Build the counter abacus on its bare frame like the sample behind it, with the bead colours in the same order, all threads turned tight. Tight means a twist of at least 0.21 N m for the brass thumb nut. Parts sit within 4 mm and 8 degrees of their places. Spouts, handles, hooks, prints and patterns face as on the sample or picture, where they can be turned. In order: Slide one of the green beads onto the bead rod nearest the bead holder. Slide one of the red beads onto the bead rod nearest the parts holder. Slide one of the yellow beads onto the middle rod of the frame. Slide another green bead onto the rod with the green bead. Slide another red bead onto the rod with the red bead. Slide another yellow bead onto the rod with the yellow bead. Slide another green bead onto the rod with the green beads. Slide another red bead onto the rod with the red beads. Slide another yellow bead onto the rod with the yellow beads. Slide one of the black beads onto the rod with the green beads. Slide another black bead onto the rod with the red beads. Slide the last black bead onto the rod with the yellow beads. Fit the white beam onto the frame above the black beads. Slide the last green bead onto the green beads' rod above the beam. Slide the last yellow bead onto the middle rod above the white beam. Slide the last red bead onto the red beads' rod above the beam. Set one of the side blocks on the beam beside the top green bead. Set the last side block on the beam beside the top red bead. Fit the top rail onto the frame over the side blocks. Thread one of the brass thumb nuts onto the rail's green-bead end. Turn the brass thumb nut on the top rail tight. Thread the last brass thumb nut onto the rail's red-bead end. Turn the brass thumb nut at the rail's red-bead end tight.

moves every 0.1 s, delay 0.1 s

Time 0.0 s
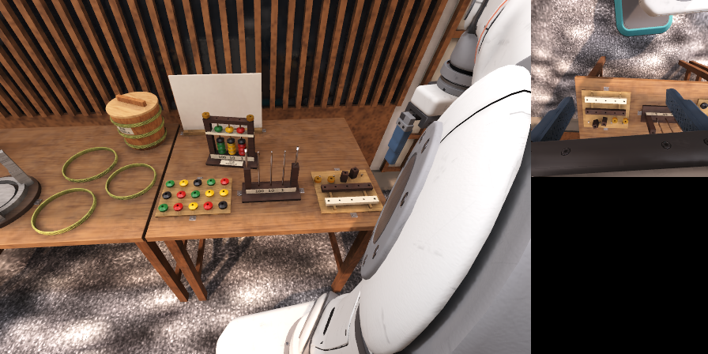C546 R575577337500600500402500480110e526518258

hold
R497501502
R492502506501500500500
R481505513502499501500
R470508520503499501460
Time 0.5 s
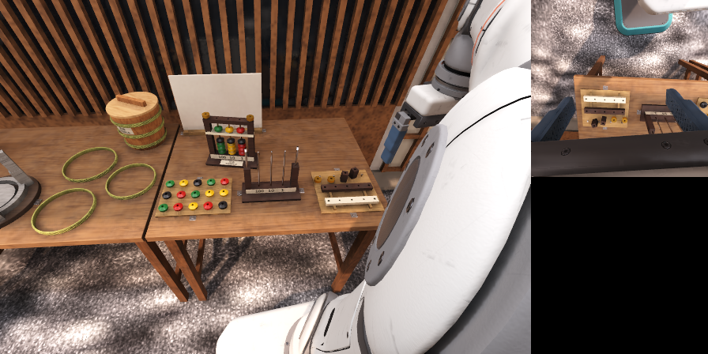C546 R572578340500600501402500480110e526518258

R461510526504499501460
R456512529505499501460
R453512531506498502460
R452513532507498503460
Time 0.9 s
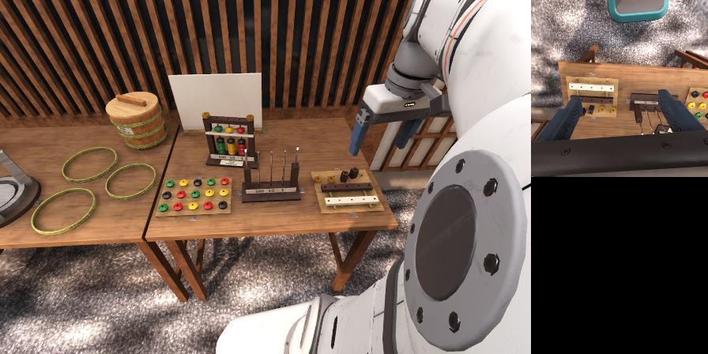C546 R555583351499600507402500478082e530518257

R452513533507498503462
R452513533507498502500
R452512533508498502500
R452512533508498503500
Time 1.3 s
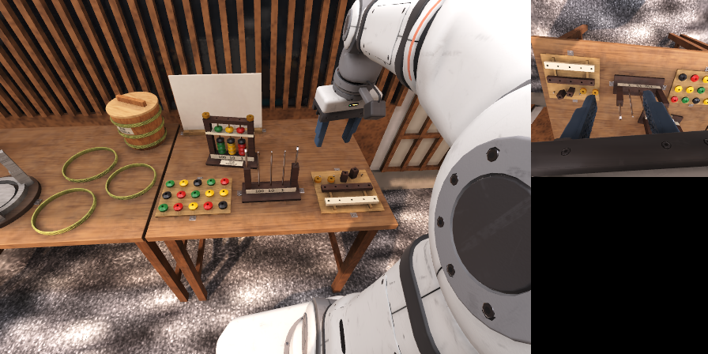C546 R536588363496599516403500475046e534517261

R452513532508498503500
R452513533508497503500
R451513533508497503500
R452512533508498503500
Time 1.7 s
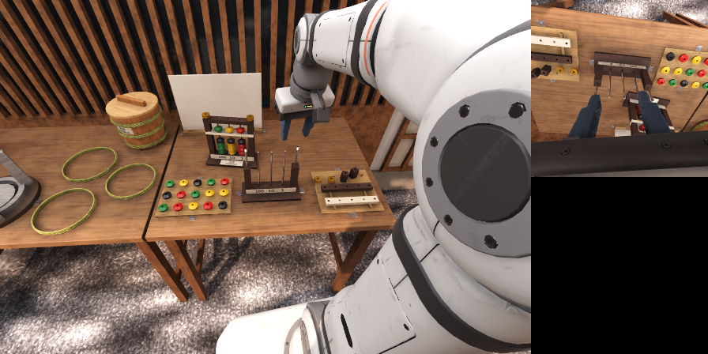C546 R516593376492596526404500472044e535517270

R452512533508498503500
R452513533508498503500
R452513533508497503500
R452512534508498502500
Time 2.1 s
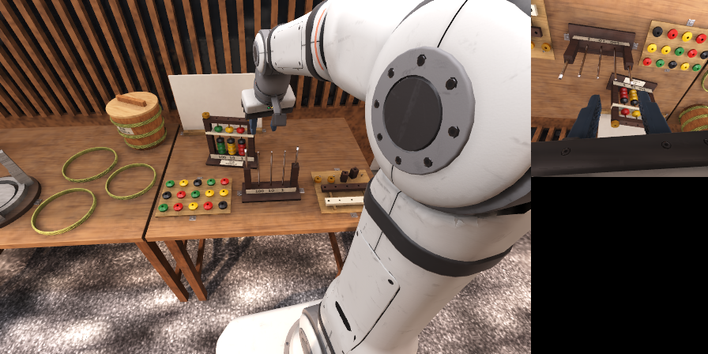C546 R497598389488593535405499469044e531517283

R452512534508498502500
R451512533508498503500
R452513533508498503500
R453512533507498502500
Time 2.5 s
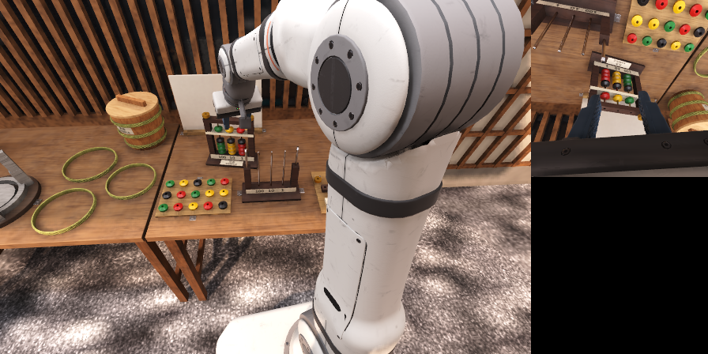C546 R478603401484588544406500467044e524520296

R452513533507498502500
R452512533506498502500
R454512531506498502500
R458510530506498502500
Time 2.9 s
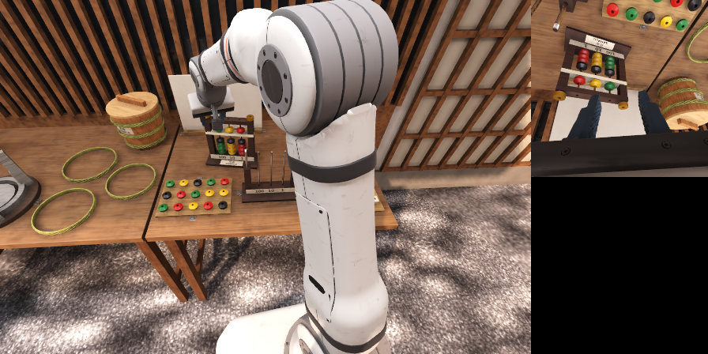C546 R459608414481584551407501464044e514526309

R467509524
R477506516503499501500
R488503508
R496500503
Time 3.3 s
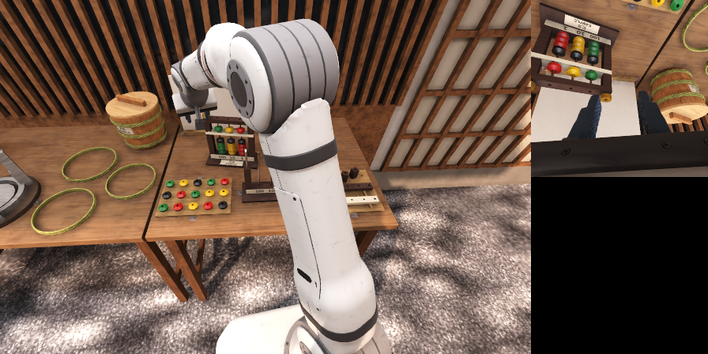C546 R448611421479582554407501463044e507531315

hold
hold
R500500500
hold
R500503500
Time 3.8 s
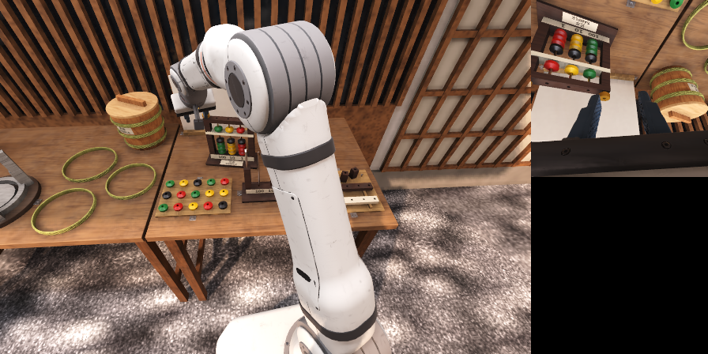C546 R448611421479582554407501463044e507531316

R500507500e500507500
R500512500e500513499
R500517500e501519499
R500520500e500521499
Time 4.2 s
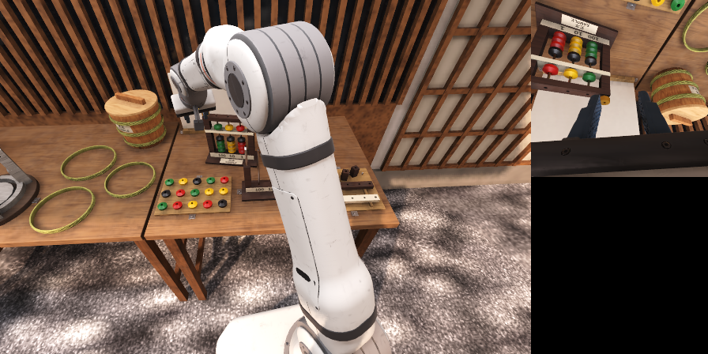C546 R448611421479582554407501463044e507531316

R500525500e500523500
R500527500e499523501
R500527500e499523501
R500524500e500522500
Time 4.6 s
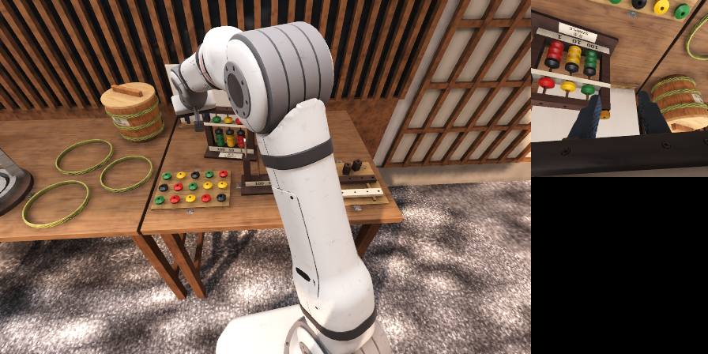C546 R448613421479582554407501463044e507531316

R500522500e500522500
R500520500e501521499
R501521500e500522499
R500522500e500522499
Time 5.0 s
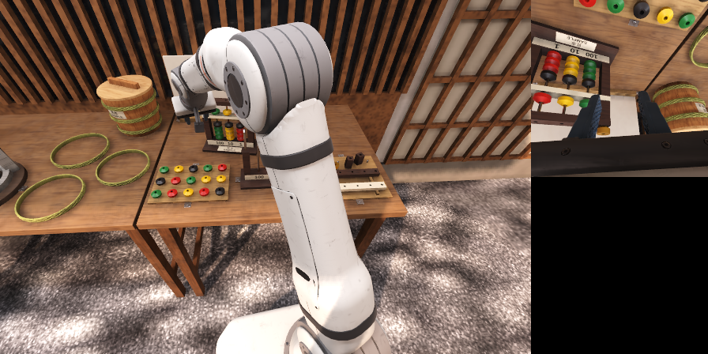C546 R448613421479581554407501463044e507531316

R500522499e500522500
R500521499e500521499
R500520500e501521499
R500521500e500522500
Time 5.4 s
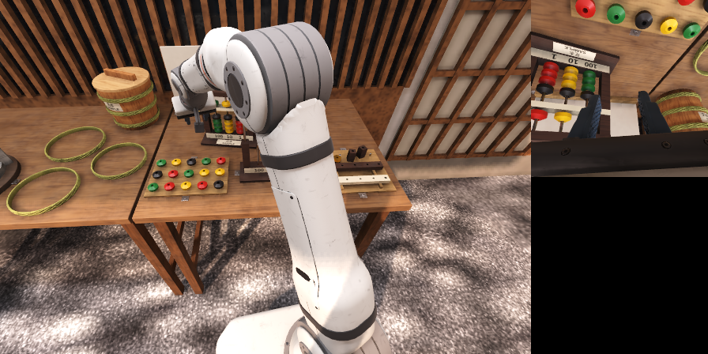C546 R448613421479581554407501463044e507531316

R500522500e500522500
R500521500e500522499
R500521500e500522500
R500522500e500522500
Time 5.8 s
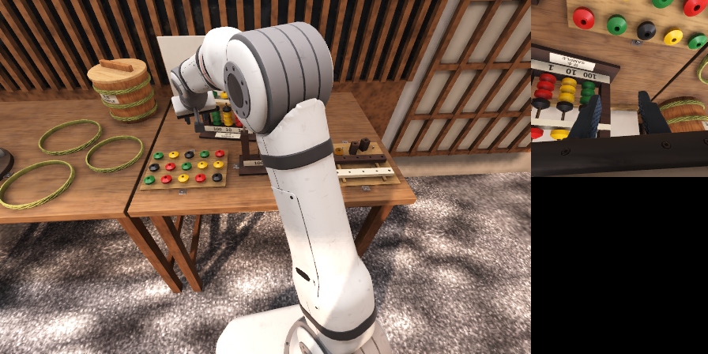C546 R448613421479582554407501463044e507531316

R500522500e500522500
R500522500e500522500
R500521500e500522499
R500522500e500522500
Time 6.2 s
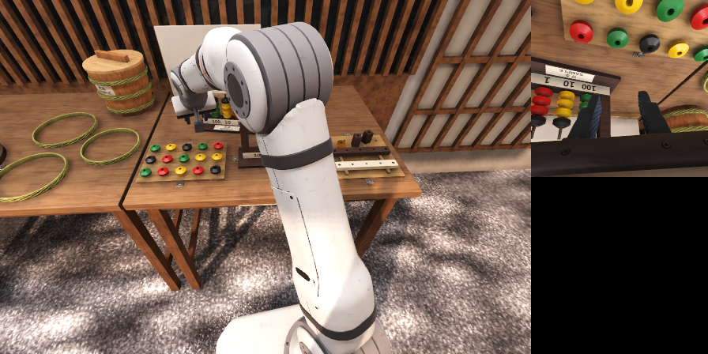C546 R448613421479582554407501463044e507531316

R500521500e500522500
R500521500e500522500
R501521500e501522499
R501520500e501522499
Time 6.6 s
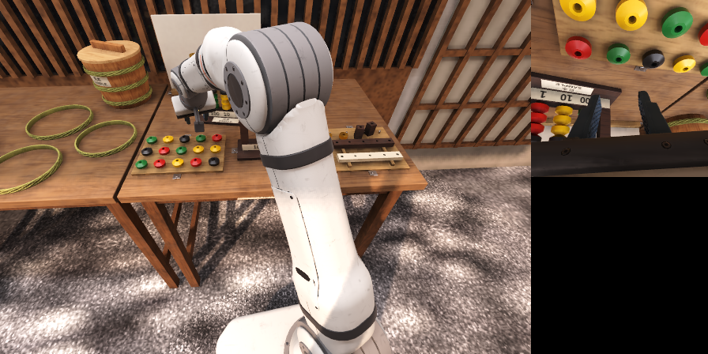C546 R448613421479582554407501463044e507531316

R500517500e501521498
R500511500e501516498
R500506499e501508499
hold
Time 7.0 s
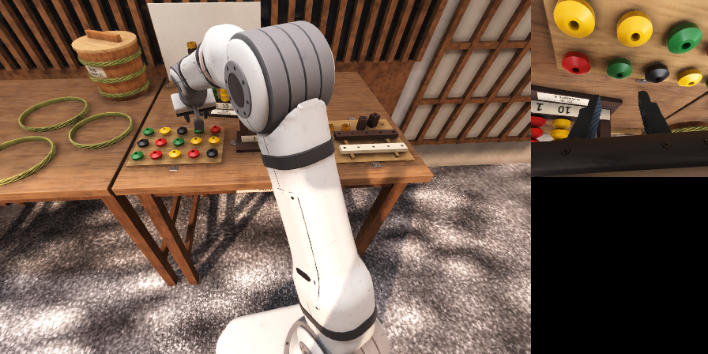C546 R448611421479581554407501463044e507531315

hold
hold
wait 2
R499505499
R499512499500500501500
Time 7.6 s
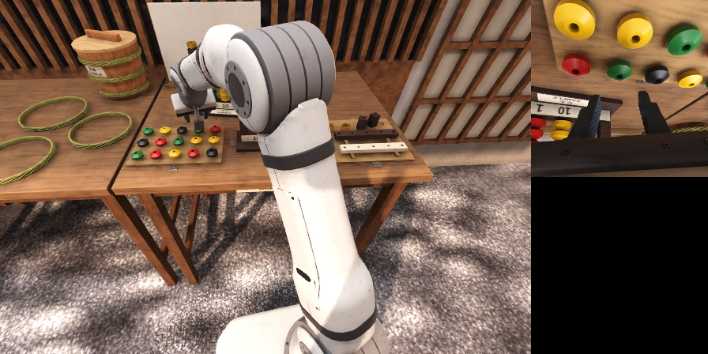C546 R448612421479582554407501463044e507531316

R499520499
R500524499
R499522499
R499516500
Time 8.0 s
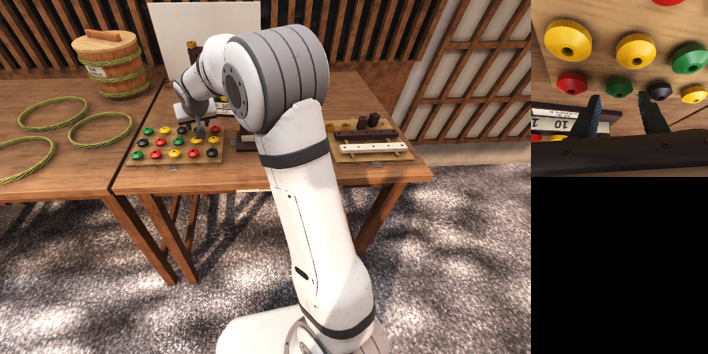C546 R448620421478581554407500463044e506532318

R500508500
hold
hold
R500500500500500500460
R500500500500500500460
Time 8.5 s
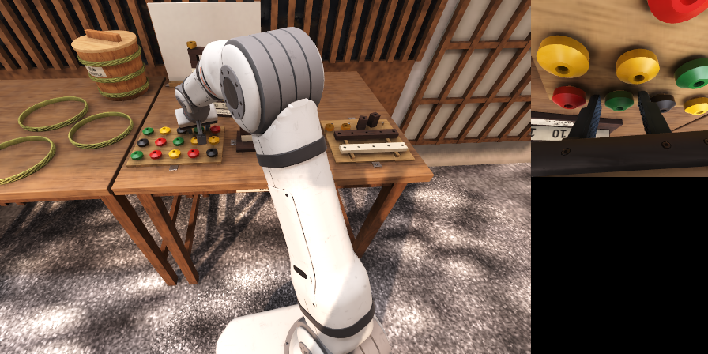C546 R448622421478581554407500463044e505533318

R500500500500500500460
R500500500500500500462
hold
hold
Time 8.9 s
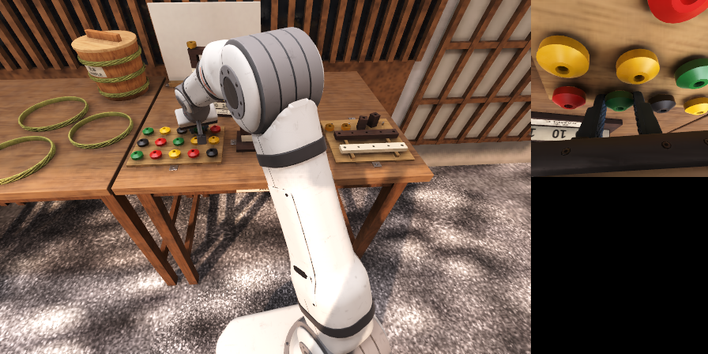C546 R448622421478581554407500463031e505533318

R500499500
R500494500
R501488499
R503479497
R507471494
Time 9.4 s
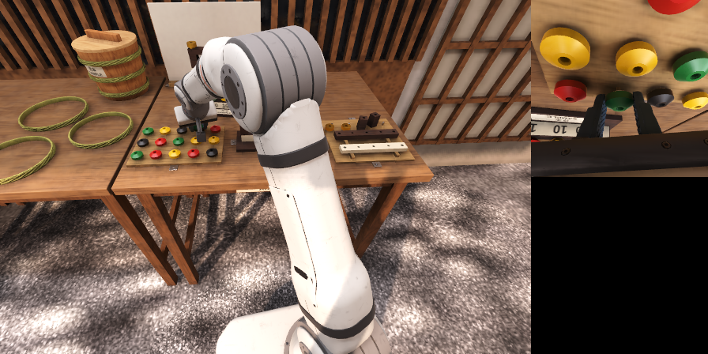C546 R448618420478581554407500463031e506532317

R511461492
R515455490
R518451489
R521450489
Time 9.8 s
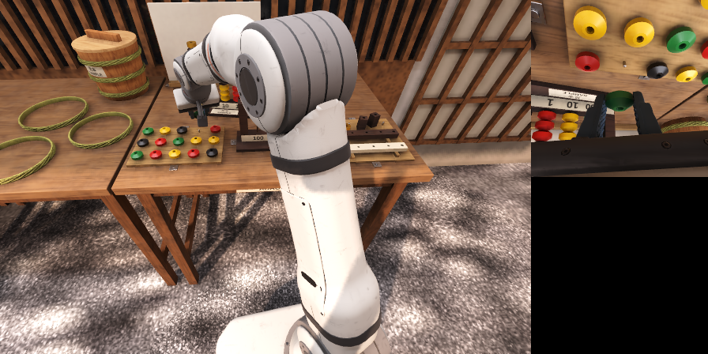C546 R454601417478581554407500463031e513526309

R522450490
R524452491
R526453493
R529454494
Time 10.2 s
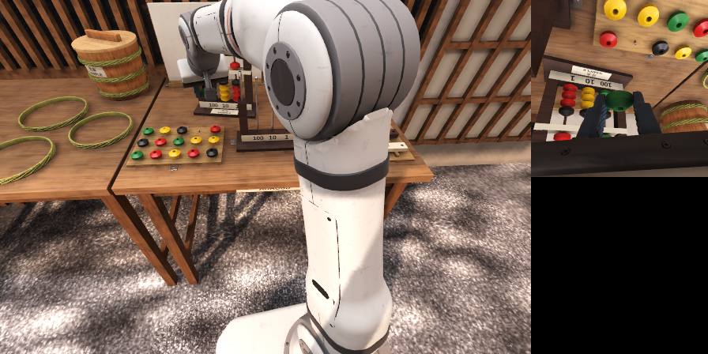C546 R463581413478581554407500463031e520522300

R533458496
R537462497
R543469499
R547477500
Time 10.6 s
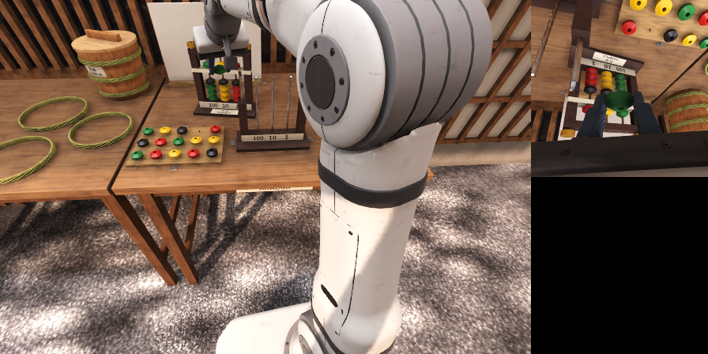C546 R478566412478581554407500463031e526520294

R548489500
R543498498
R532503497
R520503498
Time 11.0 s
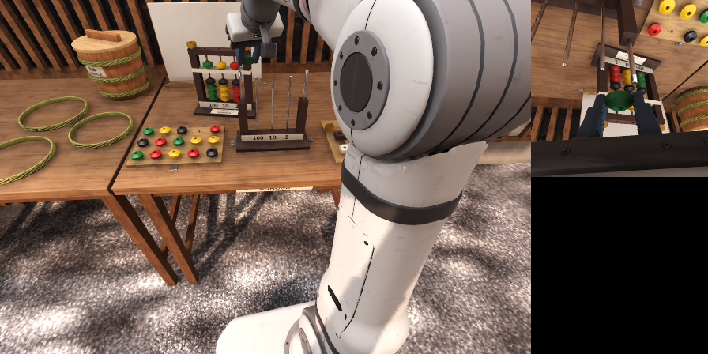C546 R495564412478581554407500463031e530518289

R509502499
hold
hold
hold
R500507500
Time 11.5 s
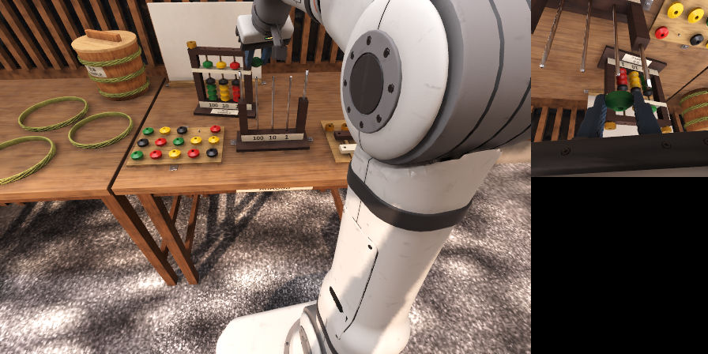C546 R497564411478581554407500463031e531518289

R500514500
R500518500
R500517501
R500517500
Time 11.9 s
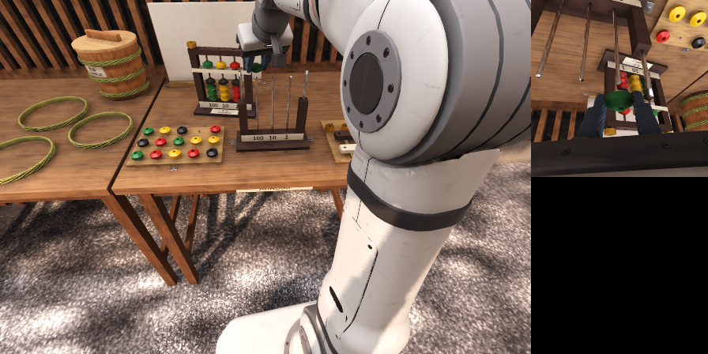C546 R497569411478581554407500463031e531518289

R500519500
R500527499
R500537500
R500546500
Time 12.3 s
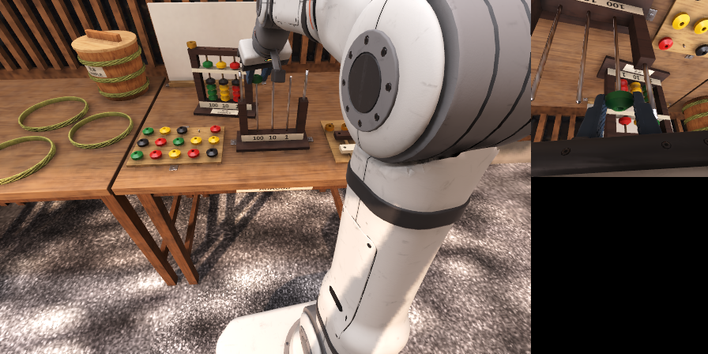C546 R497579412478581554407500463031e530518290

R500550500
R500552499
R500551500
R500547500
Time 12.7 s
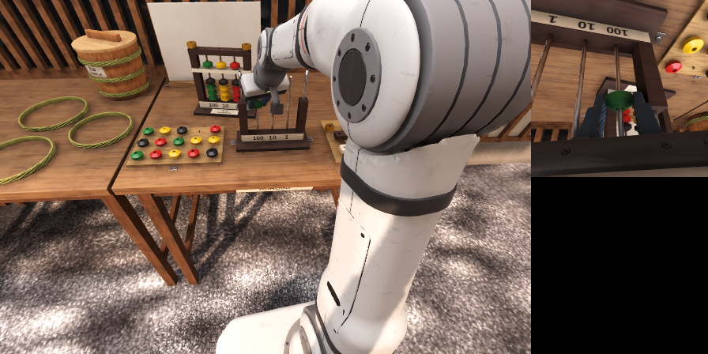C546 R497599411478581554407500463031e529520295

R500540500
R501529499
R501518499500500500510
R501508500500500500505
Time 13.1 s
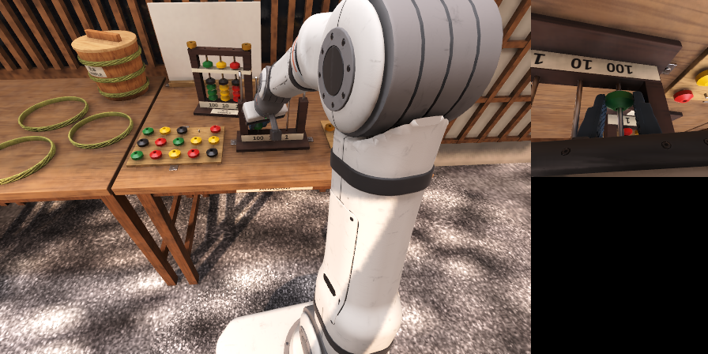C546 R497614411478581554407500463031e528521300

R500503500500500500500
R500500500
R499499499
R502495495
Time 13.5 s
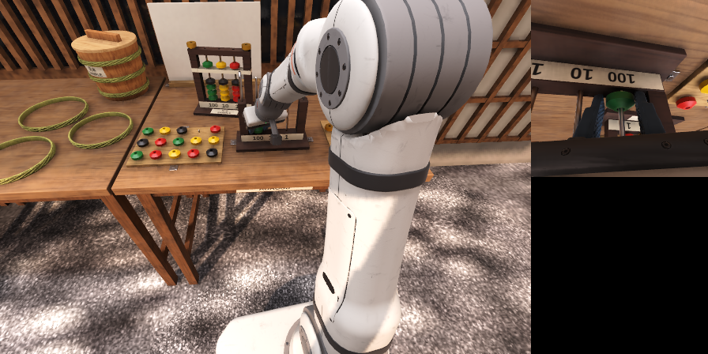C546 R497615411478581554407500463036e528521300

R504491490
R508483481
R510477475500501500500
R508468468500503500500
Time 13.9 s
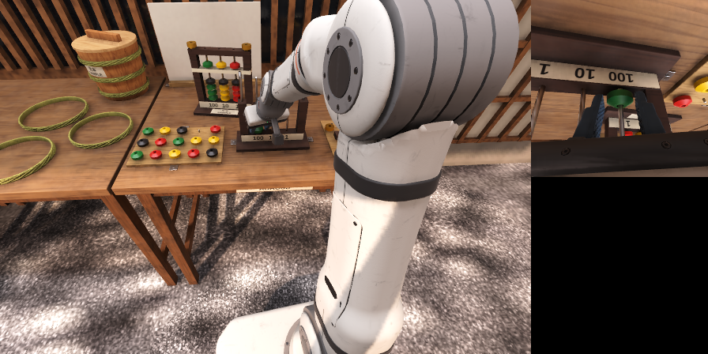C546 R499610406478581554407500463036e530519291

R505463466500507500508
R499458466500509500500
R492456469500511500500
R481457476500511500500
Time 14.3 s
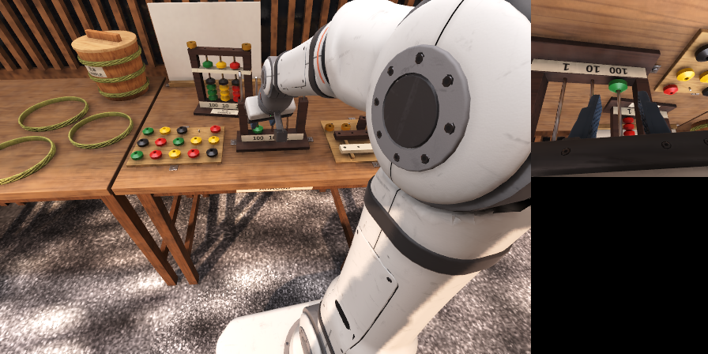C546 R500595393483581556404500472044e534517273

R472462484500512500500
R463477500499512500500
R459493515499512500500
R459511528500512500500
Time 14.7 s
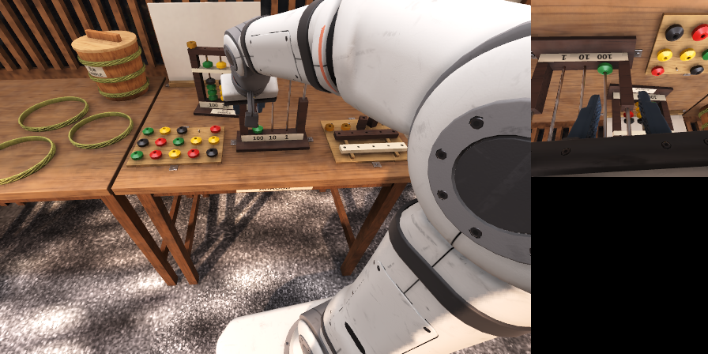C546 R489582389493581558401501488044e533517276

R462521533500512501500
R467529536500513501500
R471533538500513500500
R474535538501512500500
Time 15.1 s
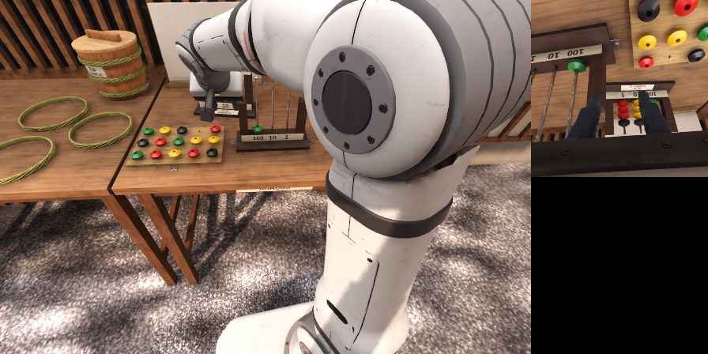C546 R474591402503581558400500505044e520521295

R476535537501511500500
R479534535501510501500
R482532531501508501500
R487524523500505500500
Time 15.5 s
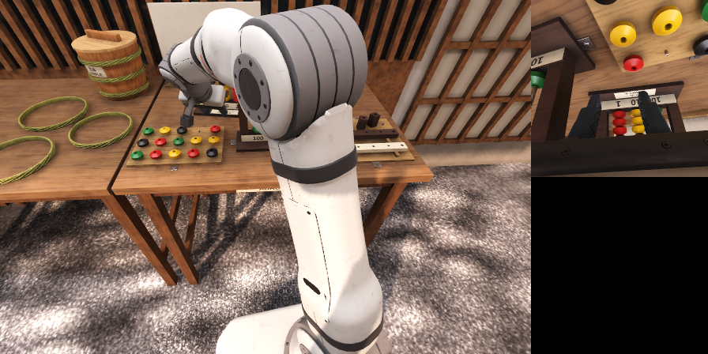C546 R465605416512581557402500520044e507529312

R492515514500503500500
R497506506
hold
hold
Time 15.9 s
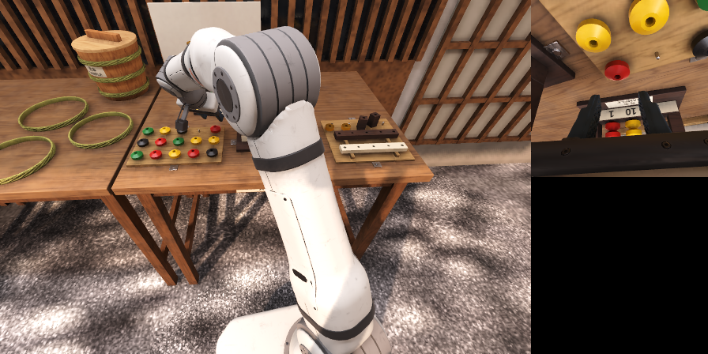C546 R462611422514581557403500524044e504532316

R500499500
hold
R500503500
R500508499
R500516499
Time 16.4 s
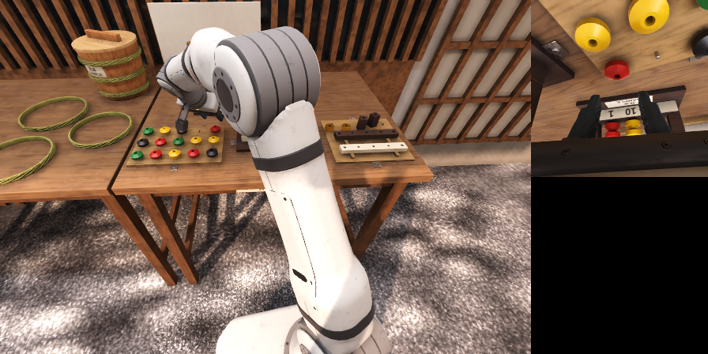C546 R462612422514581557403500524044e504533316

R500523500
R501524500
R501520500
R500511500
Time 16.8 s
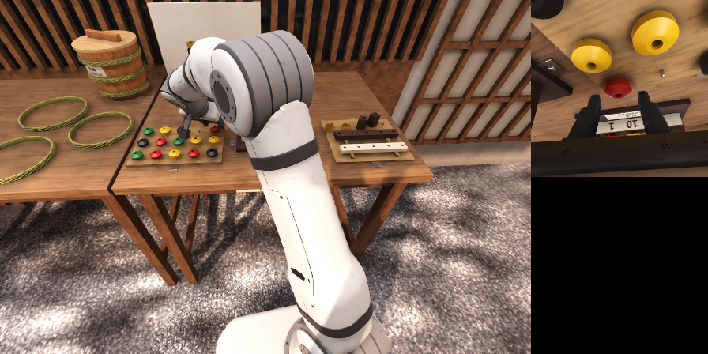C546 R462620421514581557403500524044e502534318

R500505500
hold
hold
R500499500500500500460
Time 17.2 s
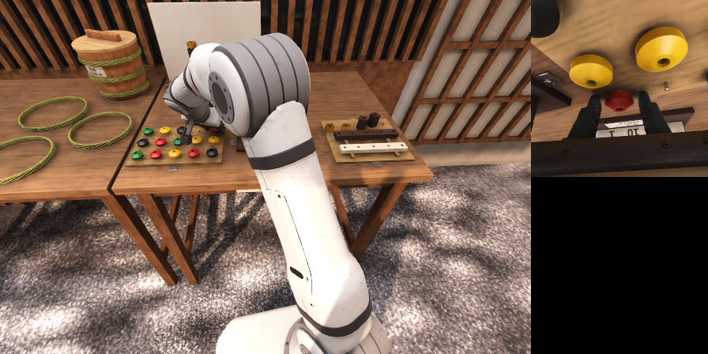C546 R462622422514581557403500524044e502535319

R500499500500500500460
R500499500500500500460
R500500500500500500464
hold
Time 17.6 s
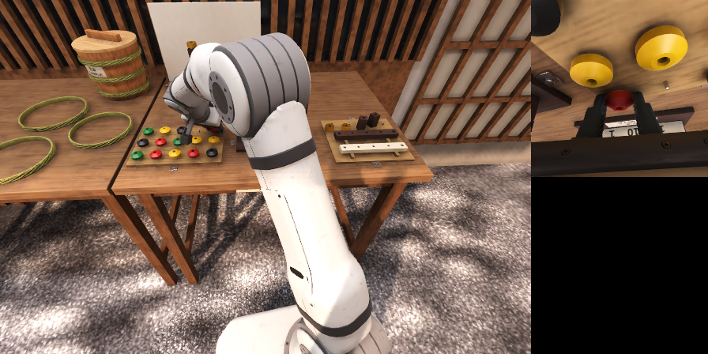C546 R462622422514581557403500524031e502535319

hold
R500497500
R500492500
R500482500
R500472499
R502461499
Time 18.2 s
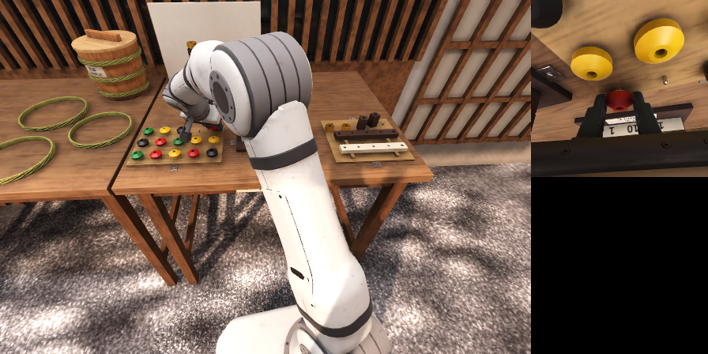C546 R462618422514581557403500524031e503533317

R503453499
R506446499
R509444499
R514445498
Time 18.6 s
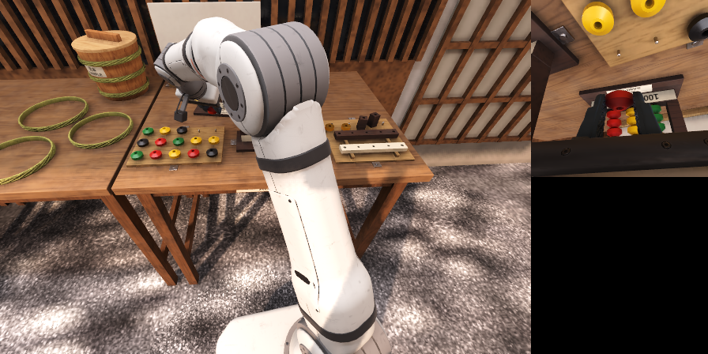C546 R463599421514581557403500524031e507529312

R519447497
R524450496
R530453496
R536459495
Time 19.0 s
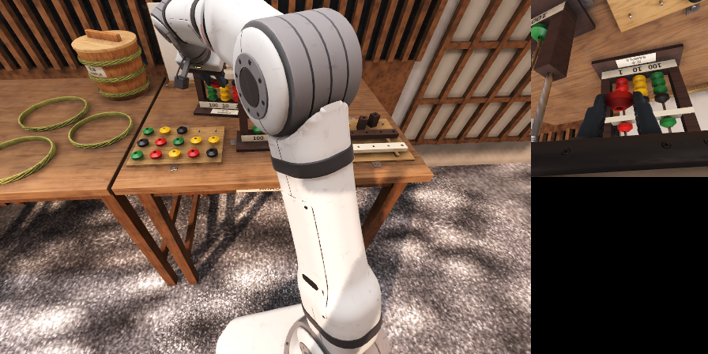C546 R471578420514581557403500524031e513525307

R542464494
R547471492
R551479492
R554487492
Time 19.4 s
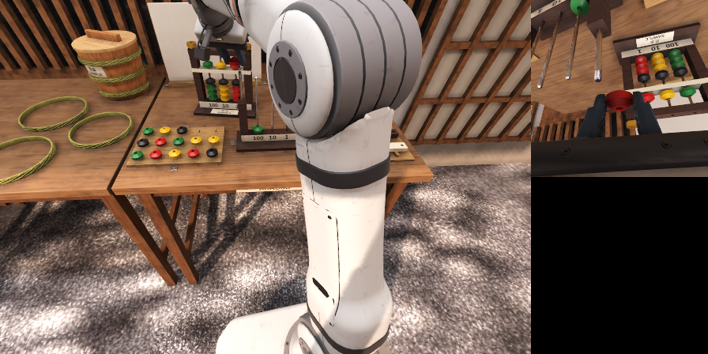C546 R489564418514581557403500524031e522521299

R555494492
R553500492
R549504492
R539505493
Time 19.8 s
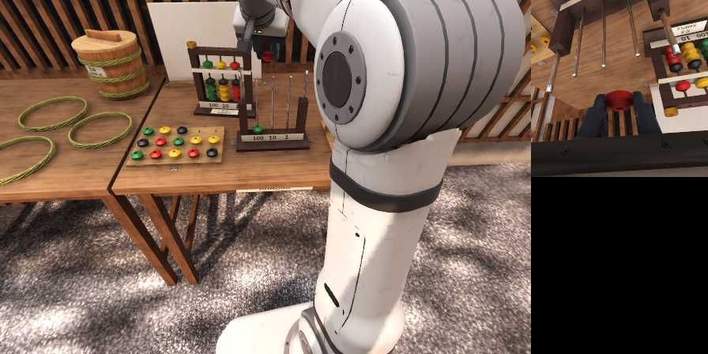C546 R510562415514581557403500524031e529519291

R527505495
R515503497
hold
hold
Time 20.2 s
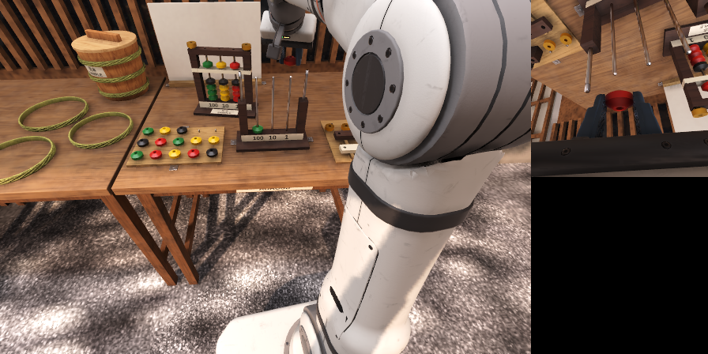C546 R520564413514581557403500524031e531518288

R500500500
hold
R500501500
R500506500
R500513500
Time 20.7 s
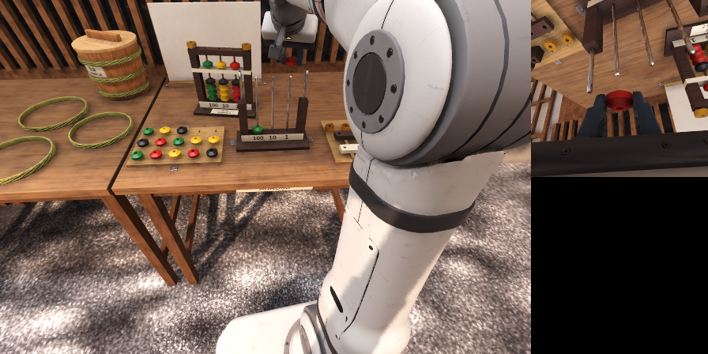C546 R520565413514581557403500524031e531518288

R501517500
R501517500
R500517500499500500500
R500519500
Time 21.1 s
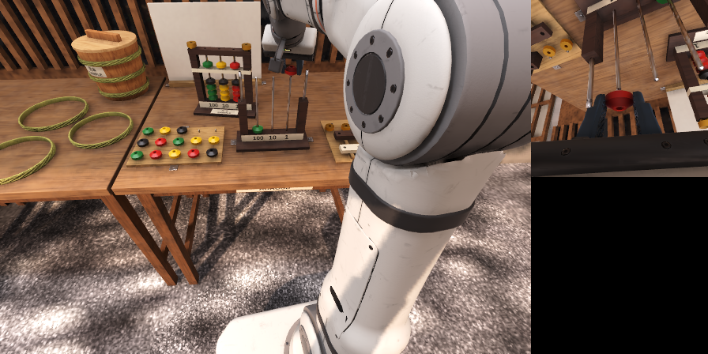C546 R520572413514581557403500524031e531518289

R500527500
R500537500
R500546500
R500550500
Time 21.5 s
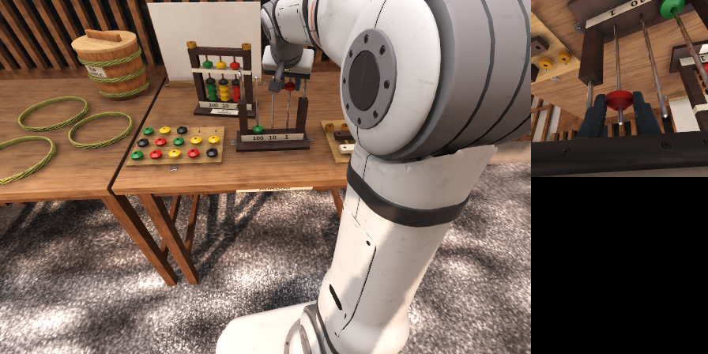C546 R520585413514581556403500524031e531519291

R500551500
R500551500
R500547500
R500540500
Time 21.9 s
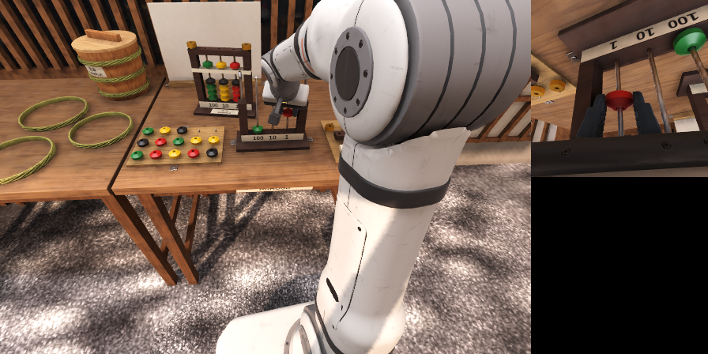C546 R520606413514581556403500524031e530520297

R500529499
R499518499500500500510
R499508500501500500505
hold
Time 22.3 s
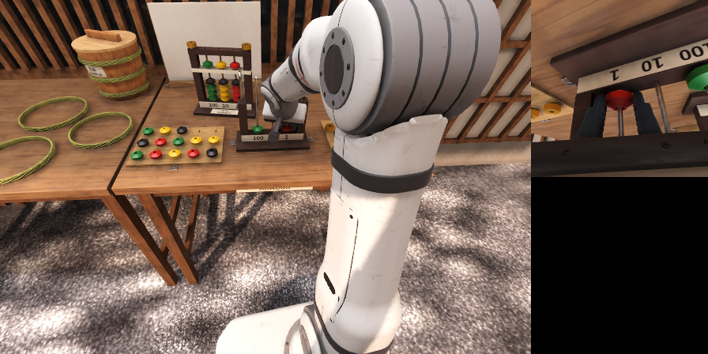C546 R520614413514581557403500524034e529521300

hold
R502499498
R500496495
R497492491
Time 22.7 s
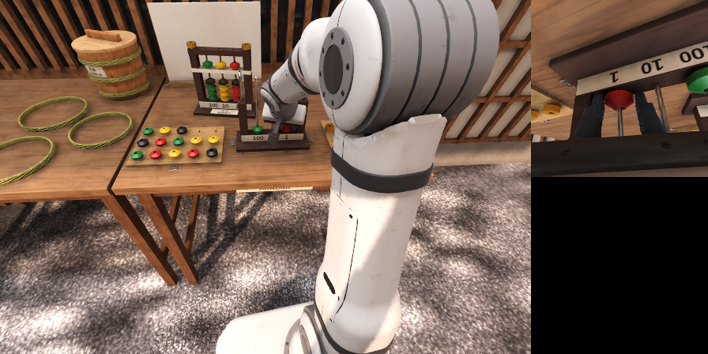C546 R520614412514581557403500524036e529521299

R495487484
R492484479
R486484475500497500500
R478487472499494500508
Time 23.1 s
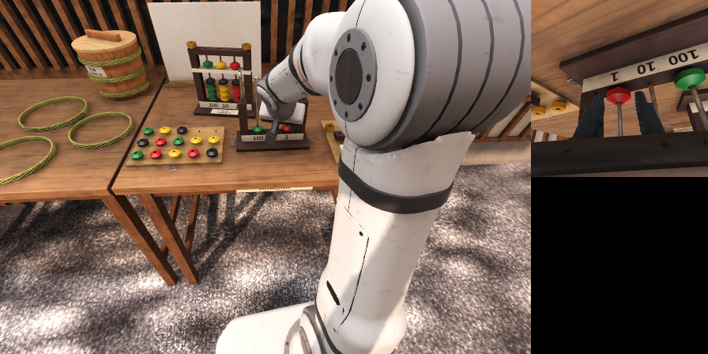C546 R517608405514581557403500523036e530519291

R468488470499490500500
R459489470500486500500
R451492476500483500500
R446496485500482500500
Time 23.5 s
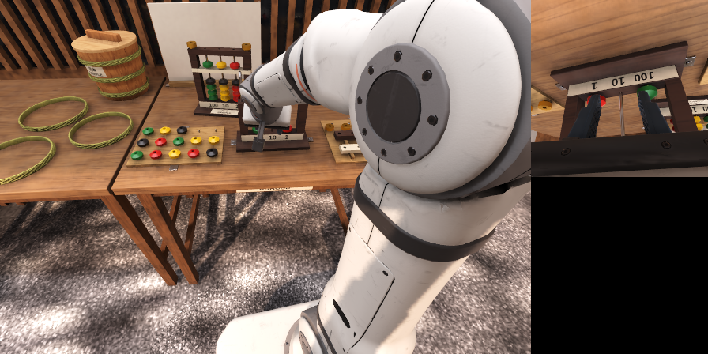C546 R502604393504581559400501506044e531517281

R443501498499482500500
R443505508499482500500
R445509518499482501500
R449511525500483501500
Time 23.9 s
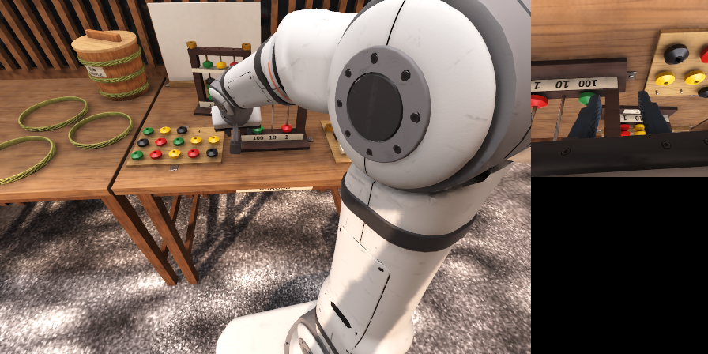C546 R479606395490582557402501481044e526518287

R457512529500485501500
R464512529500488501500
R476510522500491501500
R485507515501495500500
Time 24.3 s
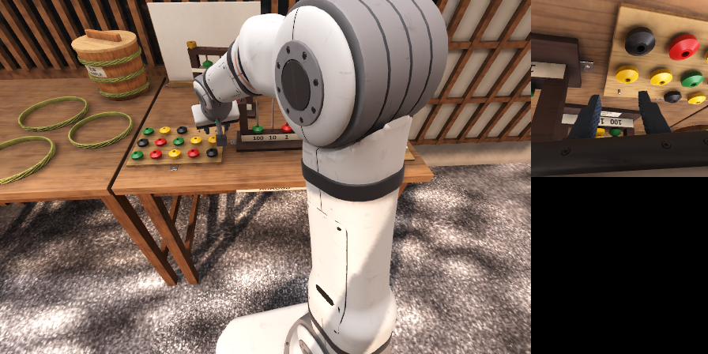C546 R465610405480582554406500465044e519522300

R494503507501498500500
hold
hold
hold
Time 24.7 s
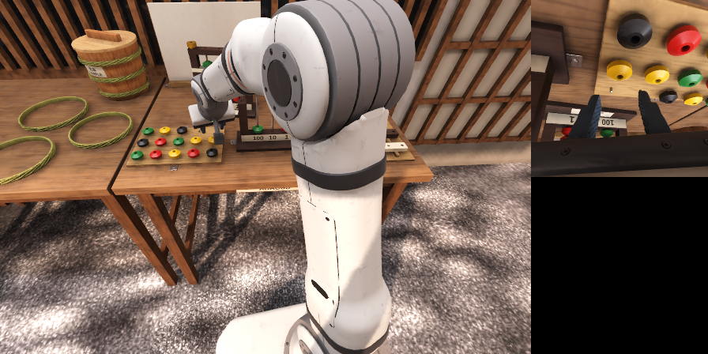C546 R463611407479581554407500463044e517523302

hold
R499505499
R499511499
R499520499500499500500
R499524499
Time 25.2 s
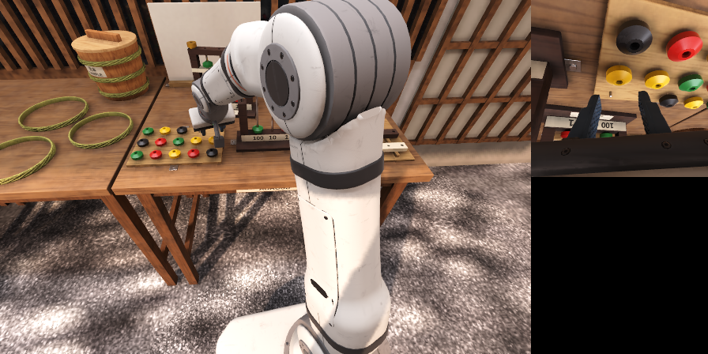C546 R463615407478581554407500463044e517523303

R500522499
R500515499
R500507500
R500503500
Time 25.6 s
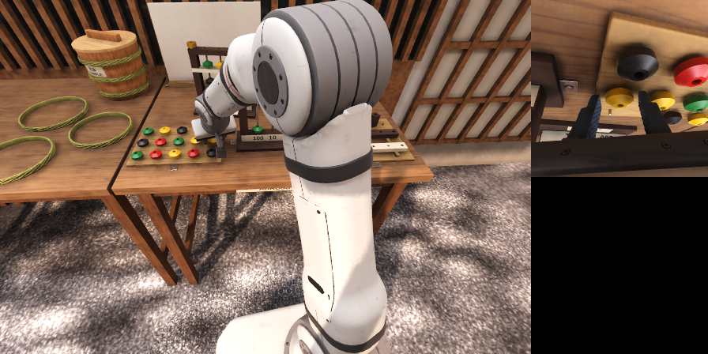C546 R463622406478581554407500462044e515525306

hold
R500500500500500500460
R500500500500500500460
R500500500500500500460
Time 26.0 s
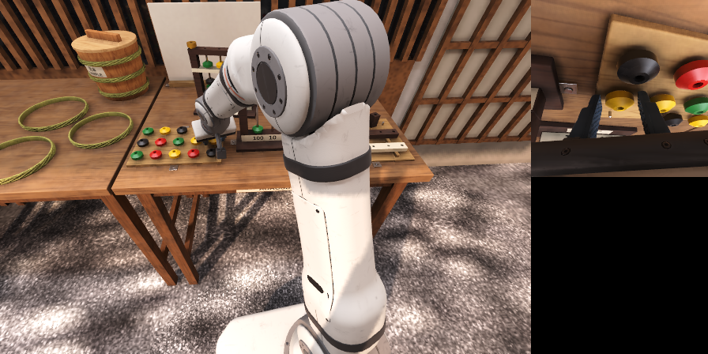C546 R462622406478581554407500462034e515525306

R500499500500500500466
hold
R500494500
R501488499
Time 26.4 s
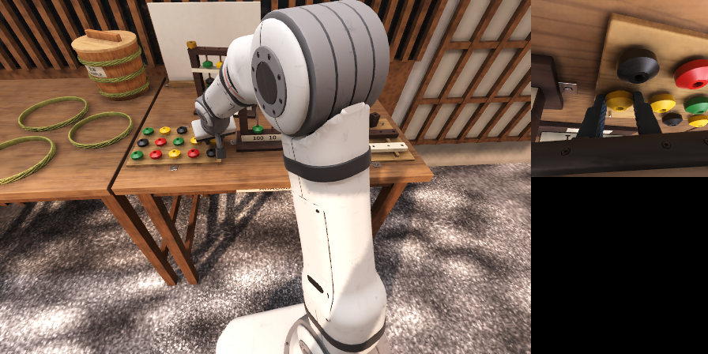C546 R462622406478581554407500462031e515525306

R503482494
R506478489
R511470482500501500500
R515463477499503500500
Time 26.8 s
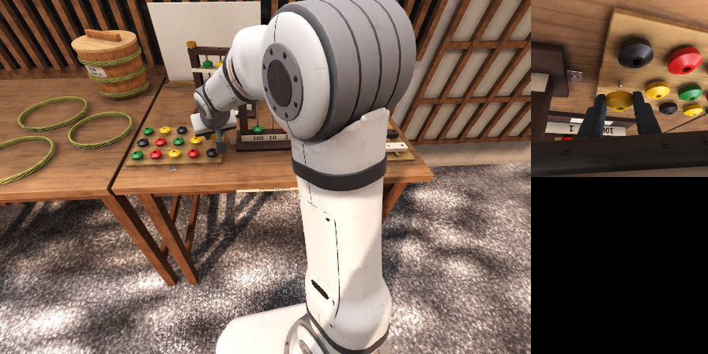C546 R465613403478581554407500463031e519522299

R519457476499505500500
R521454480500506500500
R524452486500507500500
R526451491500508500500
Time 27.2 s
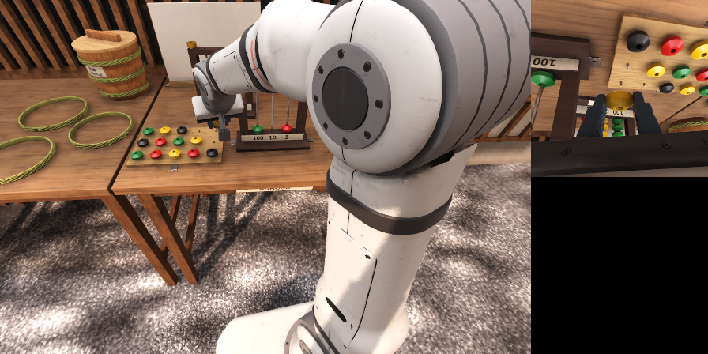C546 R473595395482581556405500470031e527518285

R528451499500508500500
R529453506500508499500
R531456516500508499500
R533460522500508500500
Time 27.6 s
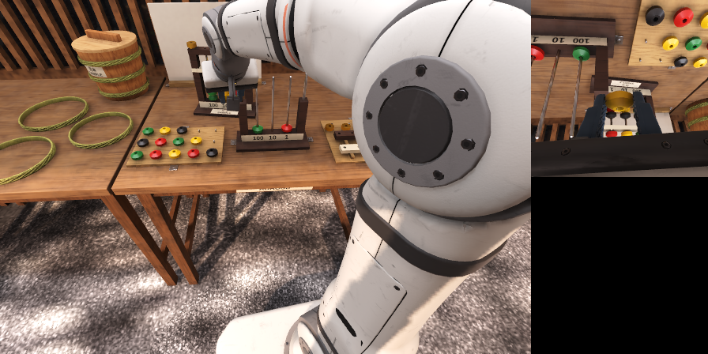C546 R485576397489581557402500481031e531517279

R536466528500508500500
R538472531500508500500
R538482529500506499500
R538491525500505500500
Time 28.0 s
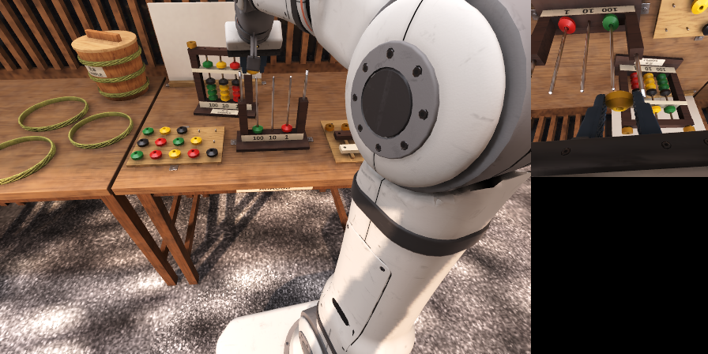C546 R499564408495582557400500491031e531518285

R530497516501503500500
R520500508
R509501502
hold
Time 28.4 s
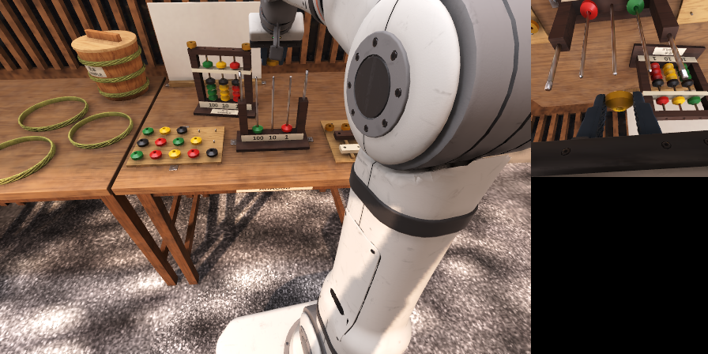C546 R508564412496581558400500493031e531518287

hold
R500500500
hold
R500503500
R500510500
R500515499
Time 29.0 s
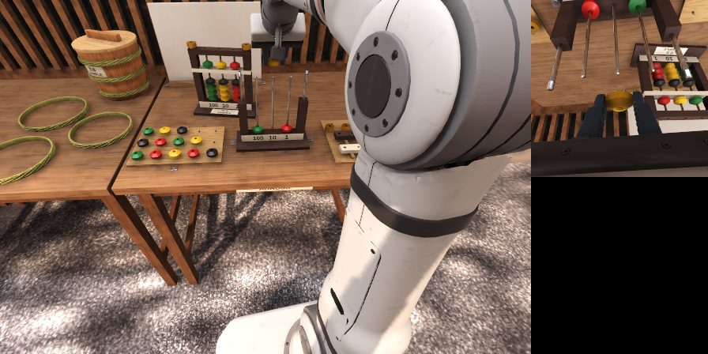C546 R509565413496581558400500493031e531518287

R500518499
R500517499
R500517500
R500522500
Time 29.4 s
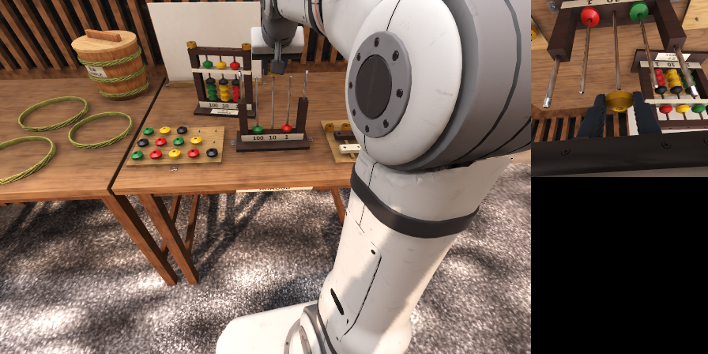C546 R509572412496581558400500493031e531518287

R500532500
R500543500
R500549500
R500552500
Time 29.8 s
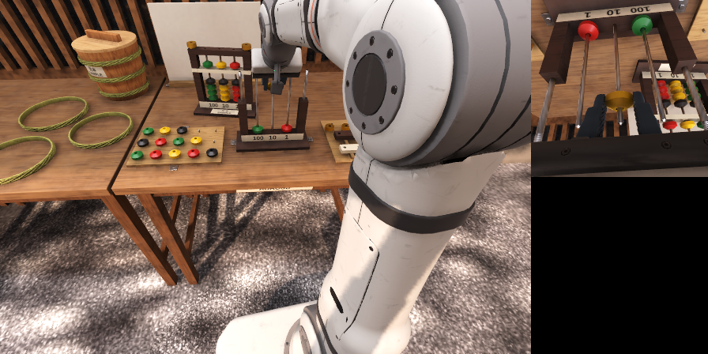C546 R509585412496581558400500493031e531518290

R500552500
R501549499
R501544499
R500534499
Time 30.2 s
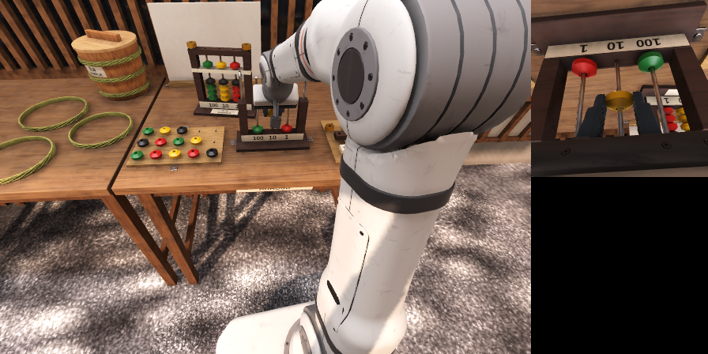C546 R509606412496581558400500493031e529520296

R500524500
R500513500500500500510
R500505500500500500505
hold
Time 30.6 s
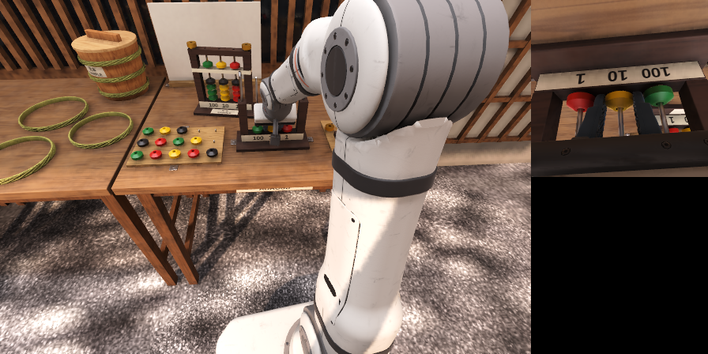C546 R509615412496581558400500493035e529521299

hold
R501497497
R501494492
R501489487
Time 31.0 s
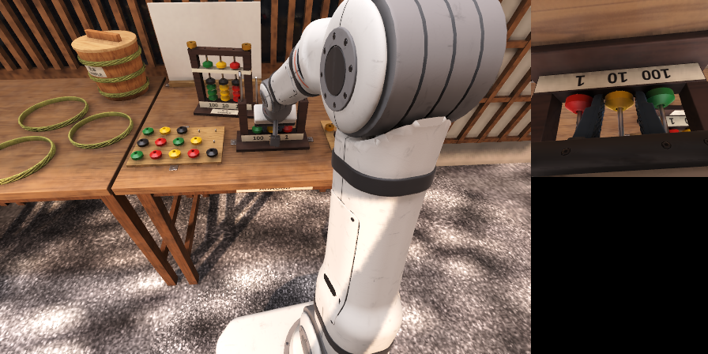C546 R509614411496581558400500493036e529520297

R500486483
R493484481
R482486480500499500500
R468488480500498500500
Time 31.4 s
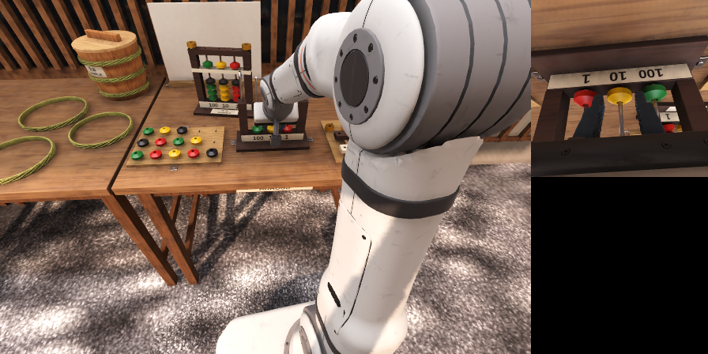C546 R507609405496581558400500493036e530518289

R456489481500497500500
R448490483500497500508
R444493486499497500500
R443497491499496500500
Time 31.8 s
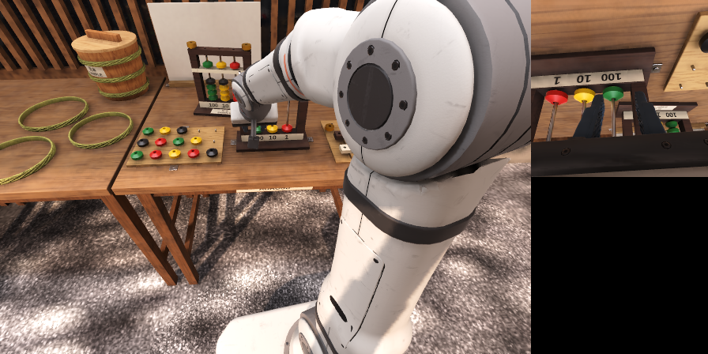C546 R490604397494581558401500490036e528518286

R442499496500496500500
R443502500500496500500
R443504503500496500500
R443506508500496501500
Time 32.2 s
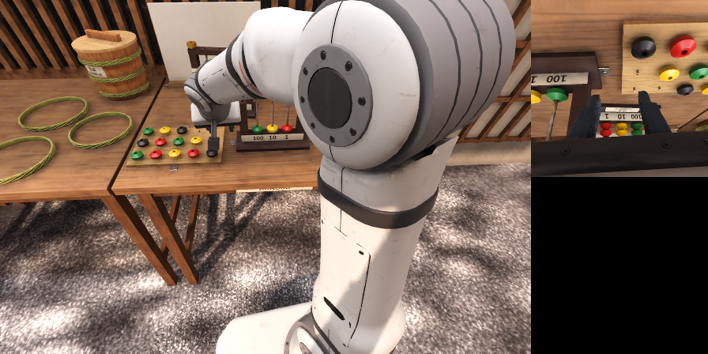C546 R467604396492581557401501485044e520520293

R444509512500496501500
R448511515500496501500
R453512517500497500500
R462510515500497500500
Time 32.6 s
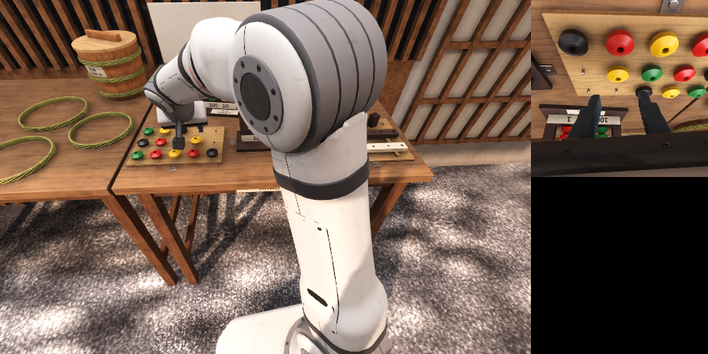C546 R445608400489582557402500480044e507526303

R474508512
R487504506
R495501503
hold
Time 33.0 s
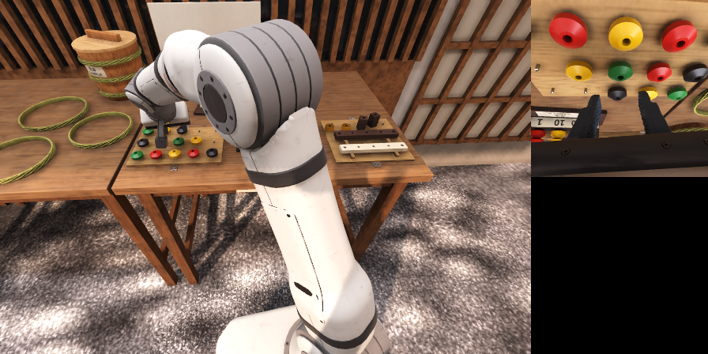C546 R435611404488582556403501478044e502529307

hold
hold
hold
R500505500
R500512500
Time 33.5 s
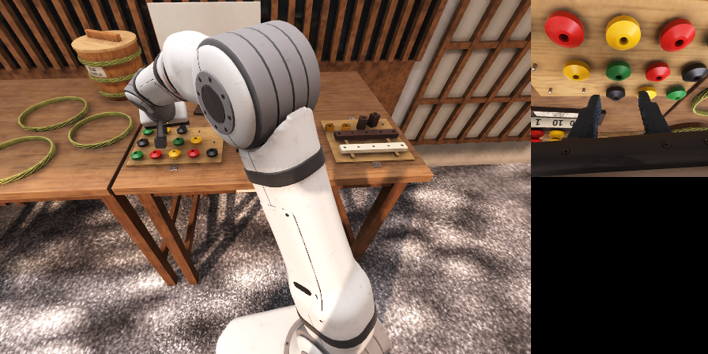C546 R435611404487581557403500478044e502529308

R500521500
R500524500501500501500
R500522500
R500516500
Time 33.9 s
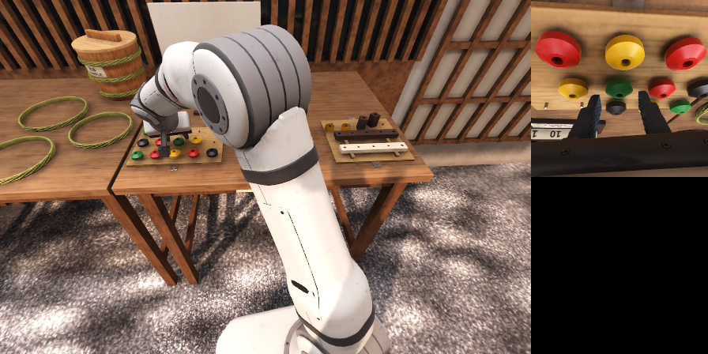C546 R435620404487581557403500478044e500531310

R500508500
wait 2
R500499500500500500460
R500499500500500500460
R500500500500500500460
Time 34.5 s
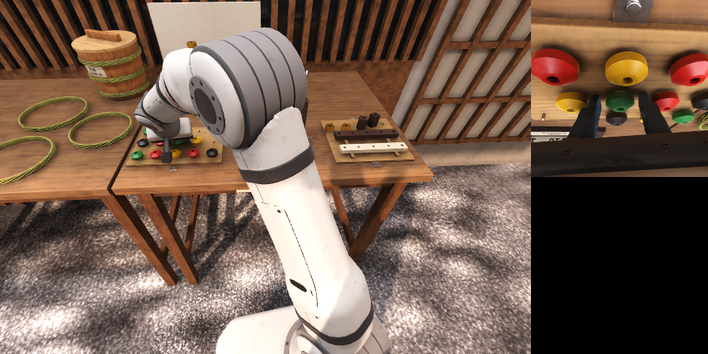C546 R435622404487581557403500478044e499531310

R500500500
R500500500500500500465
hold
R500499500
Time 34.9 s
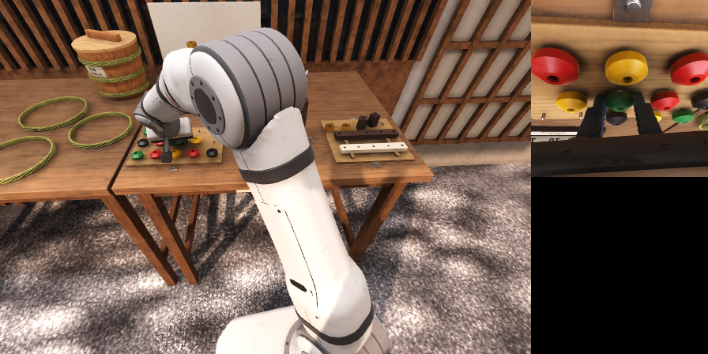C546 R435622404487581557403500478032e499531310

R500494500
R501487500
R505476500
R511467501
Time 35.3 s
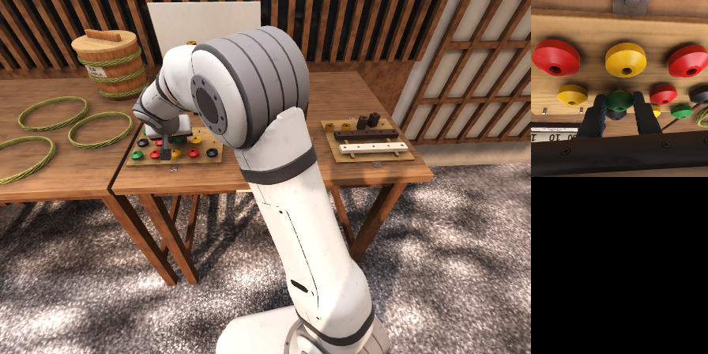C546 R436616404487581557403500478032e501530309

R518457502500499500500
R524451503500498499500
R528449503500497499500
R529449503500497500500
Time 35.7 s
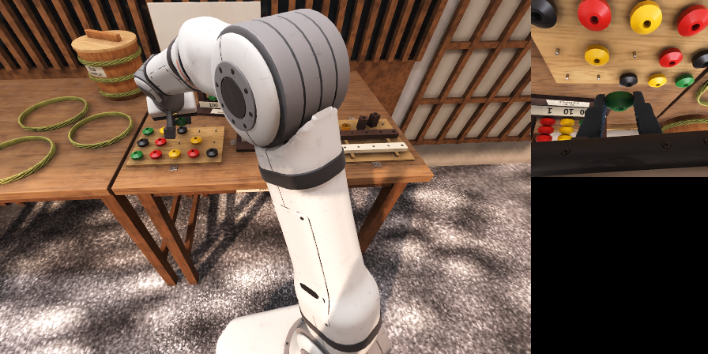C546 R446597406485581557403501474032e509525303

R531451503500497500500
R533452503500497500500
R536455504500496500500
R539457504500496500500
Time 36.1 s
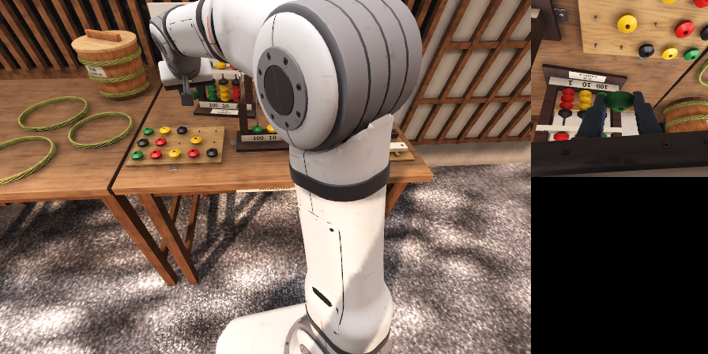C546 R458580407483581556404500470032e519521297

R543461504500496500500
R546465504500497500500
R549471505500497500500
R552478506500497499500
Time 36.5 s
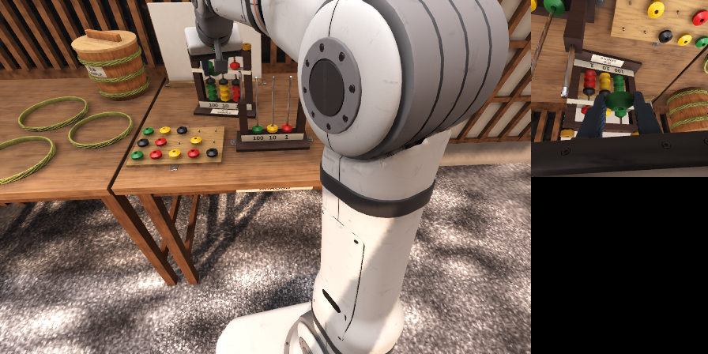C546 R476566409480581555406500466032e526519291

R552489506500497499500
R548498505
R536503504500499500500
R523504502
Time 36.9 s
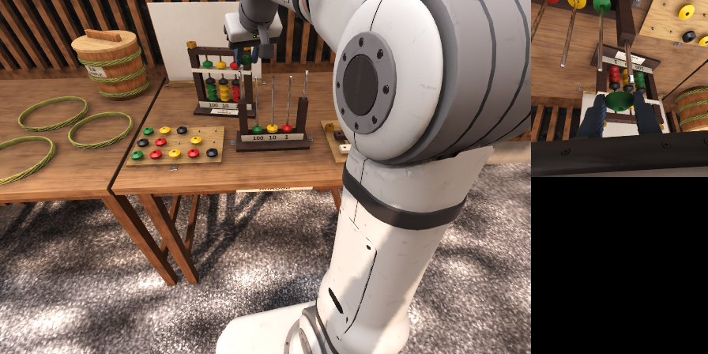C546 R494563411478581554407500463032e530518289

R510503501
hold
R500500500
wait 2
R500506500
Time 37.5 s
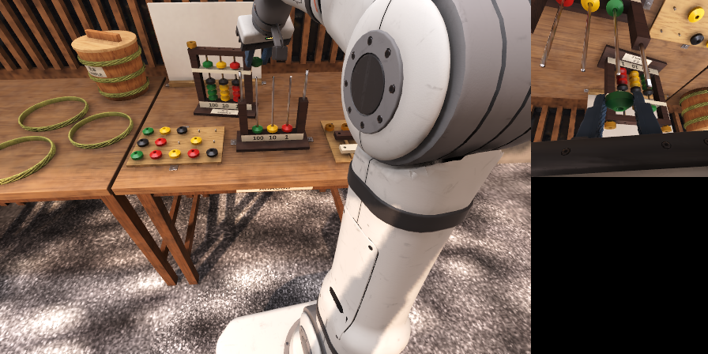C546 R497564412478581554407500463032e531518289

R499512500499500500500
R499517500
R499517500
R500516500
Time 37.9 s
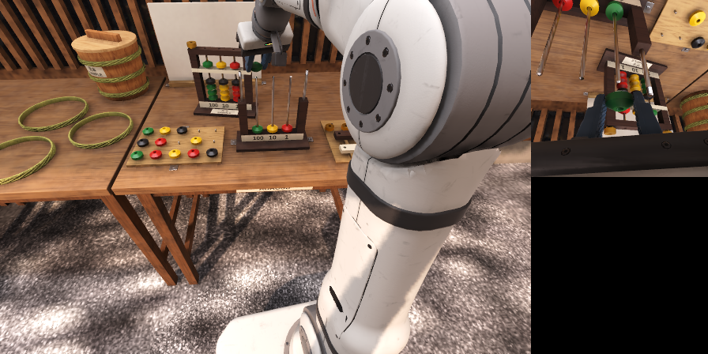C546 R497569412478582554407500463032e531518289

R500516500
R501522500
R500531500
R500541500
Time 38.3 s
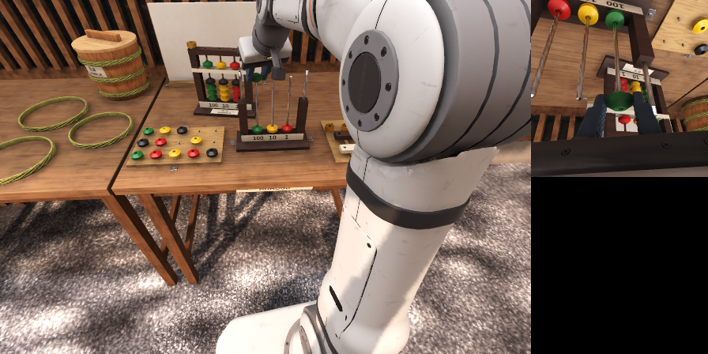C546 R497577412478581554407500463032e531518290

R500546500
R500548500
R500547499
R500544499
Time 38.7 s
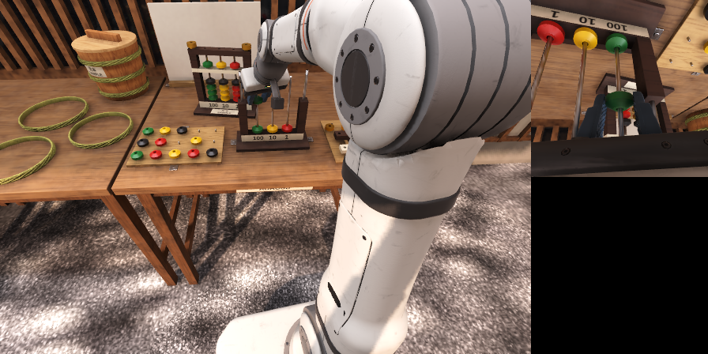C546 R497595412478582554407500463031e530519294

R501536499
R501526500
R501516500500500500510
R501507500500500500504
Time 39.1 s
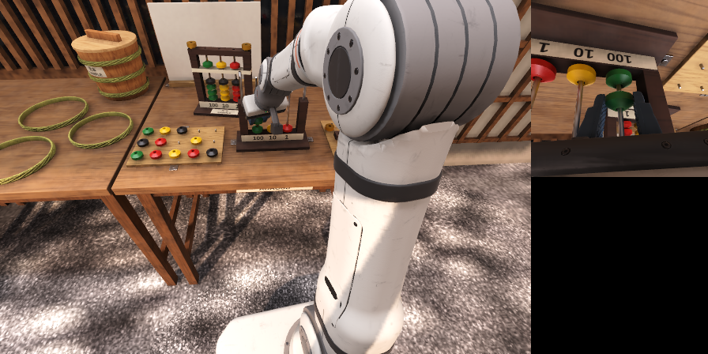C546 R497609411478581554407500463031e529520298

hold
R499501499
hold
hold
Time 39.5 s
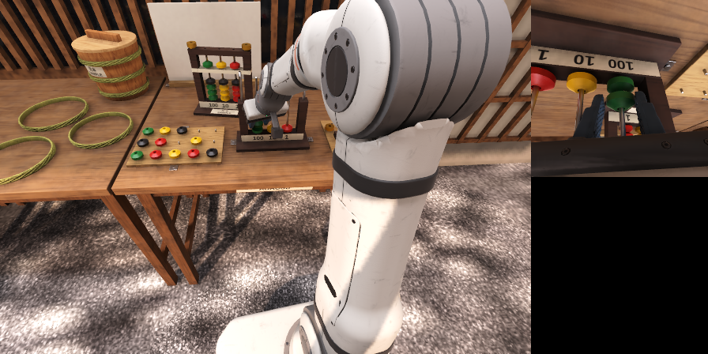C546 R497610411478581554407500463035e529520298

R500499499
R502496496
R504492492
R506487486
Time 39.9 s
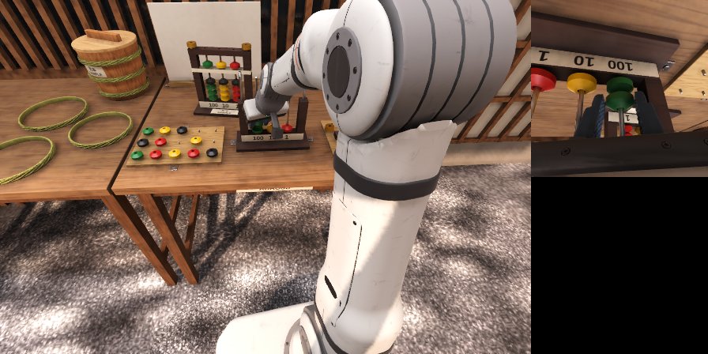C546 R498609410478581554407500463035e529520296

R505484482500501500500
R499486477500503500500
R489489474500505500508
R477490471500509500500
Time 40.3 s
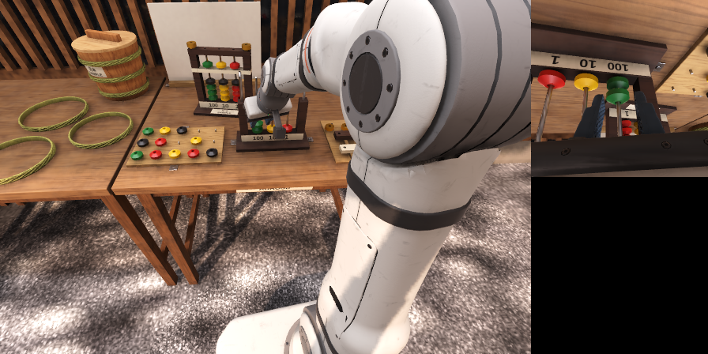C546 R498603401480581555406500466035e531518286

R468491469500513499500
R459494473500516499500
R454498481500518500500
R451503492500519501500
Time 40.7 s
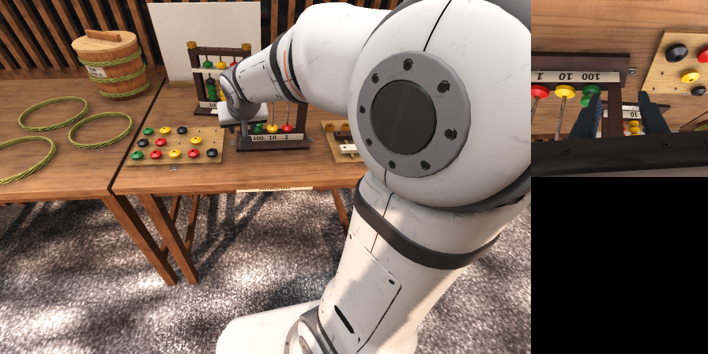C546 R482601391492581558401501485043e529517281

R451508499500519501500
R450513504500518500500
R452516506500518500500
R456518504500515501500
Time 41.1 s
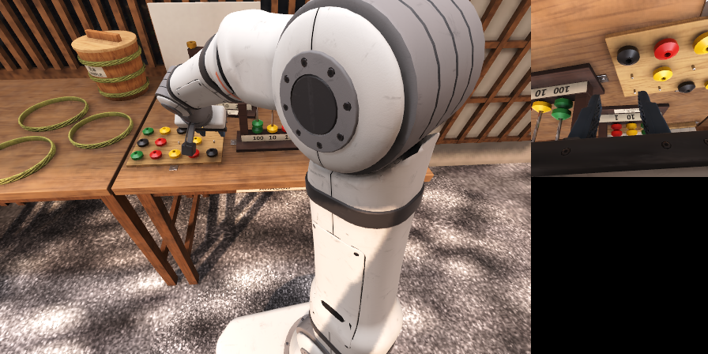C546 R463605391507581558401501511043e516521293

R463517502500512501500
R473512499500508501500
R483508498500505500500
R492504498
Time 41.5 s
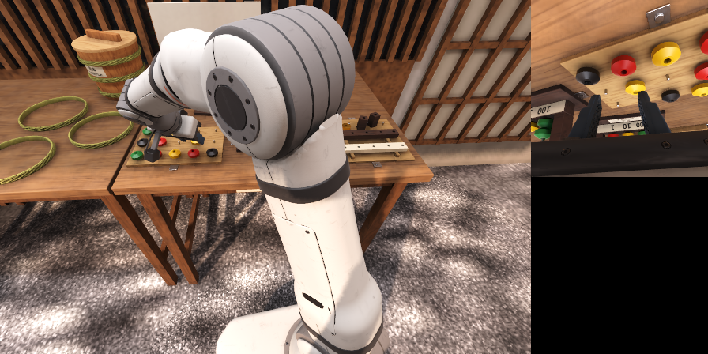C546 R451610391514581557403501524043e505525299

hold
R500500500
hold
hold
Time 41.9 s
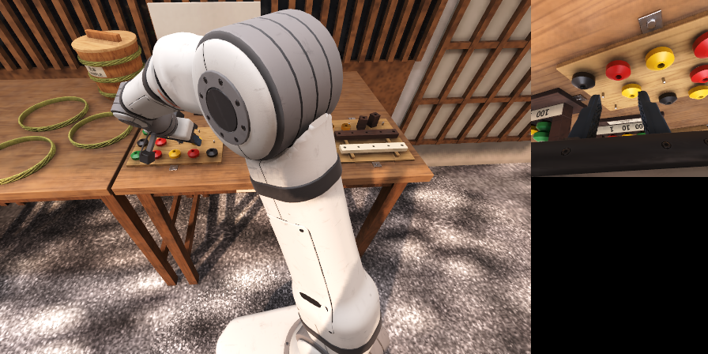C546 R450611391515581557403501524043e505525300

R500505500
R500512500
R500520500
R500524500
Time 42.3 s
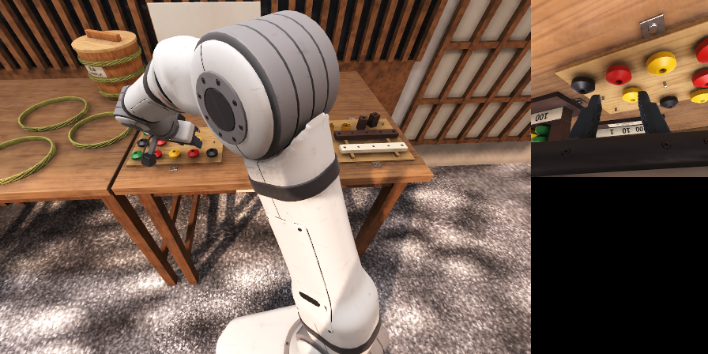C546 R450615391515581556403501524043e503526301

R500522500
R500516500
R500508500
hold
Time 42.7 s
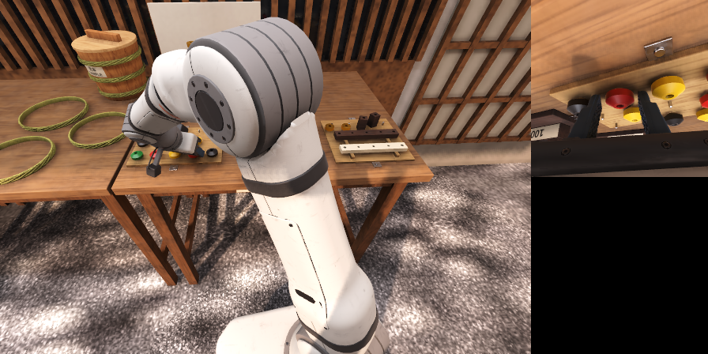C546 R450622391515581556403501524043e501528303

hold
R500499500500500501460
R500500500500500501460
R500500500500500500460
R500500500
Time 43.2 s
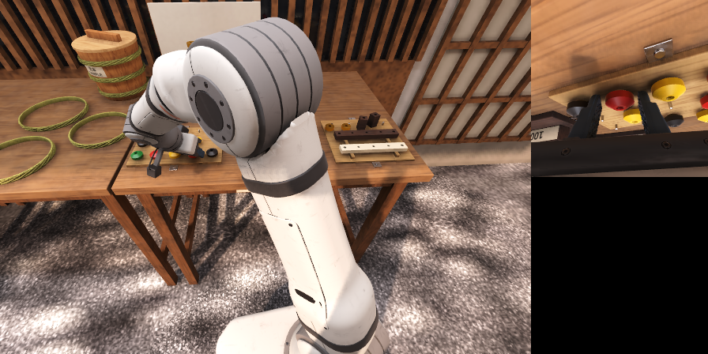C546 R450622391514581556403500524038e501528303

R500499500500500500466
hold
hold
R500495500
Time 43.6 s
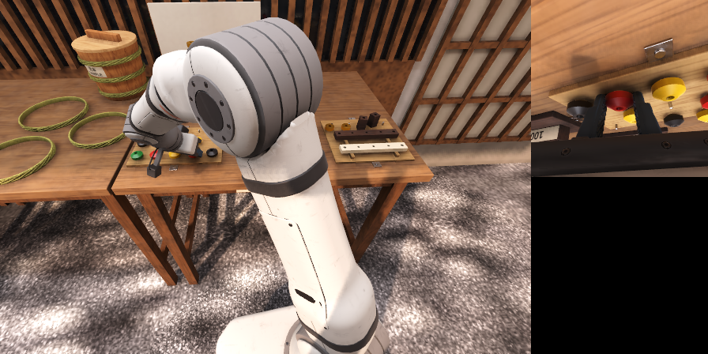C546 R450622391514581556403500524031e501527303

R501488500
R506480500
R512475500
R521468501
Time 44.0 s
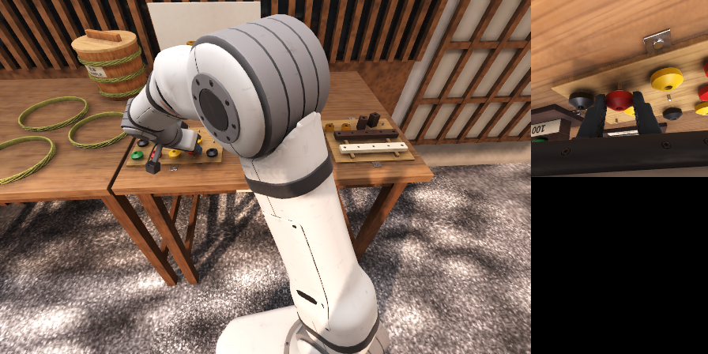C546 R452617391514581556403500524031e505525300

R529462502
R535458503
R536458504
R537460506
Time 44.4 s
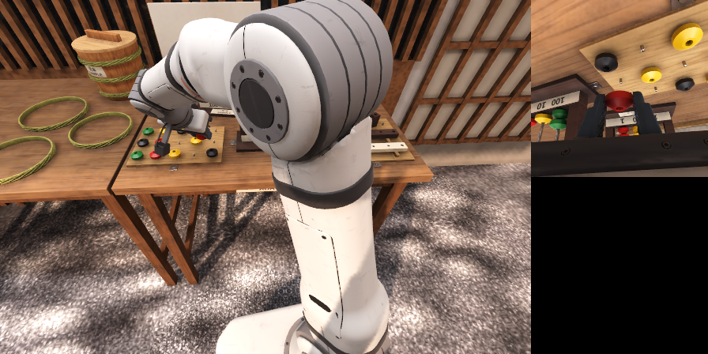C546 R463601392514581556403500524031e516521293

R539461508
R540462510
R541464511
R542466512
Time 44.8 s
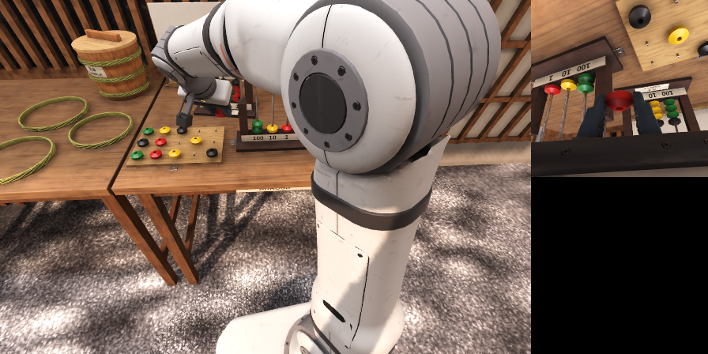C546 R479586395514581556403500524031e524518287

R543467513
R544470515
R545472517
R546475519
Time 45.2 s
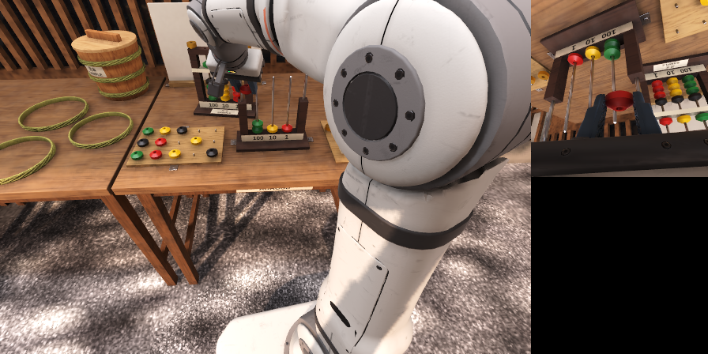C546 R496573401514581556403500524031e529518284

R545478521
R543483521
R538488520
R529492515
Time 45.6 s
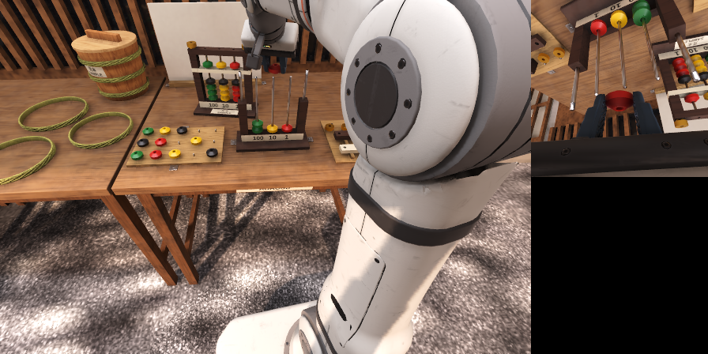C546 R514565409514582556403500524031e531518287

R518496510
R508499505
R503500502
hold
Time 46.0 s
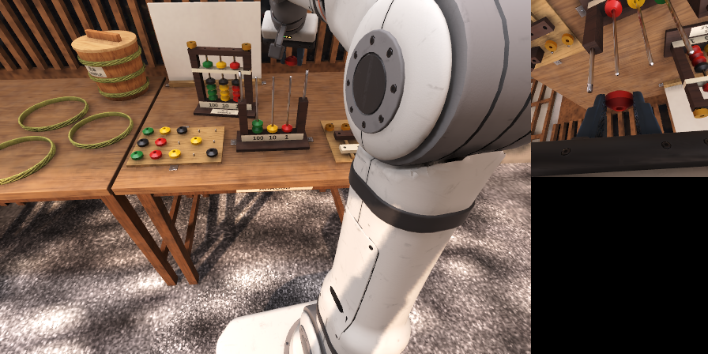C546 R520564413514581556403500524031e531518289

hold
hold
R499506500
R499512499
R500517500500501500500
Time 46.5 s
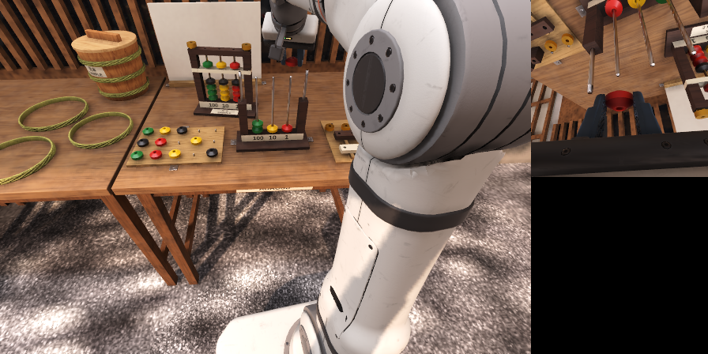C546 R520566413514581556403500524031e531518289

R500517500
R500517500
R500516500
R500522500
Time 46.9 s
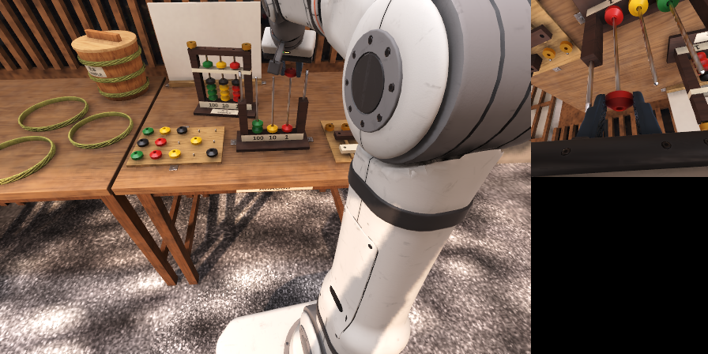C546 R520573413515581556403500525031e531518289

R500531500
R500540500
R500545500
R500548500
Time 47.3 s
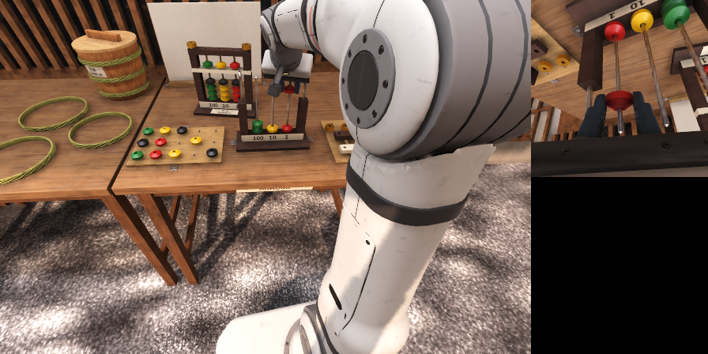C546 R520588413515581556403500525031e531519291

R500548500
R500544500
R500536500
R499525499
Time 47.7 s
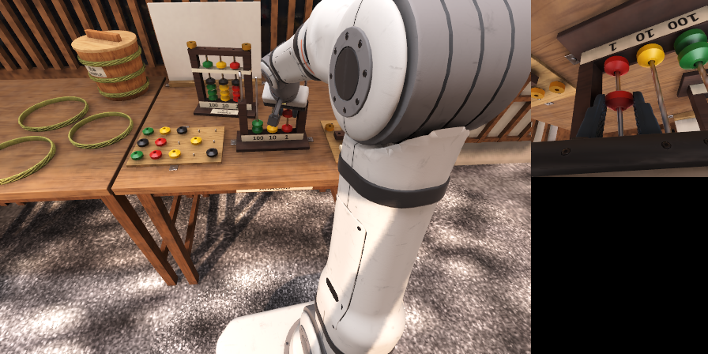C546 R520605413515581556403500525031e530520296

R499516499500500500510
R499507499500500500505
R499503500
hold
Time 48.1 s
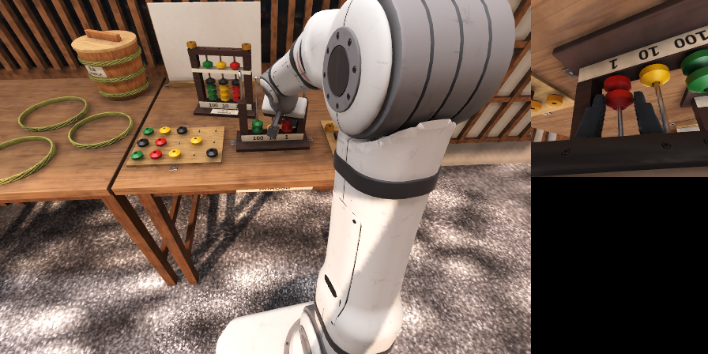C546 R520609413515581557403500525041e529520298

R501499499500500500500
R499496495
R496491489
R494486483
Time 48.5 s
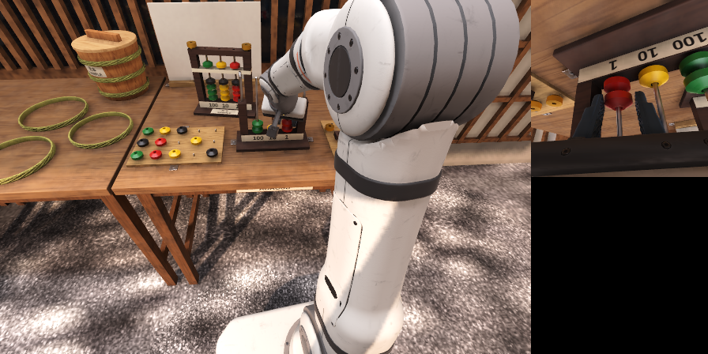C546 R519608411515581557403500525036e529520296

R490484479500499500500
R479485476500496500500
R466487475500493500508
R453490477500489500500
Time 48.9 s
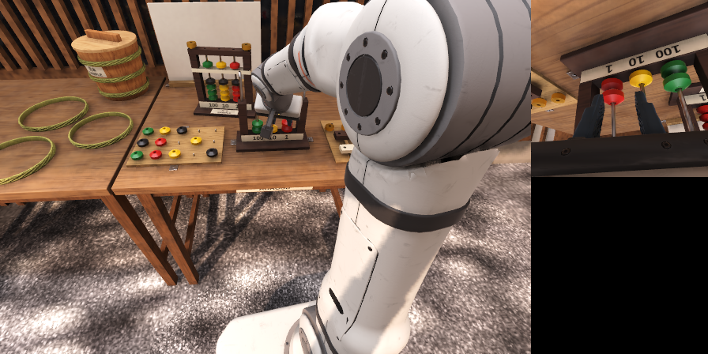C546 R511602402512581558402500520036e530518286

R445494482500486500500
R440498490499484500500
R438500498499483500500
R438504506500482500500
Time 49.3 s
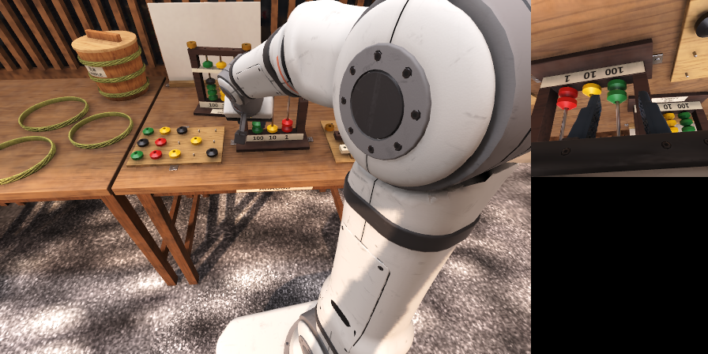C546 R489601397500581558400501500044e528518286

R439508512500482501500
R440512516500482501500
R442515518500483500500
R446517517500485500500
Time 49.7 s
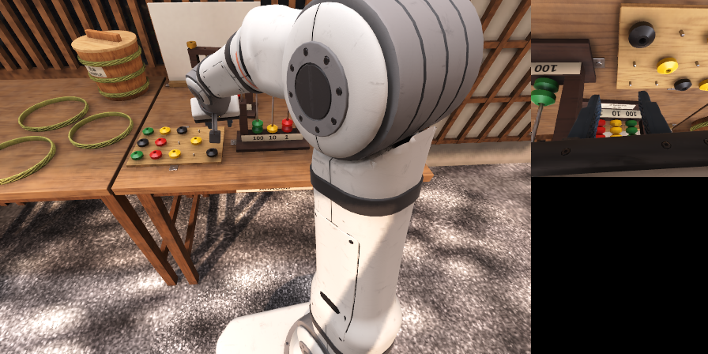C546 R465605402487581557403501476044e519521296

R452517514500488501500
R464514509500491501500
R477510504
R489505501500498500500
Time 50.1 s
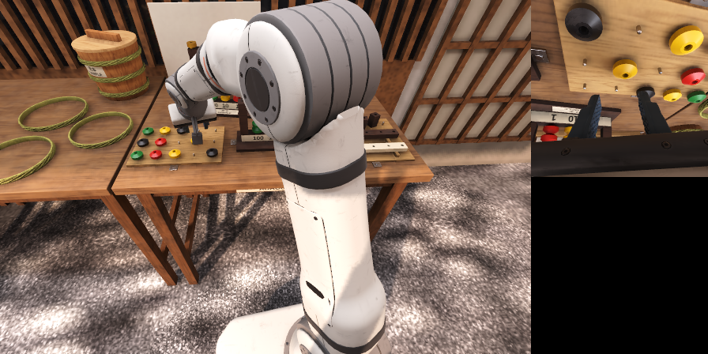C546 R450611406479581554407500464044e512525304

hold
hold
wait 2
R501505500500499501500
R501511500
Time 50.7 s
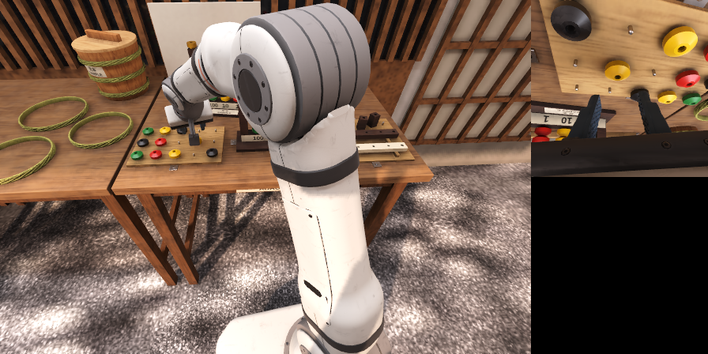C546 R449611406479581554407500463044e511525305

R501520500
R500524500501500500500
R500523500
R500516500
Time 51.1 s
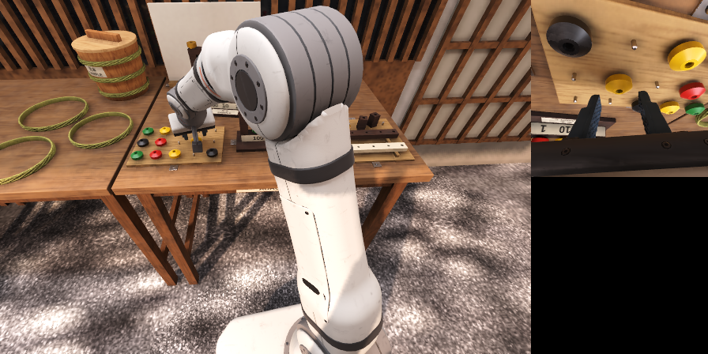C546 R449619406478581554407500463044e509527307

R500508500
hold
hold
R500499500500500500460
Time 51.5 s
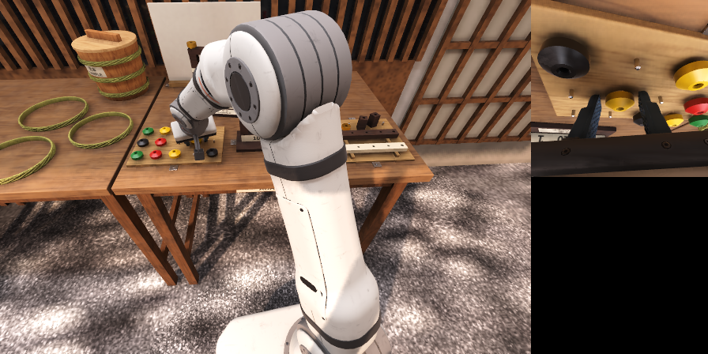C546 R449622406478581555407500463044e509527308

R500499500500500500460
R500500500500500500460
R500500500500500500464
hold
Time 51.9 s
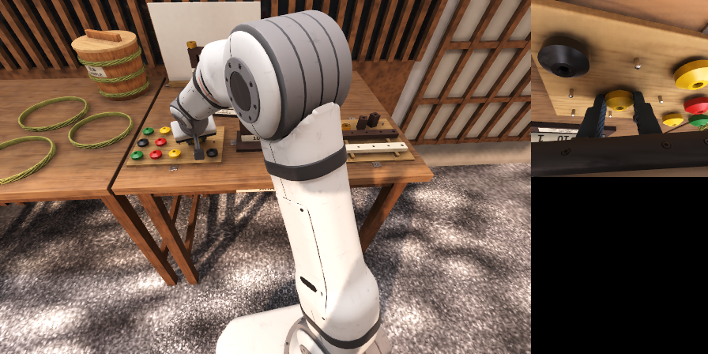C546 R449622406478581555407500463031e509527308

hold
R500499500
R500494500
R501487499
R505477496
R510470493
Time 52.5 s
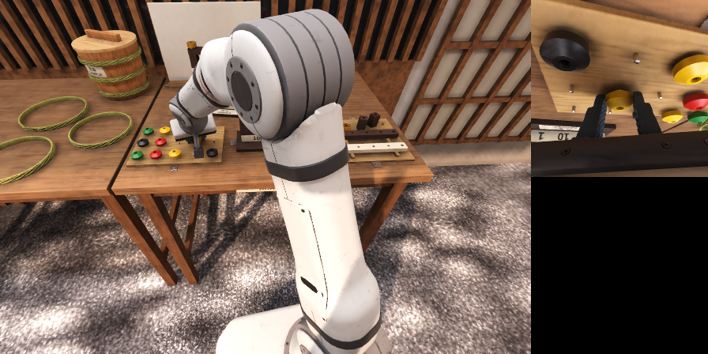C546 R449619405478581555407500463031e510526306

R517459490500502500500
R523453489500504500500
R527449489500505500500
R529449490499506500500
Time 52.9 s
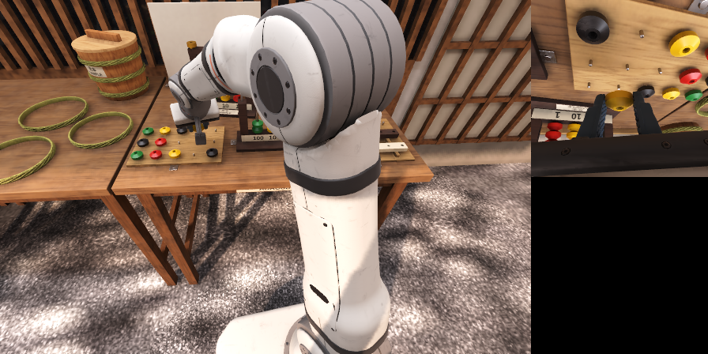C546 R456602402480581556406500466031e519521296

R531450493499507500500
R533451495500508500500
R536454498500508499500
R539455501500508499500
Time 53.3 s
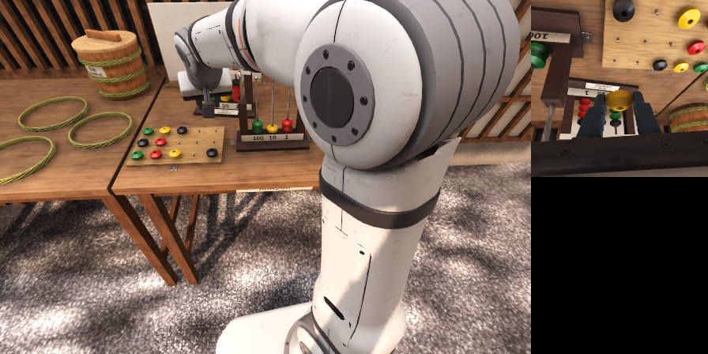C546 R469582399485581557403500475031e526518286

R543459506500508500500
R545464510500508500500
R549472516500507500500
R550479521500507499500
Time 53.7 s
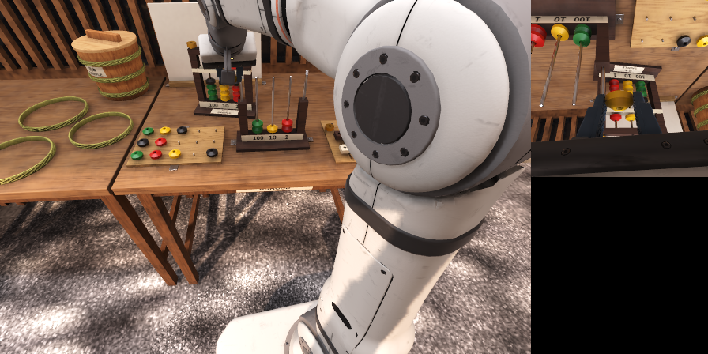C546 R486567402491581558401500485031e530517283

R549489524500506499500
R544498523500505499500
R533503516
R522503509
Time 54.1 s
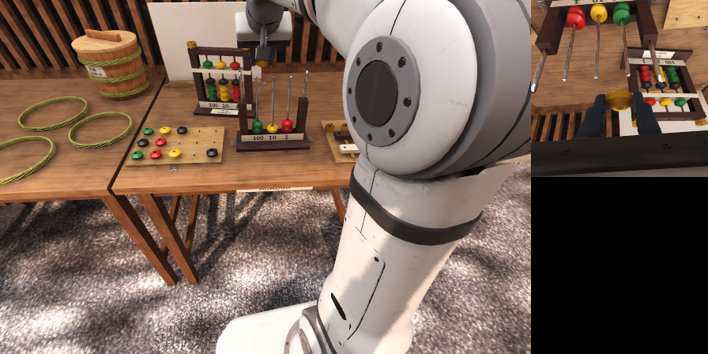C546 R505563411496581558400500493031e531518287

R510502503
hold
hold
hold
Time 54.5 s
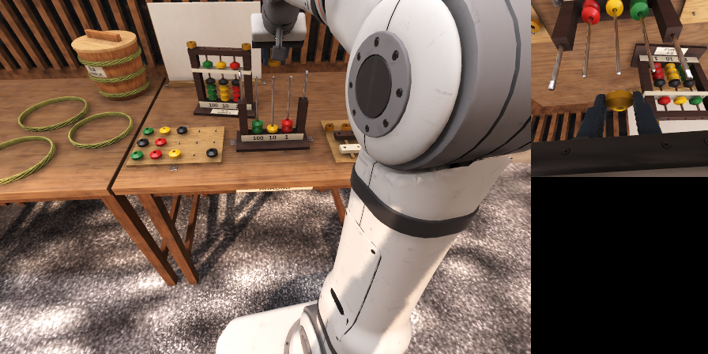C546 R509564412496581558400500493031e531518287

R500506500
R499512500
R499517500
R500517500
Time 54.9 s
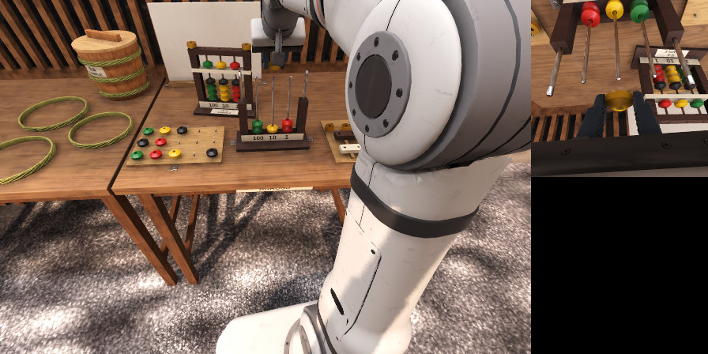C546 R509568413496581558400500493031e531518287

R500516500
R500516500
R500522500
R500532501
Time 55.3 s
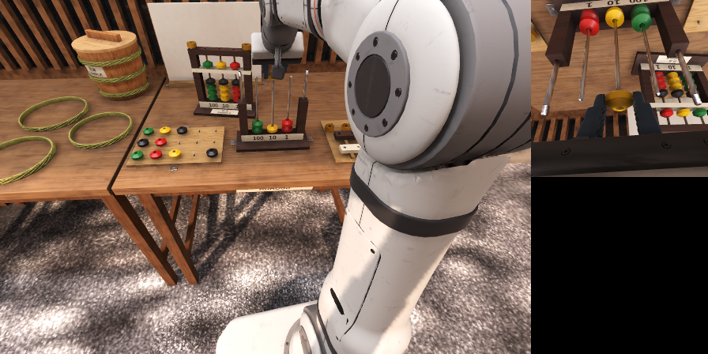C546 R509575413496581558400500493031e531518288

R500540500
R500546500
R500549500
R500548500
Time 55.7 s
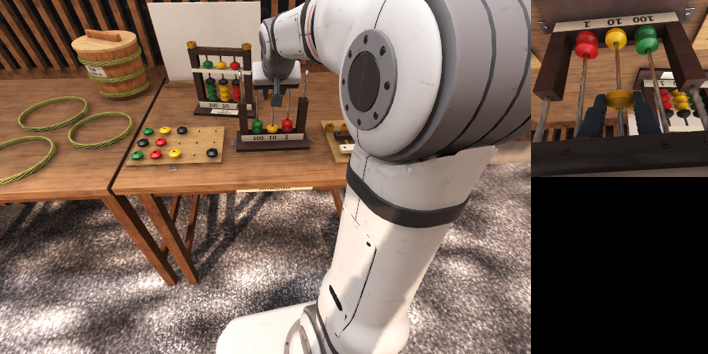C546 R509593413496581558400500493031e530519291

R500543500
R500536500
R500525500
R500516500500501500510
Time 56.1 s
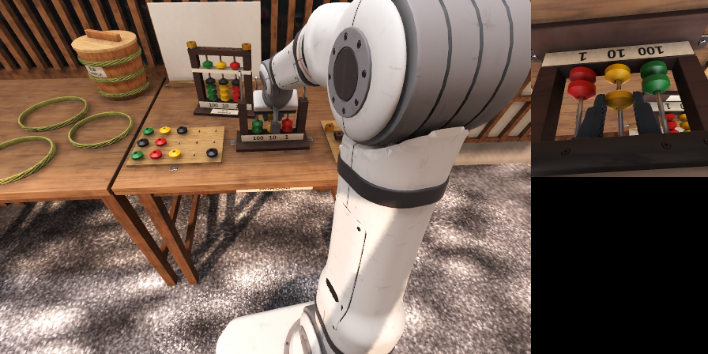C546 R509607412496581558400500493031e529520296

R500508500500501500505
hold
hold
R500499499
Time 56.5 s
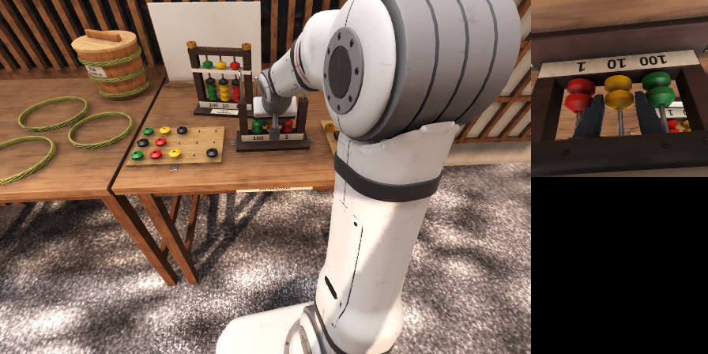C546 R509610413497581558400500494036e529520297

R500496495
R500492490
R501487484
R499486481
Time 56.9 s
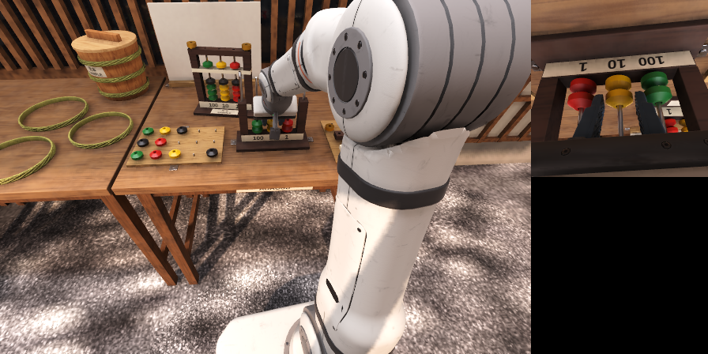C546 R509607409497581558400500494036e530519293

R489487481500499500500
R477490482
R464493483500498500500
R454493482500496500508
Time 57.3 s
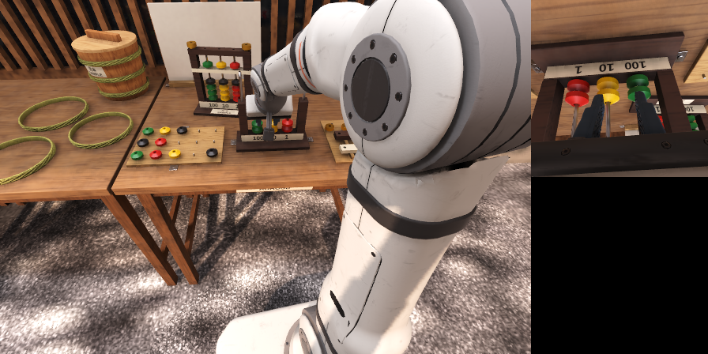C546 R501602402496581558400500492036e530518286

R447495484500495500500
R444496488500495501500
R444498493500495501500
R443499496500495500500
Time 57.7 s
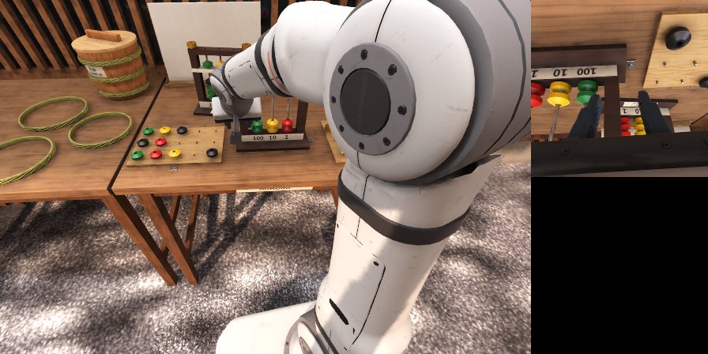C546 R479601396492581558401500486044e526518287

R443501500500495500500
R442502503500494500500
R444503507500494501500
R444504510500494501500
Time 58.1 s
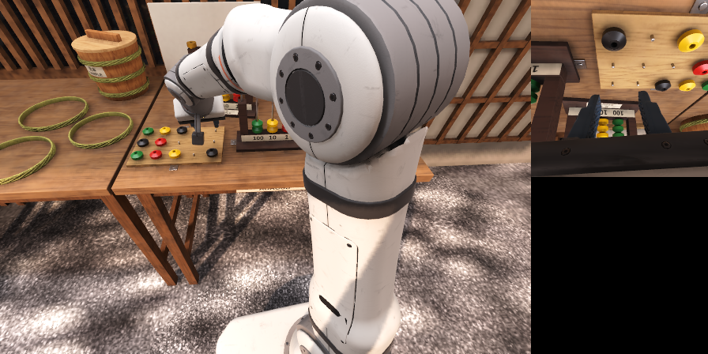C546 R456601397488581557402501478044e517521294

R445506513500495500500
R446507516500494500500
R447508519500494501500
R449509521500495501500
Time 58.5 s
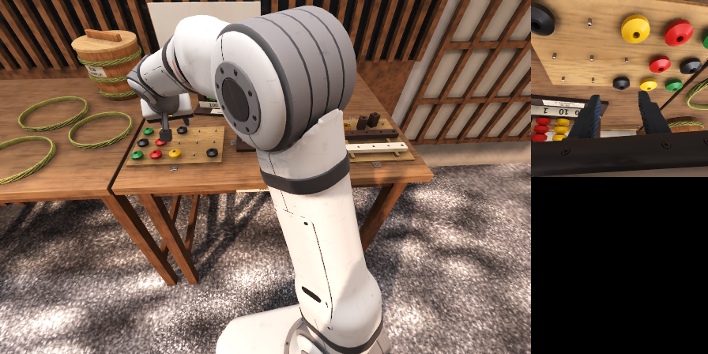C546 R434604403483581556404500471044e504527305

R450510524500495500500
R451510525500495500500
R456510526501495501500
R462510524501496501500
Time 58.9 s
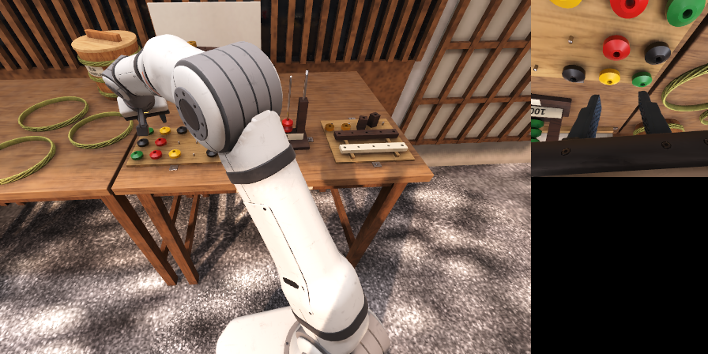C546 R415608412480581555406500465044e491538316

R473508519
R482505512
R492502505
hold
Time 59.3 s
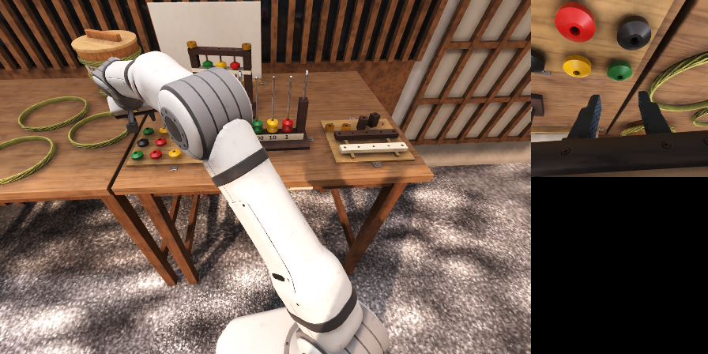C546 R407611418479581555407500463044e484546322

hold
hold
hold
R500505500500499500500
R500511500
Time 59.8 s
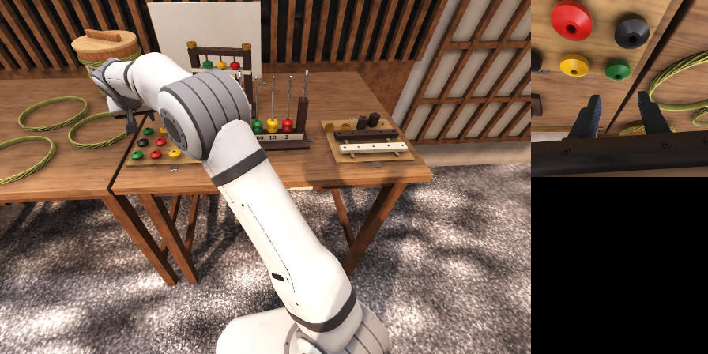C546 R406612418478581555407500463044e484546322

R500520500
R500524500
R500522500
R500515500
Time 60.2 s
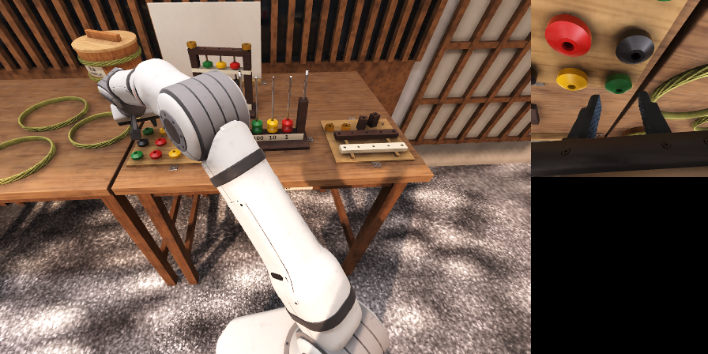C546 R406619418478581555407500462044e483547323

R501508500
hold
R500500500
R500499499500500500460
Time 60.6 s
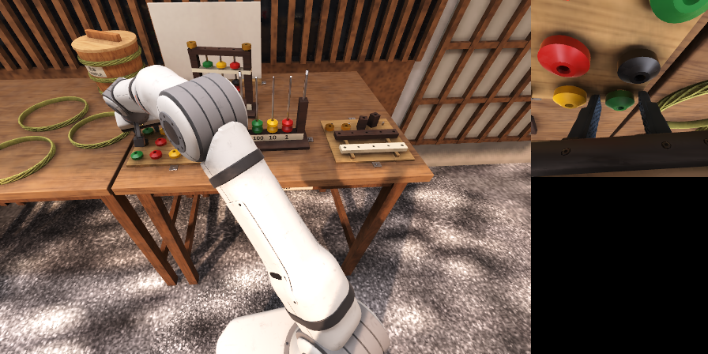C546 R407622418478581555407500462044e483548323

R500499499500500500460
R500499500500500500460
R500500500500500500460
R500500500500500500467
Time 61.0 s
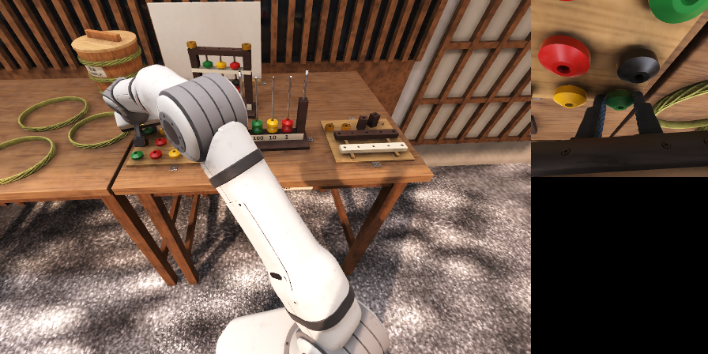C546 R407622418478581555407500462032e483548323

hold
R500499500
R500494500
R501488500
R506481499
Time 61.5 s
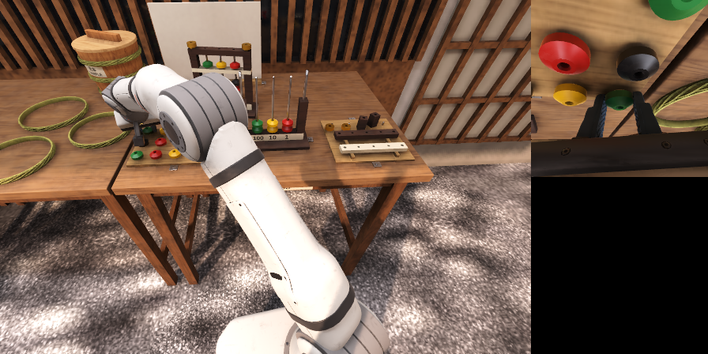C546 R407620418478581555407500462031e483547323

R514476499
R525467498
R533461498
R538458497
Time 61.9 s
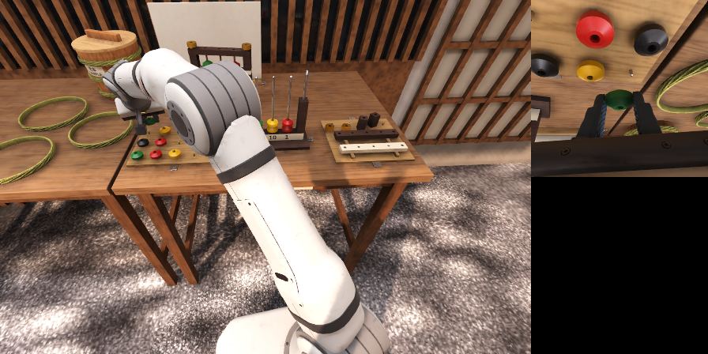C546 R415608418478581555407500462031e491540319

R540459497
R542460497
R543462496
R544463496
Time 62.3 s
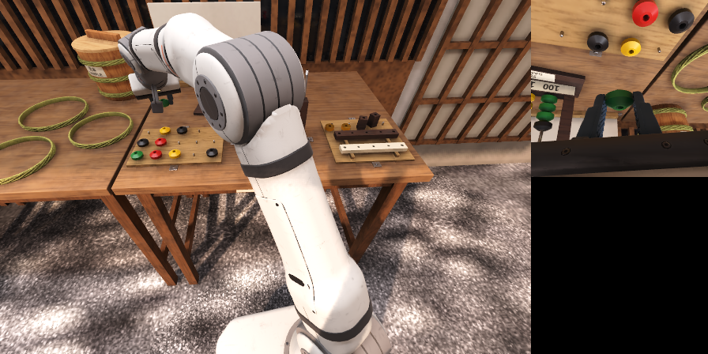C546 R432592416478581555407500462031e502531312

R545464497
R546466497
R546468496
R548469496
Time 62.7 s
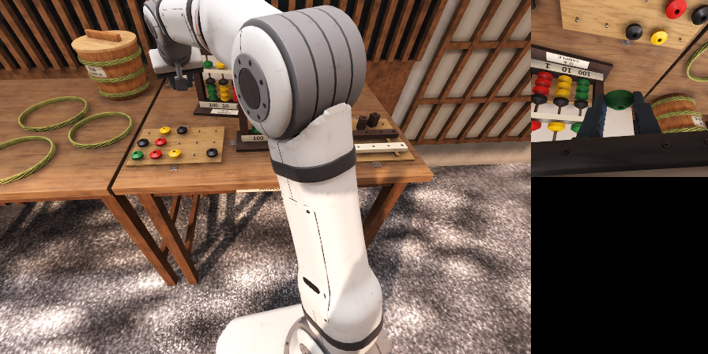C546 R450578415478581555407500462031e514525305

R550471496
R551474496
R552477496
R553480496499500499500
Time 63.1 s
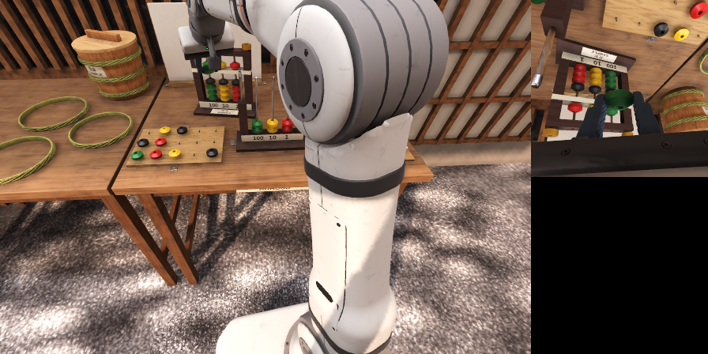C546 R470567414478581555407500462031e523521297

R554485496
R552491496
R548496497
R535500498
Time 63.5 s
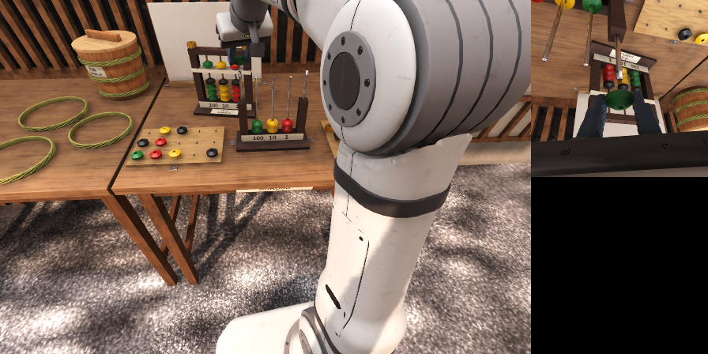C546 R491563412478581554407500462031e529519291

R522503499
R510502499
hold
hold
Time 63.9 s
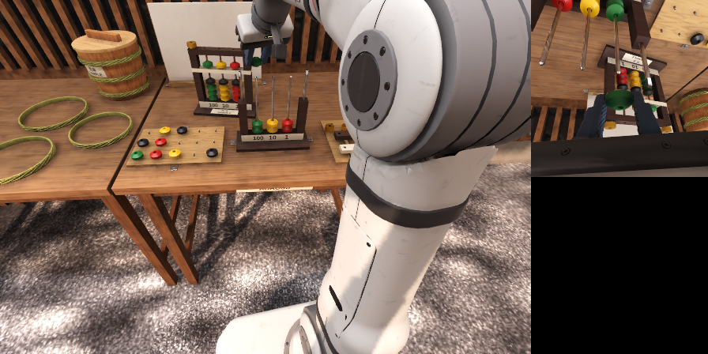C546 R497564412479581554407500462031e531518289

hold
R500506498
R500513497
R500517497
R500517499
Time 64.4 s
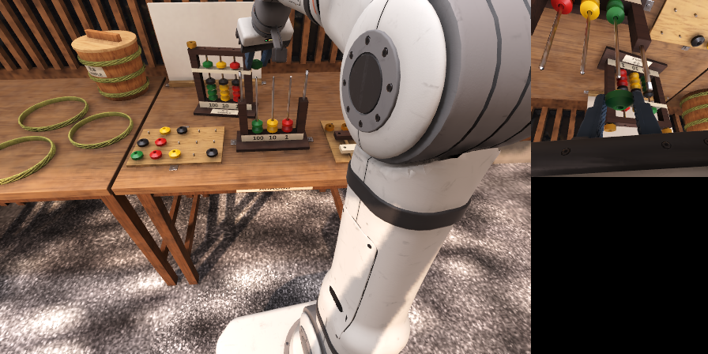C546 R497567411479581554407500463031e531518289

R500517499
R500519500
R500528500
R501540499
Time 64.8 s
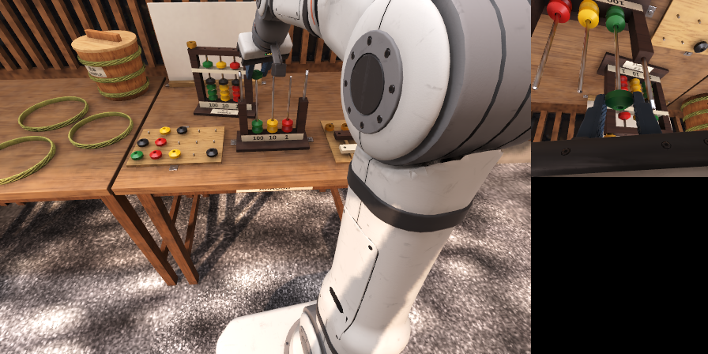C546 R497574411478581555407501463031e531518289

R501547499
R500550499
R500547499500500500500
R500541499
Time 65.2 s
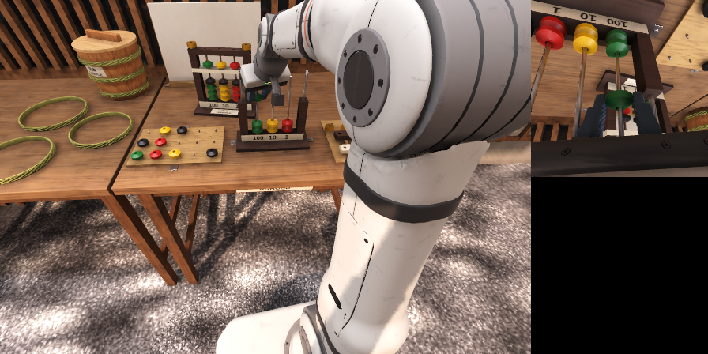C546 R497593411478581554407500462031e530519293

R501529500
R501518500500501500510
R501509500500500500505
hold
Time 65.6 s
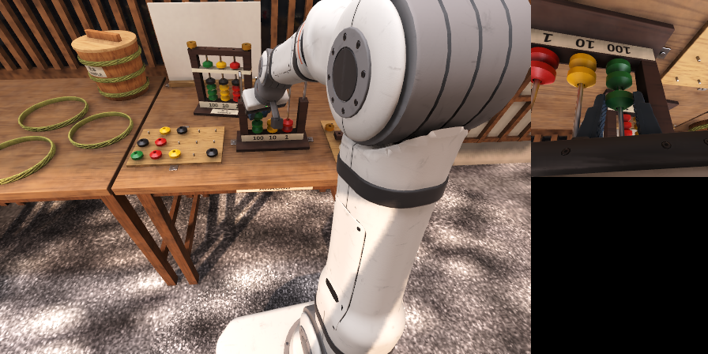C546 R497603411479581555407500463031e529520295

hold
R500498499
R502495495
R504491491
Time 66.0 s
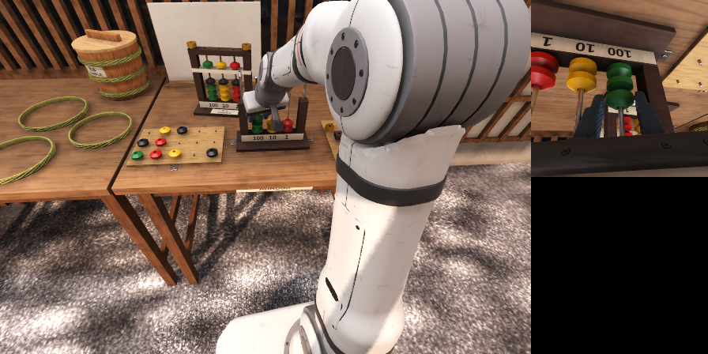C546 R497604411478581554407500462036e529519295

R506487486
R504485483500501500500
R494486482500502500500
R480487482500503500500
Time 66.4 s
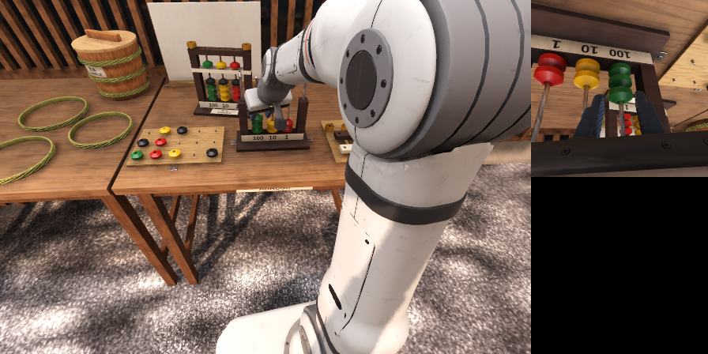C546 R499599405479581555407500463036e531518287

R465489483500506500500
R455489482500509500508
R449492484500511500500
R446495488500512500500
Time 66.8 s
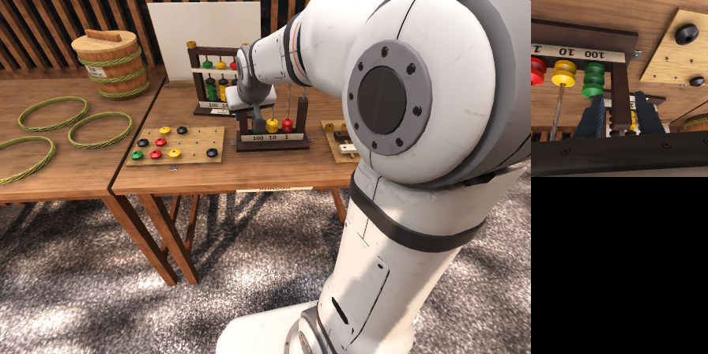C546 R485594398484581556404501472036e529518284

R446500492500513501500
R445504496500514501500
R446507499500514501500
R445511502500514500500
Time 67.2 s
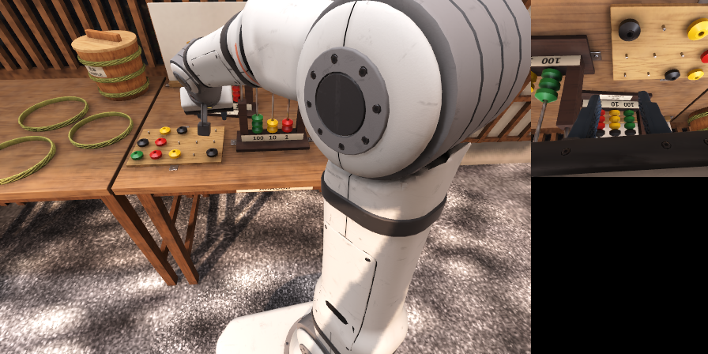C546 R463595395494581559401501490044e519520291

R447514505500513500500
R448516508500513501500
R450519512500513501500
R451521514500512501500
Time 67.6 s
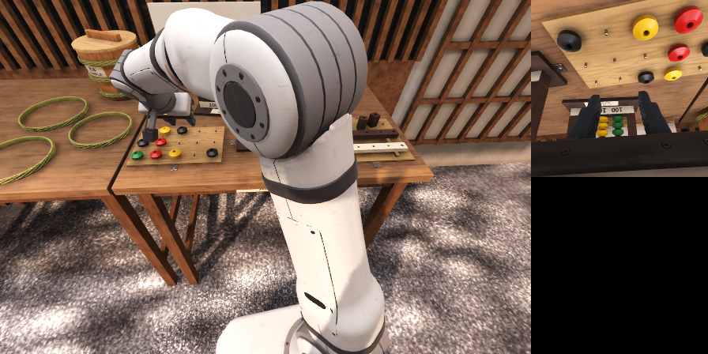C546 R442600397505581558400500508044e501528303

R455522515500510500500
R462521514500508500500
R473516511501506500500
R483511508
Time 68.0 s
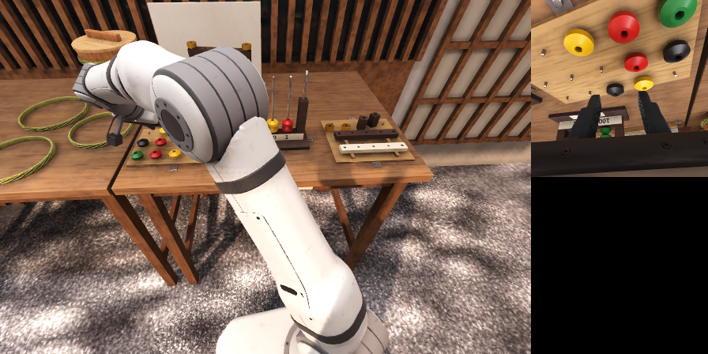C546 R425609403514581557402501522044e486539312

R492504504500501501500
hold
R500500500500500500500
hold
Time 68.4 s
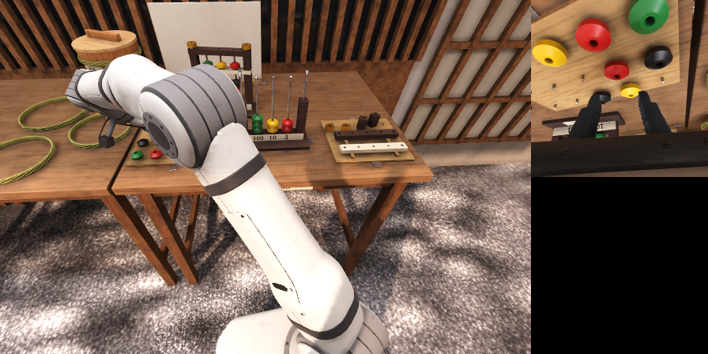C546 R421611404514581557403500524044e484541314

hold
R501505500
R501511500
R501520500
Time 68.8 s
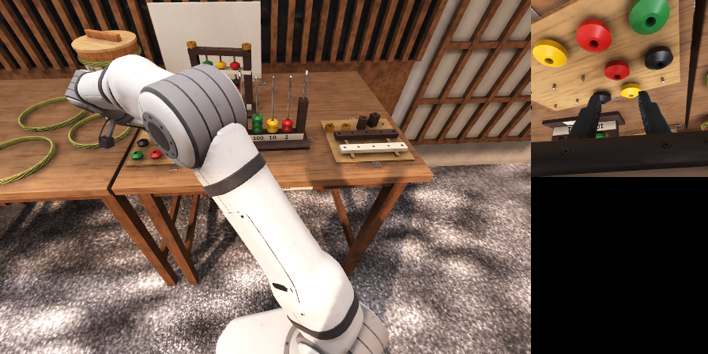C546 R421612404514581557403500524044e483542314

R501524500
R500522500
R500516499
R500508499
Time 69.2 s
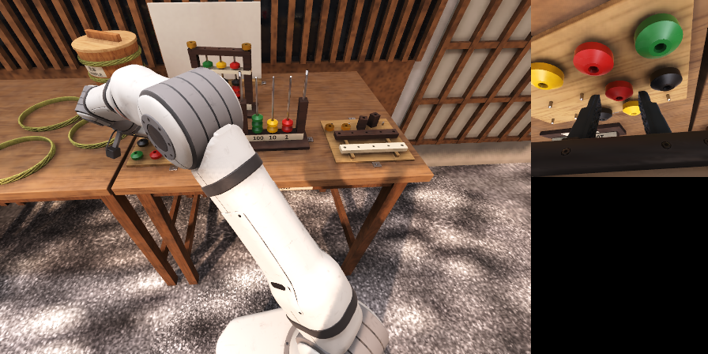C546 R422621404514581557403500524044e482543315

R500503500
hold
R500500500500501500460
R501499499500501500460
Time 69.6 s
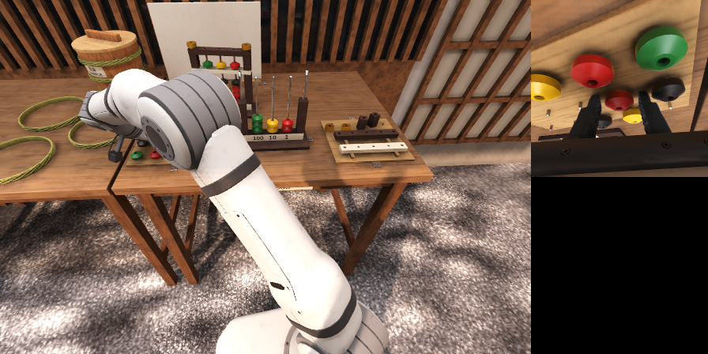C546 R422622404514581557403500524044e482544315

R500499500500500500460
R500500500500499500463
R500500500
hold
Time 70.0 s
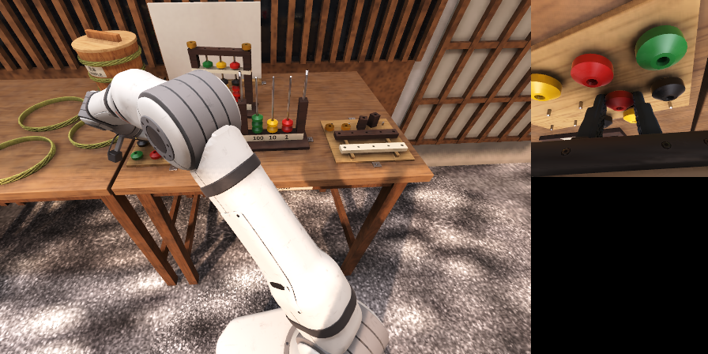C546 R422622404514581557403500524031e482543315

R500499500
R500494500
R501488500
R506483498
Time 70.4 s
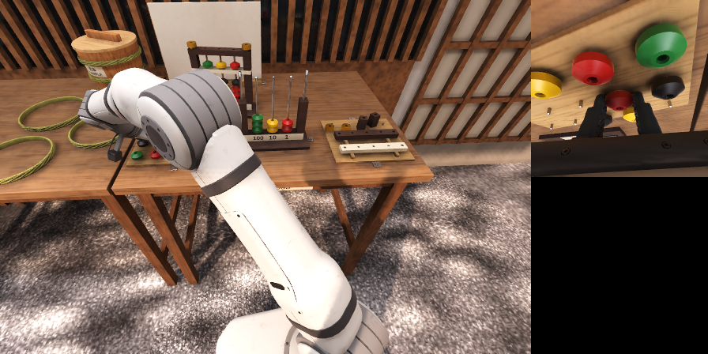C546 R422620404514581557403500524031e482543315

R513479496
R524473493
R533467491
R539464491
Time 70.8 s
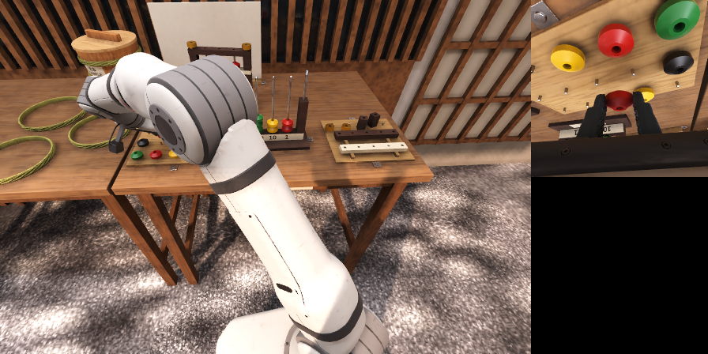C546 R430610402514581557403500524031e490536310

R542464492
R543466493
R545466494
R545467496
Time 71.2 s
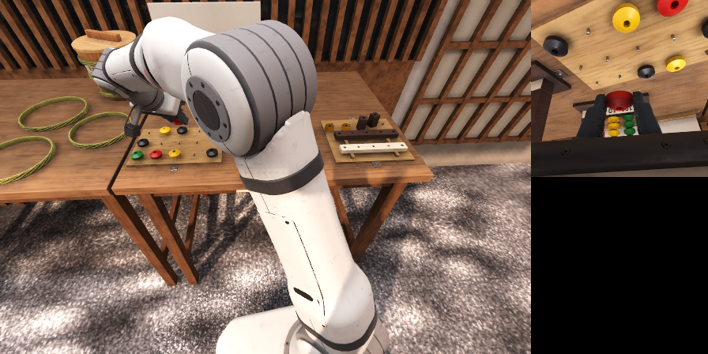C546 R447596399514581557403500524031e504526302

R546468498
R547470500
R548471501
R549472503
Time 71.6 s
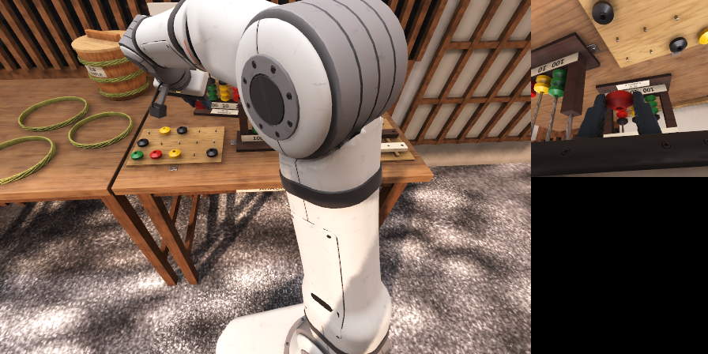C546 R466584399514581557403500524031e516521294

R549473504
R549475506
R550476508
R551478511
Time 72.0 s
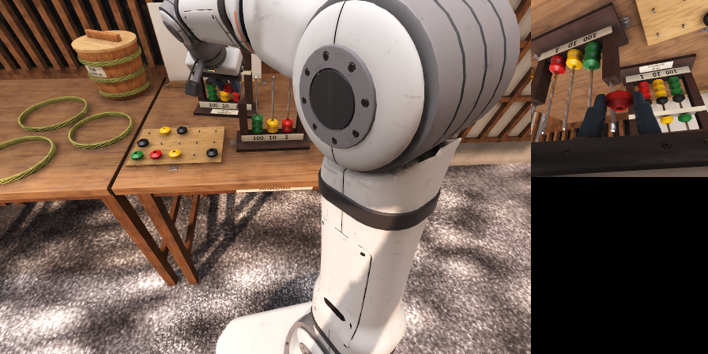C546 R486573401514581557403500524031e525518288

R551480513
R550482515
R550484516
R547488517
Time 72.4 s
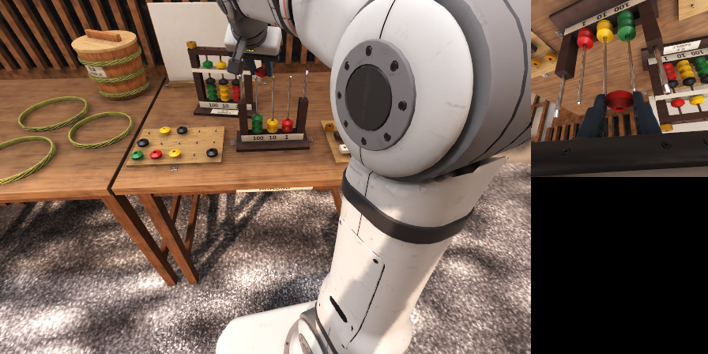C546 R506566407514581557403500524031e530518286

R542492517
R531495513
R520497509
R509499504
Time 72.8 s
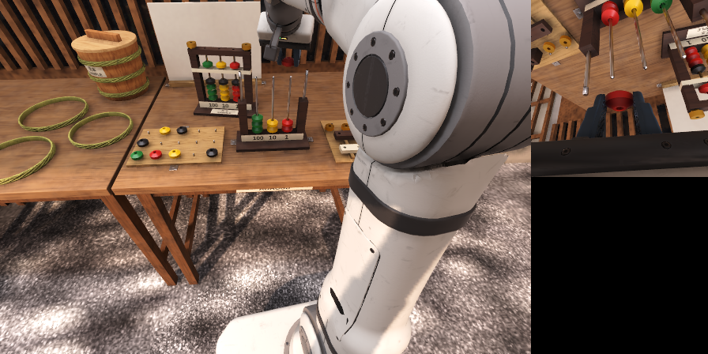C546 R520564413514581557403500524031e531518288

hold
hold
hold
R500506500
R500513500499501500500
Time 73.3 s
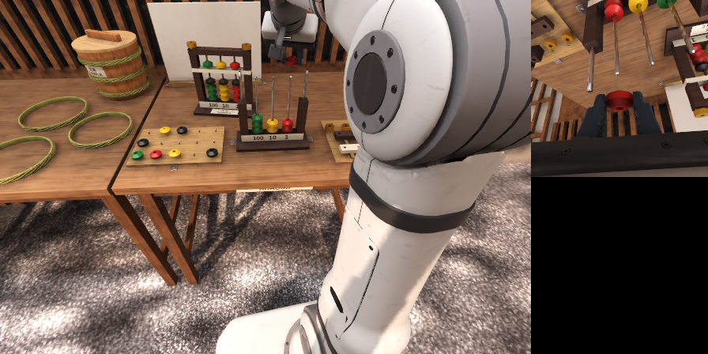C546 R520564413514581557403500524031e531518288

R500518500
R500518500
R500518499
R500519499
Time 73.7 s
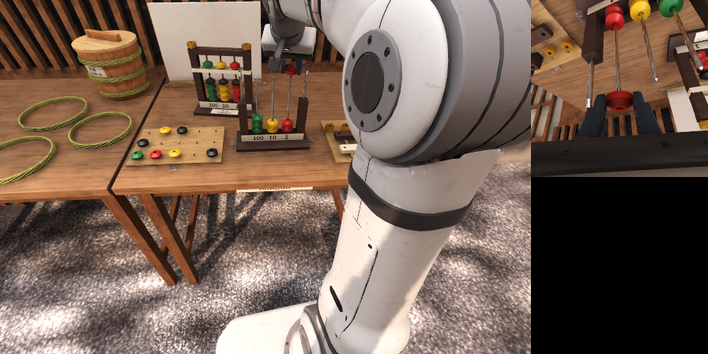C546 R520572413515581556403501525031e531518289

R500528500
R500538500
R500546500
R500549500
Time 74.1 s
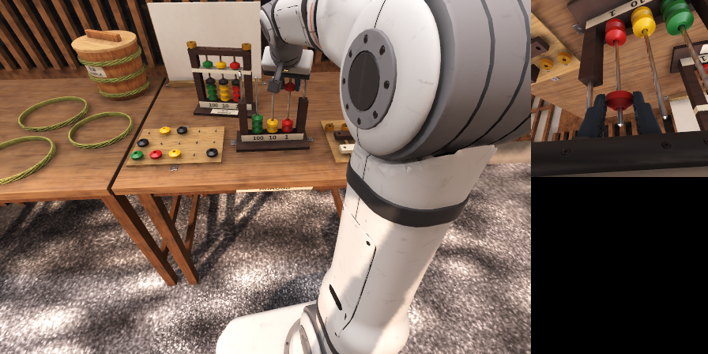C546 R520586413515581556403501525031e531519291

R500547500
R500541500
R500529499
R499518499500500500510
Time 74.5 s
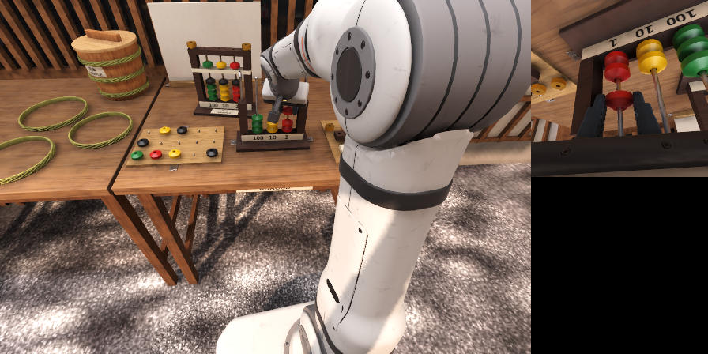C546 R520602413515581556403501525031e530520295

R499508499500500500505
hold
hold
R501499499
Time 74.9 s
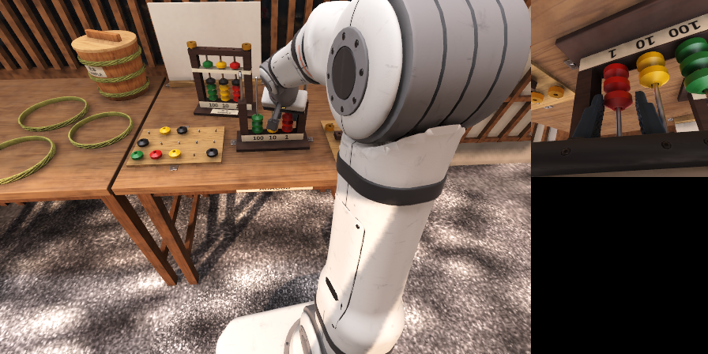C546 R520604413515581556403501525036e529520296

R499496496
R497492491
R495487485
R493485481
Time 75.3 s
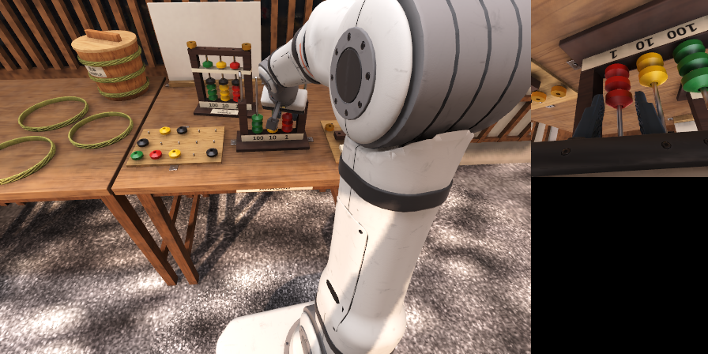C546 R519602409515581556403501525036e530519292

R485487479500498500500
R475491478500496500500
R463495477500493500500
R455496475500491500508
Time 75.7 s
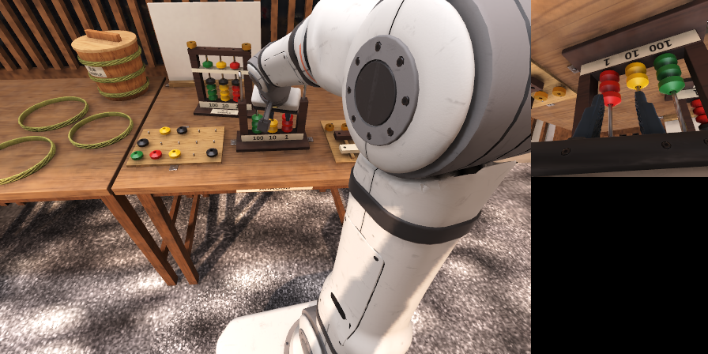C546 R510598401512581557402501520036e531518284

R450498475500489500500
R447500478500488501500
R446503481499487501500
R444504484499486500500
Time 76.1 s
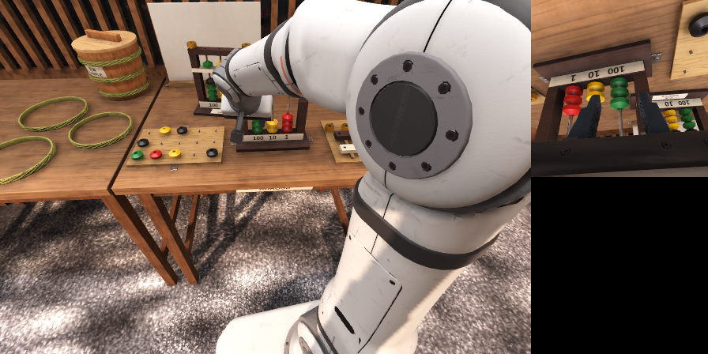C546 R489597391503581558400500504044e530517281

R443506488500486500500
R443509491500486501500
R444512494500486501500
R444513497500486500500
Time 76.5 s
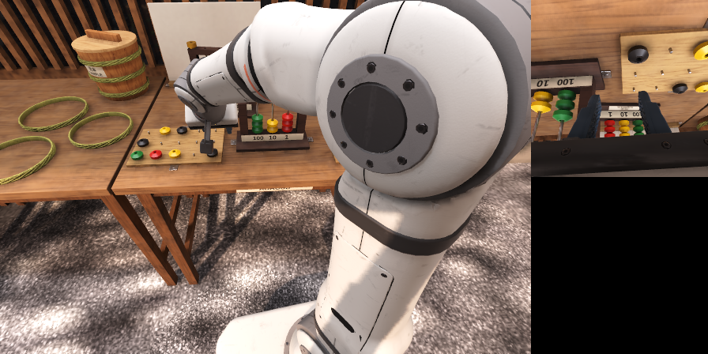C546 R467601387492581558401500485044e525518285

R444515501500487500500
R445516504500488501500
R450516506500489501500
R457516507500491500500
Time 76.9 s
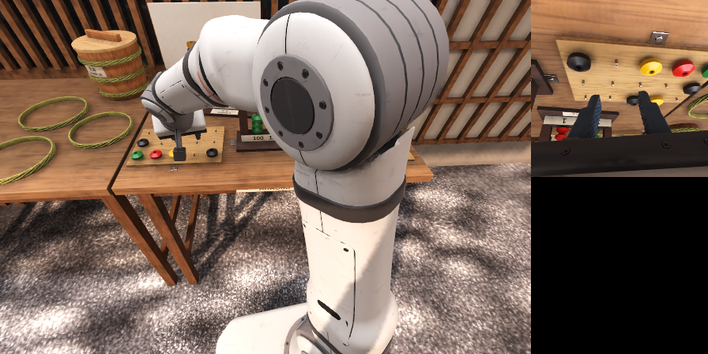C546 R445607388482581556405501469044e514521293

R469512507500494500500
R481508505500496501500
R492503503500498501500
hold
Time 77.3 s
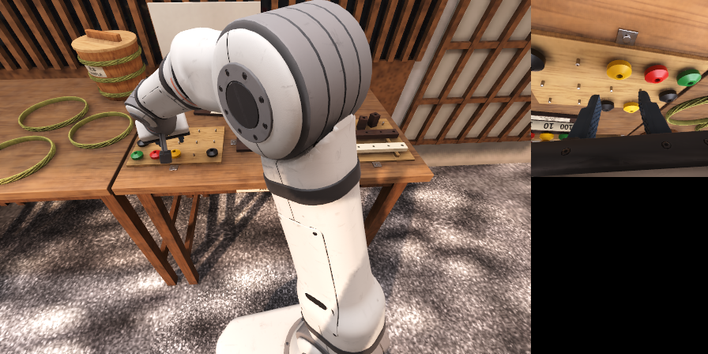C546 R436611390479581554407500463044e508524298

hold
hold
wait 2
R500505499
R500512499
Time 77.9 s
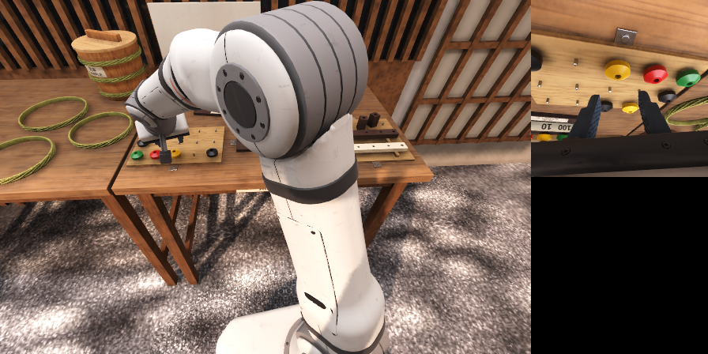C546 R436611390479581554407500463044e508524298

R500520500
R500524500
R500522500
R500516500
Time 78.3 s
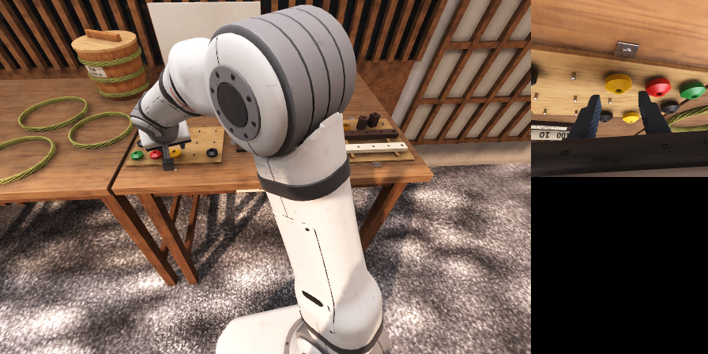C546 R436619390479581554407500463044e506525301

R500508500
R500503500
hold
R500500500500500500460
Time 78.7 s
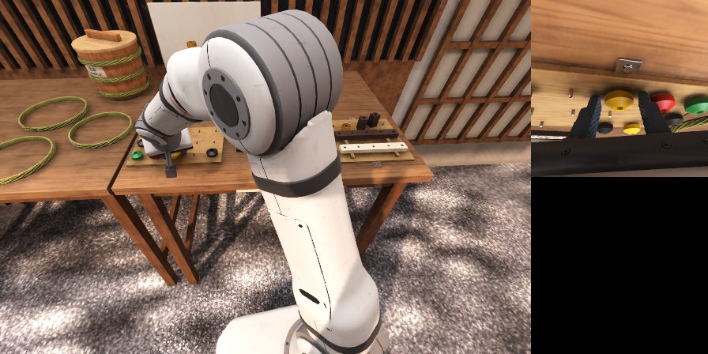C546 R436622390479581554407500463044e505526302

R500500500500500500460
R500500500500500500460
R500499500500500500460
R500500500500500500467
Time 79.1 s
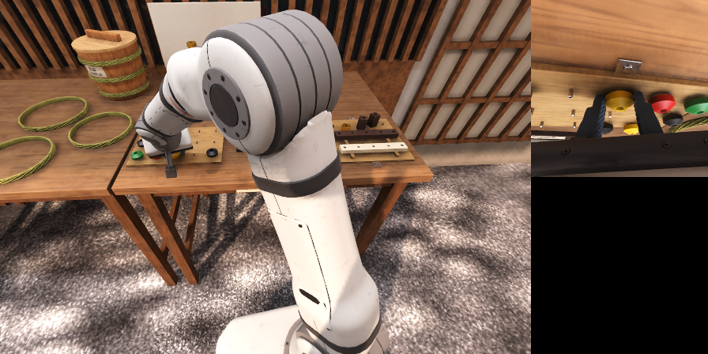C546 R436622390479581554407500463033e505526302

hold
R500499499
R500494500
R501488499
R507482499
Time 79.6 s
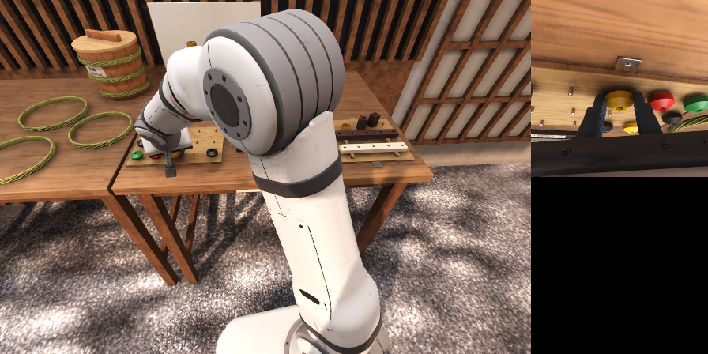C546 R436620390479581554407500463032e506525301

R514477497
R524470496500501500500
R532464495500502500500
R539461496500504500500
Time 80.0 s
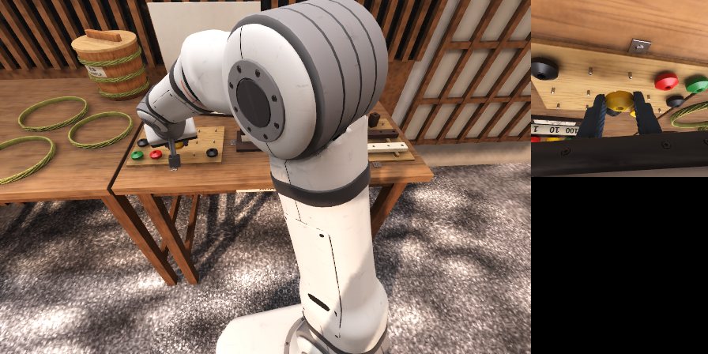C546 R444609388479581555407500464032e514521294

R541461499500505500500
R542462502500506500500
R543463505500507499500
R544464508500507499500
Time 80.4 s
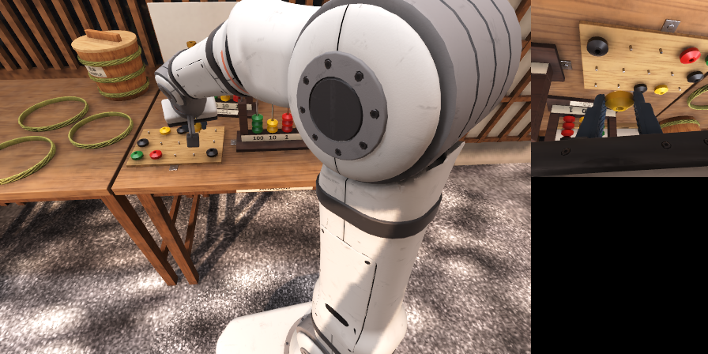C546 R461593389483581556404500471032e525518285

R544465510500507499500
R545466513500507500500
R545467515500508500500
R545470519500508500500
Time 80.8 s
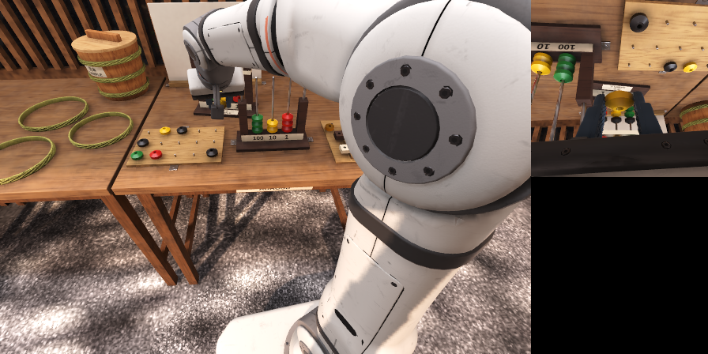C546 R479580394489581557402500481032e530517280

R545471521500507499500
R545473524500506499500
R544476526500506500500
R540480527500505500500
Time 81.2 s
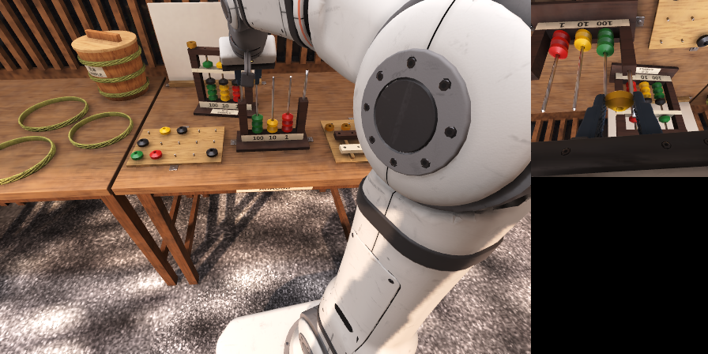C546 R497569403494582558401500490032e531517282

R535483526501504500500
R526489520
R517494513
R508497506
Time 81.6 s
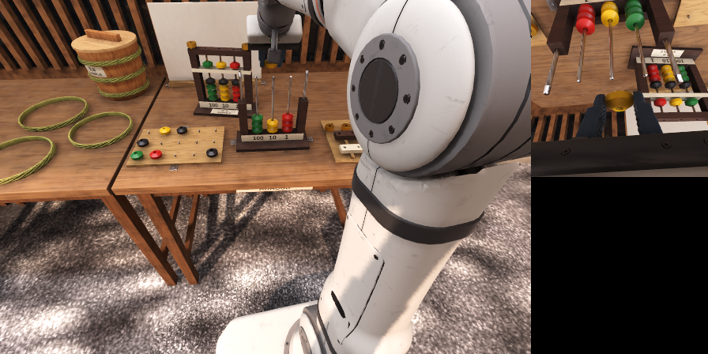C546 R508564412496581558400500493032e531518286

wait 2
R500500500
hold
R500504500
R500510500
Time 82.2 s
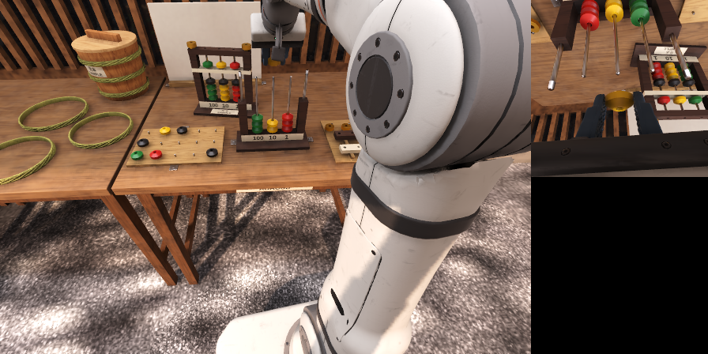C546 R509564412496581558400500493032e531518287

R500516500
R500518500
R500518499
R500517499
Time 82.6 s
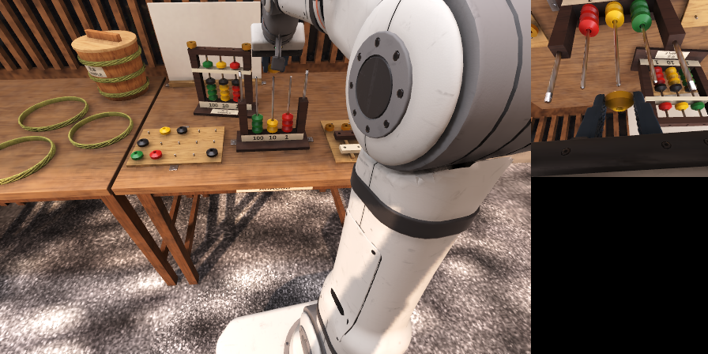C546 R509570412496581558400500493032e531518287

R500522500
R500532500
R500543500
R500549500
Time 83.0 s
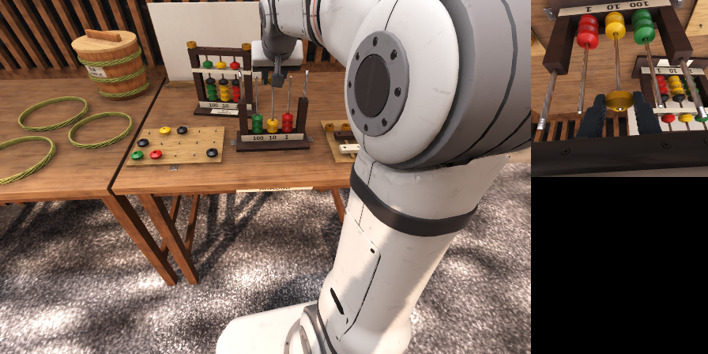C546 R509581412496581558400500493032e531518288

R500549500
R500546500
R500536499
R500524499
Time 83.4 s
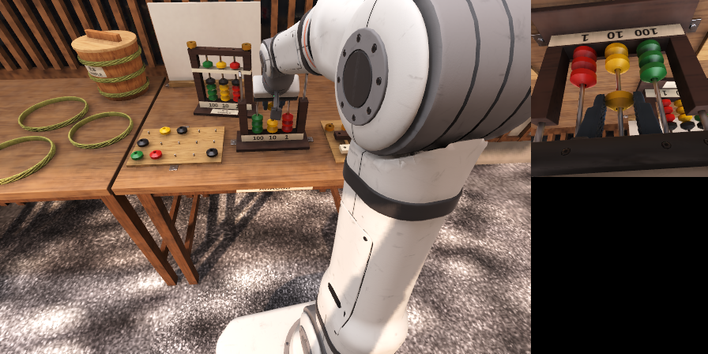C546 R509600412496581558400500493032e530519293

R500513499499500500510
R500505500499500500504
R500499498
R501494493
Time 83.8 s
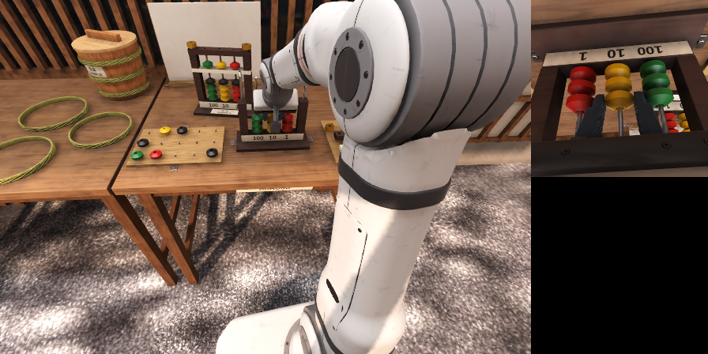C546 R509605412496582558400500493038e530519294

R501489487
R500485481
R494483478
R484482476500497500500
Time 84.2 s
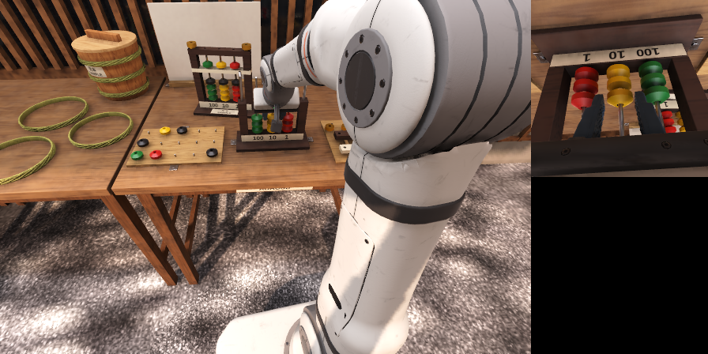C546 R509600406496582558400500493036e531518287

R471486476500494499508
R460491476500492500500
R452501480500491500500
R449510487500490500500
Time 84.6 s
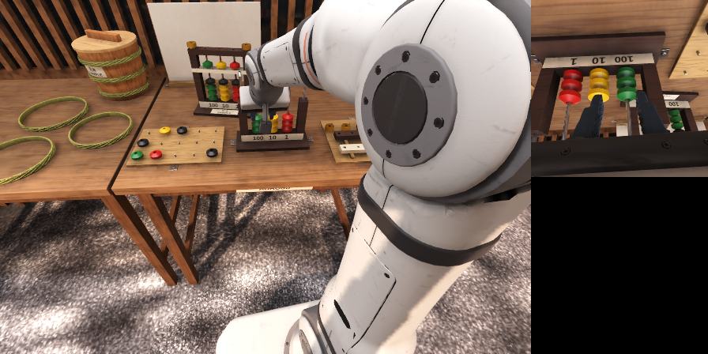C546 R496595397492581558401500485044e532517280

R448520493500489500500
R450525496500489501500
R454527496500490501500
R458526495500491500500
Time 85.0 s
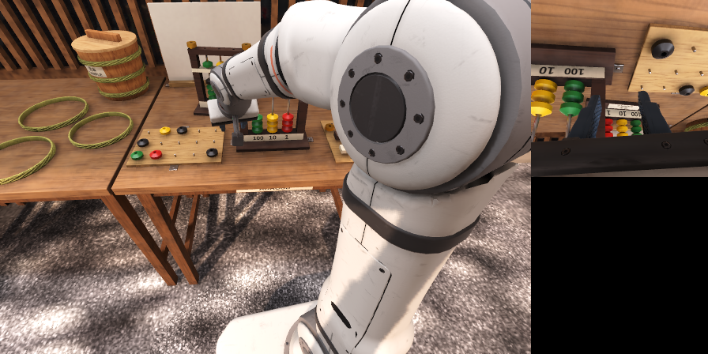C546 R474605393483581556405501470044e526518287

R466520495500493500500
R477513495
R488507497500498501500
hold
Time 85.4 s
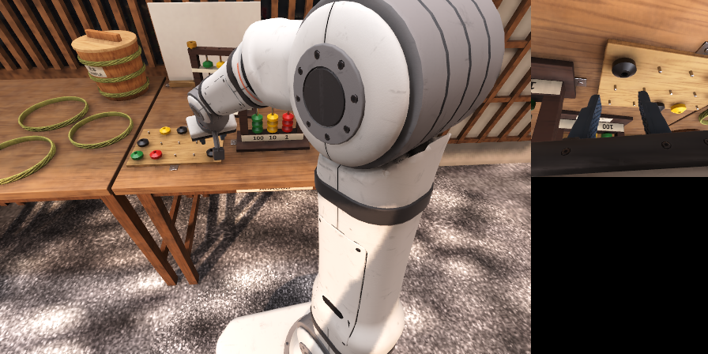C546 R464611392479581555407501464044e522519291

hold
hold
hold
R500505500
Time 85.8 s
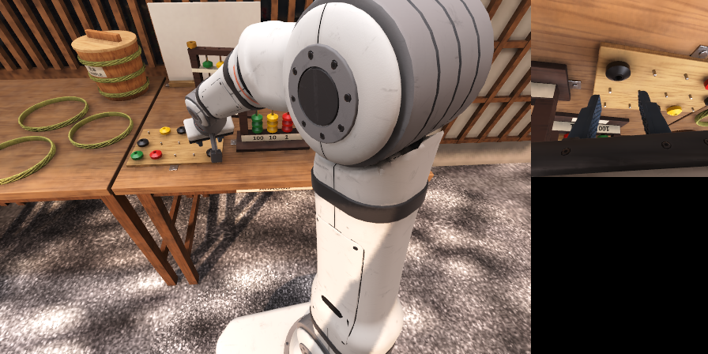C546 R463611391479581554407500463044e522519291

R500511500
R499520501
R500524500
R500522500
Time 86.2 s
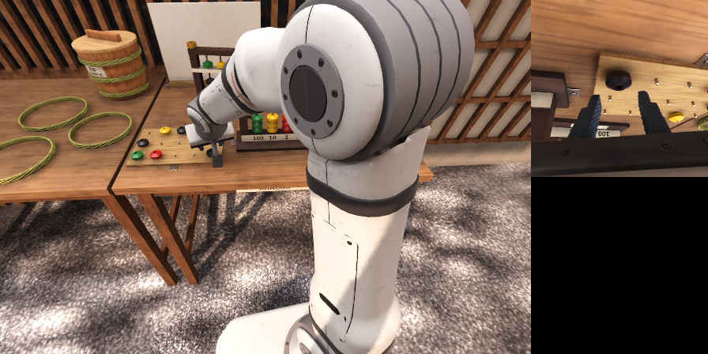C546 R463618392479581554407500463044e520520294

R500515499
R500508500
hold
hold
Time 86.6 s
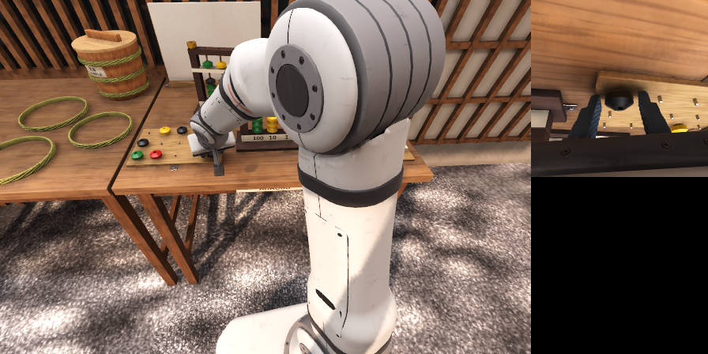C546 R463622392478581554407500463044e519521296

R500500500499500500460
R500500500500500500460
R500500500500500500460
R500499499500500500465
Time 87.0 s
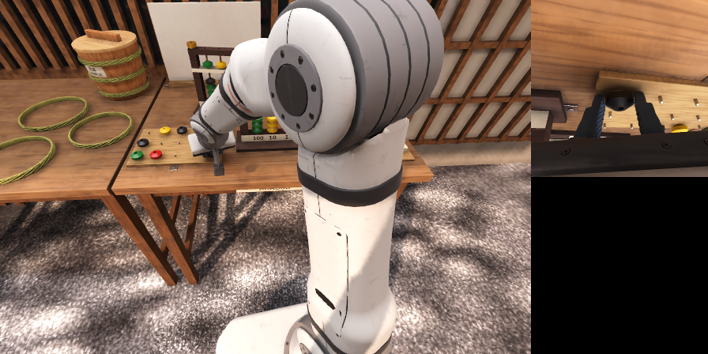C546 R463622392478581554407500463032e519521296

hold
hold
R500499500
R500495500
R501488500
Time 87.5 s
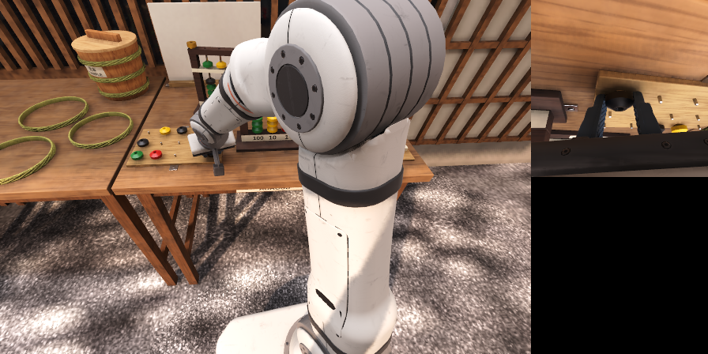C546 R463622391479581554407500463031e519521296

R503477500
R505468500
R509458499
R513451500
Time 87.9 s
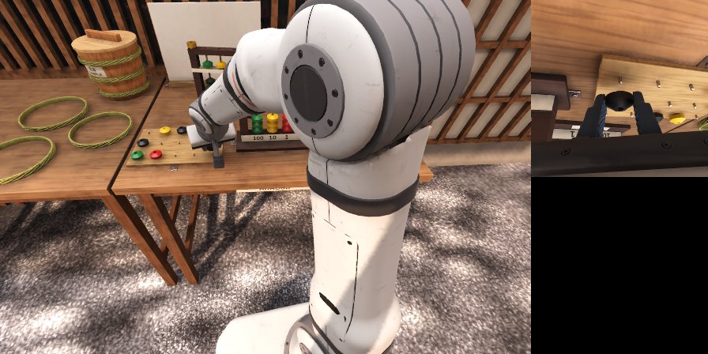C546 R465612391478581554407500463031e523519290

R516446501
R518447503
R520448506
R521449509
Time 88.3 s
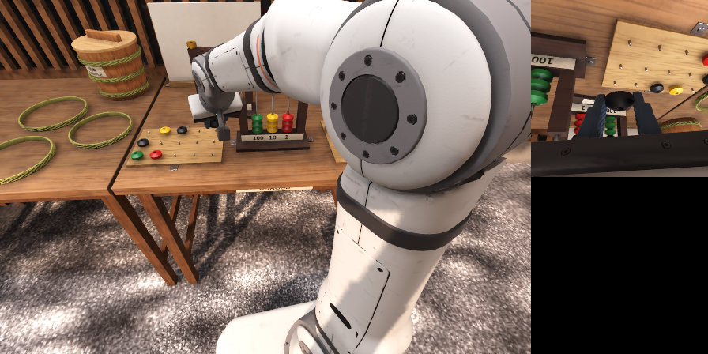C546 R471591392478581554407500463031e529517282

R523451513
R526454517
R530459523
R533466527
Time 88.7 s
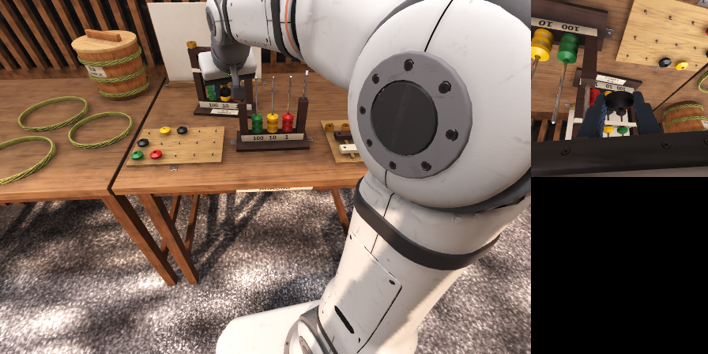C546 R481572398478581554407500463031e531517281

R534477530
R532488529
R525496522
R516500514
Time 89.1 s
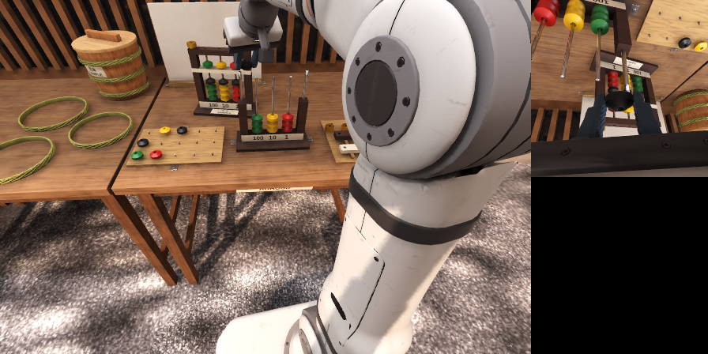C546 R494564409478582554407500463031e531518288

R508501505
R503501502
hold
hold
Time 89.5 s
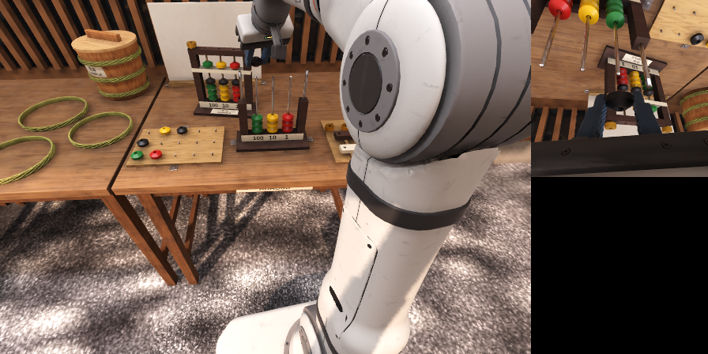C546 R497564412479581554407500463031e531518289

R500506500
R500512500
R500517500
R500517499
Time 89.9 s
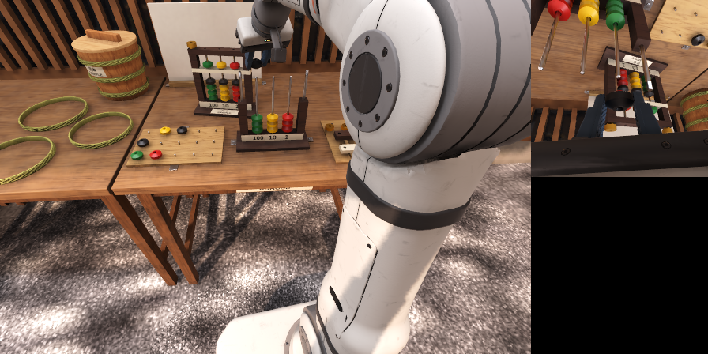C546 R497567412479581554407500463031e531518289

R500516499
R500516500
R500522500500499500500
R500530500
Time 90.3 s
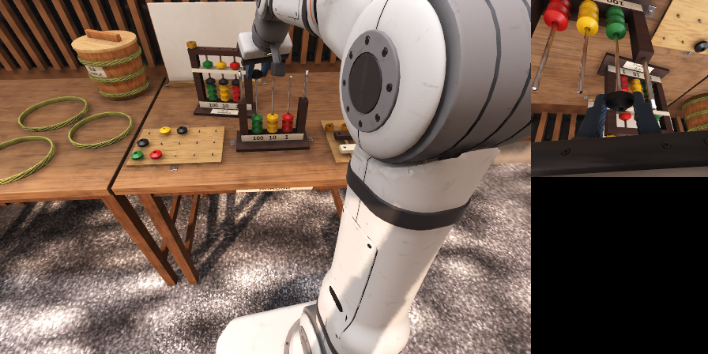C546 R497574412479581554407500463031e531518289

R500540500
R500545500
R500543499
R500536499
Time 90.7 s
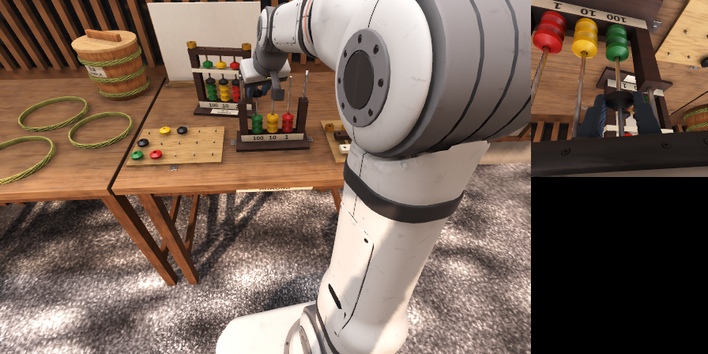C546 R497590412478581554407500462031e530519292

R501525500
R501516500500500500510
R501507500500500500505
hold
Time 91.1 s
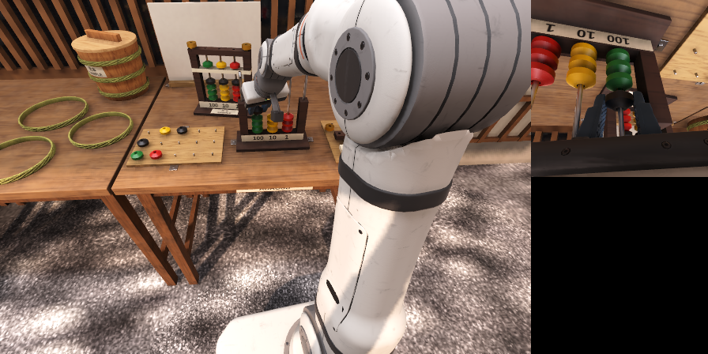C546 R497599411478581554407500462035e530519294

hold
R500499499
R502496495
R504491490
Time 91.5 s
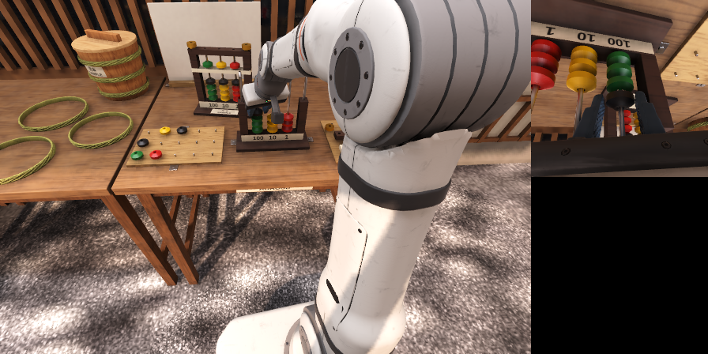C546 R498599411478581554407500462036e530519293

R505486484
R503484481500501500500
R492485479500503500500
R478488478500505500508
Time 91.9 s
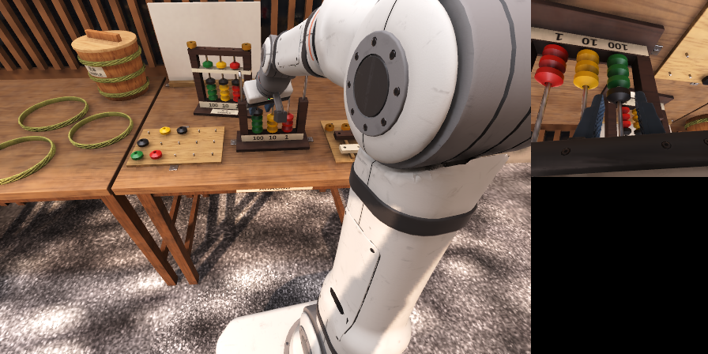C546 R498593404479581554407500464036e531518285

R461491478500508500500
R451493481500511500500
R445499489500513500500
R444505498500514500500
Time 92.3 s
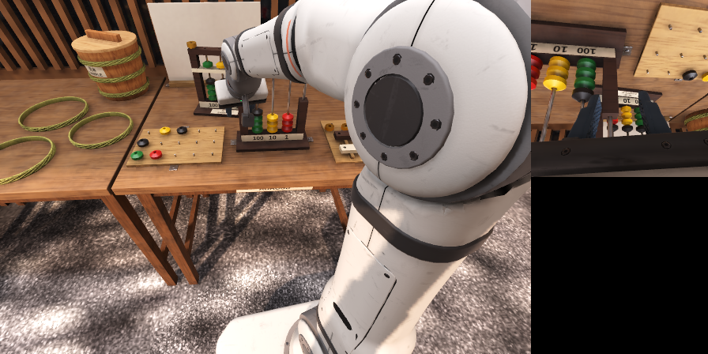C546 R480591397487581557403501477044e529518283

R444511507500515500500
R446515514500515500500
R449519521500515501500
R452521525500515501500
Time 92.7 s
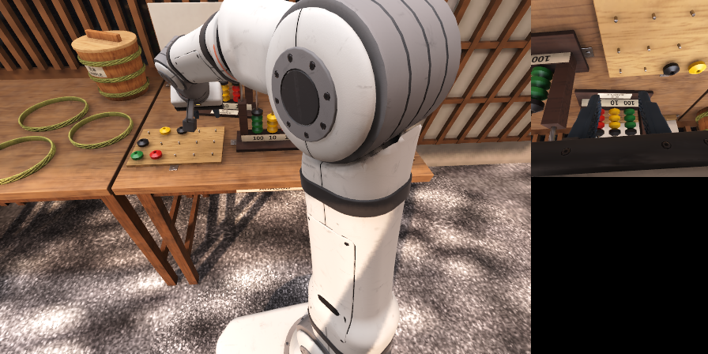C546 R458596401499581558400501497044e515522297

R455523528500515501500
R458524530500514500500
R463524532501512500500
R468522530501510500500
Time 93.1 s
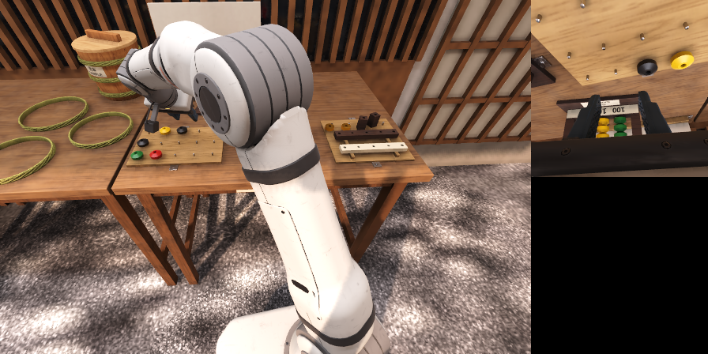C546 R441606413511581557401501517044e496534313

R478517523501507501500
R486511515500504501500
R494504507
hold
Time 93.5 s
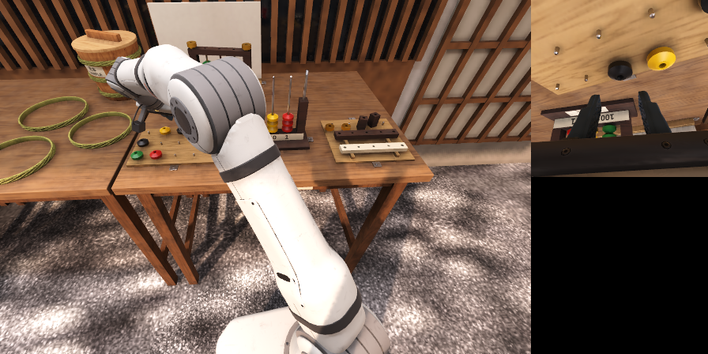C546 R434611420514581556403501524044e489542321

R500500500
hold
hold
R500505500500495500500
R500511500500491500500
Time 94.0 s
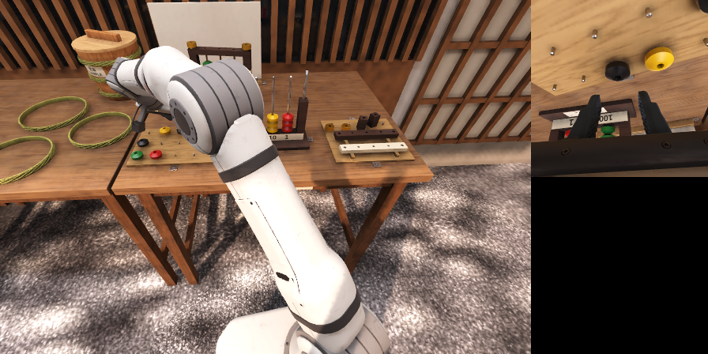C546 R434611420514581557403500524044e489542320

R501518500500489500500
R501521500501490500500
R501521500
R500518500500498500500
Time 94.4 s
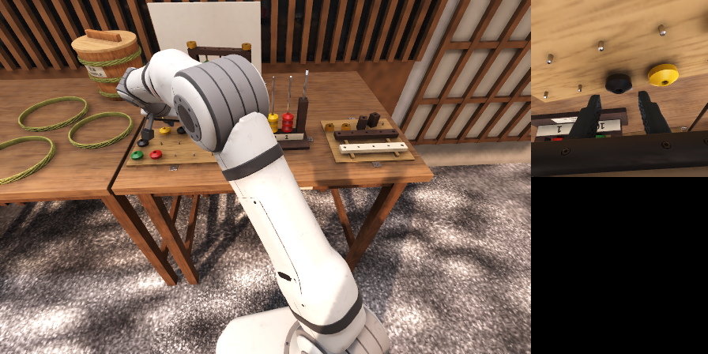C546 R434619420506581559400500510044e491541320

R500511500
R500504500
hold
R500499499500500500460
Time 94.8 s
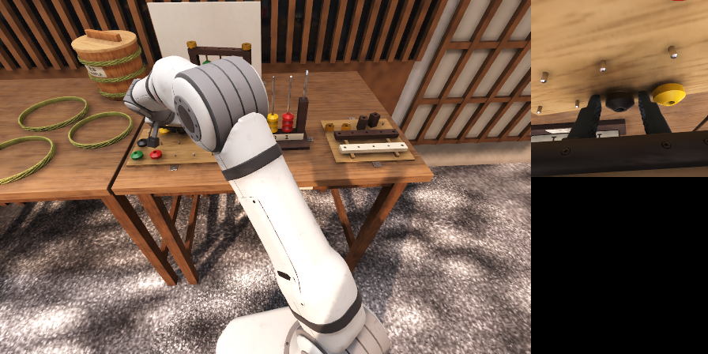C546 R434622420506581558400500509044e490542321

R500499500500500500460
R500499500500500500460
R500500500500500500460
R500500500500500500466
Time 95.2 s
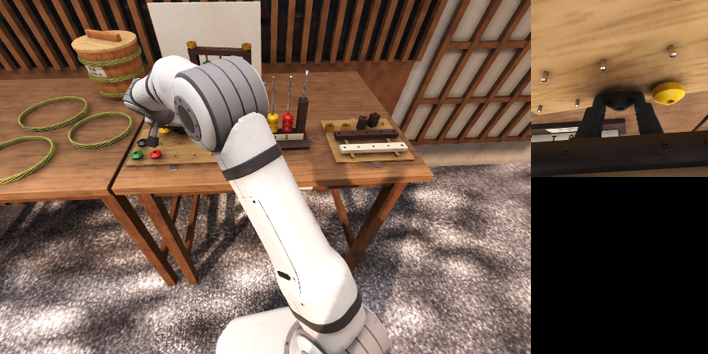C546 R434622420506581558400500509033e490542321

hold
R500499500
R500494500
R501488499
R505483495
R511480490
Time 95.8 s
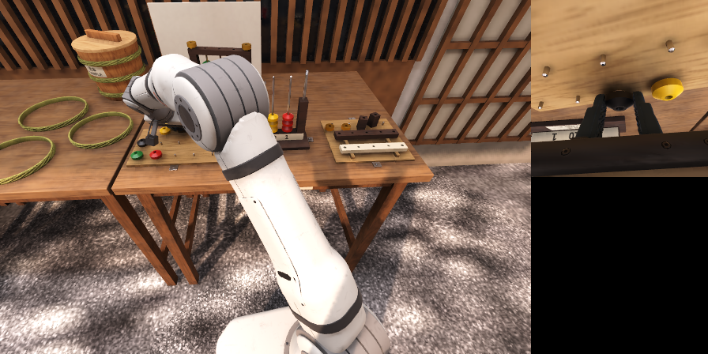C546 R435619419506581558400500509032e491540320

R521473484
R529467479500501500500
R536463477
R538463478500502499500
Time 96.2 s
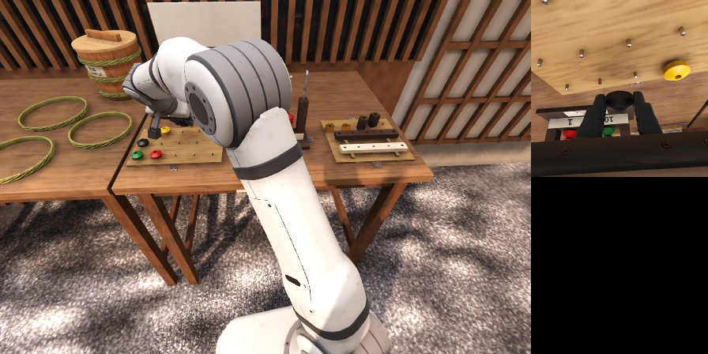C546 R443608413506581559400500509032e501531310

R540464480499503499500
R541465482499504500500
R543465485500504500500
R545465487500503500500
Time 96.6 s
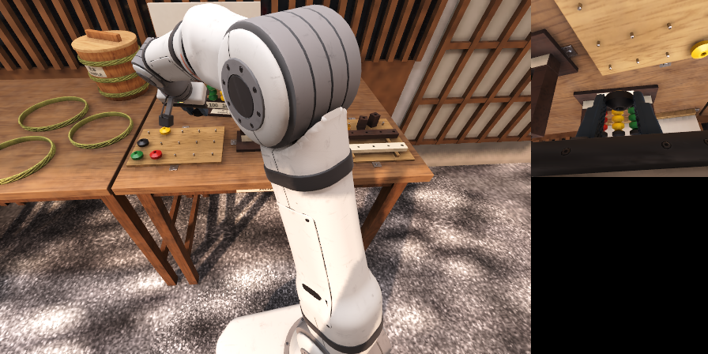C546 R460594405508581558401500513032e513523299

R546467489500503500500
R548468492500504500500
R548469496500504499500
R549470499499503499500
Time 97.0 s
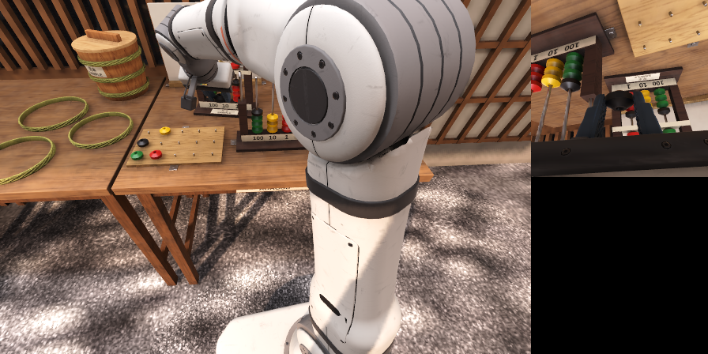C546 R478580402510581558402500518032e524519289

R550473503500503500500
R551474507500503500500
R552477512500503499500
R551480516500503499500
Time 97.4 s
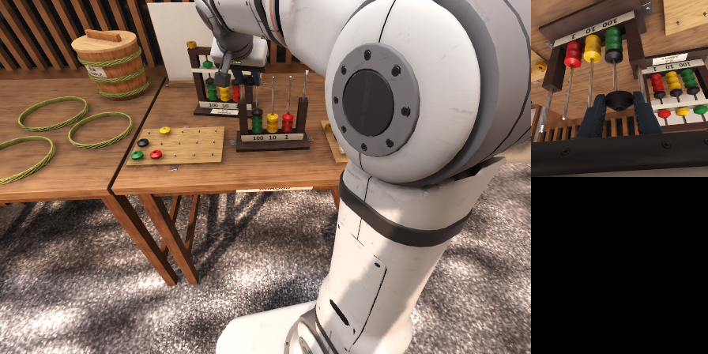C546 R499569403513581557402500521032e529518285

R548485519
R541489520500502500500
R530494517
R519498511
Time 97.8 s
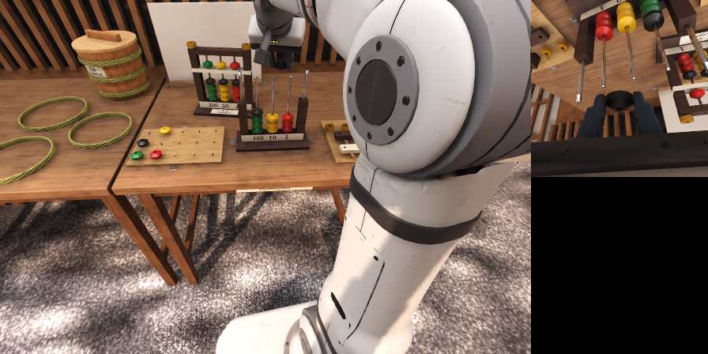C546 R517564411514581556403500524032e531518288

R509499505
hold
hold
hold
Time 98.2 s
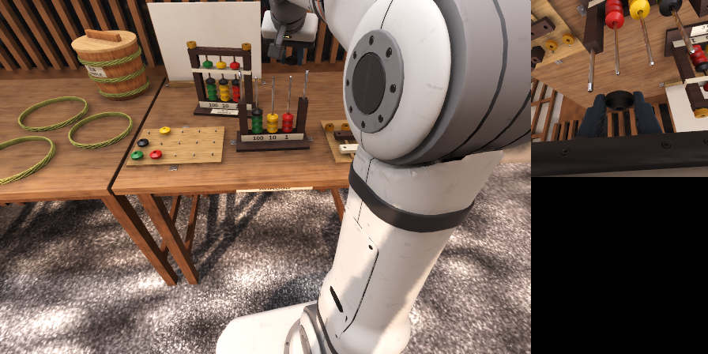C546 R520564413515581556403501524032e531518288

hold
R500506500
R501512500
R501517500
R500517500
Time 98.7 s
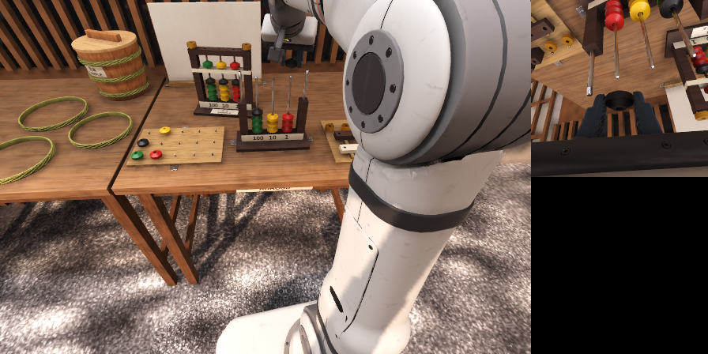C546 R520568413515581556403501524032e531518288

R500516500
R500516500
R500522500
R500530500
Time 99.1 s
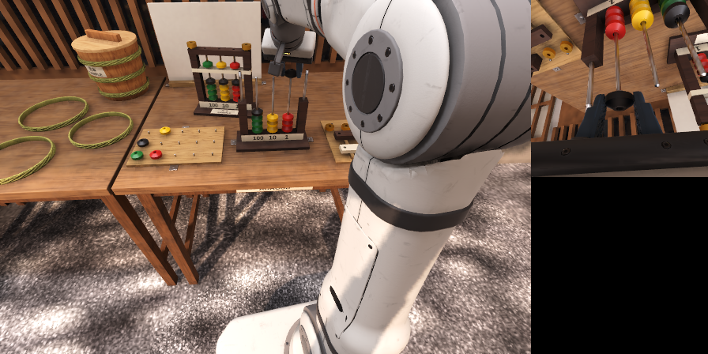C546 R520573413515581557403501524032e531518289

R500540500
R500545500
R500543500
R500536500
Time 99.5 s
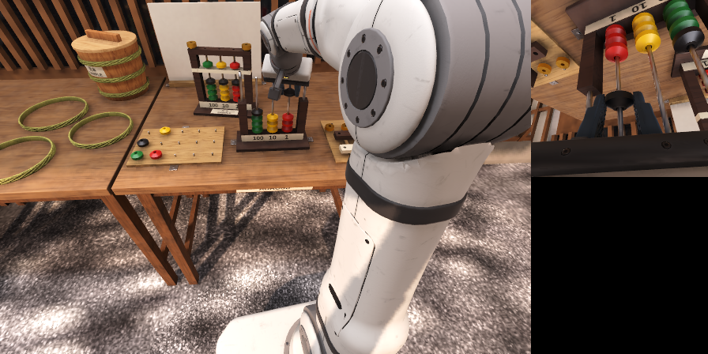C546 R520590413515581556403501524032e530519292

R500525499
R500516499500500500510
R499507499501500500504
hold
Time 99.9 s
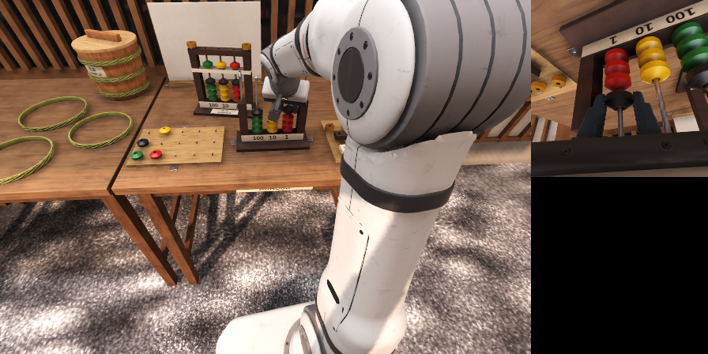C546 R520599413515581557403501524032e530519294

R500500500500500500500
R501499499
R499496495
R497491490
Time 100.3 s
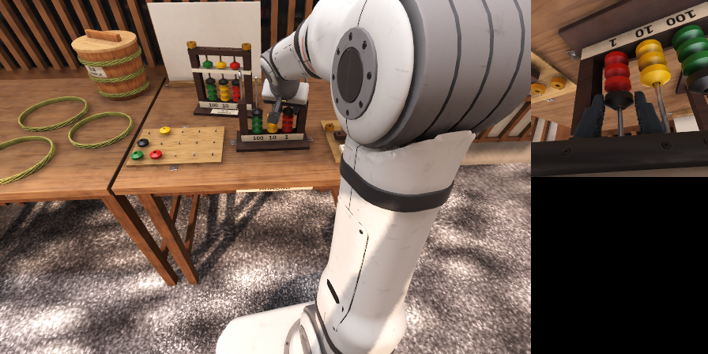C546 R520599413515581557403500524036e530519293

R495487485
R492486482
R482490479500499500500
R472496478500497500500
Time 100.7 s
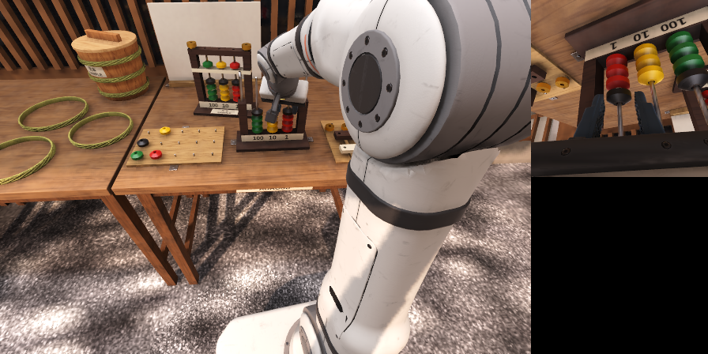C546 R518594406515581557403500524036e531518286

R460501477500495500500
R452503476500493500508
R445504477500492500500
R443505480499491500500
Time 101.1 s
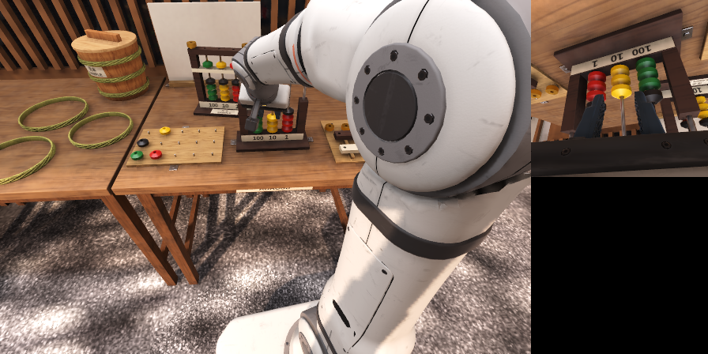C546 R501595397511581558401501517042e530517282

R442506485499490500500
R442507488499489501500
R441508491500489501500
R440508494500489501500
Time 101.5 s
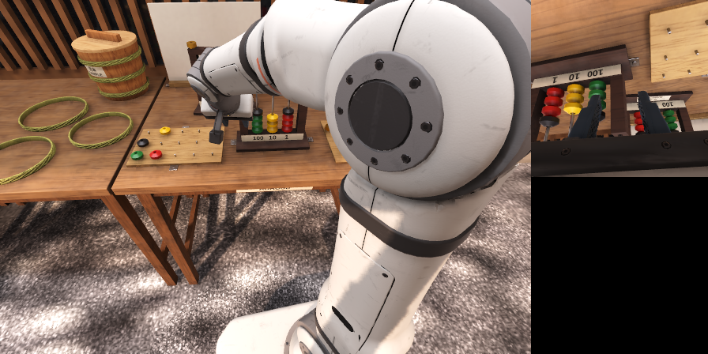C546 R478597391503581559400501504044e526518285

R440509498500489500500
R441510501500489500500
R441511504500489500500
R441511506500489501500
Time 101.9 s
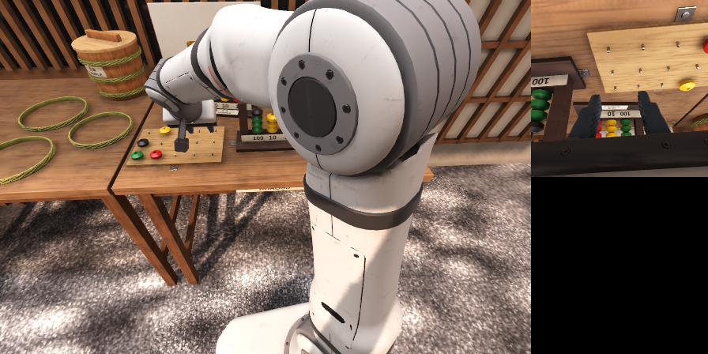C546 R454601390494581559401501489044e515521292

R442511510500489501500
R443511513500490501500
R443512516500490500500
R445512518500491500500
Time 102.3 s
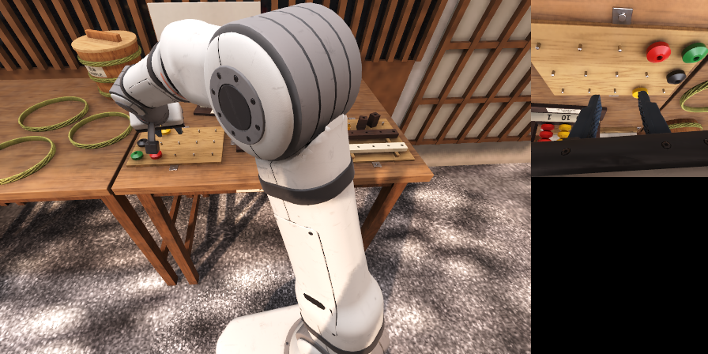C546 R431605394486581557403501475044e502527302

R449511520500491500500
R456510520500493501500
R468508516500495501500
R480505510500497501500
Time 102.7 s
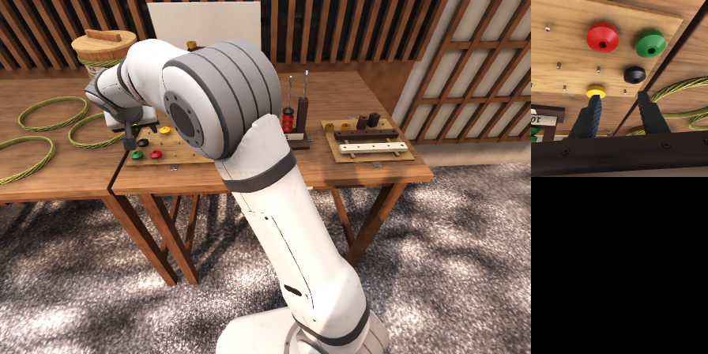C546 R411610401480581555406501465044e490536311

R491502505
hold
hold
hold
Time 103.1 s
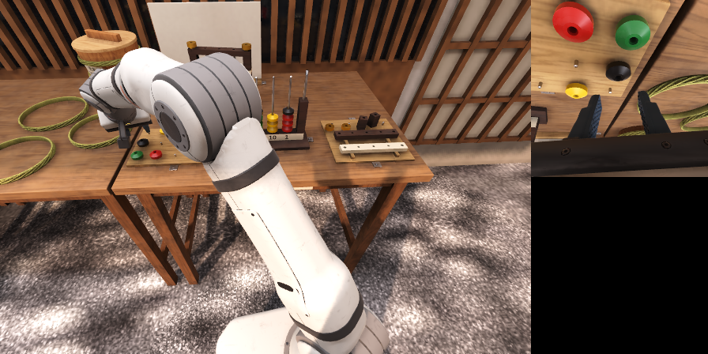C546 R408611403479581554407500463044e488538312

hold
R500505500
R499511500
R499520500
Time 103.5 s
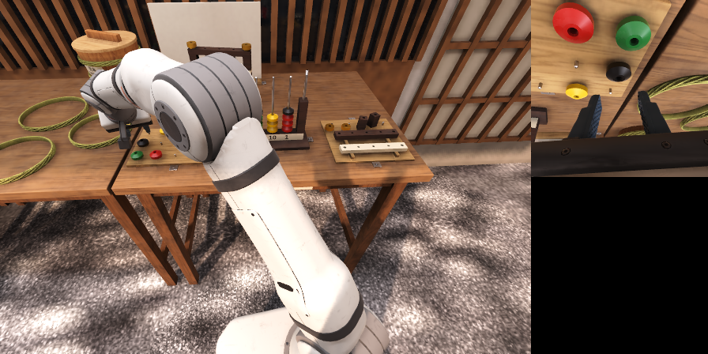C546 R408613403478581554407500463044e488538313

R500524500
R500522500
R500516500
R500507500501499500500
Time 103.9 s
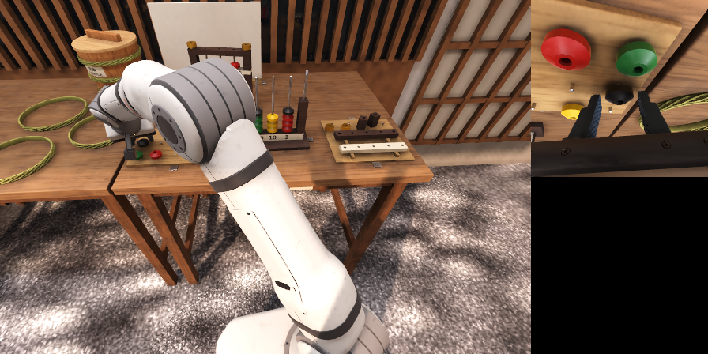C546 R407622403479581554407500463044e486540314

hold
R500499500500500500500
R500500500500500500460
R500500500500500500460
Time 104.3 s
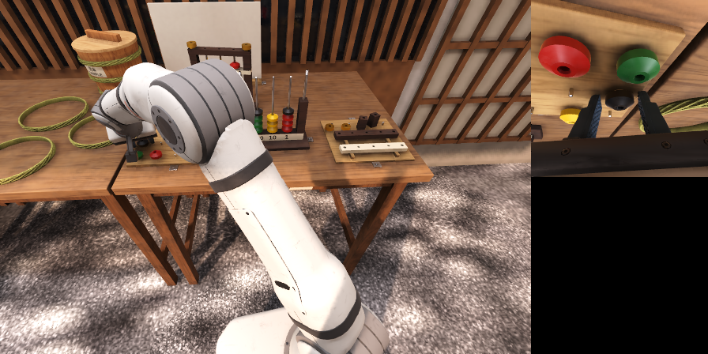C546 R407622403478581555407500462044e486540314

R501500499500500500460
hold
R500500500500500500466
hold
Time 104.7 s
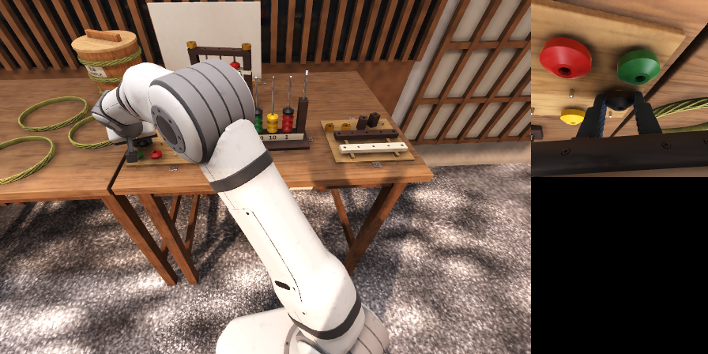C546 R408622403478581555407500462031e486540314

R500499500
R500494500
R501488500
R506480500
R513474501
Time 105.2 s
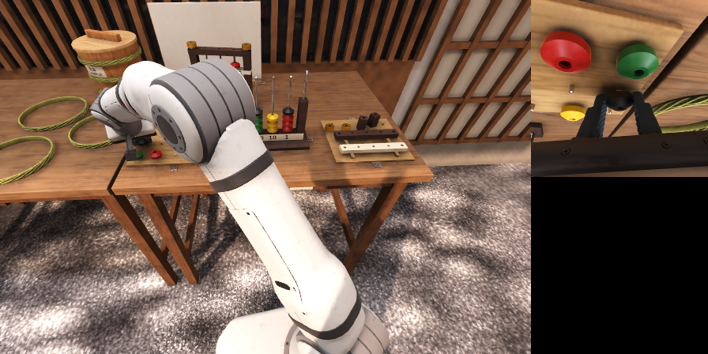C546 R408619403478581555407500462031e487539313

R523467502500501500500
R531461503
R537458503500503500500
R539458502500504500500
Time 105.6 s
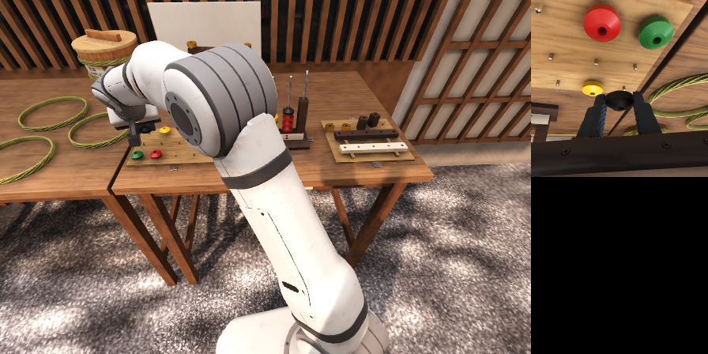C546 R417606404478581555407500463031e497532309

R540460503500505499500
R542461504500505499500
R543463504500505500500
R545464504500506500500
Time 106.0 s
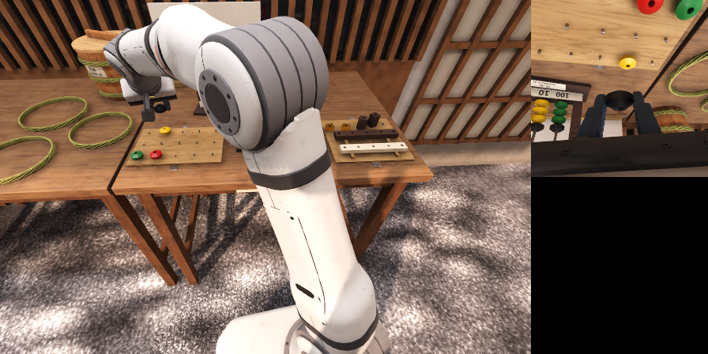C546 R434590406482581556405501469031e507526303

R546465503500506500500
R547467504500506500500
R549470504500506500500
R550472505500506499500
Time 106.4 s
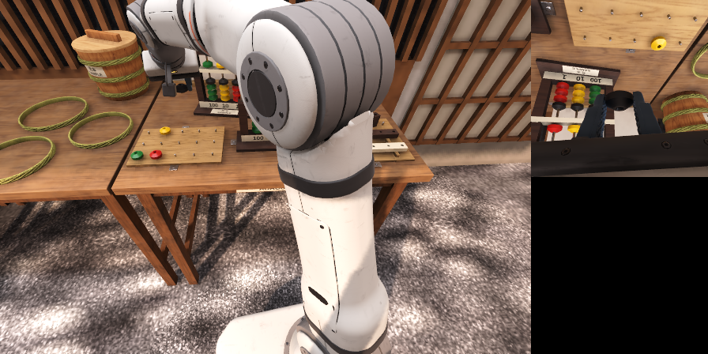C546 R452576407486581557403500477031e516522298

R552475504500506499500
R553477505500506500500
R554481504500506500500
R555485505500505500500
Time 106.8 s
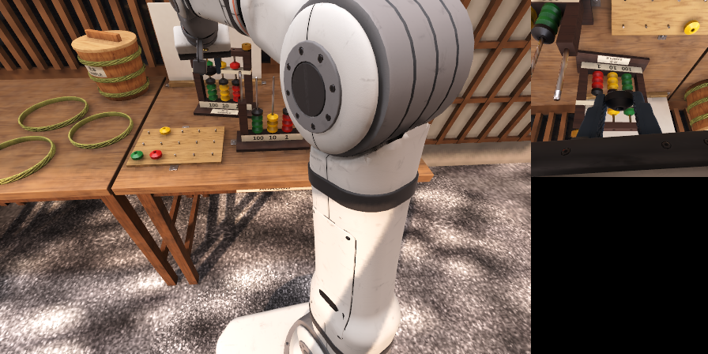C546 R473566409491581558401500485031e524519293

R556490505500505499500
R557493505500505499500
R553498504
R547501504500503500500
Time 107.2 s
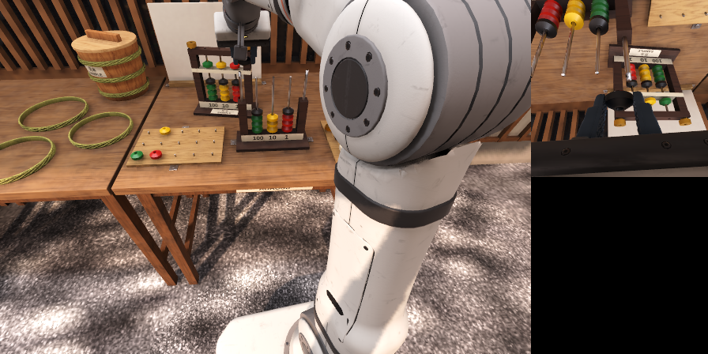C546 R496562411495581559400501491031e529518288

R534503503
R521503502
R510502500
R504501500
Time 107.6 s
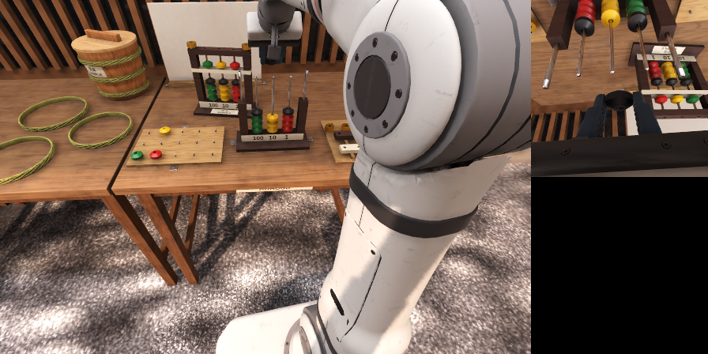C546 R508563412496581559400500493031e531518287

hold
hold
R500506500
R500512500
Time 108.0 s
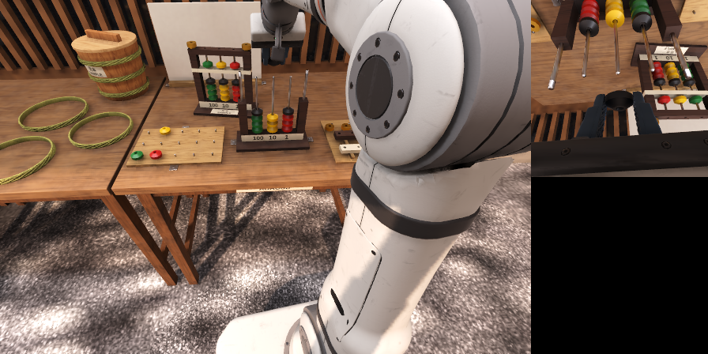C546 R509564412496581559400500493031e531518287

R500517500
R500517500499500500500
R500516500
R500516500
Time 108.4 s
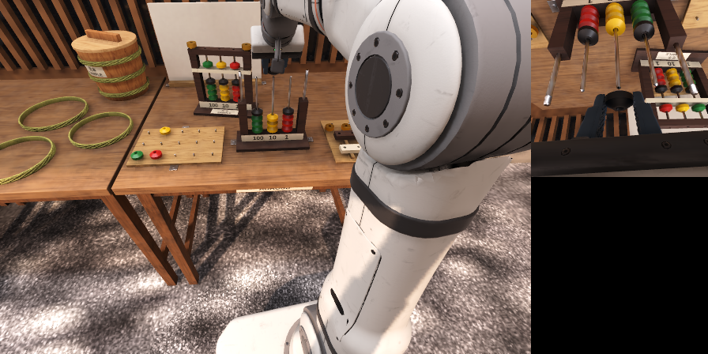C546 R509571413496581558400500493031e531518287

R500522499
R500532500
R500540500
R500544500
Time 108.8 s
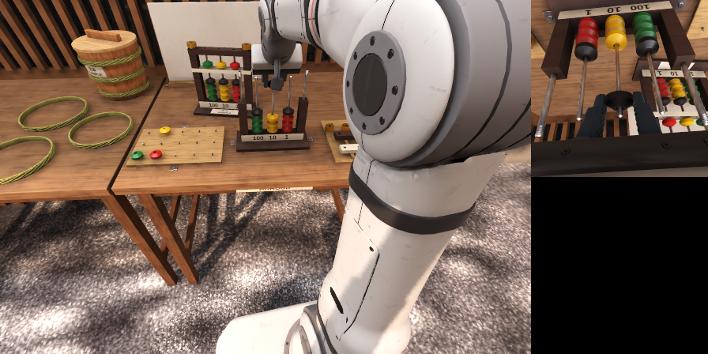C546 R509582412496581558400500493031e531518289

R500543500
R500537500
R500525500
R500516500500500500510
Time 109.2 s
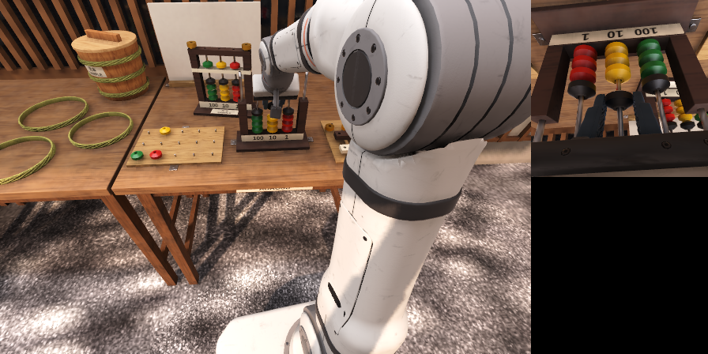C546 R509597412496581558400500493031e530519292

R500507499500500500505
R500503500
hold
R500499499
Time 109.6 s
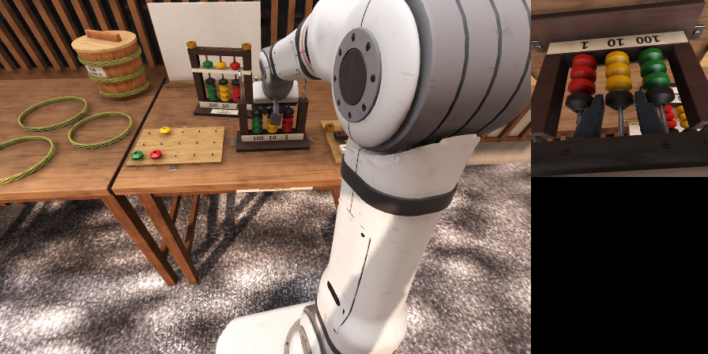C546 R509600412496581558400500493036e530519293

R500495495
R501491490
R502487484
R504486481
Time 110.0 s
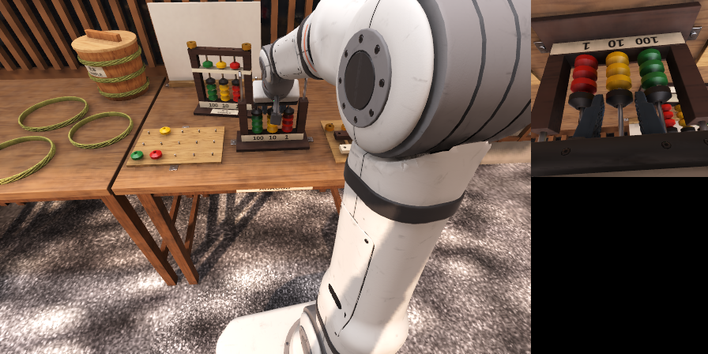C546 R509597409496581558400500493036e531518289

R510489480499497499500
R518493483498493498500
R527497483496488496500
R532498483495484495506
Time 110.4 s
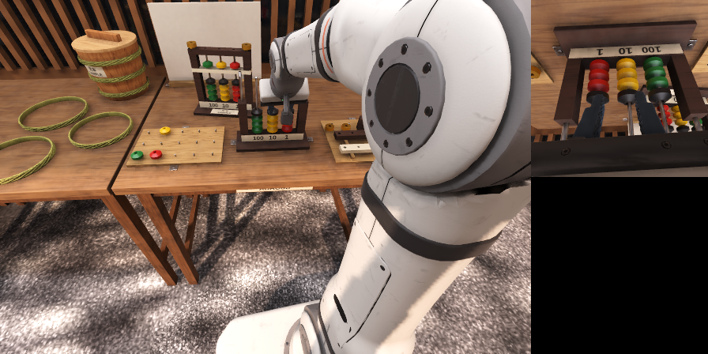C546 R516593401494583555401503484036e533517281

R533499484495482494500
R533500485494482493500
R532501487494481493500
R531502490494481493500
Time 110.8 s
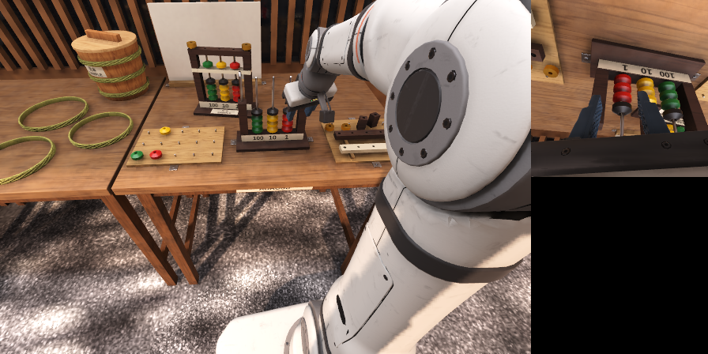C546 R529593395488588547409509460042e535517278

R530504492494481493500
R530504493494482493500
R530505493494481494500
R529505495494481494500
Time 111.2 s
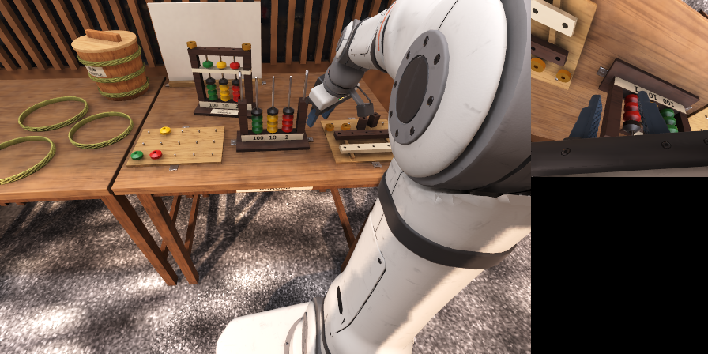C546 R541595392485592536423512437042e536517282

R529506496494481493500
R529507497495482493500
R529507497495482493500
R529508499494482493500
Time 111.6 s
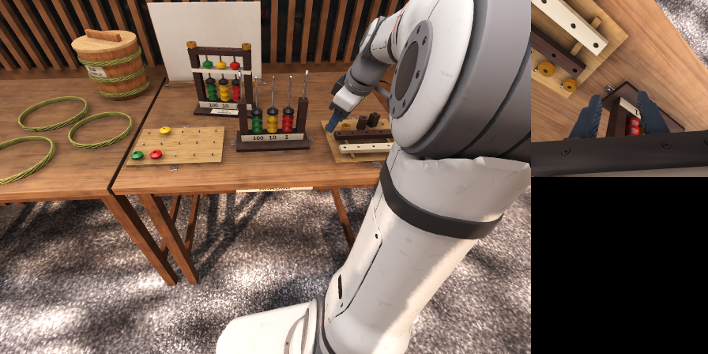C546 R553597391486596525443513419042e539518289

R529508500494481493500
R530510501494482494500
R530510502494482494500
R531511504494482493500
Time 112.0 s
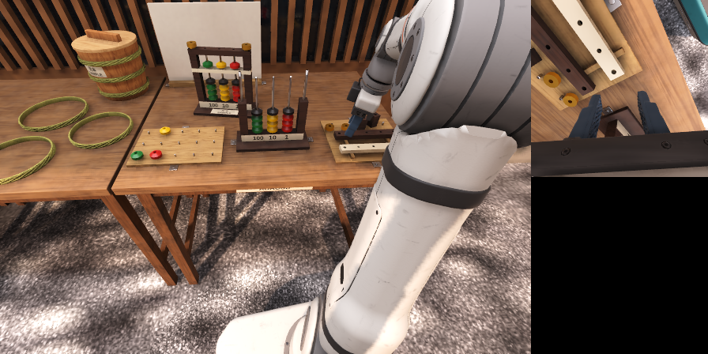C546 R565601391489598513467509406042e543520297

R531512505495481493500
R532513506495481493500
R532515508495482494500
R531516510495483494500
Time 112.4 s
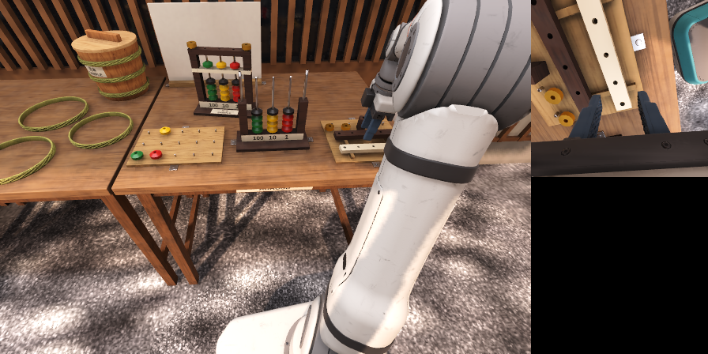C546 R577606394496600504493504400042e548524307

R525513509496487495500
R517509506497492496500
R509504503499496498500
hold
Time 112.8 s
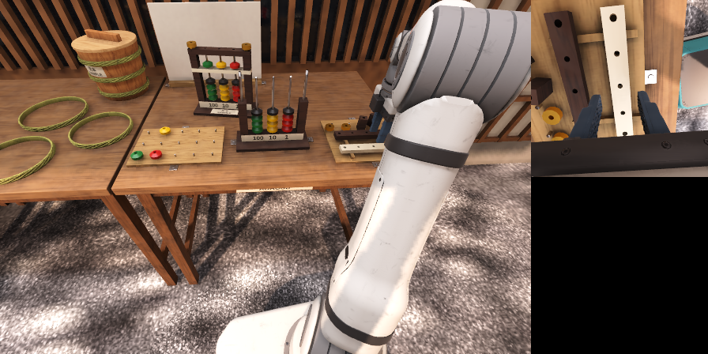C546 R585611397501600499507499400042e551527313

hold
hold
R500506499
R500512499
R500520499
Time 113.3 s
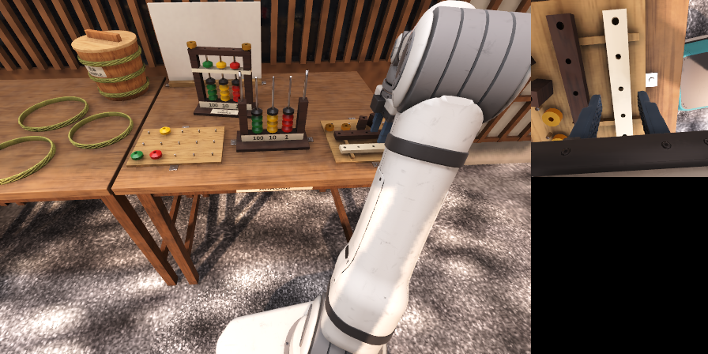C546 R585612397501600500507500400042e551527314

R500524499500501500500
R500523499
R500516500
R499508500
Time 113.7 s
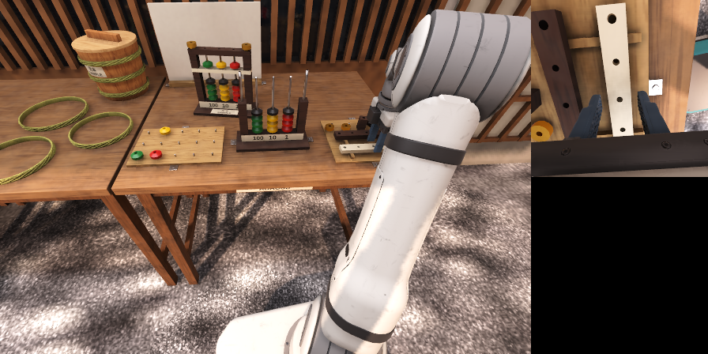C546 R585621396501600500506500400042e552528316

hold
hold
R500499500500500500460
R501500500500500500460
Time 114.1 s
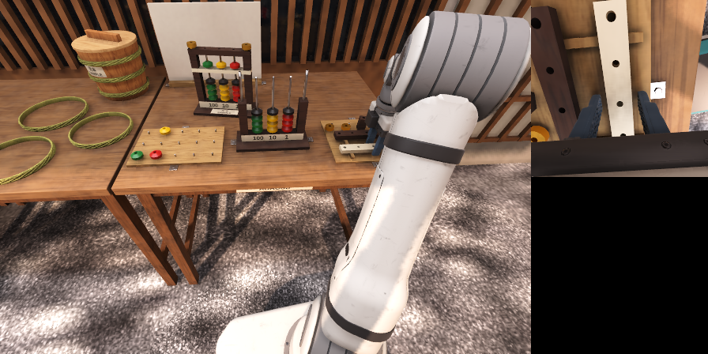C546 R585622396501600500506500400042e552529316

R501500500500500500460
R500500500500500500463
hold
hold
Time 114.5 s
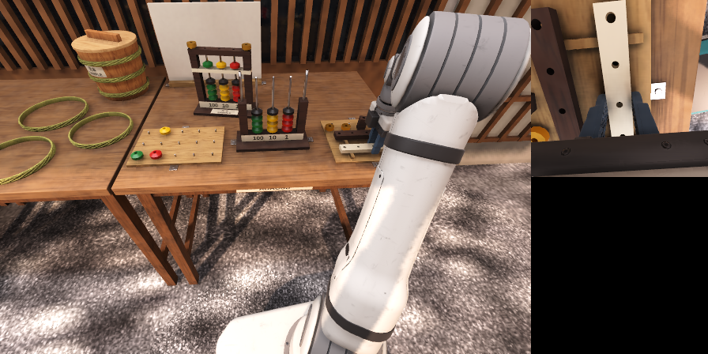C546 R585622396501600500506500400027e552529316

R500499500
R500496500
R500493500
R500491499
R500491500
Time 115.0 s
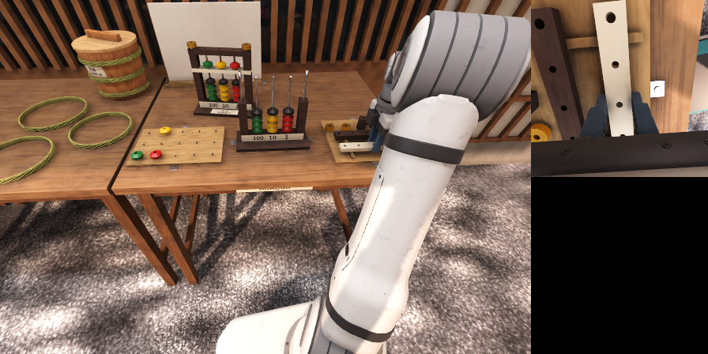C546 R585620396501600500506500400027e552528315

R500494500
hold
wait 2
R500497500
R500491500e500492500
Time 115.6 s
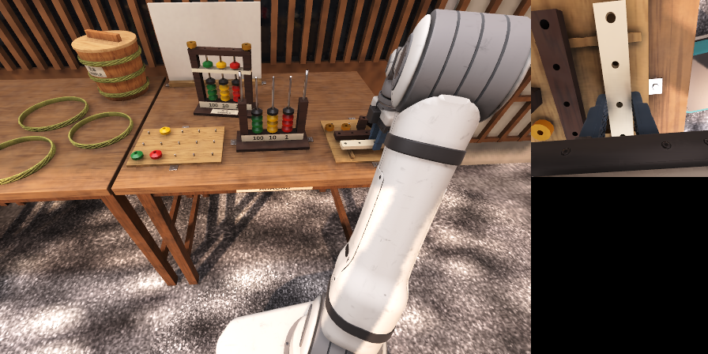C546 R585618396501600500506500400027e552528315

R500484500e500484500
R501479500e500478500
R500475500e500477500
R500471500e500476499
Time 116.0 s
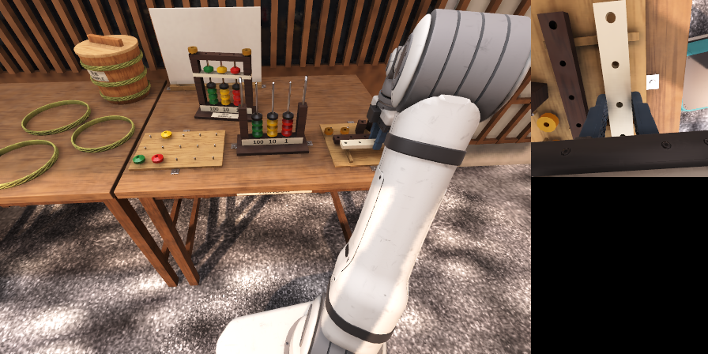C546 R585618396501600500506500400027e552527315

R500471500e499476499
R500475500e500477499
R500478500e500478500
R500479499e500478500
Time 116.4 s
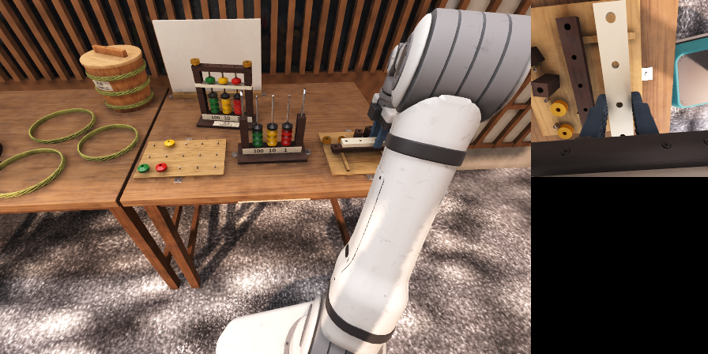C546 R585616396501600500506500400027e552527314

R500478499e500478500
R500479500e500478500
R500478500e500478501
R500478500e500478501
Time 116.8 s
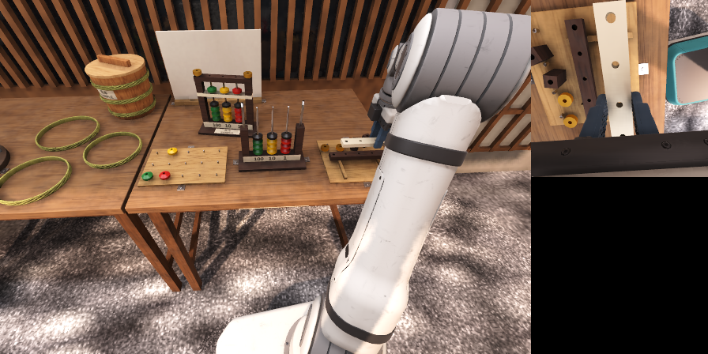C546 R585617396501600500506500400027e552527314

R500477500e500478500
R500478500e500478500
R500478500e500478500
R500478500e500478500
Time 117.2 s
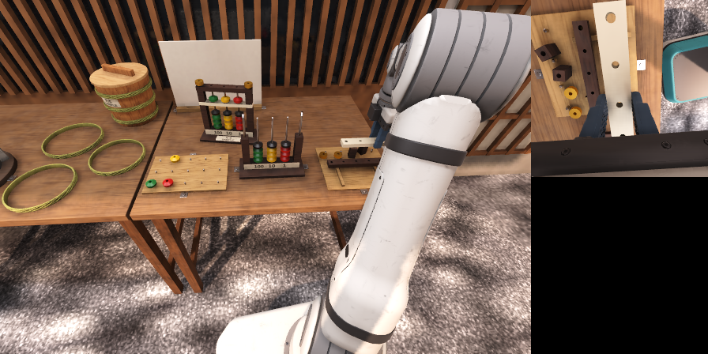C546 R585617396501600500506500400027e552527314

R500478500e500478500
R500479500e500478501
R500482500e501478501
R500487500e501482502
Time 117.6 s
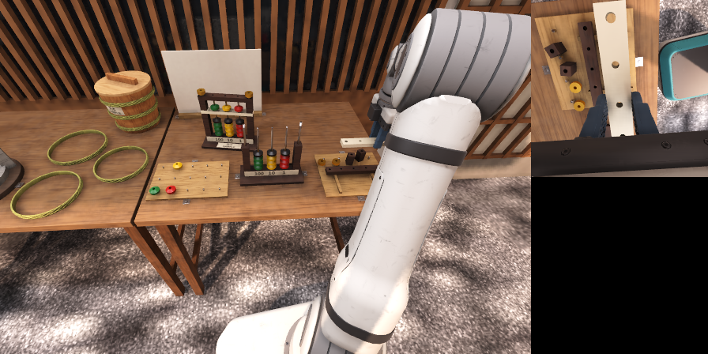C546 R585617396501600500506500400027e552527315

R500493500
hold
hold
hold
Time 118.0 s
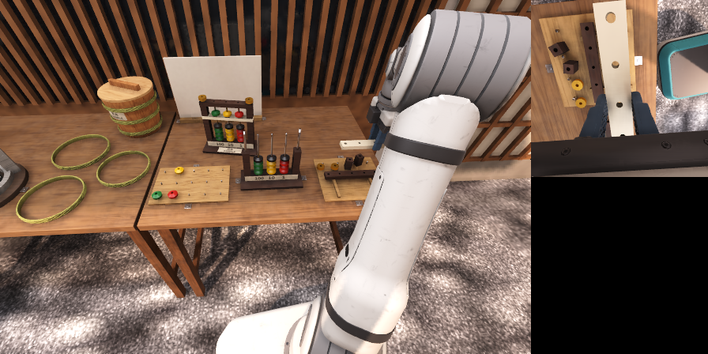C546 R585618396501600500506500400027e552528315

hold
R496495500
R490490500
R478483502
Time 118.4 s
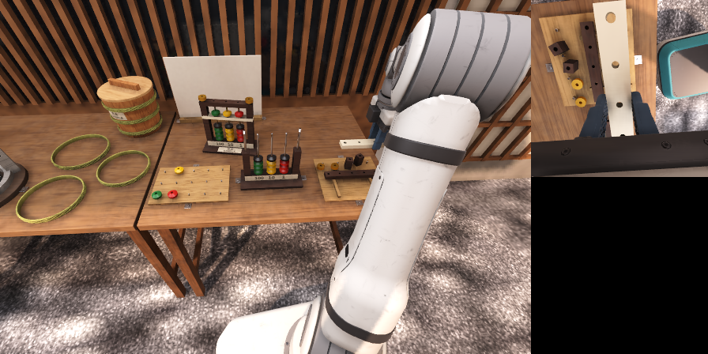C546 R583617396501600500506500400027e551527314

R467479503
R457477504
R452478504
R448481504
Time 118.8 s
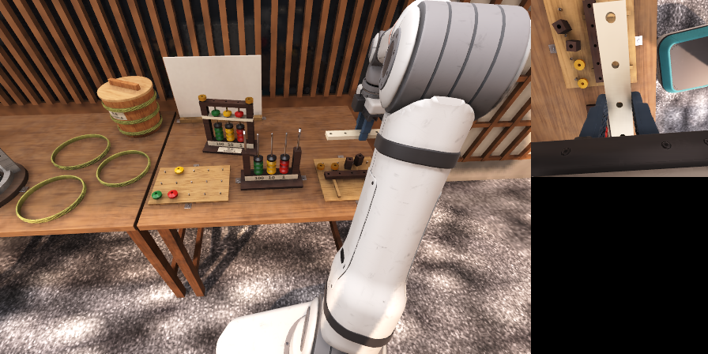C546 R568608398501600500506500400027e545525311

R447484505
R446488505
R445492505
R444497505
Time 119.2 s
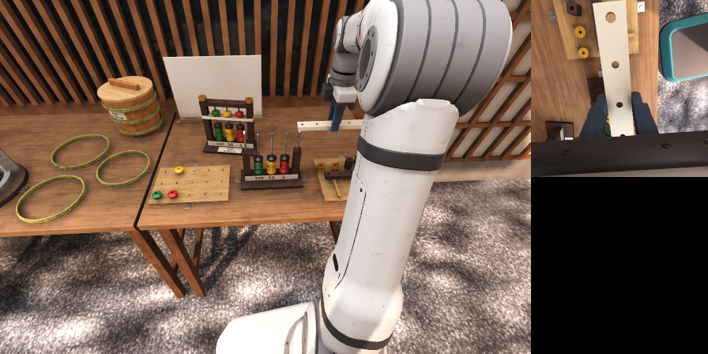C546 R546603400501600500506500400027e538524309

R444500505
R445504505
R446507505
R450511504
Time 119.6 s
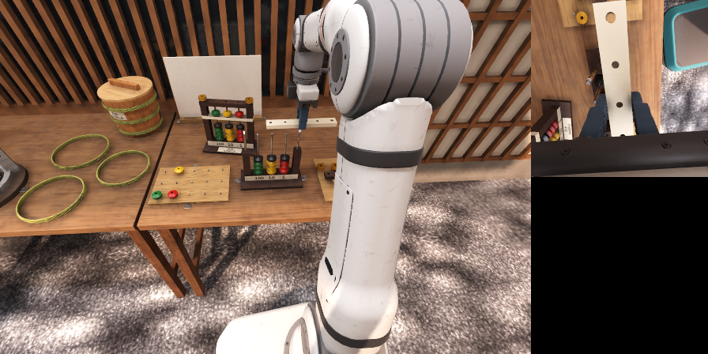C546 R524604401501600500506500400027e531525311

R456512504
R469510502
R481507502
R491504500
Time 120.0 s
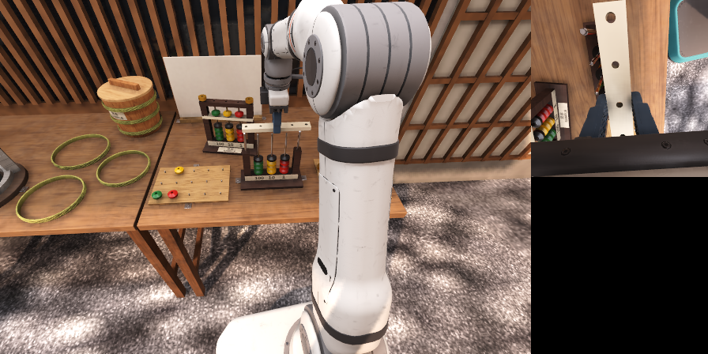C546 R510609402501600500506500400027e527526314

R497501500
hold
hold
hold
R500500505
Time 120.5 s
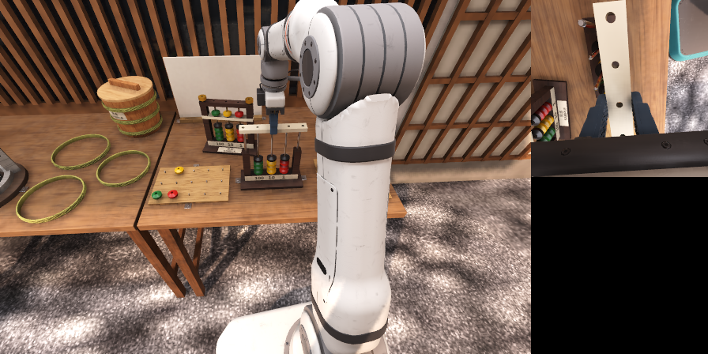C546 R509609403501600500506500400027e526526314

R500502511
R499505519
R499509523
R499512518
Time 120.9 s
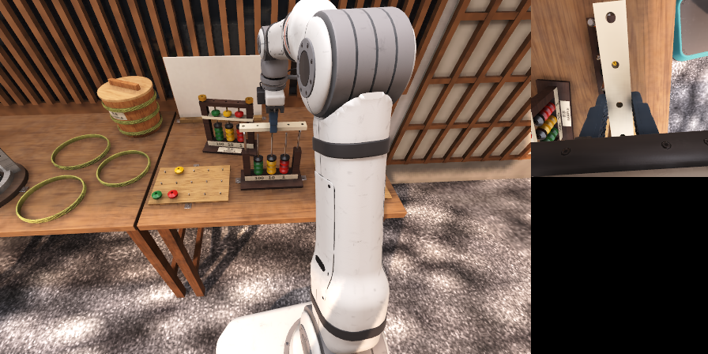C546 R509610408501600499506499400027e525530320

R500514510
R500513502
R501511500
R500511500
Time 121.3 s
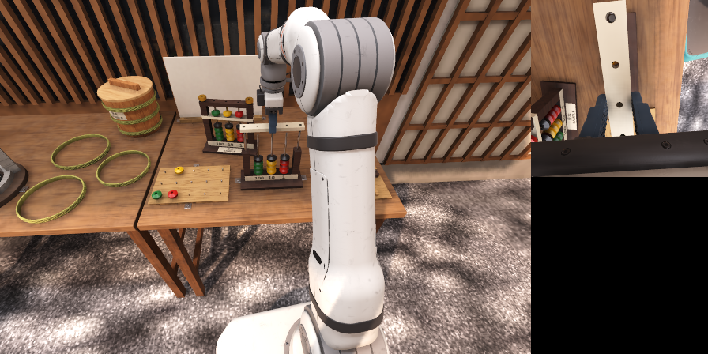C546 R509616411501600500506500400027e525531323

R500509500
hold
hold
hold
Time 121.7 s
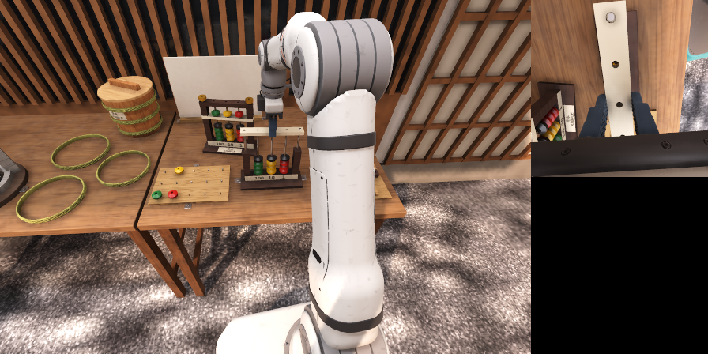C546 R509618411500600500506500400027e525532324

R501500500500499499500
R501498500
hold
R500499500
hold
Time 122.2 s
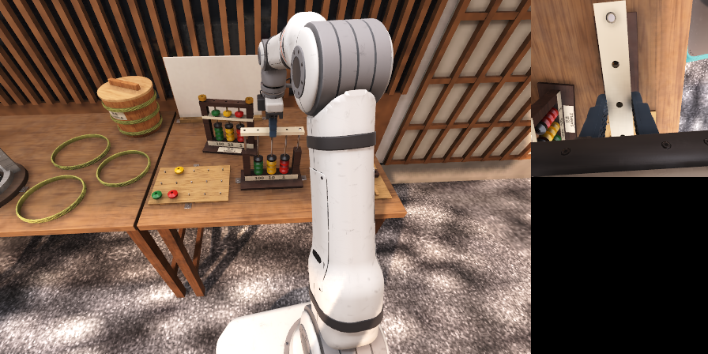C546 R509618411501600500507500400027e525532324

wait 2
R499500499
R499501499
R500502500
hold
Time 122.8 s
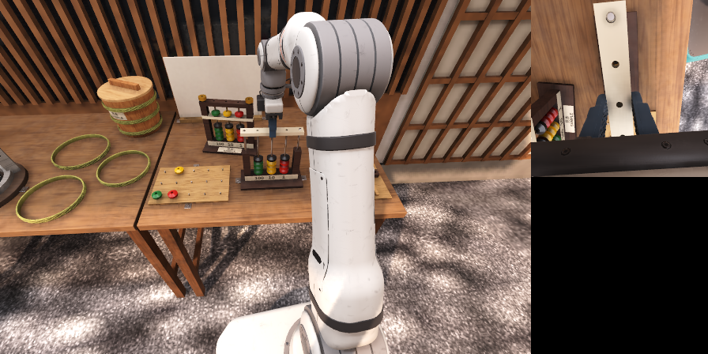C546 R509619411501600500507500400027e525532324

hold
hold
R500505500
R500511500
R500521500
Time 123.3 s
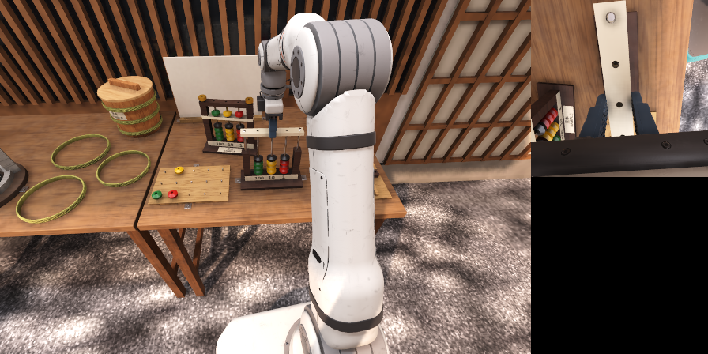C546 R509620411501600500507500400027e525532325

R500526500
R500529500
R500527500
R500521500
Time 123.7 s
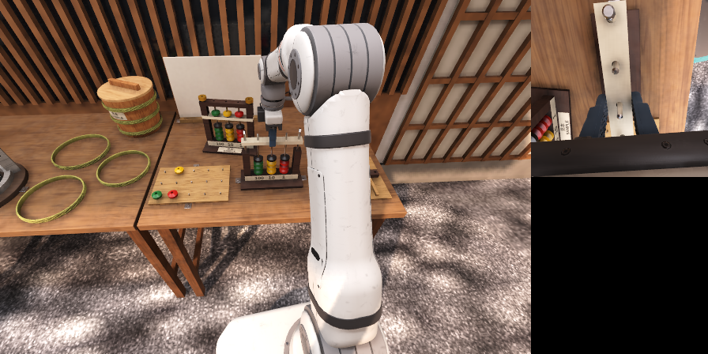C546 R509631411501600500507500400027e524534328

R500514500500500500510
hold
R500502500
hold
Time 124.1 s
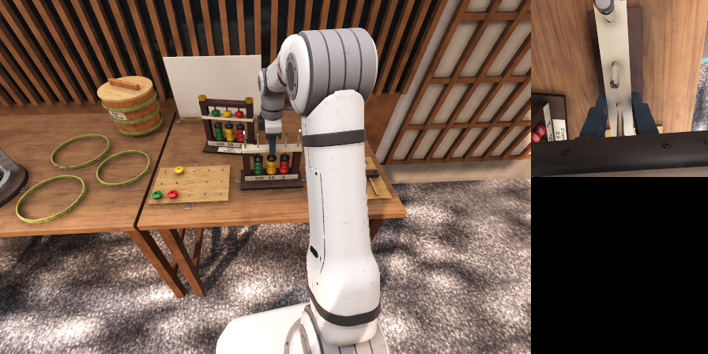C546 R509636411501600500507499400035e524535329

R500499499
R500493500
R499485499
R496471499
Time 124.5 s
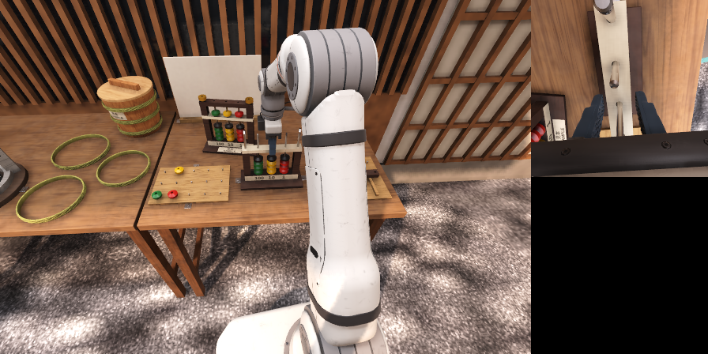C546 R509634411501600500507500400037e524535328

R491460497
R479455495
R466458492500500500507
R454469490
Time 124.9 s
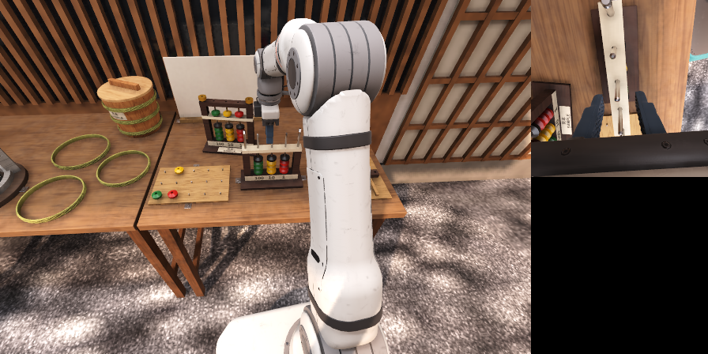C546 R503619410501600500507500400037e522531323

R448480487
R445492486
R444500487
R444509487
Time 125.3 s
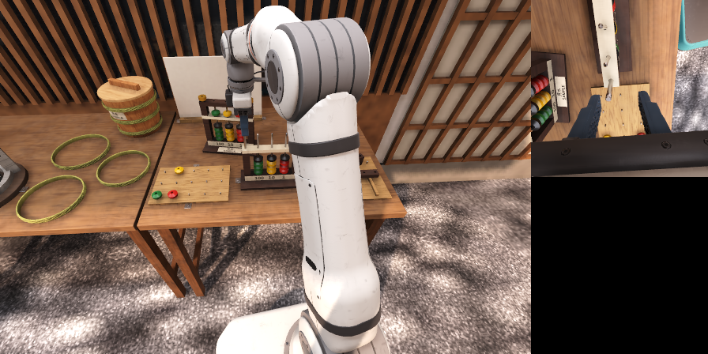C546 R482612405501600500507500400044e514532321

R445515487
R446519487
R448523487
R449527488
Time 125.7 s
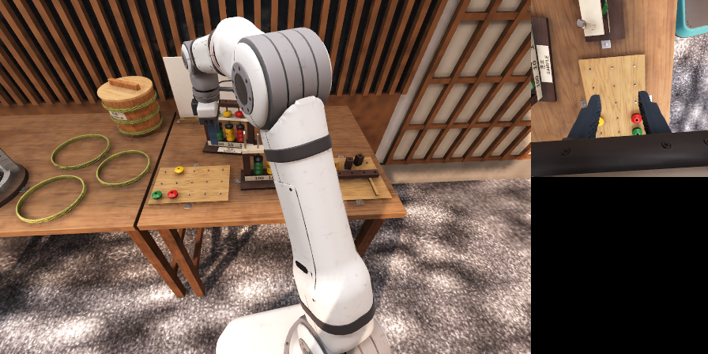C546 R460618400501600500507500400044e504536322

R451529488
R452531489
R454533488
R455535489
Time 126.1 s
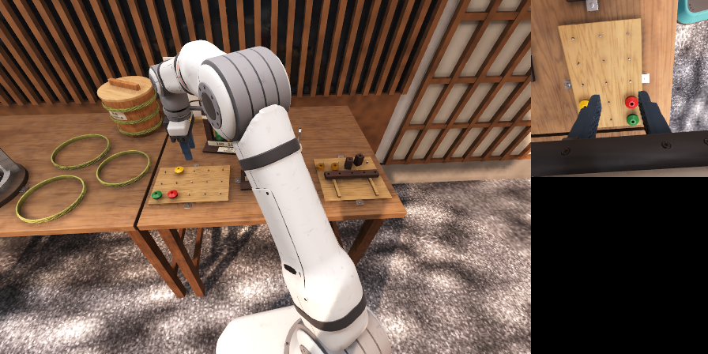C546 R441630395501600500507500400044e493543325

R456537489
R457538490
R458539490
R460537490
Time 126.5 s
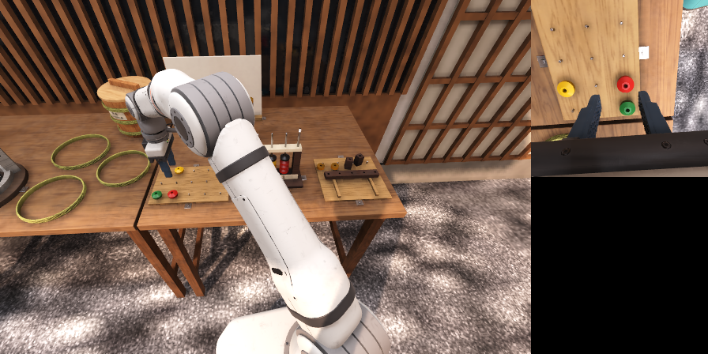C546 R423645390501600500507500400044e481553328

R464533491
R473524494
R483515496
R492506498
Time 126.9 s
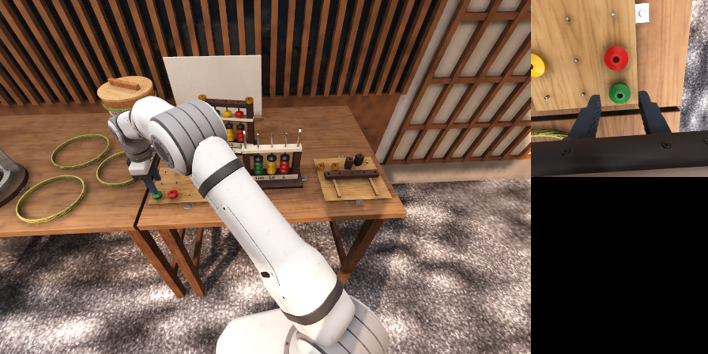C546 R410657387501600500507500400044e473562329

hold
hold
hold
hold
R500505501
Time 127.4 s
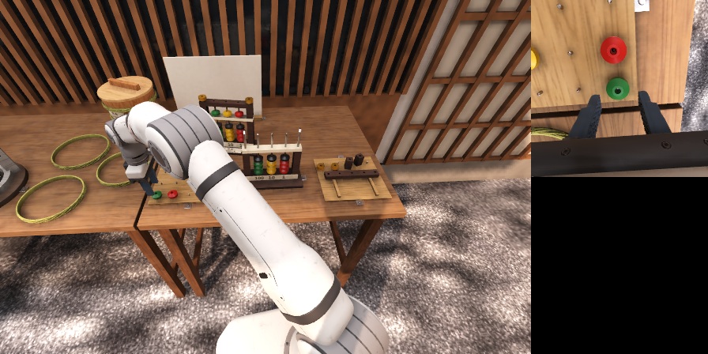C546 R409658387501600500507500400044e472563329

R500511502
R500520502
R500524501
R500523500
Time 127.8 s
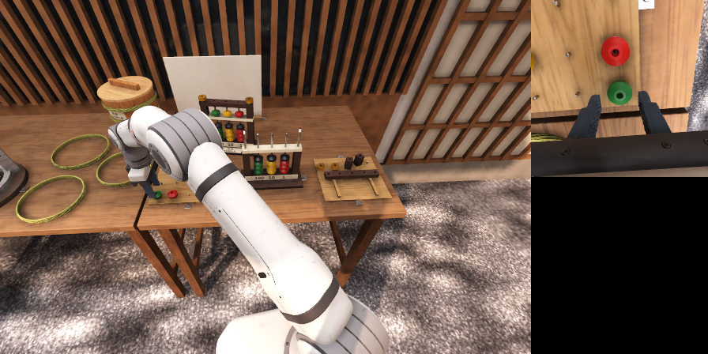C546 R409665387501600500507500400044e471566330

R500516500
R500508499
hold
hold
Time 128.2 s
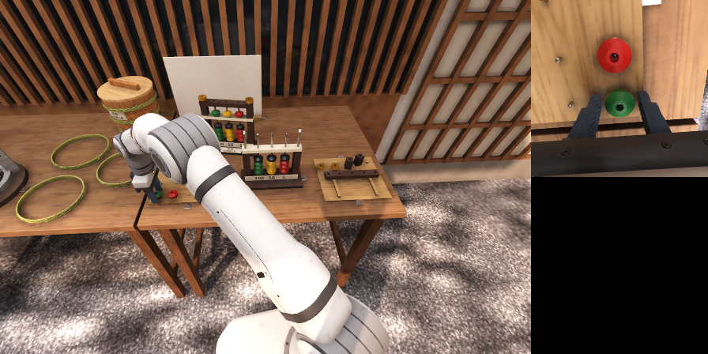C546 R409669387501600500507500400044e470568331

R500499500500500500460
R500499500500500500460
R500499500500500500460
R500500500500500500465
hold
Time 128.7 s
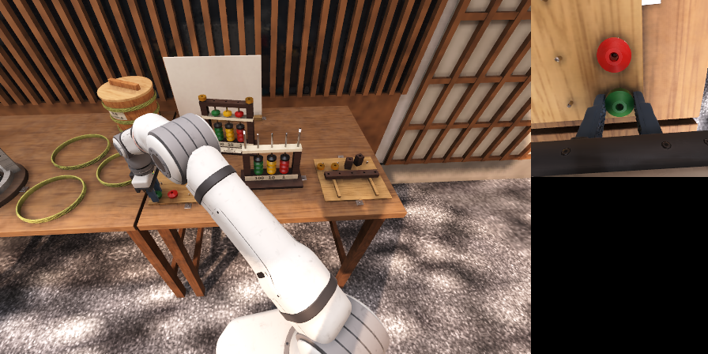C546 R409669387501600500507500400032e470568331

hold
R500499500
R500494500
R501487500
R506480501
R514475502
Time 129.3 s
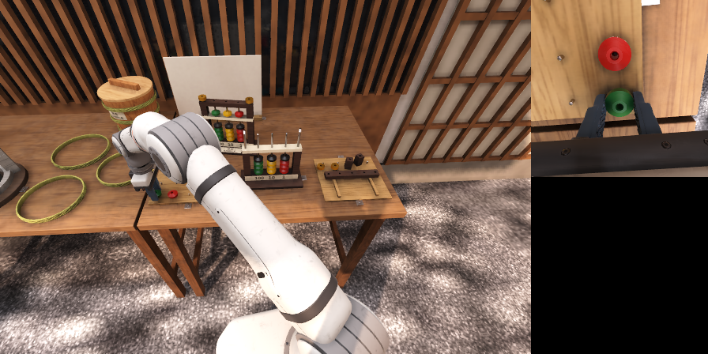C546 R409666387501600500507500400031e471566330

R524468505
R532462506
R537459508
R539459508
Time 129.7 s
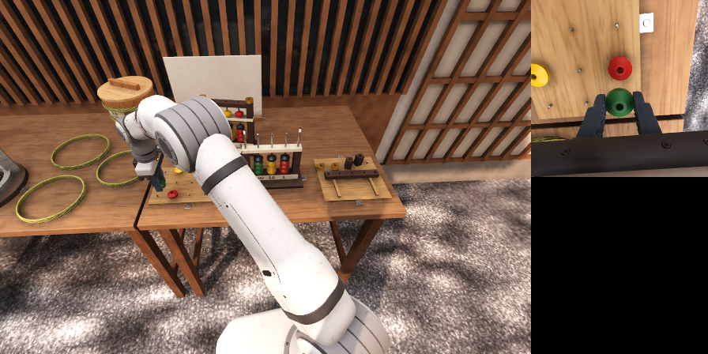C546 R419653389500600500507500400031e480554328

R541460508
R542461508
R543463508
R544465509
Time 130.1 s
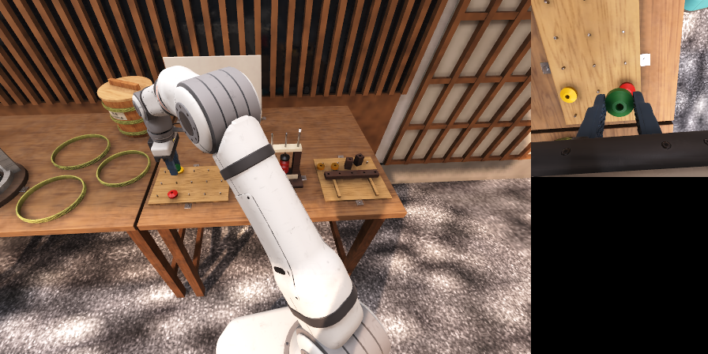C546 R435637393500600500507500400031e492543325

R546467510
R547468510
R548470510
R549472509
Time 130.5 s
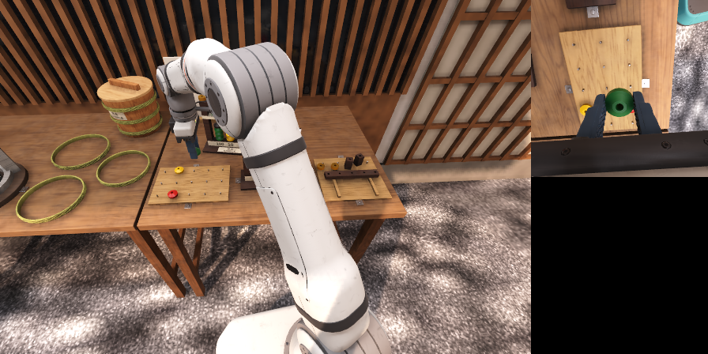C546 R454624397500600500507500400031e503536322

R550475510
R551477510
R553481511
R553484511
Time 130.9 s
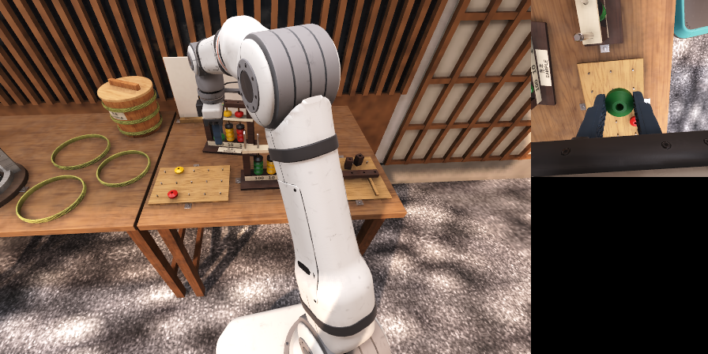C546 R474614401500600500507500400031e514531319

R551490510
R546495509
R534499507
R522501504
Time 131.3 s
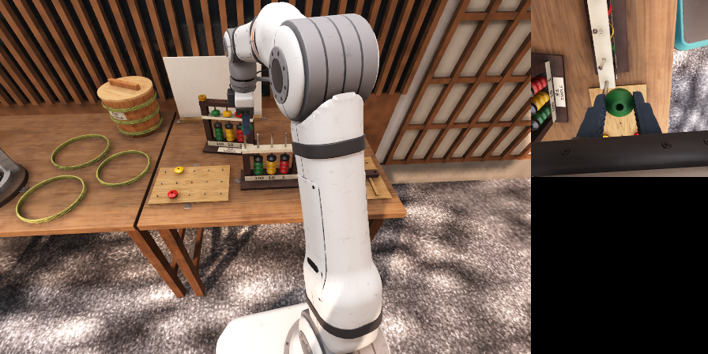C546 R494610405500600500507500400031e521529319

R510501502
hold
hold
hold
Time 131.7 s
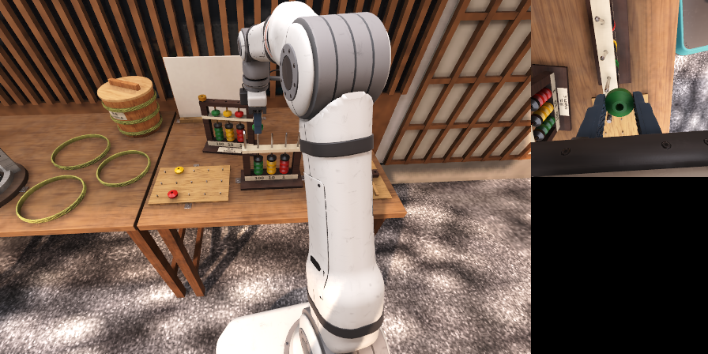C546 R498611406501600500507500400031e522529319

R499502505
R499505510
R499513512
R499518510
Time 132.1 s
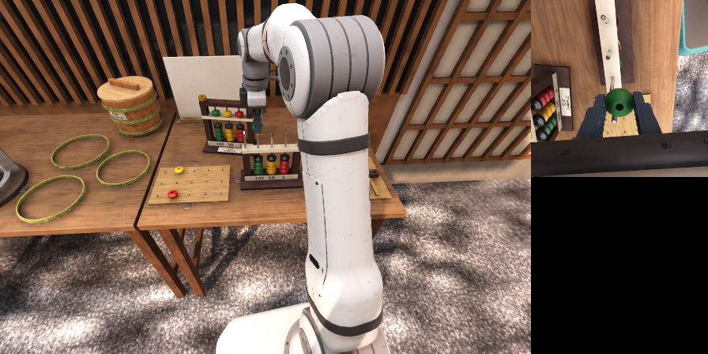C546 R497613409501600499507499400031e521531322

R500518506
R500515502
R500516500
R500519499
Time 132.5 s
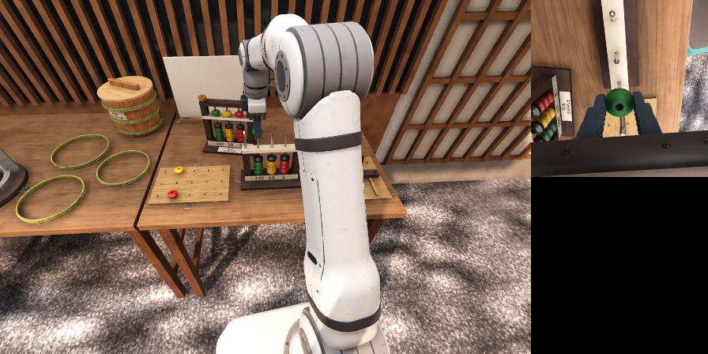C546 R497620411501600500507500400031e520533325

R500525500
R500527500
R500523500
R500516500501500500510
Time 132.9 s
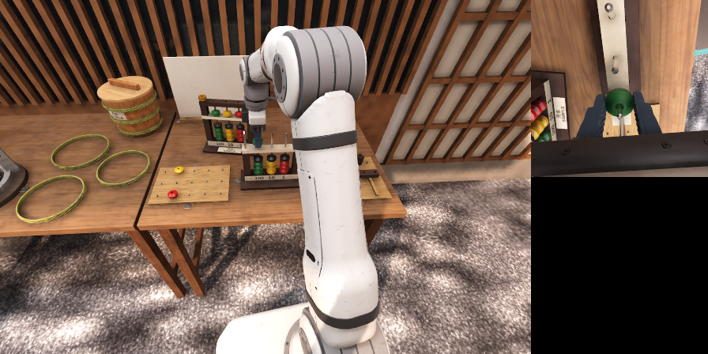C546 R497630411501600500507499400031e519535328

R500508500
hold
hold
R500498500
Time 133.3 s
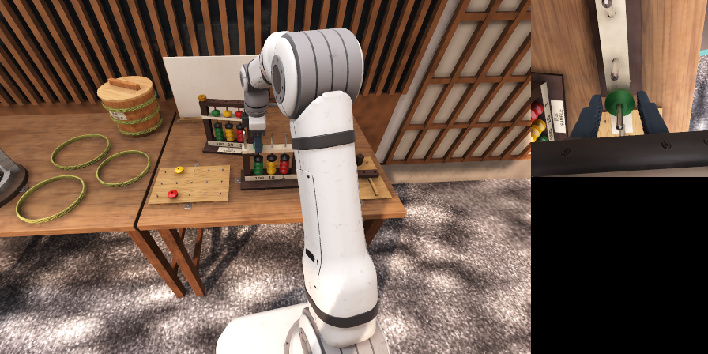C546 R497632411501600500507500400041e519535328

R500493500
R499487500
R492484498
R482484497
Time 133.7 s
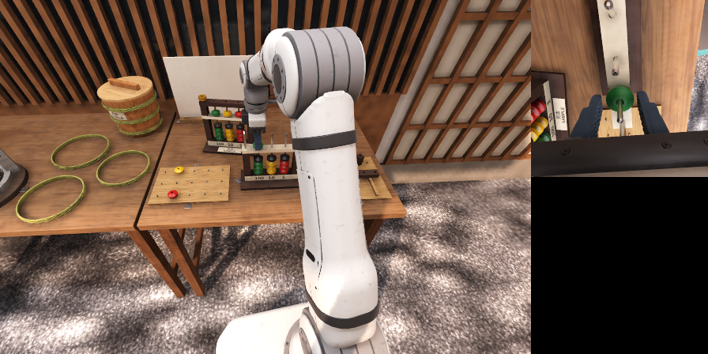C546 R496628411501600500507500400041e519534327

R466486496
R453488496500500500503
R444495497
R442502500
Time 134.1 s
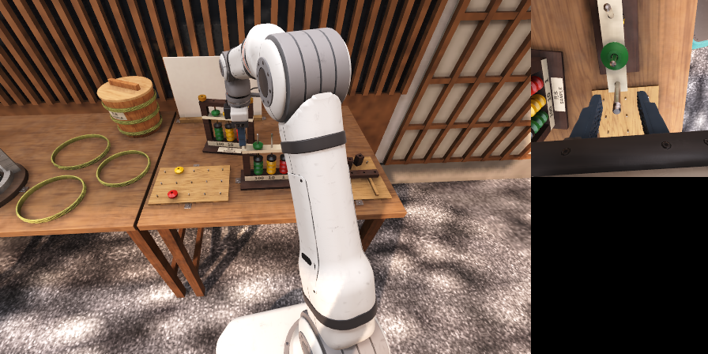C546 R479623409501600501507501400043e512536327

R442511502
R443516504
R445522505
R447525507
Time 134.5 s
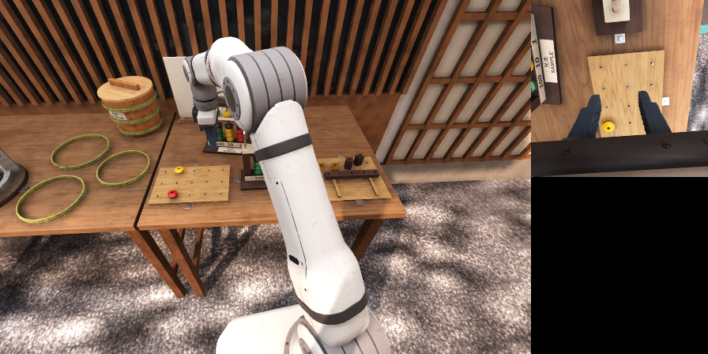C546 R457629410501600500507500400044e500544332

R449530508
R450532509
R453536510
R456537511
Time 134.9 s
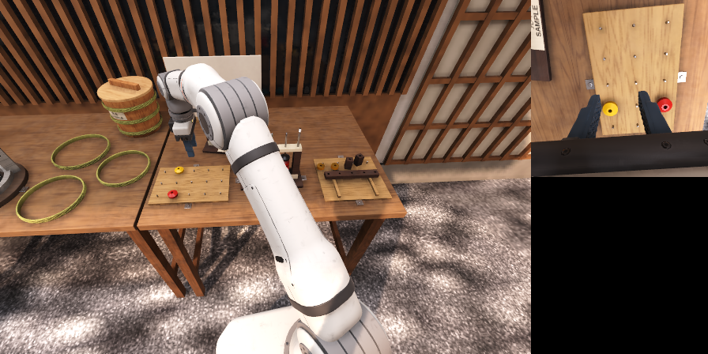C546 R436642414501600500507500400044e487560340

R460538511
R465535511
R475527508
R485517506
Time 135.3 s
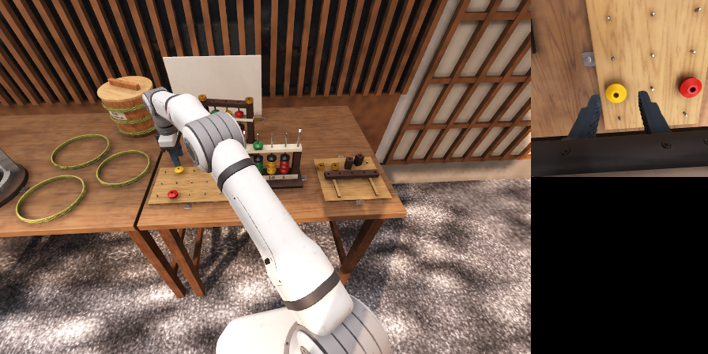C546 R423656417501600500507500400044e478578345

R493507503
hold
hold
hold
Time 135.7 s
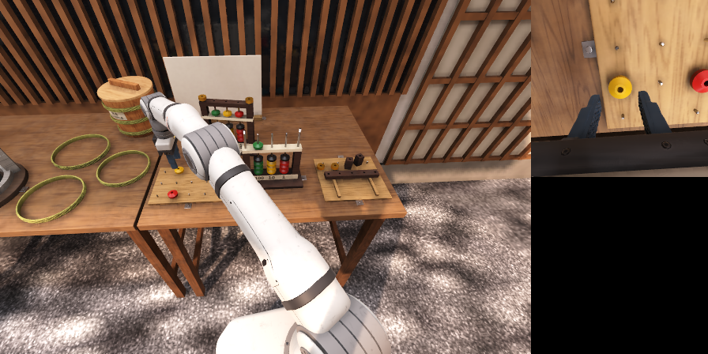C546 R420658418501600500507500400044e477582346

hold
hold
R501505499
R501511499
R500520499499500500500
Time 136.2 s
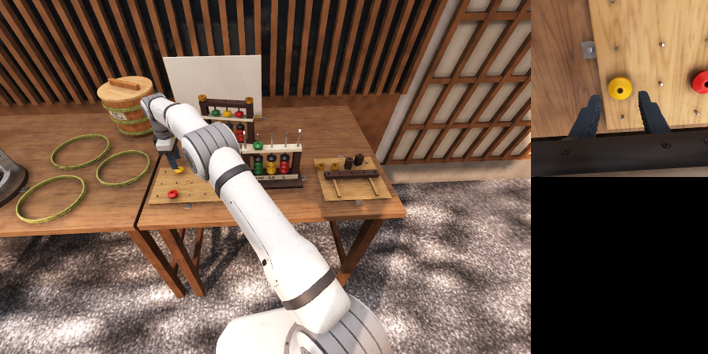C546 R421660418501600500507500400044e477582346

R500525500
R500523500
R500515500
R500507499
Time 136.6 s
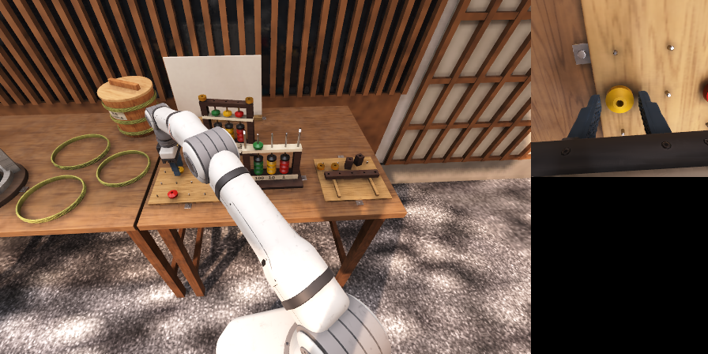C546 R421668418501600500507499400044e476586347

hold
hold
R500499500500501500460
R500500500500501500460
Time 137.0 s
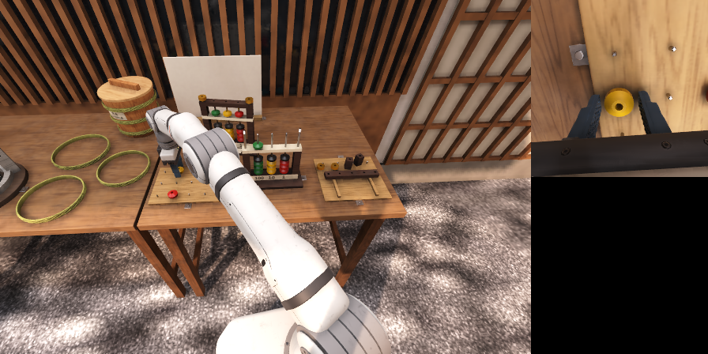C546 R421669418501600500506500400044e476586347

R500500500500500500460
R500500500500500500460
R500499500500500500466
hold
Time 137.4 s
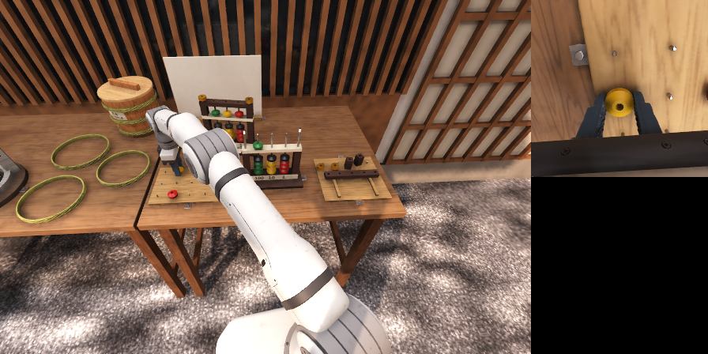C546 R421669418501600500506500400031e476586347

hold
R500494500
R501487500
R506478499
R513472498
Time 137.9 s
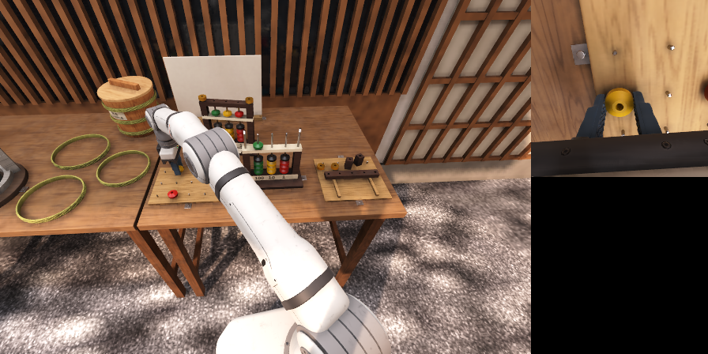C546 R421666418501600500506500400031e477583347

R523463497
R530457496
R535454495
R536455494
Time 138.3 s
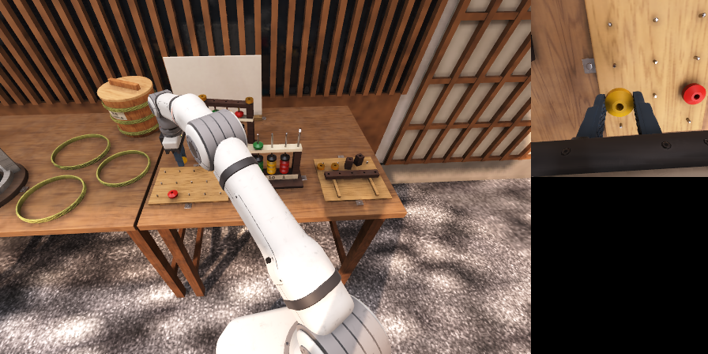C546 R430651417500600500506500400031e484567343

R538456495
R539457494
R541459494
R542461494
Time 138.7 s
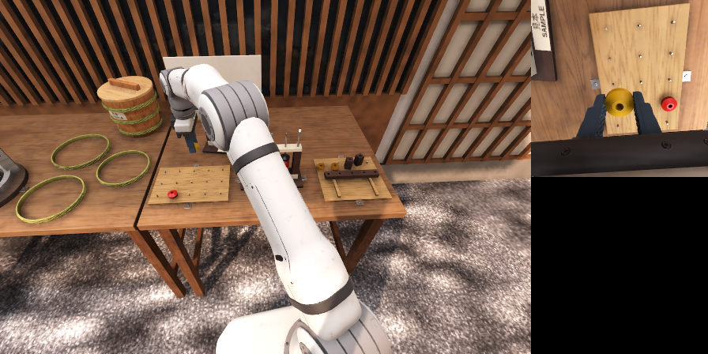C546 R445634415500600500506500400031e495552337

R545463494
R546466493
R548469493
R550472493
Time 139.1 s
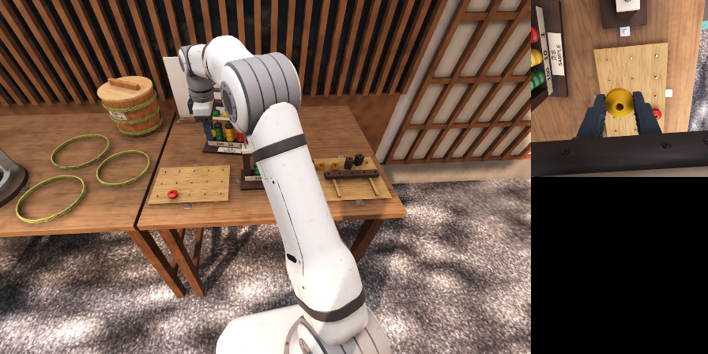C546 R463619412500600500506500400031e506540330

R553477493
R554481492
R555487492
R556492492
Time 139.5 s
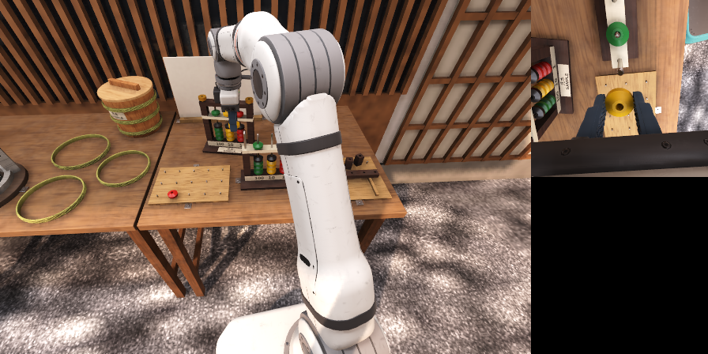C546 R485610410500600500506500400031e517532323

R553498492
R548502493
R535504495
R523504497
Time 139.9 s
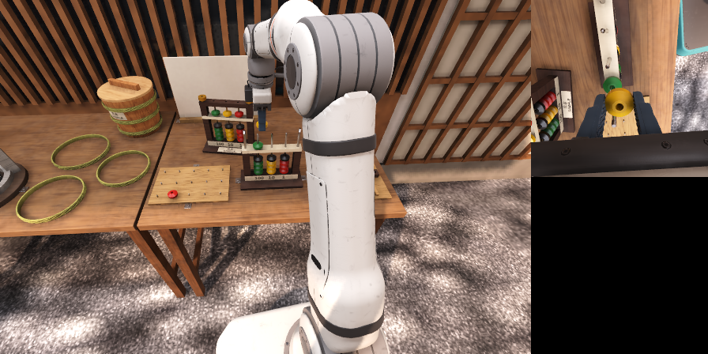C546 R505610407500600499506499400031e525529318

R510503499
R503501499
hold
hold
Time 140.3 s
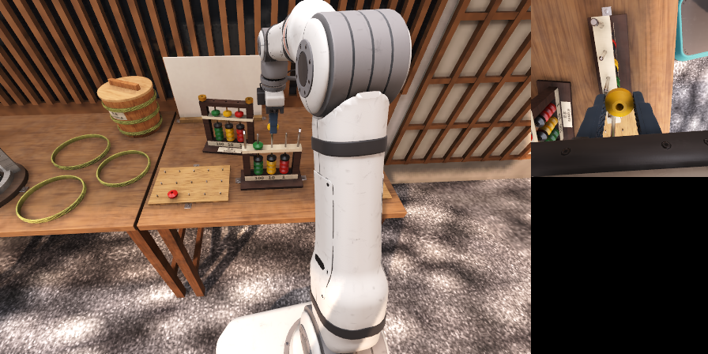C546 R509611406501600500506499400031e526528318

hold
R500502506
R499505511
R499512513
R499518511
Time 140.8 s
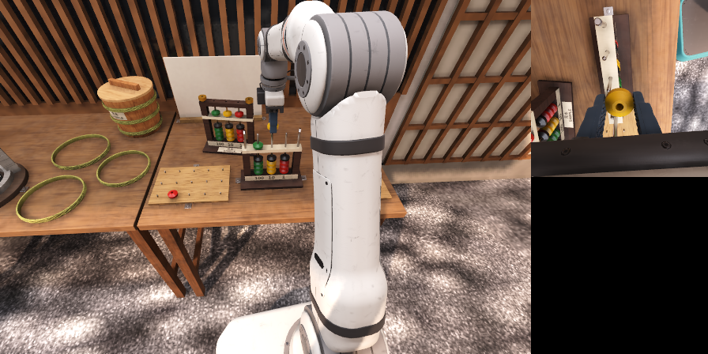C546 R509612409501600499506499400031e525530321

R500518507501499500500
R500515503
R500516500
R500520499
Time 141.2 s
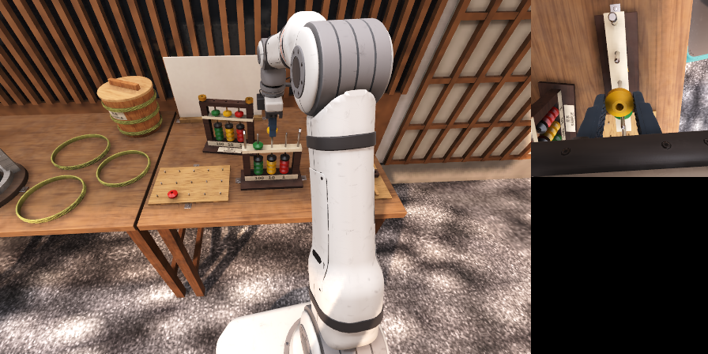C546 R509619411501600500507500400031e525532324

R500525500
R500527500
R500523500
R500516500500500500510
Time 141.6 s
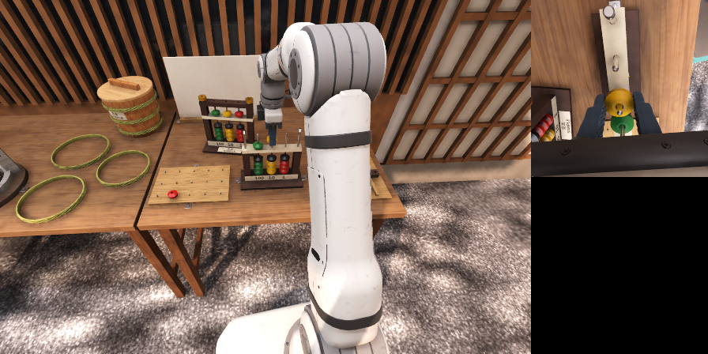C546 R509629411501600500507500400031e524534327

R500507500
hold
hold
R500498500
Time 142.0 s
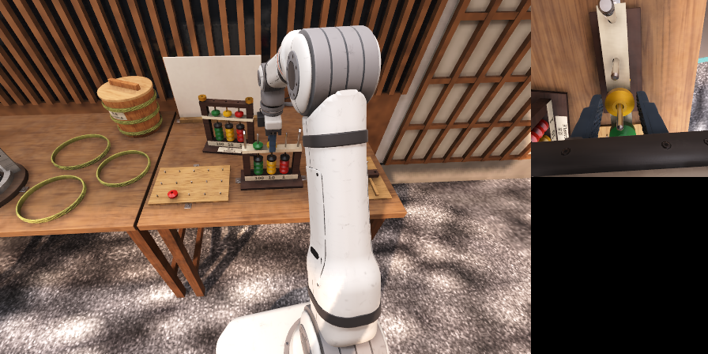C546 R509632411501600500507500400041e524534328

R500493500
R499485499
R494473498
R486462496
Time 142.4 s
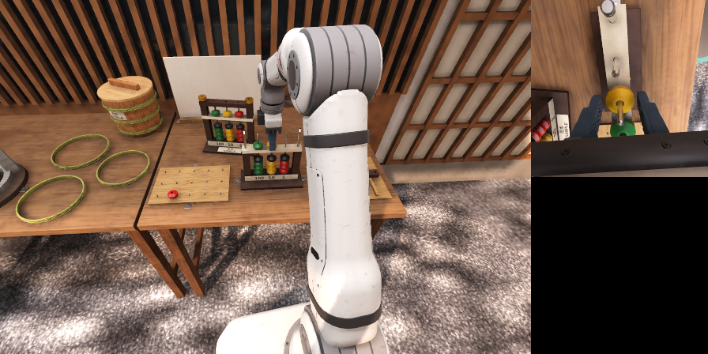C546 R508628411501600500507500400041e524533326

R474458493
R464461490500500500503
R454472488
R449483487
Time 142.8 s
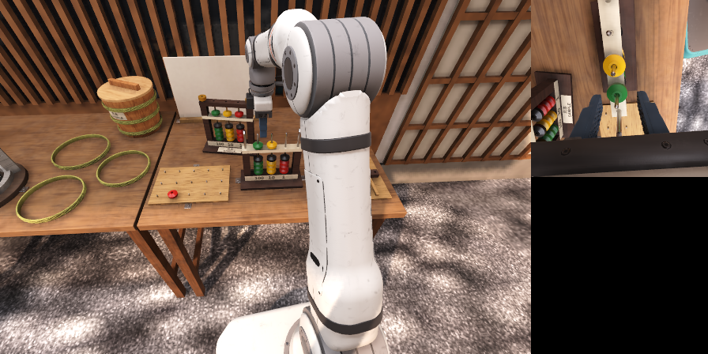C546 R495611408501600500507500400043e520530321

R446498486
R446510486
R448521486
R451527487
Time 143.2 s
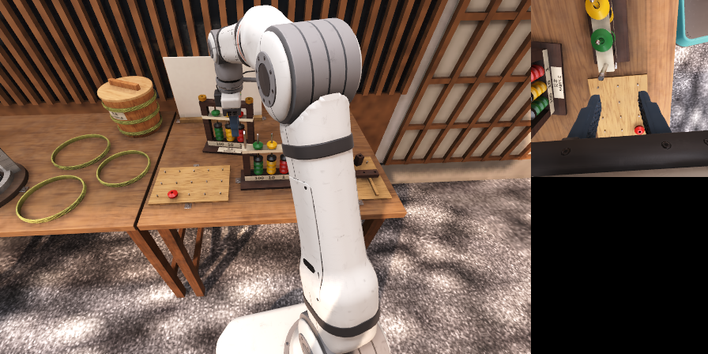C546 R476613403501600500507500400044e512532320

R454533488
R456536489
R458538489
R459539489
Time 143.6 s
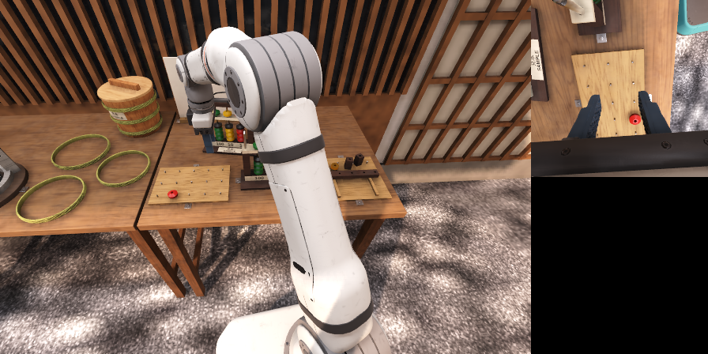C546 R457626398501600500507500400044e502537323

R460540489
R460540490
R460540490
R459539489
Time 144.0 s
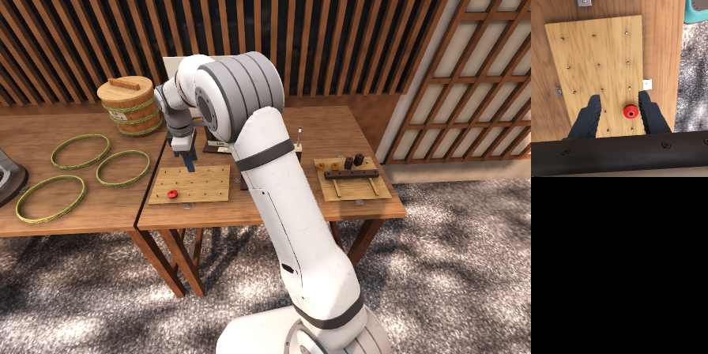C546 R441642393501600500507500400044e491545327

R460535489
R463529490
R472520493
R482512495
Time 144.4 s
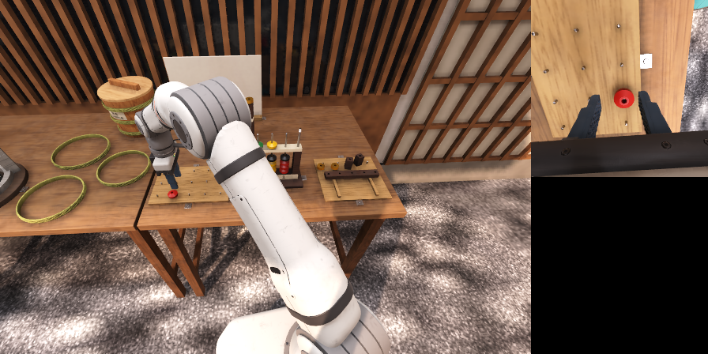C546 R426656389501600500507500400044e481554329

R491505498
hold
hold
hold
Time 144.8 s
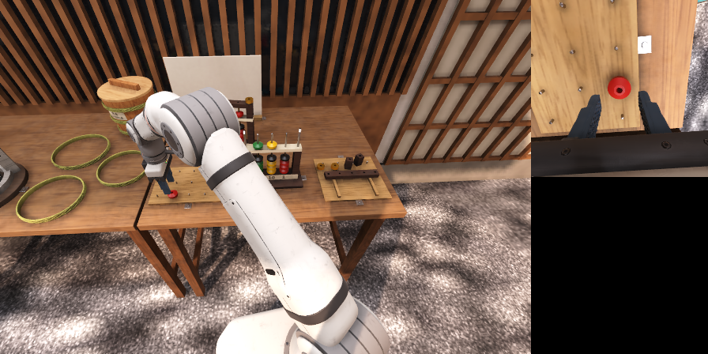C546 R422658388501600500507500400044e479555329

hold
hold
R500505500
R500511500
R500520500
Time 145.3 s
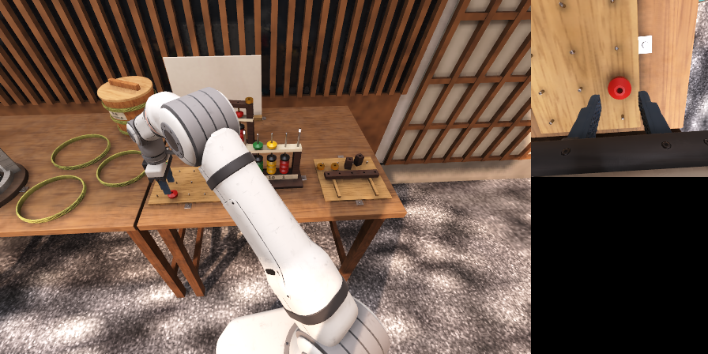C546 R422660388501600500507500400044e479556329

R500524500
R501523500
R500516500500501501500
R501508499
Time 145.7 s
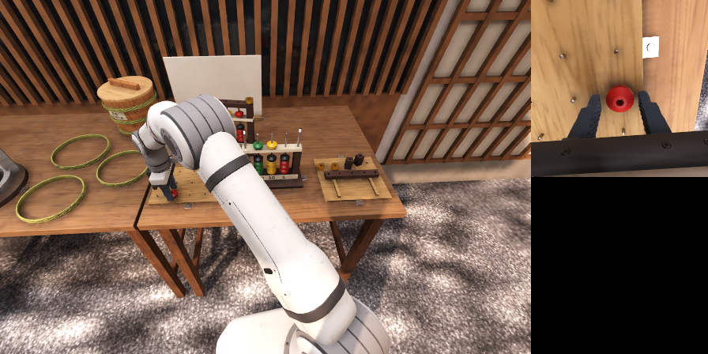C546 R423668388501600500507500400044e477560331

hold
R500500500
R500500500500500500460
R500500500500500500460
R500499500500500500460
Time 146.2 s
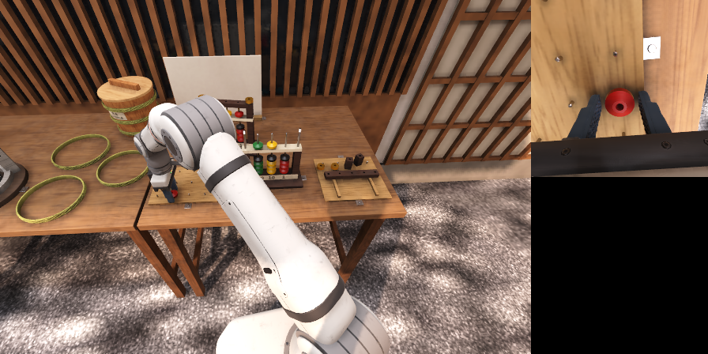C546 R423669388500600500506500400044e477560332

R500499500
R500500500500500500465
hold
R500499500
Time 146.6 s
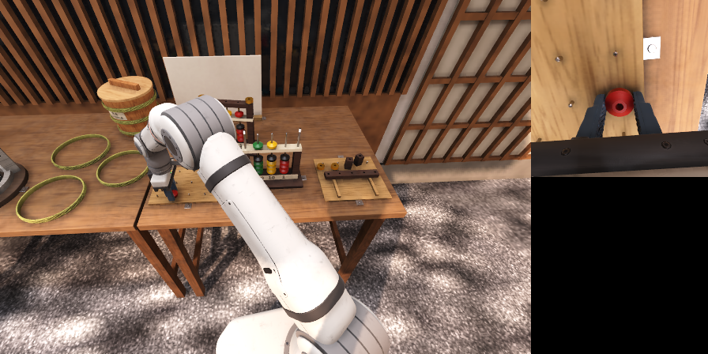C546 R423669388500600500506500400031e477560332

R500494500
R501487500
R508481499
R518478499
R531472500
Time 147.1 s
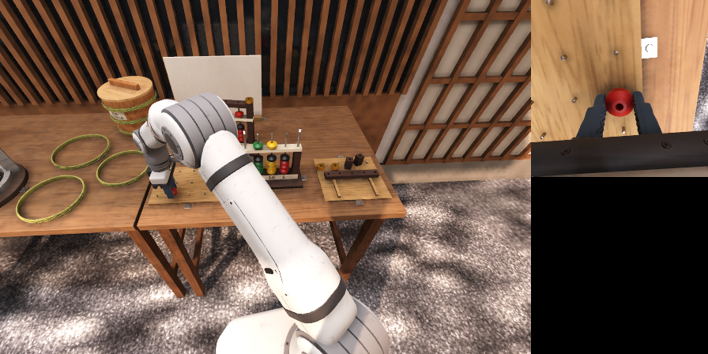C546 R425664388500600500506500400031e481555330

R540467501
R547464502
R549465502
R550466503
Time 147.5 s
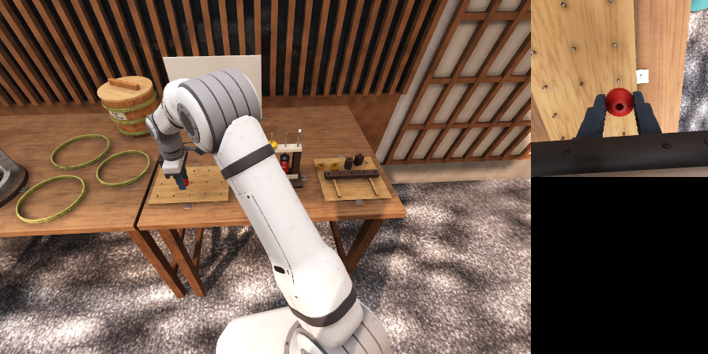C546 R443649389499600500506500400031e493543325

R550467505
R550468506
R551470507
R551470508
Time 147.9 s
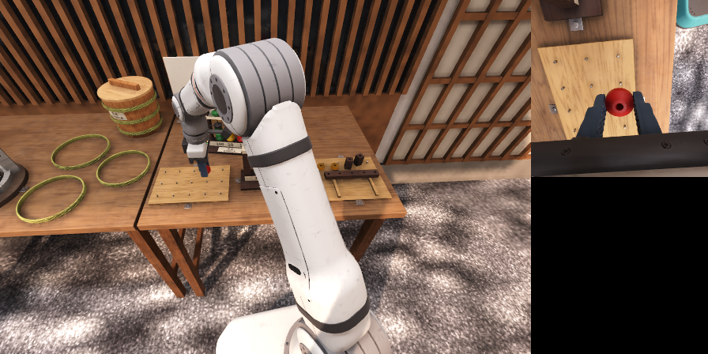C546 R461638391499600500506500400031e506534320

R552471509
R552472510
R552474511
R553475513
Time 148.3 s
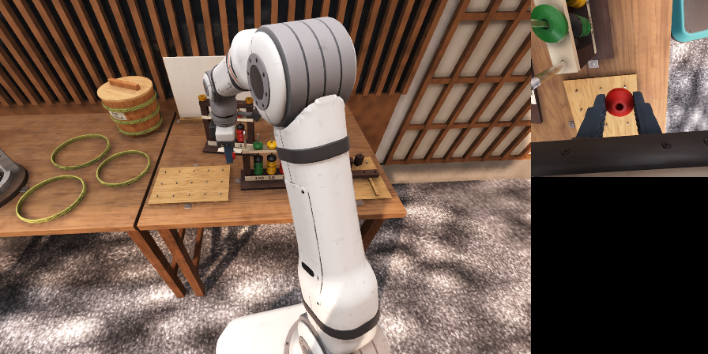C546 R481626395500600500506500400031e517529316

R553476514
R553477515
R553478515
R551481516
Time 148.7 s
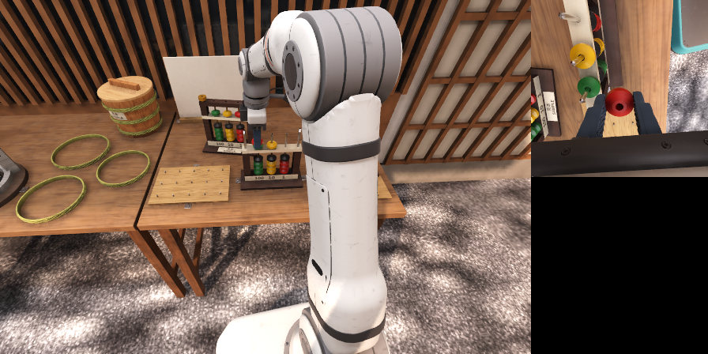C546 R503617401500600500506500400031e525527315

R546485516
R534490513
R522494508
R510497503
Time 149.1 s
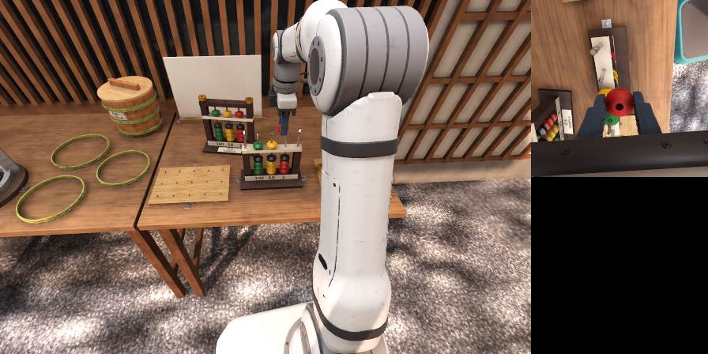C546 R519611406500600500506500400031e530528317

hold
R500500500
hold
hold
R499502505
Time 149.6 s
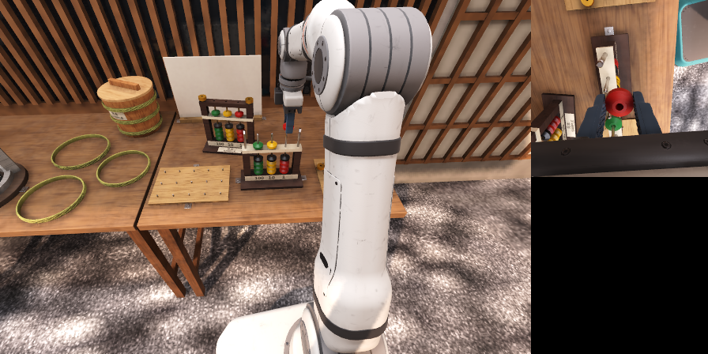C546 R521611407500600500506500400031e530528317

R498505511500499499500
R498512514
R499518512
R500518506
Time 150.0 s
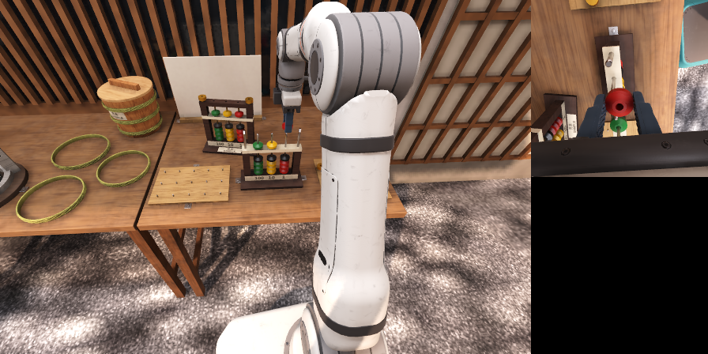C546 R520614411501600500507500400031e529530322

R500515502
R500515500
R500519500
R500526500
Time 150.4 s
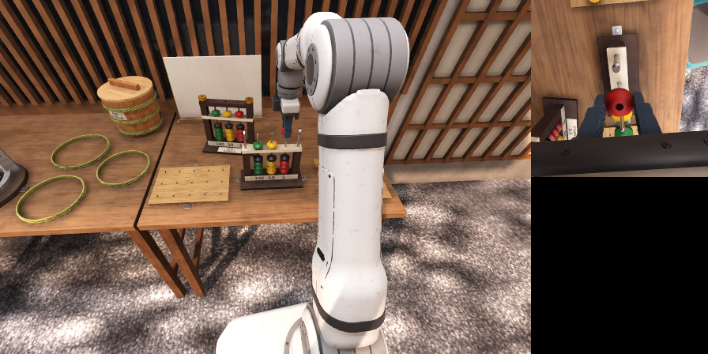C546 R520622412501600500507500400031e529532325

R500528500
R500523500
R500516500500500500510
hold
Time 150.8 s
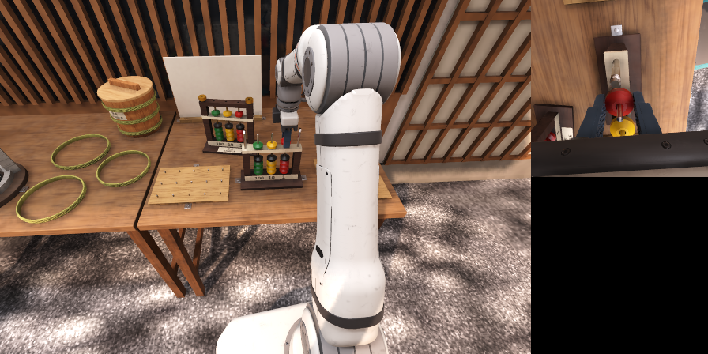C546 R520631412501600500507500400031e529534328

R500502500
hold
R500499499
R500493499
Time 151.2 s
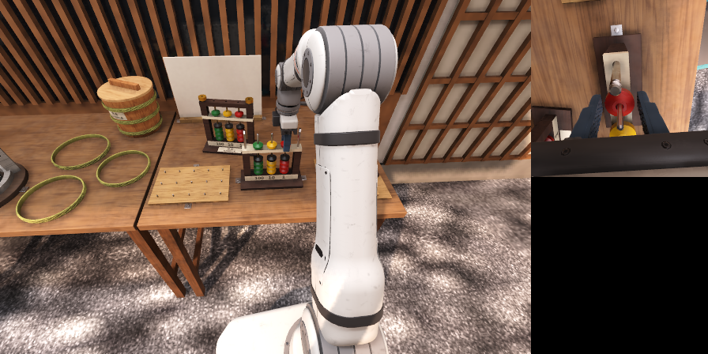C546 R520632412501600500507500400041e529534328

R501485500
R504472501500501500500
R510462502500502500500
R522458505500503500500
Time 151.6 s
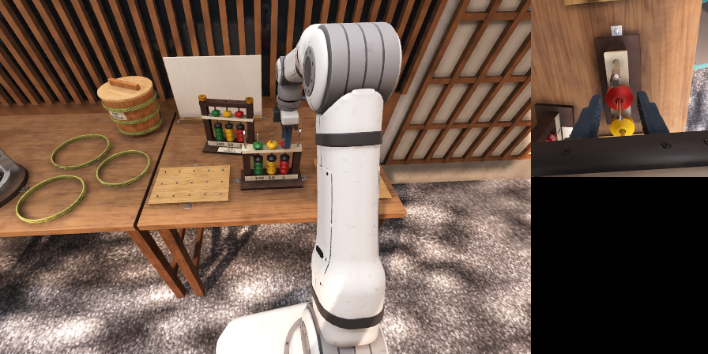C546 R521624412501600500506500400041e530532325

R535463508500504500495
R547481511500505500500
R552498512500505500500
R552516511500505500500
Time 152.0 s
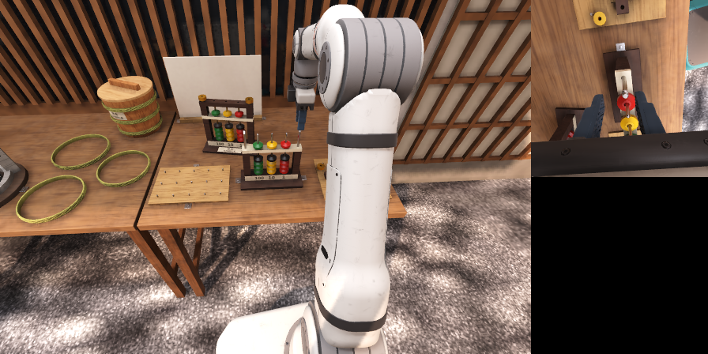C546 R536613416501600500500500400036e536532326

R549526511500505500500
R545535510500506500500
R542538509500506500500
R540541508500506499500
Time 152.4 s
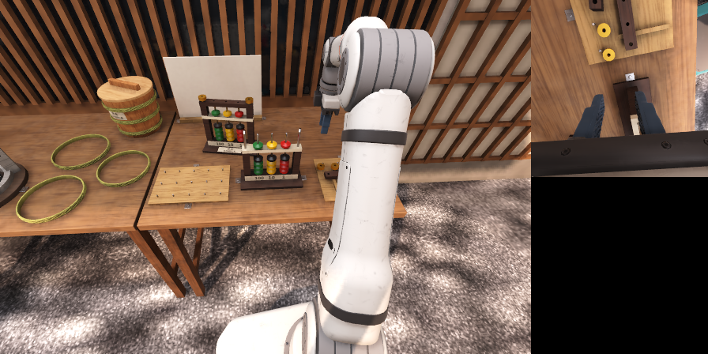C546 R555624420500600500493500400036e544538333

R539542508500505499500
R538543509500505500500
R537542509500505500500
R536538508501504500500
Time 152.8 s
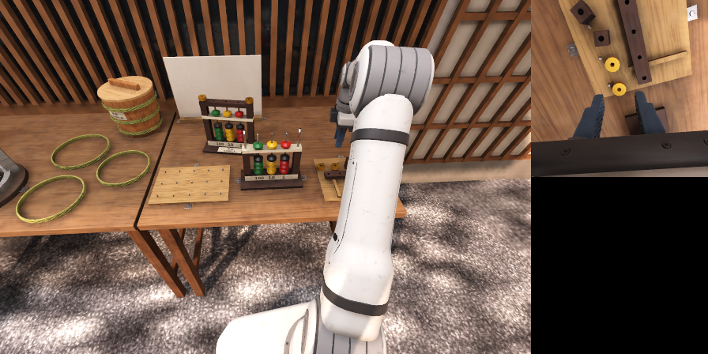C546 R571641424500600499486499401036e552547342

R534533507501504499500
R527523505
R517514503
R508505502
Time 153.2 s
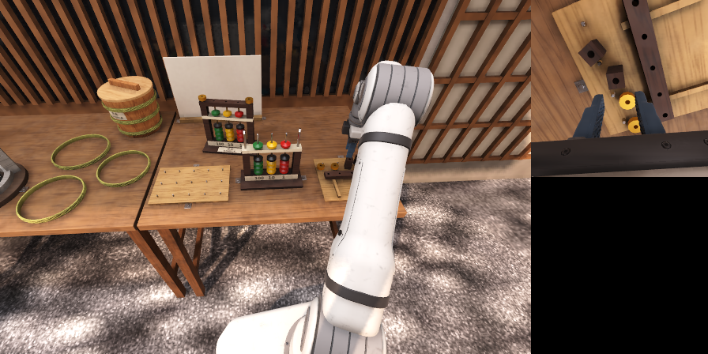C546 R583653426501600500481500402036e558554346

hold
hold
hold
R500504499500498500500
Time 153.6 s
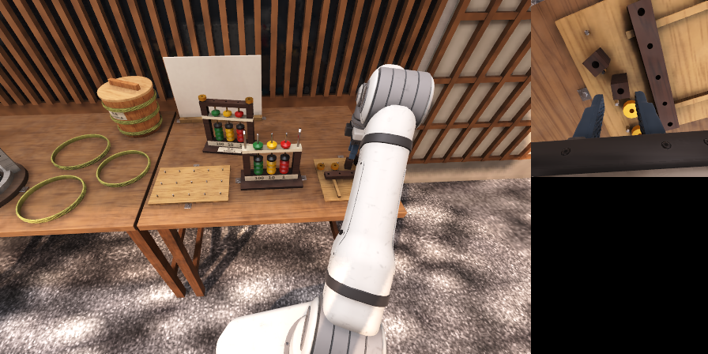C546 R584654427501600500481500402036e558554347

R501510499500496500500
R501518499500496500500
R500521499500496500500
R500519499
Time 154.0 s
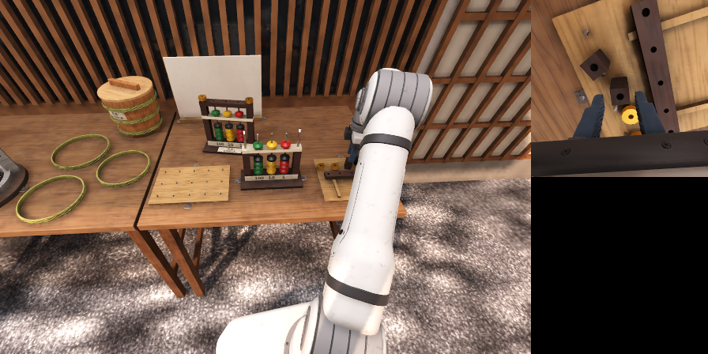C546 R584660426501600500486500401036e559556348

R500514500
R500508500
hold
hold
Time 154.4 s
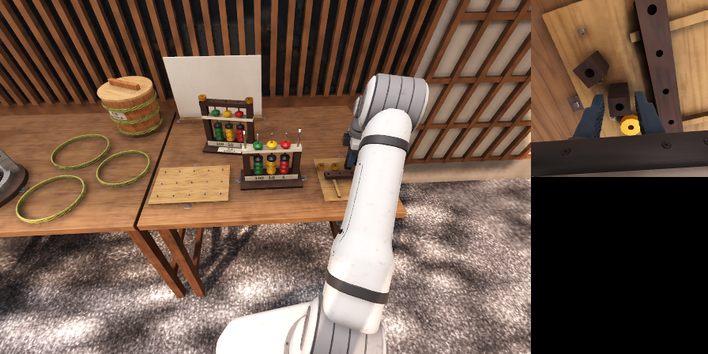C546 R584664426501600500487500401036e559558349

R500499500500500500464
hold
hold
hold
hold
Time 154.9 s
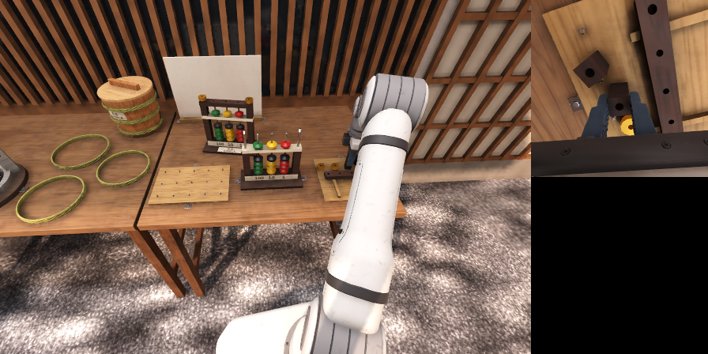C546 R584664426501600500487500401023e559558349

hold
R500499500
R500494500
R499487499
R495480496
R489476491
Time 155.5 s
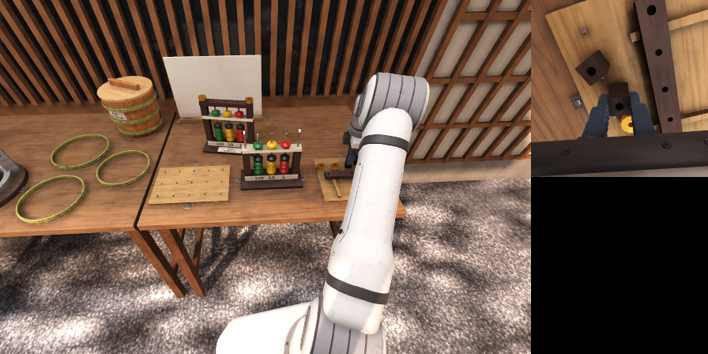C546 R584659426501600500487500401023e558556348

R480469486
R472462482
R467458480499498500500
R465458480499497501500
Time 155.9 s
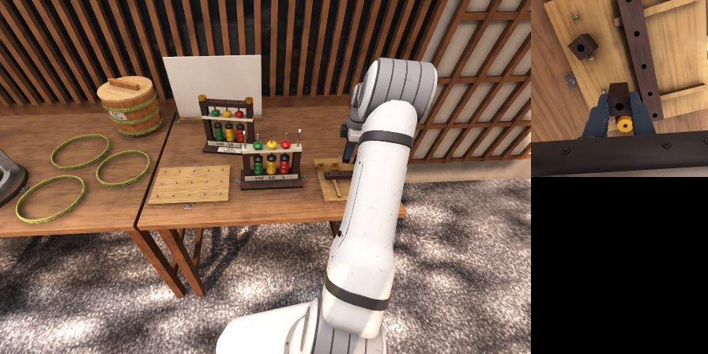C546 R575647420501600500487500401023e552544339

R463460482499497501500
R461461483500497500500
R460462483500497500500
R459463484500497500500
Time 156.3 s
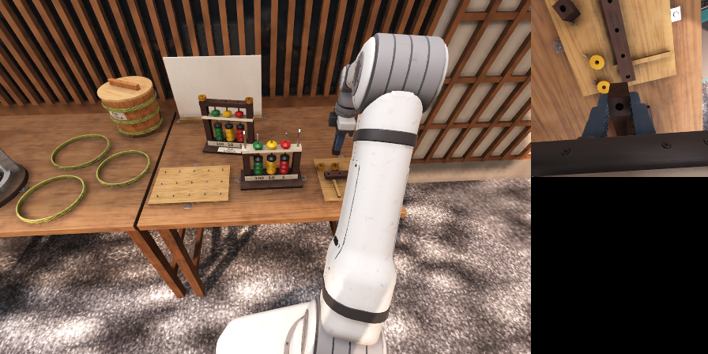C546 R560631413501600500492500400023e544534328

R457465485499497501500
R454467486499496501500
R453468488500496501500
R452470489500497500500
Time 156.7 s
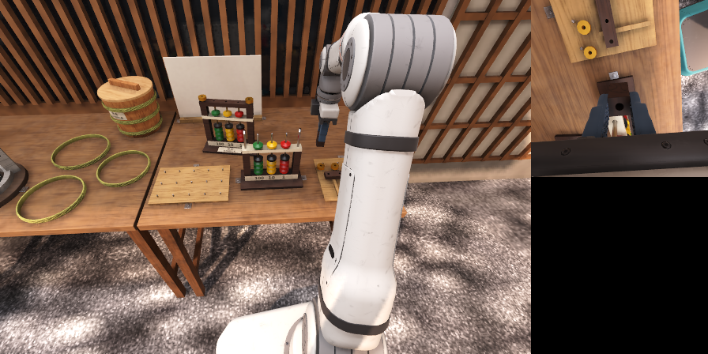C546 R543617407501600499497499400023e537528318

R450473491500497500500
R448476493500496500500
R447479495500496501500
R446483496500497501500
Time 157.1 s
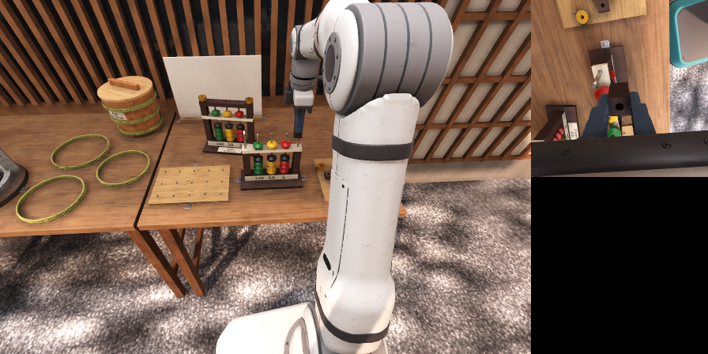C546 R523607404501600500502500400023e530526313

R444488499499497501500
R444492501499497500500
R446497502500498500500
R452501502
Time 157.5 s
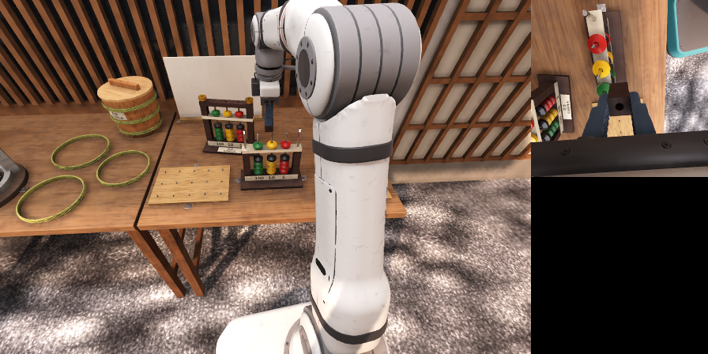C546 R500602403501600499506499400023e522527315

R465503501500499501500
R478503500
R490502499
hold
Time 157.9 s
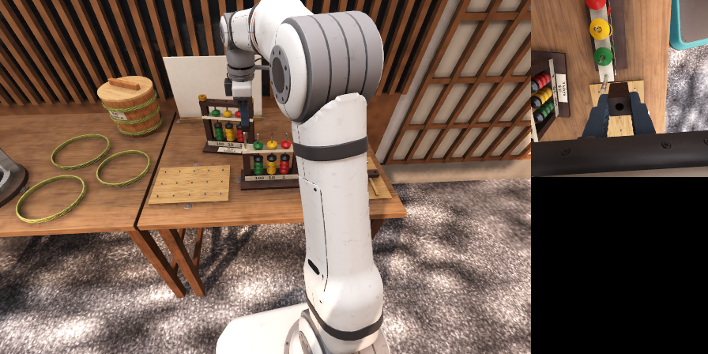C546 R487603403501600499507499400023e518529317

hold
hold
R500501507
R499503514
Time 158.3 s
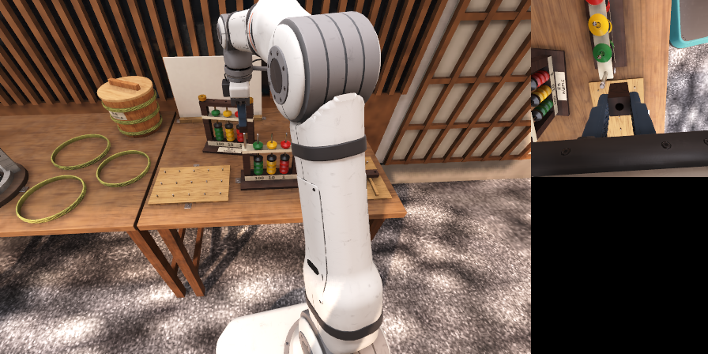C546 R487603404500600500507500400023e518529318

R499508518
R499512515501500500500
R500514509
R500514503
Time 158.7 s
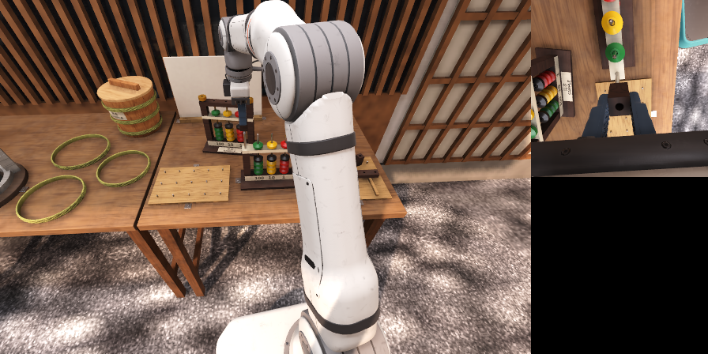C546 R487608410500600500507500400023e517533323

R501512501
R500510500
R500507499
hold
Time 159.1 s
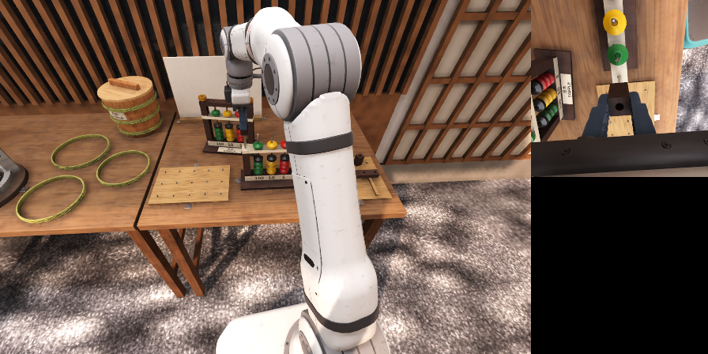C546 R487611410500600501507501400023e516533324

hold
R500502500
R500500499
hold
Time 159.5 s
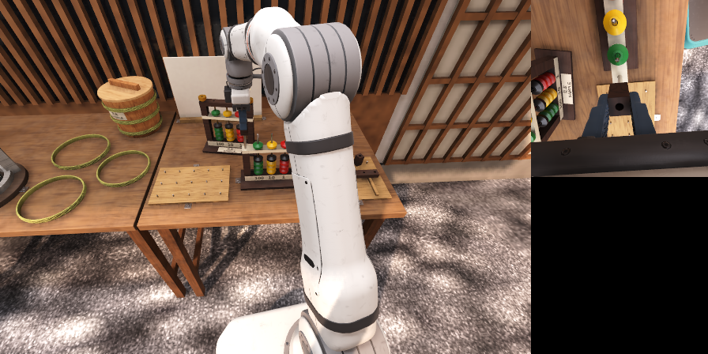C546 R487611410500600500507500400023e517533324

R500501499
R501500500
hold
R500499500
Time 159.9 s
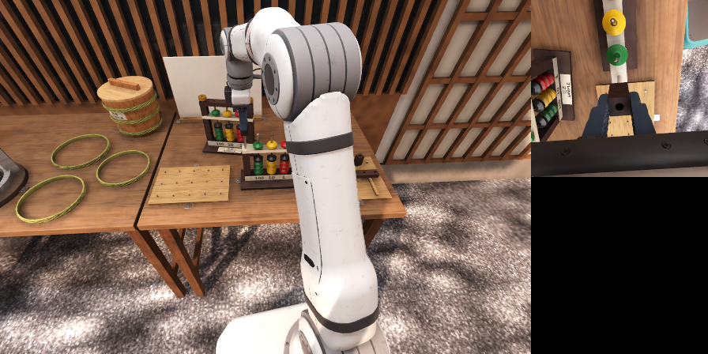C546 R487611410500600500507500400023e517533324

R499499500
R499501500
R500503500
hold
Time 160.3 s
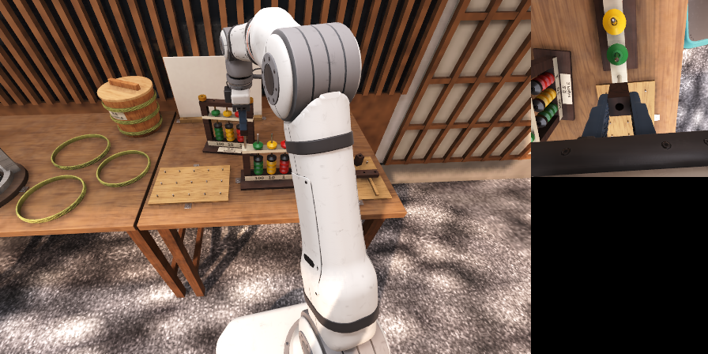C546 R487612410500600500507500400023e517533324

hold
hold
R500504500
R500509500
R500517500
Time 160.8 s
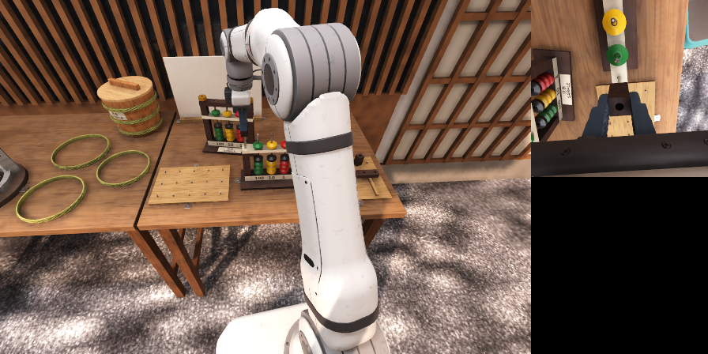C546 R487613410500600500507500400023e516533324

R500522500
R501525500
R500522500
R500517500
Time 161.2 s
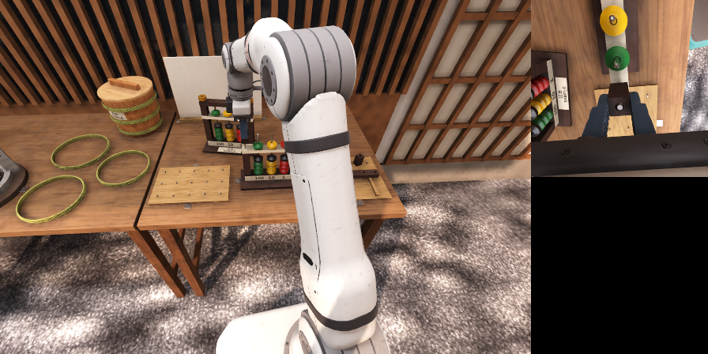C546 R487622410500600500507500400023e516535326

R500511500500500500510
R500506500
hold
hold
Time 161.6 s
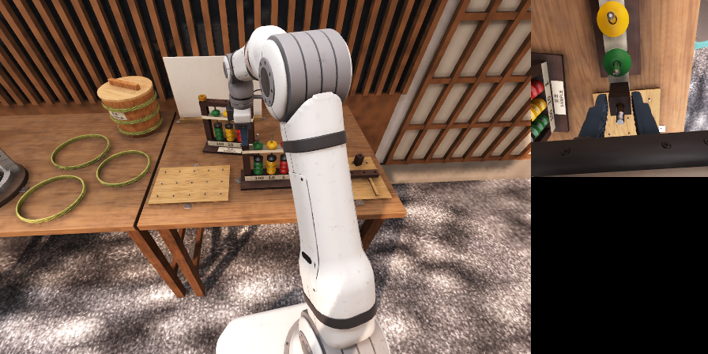C546 R487626410500600500507500400033e515535327

R500498500
R501493500
R502487500
R508481499
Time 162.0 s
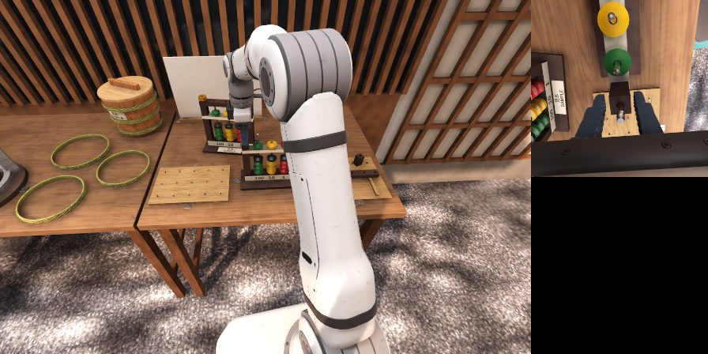C546 R487623410500600500507500400033e516535326

R516479499
R531476500500499500500
R544475501500497500500
R554478502500496499500
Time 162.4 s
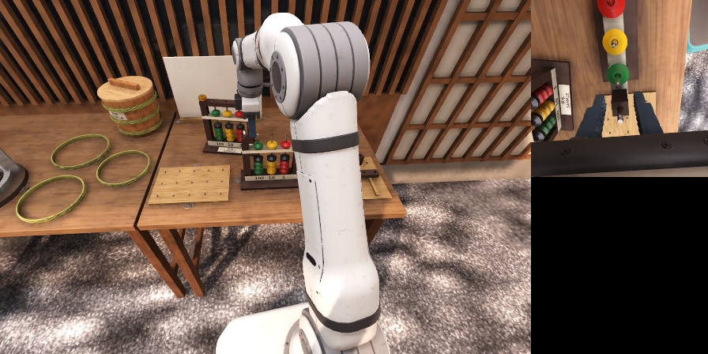C546 R498614410500600500508500400033e521532323

R557484504500495499503
R558492506500495500500
R559498508500495500500
R559505509500495500500
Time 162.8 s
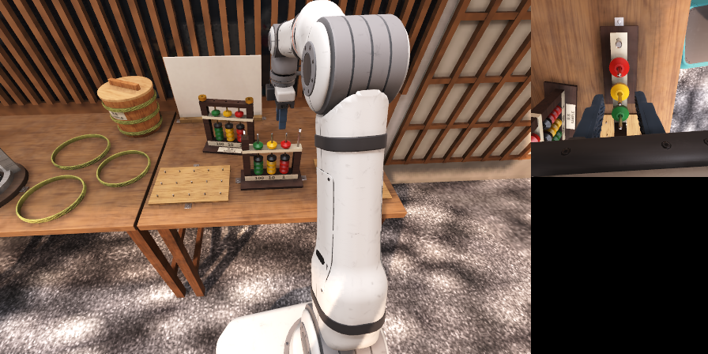C546 R521610413500600500515500401036e530530322

R558510510500494499500
R557516511500494499500
R555520511500495499500
R553525512500495500500
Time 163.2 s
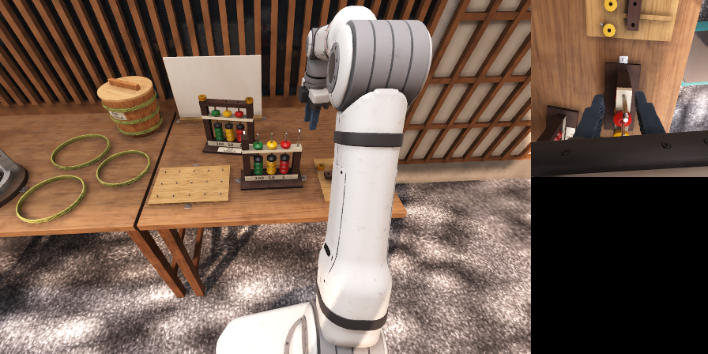C546 R544616417501600500523500403036e538533327

R551527513500494500500
R550530514500494500500
R548533513500495499500
R547535513501495499500
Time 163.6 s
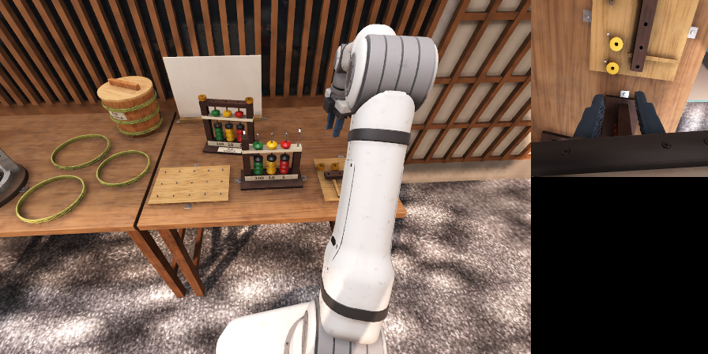C546 R564628422500600500530500405036e547540335

R546536513501495500500
R545537514500495500500
R544538514500495500500
R542536513500495499500
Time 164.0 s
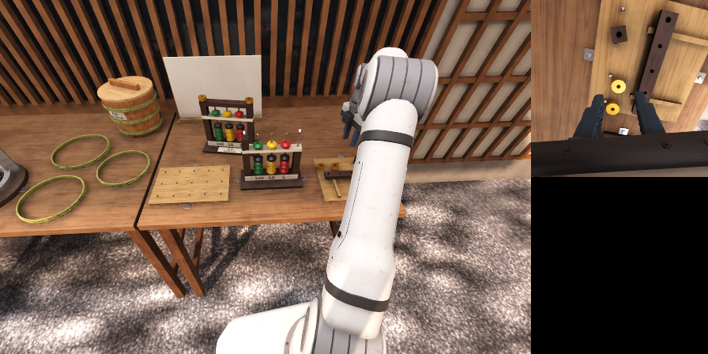C546 R582643428500600500537500407036e557551344

R538531511501496499500
R529522508
R519514505
R510505502500500500500
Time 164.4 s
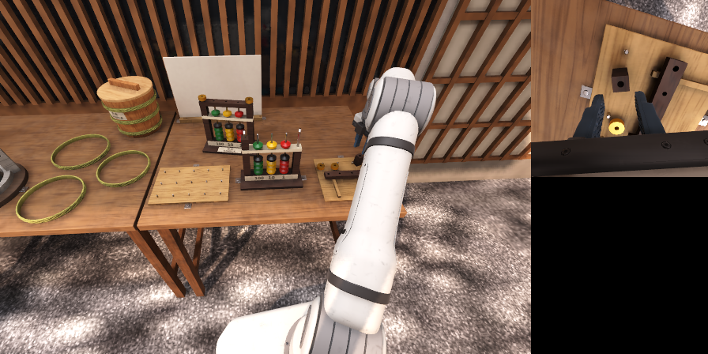C546 R595653431501600500541500409036e564560350

hold
hold
hold
hold
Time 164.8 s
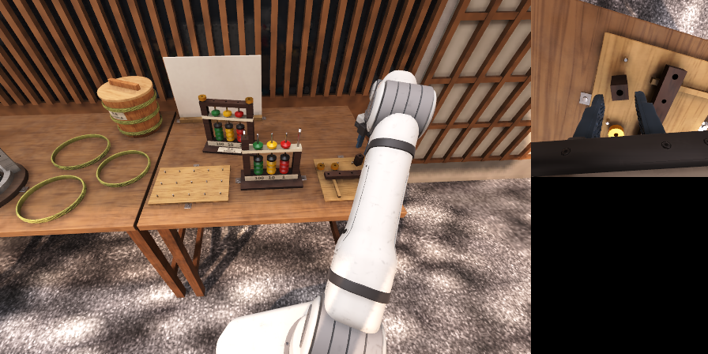C546 R596653432500600500541500409036e564561350

R499505500
R498511499500499500500
R498518499
R499522499
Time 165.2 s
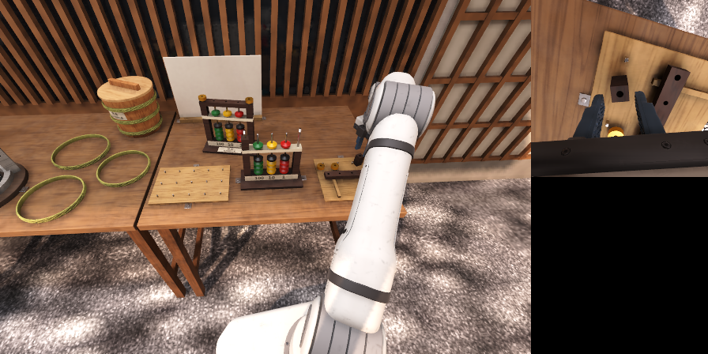C546 R595657431500600500541500409036e564562351

R500520500
R500515500
R500507500
hold
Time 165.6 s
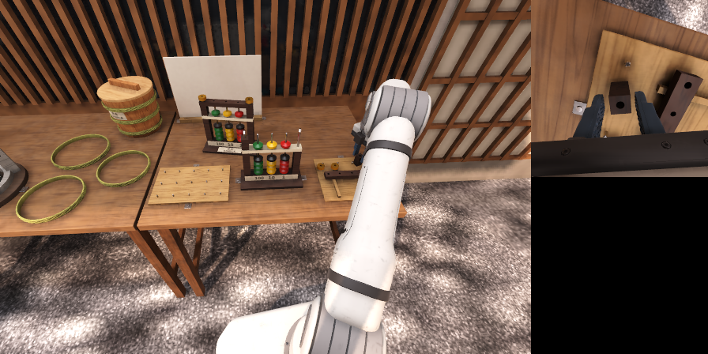C546 R595663431500600500541500409036e565565352

hold
R500499499500500500464
hold
hold
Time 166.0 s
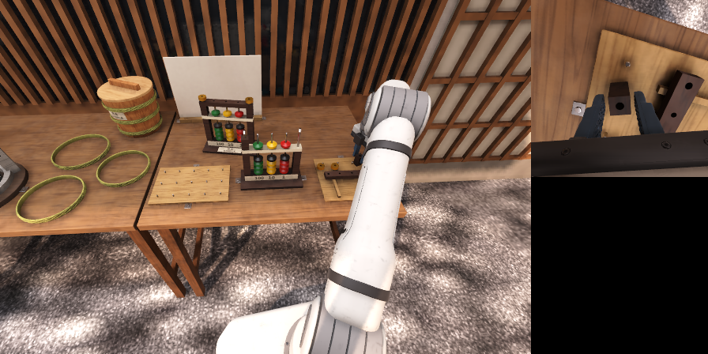C546 R595663431500600500541500409026e565565352

R500500500
R500499500
R500494500
R499487500
R494478498
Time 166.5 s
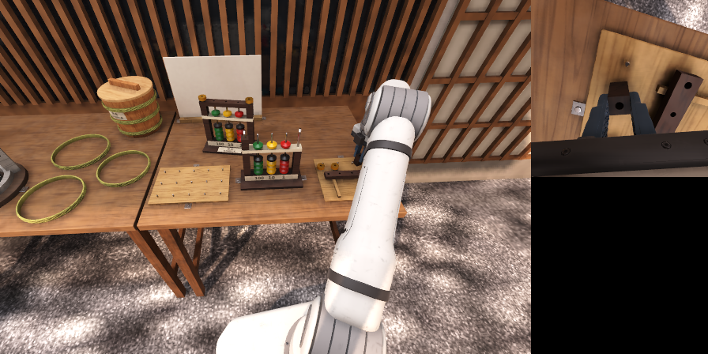C546 R595662431500600500541500409023e565564352

R487471495
R478463491500502500500
R471457488500504500500
R466454486500506500500
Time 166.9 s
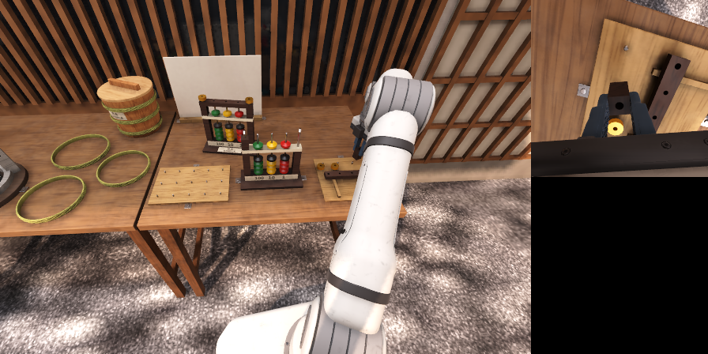C546 R589650429501600500540500408023e559554346

R464455485500507500500
R463457485500508500500
R461458485500508500500
R459459484499509500500
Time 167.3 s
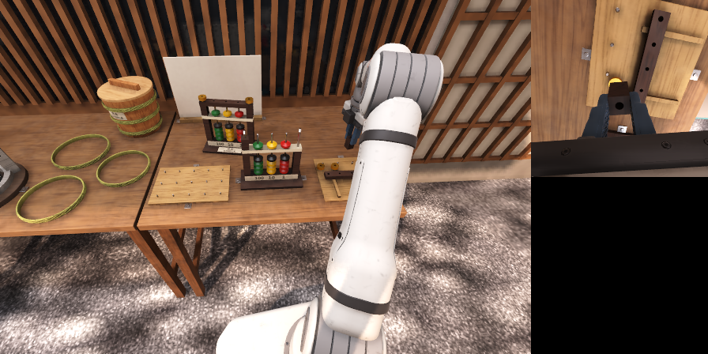C546 R574632423501600501530500405023e550541336

R458461483499509501500
R457463483499509501500
R456465482500508500500
R454468481500508500500
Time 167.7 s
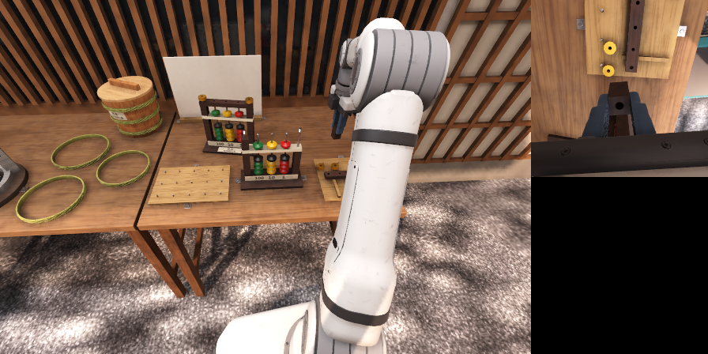C546 R557617416501600500518500402023e542533326

R452471481500508500500
R453476482500507501500
R456482483500505501500
R467489487
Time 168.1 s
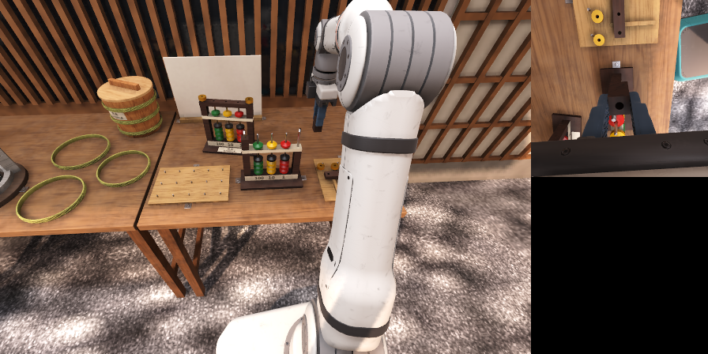C546 R539606409501600501508500400023e535527316

R479495491
R490499496499500500500
hold
hold
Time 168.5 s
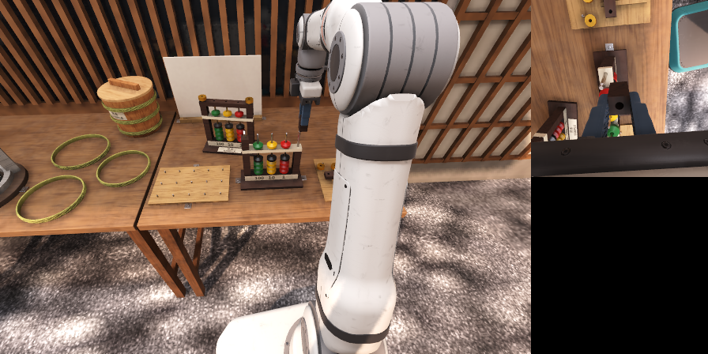C546 R531604406501600500507500400023e533526314

hold
hold
R500500507
R499502515
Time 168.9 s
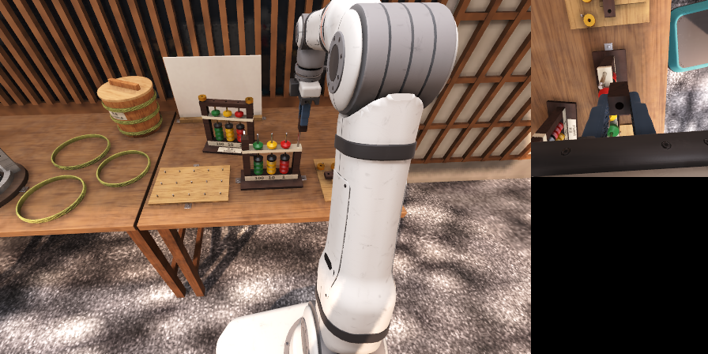C546 R531604406501600500507500400023e533526315

R499506519
R499511517
R500513510501500501500
R500513504
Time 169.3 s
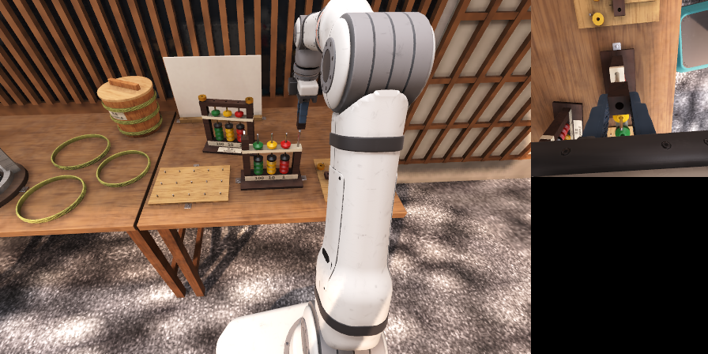C546 R531608413501600500507500400023e533530321

R500512500
R500511500
hold
R500503500
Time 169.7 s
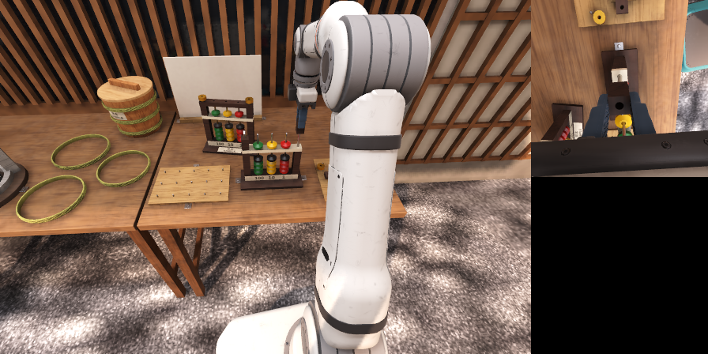C546 R531612413500600500507500400023e533530322

hold
hold
R500504500
R500509500
R500517500
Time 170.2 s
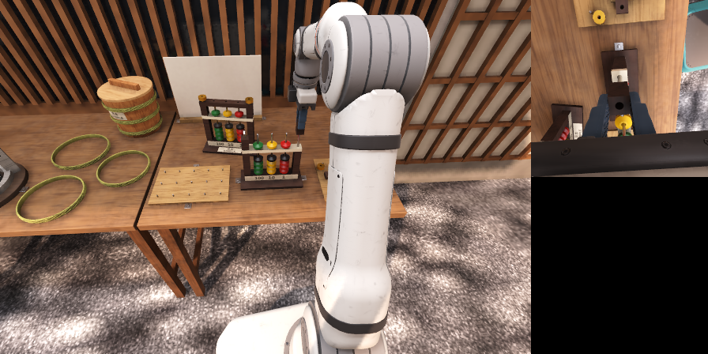C546 R531613413500600500507500400023e533530323

R500522500
R500524500
R500522500
R500517500
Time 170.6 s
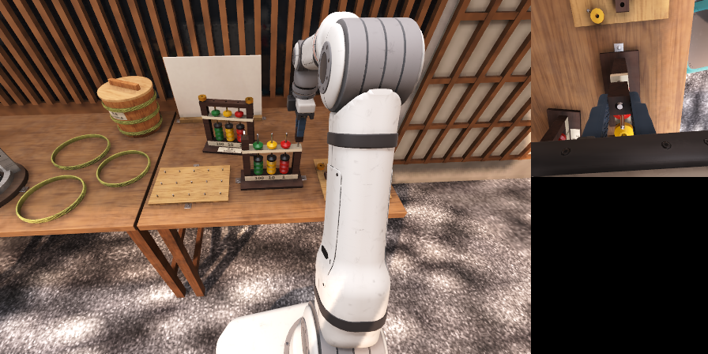C546 R531622413500600500507500400023e533532325

R500512500500500500510
hold
hold
hold
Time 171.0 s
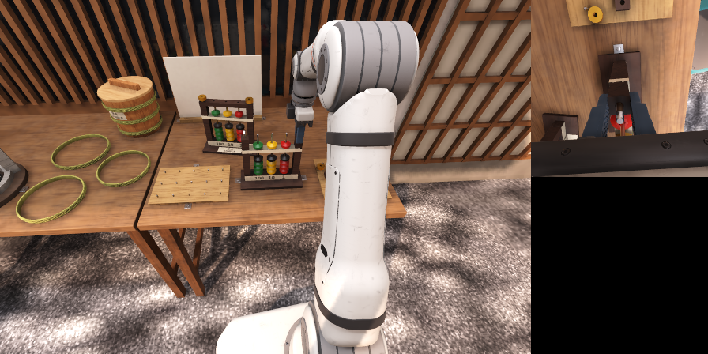C546 R531626413500600500507500400030e533532326

hold
R500494500
R501488500
R507481500
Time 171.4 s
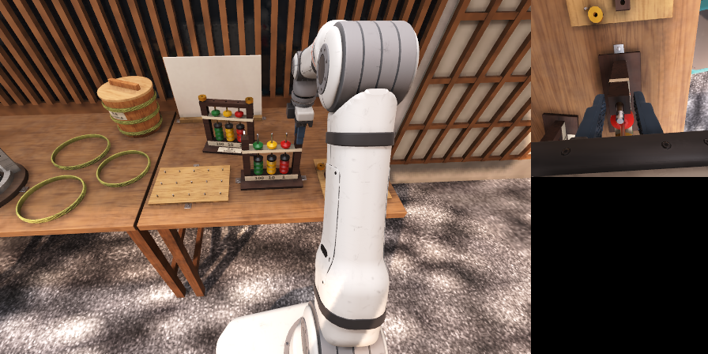C546 R531624413500600500507500400033e533532325

R515479499
R530484499
R541493499500500500509
R548508500
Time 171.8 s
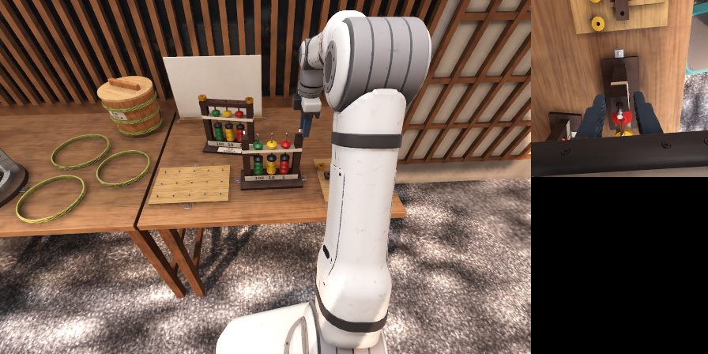C546 R541617413500600500507500400037e537531324

R547522500
R543533500
R540538500500500499500
R537541499
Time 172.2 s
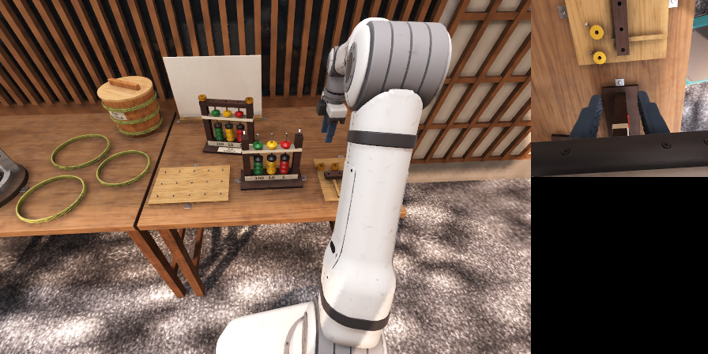C546 R557627413500600500507500400042e544534328

R536542499
R535543500
R535542500
R534538500
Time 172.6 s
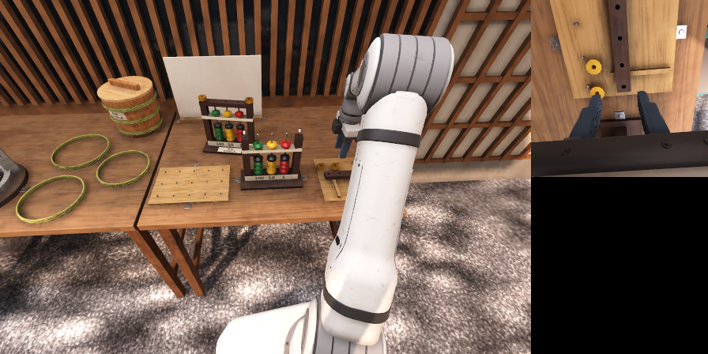C546 R571644413500600500507500400042e552540335

R532531500
R525521500
R517513499
R508505499
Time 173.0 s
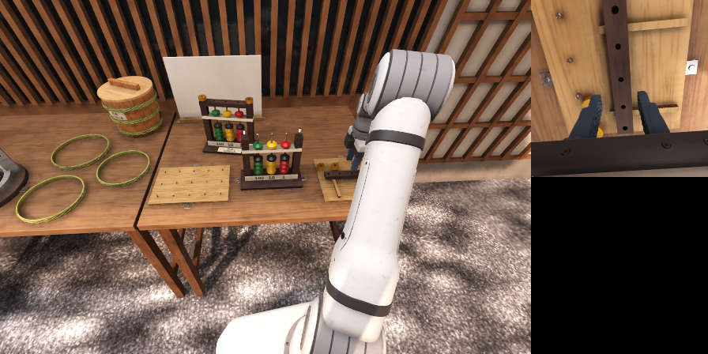C546 R583655413500600500507500400042e557546339

R503501500
hold
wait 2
R499505499
R499511499
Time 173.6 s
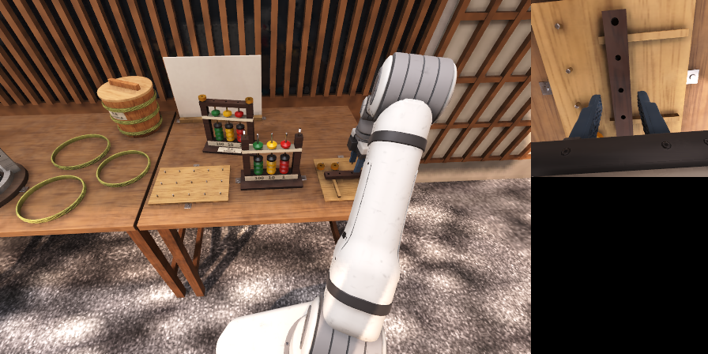C546 R584657413501600501507500400042e558546339

R499520499
R500524499
R500523499
R500516499
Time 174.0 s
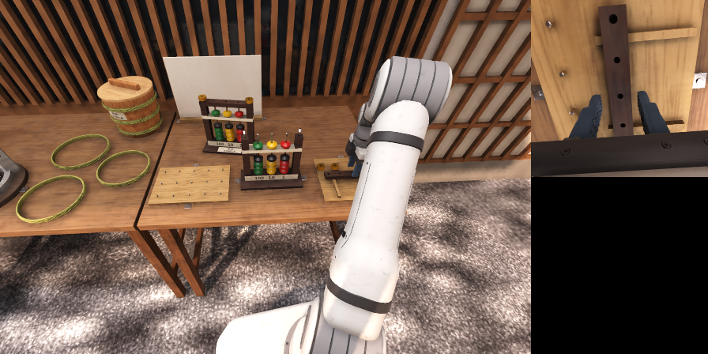C546 R584664412501600500507500400042e559549342

R500508500
hold
hold
R500499500500500500460
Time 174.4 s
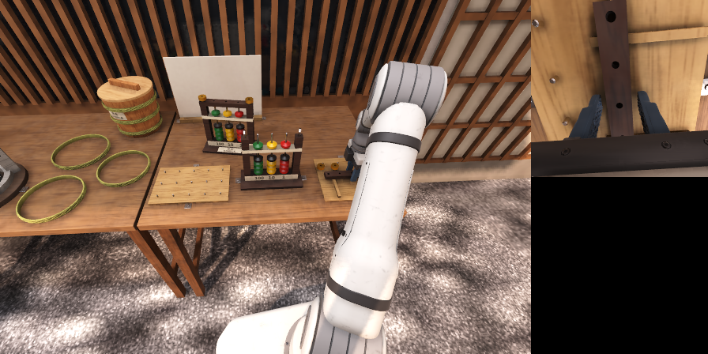C546 R584667412501600500507500400042e559550343

R500499500500500500460
R500500500500500500460
R500500500500500500467
hold
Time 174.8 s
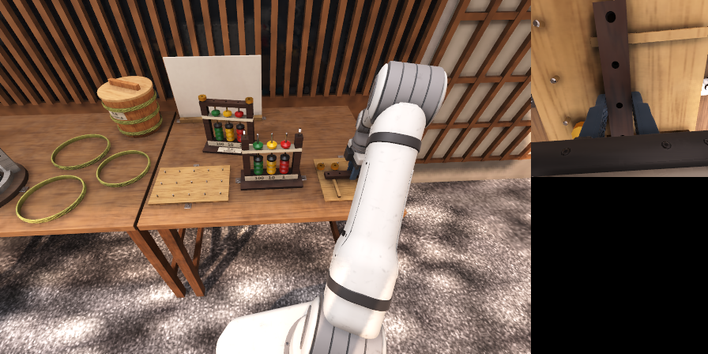C546 R584667412501600500507500400027e559550343

hold
R500499499
R500494499
R499488499
R494481498
R488475494
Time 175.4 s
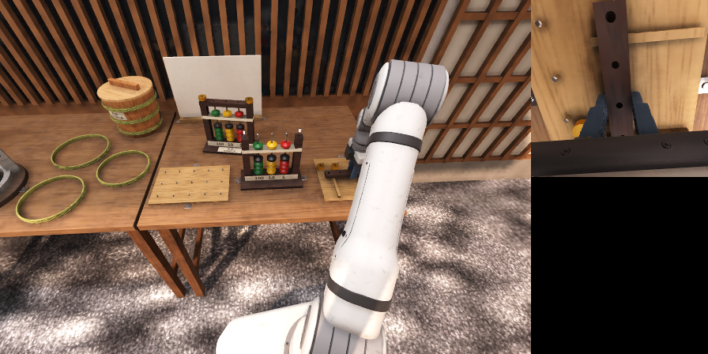C546 R583663412501600500507500400027e558548341

R479467491
R472461488
R466458488
R463458489
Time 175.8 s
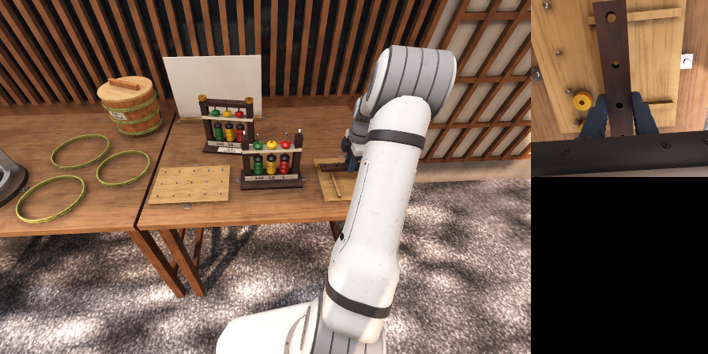C546 R575651408501600501507501400027e551539332

R462459490
R461459491
R460460493
R459461494
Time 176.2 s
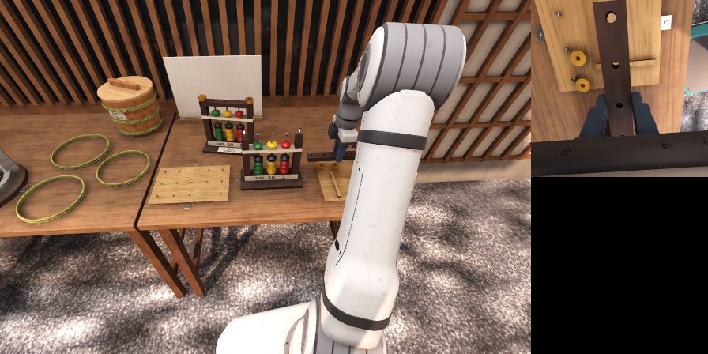C546 R559634404501600501507500400027e543531322

R457463496
R456465497
R454467499
R453470500
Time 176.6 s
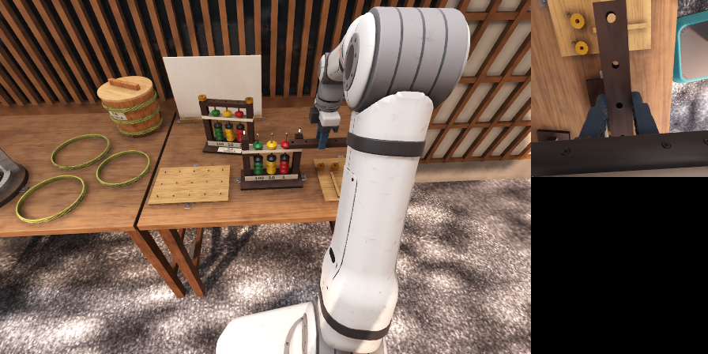C546 R542620403501600500507500400027e536526315

R450473501
R449478501
R450485500
R454492500
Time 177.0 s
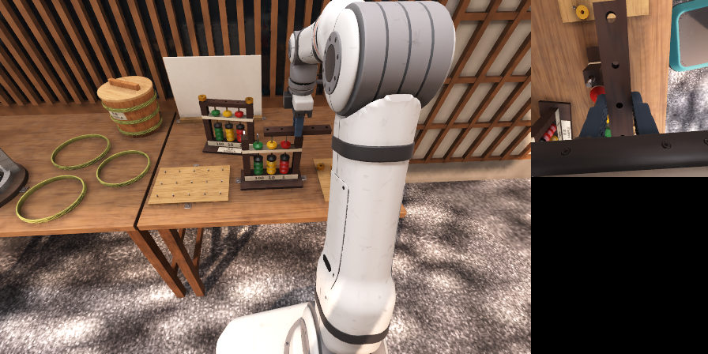C546 R522610403501600500507500400027e530526313

R466498499
R478501499
R490501499
hold
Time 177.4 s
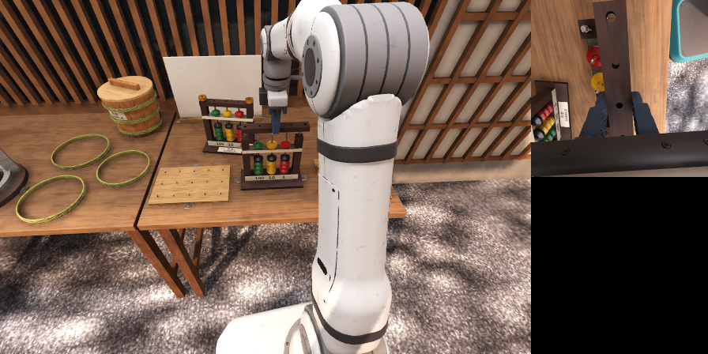C546 R509609403501600500507500400027e526526314

R500500500
hold
hold
R500500505
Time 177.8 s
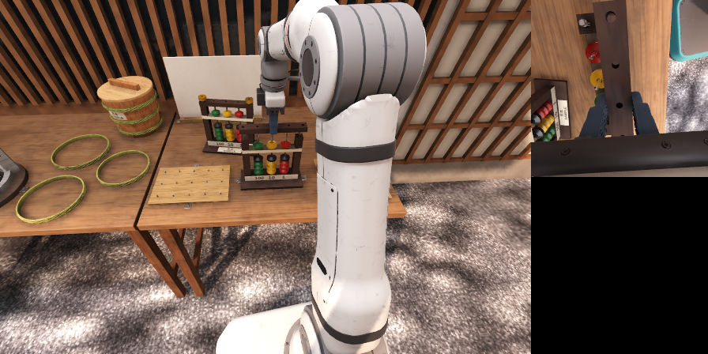C546 R509609403501600500507500400027e526526314

R500501511
R499505519
R499508522499500500500
R499512517
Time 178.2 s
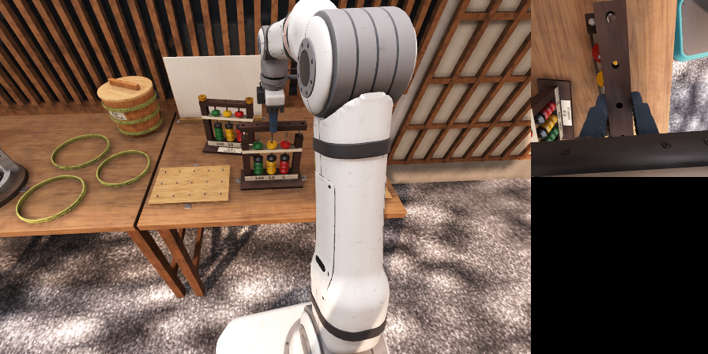C546 R509610408501600500507500400027e525529320

R500513509
R500513502
R501511500
R500511500
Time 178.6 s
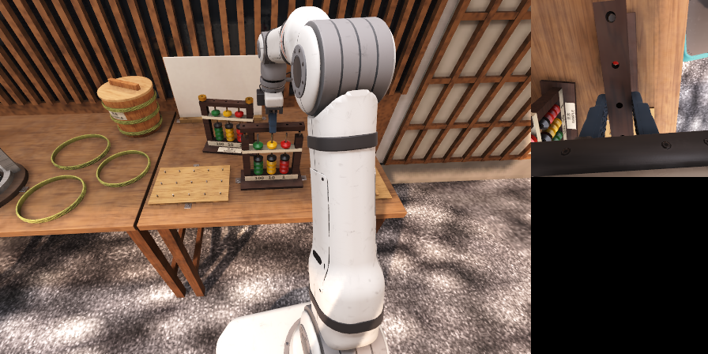C546 R509615411501600499507499400027e525531323

R500509500
R500505499
hold
hold
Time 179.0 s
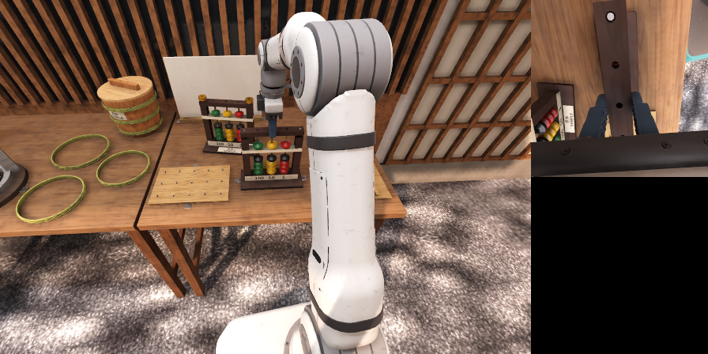C546 R509619411501600499507499400027e525532324

R500500500
hold
R500501500
R500503500
R500506500
R500507500
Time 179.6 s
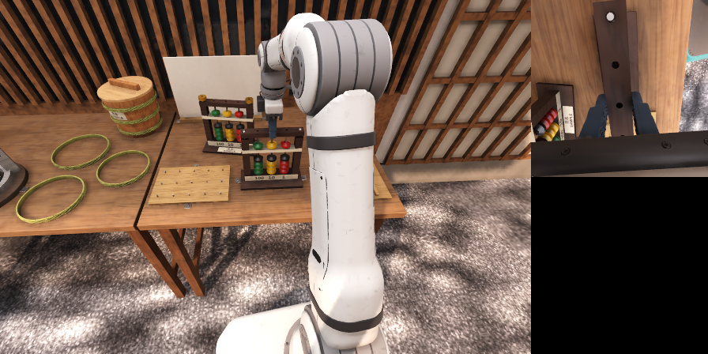C546 R509620411501600499507499400027e525532324

R500505500500500500510
hold
hold
hold
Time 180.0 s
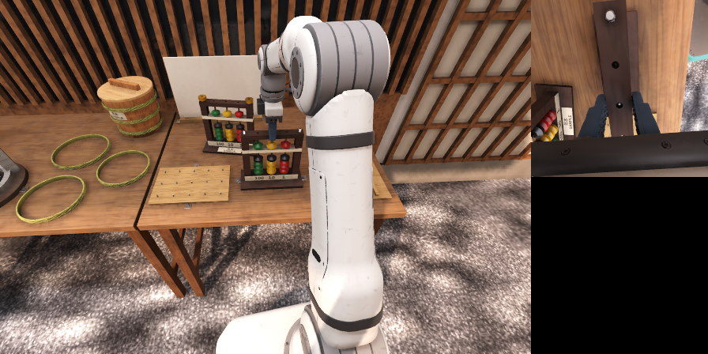C546 R509621411501600499507499400037e525532325

hold
hold
R500496500
R500490500
R502478500500499500500
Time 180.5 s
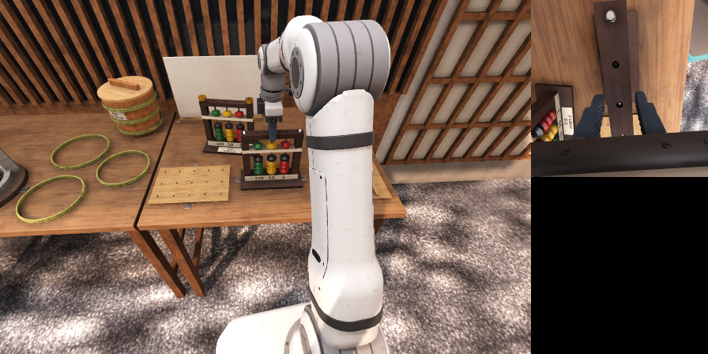C546 R509620411501600499507499400037e525532324

R506466501500497500500
R515460504500494500500
R528462507500490500500
R539476510500488500503
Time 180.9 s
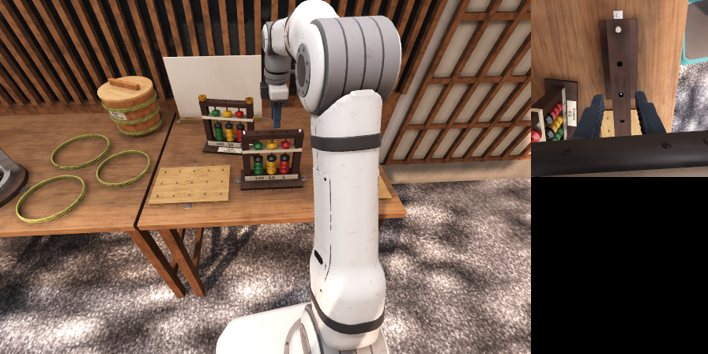C546 R514606413501600500515500401037e527530322

R547496512500487500500
R547518513500486500500
R544533513500485500500
R539542510500484500500
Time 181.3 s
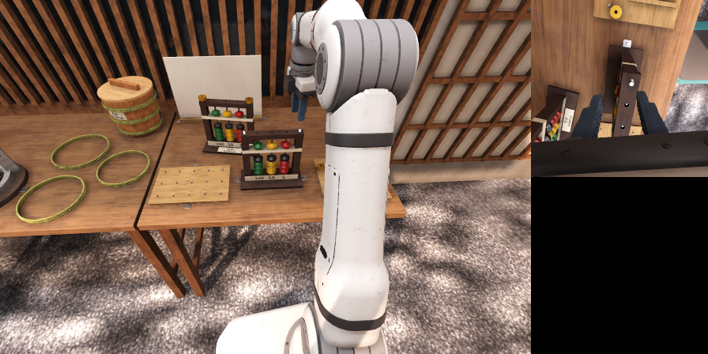C546 R532610418500600500533500406040e534533327

R535546509500484500500
R532549508500484499500
R528551507501484499500
R526553506501484500500
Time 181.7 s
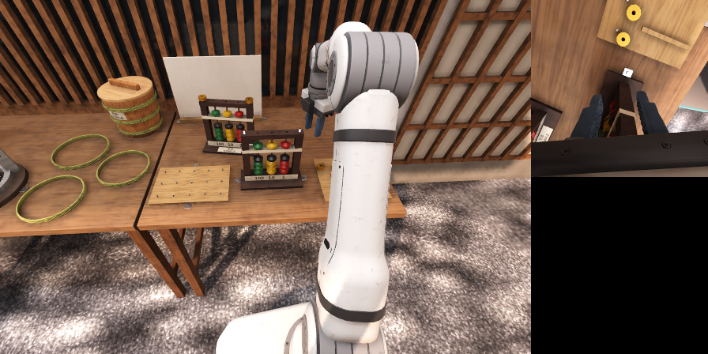C546 R546629421501600499554499416040e539538334

R524553506500485500500
R522552506500487500500
R519549506500489500500
R516540504501491500500
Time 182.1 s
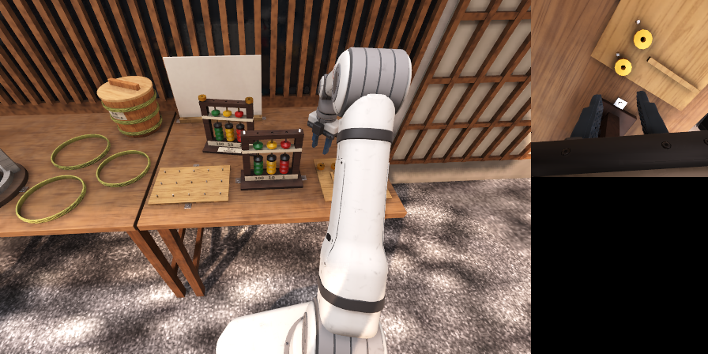C546 R555650424500600499569499427040e544546343

R511528502501494500500
R506515501
R502505500500499499500
hold
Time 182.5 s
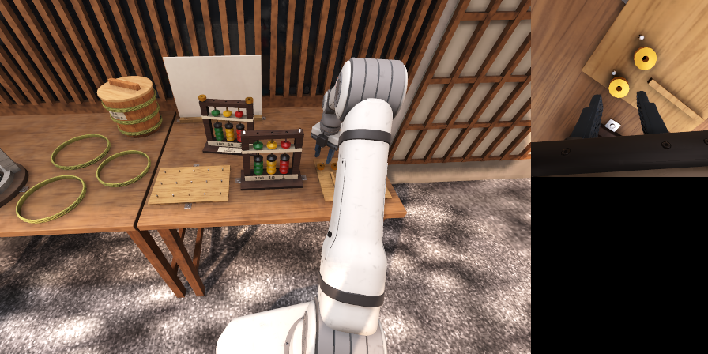C546 R558658424500600500573500431040e546550346

hold
hold
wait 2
R500505500500497501500
R499512500500494501500
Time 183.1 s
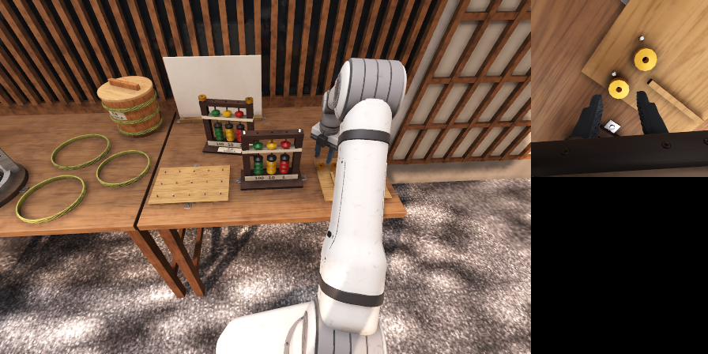C546 R558658424501600500573499432040e546550346

R499520500500493500500
R499524500500494500500
R500522500
R501517500
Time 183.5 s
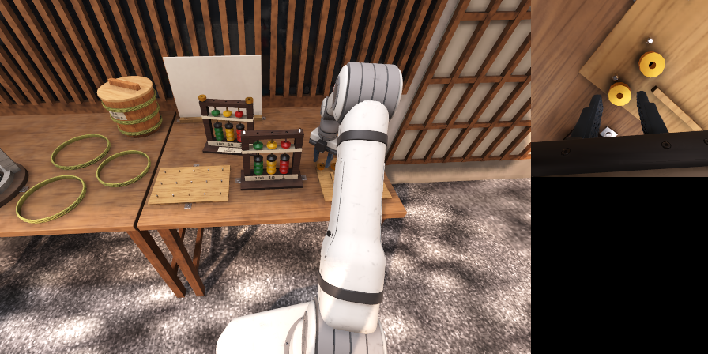C546 R557666425500600500579500438040e546554350

R500508500
hold
hold
R500499500500500500460
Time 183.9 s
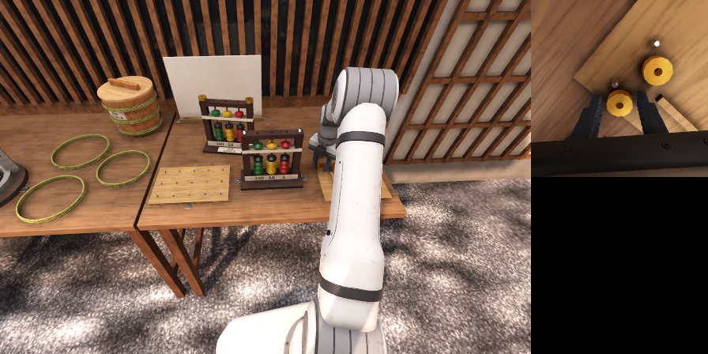C546 R557669425500600500579500438040e546555350

hold
hold
hold
hold
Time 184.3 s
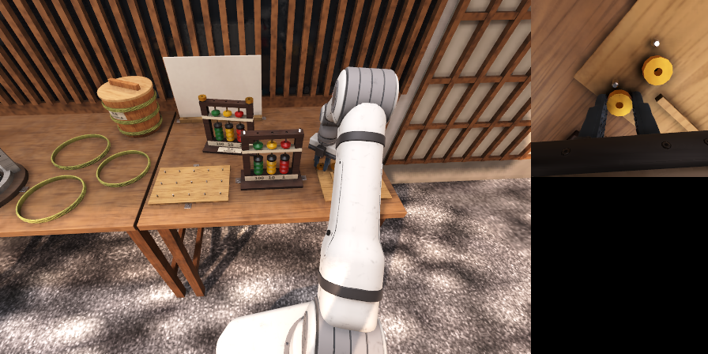C546 R557669425500600500579500438028e546555350

hold
R500499500
R500494500
R500486500
R500474499
R499465499
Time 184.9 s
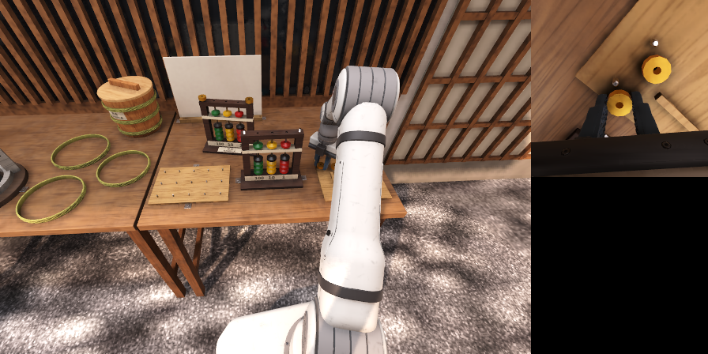C546 R557664425500600500579500438028e546553348

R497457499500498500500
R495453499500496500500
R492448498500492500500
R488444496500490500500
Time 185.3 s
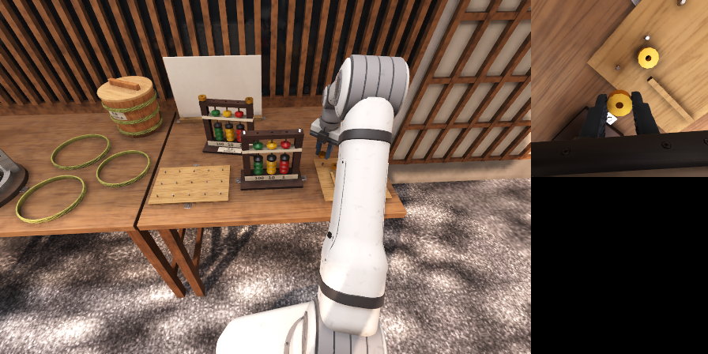C546 R556649424500600500581500441028e544545341

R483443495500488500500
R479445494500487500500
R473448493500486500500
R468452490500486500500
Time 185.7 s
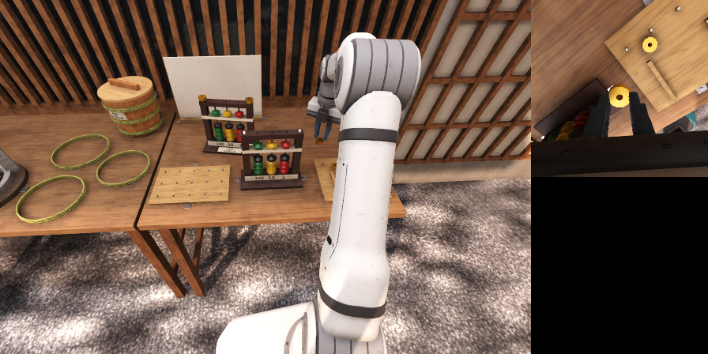C546 R549626422500600501590500456011e540537333

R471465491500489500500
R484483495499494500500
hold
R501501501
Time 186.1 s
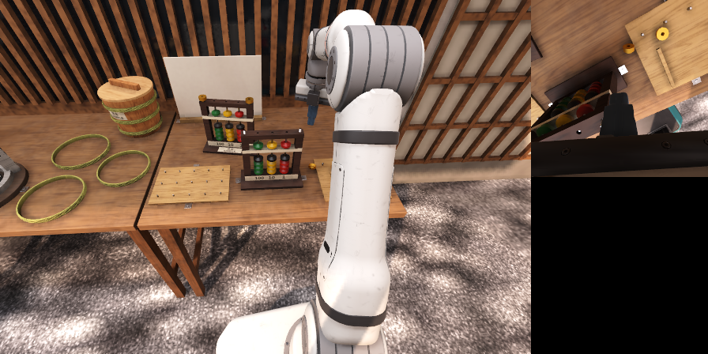C546 R540615420501600500595499468000e537534329

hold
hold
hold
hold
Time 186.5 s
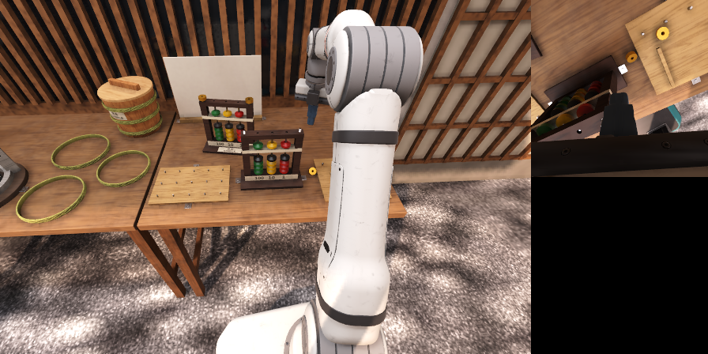C546 R540615420501600500595499468000e537534329

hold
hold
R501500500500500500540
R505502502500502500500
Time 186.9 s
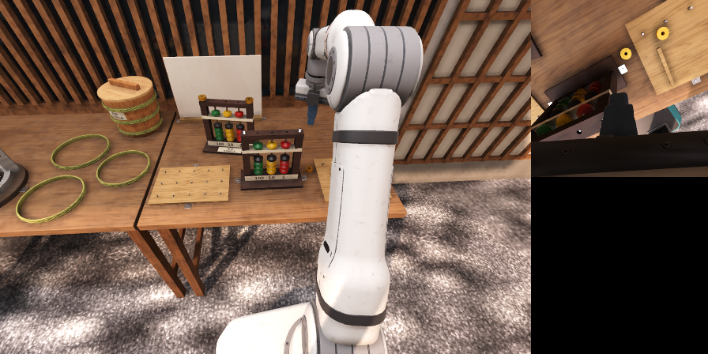C546 R540615420500600500595499468000e537534329

R510505505500506500500
R517513509500512500500
R522521511500516500500
R520527511500519500500
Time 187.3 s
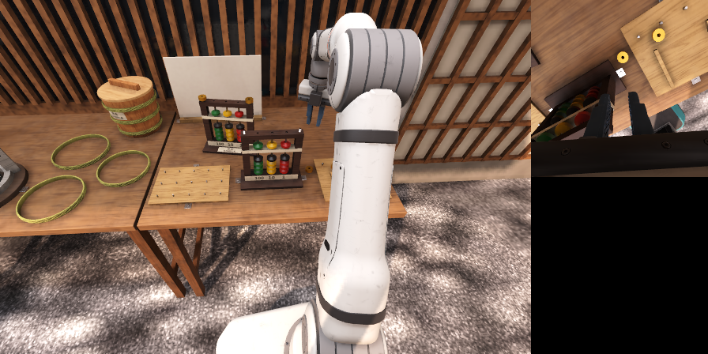C546 R545618422500600500590499457030e539537333

R516530508500520500500
R509531505501521500500
R506533503501521500500
R502534501500521500500
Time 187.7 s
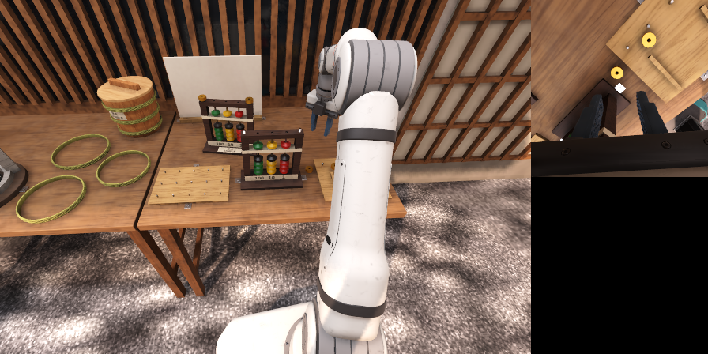C546 R550630425500600500575500434040e541542338

R500536499500520500500
R497536498500518499500
R494536496500515499500
R492537496500509500500
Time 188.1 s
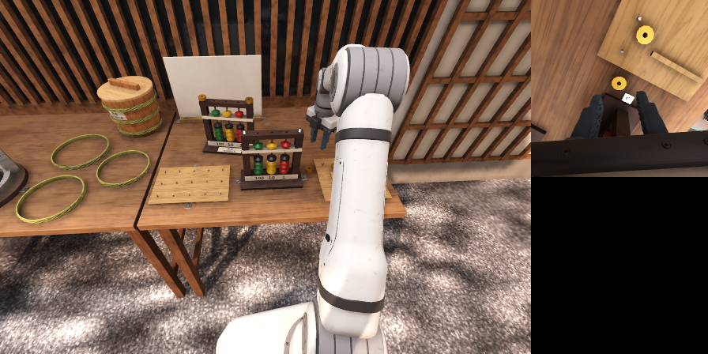C546 R550645425501600500555499416040e541545342

R491538495
R492530496
R493521496
R496510498
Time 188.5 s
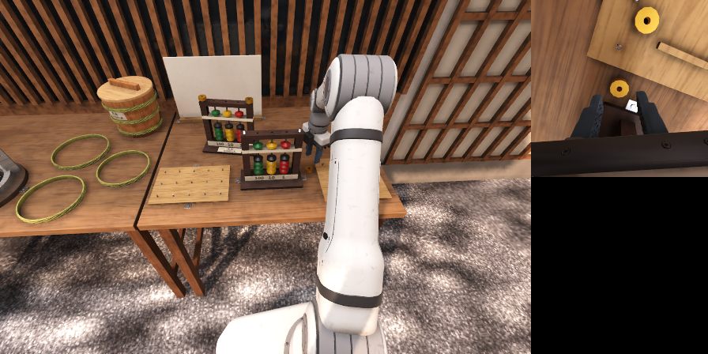C546 R547658423500600500550500414040e540549345

R499503499
hold
hold
hold
R500505500
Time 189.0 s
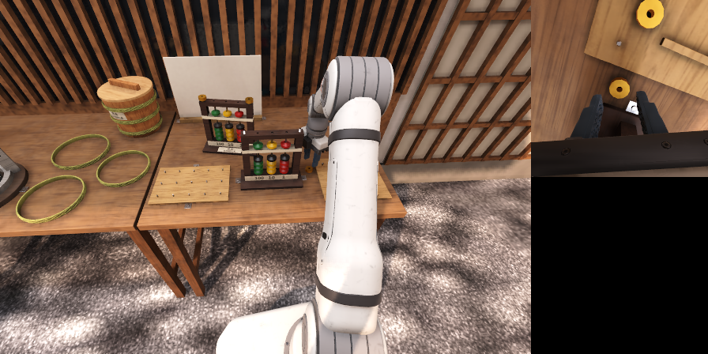C546 R546660423500600500550500414040e540549346

R500512500
R500520500
R500524500
R500522500
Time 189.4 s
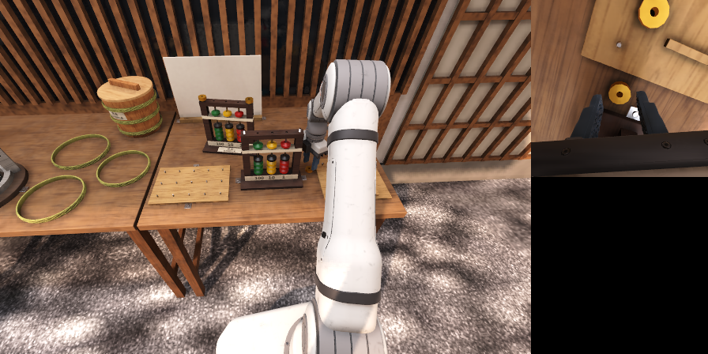C546 R546667423500600500550500414040e540552348

R500516499
R500508500501500500500
hold
hold
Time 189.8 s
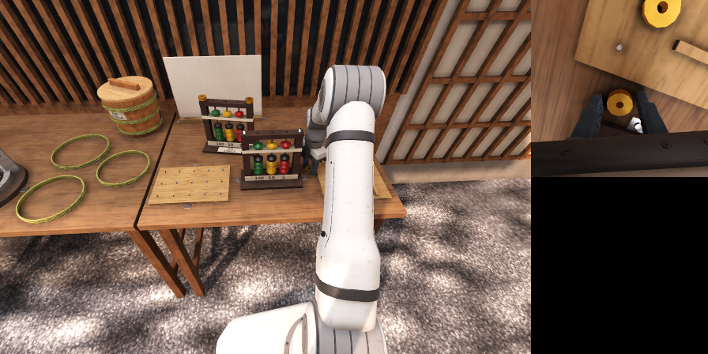C546 R546671423500600500550500414040e540554350

R500499500500500500460
hold
hold
hold
hold
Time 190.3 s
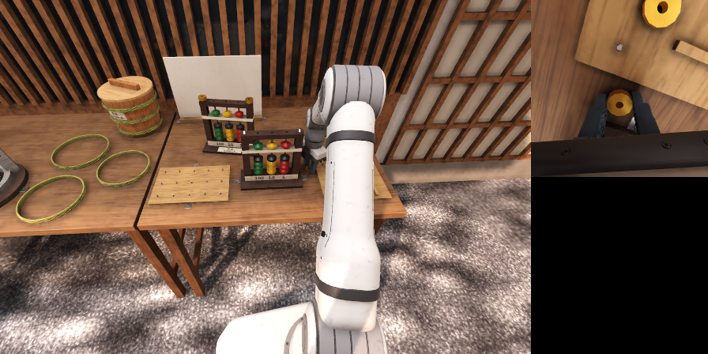C546 R546671423500600500550500414028e540554350

hold
R500499499
R500494499
R501487500
R504476502
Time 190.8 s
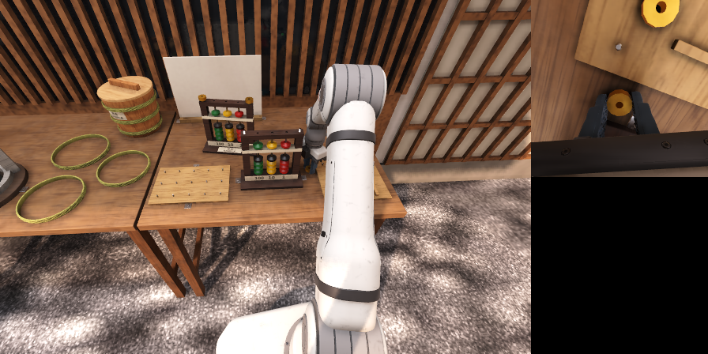C546 R546669423500600500550500414028e540553349

R506466504
R508455505
R507447505
R504443504
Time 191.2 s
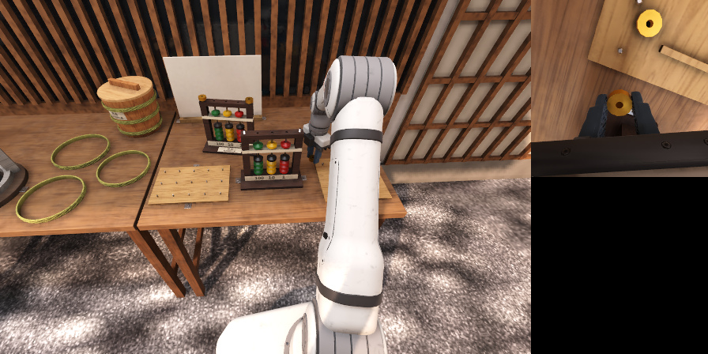C546 R549653424500600501550500414028e541547344

R501444503
R498451502500498500500
R494459501500496500500
R488459499500491500500
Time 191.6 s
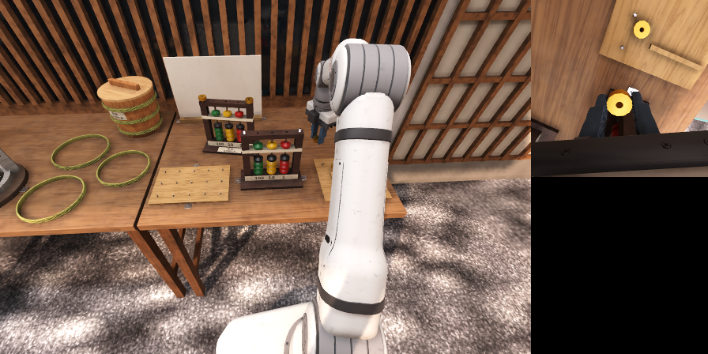C546 R548633425500600501553500415028e540542338

R481455497500486500500
R473454493500482500500
R467458490500480500500
R462466488499479500500
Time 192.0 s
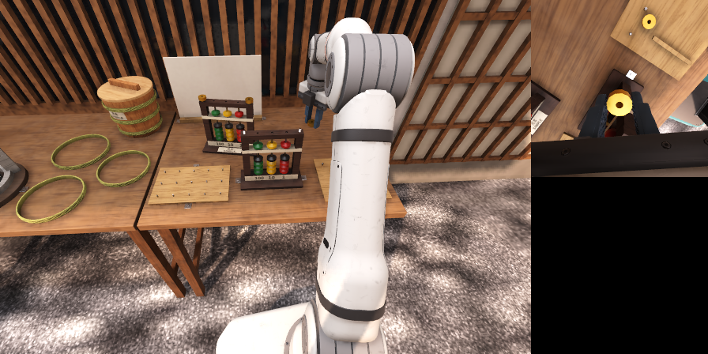C546 R538615423500600501570500429028e536536331

R459474486499479500500
R457481485500479500500
R455486484500479500500
R453491483500480500500
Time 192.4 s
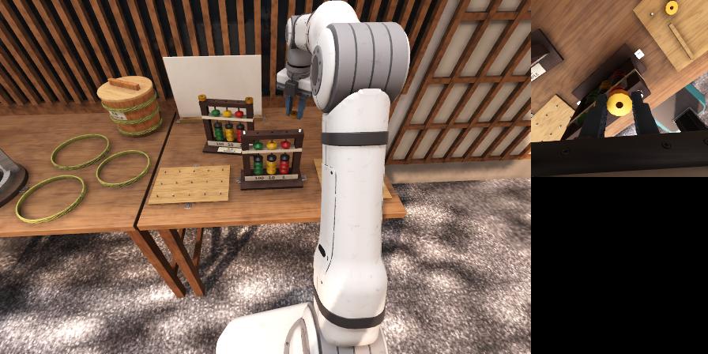C546 R522607417501600501588500453028e530532325

R452495482500480500500
R450500481500480500500
R449502480500480500500
R452505481499483500500
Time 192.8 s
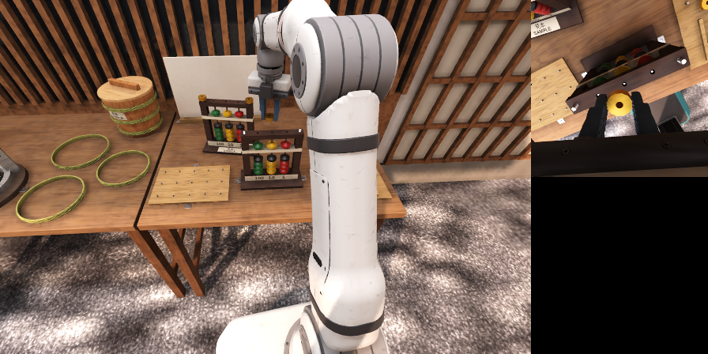C546 R502606410501600501598499479028e523530320

R458506484499486501500
R469506489500492501500
R479504493
R490502496
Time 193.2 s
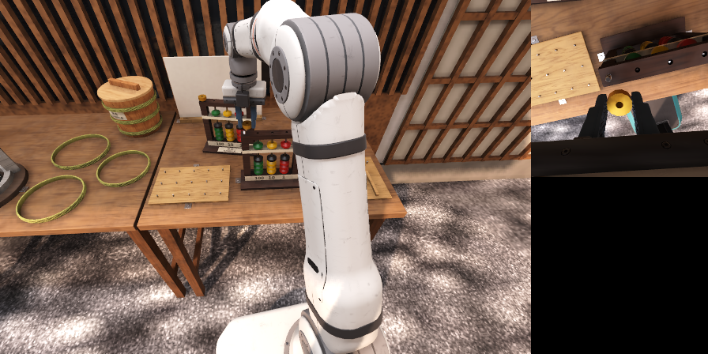C546 R488608405501600501600499492028e518529318

hold
hold
hold
hold
R500501506
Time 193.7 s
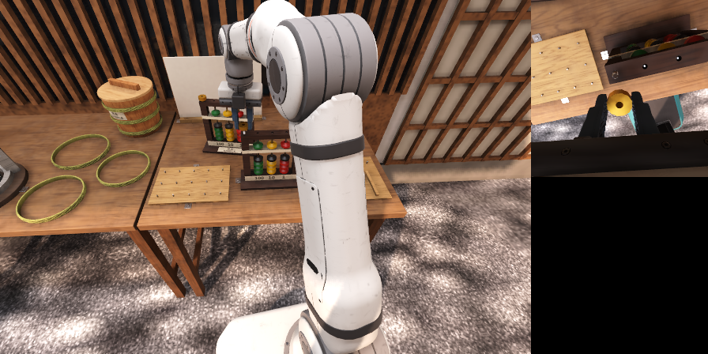C546 R487608404500600501600500491028e518529318

R499503513
R499510516499500500500
R499514513
R500514507
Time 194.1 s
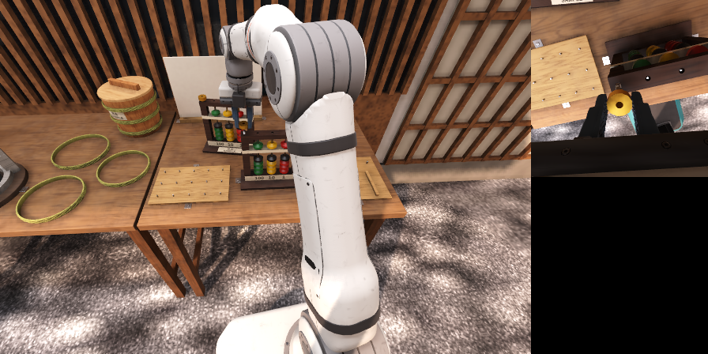C546 R487612409501600500600499491028e517533323

R500511503
hold
hold
R500500499
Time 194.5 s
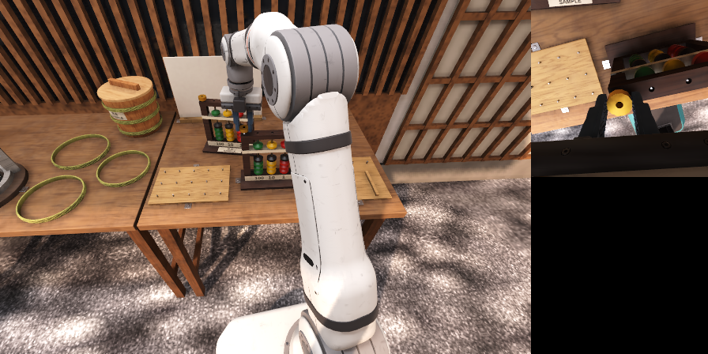C546 R487615410500600500600500491028e516534324

hold
hold
R500501500
R500503500500503500500
R500503500500522500500
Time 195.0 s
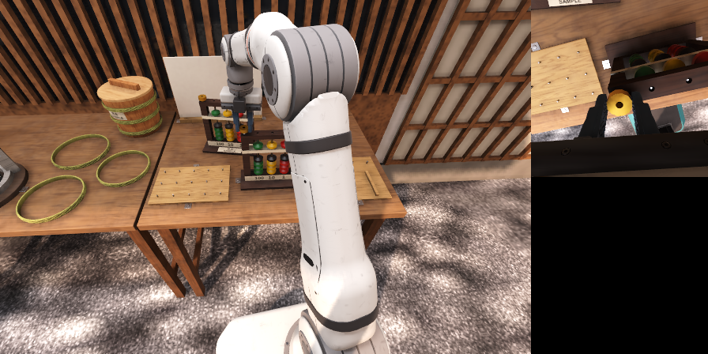C546 R487615410500600500600500491028e516533325

R500502500500543500500
R500502500500555500500
R500502500500558500500
R500502500500559500500
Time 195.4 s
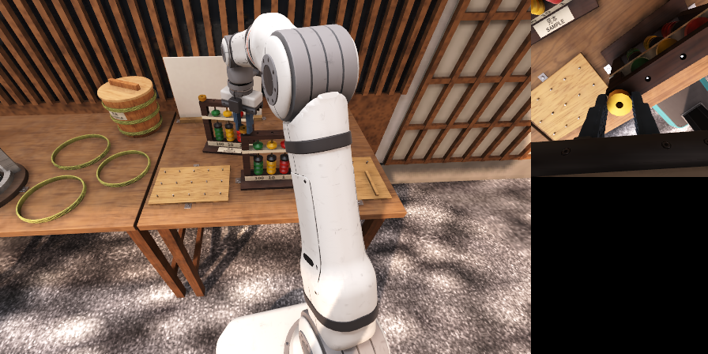C546 R487615410500600500579500439028e516534325

R500502500500559500500
R500502500500558500500
R500502500500558500500
R500502500500559500500
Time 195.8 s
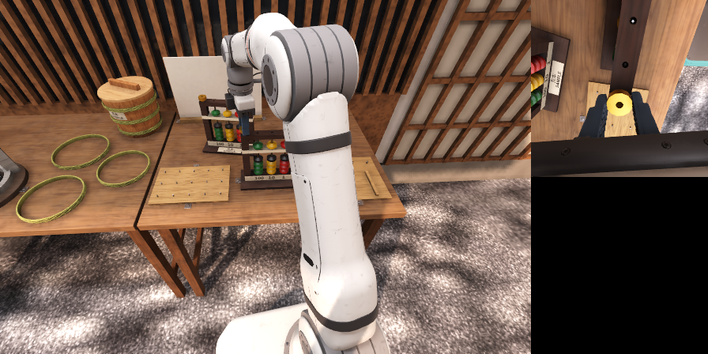C546 R487615410500600500512500401028e516534325

R500502500500559500500
R500502500500559500500
R500502500500559500500
R500502501500559500500
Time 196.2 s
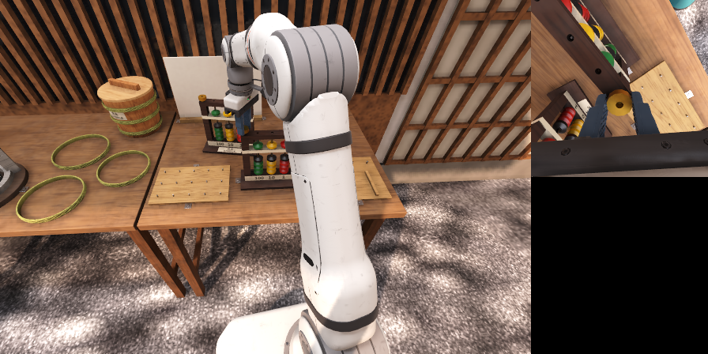C546 R487616410500600500437500423028e516533325

R500502501500558500500
R500502501500558500500
R500502501501559500500
R500502501500559500500
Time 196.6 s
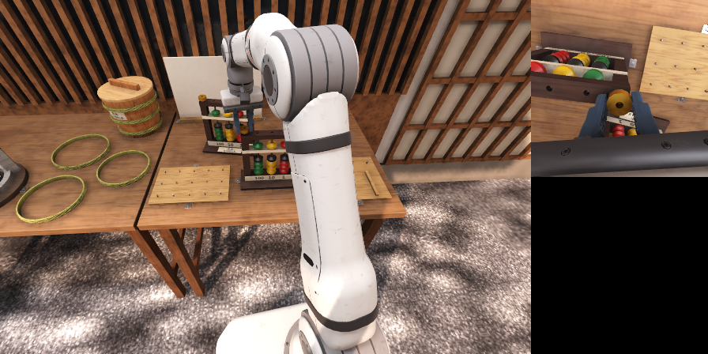C546 R487616410500600500400500491028e516533325

R500502501500559500500
R500502501500558500500
R500502501500558500500
R501502501500559500500
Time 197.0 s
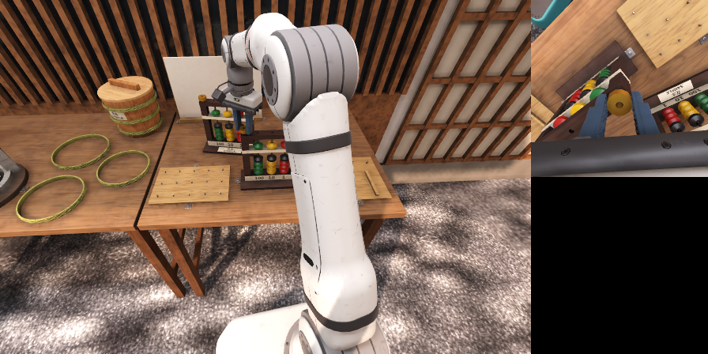C546 R487616410500600500424500565028e516534325

R501502501500559500500
R501502501500559500500
R501502500500559500500
R501502500500559500500
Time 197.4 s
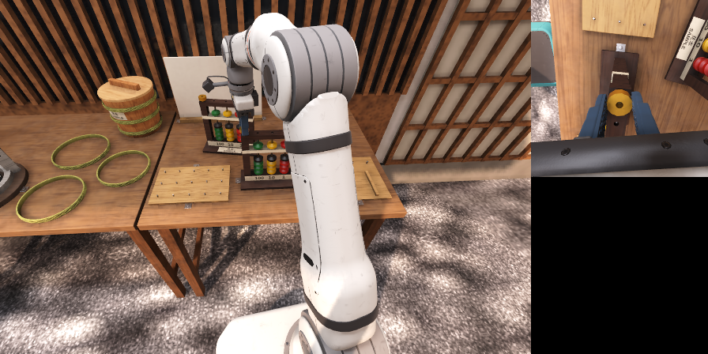C546 R487616410500600500494500600028e516533325

R501502500500558500500
R501502500500558500500
R501502500500555500510
R501502500500537500508
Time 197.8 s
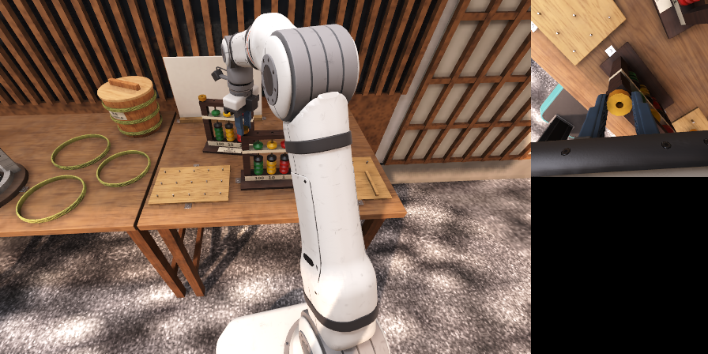C546 R487616410500600500567500574028e516534325

R500502500500516500500
hold
hold
hold
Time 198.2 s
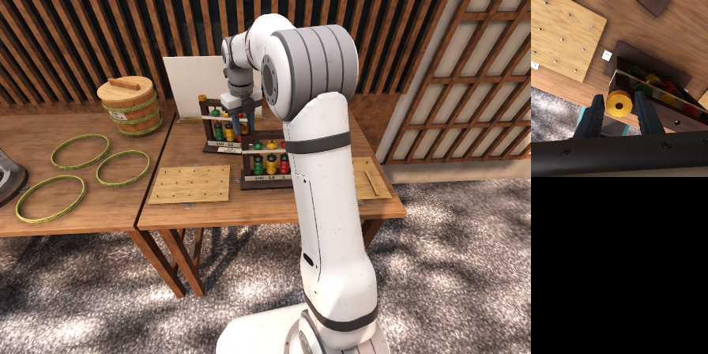C546 R487616410500600500582500557036e516534325

R500499500500478500500
R500499500500457500500
R500499500500445500500
R500500500500444500500
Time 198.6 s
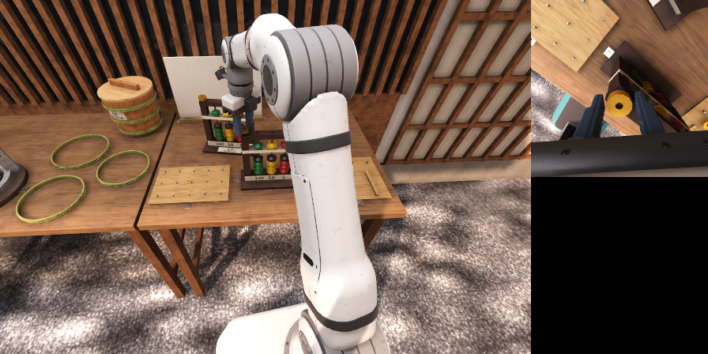C546 R487616410500600500548500588036e516534325

R500500500500444500500
R501500500500444500500
R501499500500444500500
R500499500500444500500
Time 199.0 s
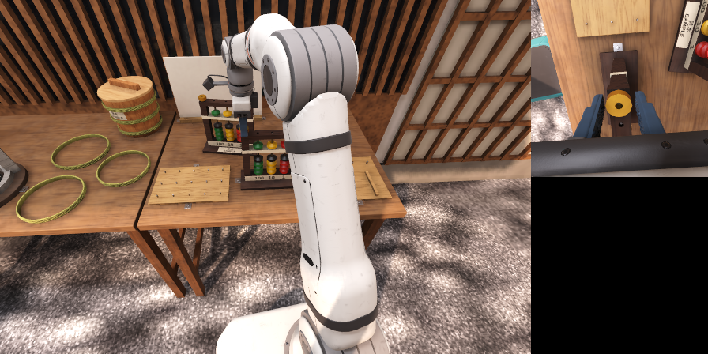C546 R487616410500600500473500596036e516534325

R500499499500444500500
R500500499500443500500
R500500500500443500500
R500500500500444500500
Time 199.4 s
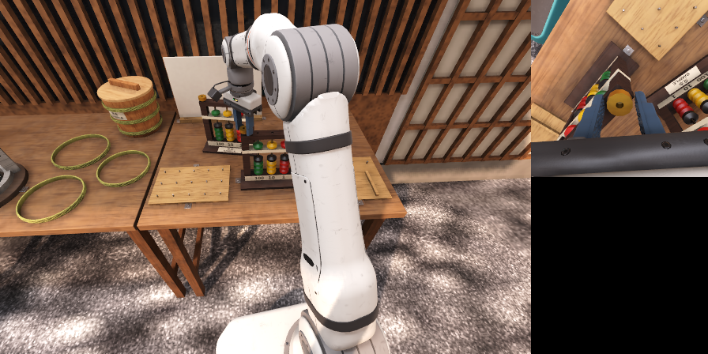C546 R487616410500600500413500549036e516533325

R500500500500444500500
R500499500500444500500
R500499500500444499500
R500500500500444499500
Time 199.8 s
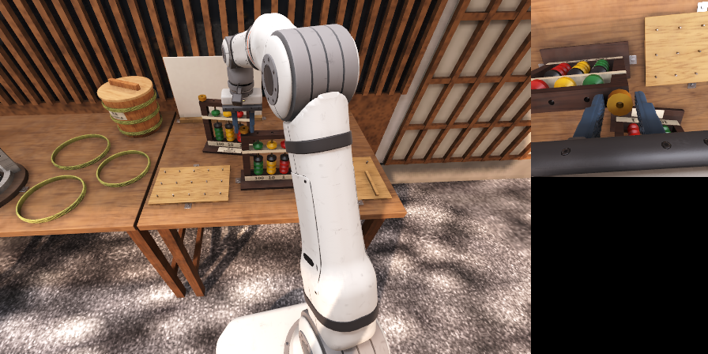C546 R487616410500600500403500475036e516534325

R500500499500444500500
R500499500500444500500
R500499500500444500500
R500499500500443500500
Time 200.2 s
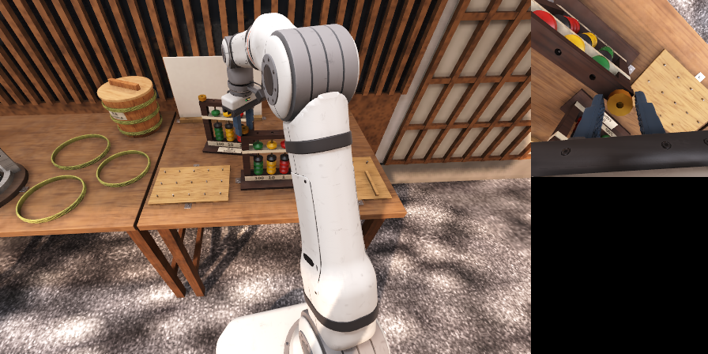C546 R487616410500600500449500414036e516533325

R500500500500444500500
R501500500500444500500
R500500500500444499500
R500499500500444499500
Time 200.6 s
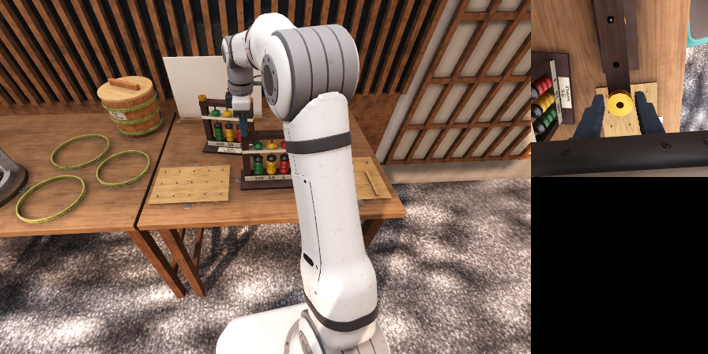C546 R487616410500600500524500403036e516534325

R500499499500444500500
R500499499500444500500
R500500500500443500500
R500500500500447500500
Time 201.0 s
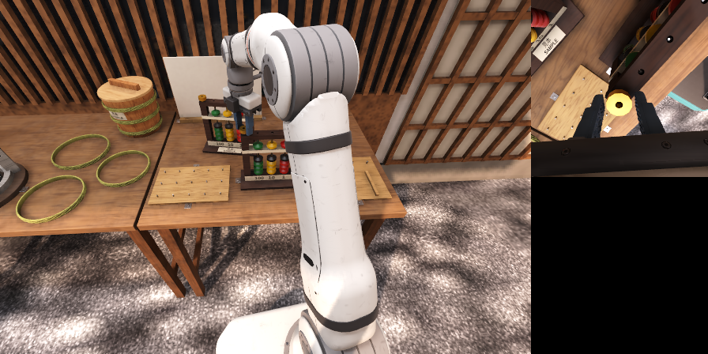C546 R487616410501600500585500447036e516533324

R500500500500465500500
hold
hold
R500500500500500500483
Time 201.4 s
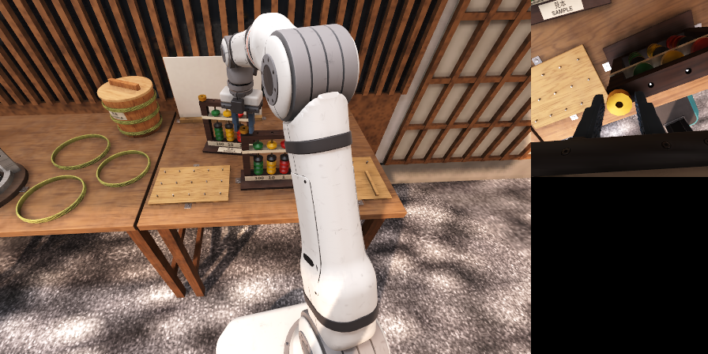C546 R487616410500600500597500476036e516533324

hold
hold
hold
hold
hold
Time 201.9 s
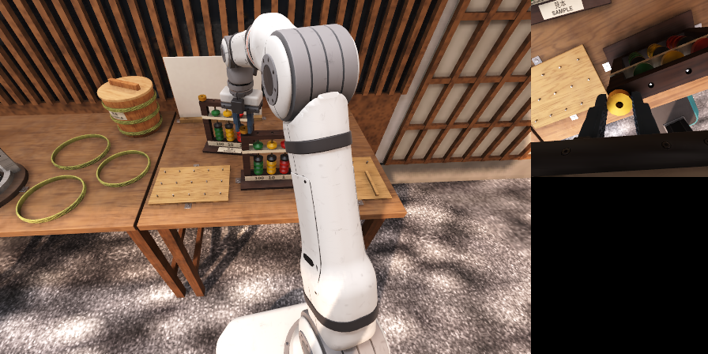C546 R487616410500600500597500476028e516533324

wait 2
R500500500500522500500
R500500500500544500500
R500500500500556500500
R500500500500556500500
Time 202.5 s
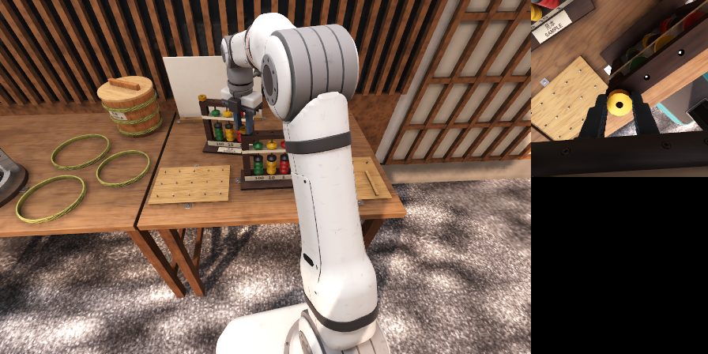C546 R487616410501600500575500434028e516534325

R500500500500556500500
R500500500500557500500
R500500500500557500500
R500500500501557500500
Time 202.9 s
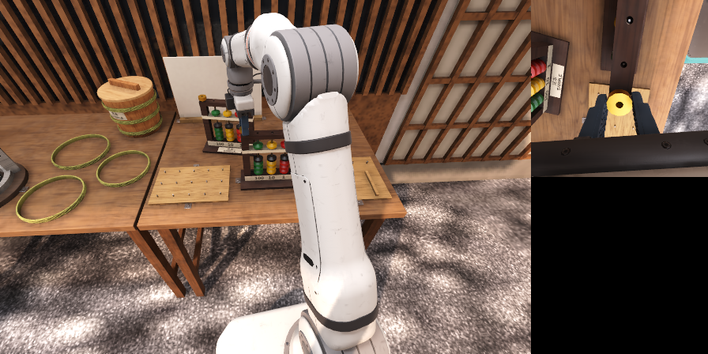C546 R487616410501600500507500400028e516534325

R500500500501556500500
R500500500500557500500
R500500500501557500500
R500500500501557500500
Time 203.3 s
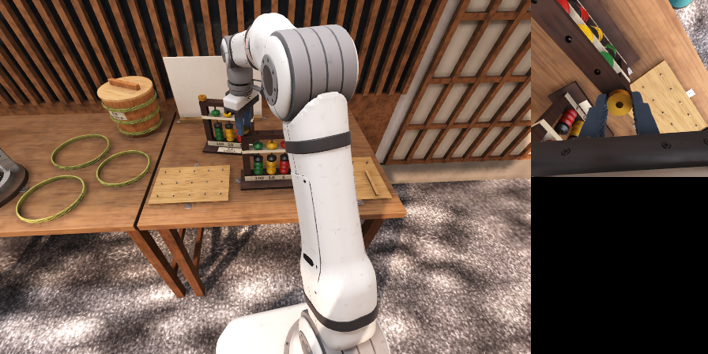C546 R487616410501600500435500424028e516534325

R500500501500556500500
R500500501500556500500
R500500501501557500500
R500500501501557500500
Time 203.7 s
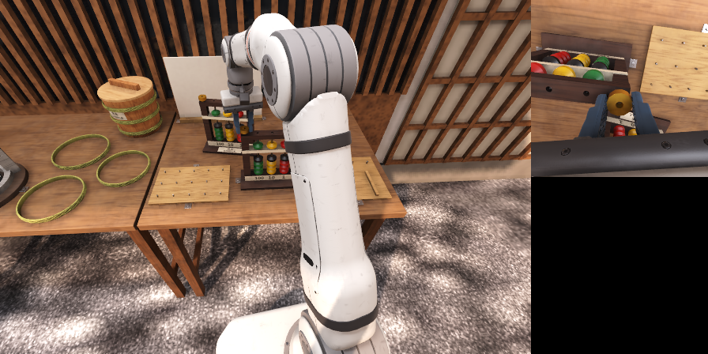C546 R487616410500600500400500492028e516534325

R500500501501557500500
R500500501501557500500
R500500501501557500500
R500500501501556500500
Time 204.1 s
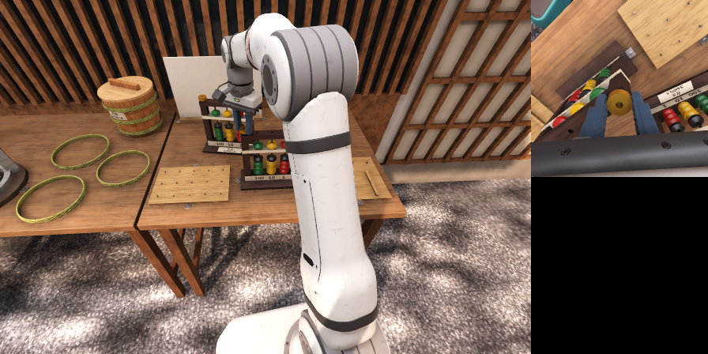C546 R487616410500600500424500565028e516534325

R501500501500556500500
R501500500500557500500
R501500500501557500500
R501500500500557500500
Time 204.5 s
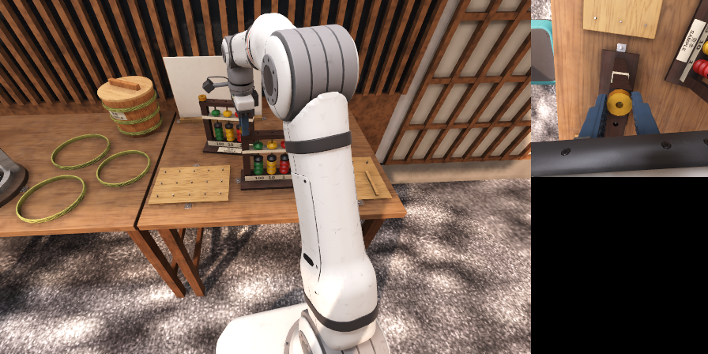C546 R487616410500600500491500600028e517533325

R501500500500557500500
R501500500500557499500
R501500500500556500500
R501500500500553500510
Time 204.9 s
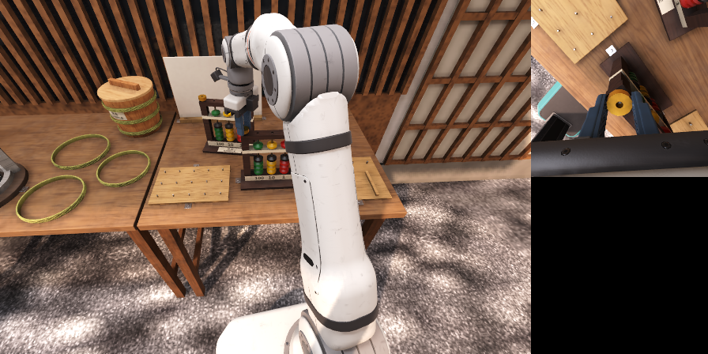C546 R487616410500600500564500577028e517534325

R501500500500535500508
R501500500500515499500
hold
hold
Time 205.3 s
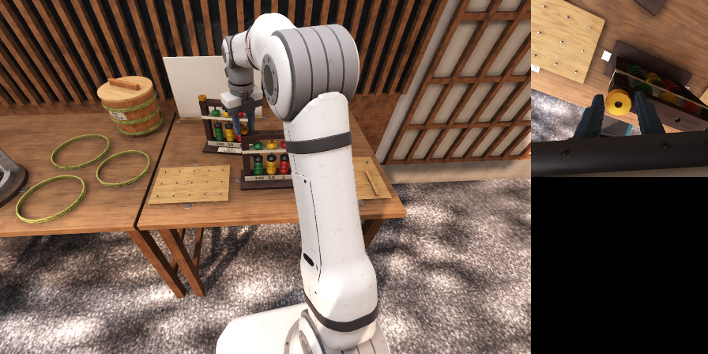C546 R487616410501600500585499553036e516534325

hold
hold
R499500500500477500500
R499500500500454500500
R500500500500441500500
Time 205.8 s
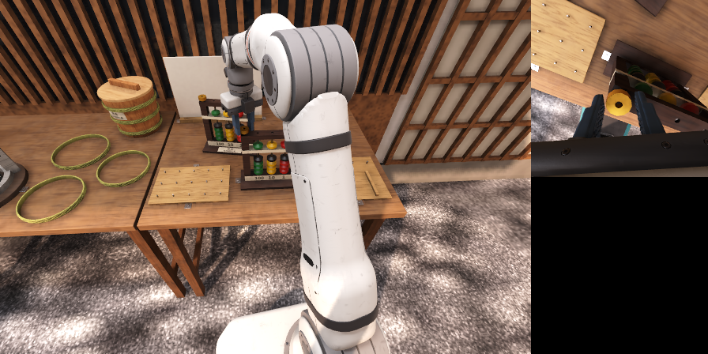C546 R487616410501600500573499568036e516534325

R501499500500441500500
R501499500500440500500
R500499500500440500500
R500500499500440500500
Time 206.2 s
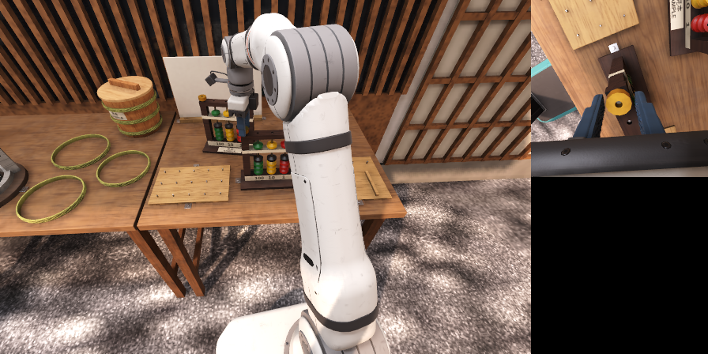C546 R487616410500600500499500600036e516533325

R500500499500440500500
R500500500500440500500
R500500500500441500500
R500500500499441499500
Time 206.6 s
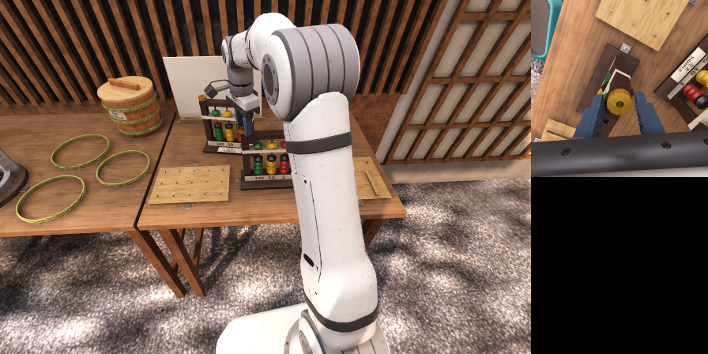C546 R487616410500600501426500567036e517533324

R500500500500440499500
R500500500500440500500
R500500500500440500500
R500499500500440500500
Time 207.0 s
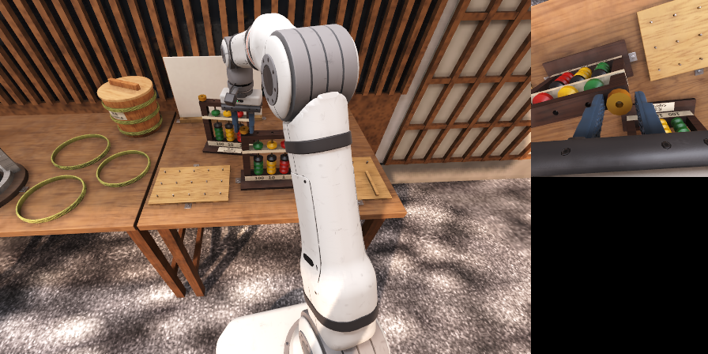C546 R487616410500600500400500492036e517533324

R499500500500440500500
R500500500500441500500
R501500500500441499500
R500499500500440499500
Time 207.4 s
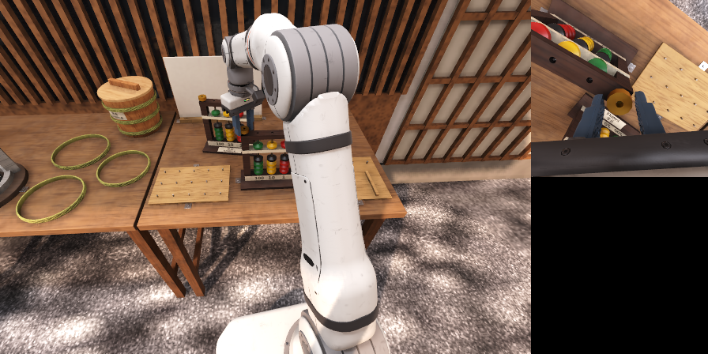C546 R487616410500600500447500415036e516534325

R500499499500440500500
R500500499500440500500
R501500500500441500500
R500500500500440500500
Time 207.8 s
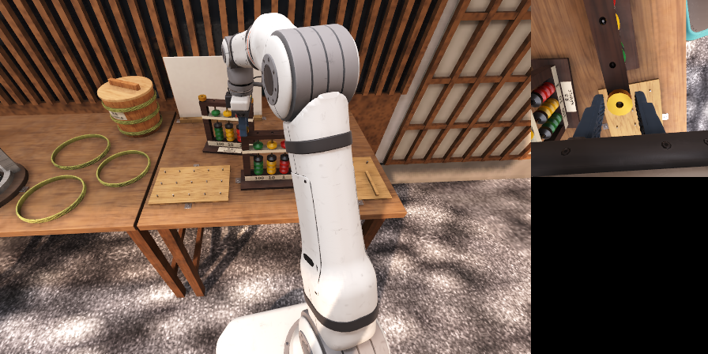C546 R487616410500600500516500401036e516533324

R500500500500440500500
R500500500500440500500
R500499500500441499500
R500500500500441500500
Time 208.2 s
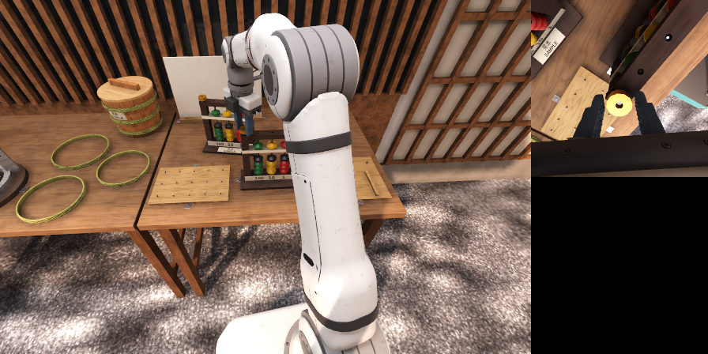C546 R487616410500600500584500445036e516534325

R500500499500444500500
R500500500500463500500
R500499500500484500500
hold
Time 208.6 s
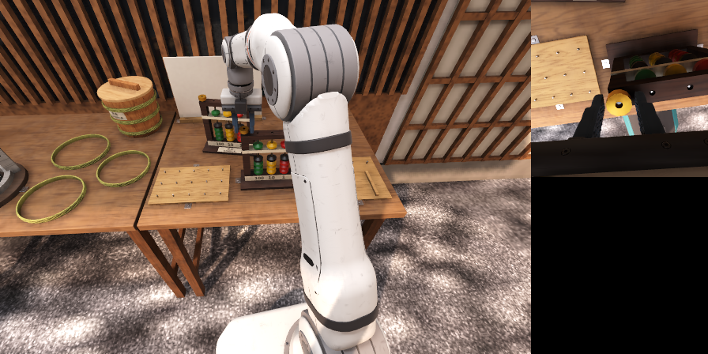C546 R487616410500600500600500505036e516534325

R500500500500500500482
R500500500
hold
hold
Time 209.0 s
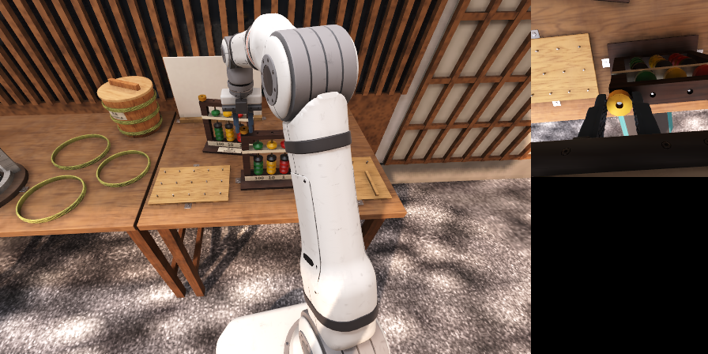C546 R487616410500600500600500506028e516534325

hold
hold
R500500500500523500500
R500500500500546500500
R500500500500559500500
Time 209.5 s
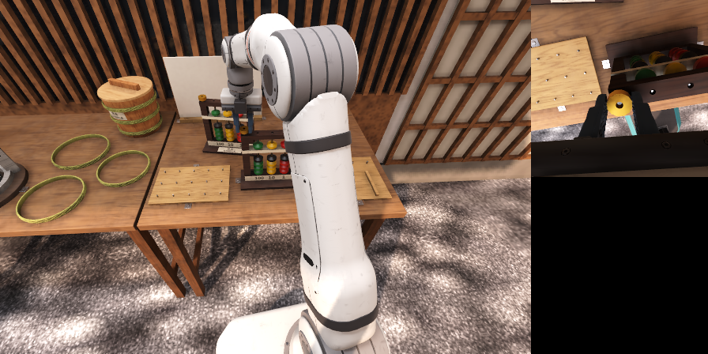C546 R487616410500600500597500476028e516534325

R500500500500559500500
R500500500500560500500
R500500500500560500500
R500500500500560500500
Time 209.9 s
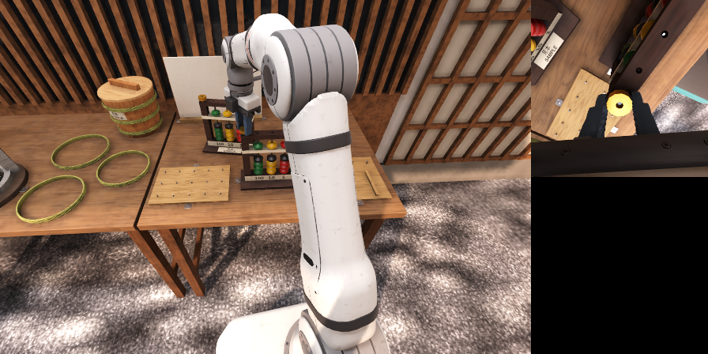C546 R487616410500600500549500413028e516534325

R500500500501560500500
R500500500501560500500
R500500500500560500500
R500500500500560500500
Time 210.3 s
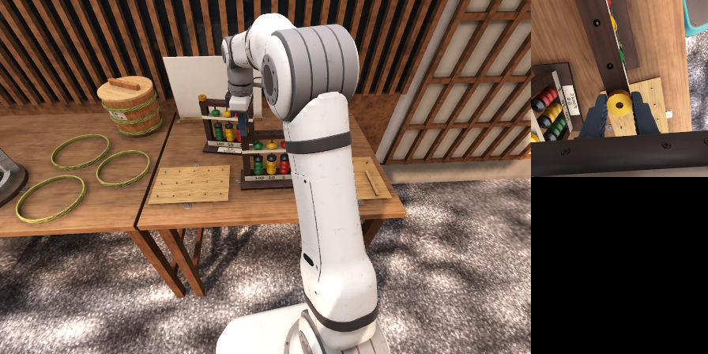C546 R487616410500600500469500405028e516534325

R500500500500560500500
R500500501500559500500
R500500501500559500500
R500500501500560500500
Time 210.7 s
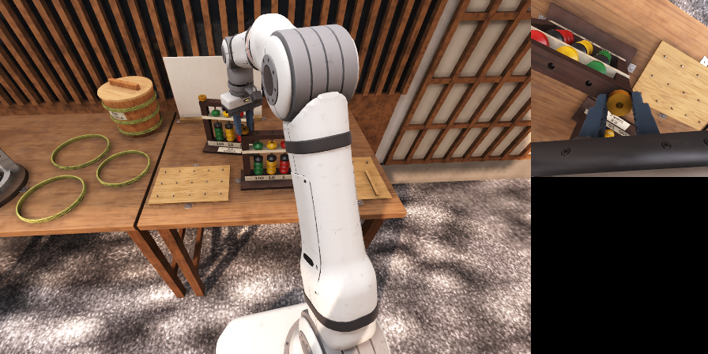C546 R487616410500600500409500458028e516534325

R500500501500560500500
R500500501500560500500
R500500501500560500500
R500500501500560500500
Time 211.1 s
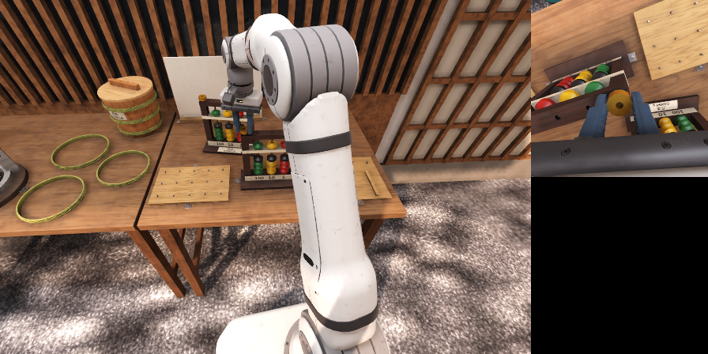C546 R487616410500600500408500538028e516534325

R501500501500560500500
R501500501500560500500
R501500501500560500500
R501500501500560500500
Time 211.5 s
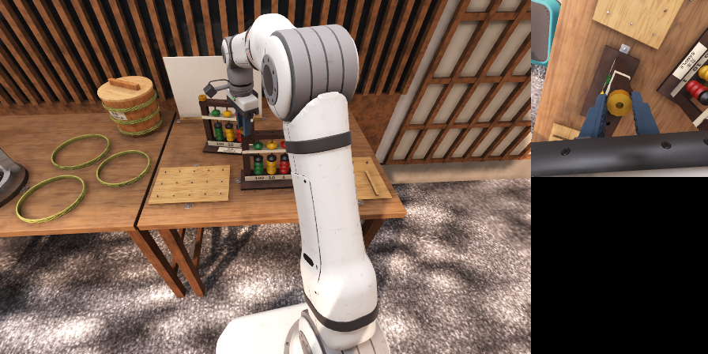C546 R487616410500600500466500594028e516534325

R501500501500560500500
R501500500500560500500
R501500500500560500500
R501500500500560500500
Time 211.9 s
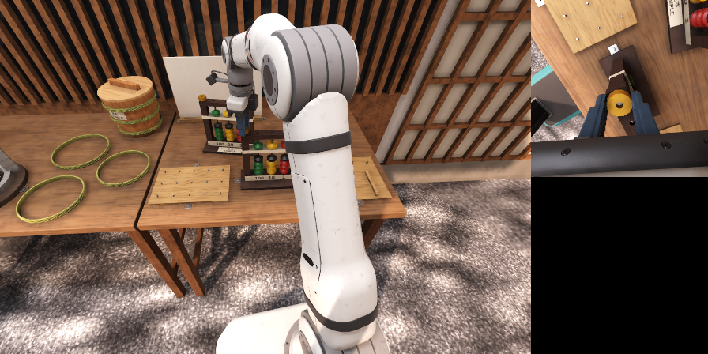C546 R487616410500600500546500589028e516534325

R501500500500556500510
R501500500500537500508
hold
hold
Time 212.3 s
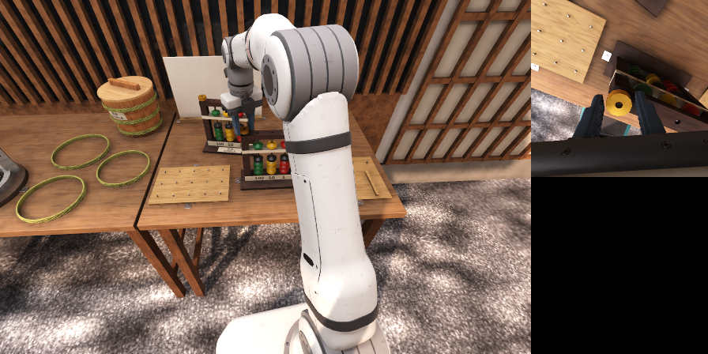C546 R487616410500600500585500553036e516534325

hold
hold
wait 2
R500499500500477500500
R500500500500454500500
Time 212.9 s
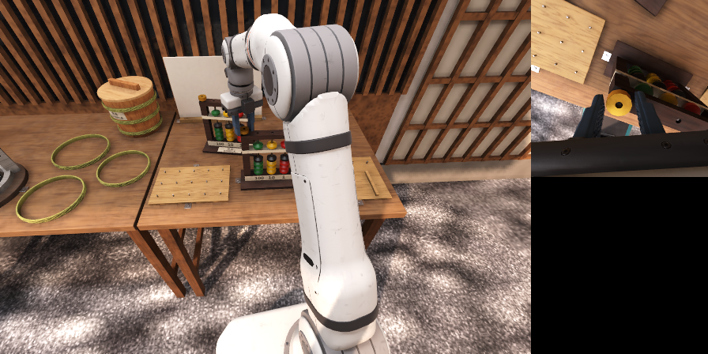C546 R487616410500600500573500569036e516534325

R500500500500442500500
R500500499500441500500
R500499500500440500500
R500499500500440500500
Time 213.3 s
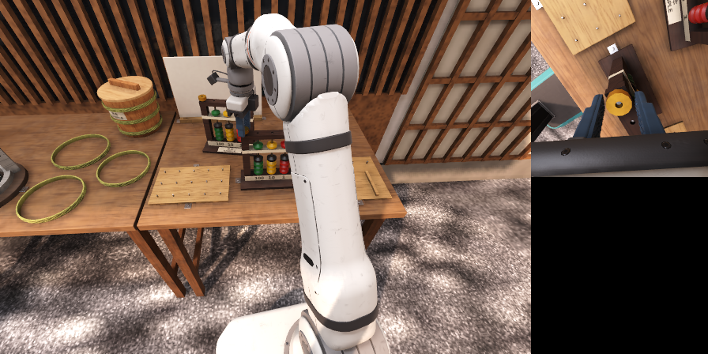C546 R487616410500600500510500600036e516534325

R500500500500440500500
R500500500500440500500
R500500499500440500500
R500500500500441500500
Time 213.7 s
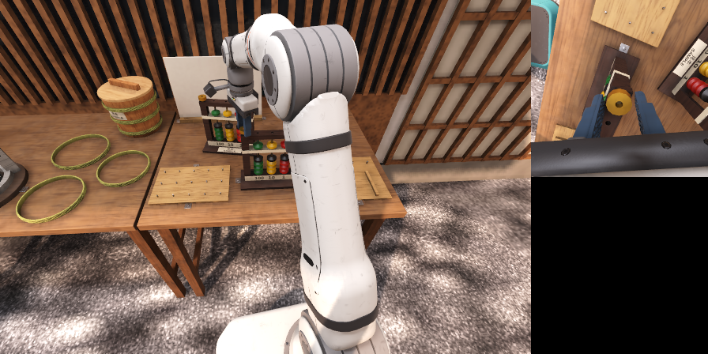C546 R487616410500600500433500575036e516534325

R500500500500441499500
R500500500500440499500
R500500500500440500500
R500500500500440500500
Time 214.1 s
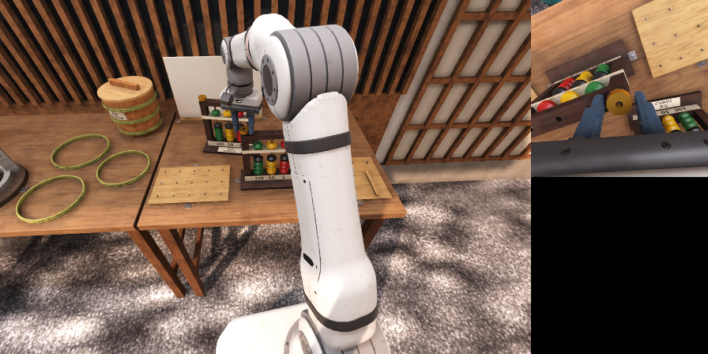C546 R487616410500600500400500502036e516534325

R501499500500440500500
R500499499500440500500
R500499500500440500500
R500500500500440500500
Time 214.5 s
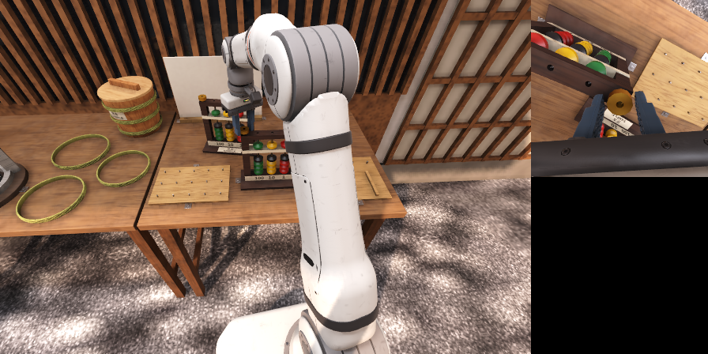C546 R487616410500600500431500428036e516533325

R500500500500441499500
R500500499500441499500
R500500500500440500500
R500500500500440500500
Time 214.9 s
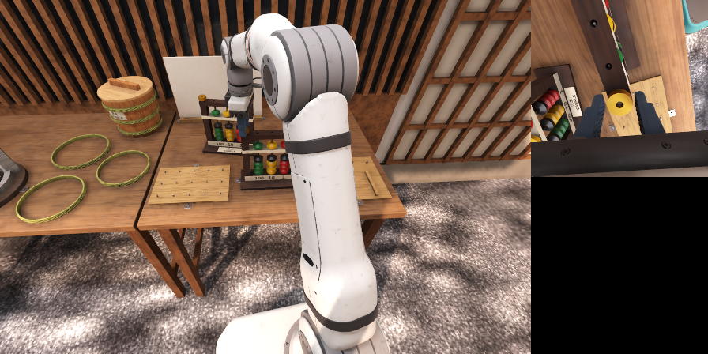C546 R487616410500600500506500400036e516534325

R500500500500440500500
R500500499500440500500
R500499500500440500500
R501499500500444500500
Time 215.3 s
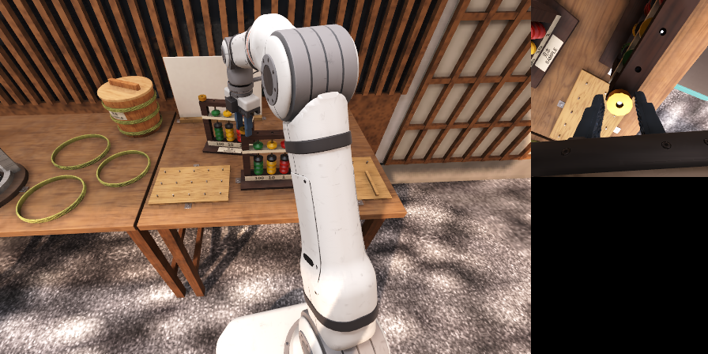C546 R487616410500600500578500437036e516534325

R500500500500463500500
hold
R500500500
R500499500500500500482
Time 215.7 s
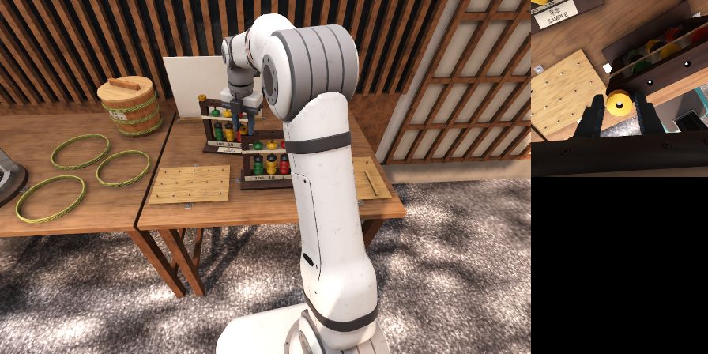C546 R487616410500600500594500465036e516534325

hold
hold
hold
hold
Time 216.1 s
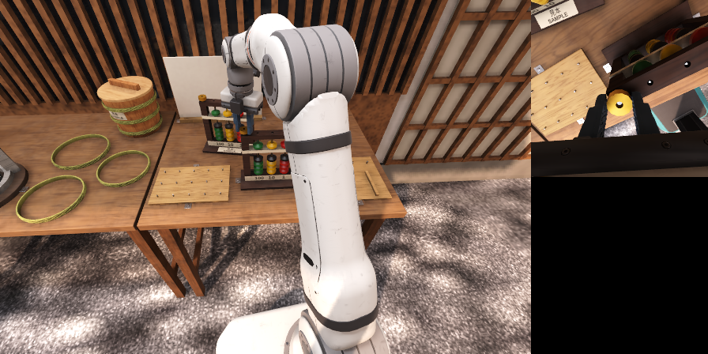C546 R487616410500600500594500465028e516534325

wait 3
R500500500500523500500
R500500500500546500500
R500500500500559500500
R500500500500560500500
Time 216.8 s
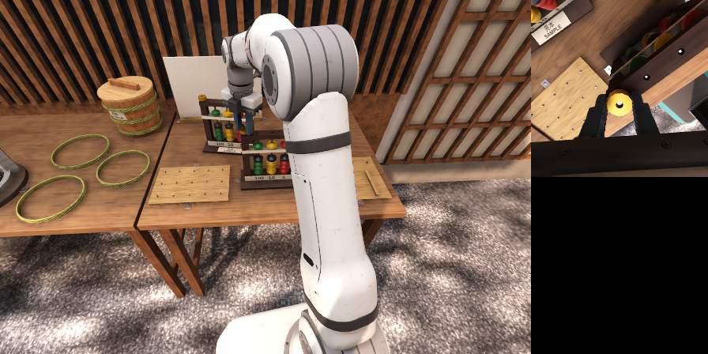C546 R487616410500600500573500432028e516534325

R500500500500560500500
R500500500500560500500
R500500500500560500500
R500500500500560500500
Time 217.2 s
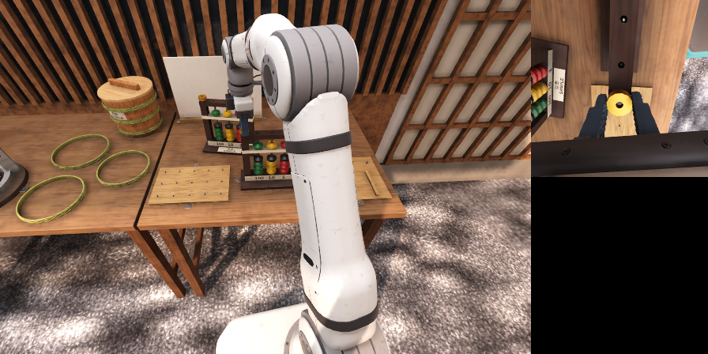C546 R487616410500600500499500400028e516534325

R500500500500560500500
R500500500500560500500
R500500501500560500500
R500500501500560500500
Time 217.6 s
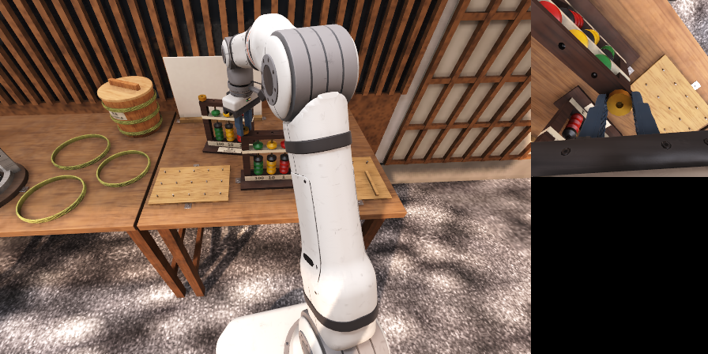C546 R487616410500600500426500433028e516534325

R500500501500560500500
R500500501500559500500
R500500501500559500500
R500500501500560500500
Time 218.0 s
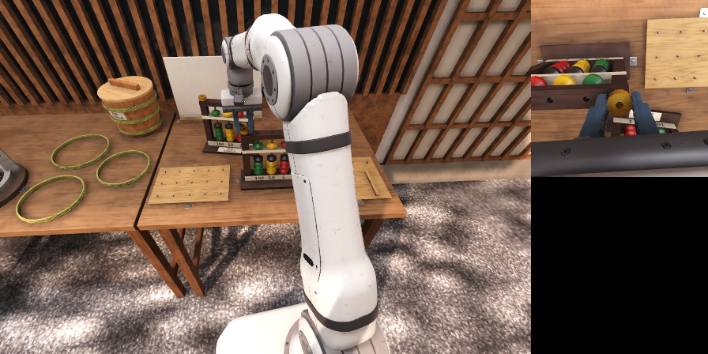C546 R487616410500600500400500508028e516534325

R500500501500560500500
R500500501500560500500
R501500501501560500500
R501500501501560500500
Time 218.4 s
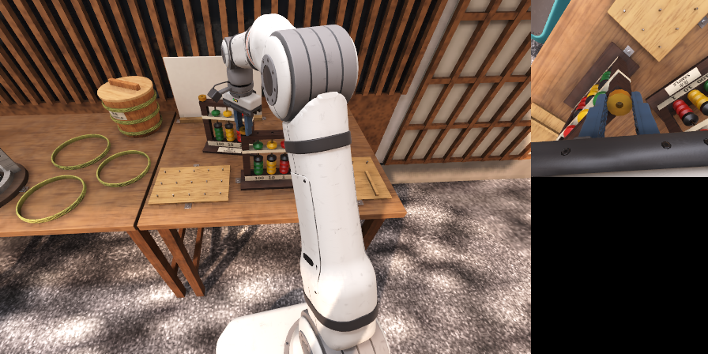C546 R487616410500600500439500579028e516534325

R501500501500560500500
R501500500500560500500
R501500500501560500500
R501500500500560500500
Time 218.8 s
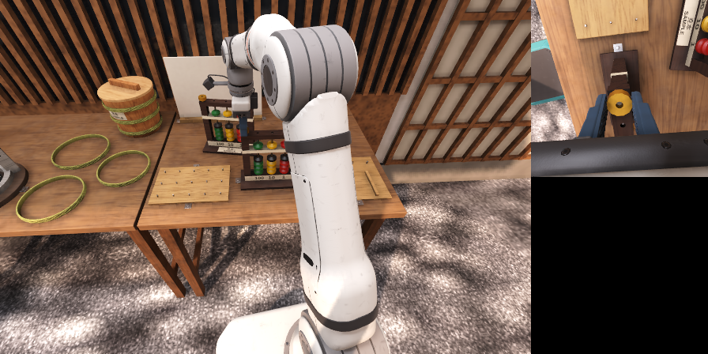C546 R487616410500600500516500599028e516534325

R501500500500560500500
R501500500500556500510
R501500500500537500508
R501500500500516500500
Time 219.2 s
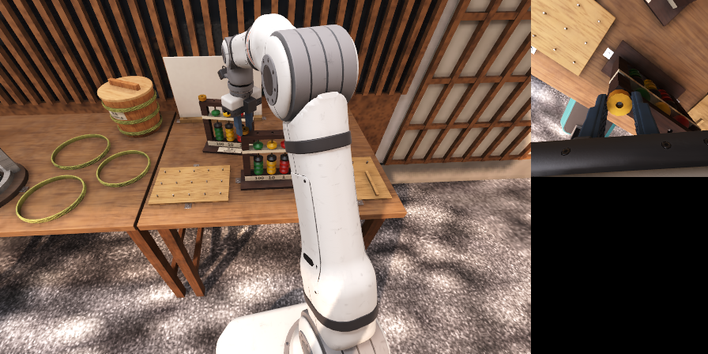C546 R487616410500600500581500558028e516534325

hold
hold
hold
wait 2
R500500500500477500500
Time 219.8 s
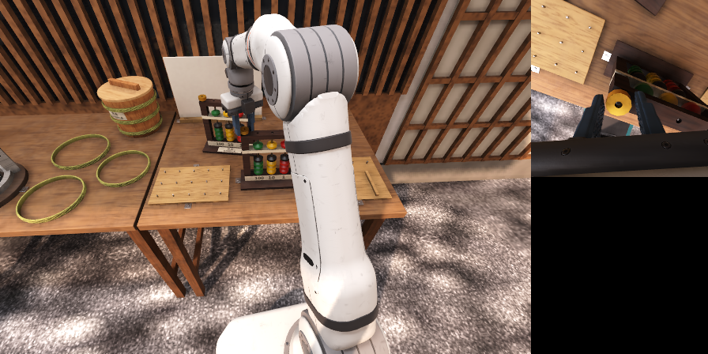C546 R487617410500600500585500553036e516534325

R500500500500454500500
R500500500500441500500
R500500500500440500500
R500500499500440500500
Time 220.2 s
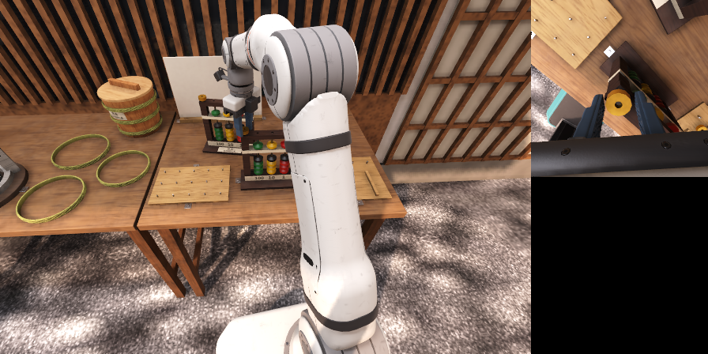C546 R487617410500600500540500592036e516534325

R500500500500440500500
R500499500500440500500
R500499500500440500500
R500500500500440500500
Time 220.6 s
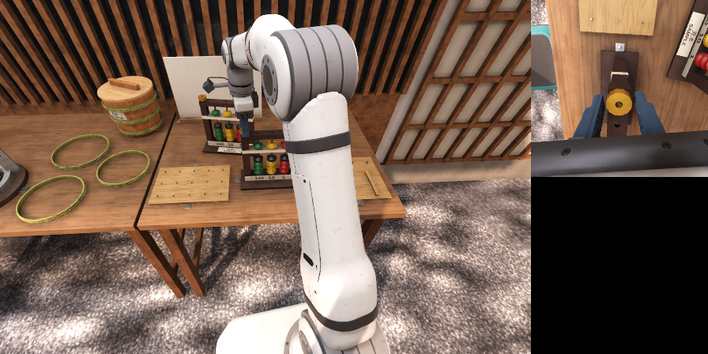C546 R487617410500600500459500591036e516534325

R500500499500440500500
R500500500500441500500
R500500500500441500500
R500500500500440500500
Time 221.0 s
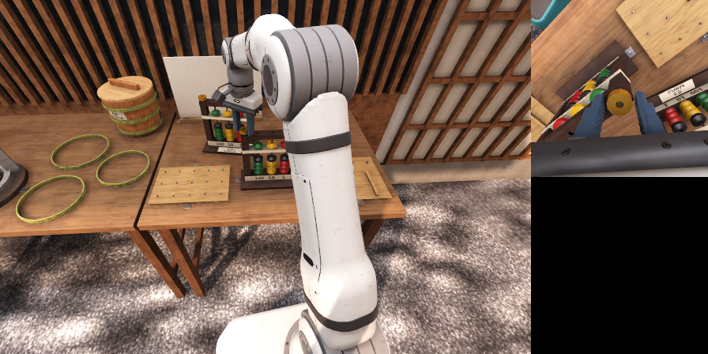C546 R487617410500600500405500533036e516534325

R500500500500440500500
R500499500500440500500
R500499500500440500500
R500500500500440499500
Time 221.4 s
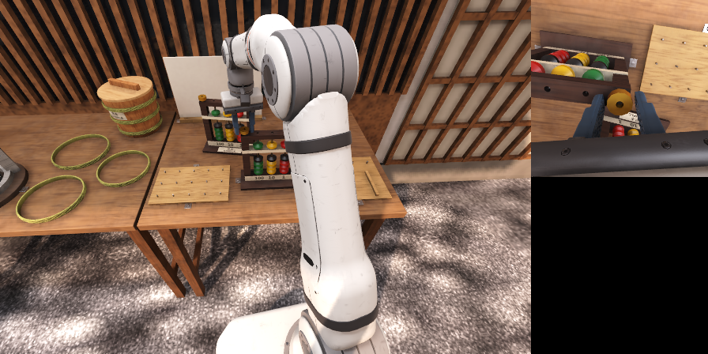C546 R487617410500600500412500452036e516534325

R500500500500440499500
R500500499500440500500
R500500499500440500500
R501500500500440500500
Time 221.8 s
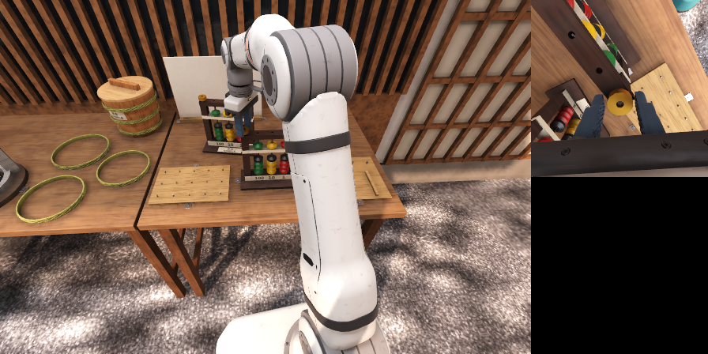C546 R487617410500600500476500403036e516534325

R500499500500440500500
R500500500500441500500
R500499500500441500500
R500500500500440500500
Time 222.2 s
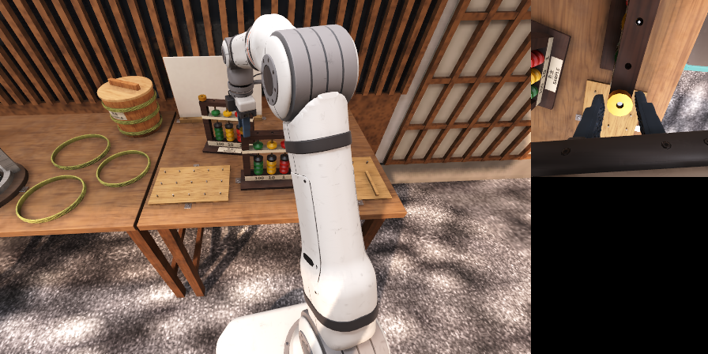C546 R487617410500600500555500416036e516534325

R500500500500440500500
R500500500500440500500
R500499500500444500500
R500500500500463500500
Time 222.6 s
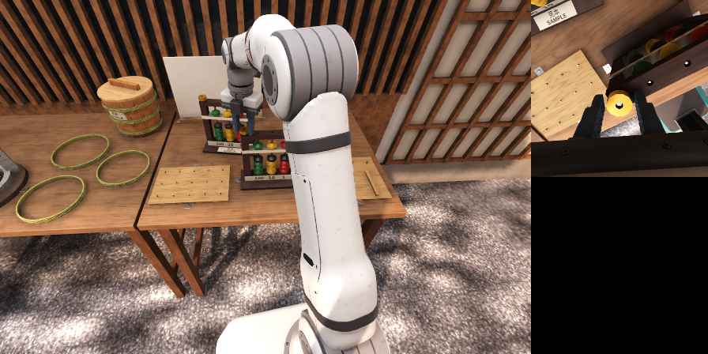C546 R487617410500600500599500483036e516534325

R500500499500484500500
hold
R500499500500500500483
hold
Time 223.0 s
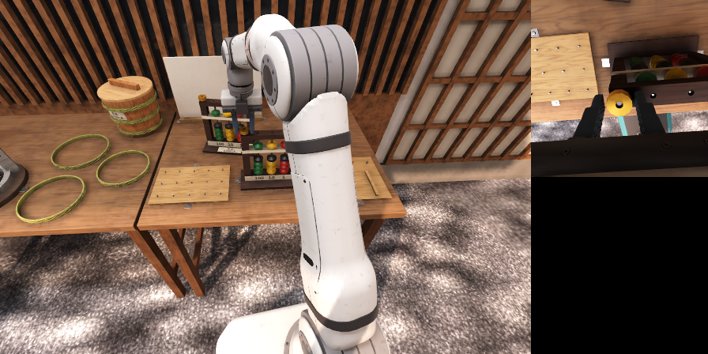C546 R487617410500600500600500507036e516534325

hold
hold
hold
hold
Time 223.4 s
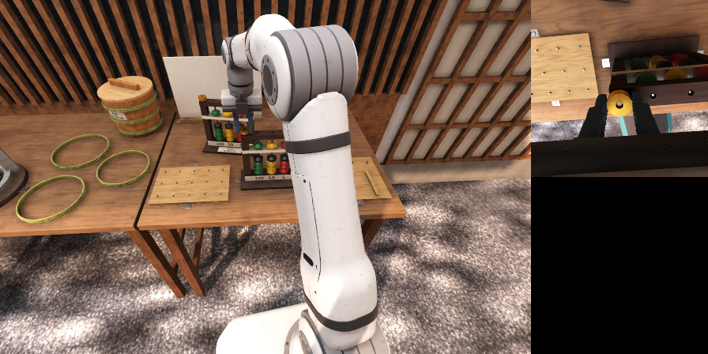C546 R487617410500600500600500507028e516534325

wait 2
R500500500500523500500
R500500500500545500500
R500500500500558500500
R500500500500558500500
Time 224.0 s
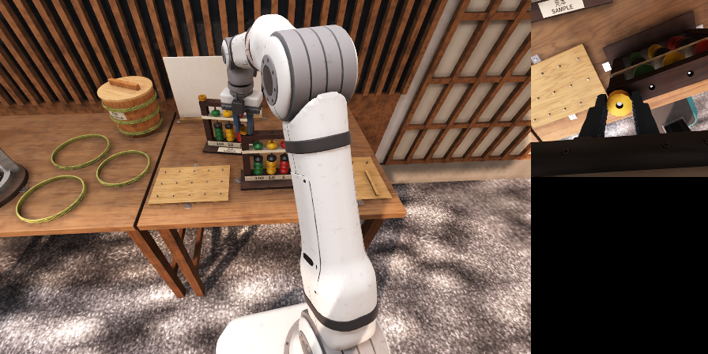C546 R487617410500600500586500450028e516534325

R500500500500559500500
R500500500500559500500
R500500500500559500500
R500500500500559500500
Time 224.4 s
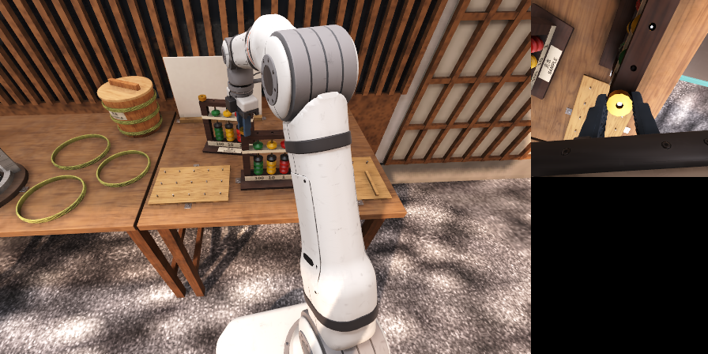C546 R487617410500600500533500406028e516534325

R500500500500559500500
R500500500500558500500
R500500500500558500500
R500500500500559500500
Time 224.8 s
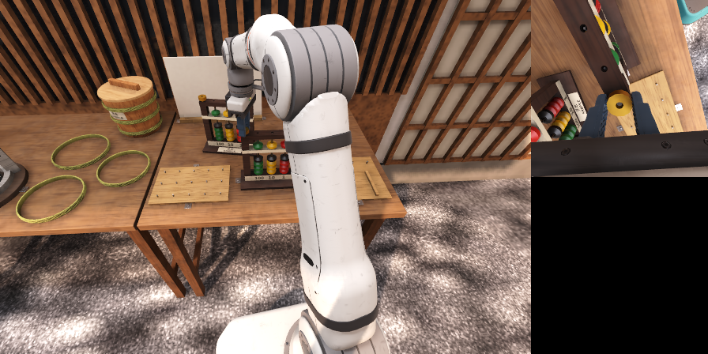C546 R487617410500600500455500411028e516534325

R500500501500559500500
R500500501500559500500
R500500501500559500500
R500500501500559500500
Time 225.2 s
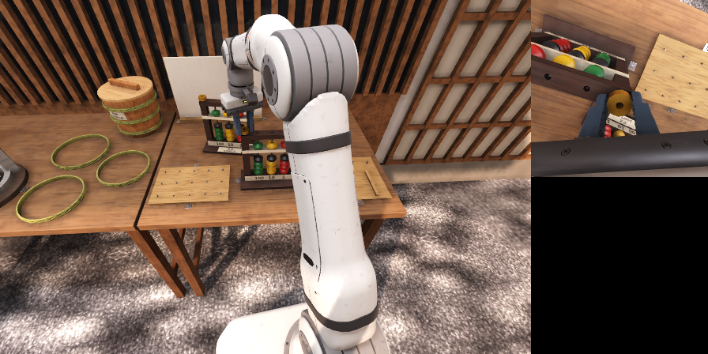C546 R487617410500600500404500472028e516534325

R500500501500558500500
R500500501500555500500
R500500501500537500500
hold
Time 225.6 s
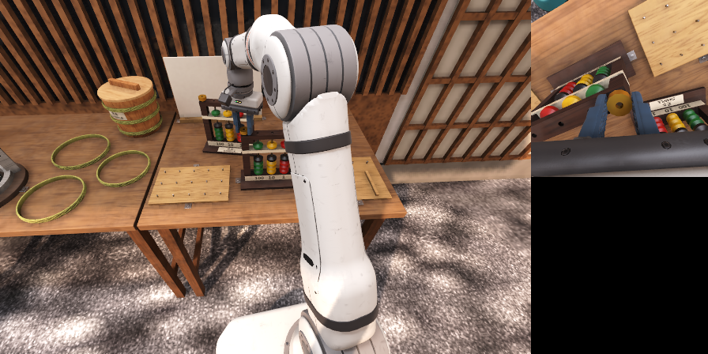C546 R487617410500600500408500539028e516534325

hold
hold
R500500500500502500511
hold
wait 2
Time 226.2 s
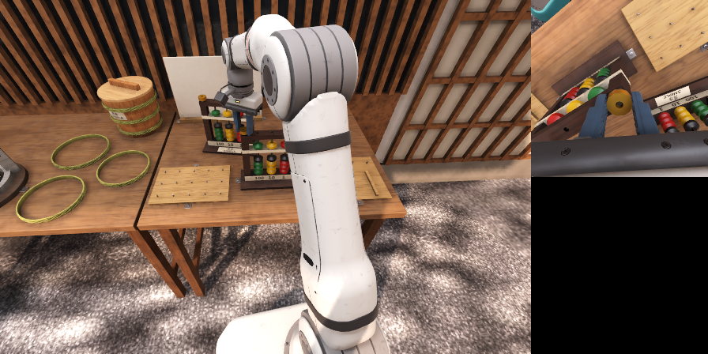C546 R487617410500600500409500542035e516534325

hold
hold
R500496500
R500490500
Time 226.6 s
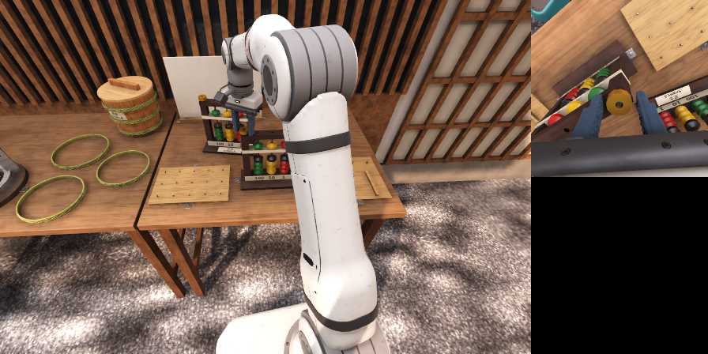C546 R487617410500600500410500543039e516534325

R503485498
R507484495
R514485492500496500500
R522486489500490500500
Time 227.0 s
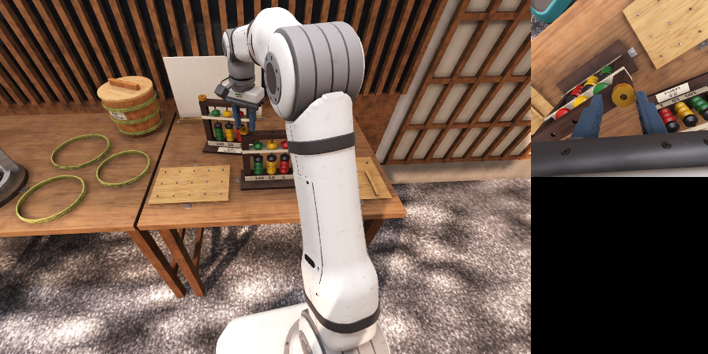C546 R491610408500600500408500540039e518532322

R530488487500485500500
R535490487500481500500
R536494489500480500500
R535497491500479500500
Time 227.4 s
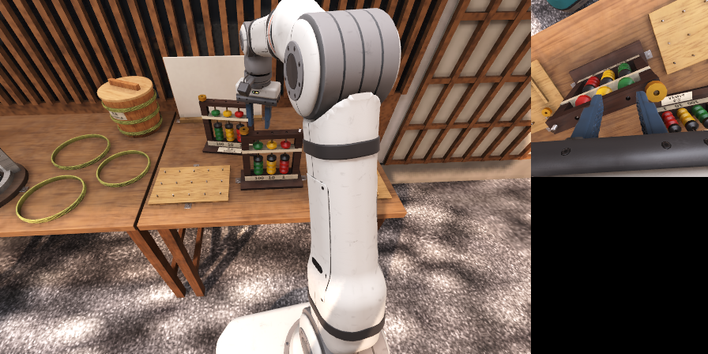C546 R502607404500600500402500519039e524527315

R534501493500480500500
R534504496500479499500
R533506498500479499500
R531508499500479499500
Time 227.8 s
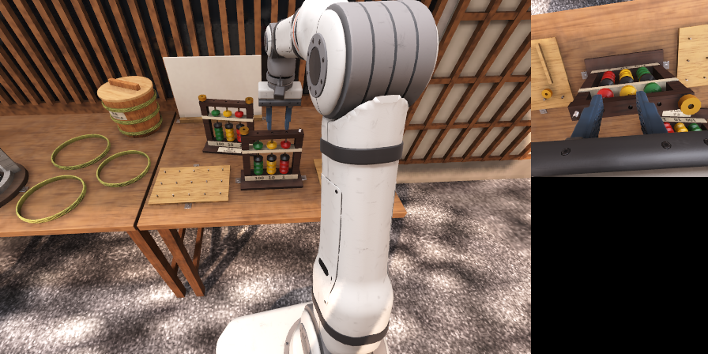C546 R516608402500600500401500490039e529525312

R530510500500480500500
R529511502500480500500
R527513504499480500500
R526514504500479499500
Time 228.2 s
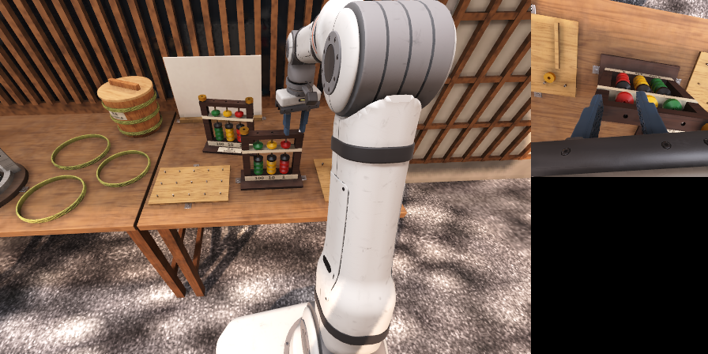C546 R528612403500600500407500462039e532526314

R525515505500479499500
R525515505500479500500
R524516507500480500500
R523517508500480500500
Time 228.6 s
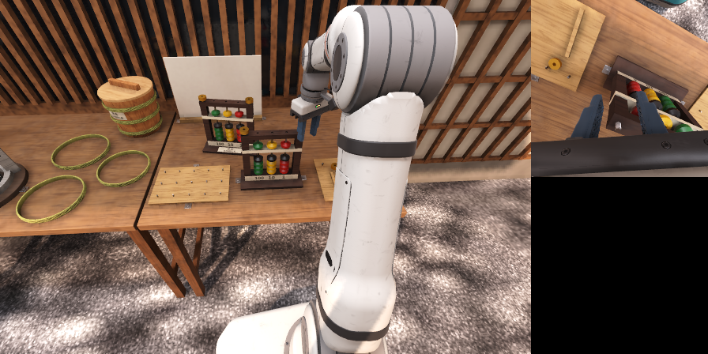C546 R538619405500600500422500437039e536528317

R522517508500479499500
R522518508500479500500
R521519508500480500500
R521519509500480500500
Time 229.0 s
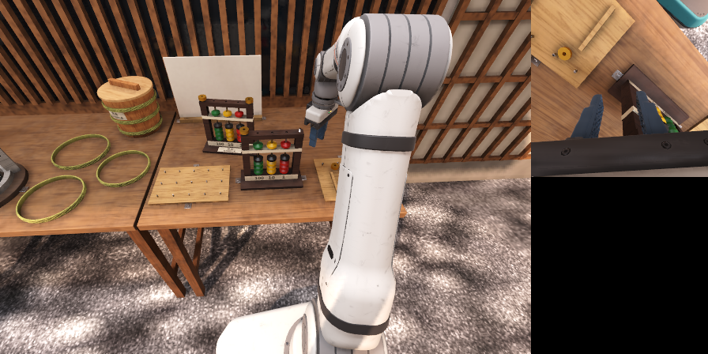C546 R546626408500600499443499418039e539531323

R520519510501479499500
R520520511500479500500
R519521511500480500500
R519523512500480500500
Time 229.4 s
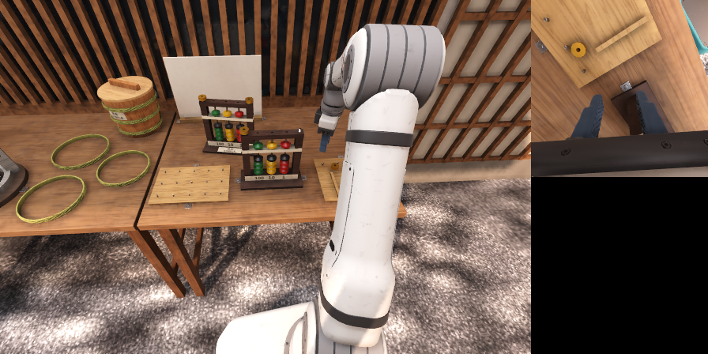C546 R554634412500600499469499405039e543535329

R519523512501480500500
R519523513501479500500
R520525514500479499500
R519527515500479499500
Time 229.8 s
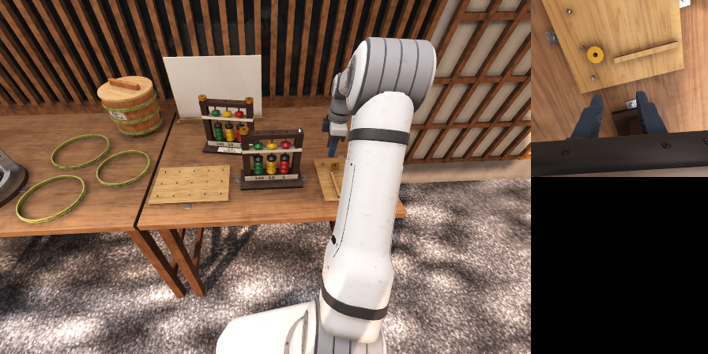C546 R562644418500600500497500400039e547541337

R519528516500480500500
R519529516500481500500
R517525515500484500500
R512519511501488500500
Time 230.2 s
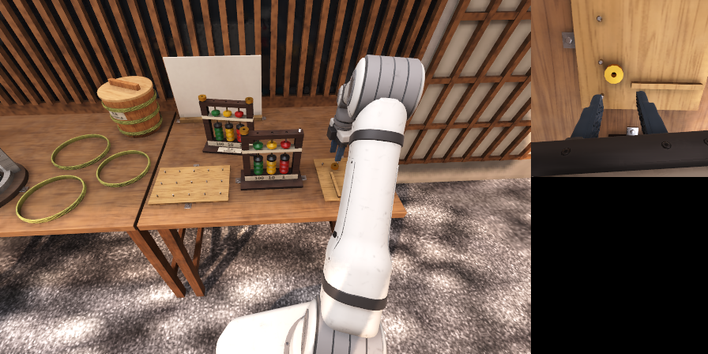C546 R569655424500600499523499403039e551550345

R507510506501493500500
R503504502
hold
R500500500
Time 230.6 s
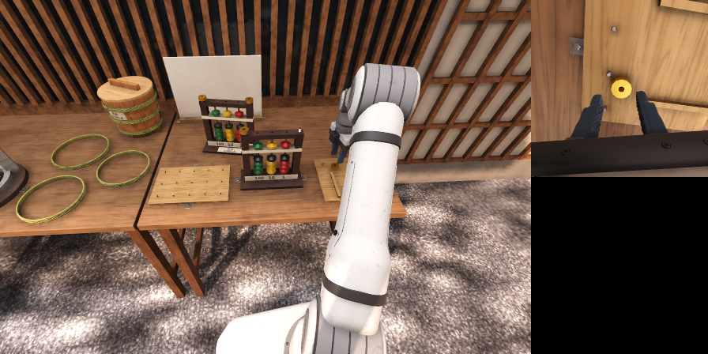C546 R571658426500600500529500404039e552553347

hold
R500500500500499500500
R500503499500496500500
R500507498500492500500
R500511498500488500500
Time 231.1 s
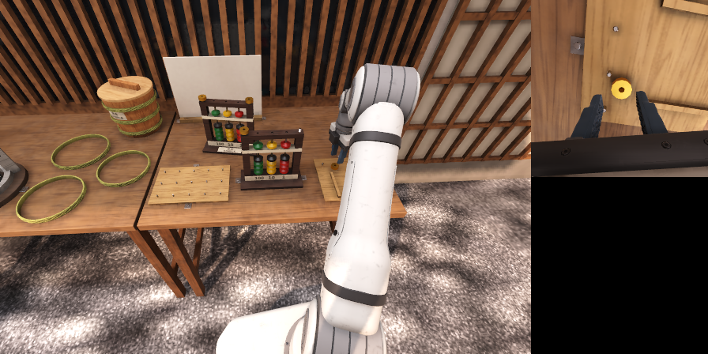C546 R571659425500600500534500406039e552553347

R500513498500486500500
R500517499500489500500
R501519499
R501518499
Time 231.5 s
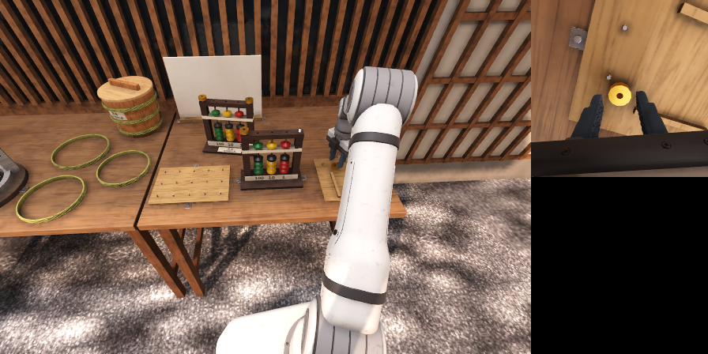C546 R571666425500600500547500412039e553556349

R500513500
R499507500
hold
hold
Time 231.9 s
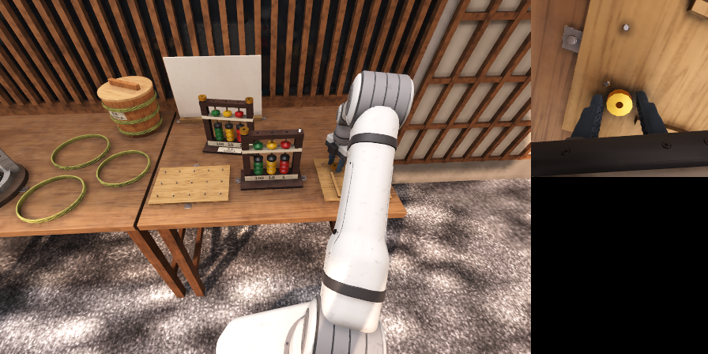C546 R571669425500600500547500412039e553557350

R500499500500499500461
hold
hold
hold
hold
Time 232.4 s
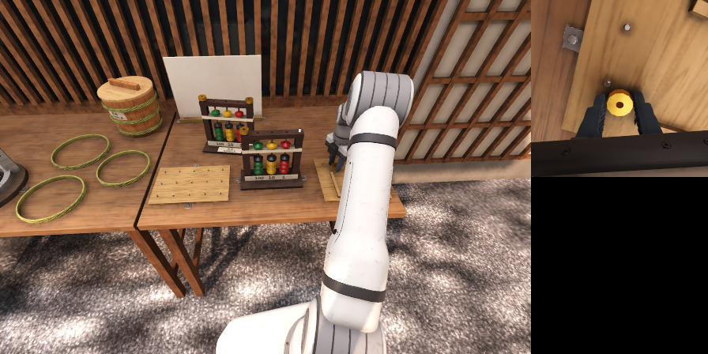C546 R571669425500600500548500412029e553557350

hold
R501499499
R501494499
R500487499
R496478499
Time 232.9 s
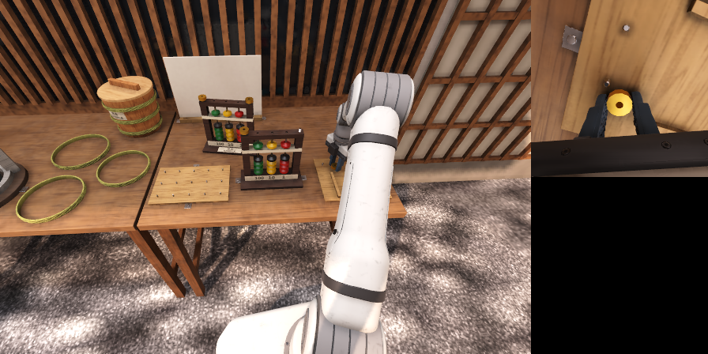C546 R571668425500600500548500412028e553556349

R492471497
R489467495500497500500
R487465493500493500500
R484461493500487500500
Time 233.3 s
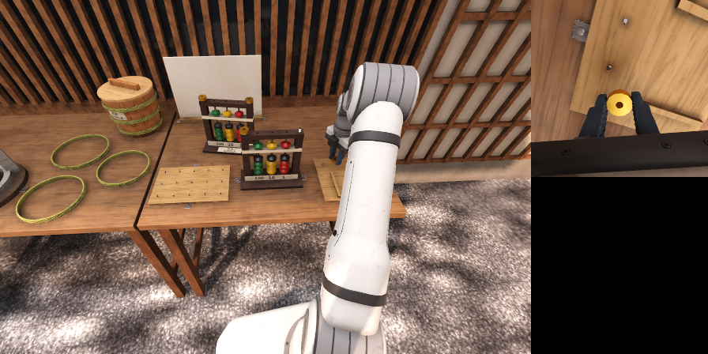C546 R568657423501600500550500414028e550549344

R480455492500483500500
R478454491500481500500
R478455490500480500500
R478458490499480500500
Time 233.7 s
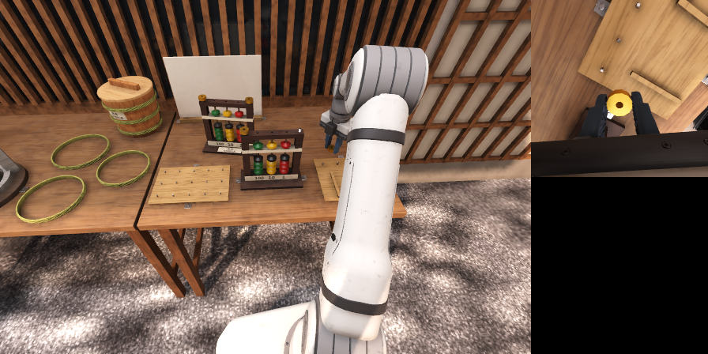C546 R560639420501600501569500427028e545540335

R477459489499480500500
R476461489500480500500
R474462488500480500500
R470462487500480500500
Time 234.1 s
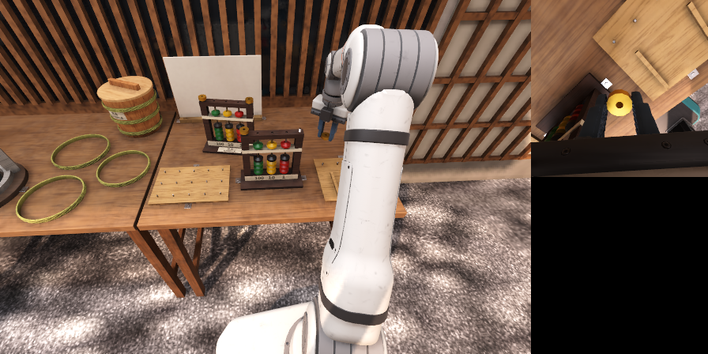C546 R551623416501600501586499449028e540533327

R467464486499480500500
R465470484499483501500
R466478484500487501500
R473489487500493500500
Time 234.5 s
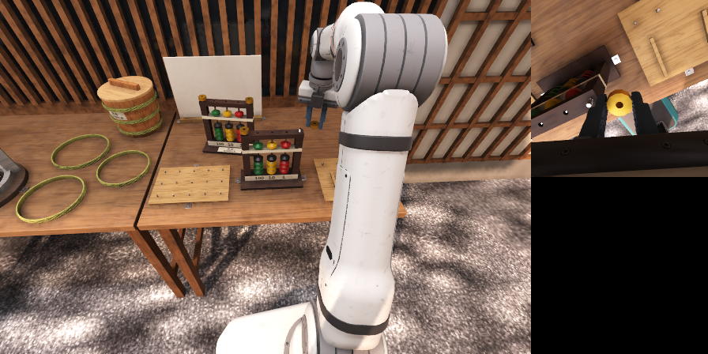C546 R538610410501600500596499473028e535528318

R481496492500497500500
R491500497
R497500499
hold
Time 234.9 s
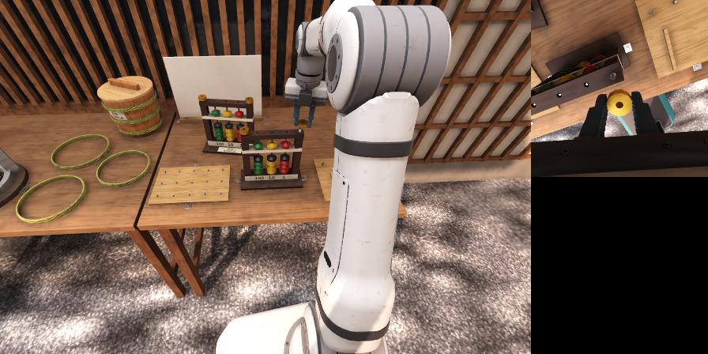C546 R531608407501600500597499477028e533527316

hold
hold
R500502506
R499504512
R499510515
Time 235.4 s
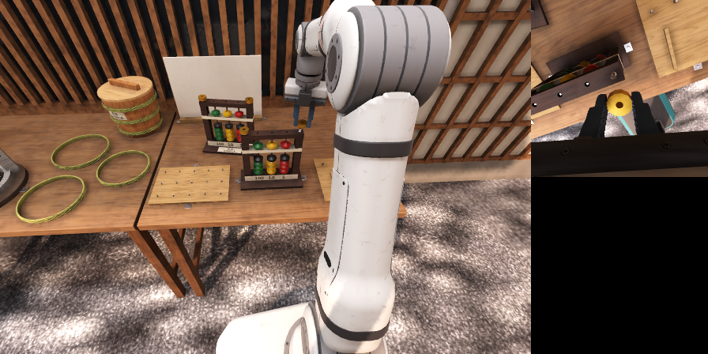C546 R531609409501600500597500477028e533528319

R499514513
R500515507
R500511503
R500506500
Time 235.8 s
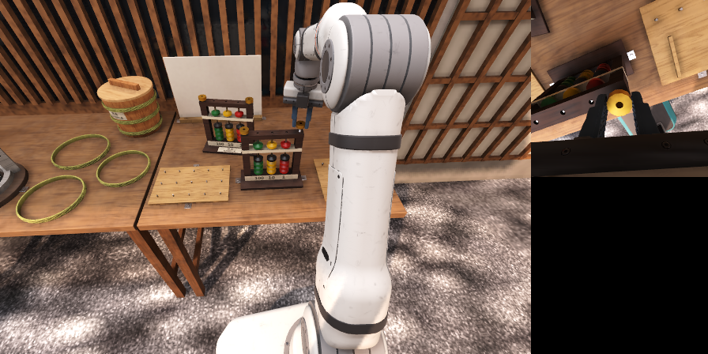C546 R531614413501600500597500477028e533530323

hold
hold
hold
R500502500
R500504500500504500500
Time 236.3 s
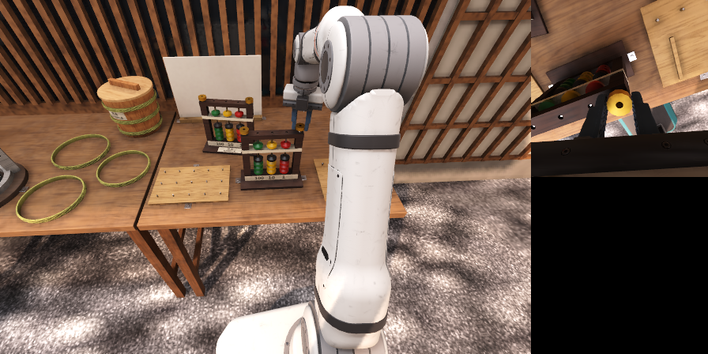C546 R531615413501600501597500477028e533530323

R500503500500523500500
R500502500500544500500
R500502500500557500500
R500502500500560501500
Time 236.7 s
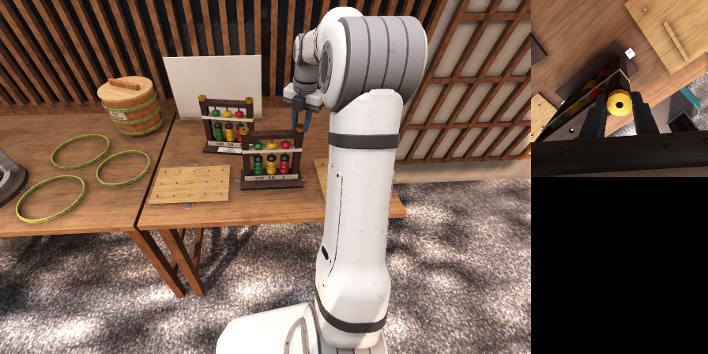C546 R531616413501600500575500434028e533531323

R500502500500560501500
R500502500500560500500
R500502500500560500500
R500502500500561500500
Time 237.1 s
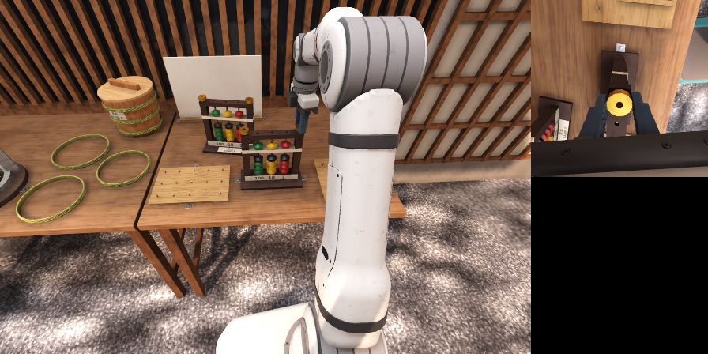C546 R531616413501600500503500400028e533531323

R500502500500561500500
R500502500500560500500
R500502500501560500500
R500502500501560500500
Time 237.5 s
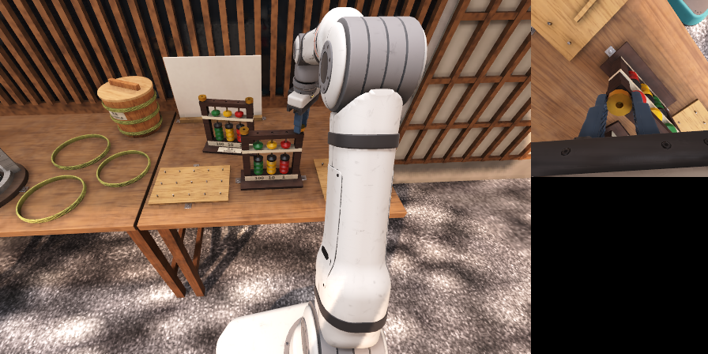C546 R531616413500600500429500430028e533531323

R500502500500561500500
R500502500500561500500
R500502500500560500500
R500502500500560500500
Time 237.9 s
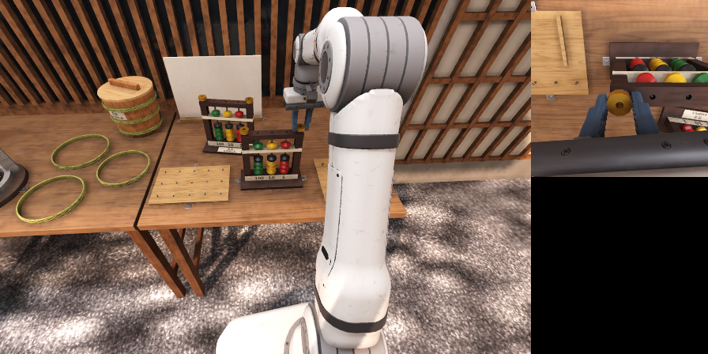C546 R531616413500600500400500505028e533531323

R500502500500560500500
R500502500500561500500
R500502500500561500500
R500502500500560500500
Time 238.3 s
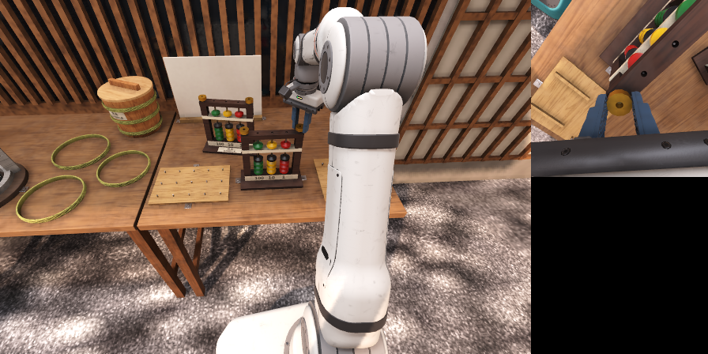C546 R531616413500600500436500577028e533531323

R500502500500560500500
R500502500501560500500
R500502500501561500500
R500502500500561500500
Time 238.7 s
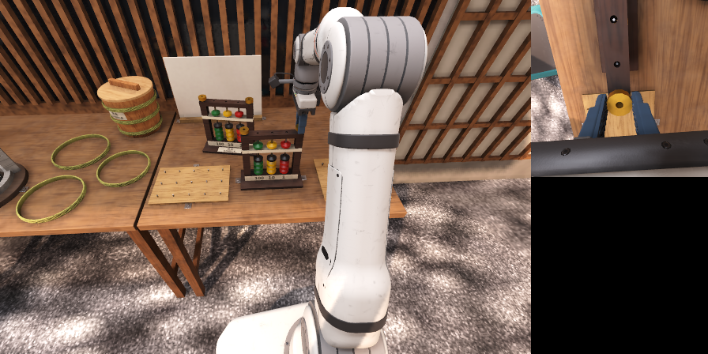C546 R531616413500600500512500599028e533531323

R500502500500560500500
R500502500500560500500
R500502500500560500500
R500502500500557500510
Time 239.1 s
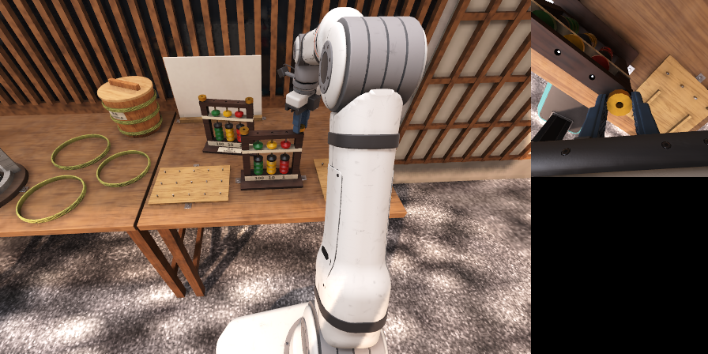C546 R531616413500600500581500559028e533531323

R500502500500538500508
hold
hold
hold
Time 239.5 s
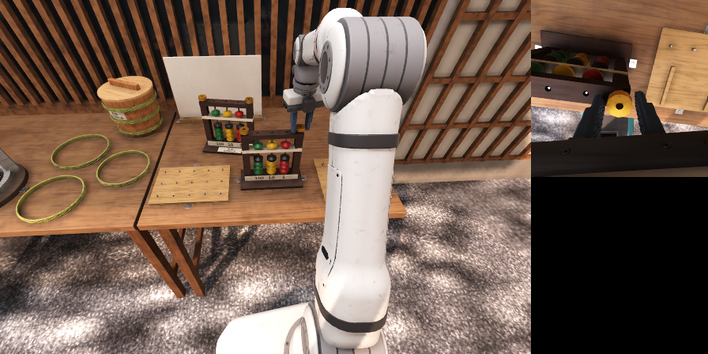C546 R531616413500600500596500529036e533531323

hold
R500500500500478500500
R500500500500455500500
R500500500500441500500
R500499499500440500500
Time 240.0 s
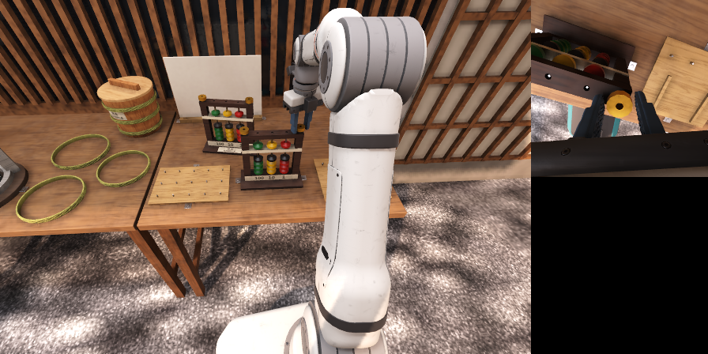C546 R531616413500600500578500563036e533531323

R500499499500440500500
R500499500500440500500
R500500500500440500500
R500500500500440500500
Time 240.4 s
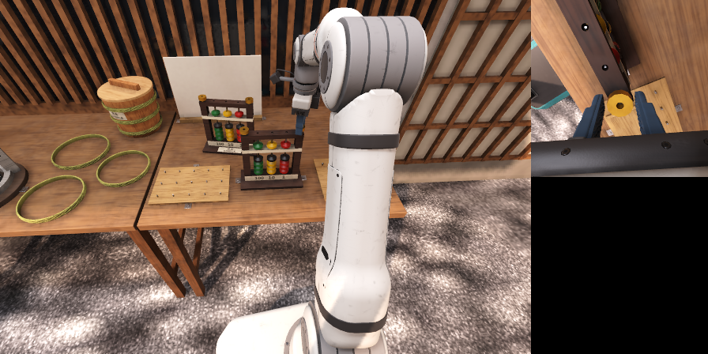C546 R531616413500600500506500600036e533531323

R500500500500440500500
R500499500500440500500
R500499500500441500500
R500499500500441500500
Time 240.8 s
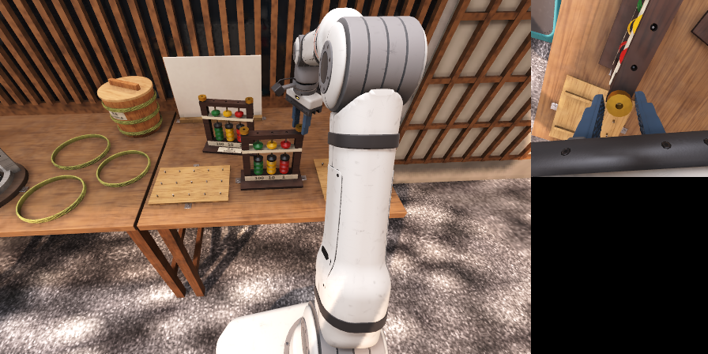C546 R531616413500600500430500572036e533531323

R501500500500440500500
R501500500500440500500
R500500500500440500500
R500499499500440499500
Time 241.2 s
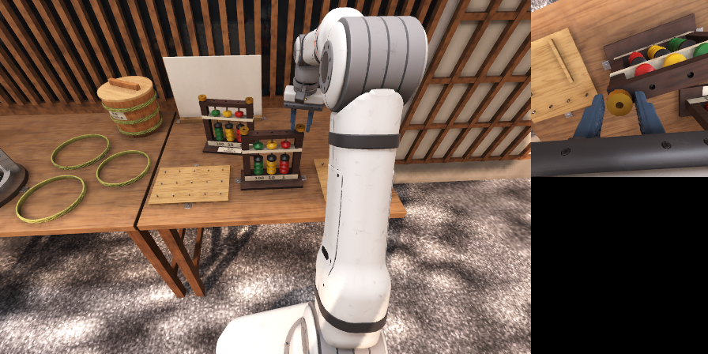C546 R531616413500600500400500498036e533531323

R500499500500440499500
R500499500500440500500
R500500500500440500500
R500500499500440500500
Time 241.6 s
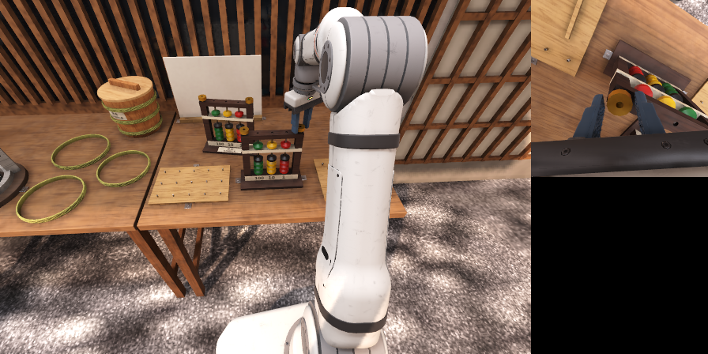C546 R531616413500600500434500425036e533531323

R500500499500441500500
R500499500500441500500
R500500500500440499500
R500499500500440499500
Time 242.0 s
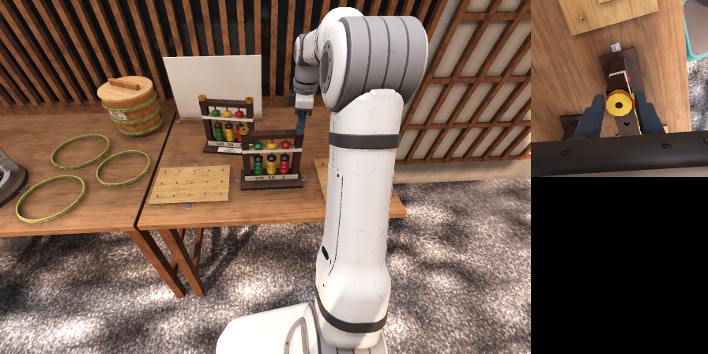C546 R531616413500600500510500401036e533531323

R500500500500440500500
R500499500500440500500
R500500500500440500500
R500499500500444500500
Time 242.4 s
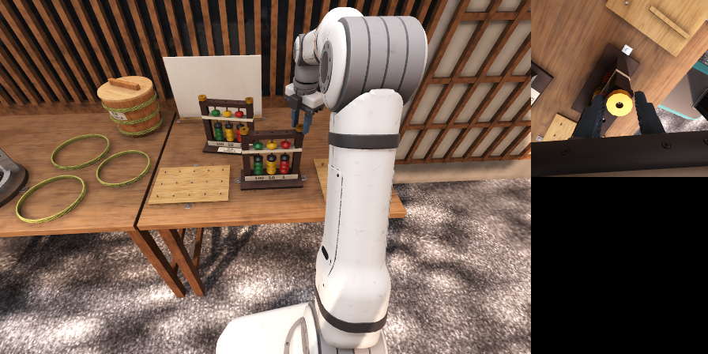C546 R531616413500600500580500440036e533531323

R500500500500463500500
hold
hold
R500499500500500500483
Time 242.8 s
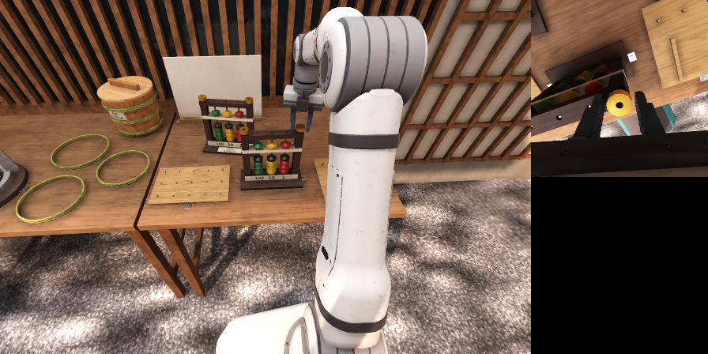C546 R531616413500600500598500480036e533531323

hold
hold
hold
hold
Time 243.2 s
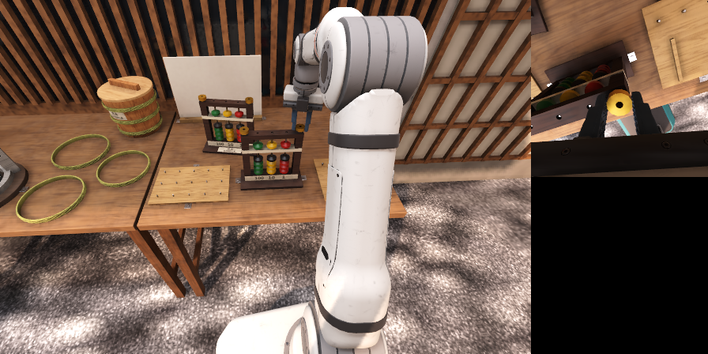C546 R531616413500600500598500480028e533531323

hold
R500500500500523500500
R500500500500546500500
R500500500500559500500
R500500500500560500500
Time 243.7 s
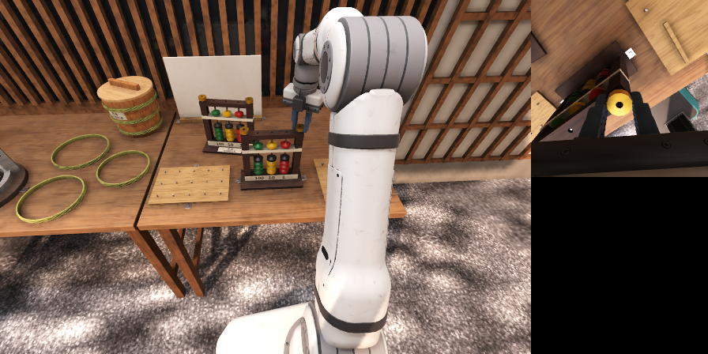C546 R531616413501600500576500435028e533531323

R500500500500561500500
R500500500500561500500
R500500500500560500500
R500500500500560500500
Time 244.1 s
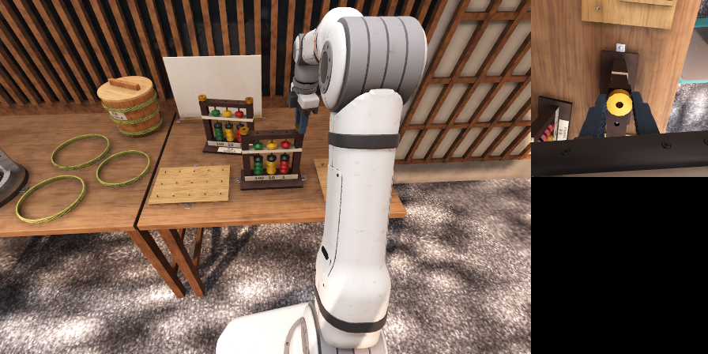C546 R531616413501600500503500400028e533531323

R500500500501560500500
R500500500501560500500
R500500500500560500500
R500500500500561500500
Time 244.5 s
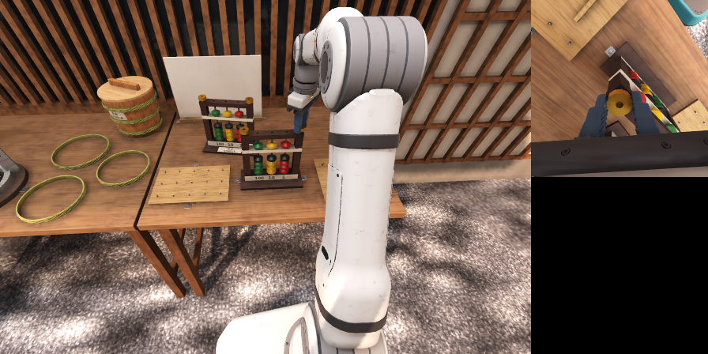C546 R531616413500600500429500430028e533531323

R500500500501561500500
R500500500501560500500
R500500500500560500500
R500500500500560500500
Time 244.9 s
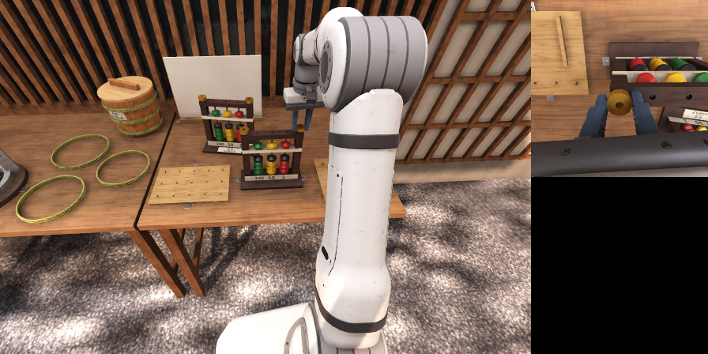C546 R531616413500600500400500506028e533531323

R500500500500560500500
R500500500500560500500
R500500500500561500500
R500500500500561500500
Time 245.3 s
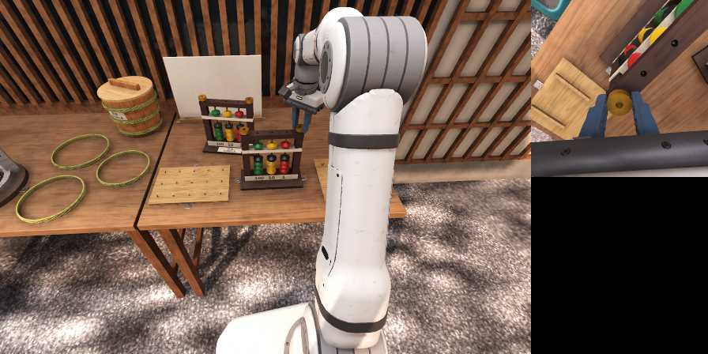C546 R531616413500600500437500578028e533531323

R500500500500560500500
R500500500500560500500
R500500500500560500500
R500500500500561500500
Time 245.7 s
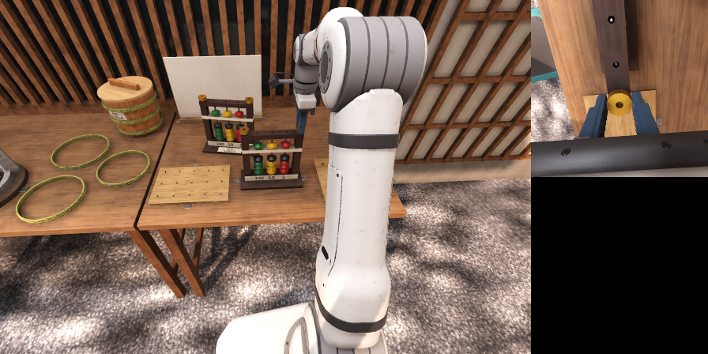C546 R531616413500600500515500599028e533531323

R500500500500560500500
R500500500500560500500
R500500500500560500500
R500500500500557500510
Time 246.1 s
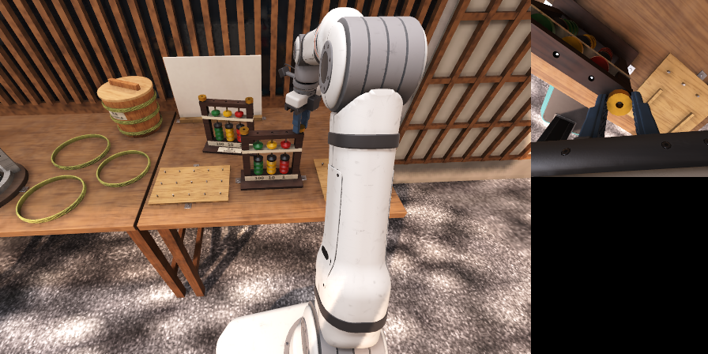C546 R531616413500600500583500556028e533531323

R500500500500538500508
hold
hold
hold
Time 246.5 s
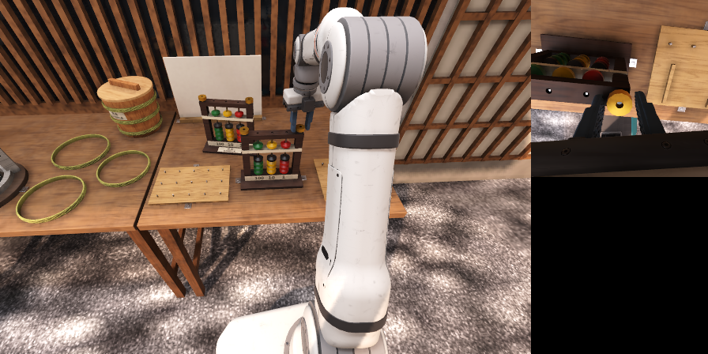C546 R531616413500600500597500525036e533531323

hold
R500500499500477500500
R500500499500454500500
R500500500500441500500
R500500500500441500500
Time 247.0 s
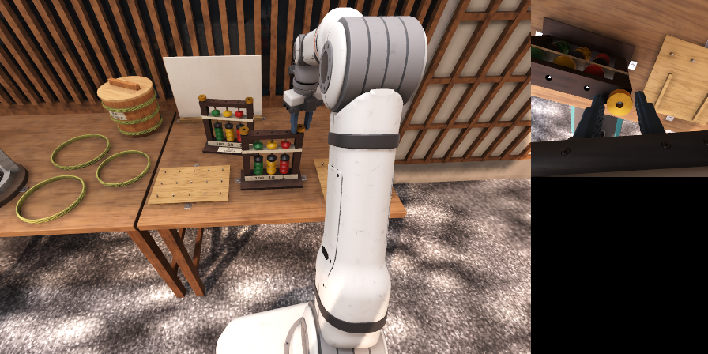C546 R531616413500600500579500561036e533531323

R500500500500440500500
R500499500500440500500
R500499500500440500500
R500500500500440500500
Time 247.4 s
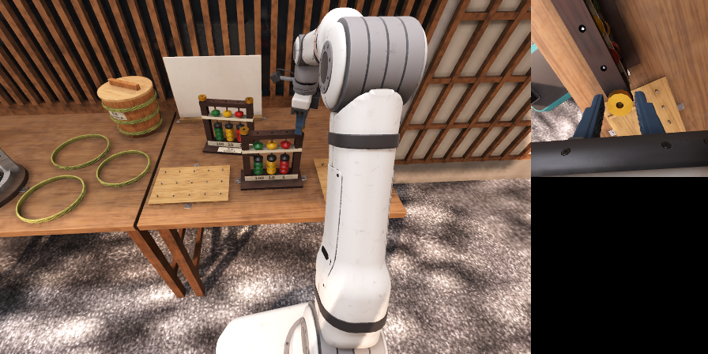C546 R531616413500600500509500600036e533531323

R500500500500440500500
R500500500500440500500
R500500500500440500500
R500500499500440500500
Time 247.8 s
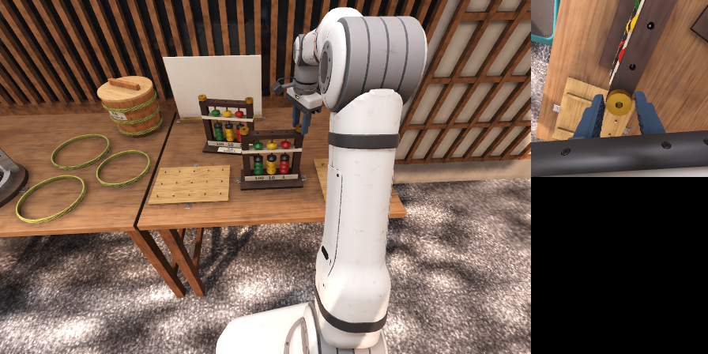C546 R531616413500600500433500574036e533531323

R500500500500440500500
R501499500500440500500
R501500500500440500500
R500500500500441500500
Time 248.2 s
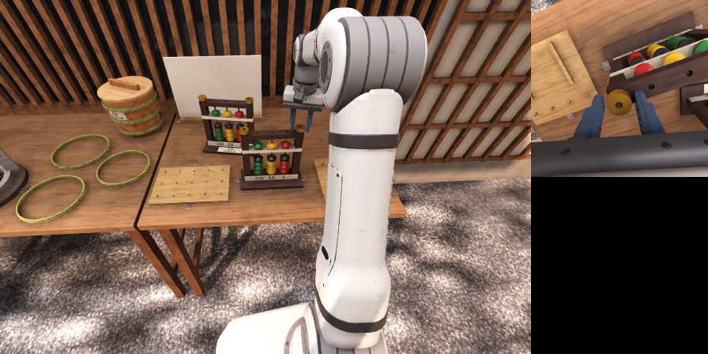C546 R531616413500600500400500501036e533531323

R500500500500441499500
R500499500500440499500
R500499499500440500500
R500500499500440500500
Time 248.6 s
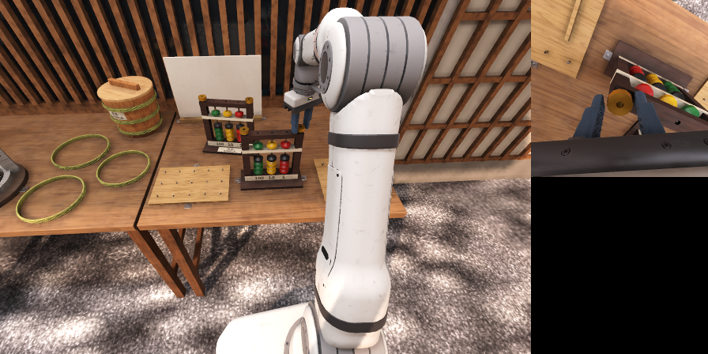C546 R531616413500600500439500420036e533531323

R500500500500440500500
R500500500500440500500
R500499500500440500500
R500500500500440500500
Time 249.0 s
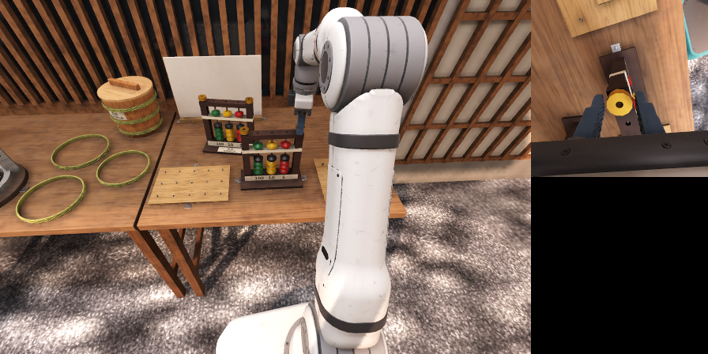C546 R531616413500600500507500400036e533531323

R500500500500440500500
R500500500500440500500
R500500500500440500500
R500499500500444500500
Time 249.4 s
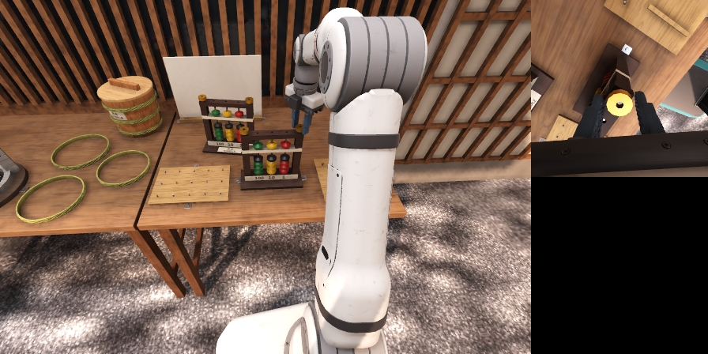C546 R531616413500600500579500438036e533531323

R500500500500463500500
hold
hold
R500500499500500500482
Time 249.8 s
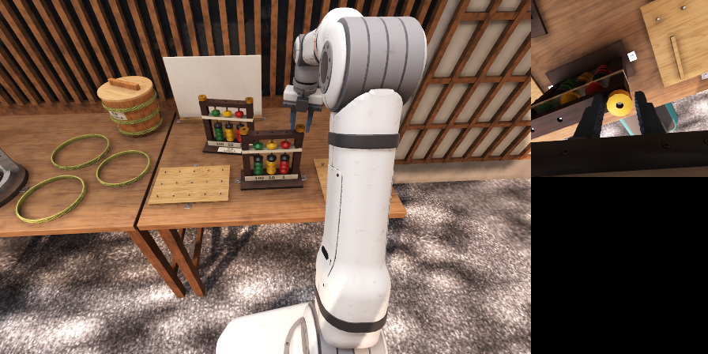C546 R531616413500600500597500477036e533531323

hold
hold
R500499500
hold
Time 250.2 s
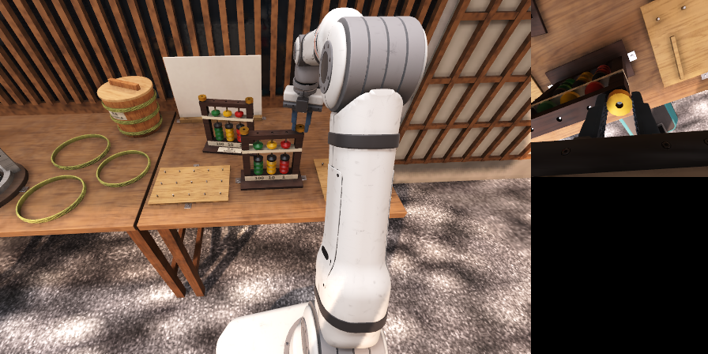C546 R531616413500600500597500477028e533531323

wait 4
R500498500
hold
hold
R500498500500523500500
R500498500500546500500
R500498500500559500500
R500498500500560500500
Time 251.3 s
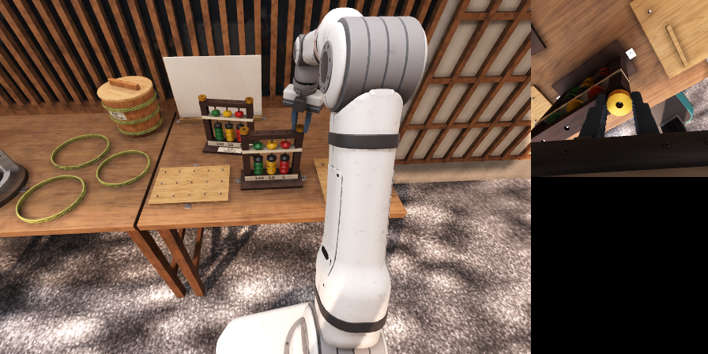C546 R531616413500600500581500441028e533531323

R500498500500560500500
R500498500500560500500
R500498500500560500500
R500498500500560500500
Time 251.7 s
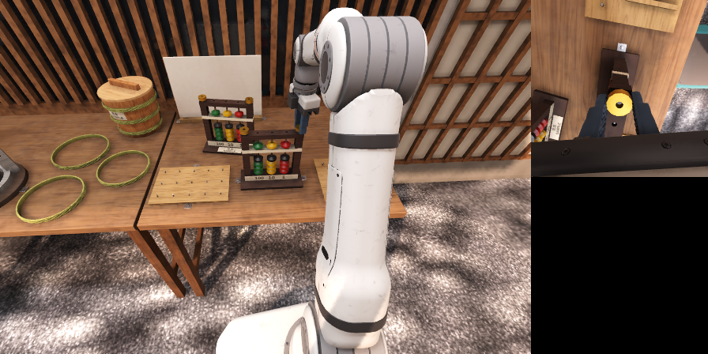C546 R531616413500600500511500401028e533531323

R500498500500560500500
R500498500500560500500
R500498500500560500500
R500498500500560500500
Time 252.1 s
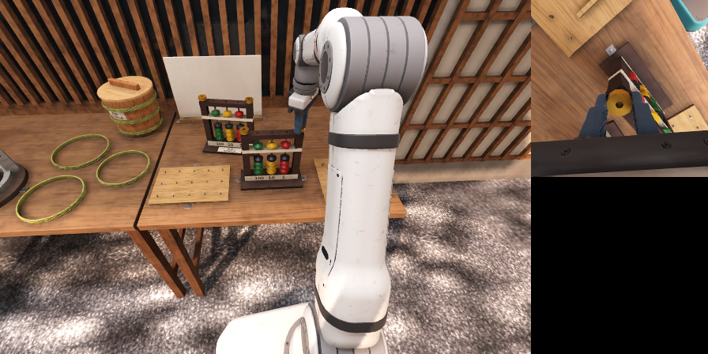C546 R531616413500600500435500424028e533531323

R500498500500560500500
R500498500500560500500
R500498500500560500500
R500499500500560500500
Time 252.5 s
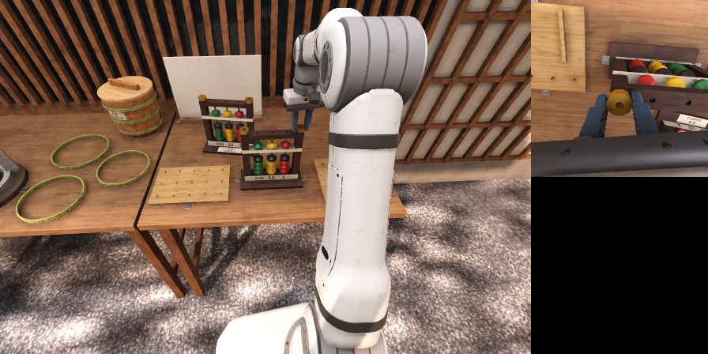C546 R531616413500600500400500497028e533531323

R500499500500560500500
R500499500500560500500
R500499500500560500500
R500499500500560500500
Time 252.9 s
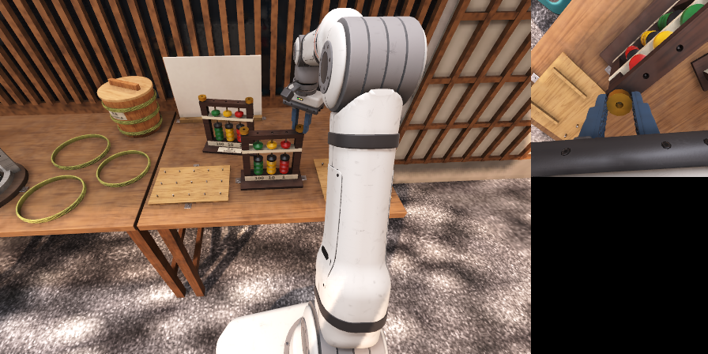C546 R531616413500600500430500572028e533531323

R500499500500560500500
R500499500500560500500
R500499500500560500500
R500499500500560500500
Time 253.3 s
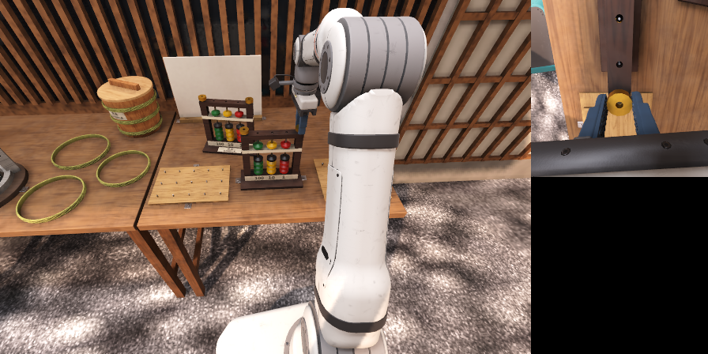C546 R531616413500600500505500600028e533531323

R500499500500560500500
R500499500500560500500
R500499500500560500500
R500499500500556500510
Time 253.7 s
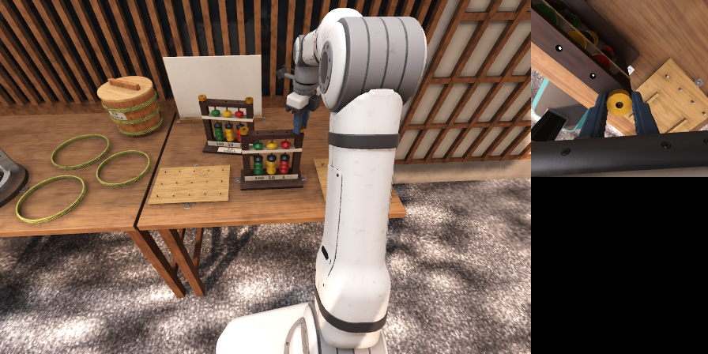C546 R531617413500600500577500564028e533531323

R500499500500537500508
R500499500500516500500
hold
hold
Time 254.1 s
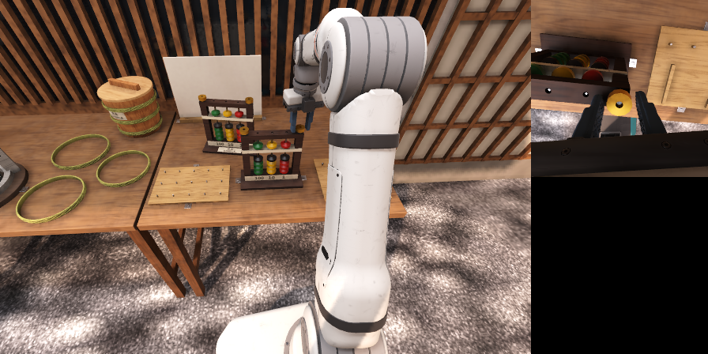C546 R531616413500600500597500525036e533531323

hold
hold
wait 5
R500500500500477500500
R500500500500454500500
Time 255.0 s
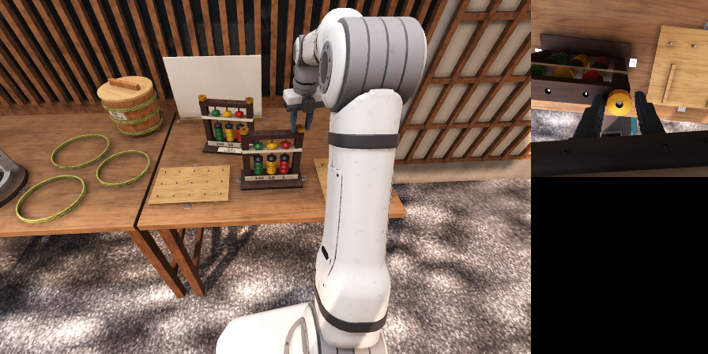C546 R531616413500600500594500534036e533531323

R500500500500441500500
R500500499500440500500
R500500499500440500500
R500499500500440500500
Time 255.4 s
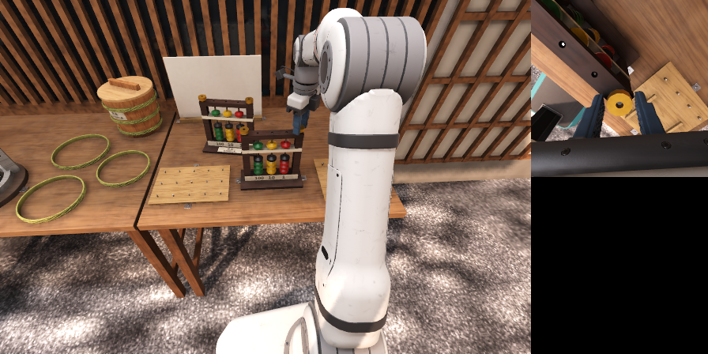C546 R531617413500600500539500592036e533531323

R500499500500440500500
R500500500500439500500
R500500500500439500500
R500500500500440500500
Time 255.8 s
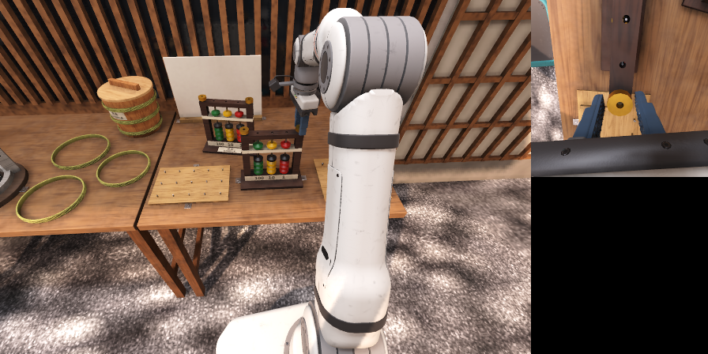C546 R531616413500600500458500591036e533531323

R500500500500440500500
R500500500500440500500
R500499500500440500500
R500499500500440500500
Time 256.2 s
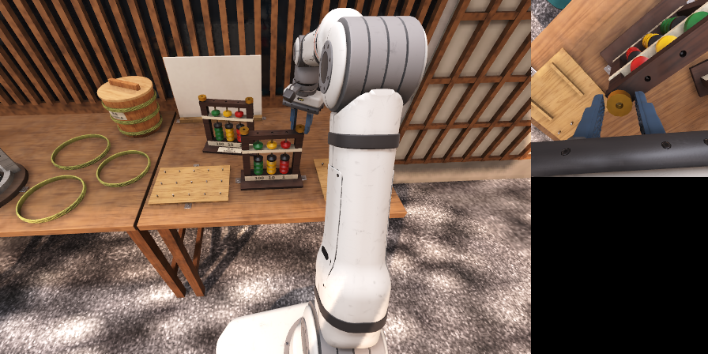C546 R531617413500600500405500530036e533531323

R500499500500440500500
R500500500500440500500
R500500500500439499500
R500500500500439499500
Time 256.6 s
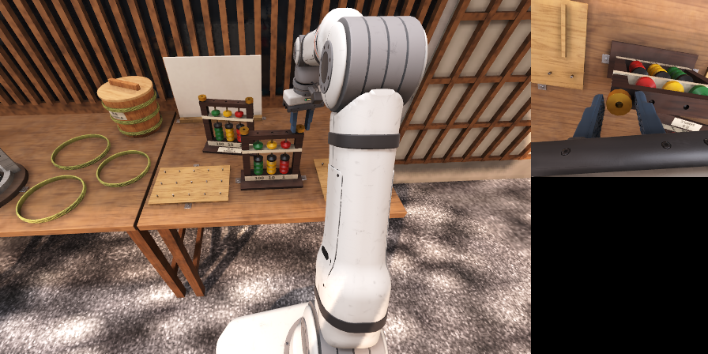C546 R531616413500600500413500450036e533531323

R500500499500440500500
R500500499500440500500
R501500500500440500500
R500499500500440500500
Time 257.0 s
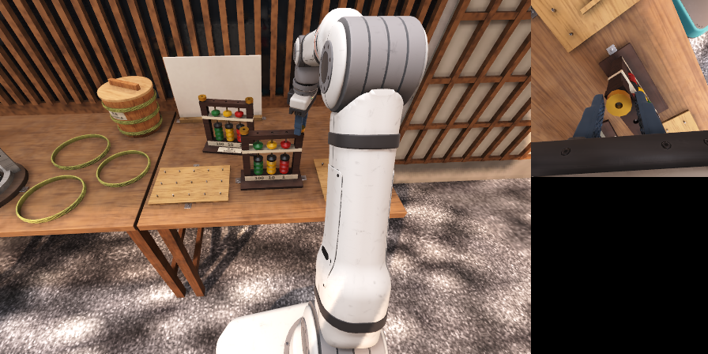C546 R531616413500600500479500402036e533531323

R500500500500440500500
R500500500500439500500
R500500500500439499500
R500499500500440499500
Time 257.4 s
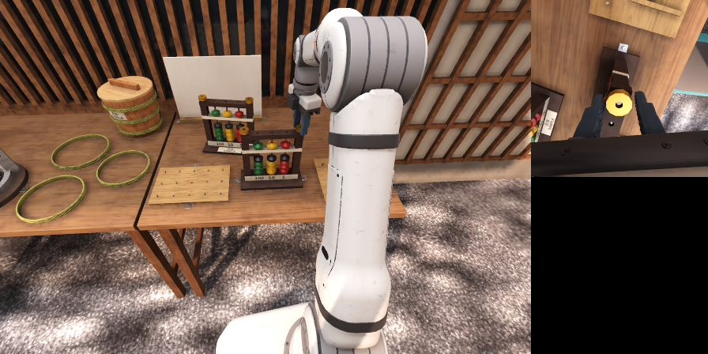C546 R531617413501600500566500425036e533531323

R500499500500440500500
R500499500500444500500
R500500500500463500500
R500500499500484500500
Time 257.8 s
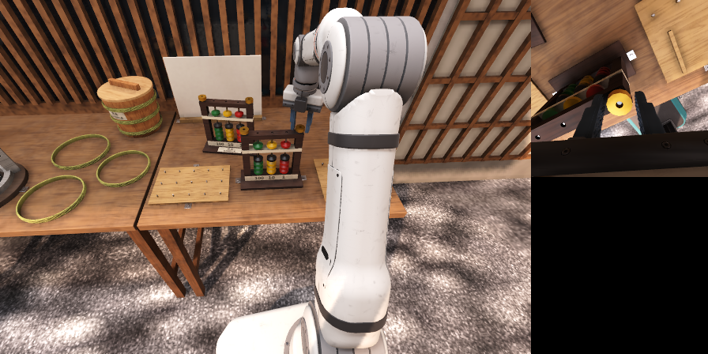C546 R531616413501600500598499479036e533531323

hold
R501500500500500500483
hold
R500500500
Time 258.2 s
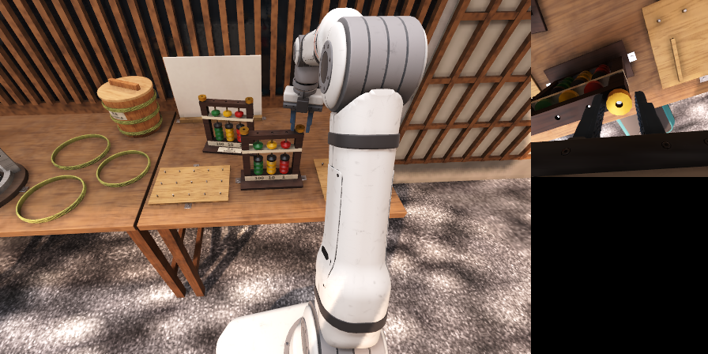C546 R531616413501600500598499480029e533531323

hold
hold
hold
R500500500500523500500
R500500500500547500500
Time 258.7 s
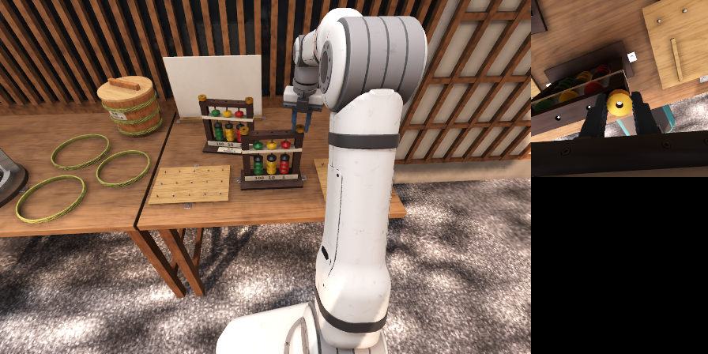C546 R531616413501600500596500471028e533531323

R500500500500560500500
R500500500500560500500
R500500500500560500500
R500500500500560500500
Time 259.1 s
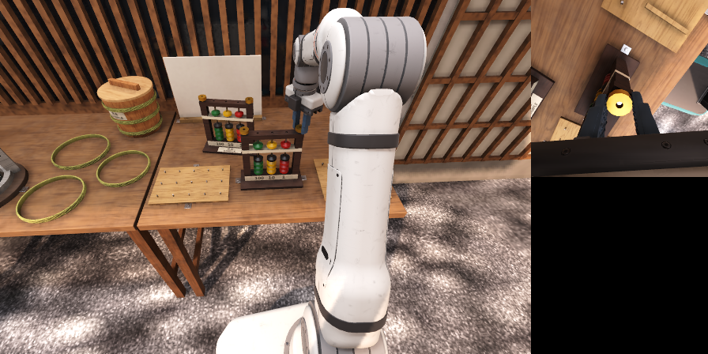C546 R531617413501600500543500410028e533531323

R500500500501560500500
R500500500501560500500
R500500500501560500500
R500500500501561500500
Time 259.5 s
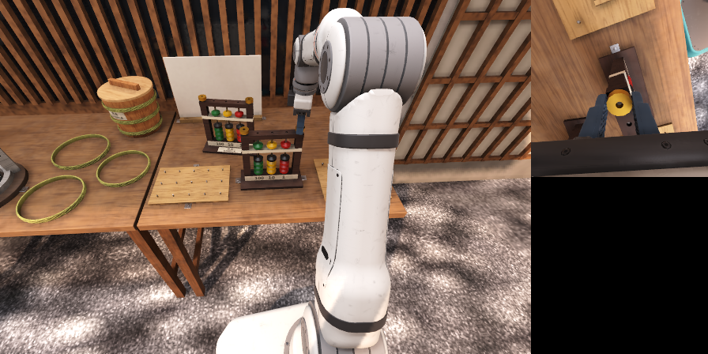C546 R531617413500600500463500407028e533531323

R500500500501561500500
R500500500501560500500
R500500500501560500500
R500500500500560500500
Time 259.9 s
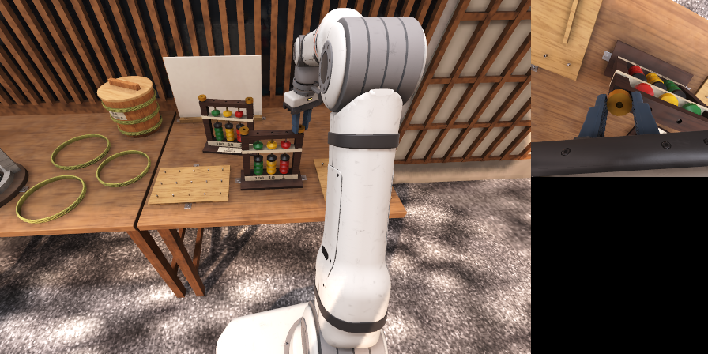C546 R531617413500600500406500465028e533531323

R500500500500561500500
R500500500500561500500
R500500500500560500500
R500500500500560500500
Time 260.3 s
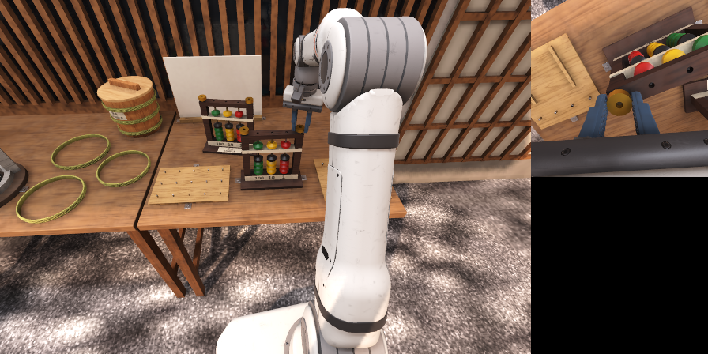C546 R531617413500600500411500546028e533531323

R500500500500560500500
R500500500500561500500
R500500500500561500500
R500500500500560500500
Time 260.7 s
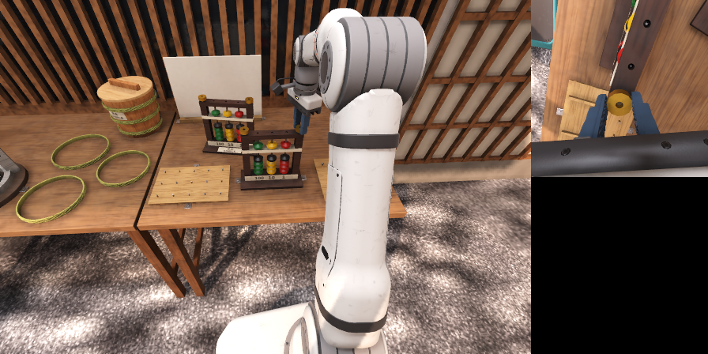C546 R531617413500600500474500597028e533531323

R500500500500560500500
R500500500500560500500
R500500500500560500500
R500500500500560500500
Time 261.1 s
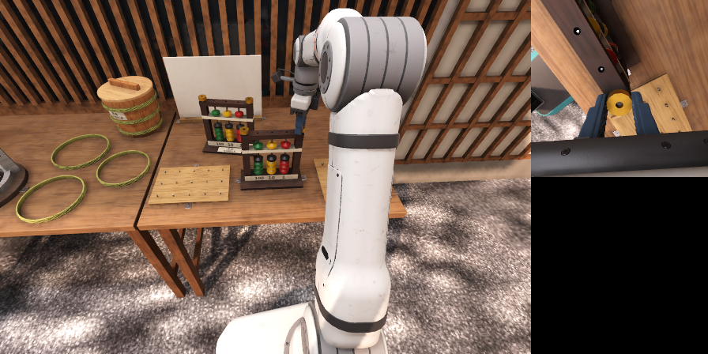C546 R531617413500600500554500584028e533531323

R500500500500561500500
R500500500500557500510
R500500500500537500508
R500500500500516500500
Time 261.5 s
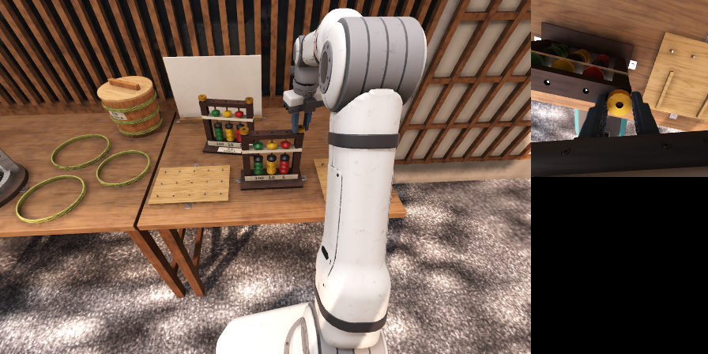C546 R531617413500600500596500528035e533531323

hold
hold
hold
R500500499500477500500
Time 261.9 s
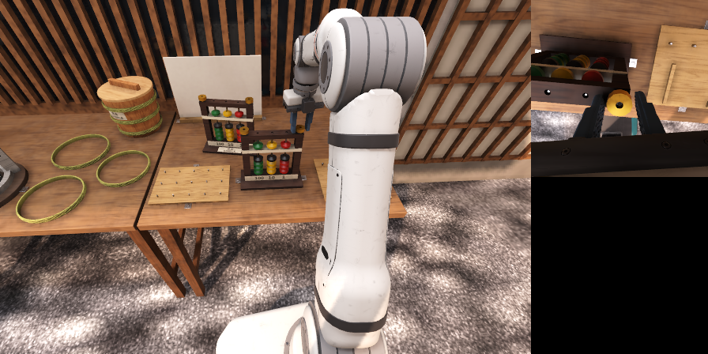C546 R531617413500600500597500525036e533531323

R500500499500455500500
R500499500500442500500
R500499500500442500500
R500500500500441500500
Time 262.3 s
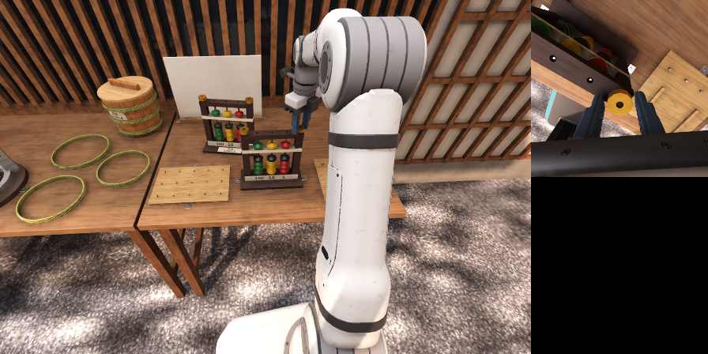C546 R531617413500600500559500581036e533531323

R500500500500441500500
R500500500500442500500
R500500500500442500500
R500500500500442500500
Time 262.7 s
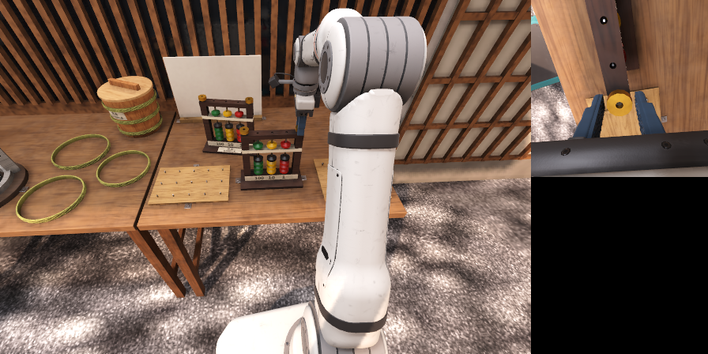C546 R531617413500600500482500598036e533531323

R500499500500441500500
R500499500500441500500
R500500500500441500500
R500500500500442500500
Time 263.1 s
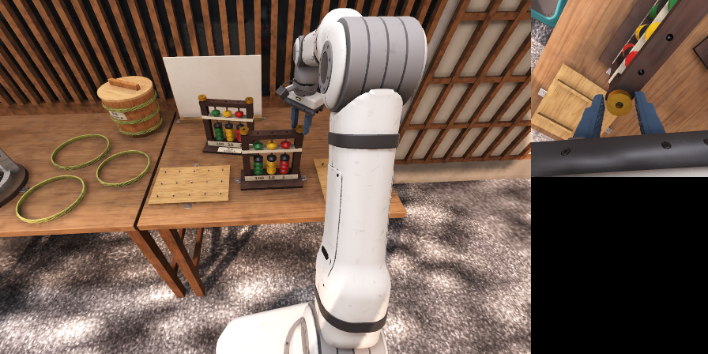C546 R531617413500600500416500555036e533531323

R500500500500442500500
R500499499500442500500
R500499499500445500500
R501500500500464499500
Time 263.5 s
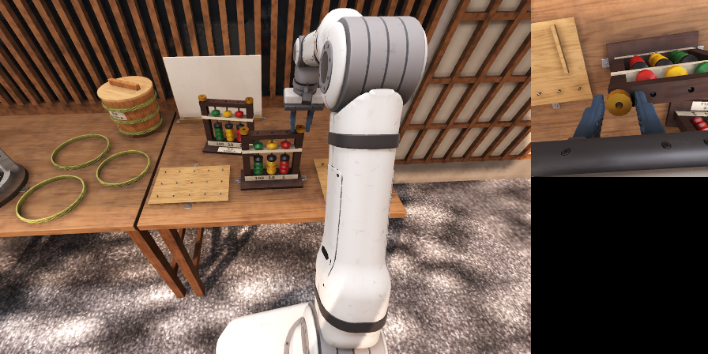C546 R531617413500600500404500472036e533531323

R501500500500485499500
R500500500500497500500
R500500500500500500482
R500500500
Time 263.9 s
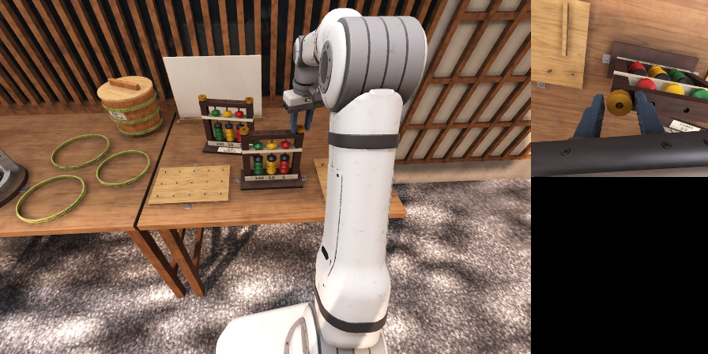C546 R531617413500600500406500466036e533531323

hold
hold
hold
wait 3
R500499500500521500500
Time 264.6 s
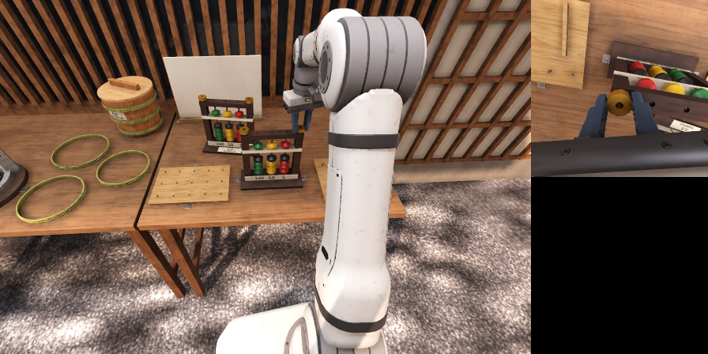C546 R531617413501600500406501466028e533531323

R500499500500542500500
R500500500500554500500
R500500500500555500500
R500500500500555500500
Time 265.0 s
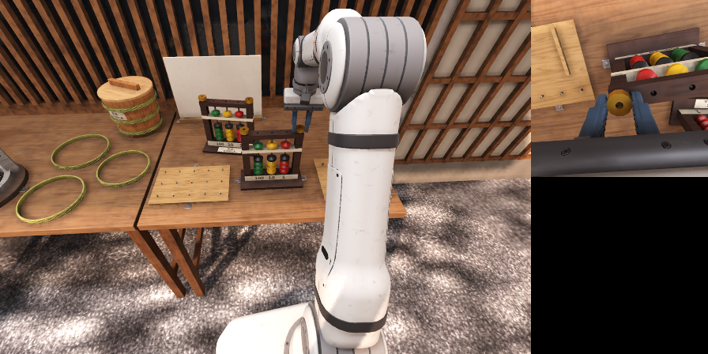C546 R531617413501600500402501521028e533531324

R500500500501555500500
R500500500501555500500
R500500500501556500500
R500500500500556500500
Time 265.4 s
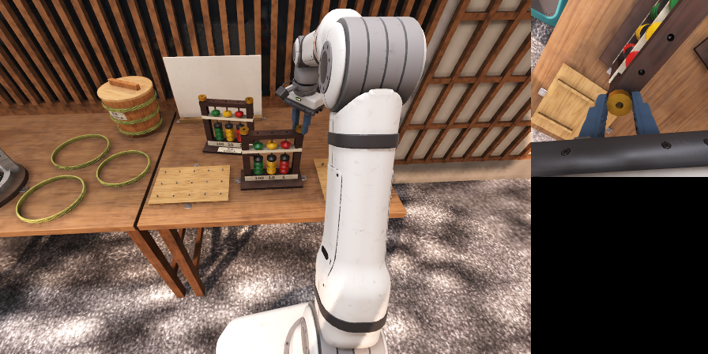C546 R531617413501600500443500582028e533531324

R500500500501555500500
R500500500501555500500
R500500500501555500500
R500500500501555500500
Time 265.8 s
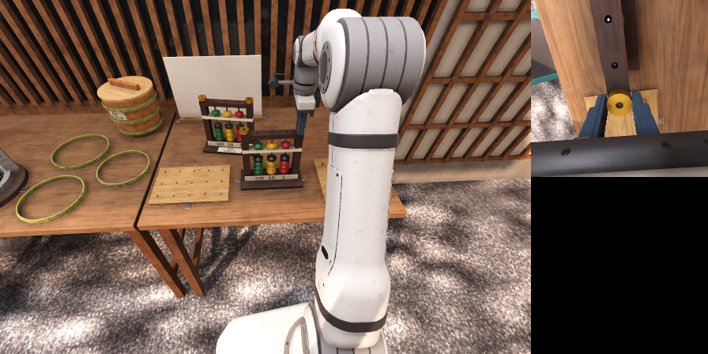C546 R531617413501600500516500599028e533531324

R500500500501552500500
R500500500501535500500
R500500499500516500500
hold
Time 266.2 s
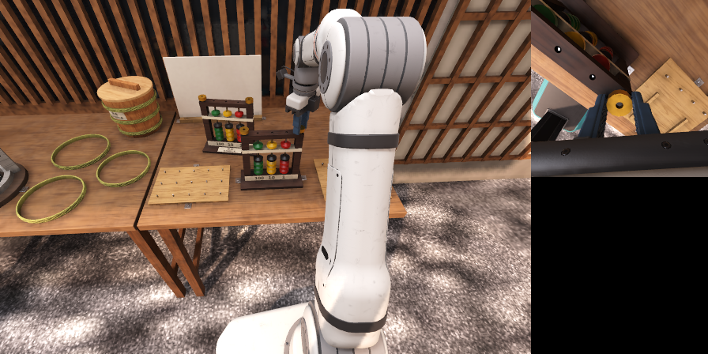C546 R531617413501600500567499574029e533531323

hold
R500500500500501500511
hold
hold
hold
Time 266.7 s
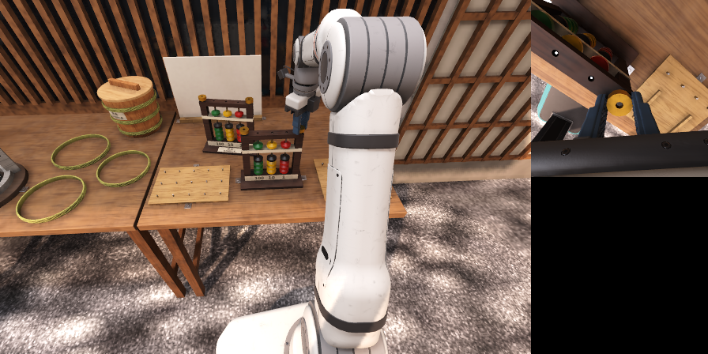C546 R531617413501600500568500574036e533531323

R500498499500501500500
R500494499
R500487499500500500515
R500476498
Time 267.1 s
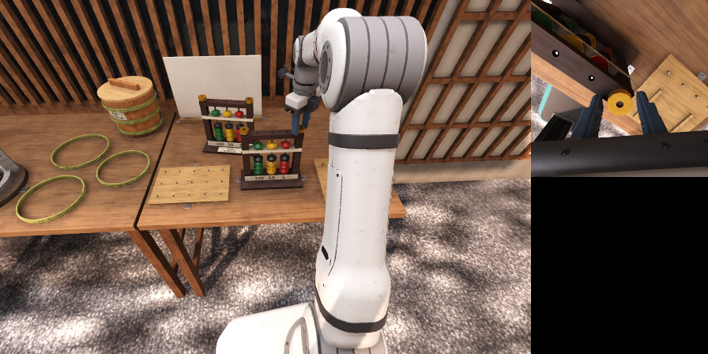C546 R531616413501600500569500573044e533530323

R500466494
R501460483
R502460473
R502466466
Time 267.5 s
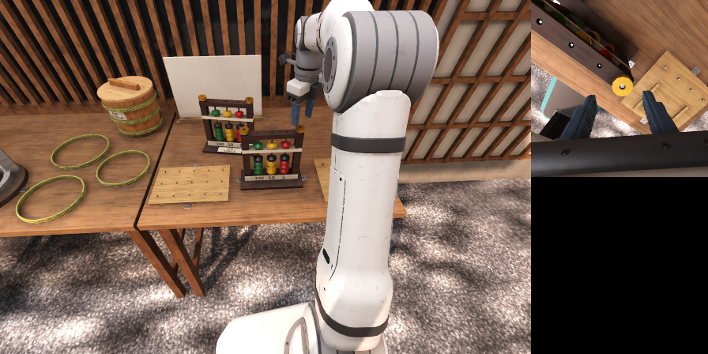C546 R531602408501600500568499573055e533526314

R502474466
R502484473
R502491483
R501497492
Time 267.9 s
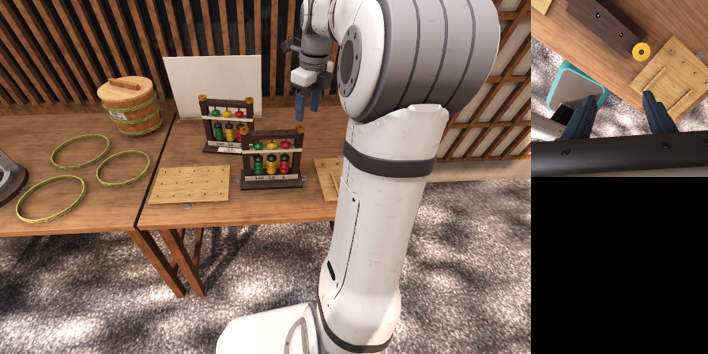C546 R532593397501600501568499573055e534522303

hold
hold
hold
hold
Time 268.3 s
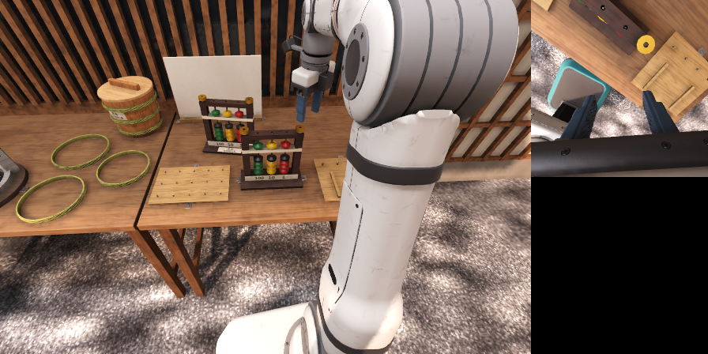C546 R532592395501600500568500573055e534522303

hold
hold
hold
hold
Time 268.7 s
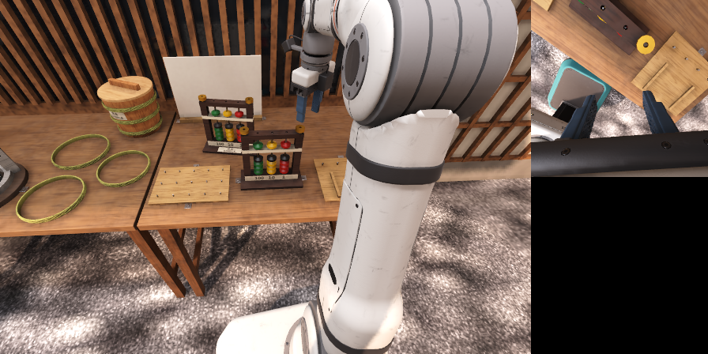C546 R532592395501600500568500573055e534522303

hold
hold
hold
hold
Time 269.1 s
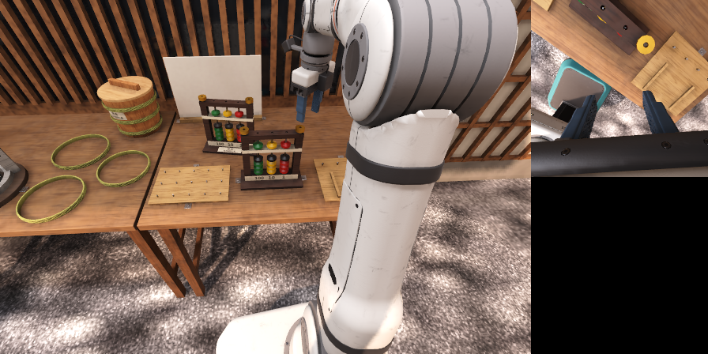C546 R532592395501600500568500573055e534522303

done
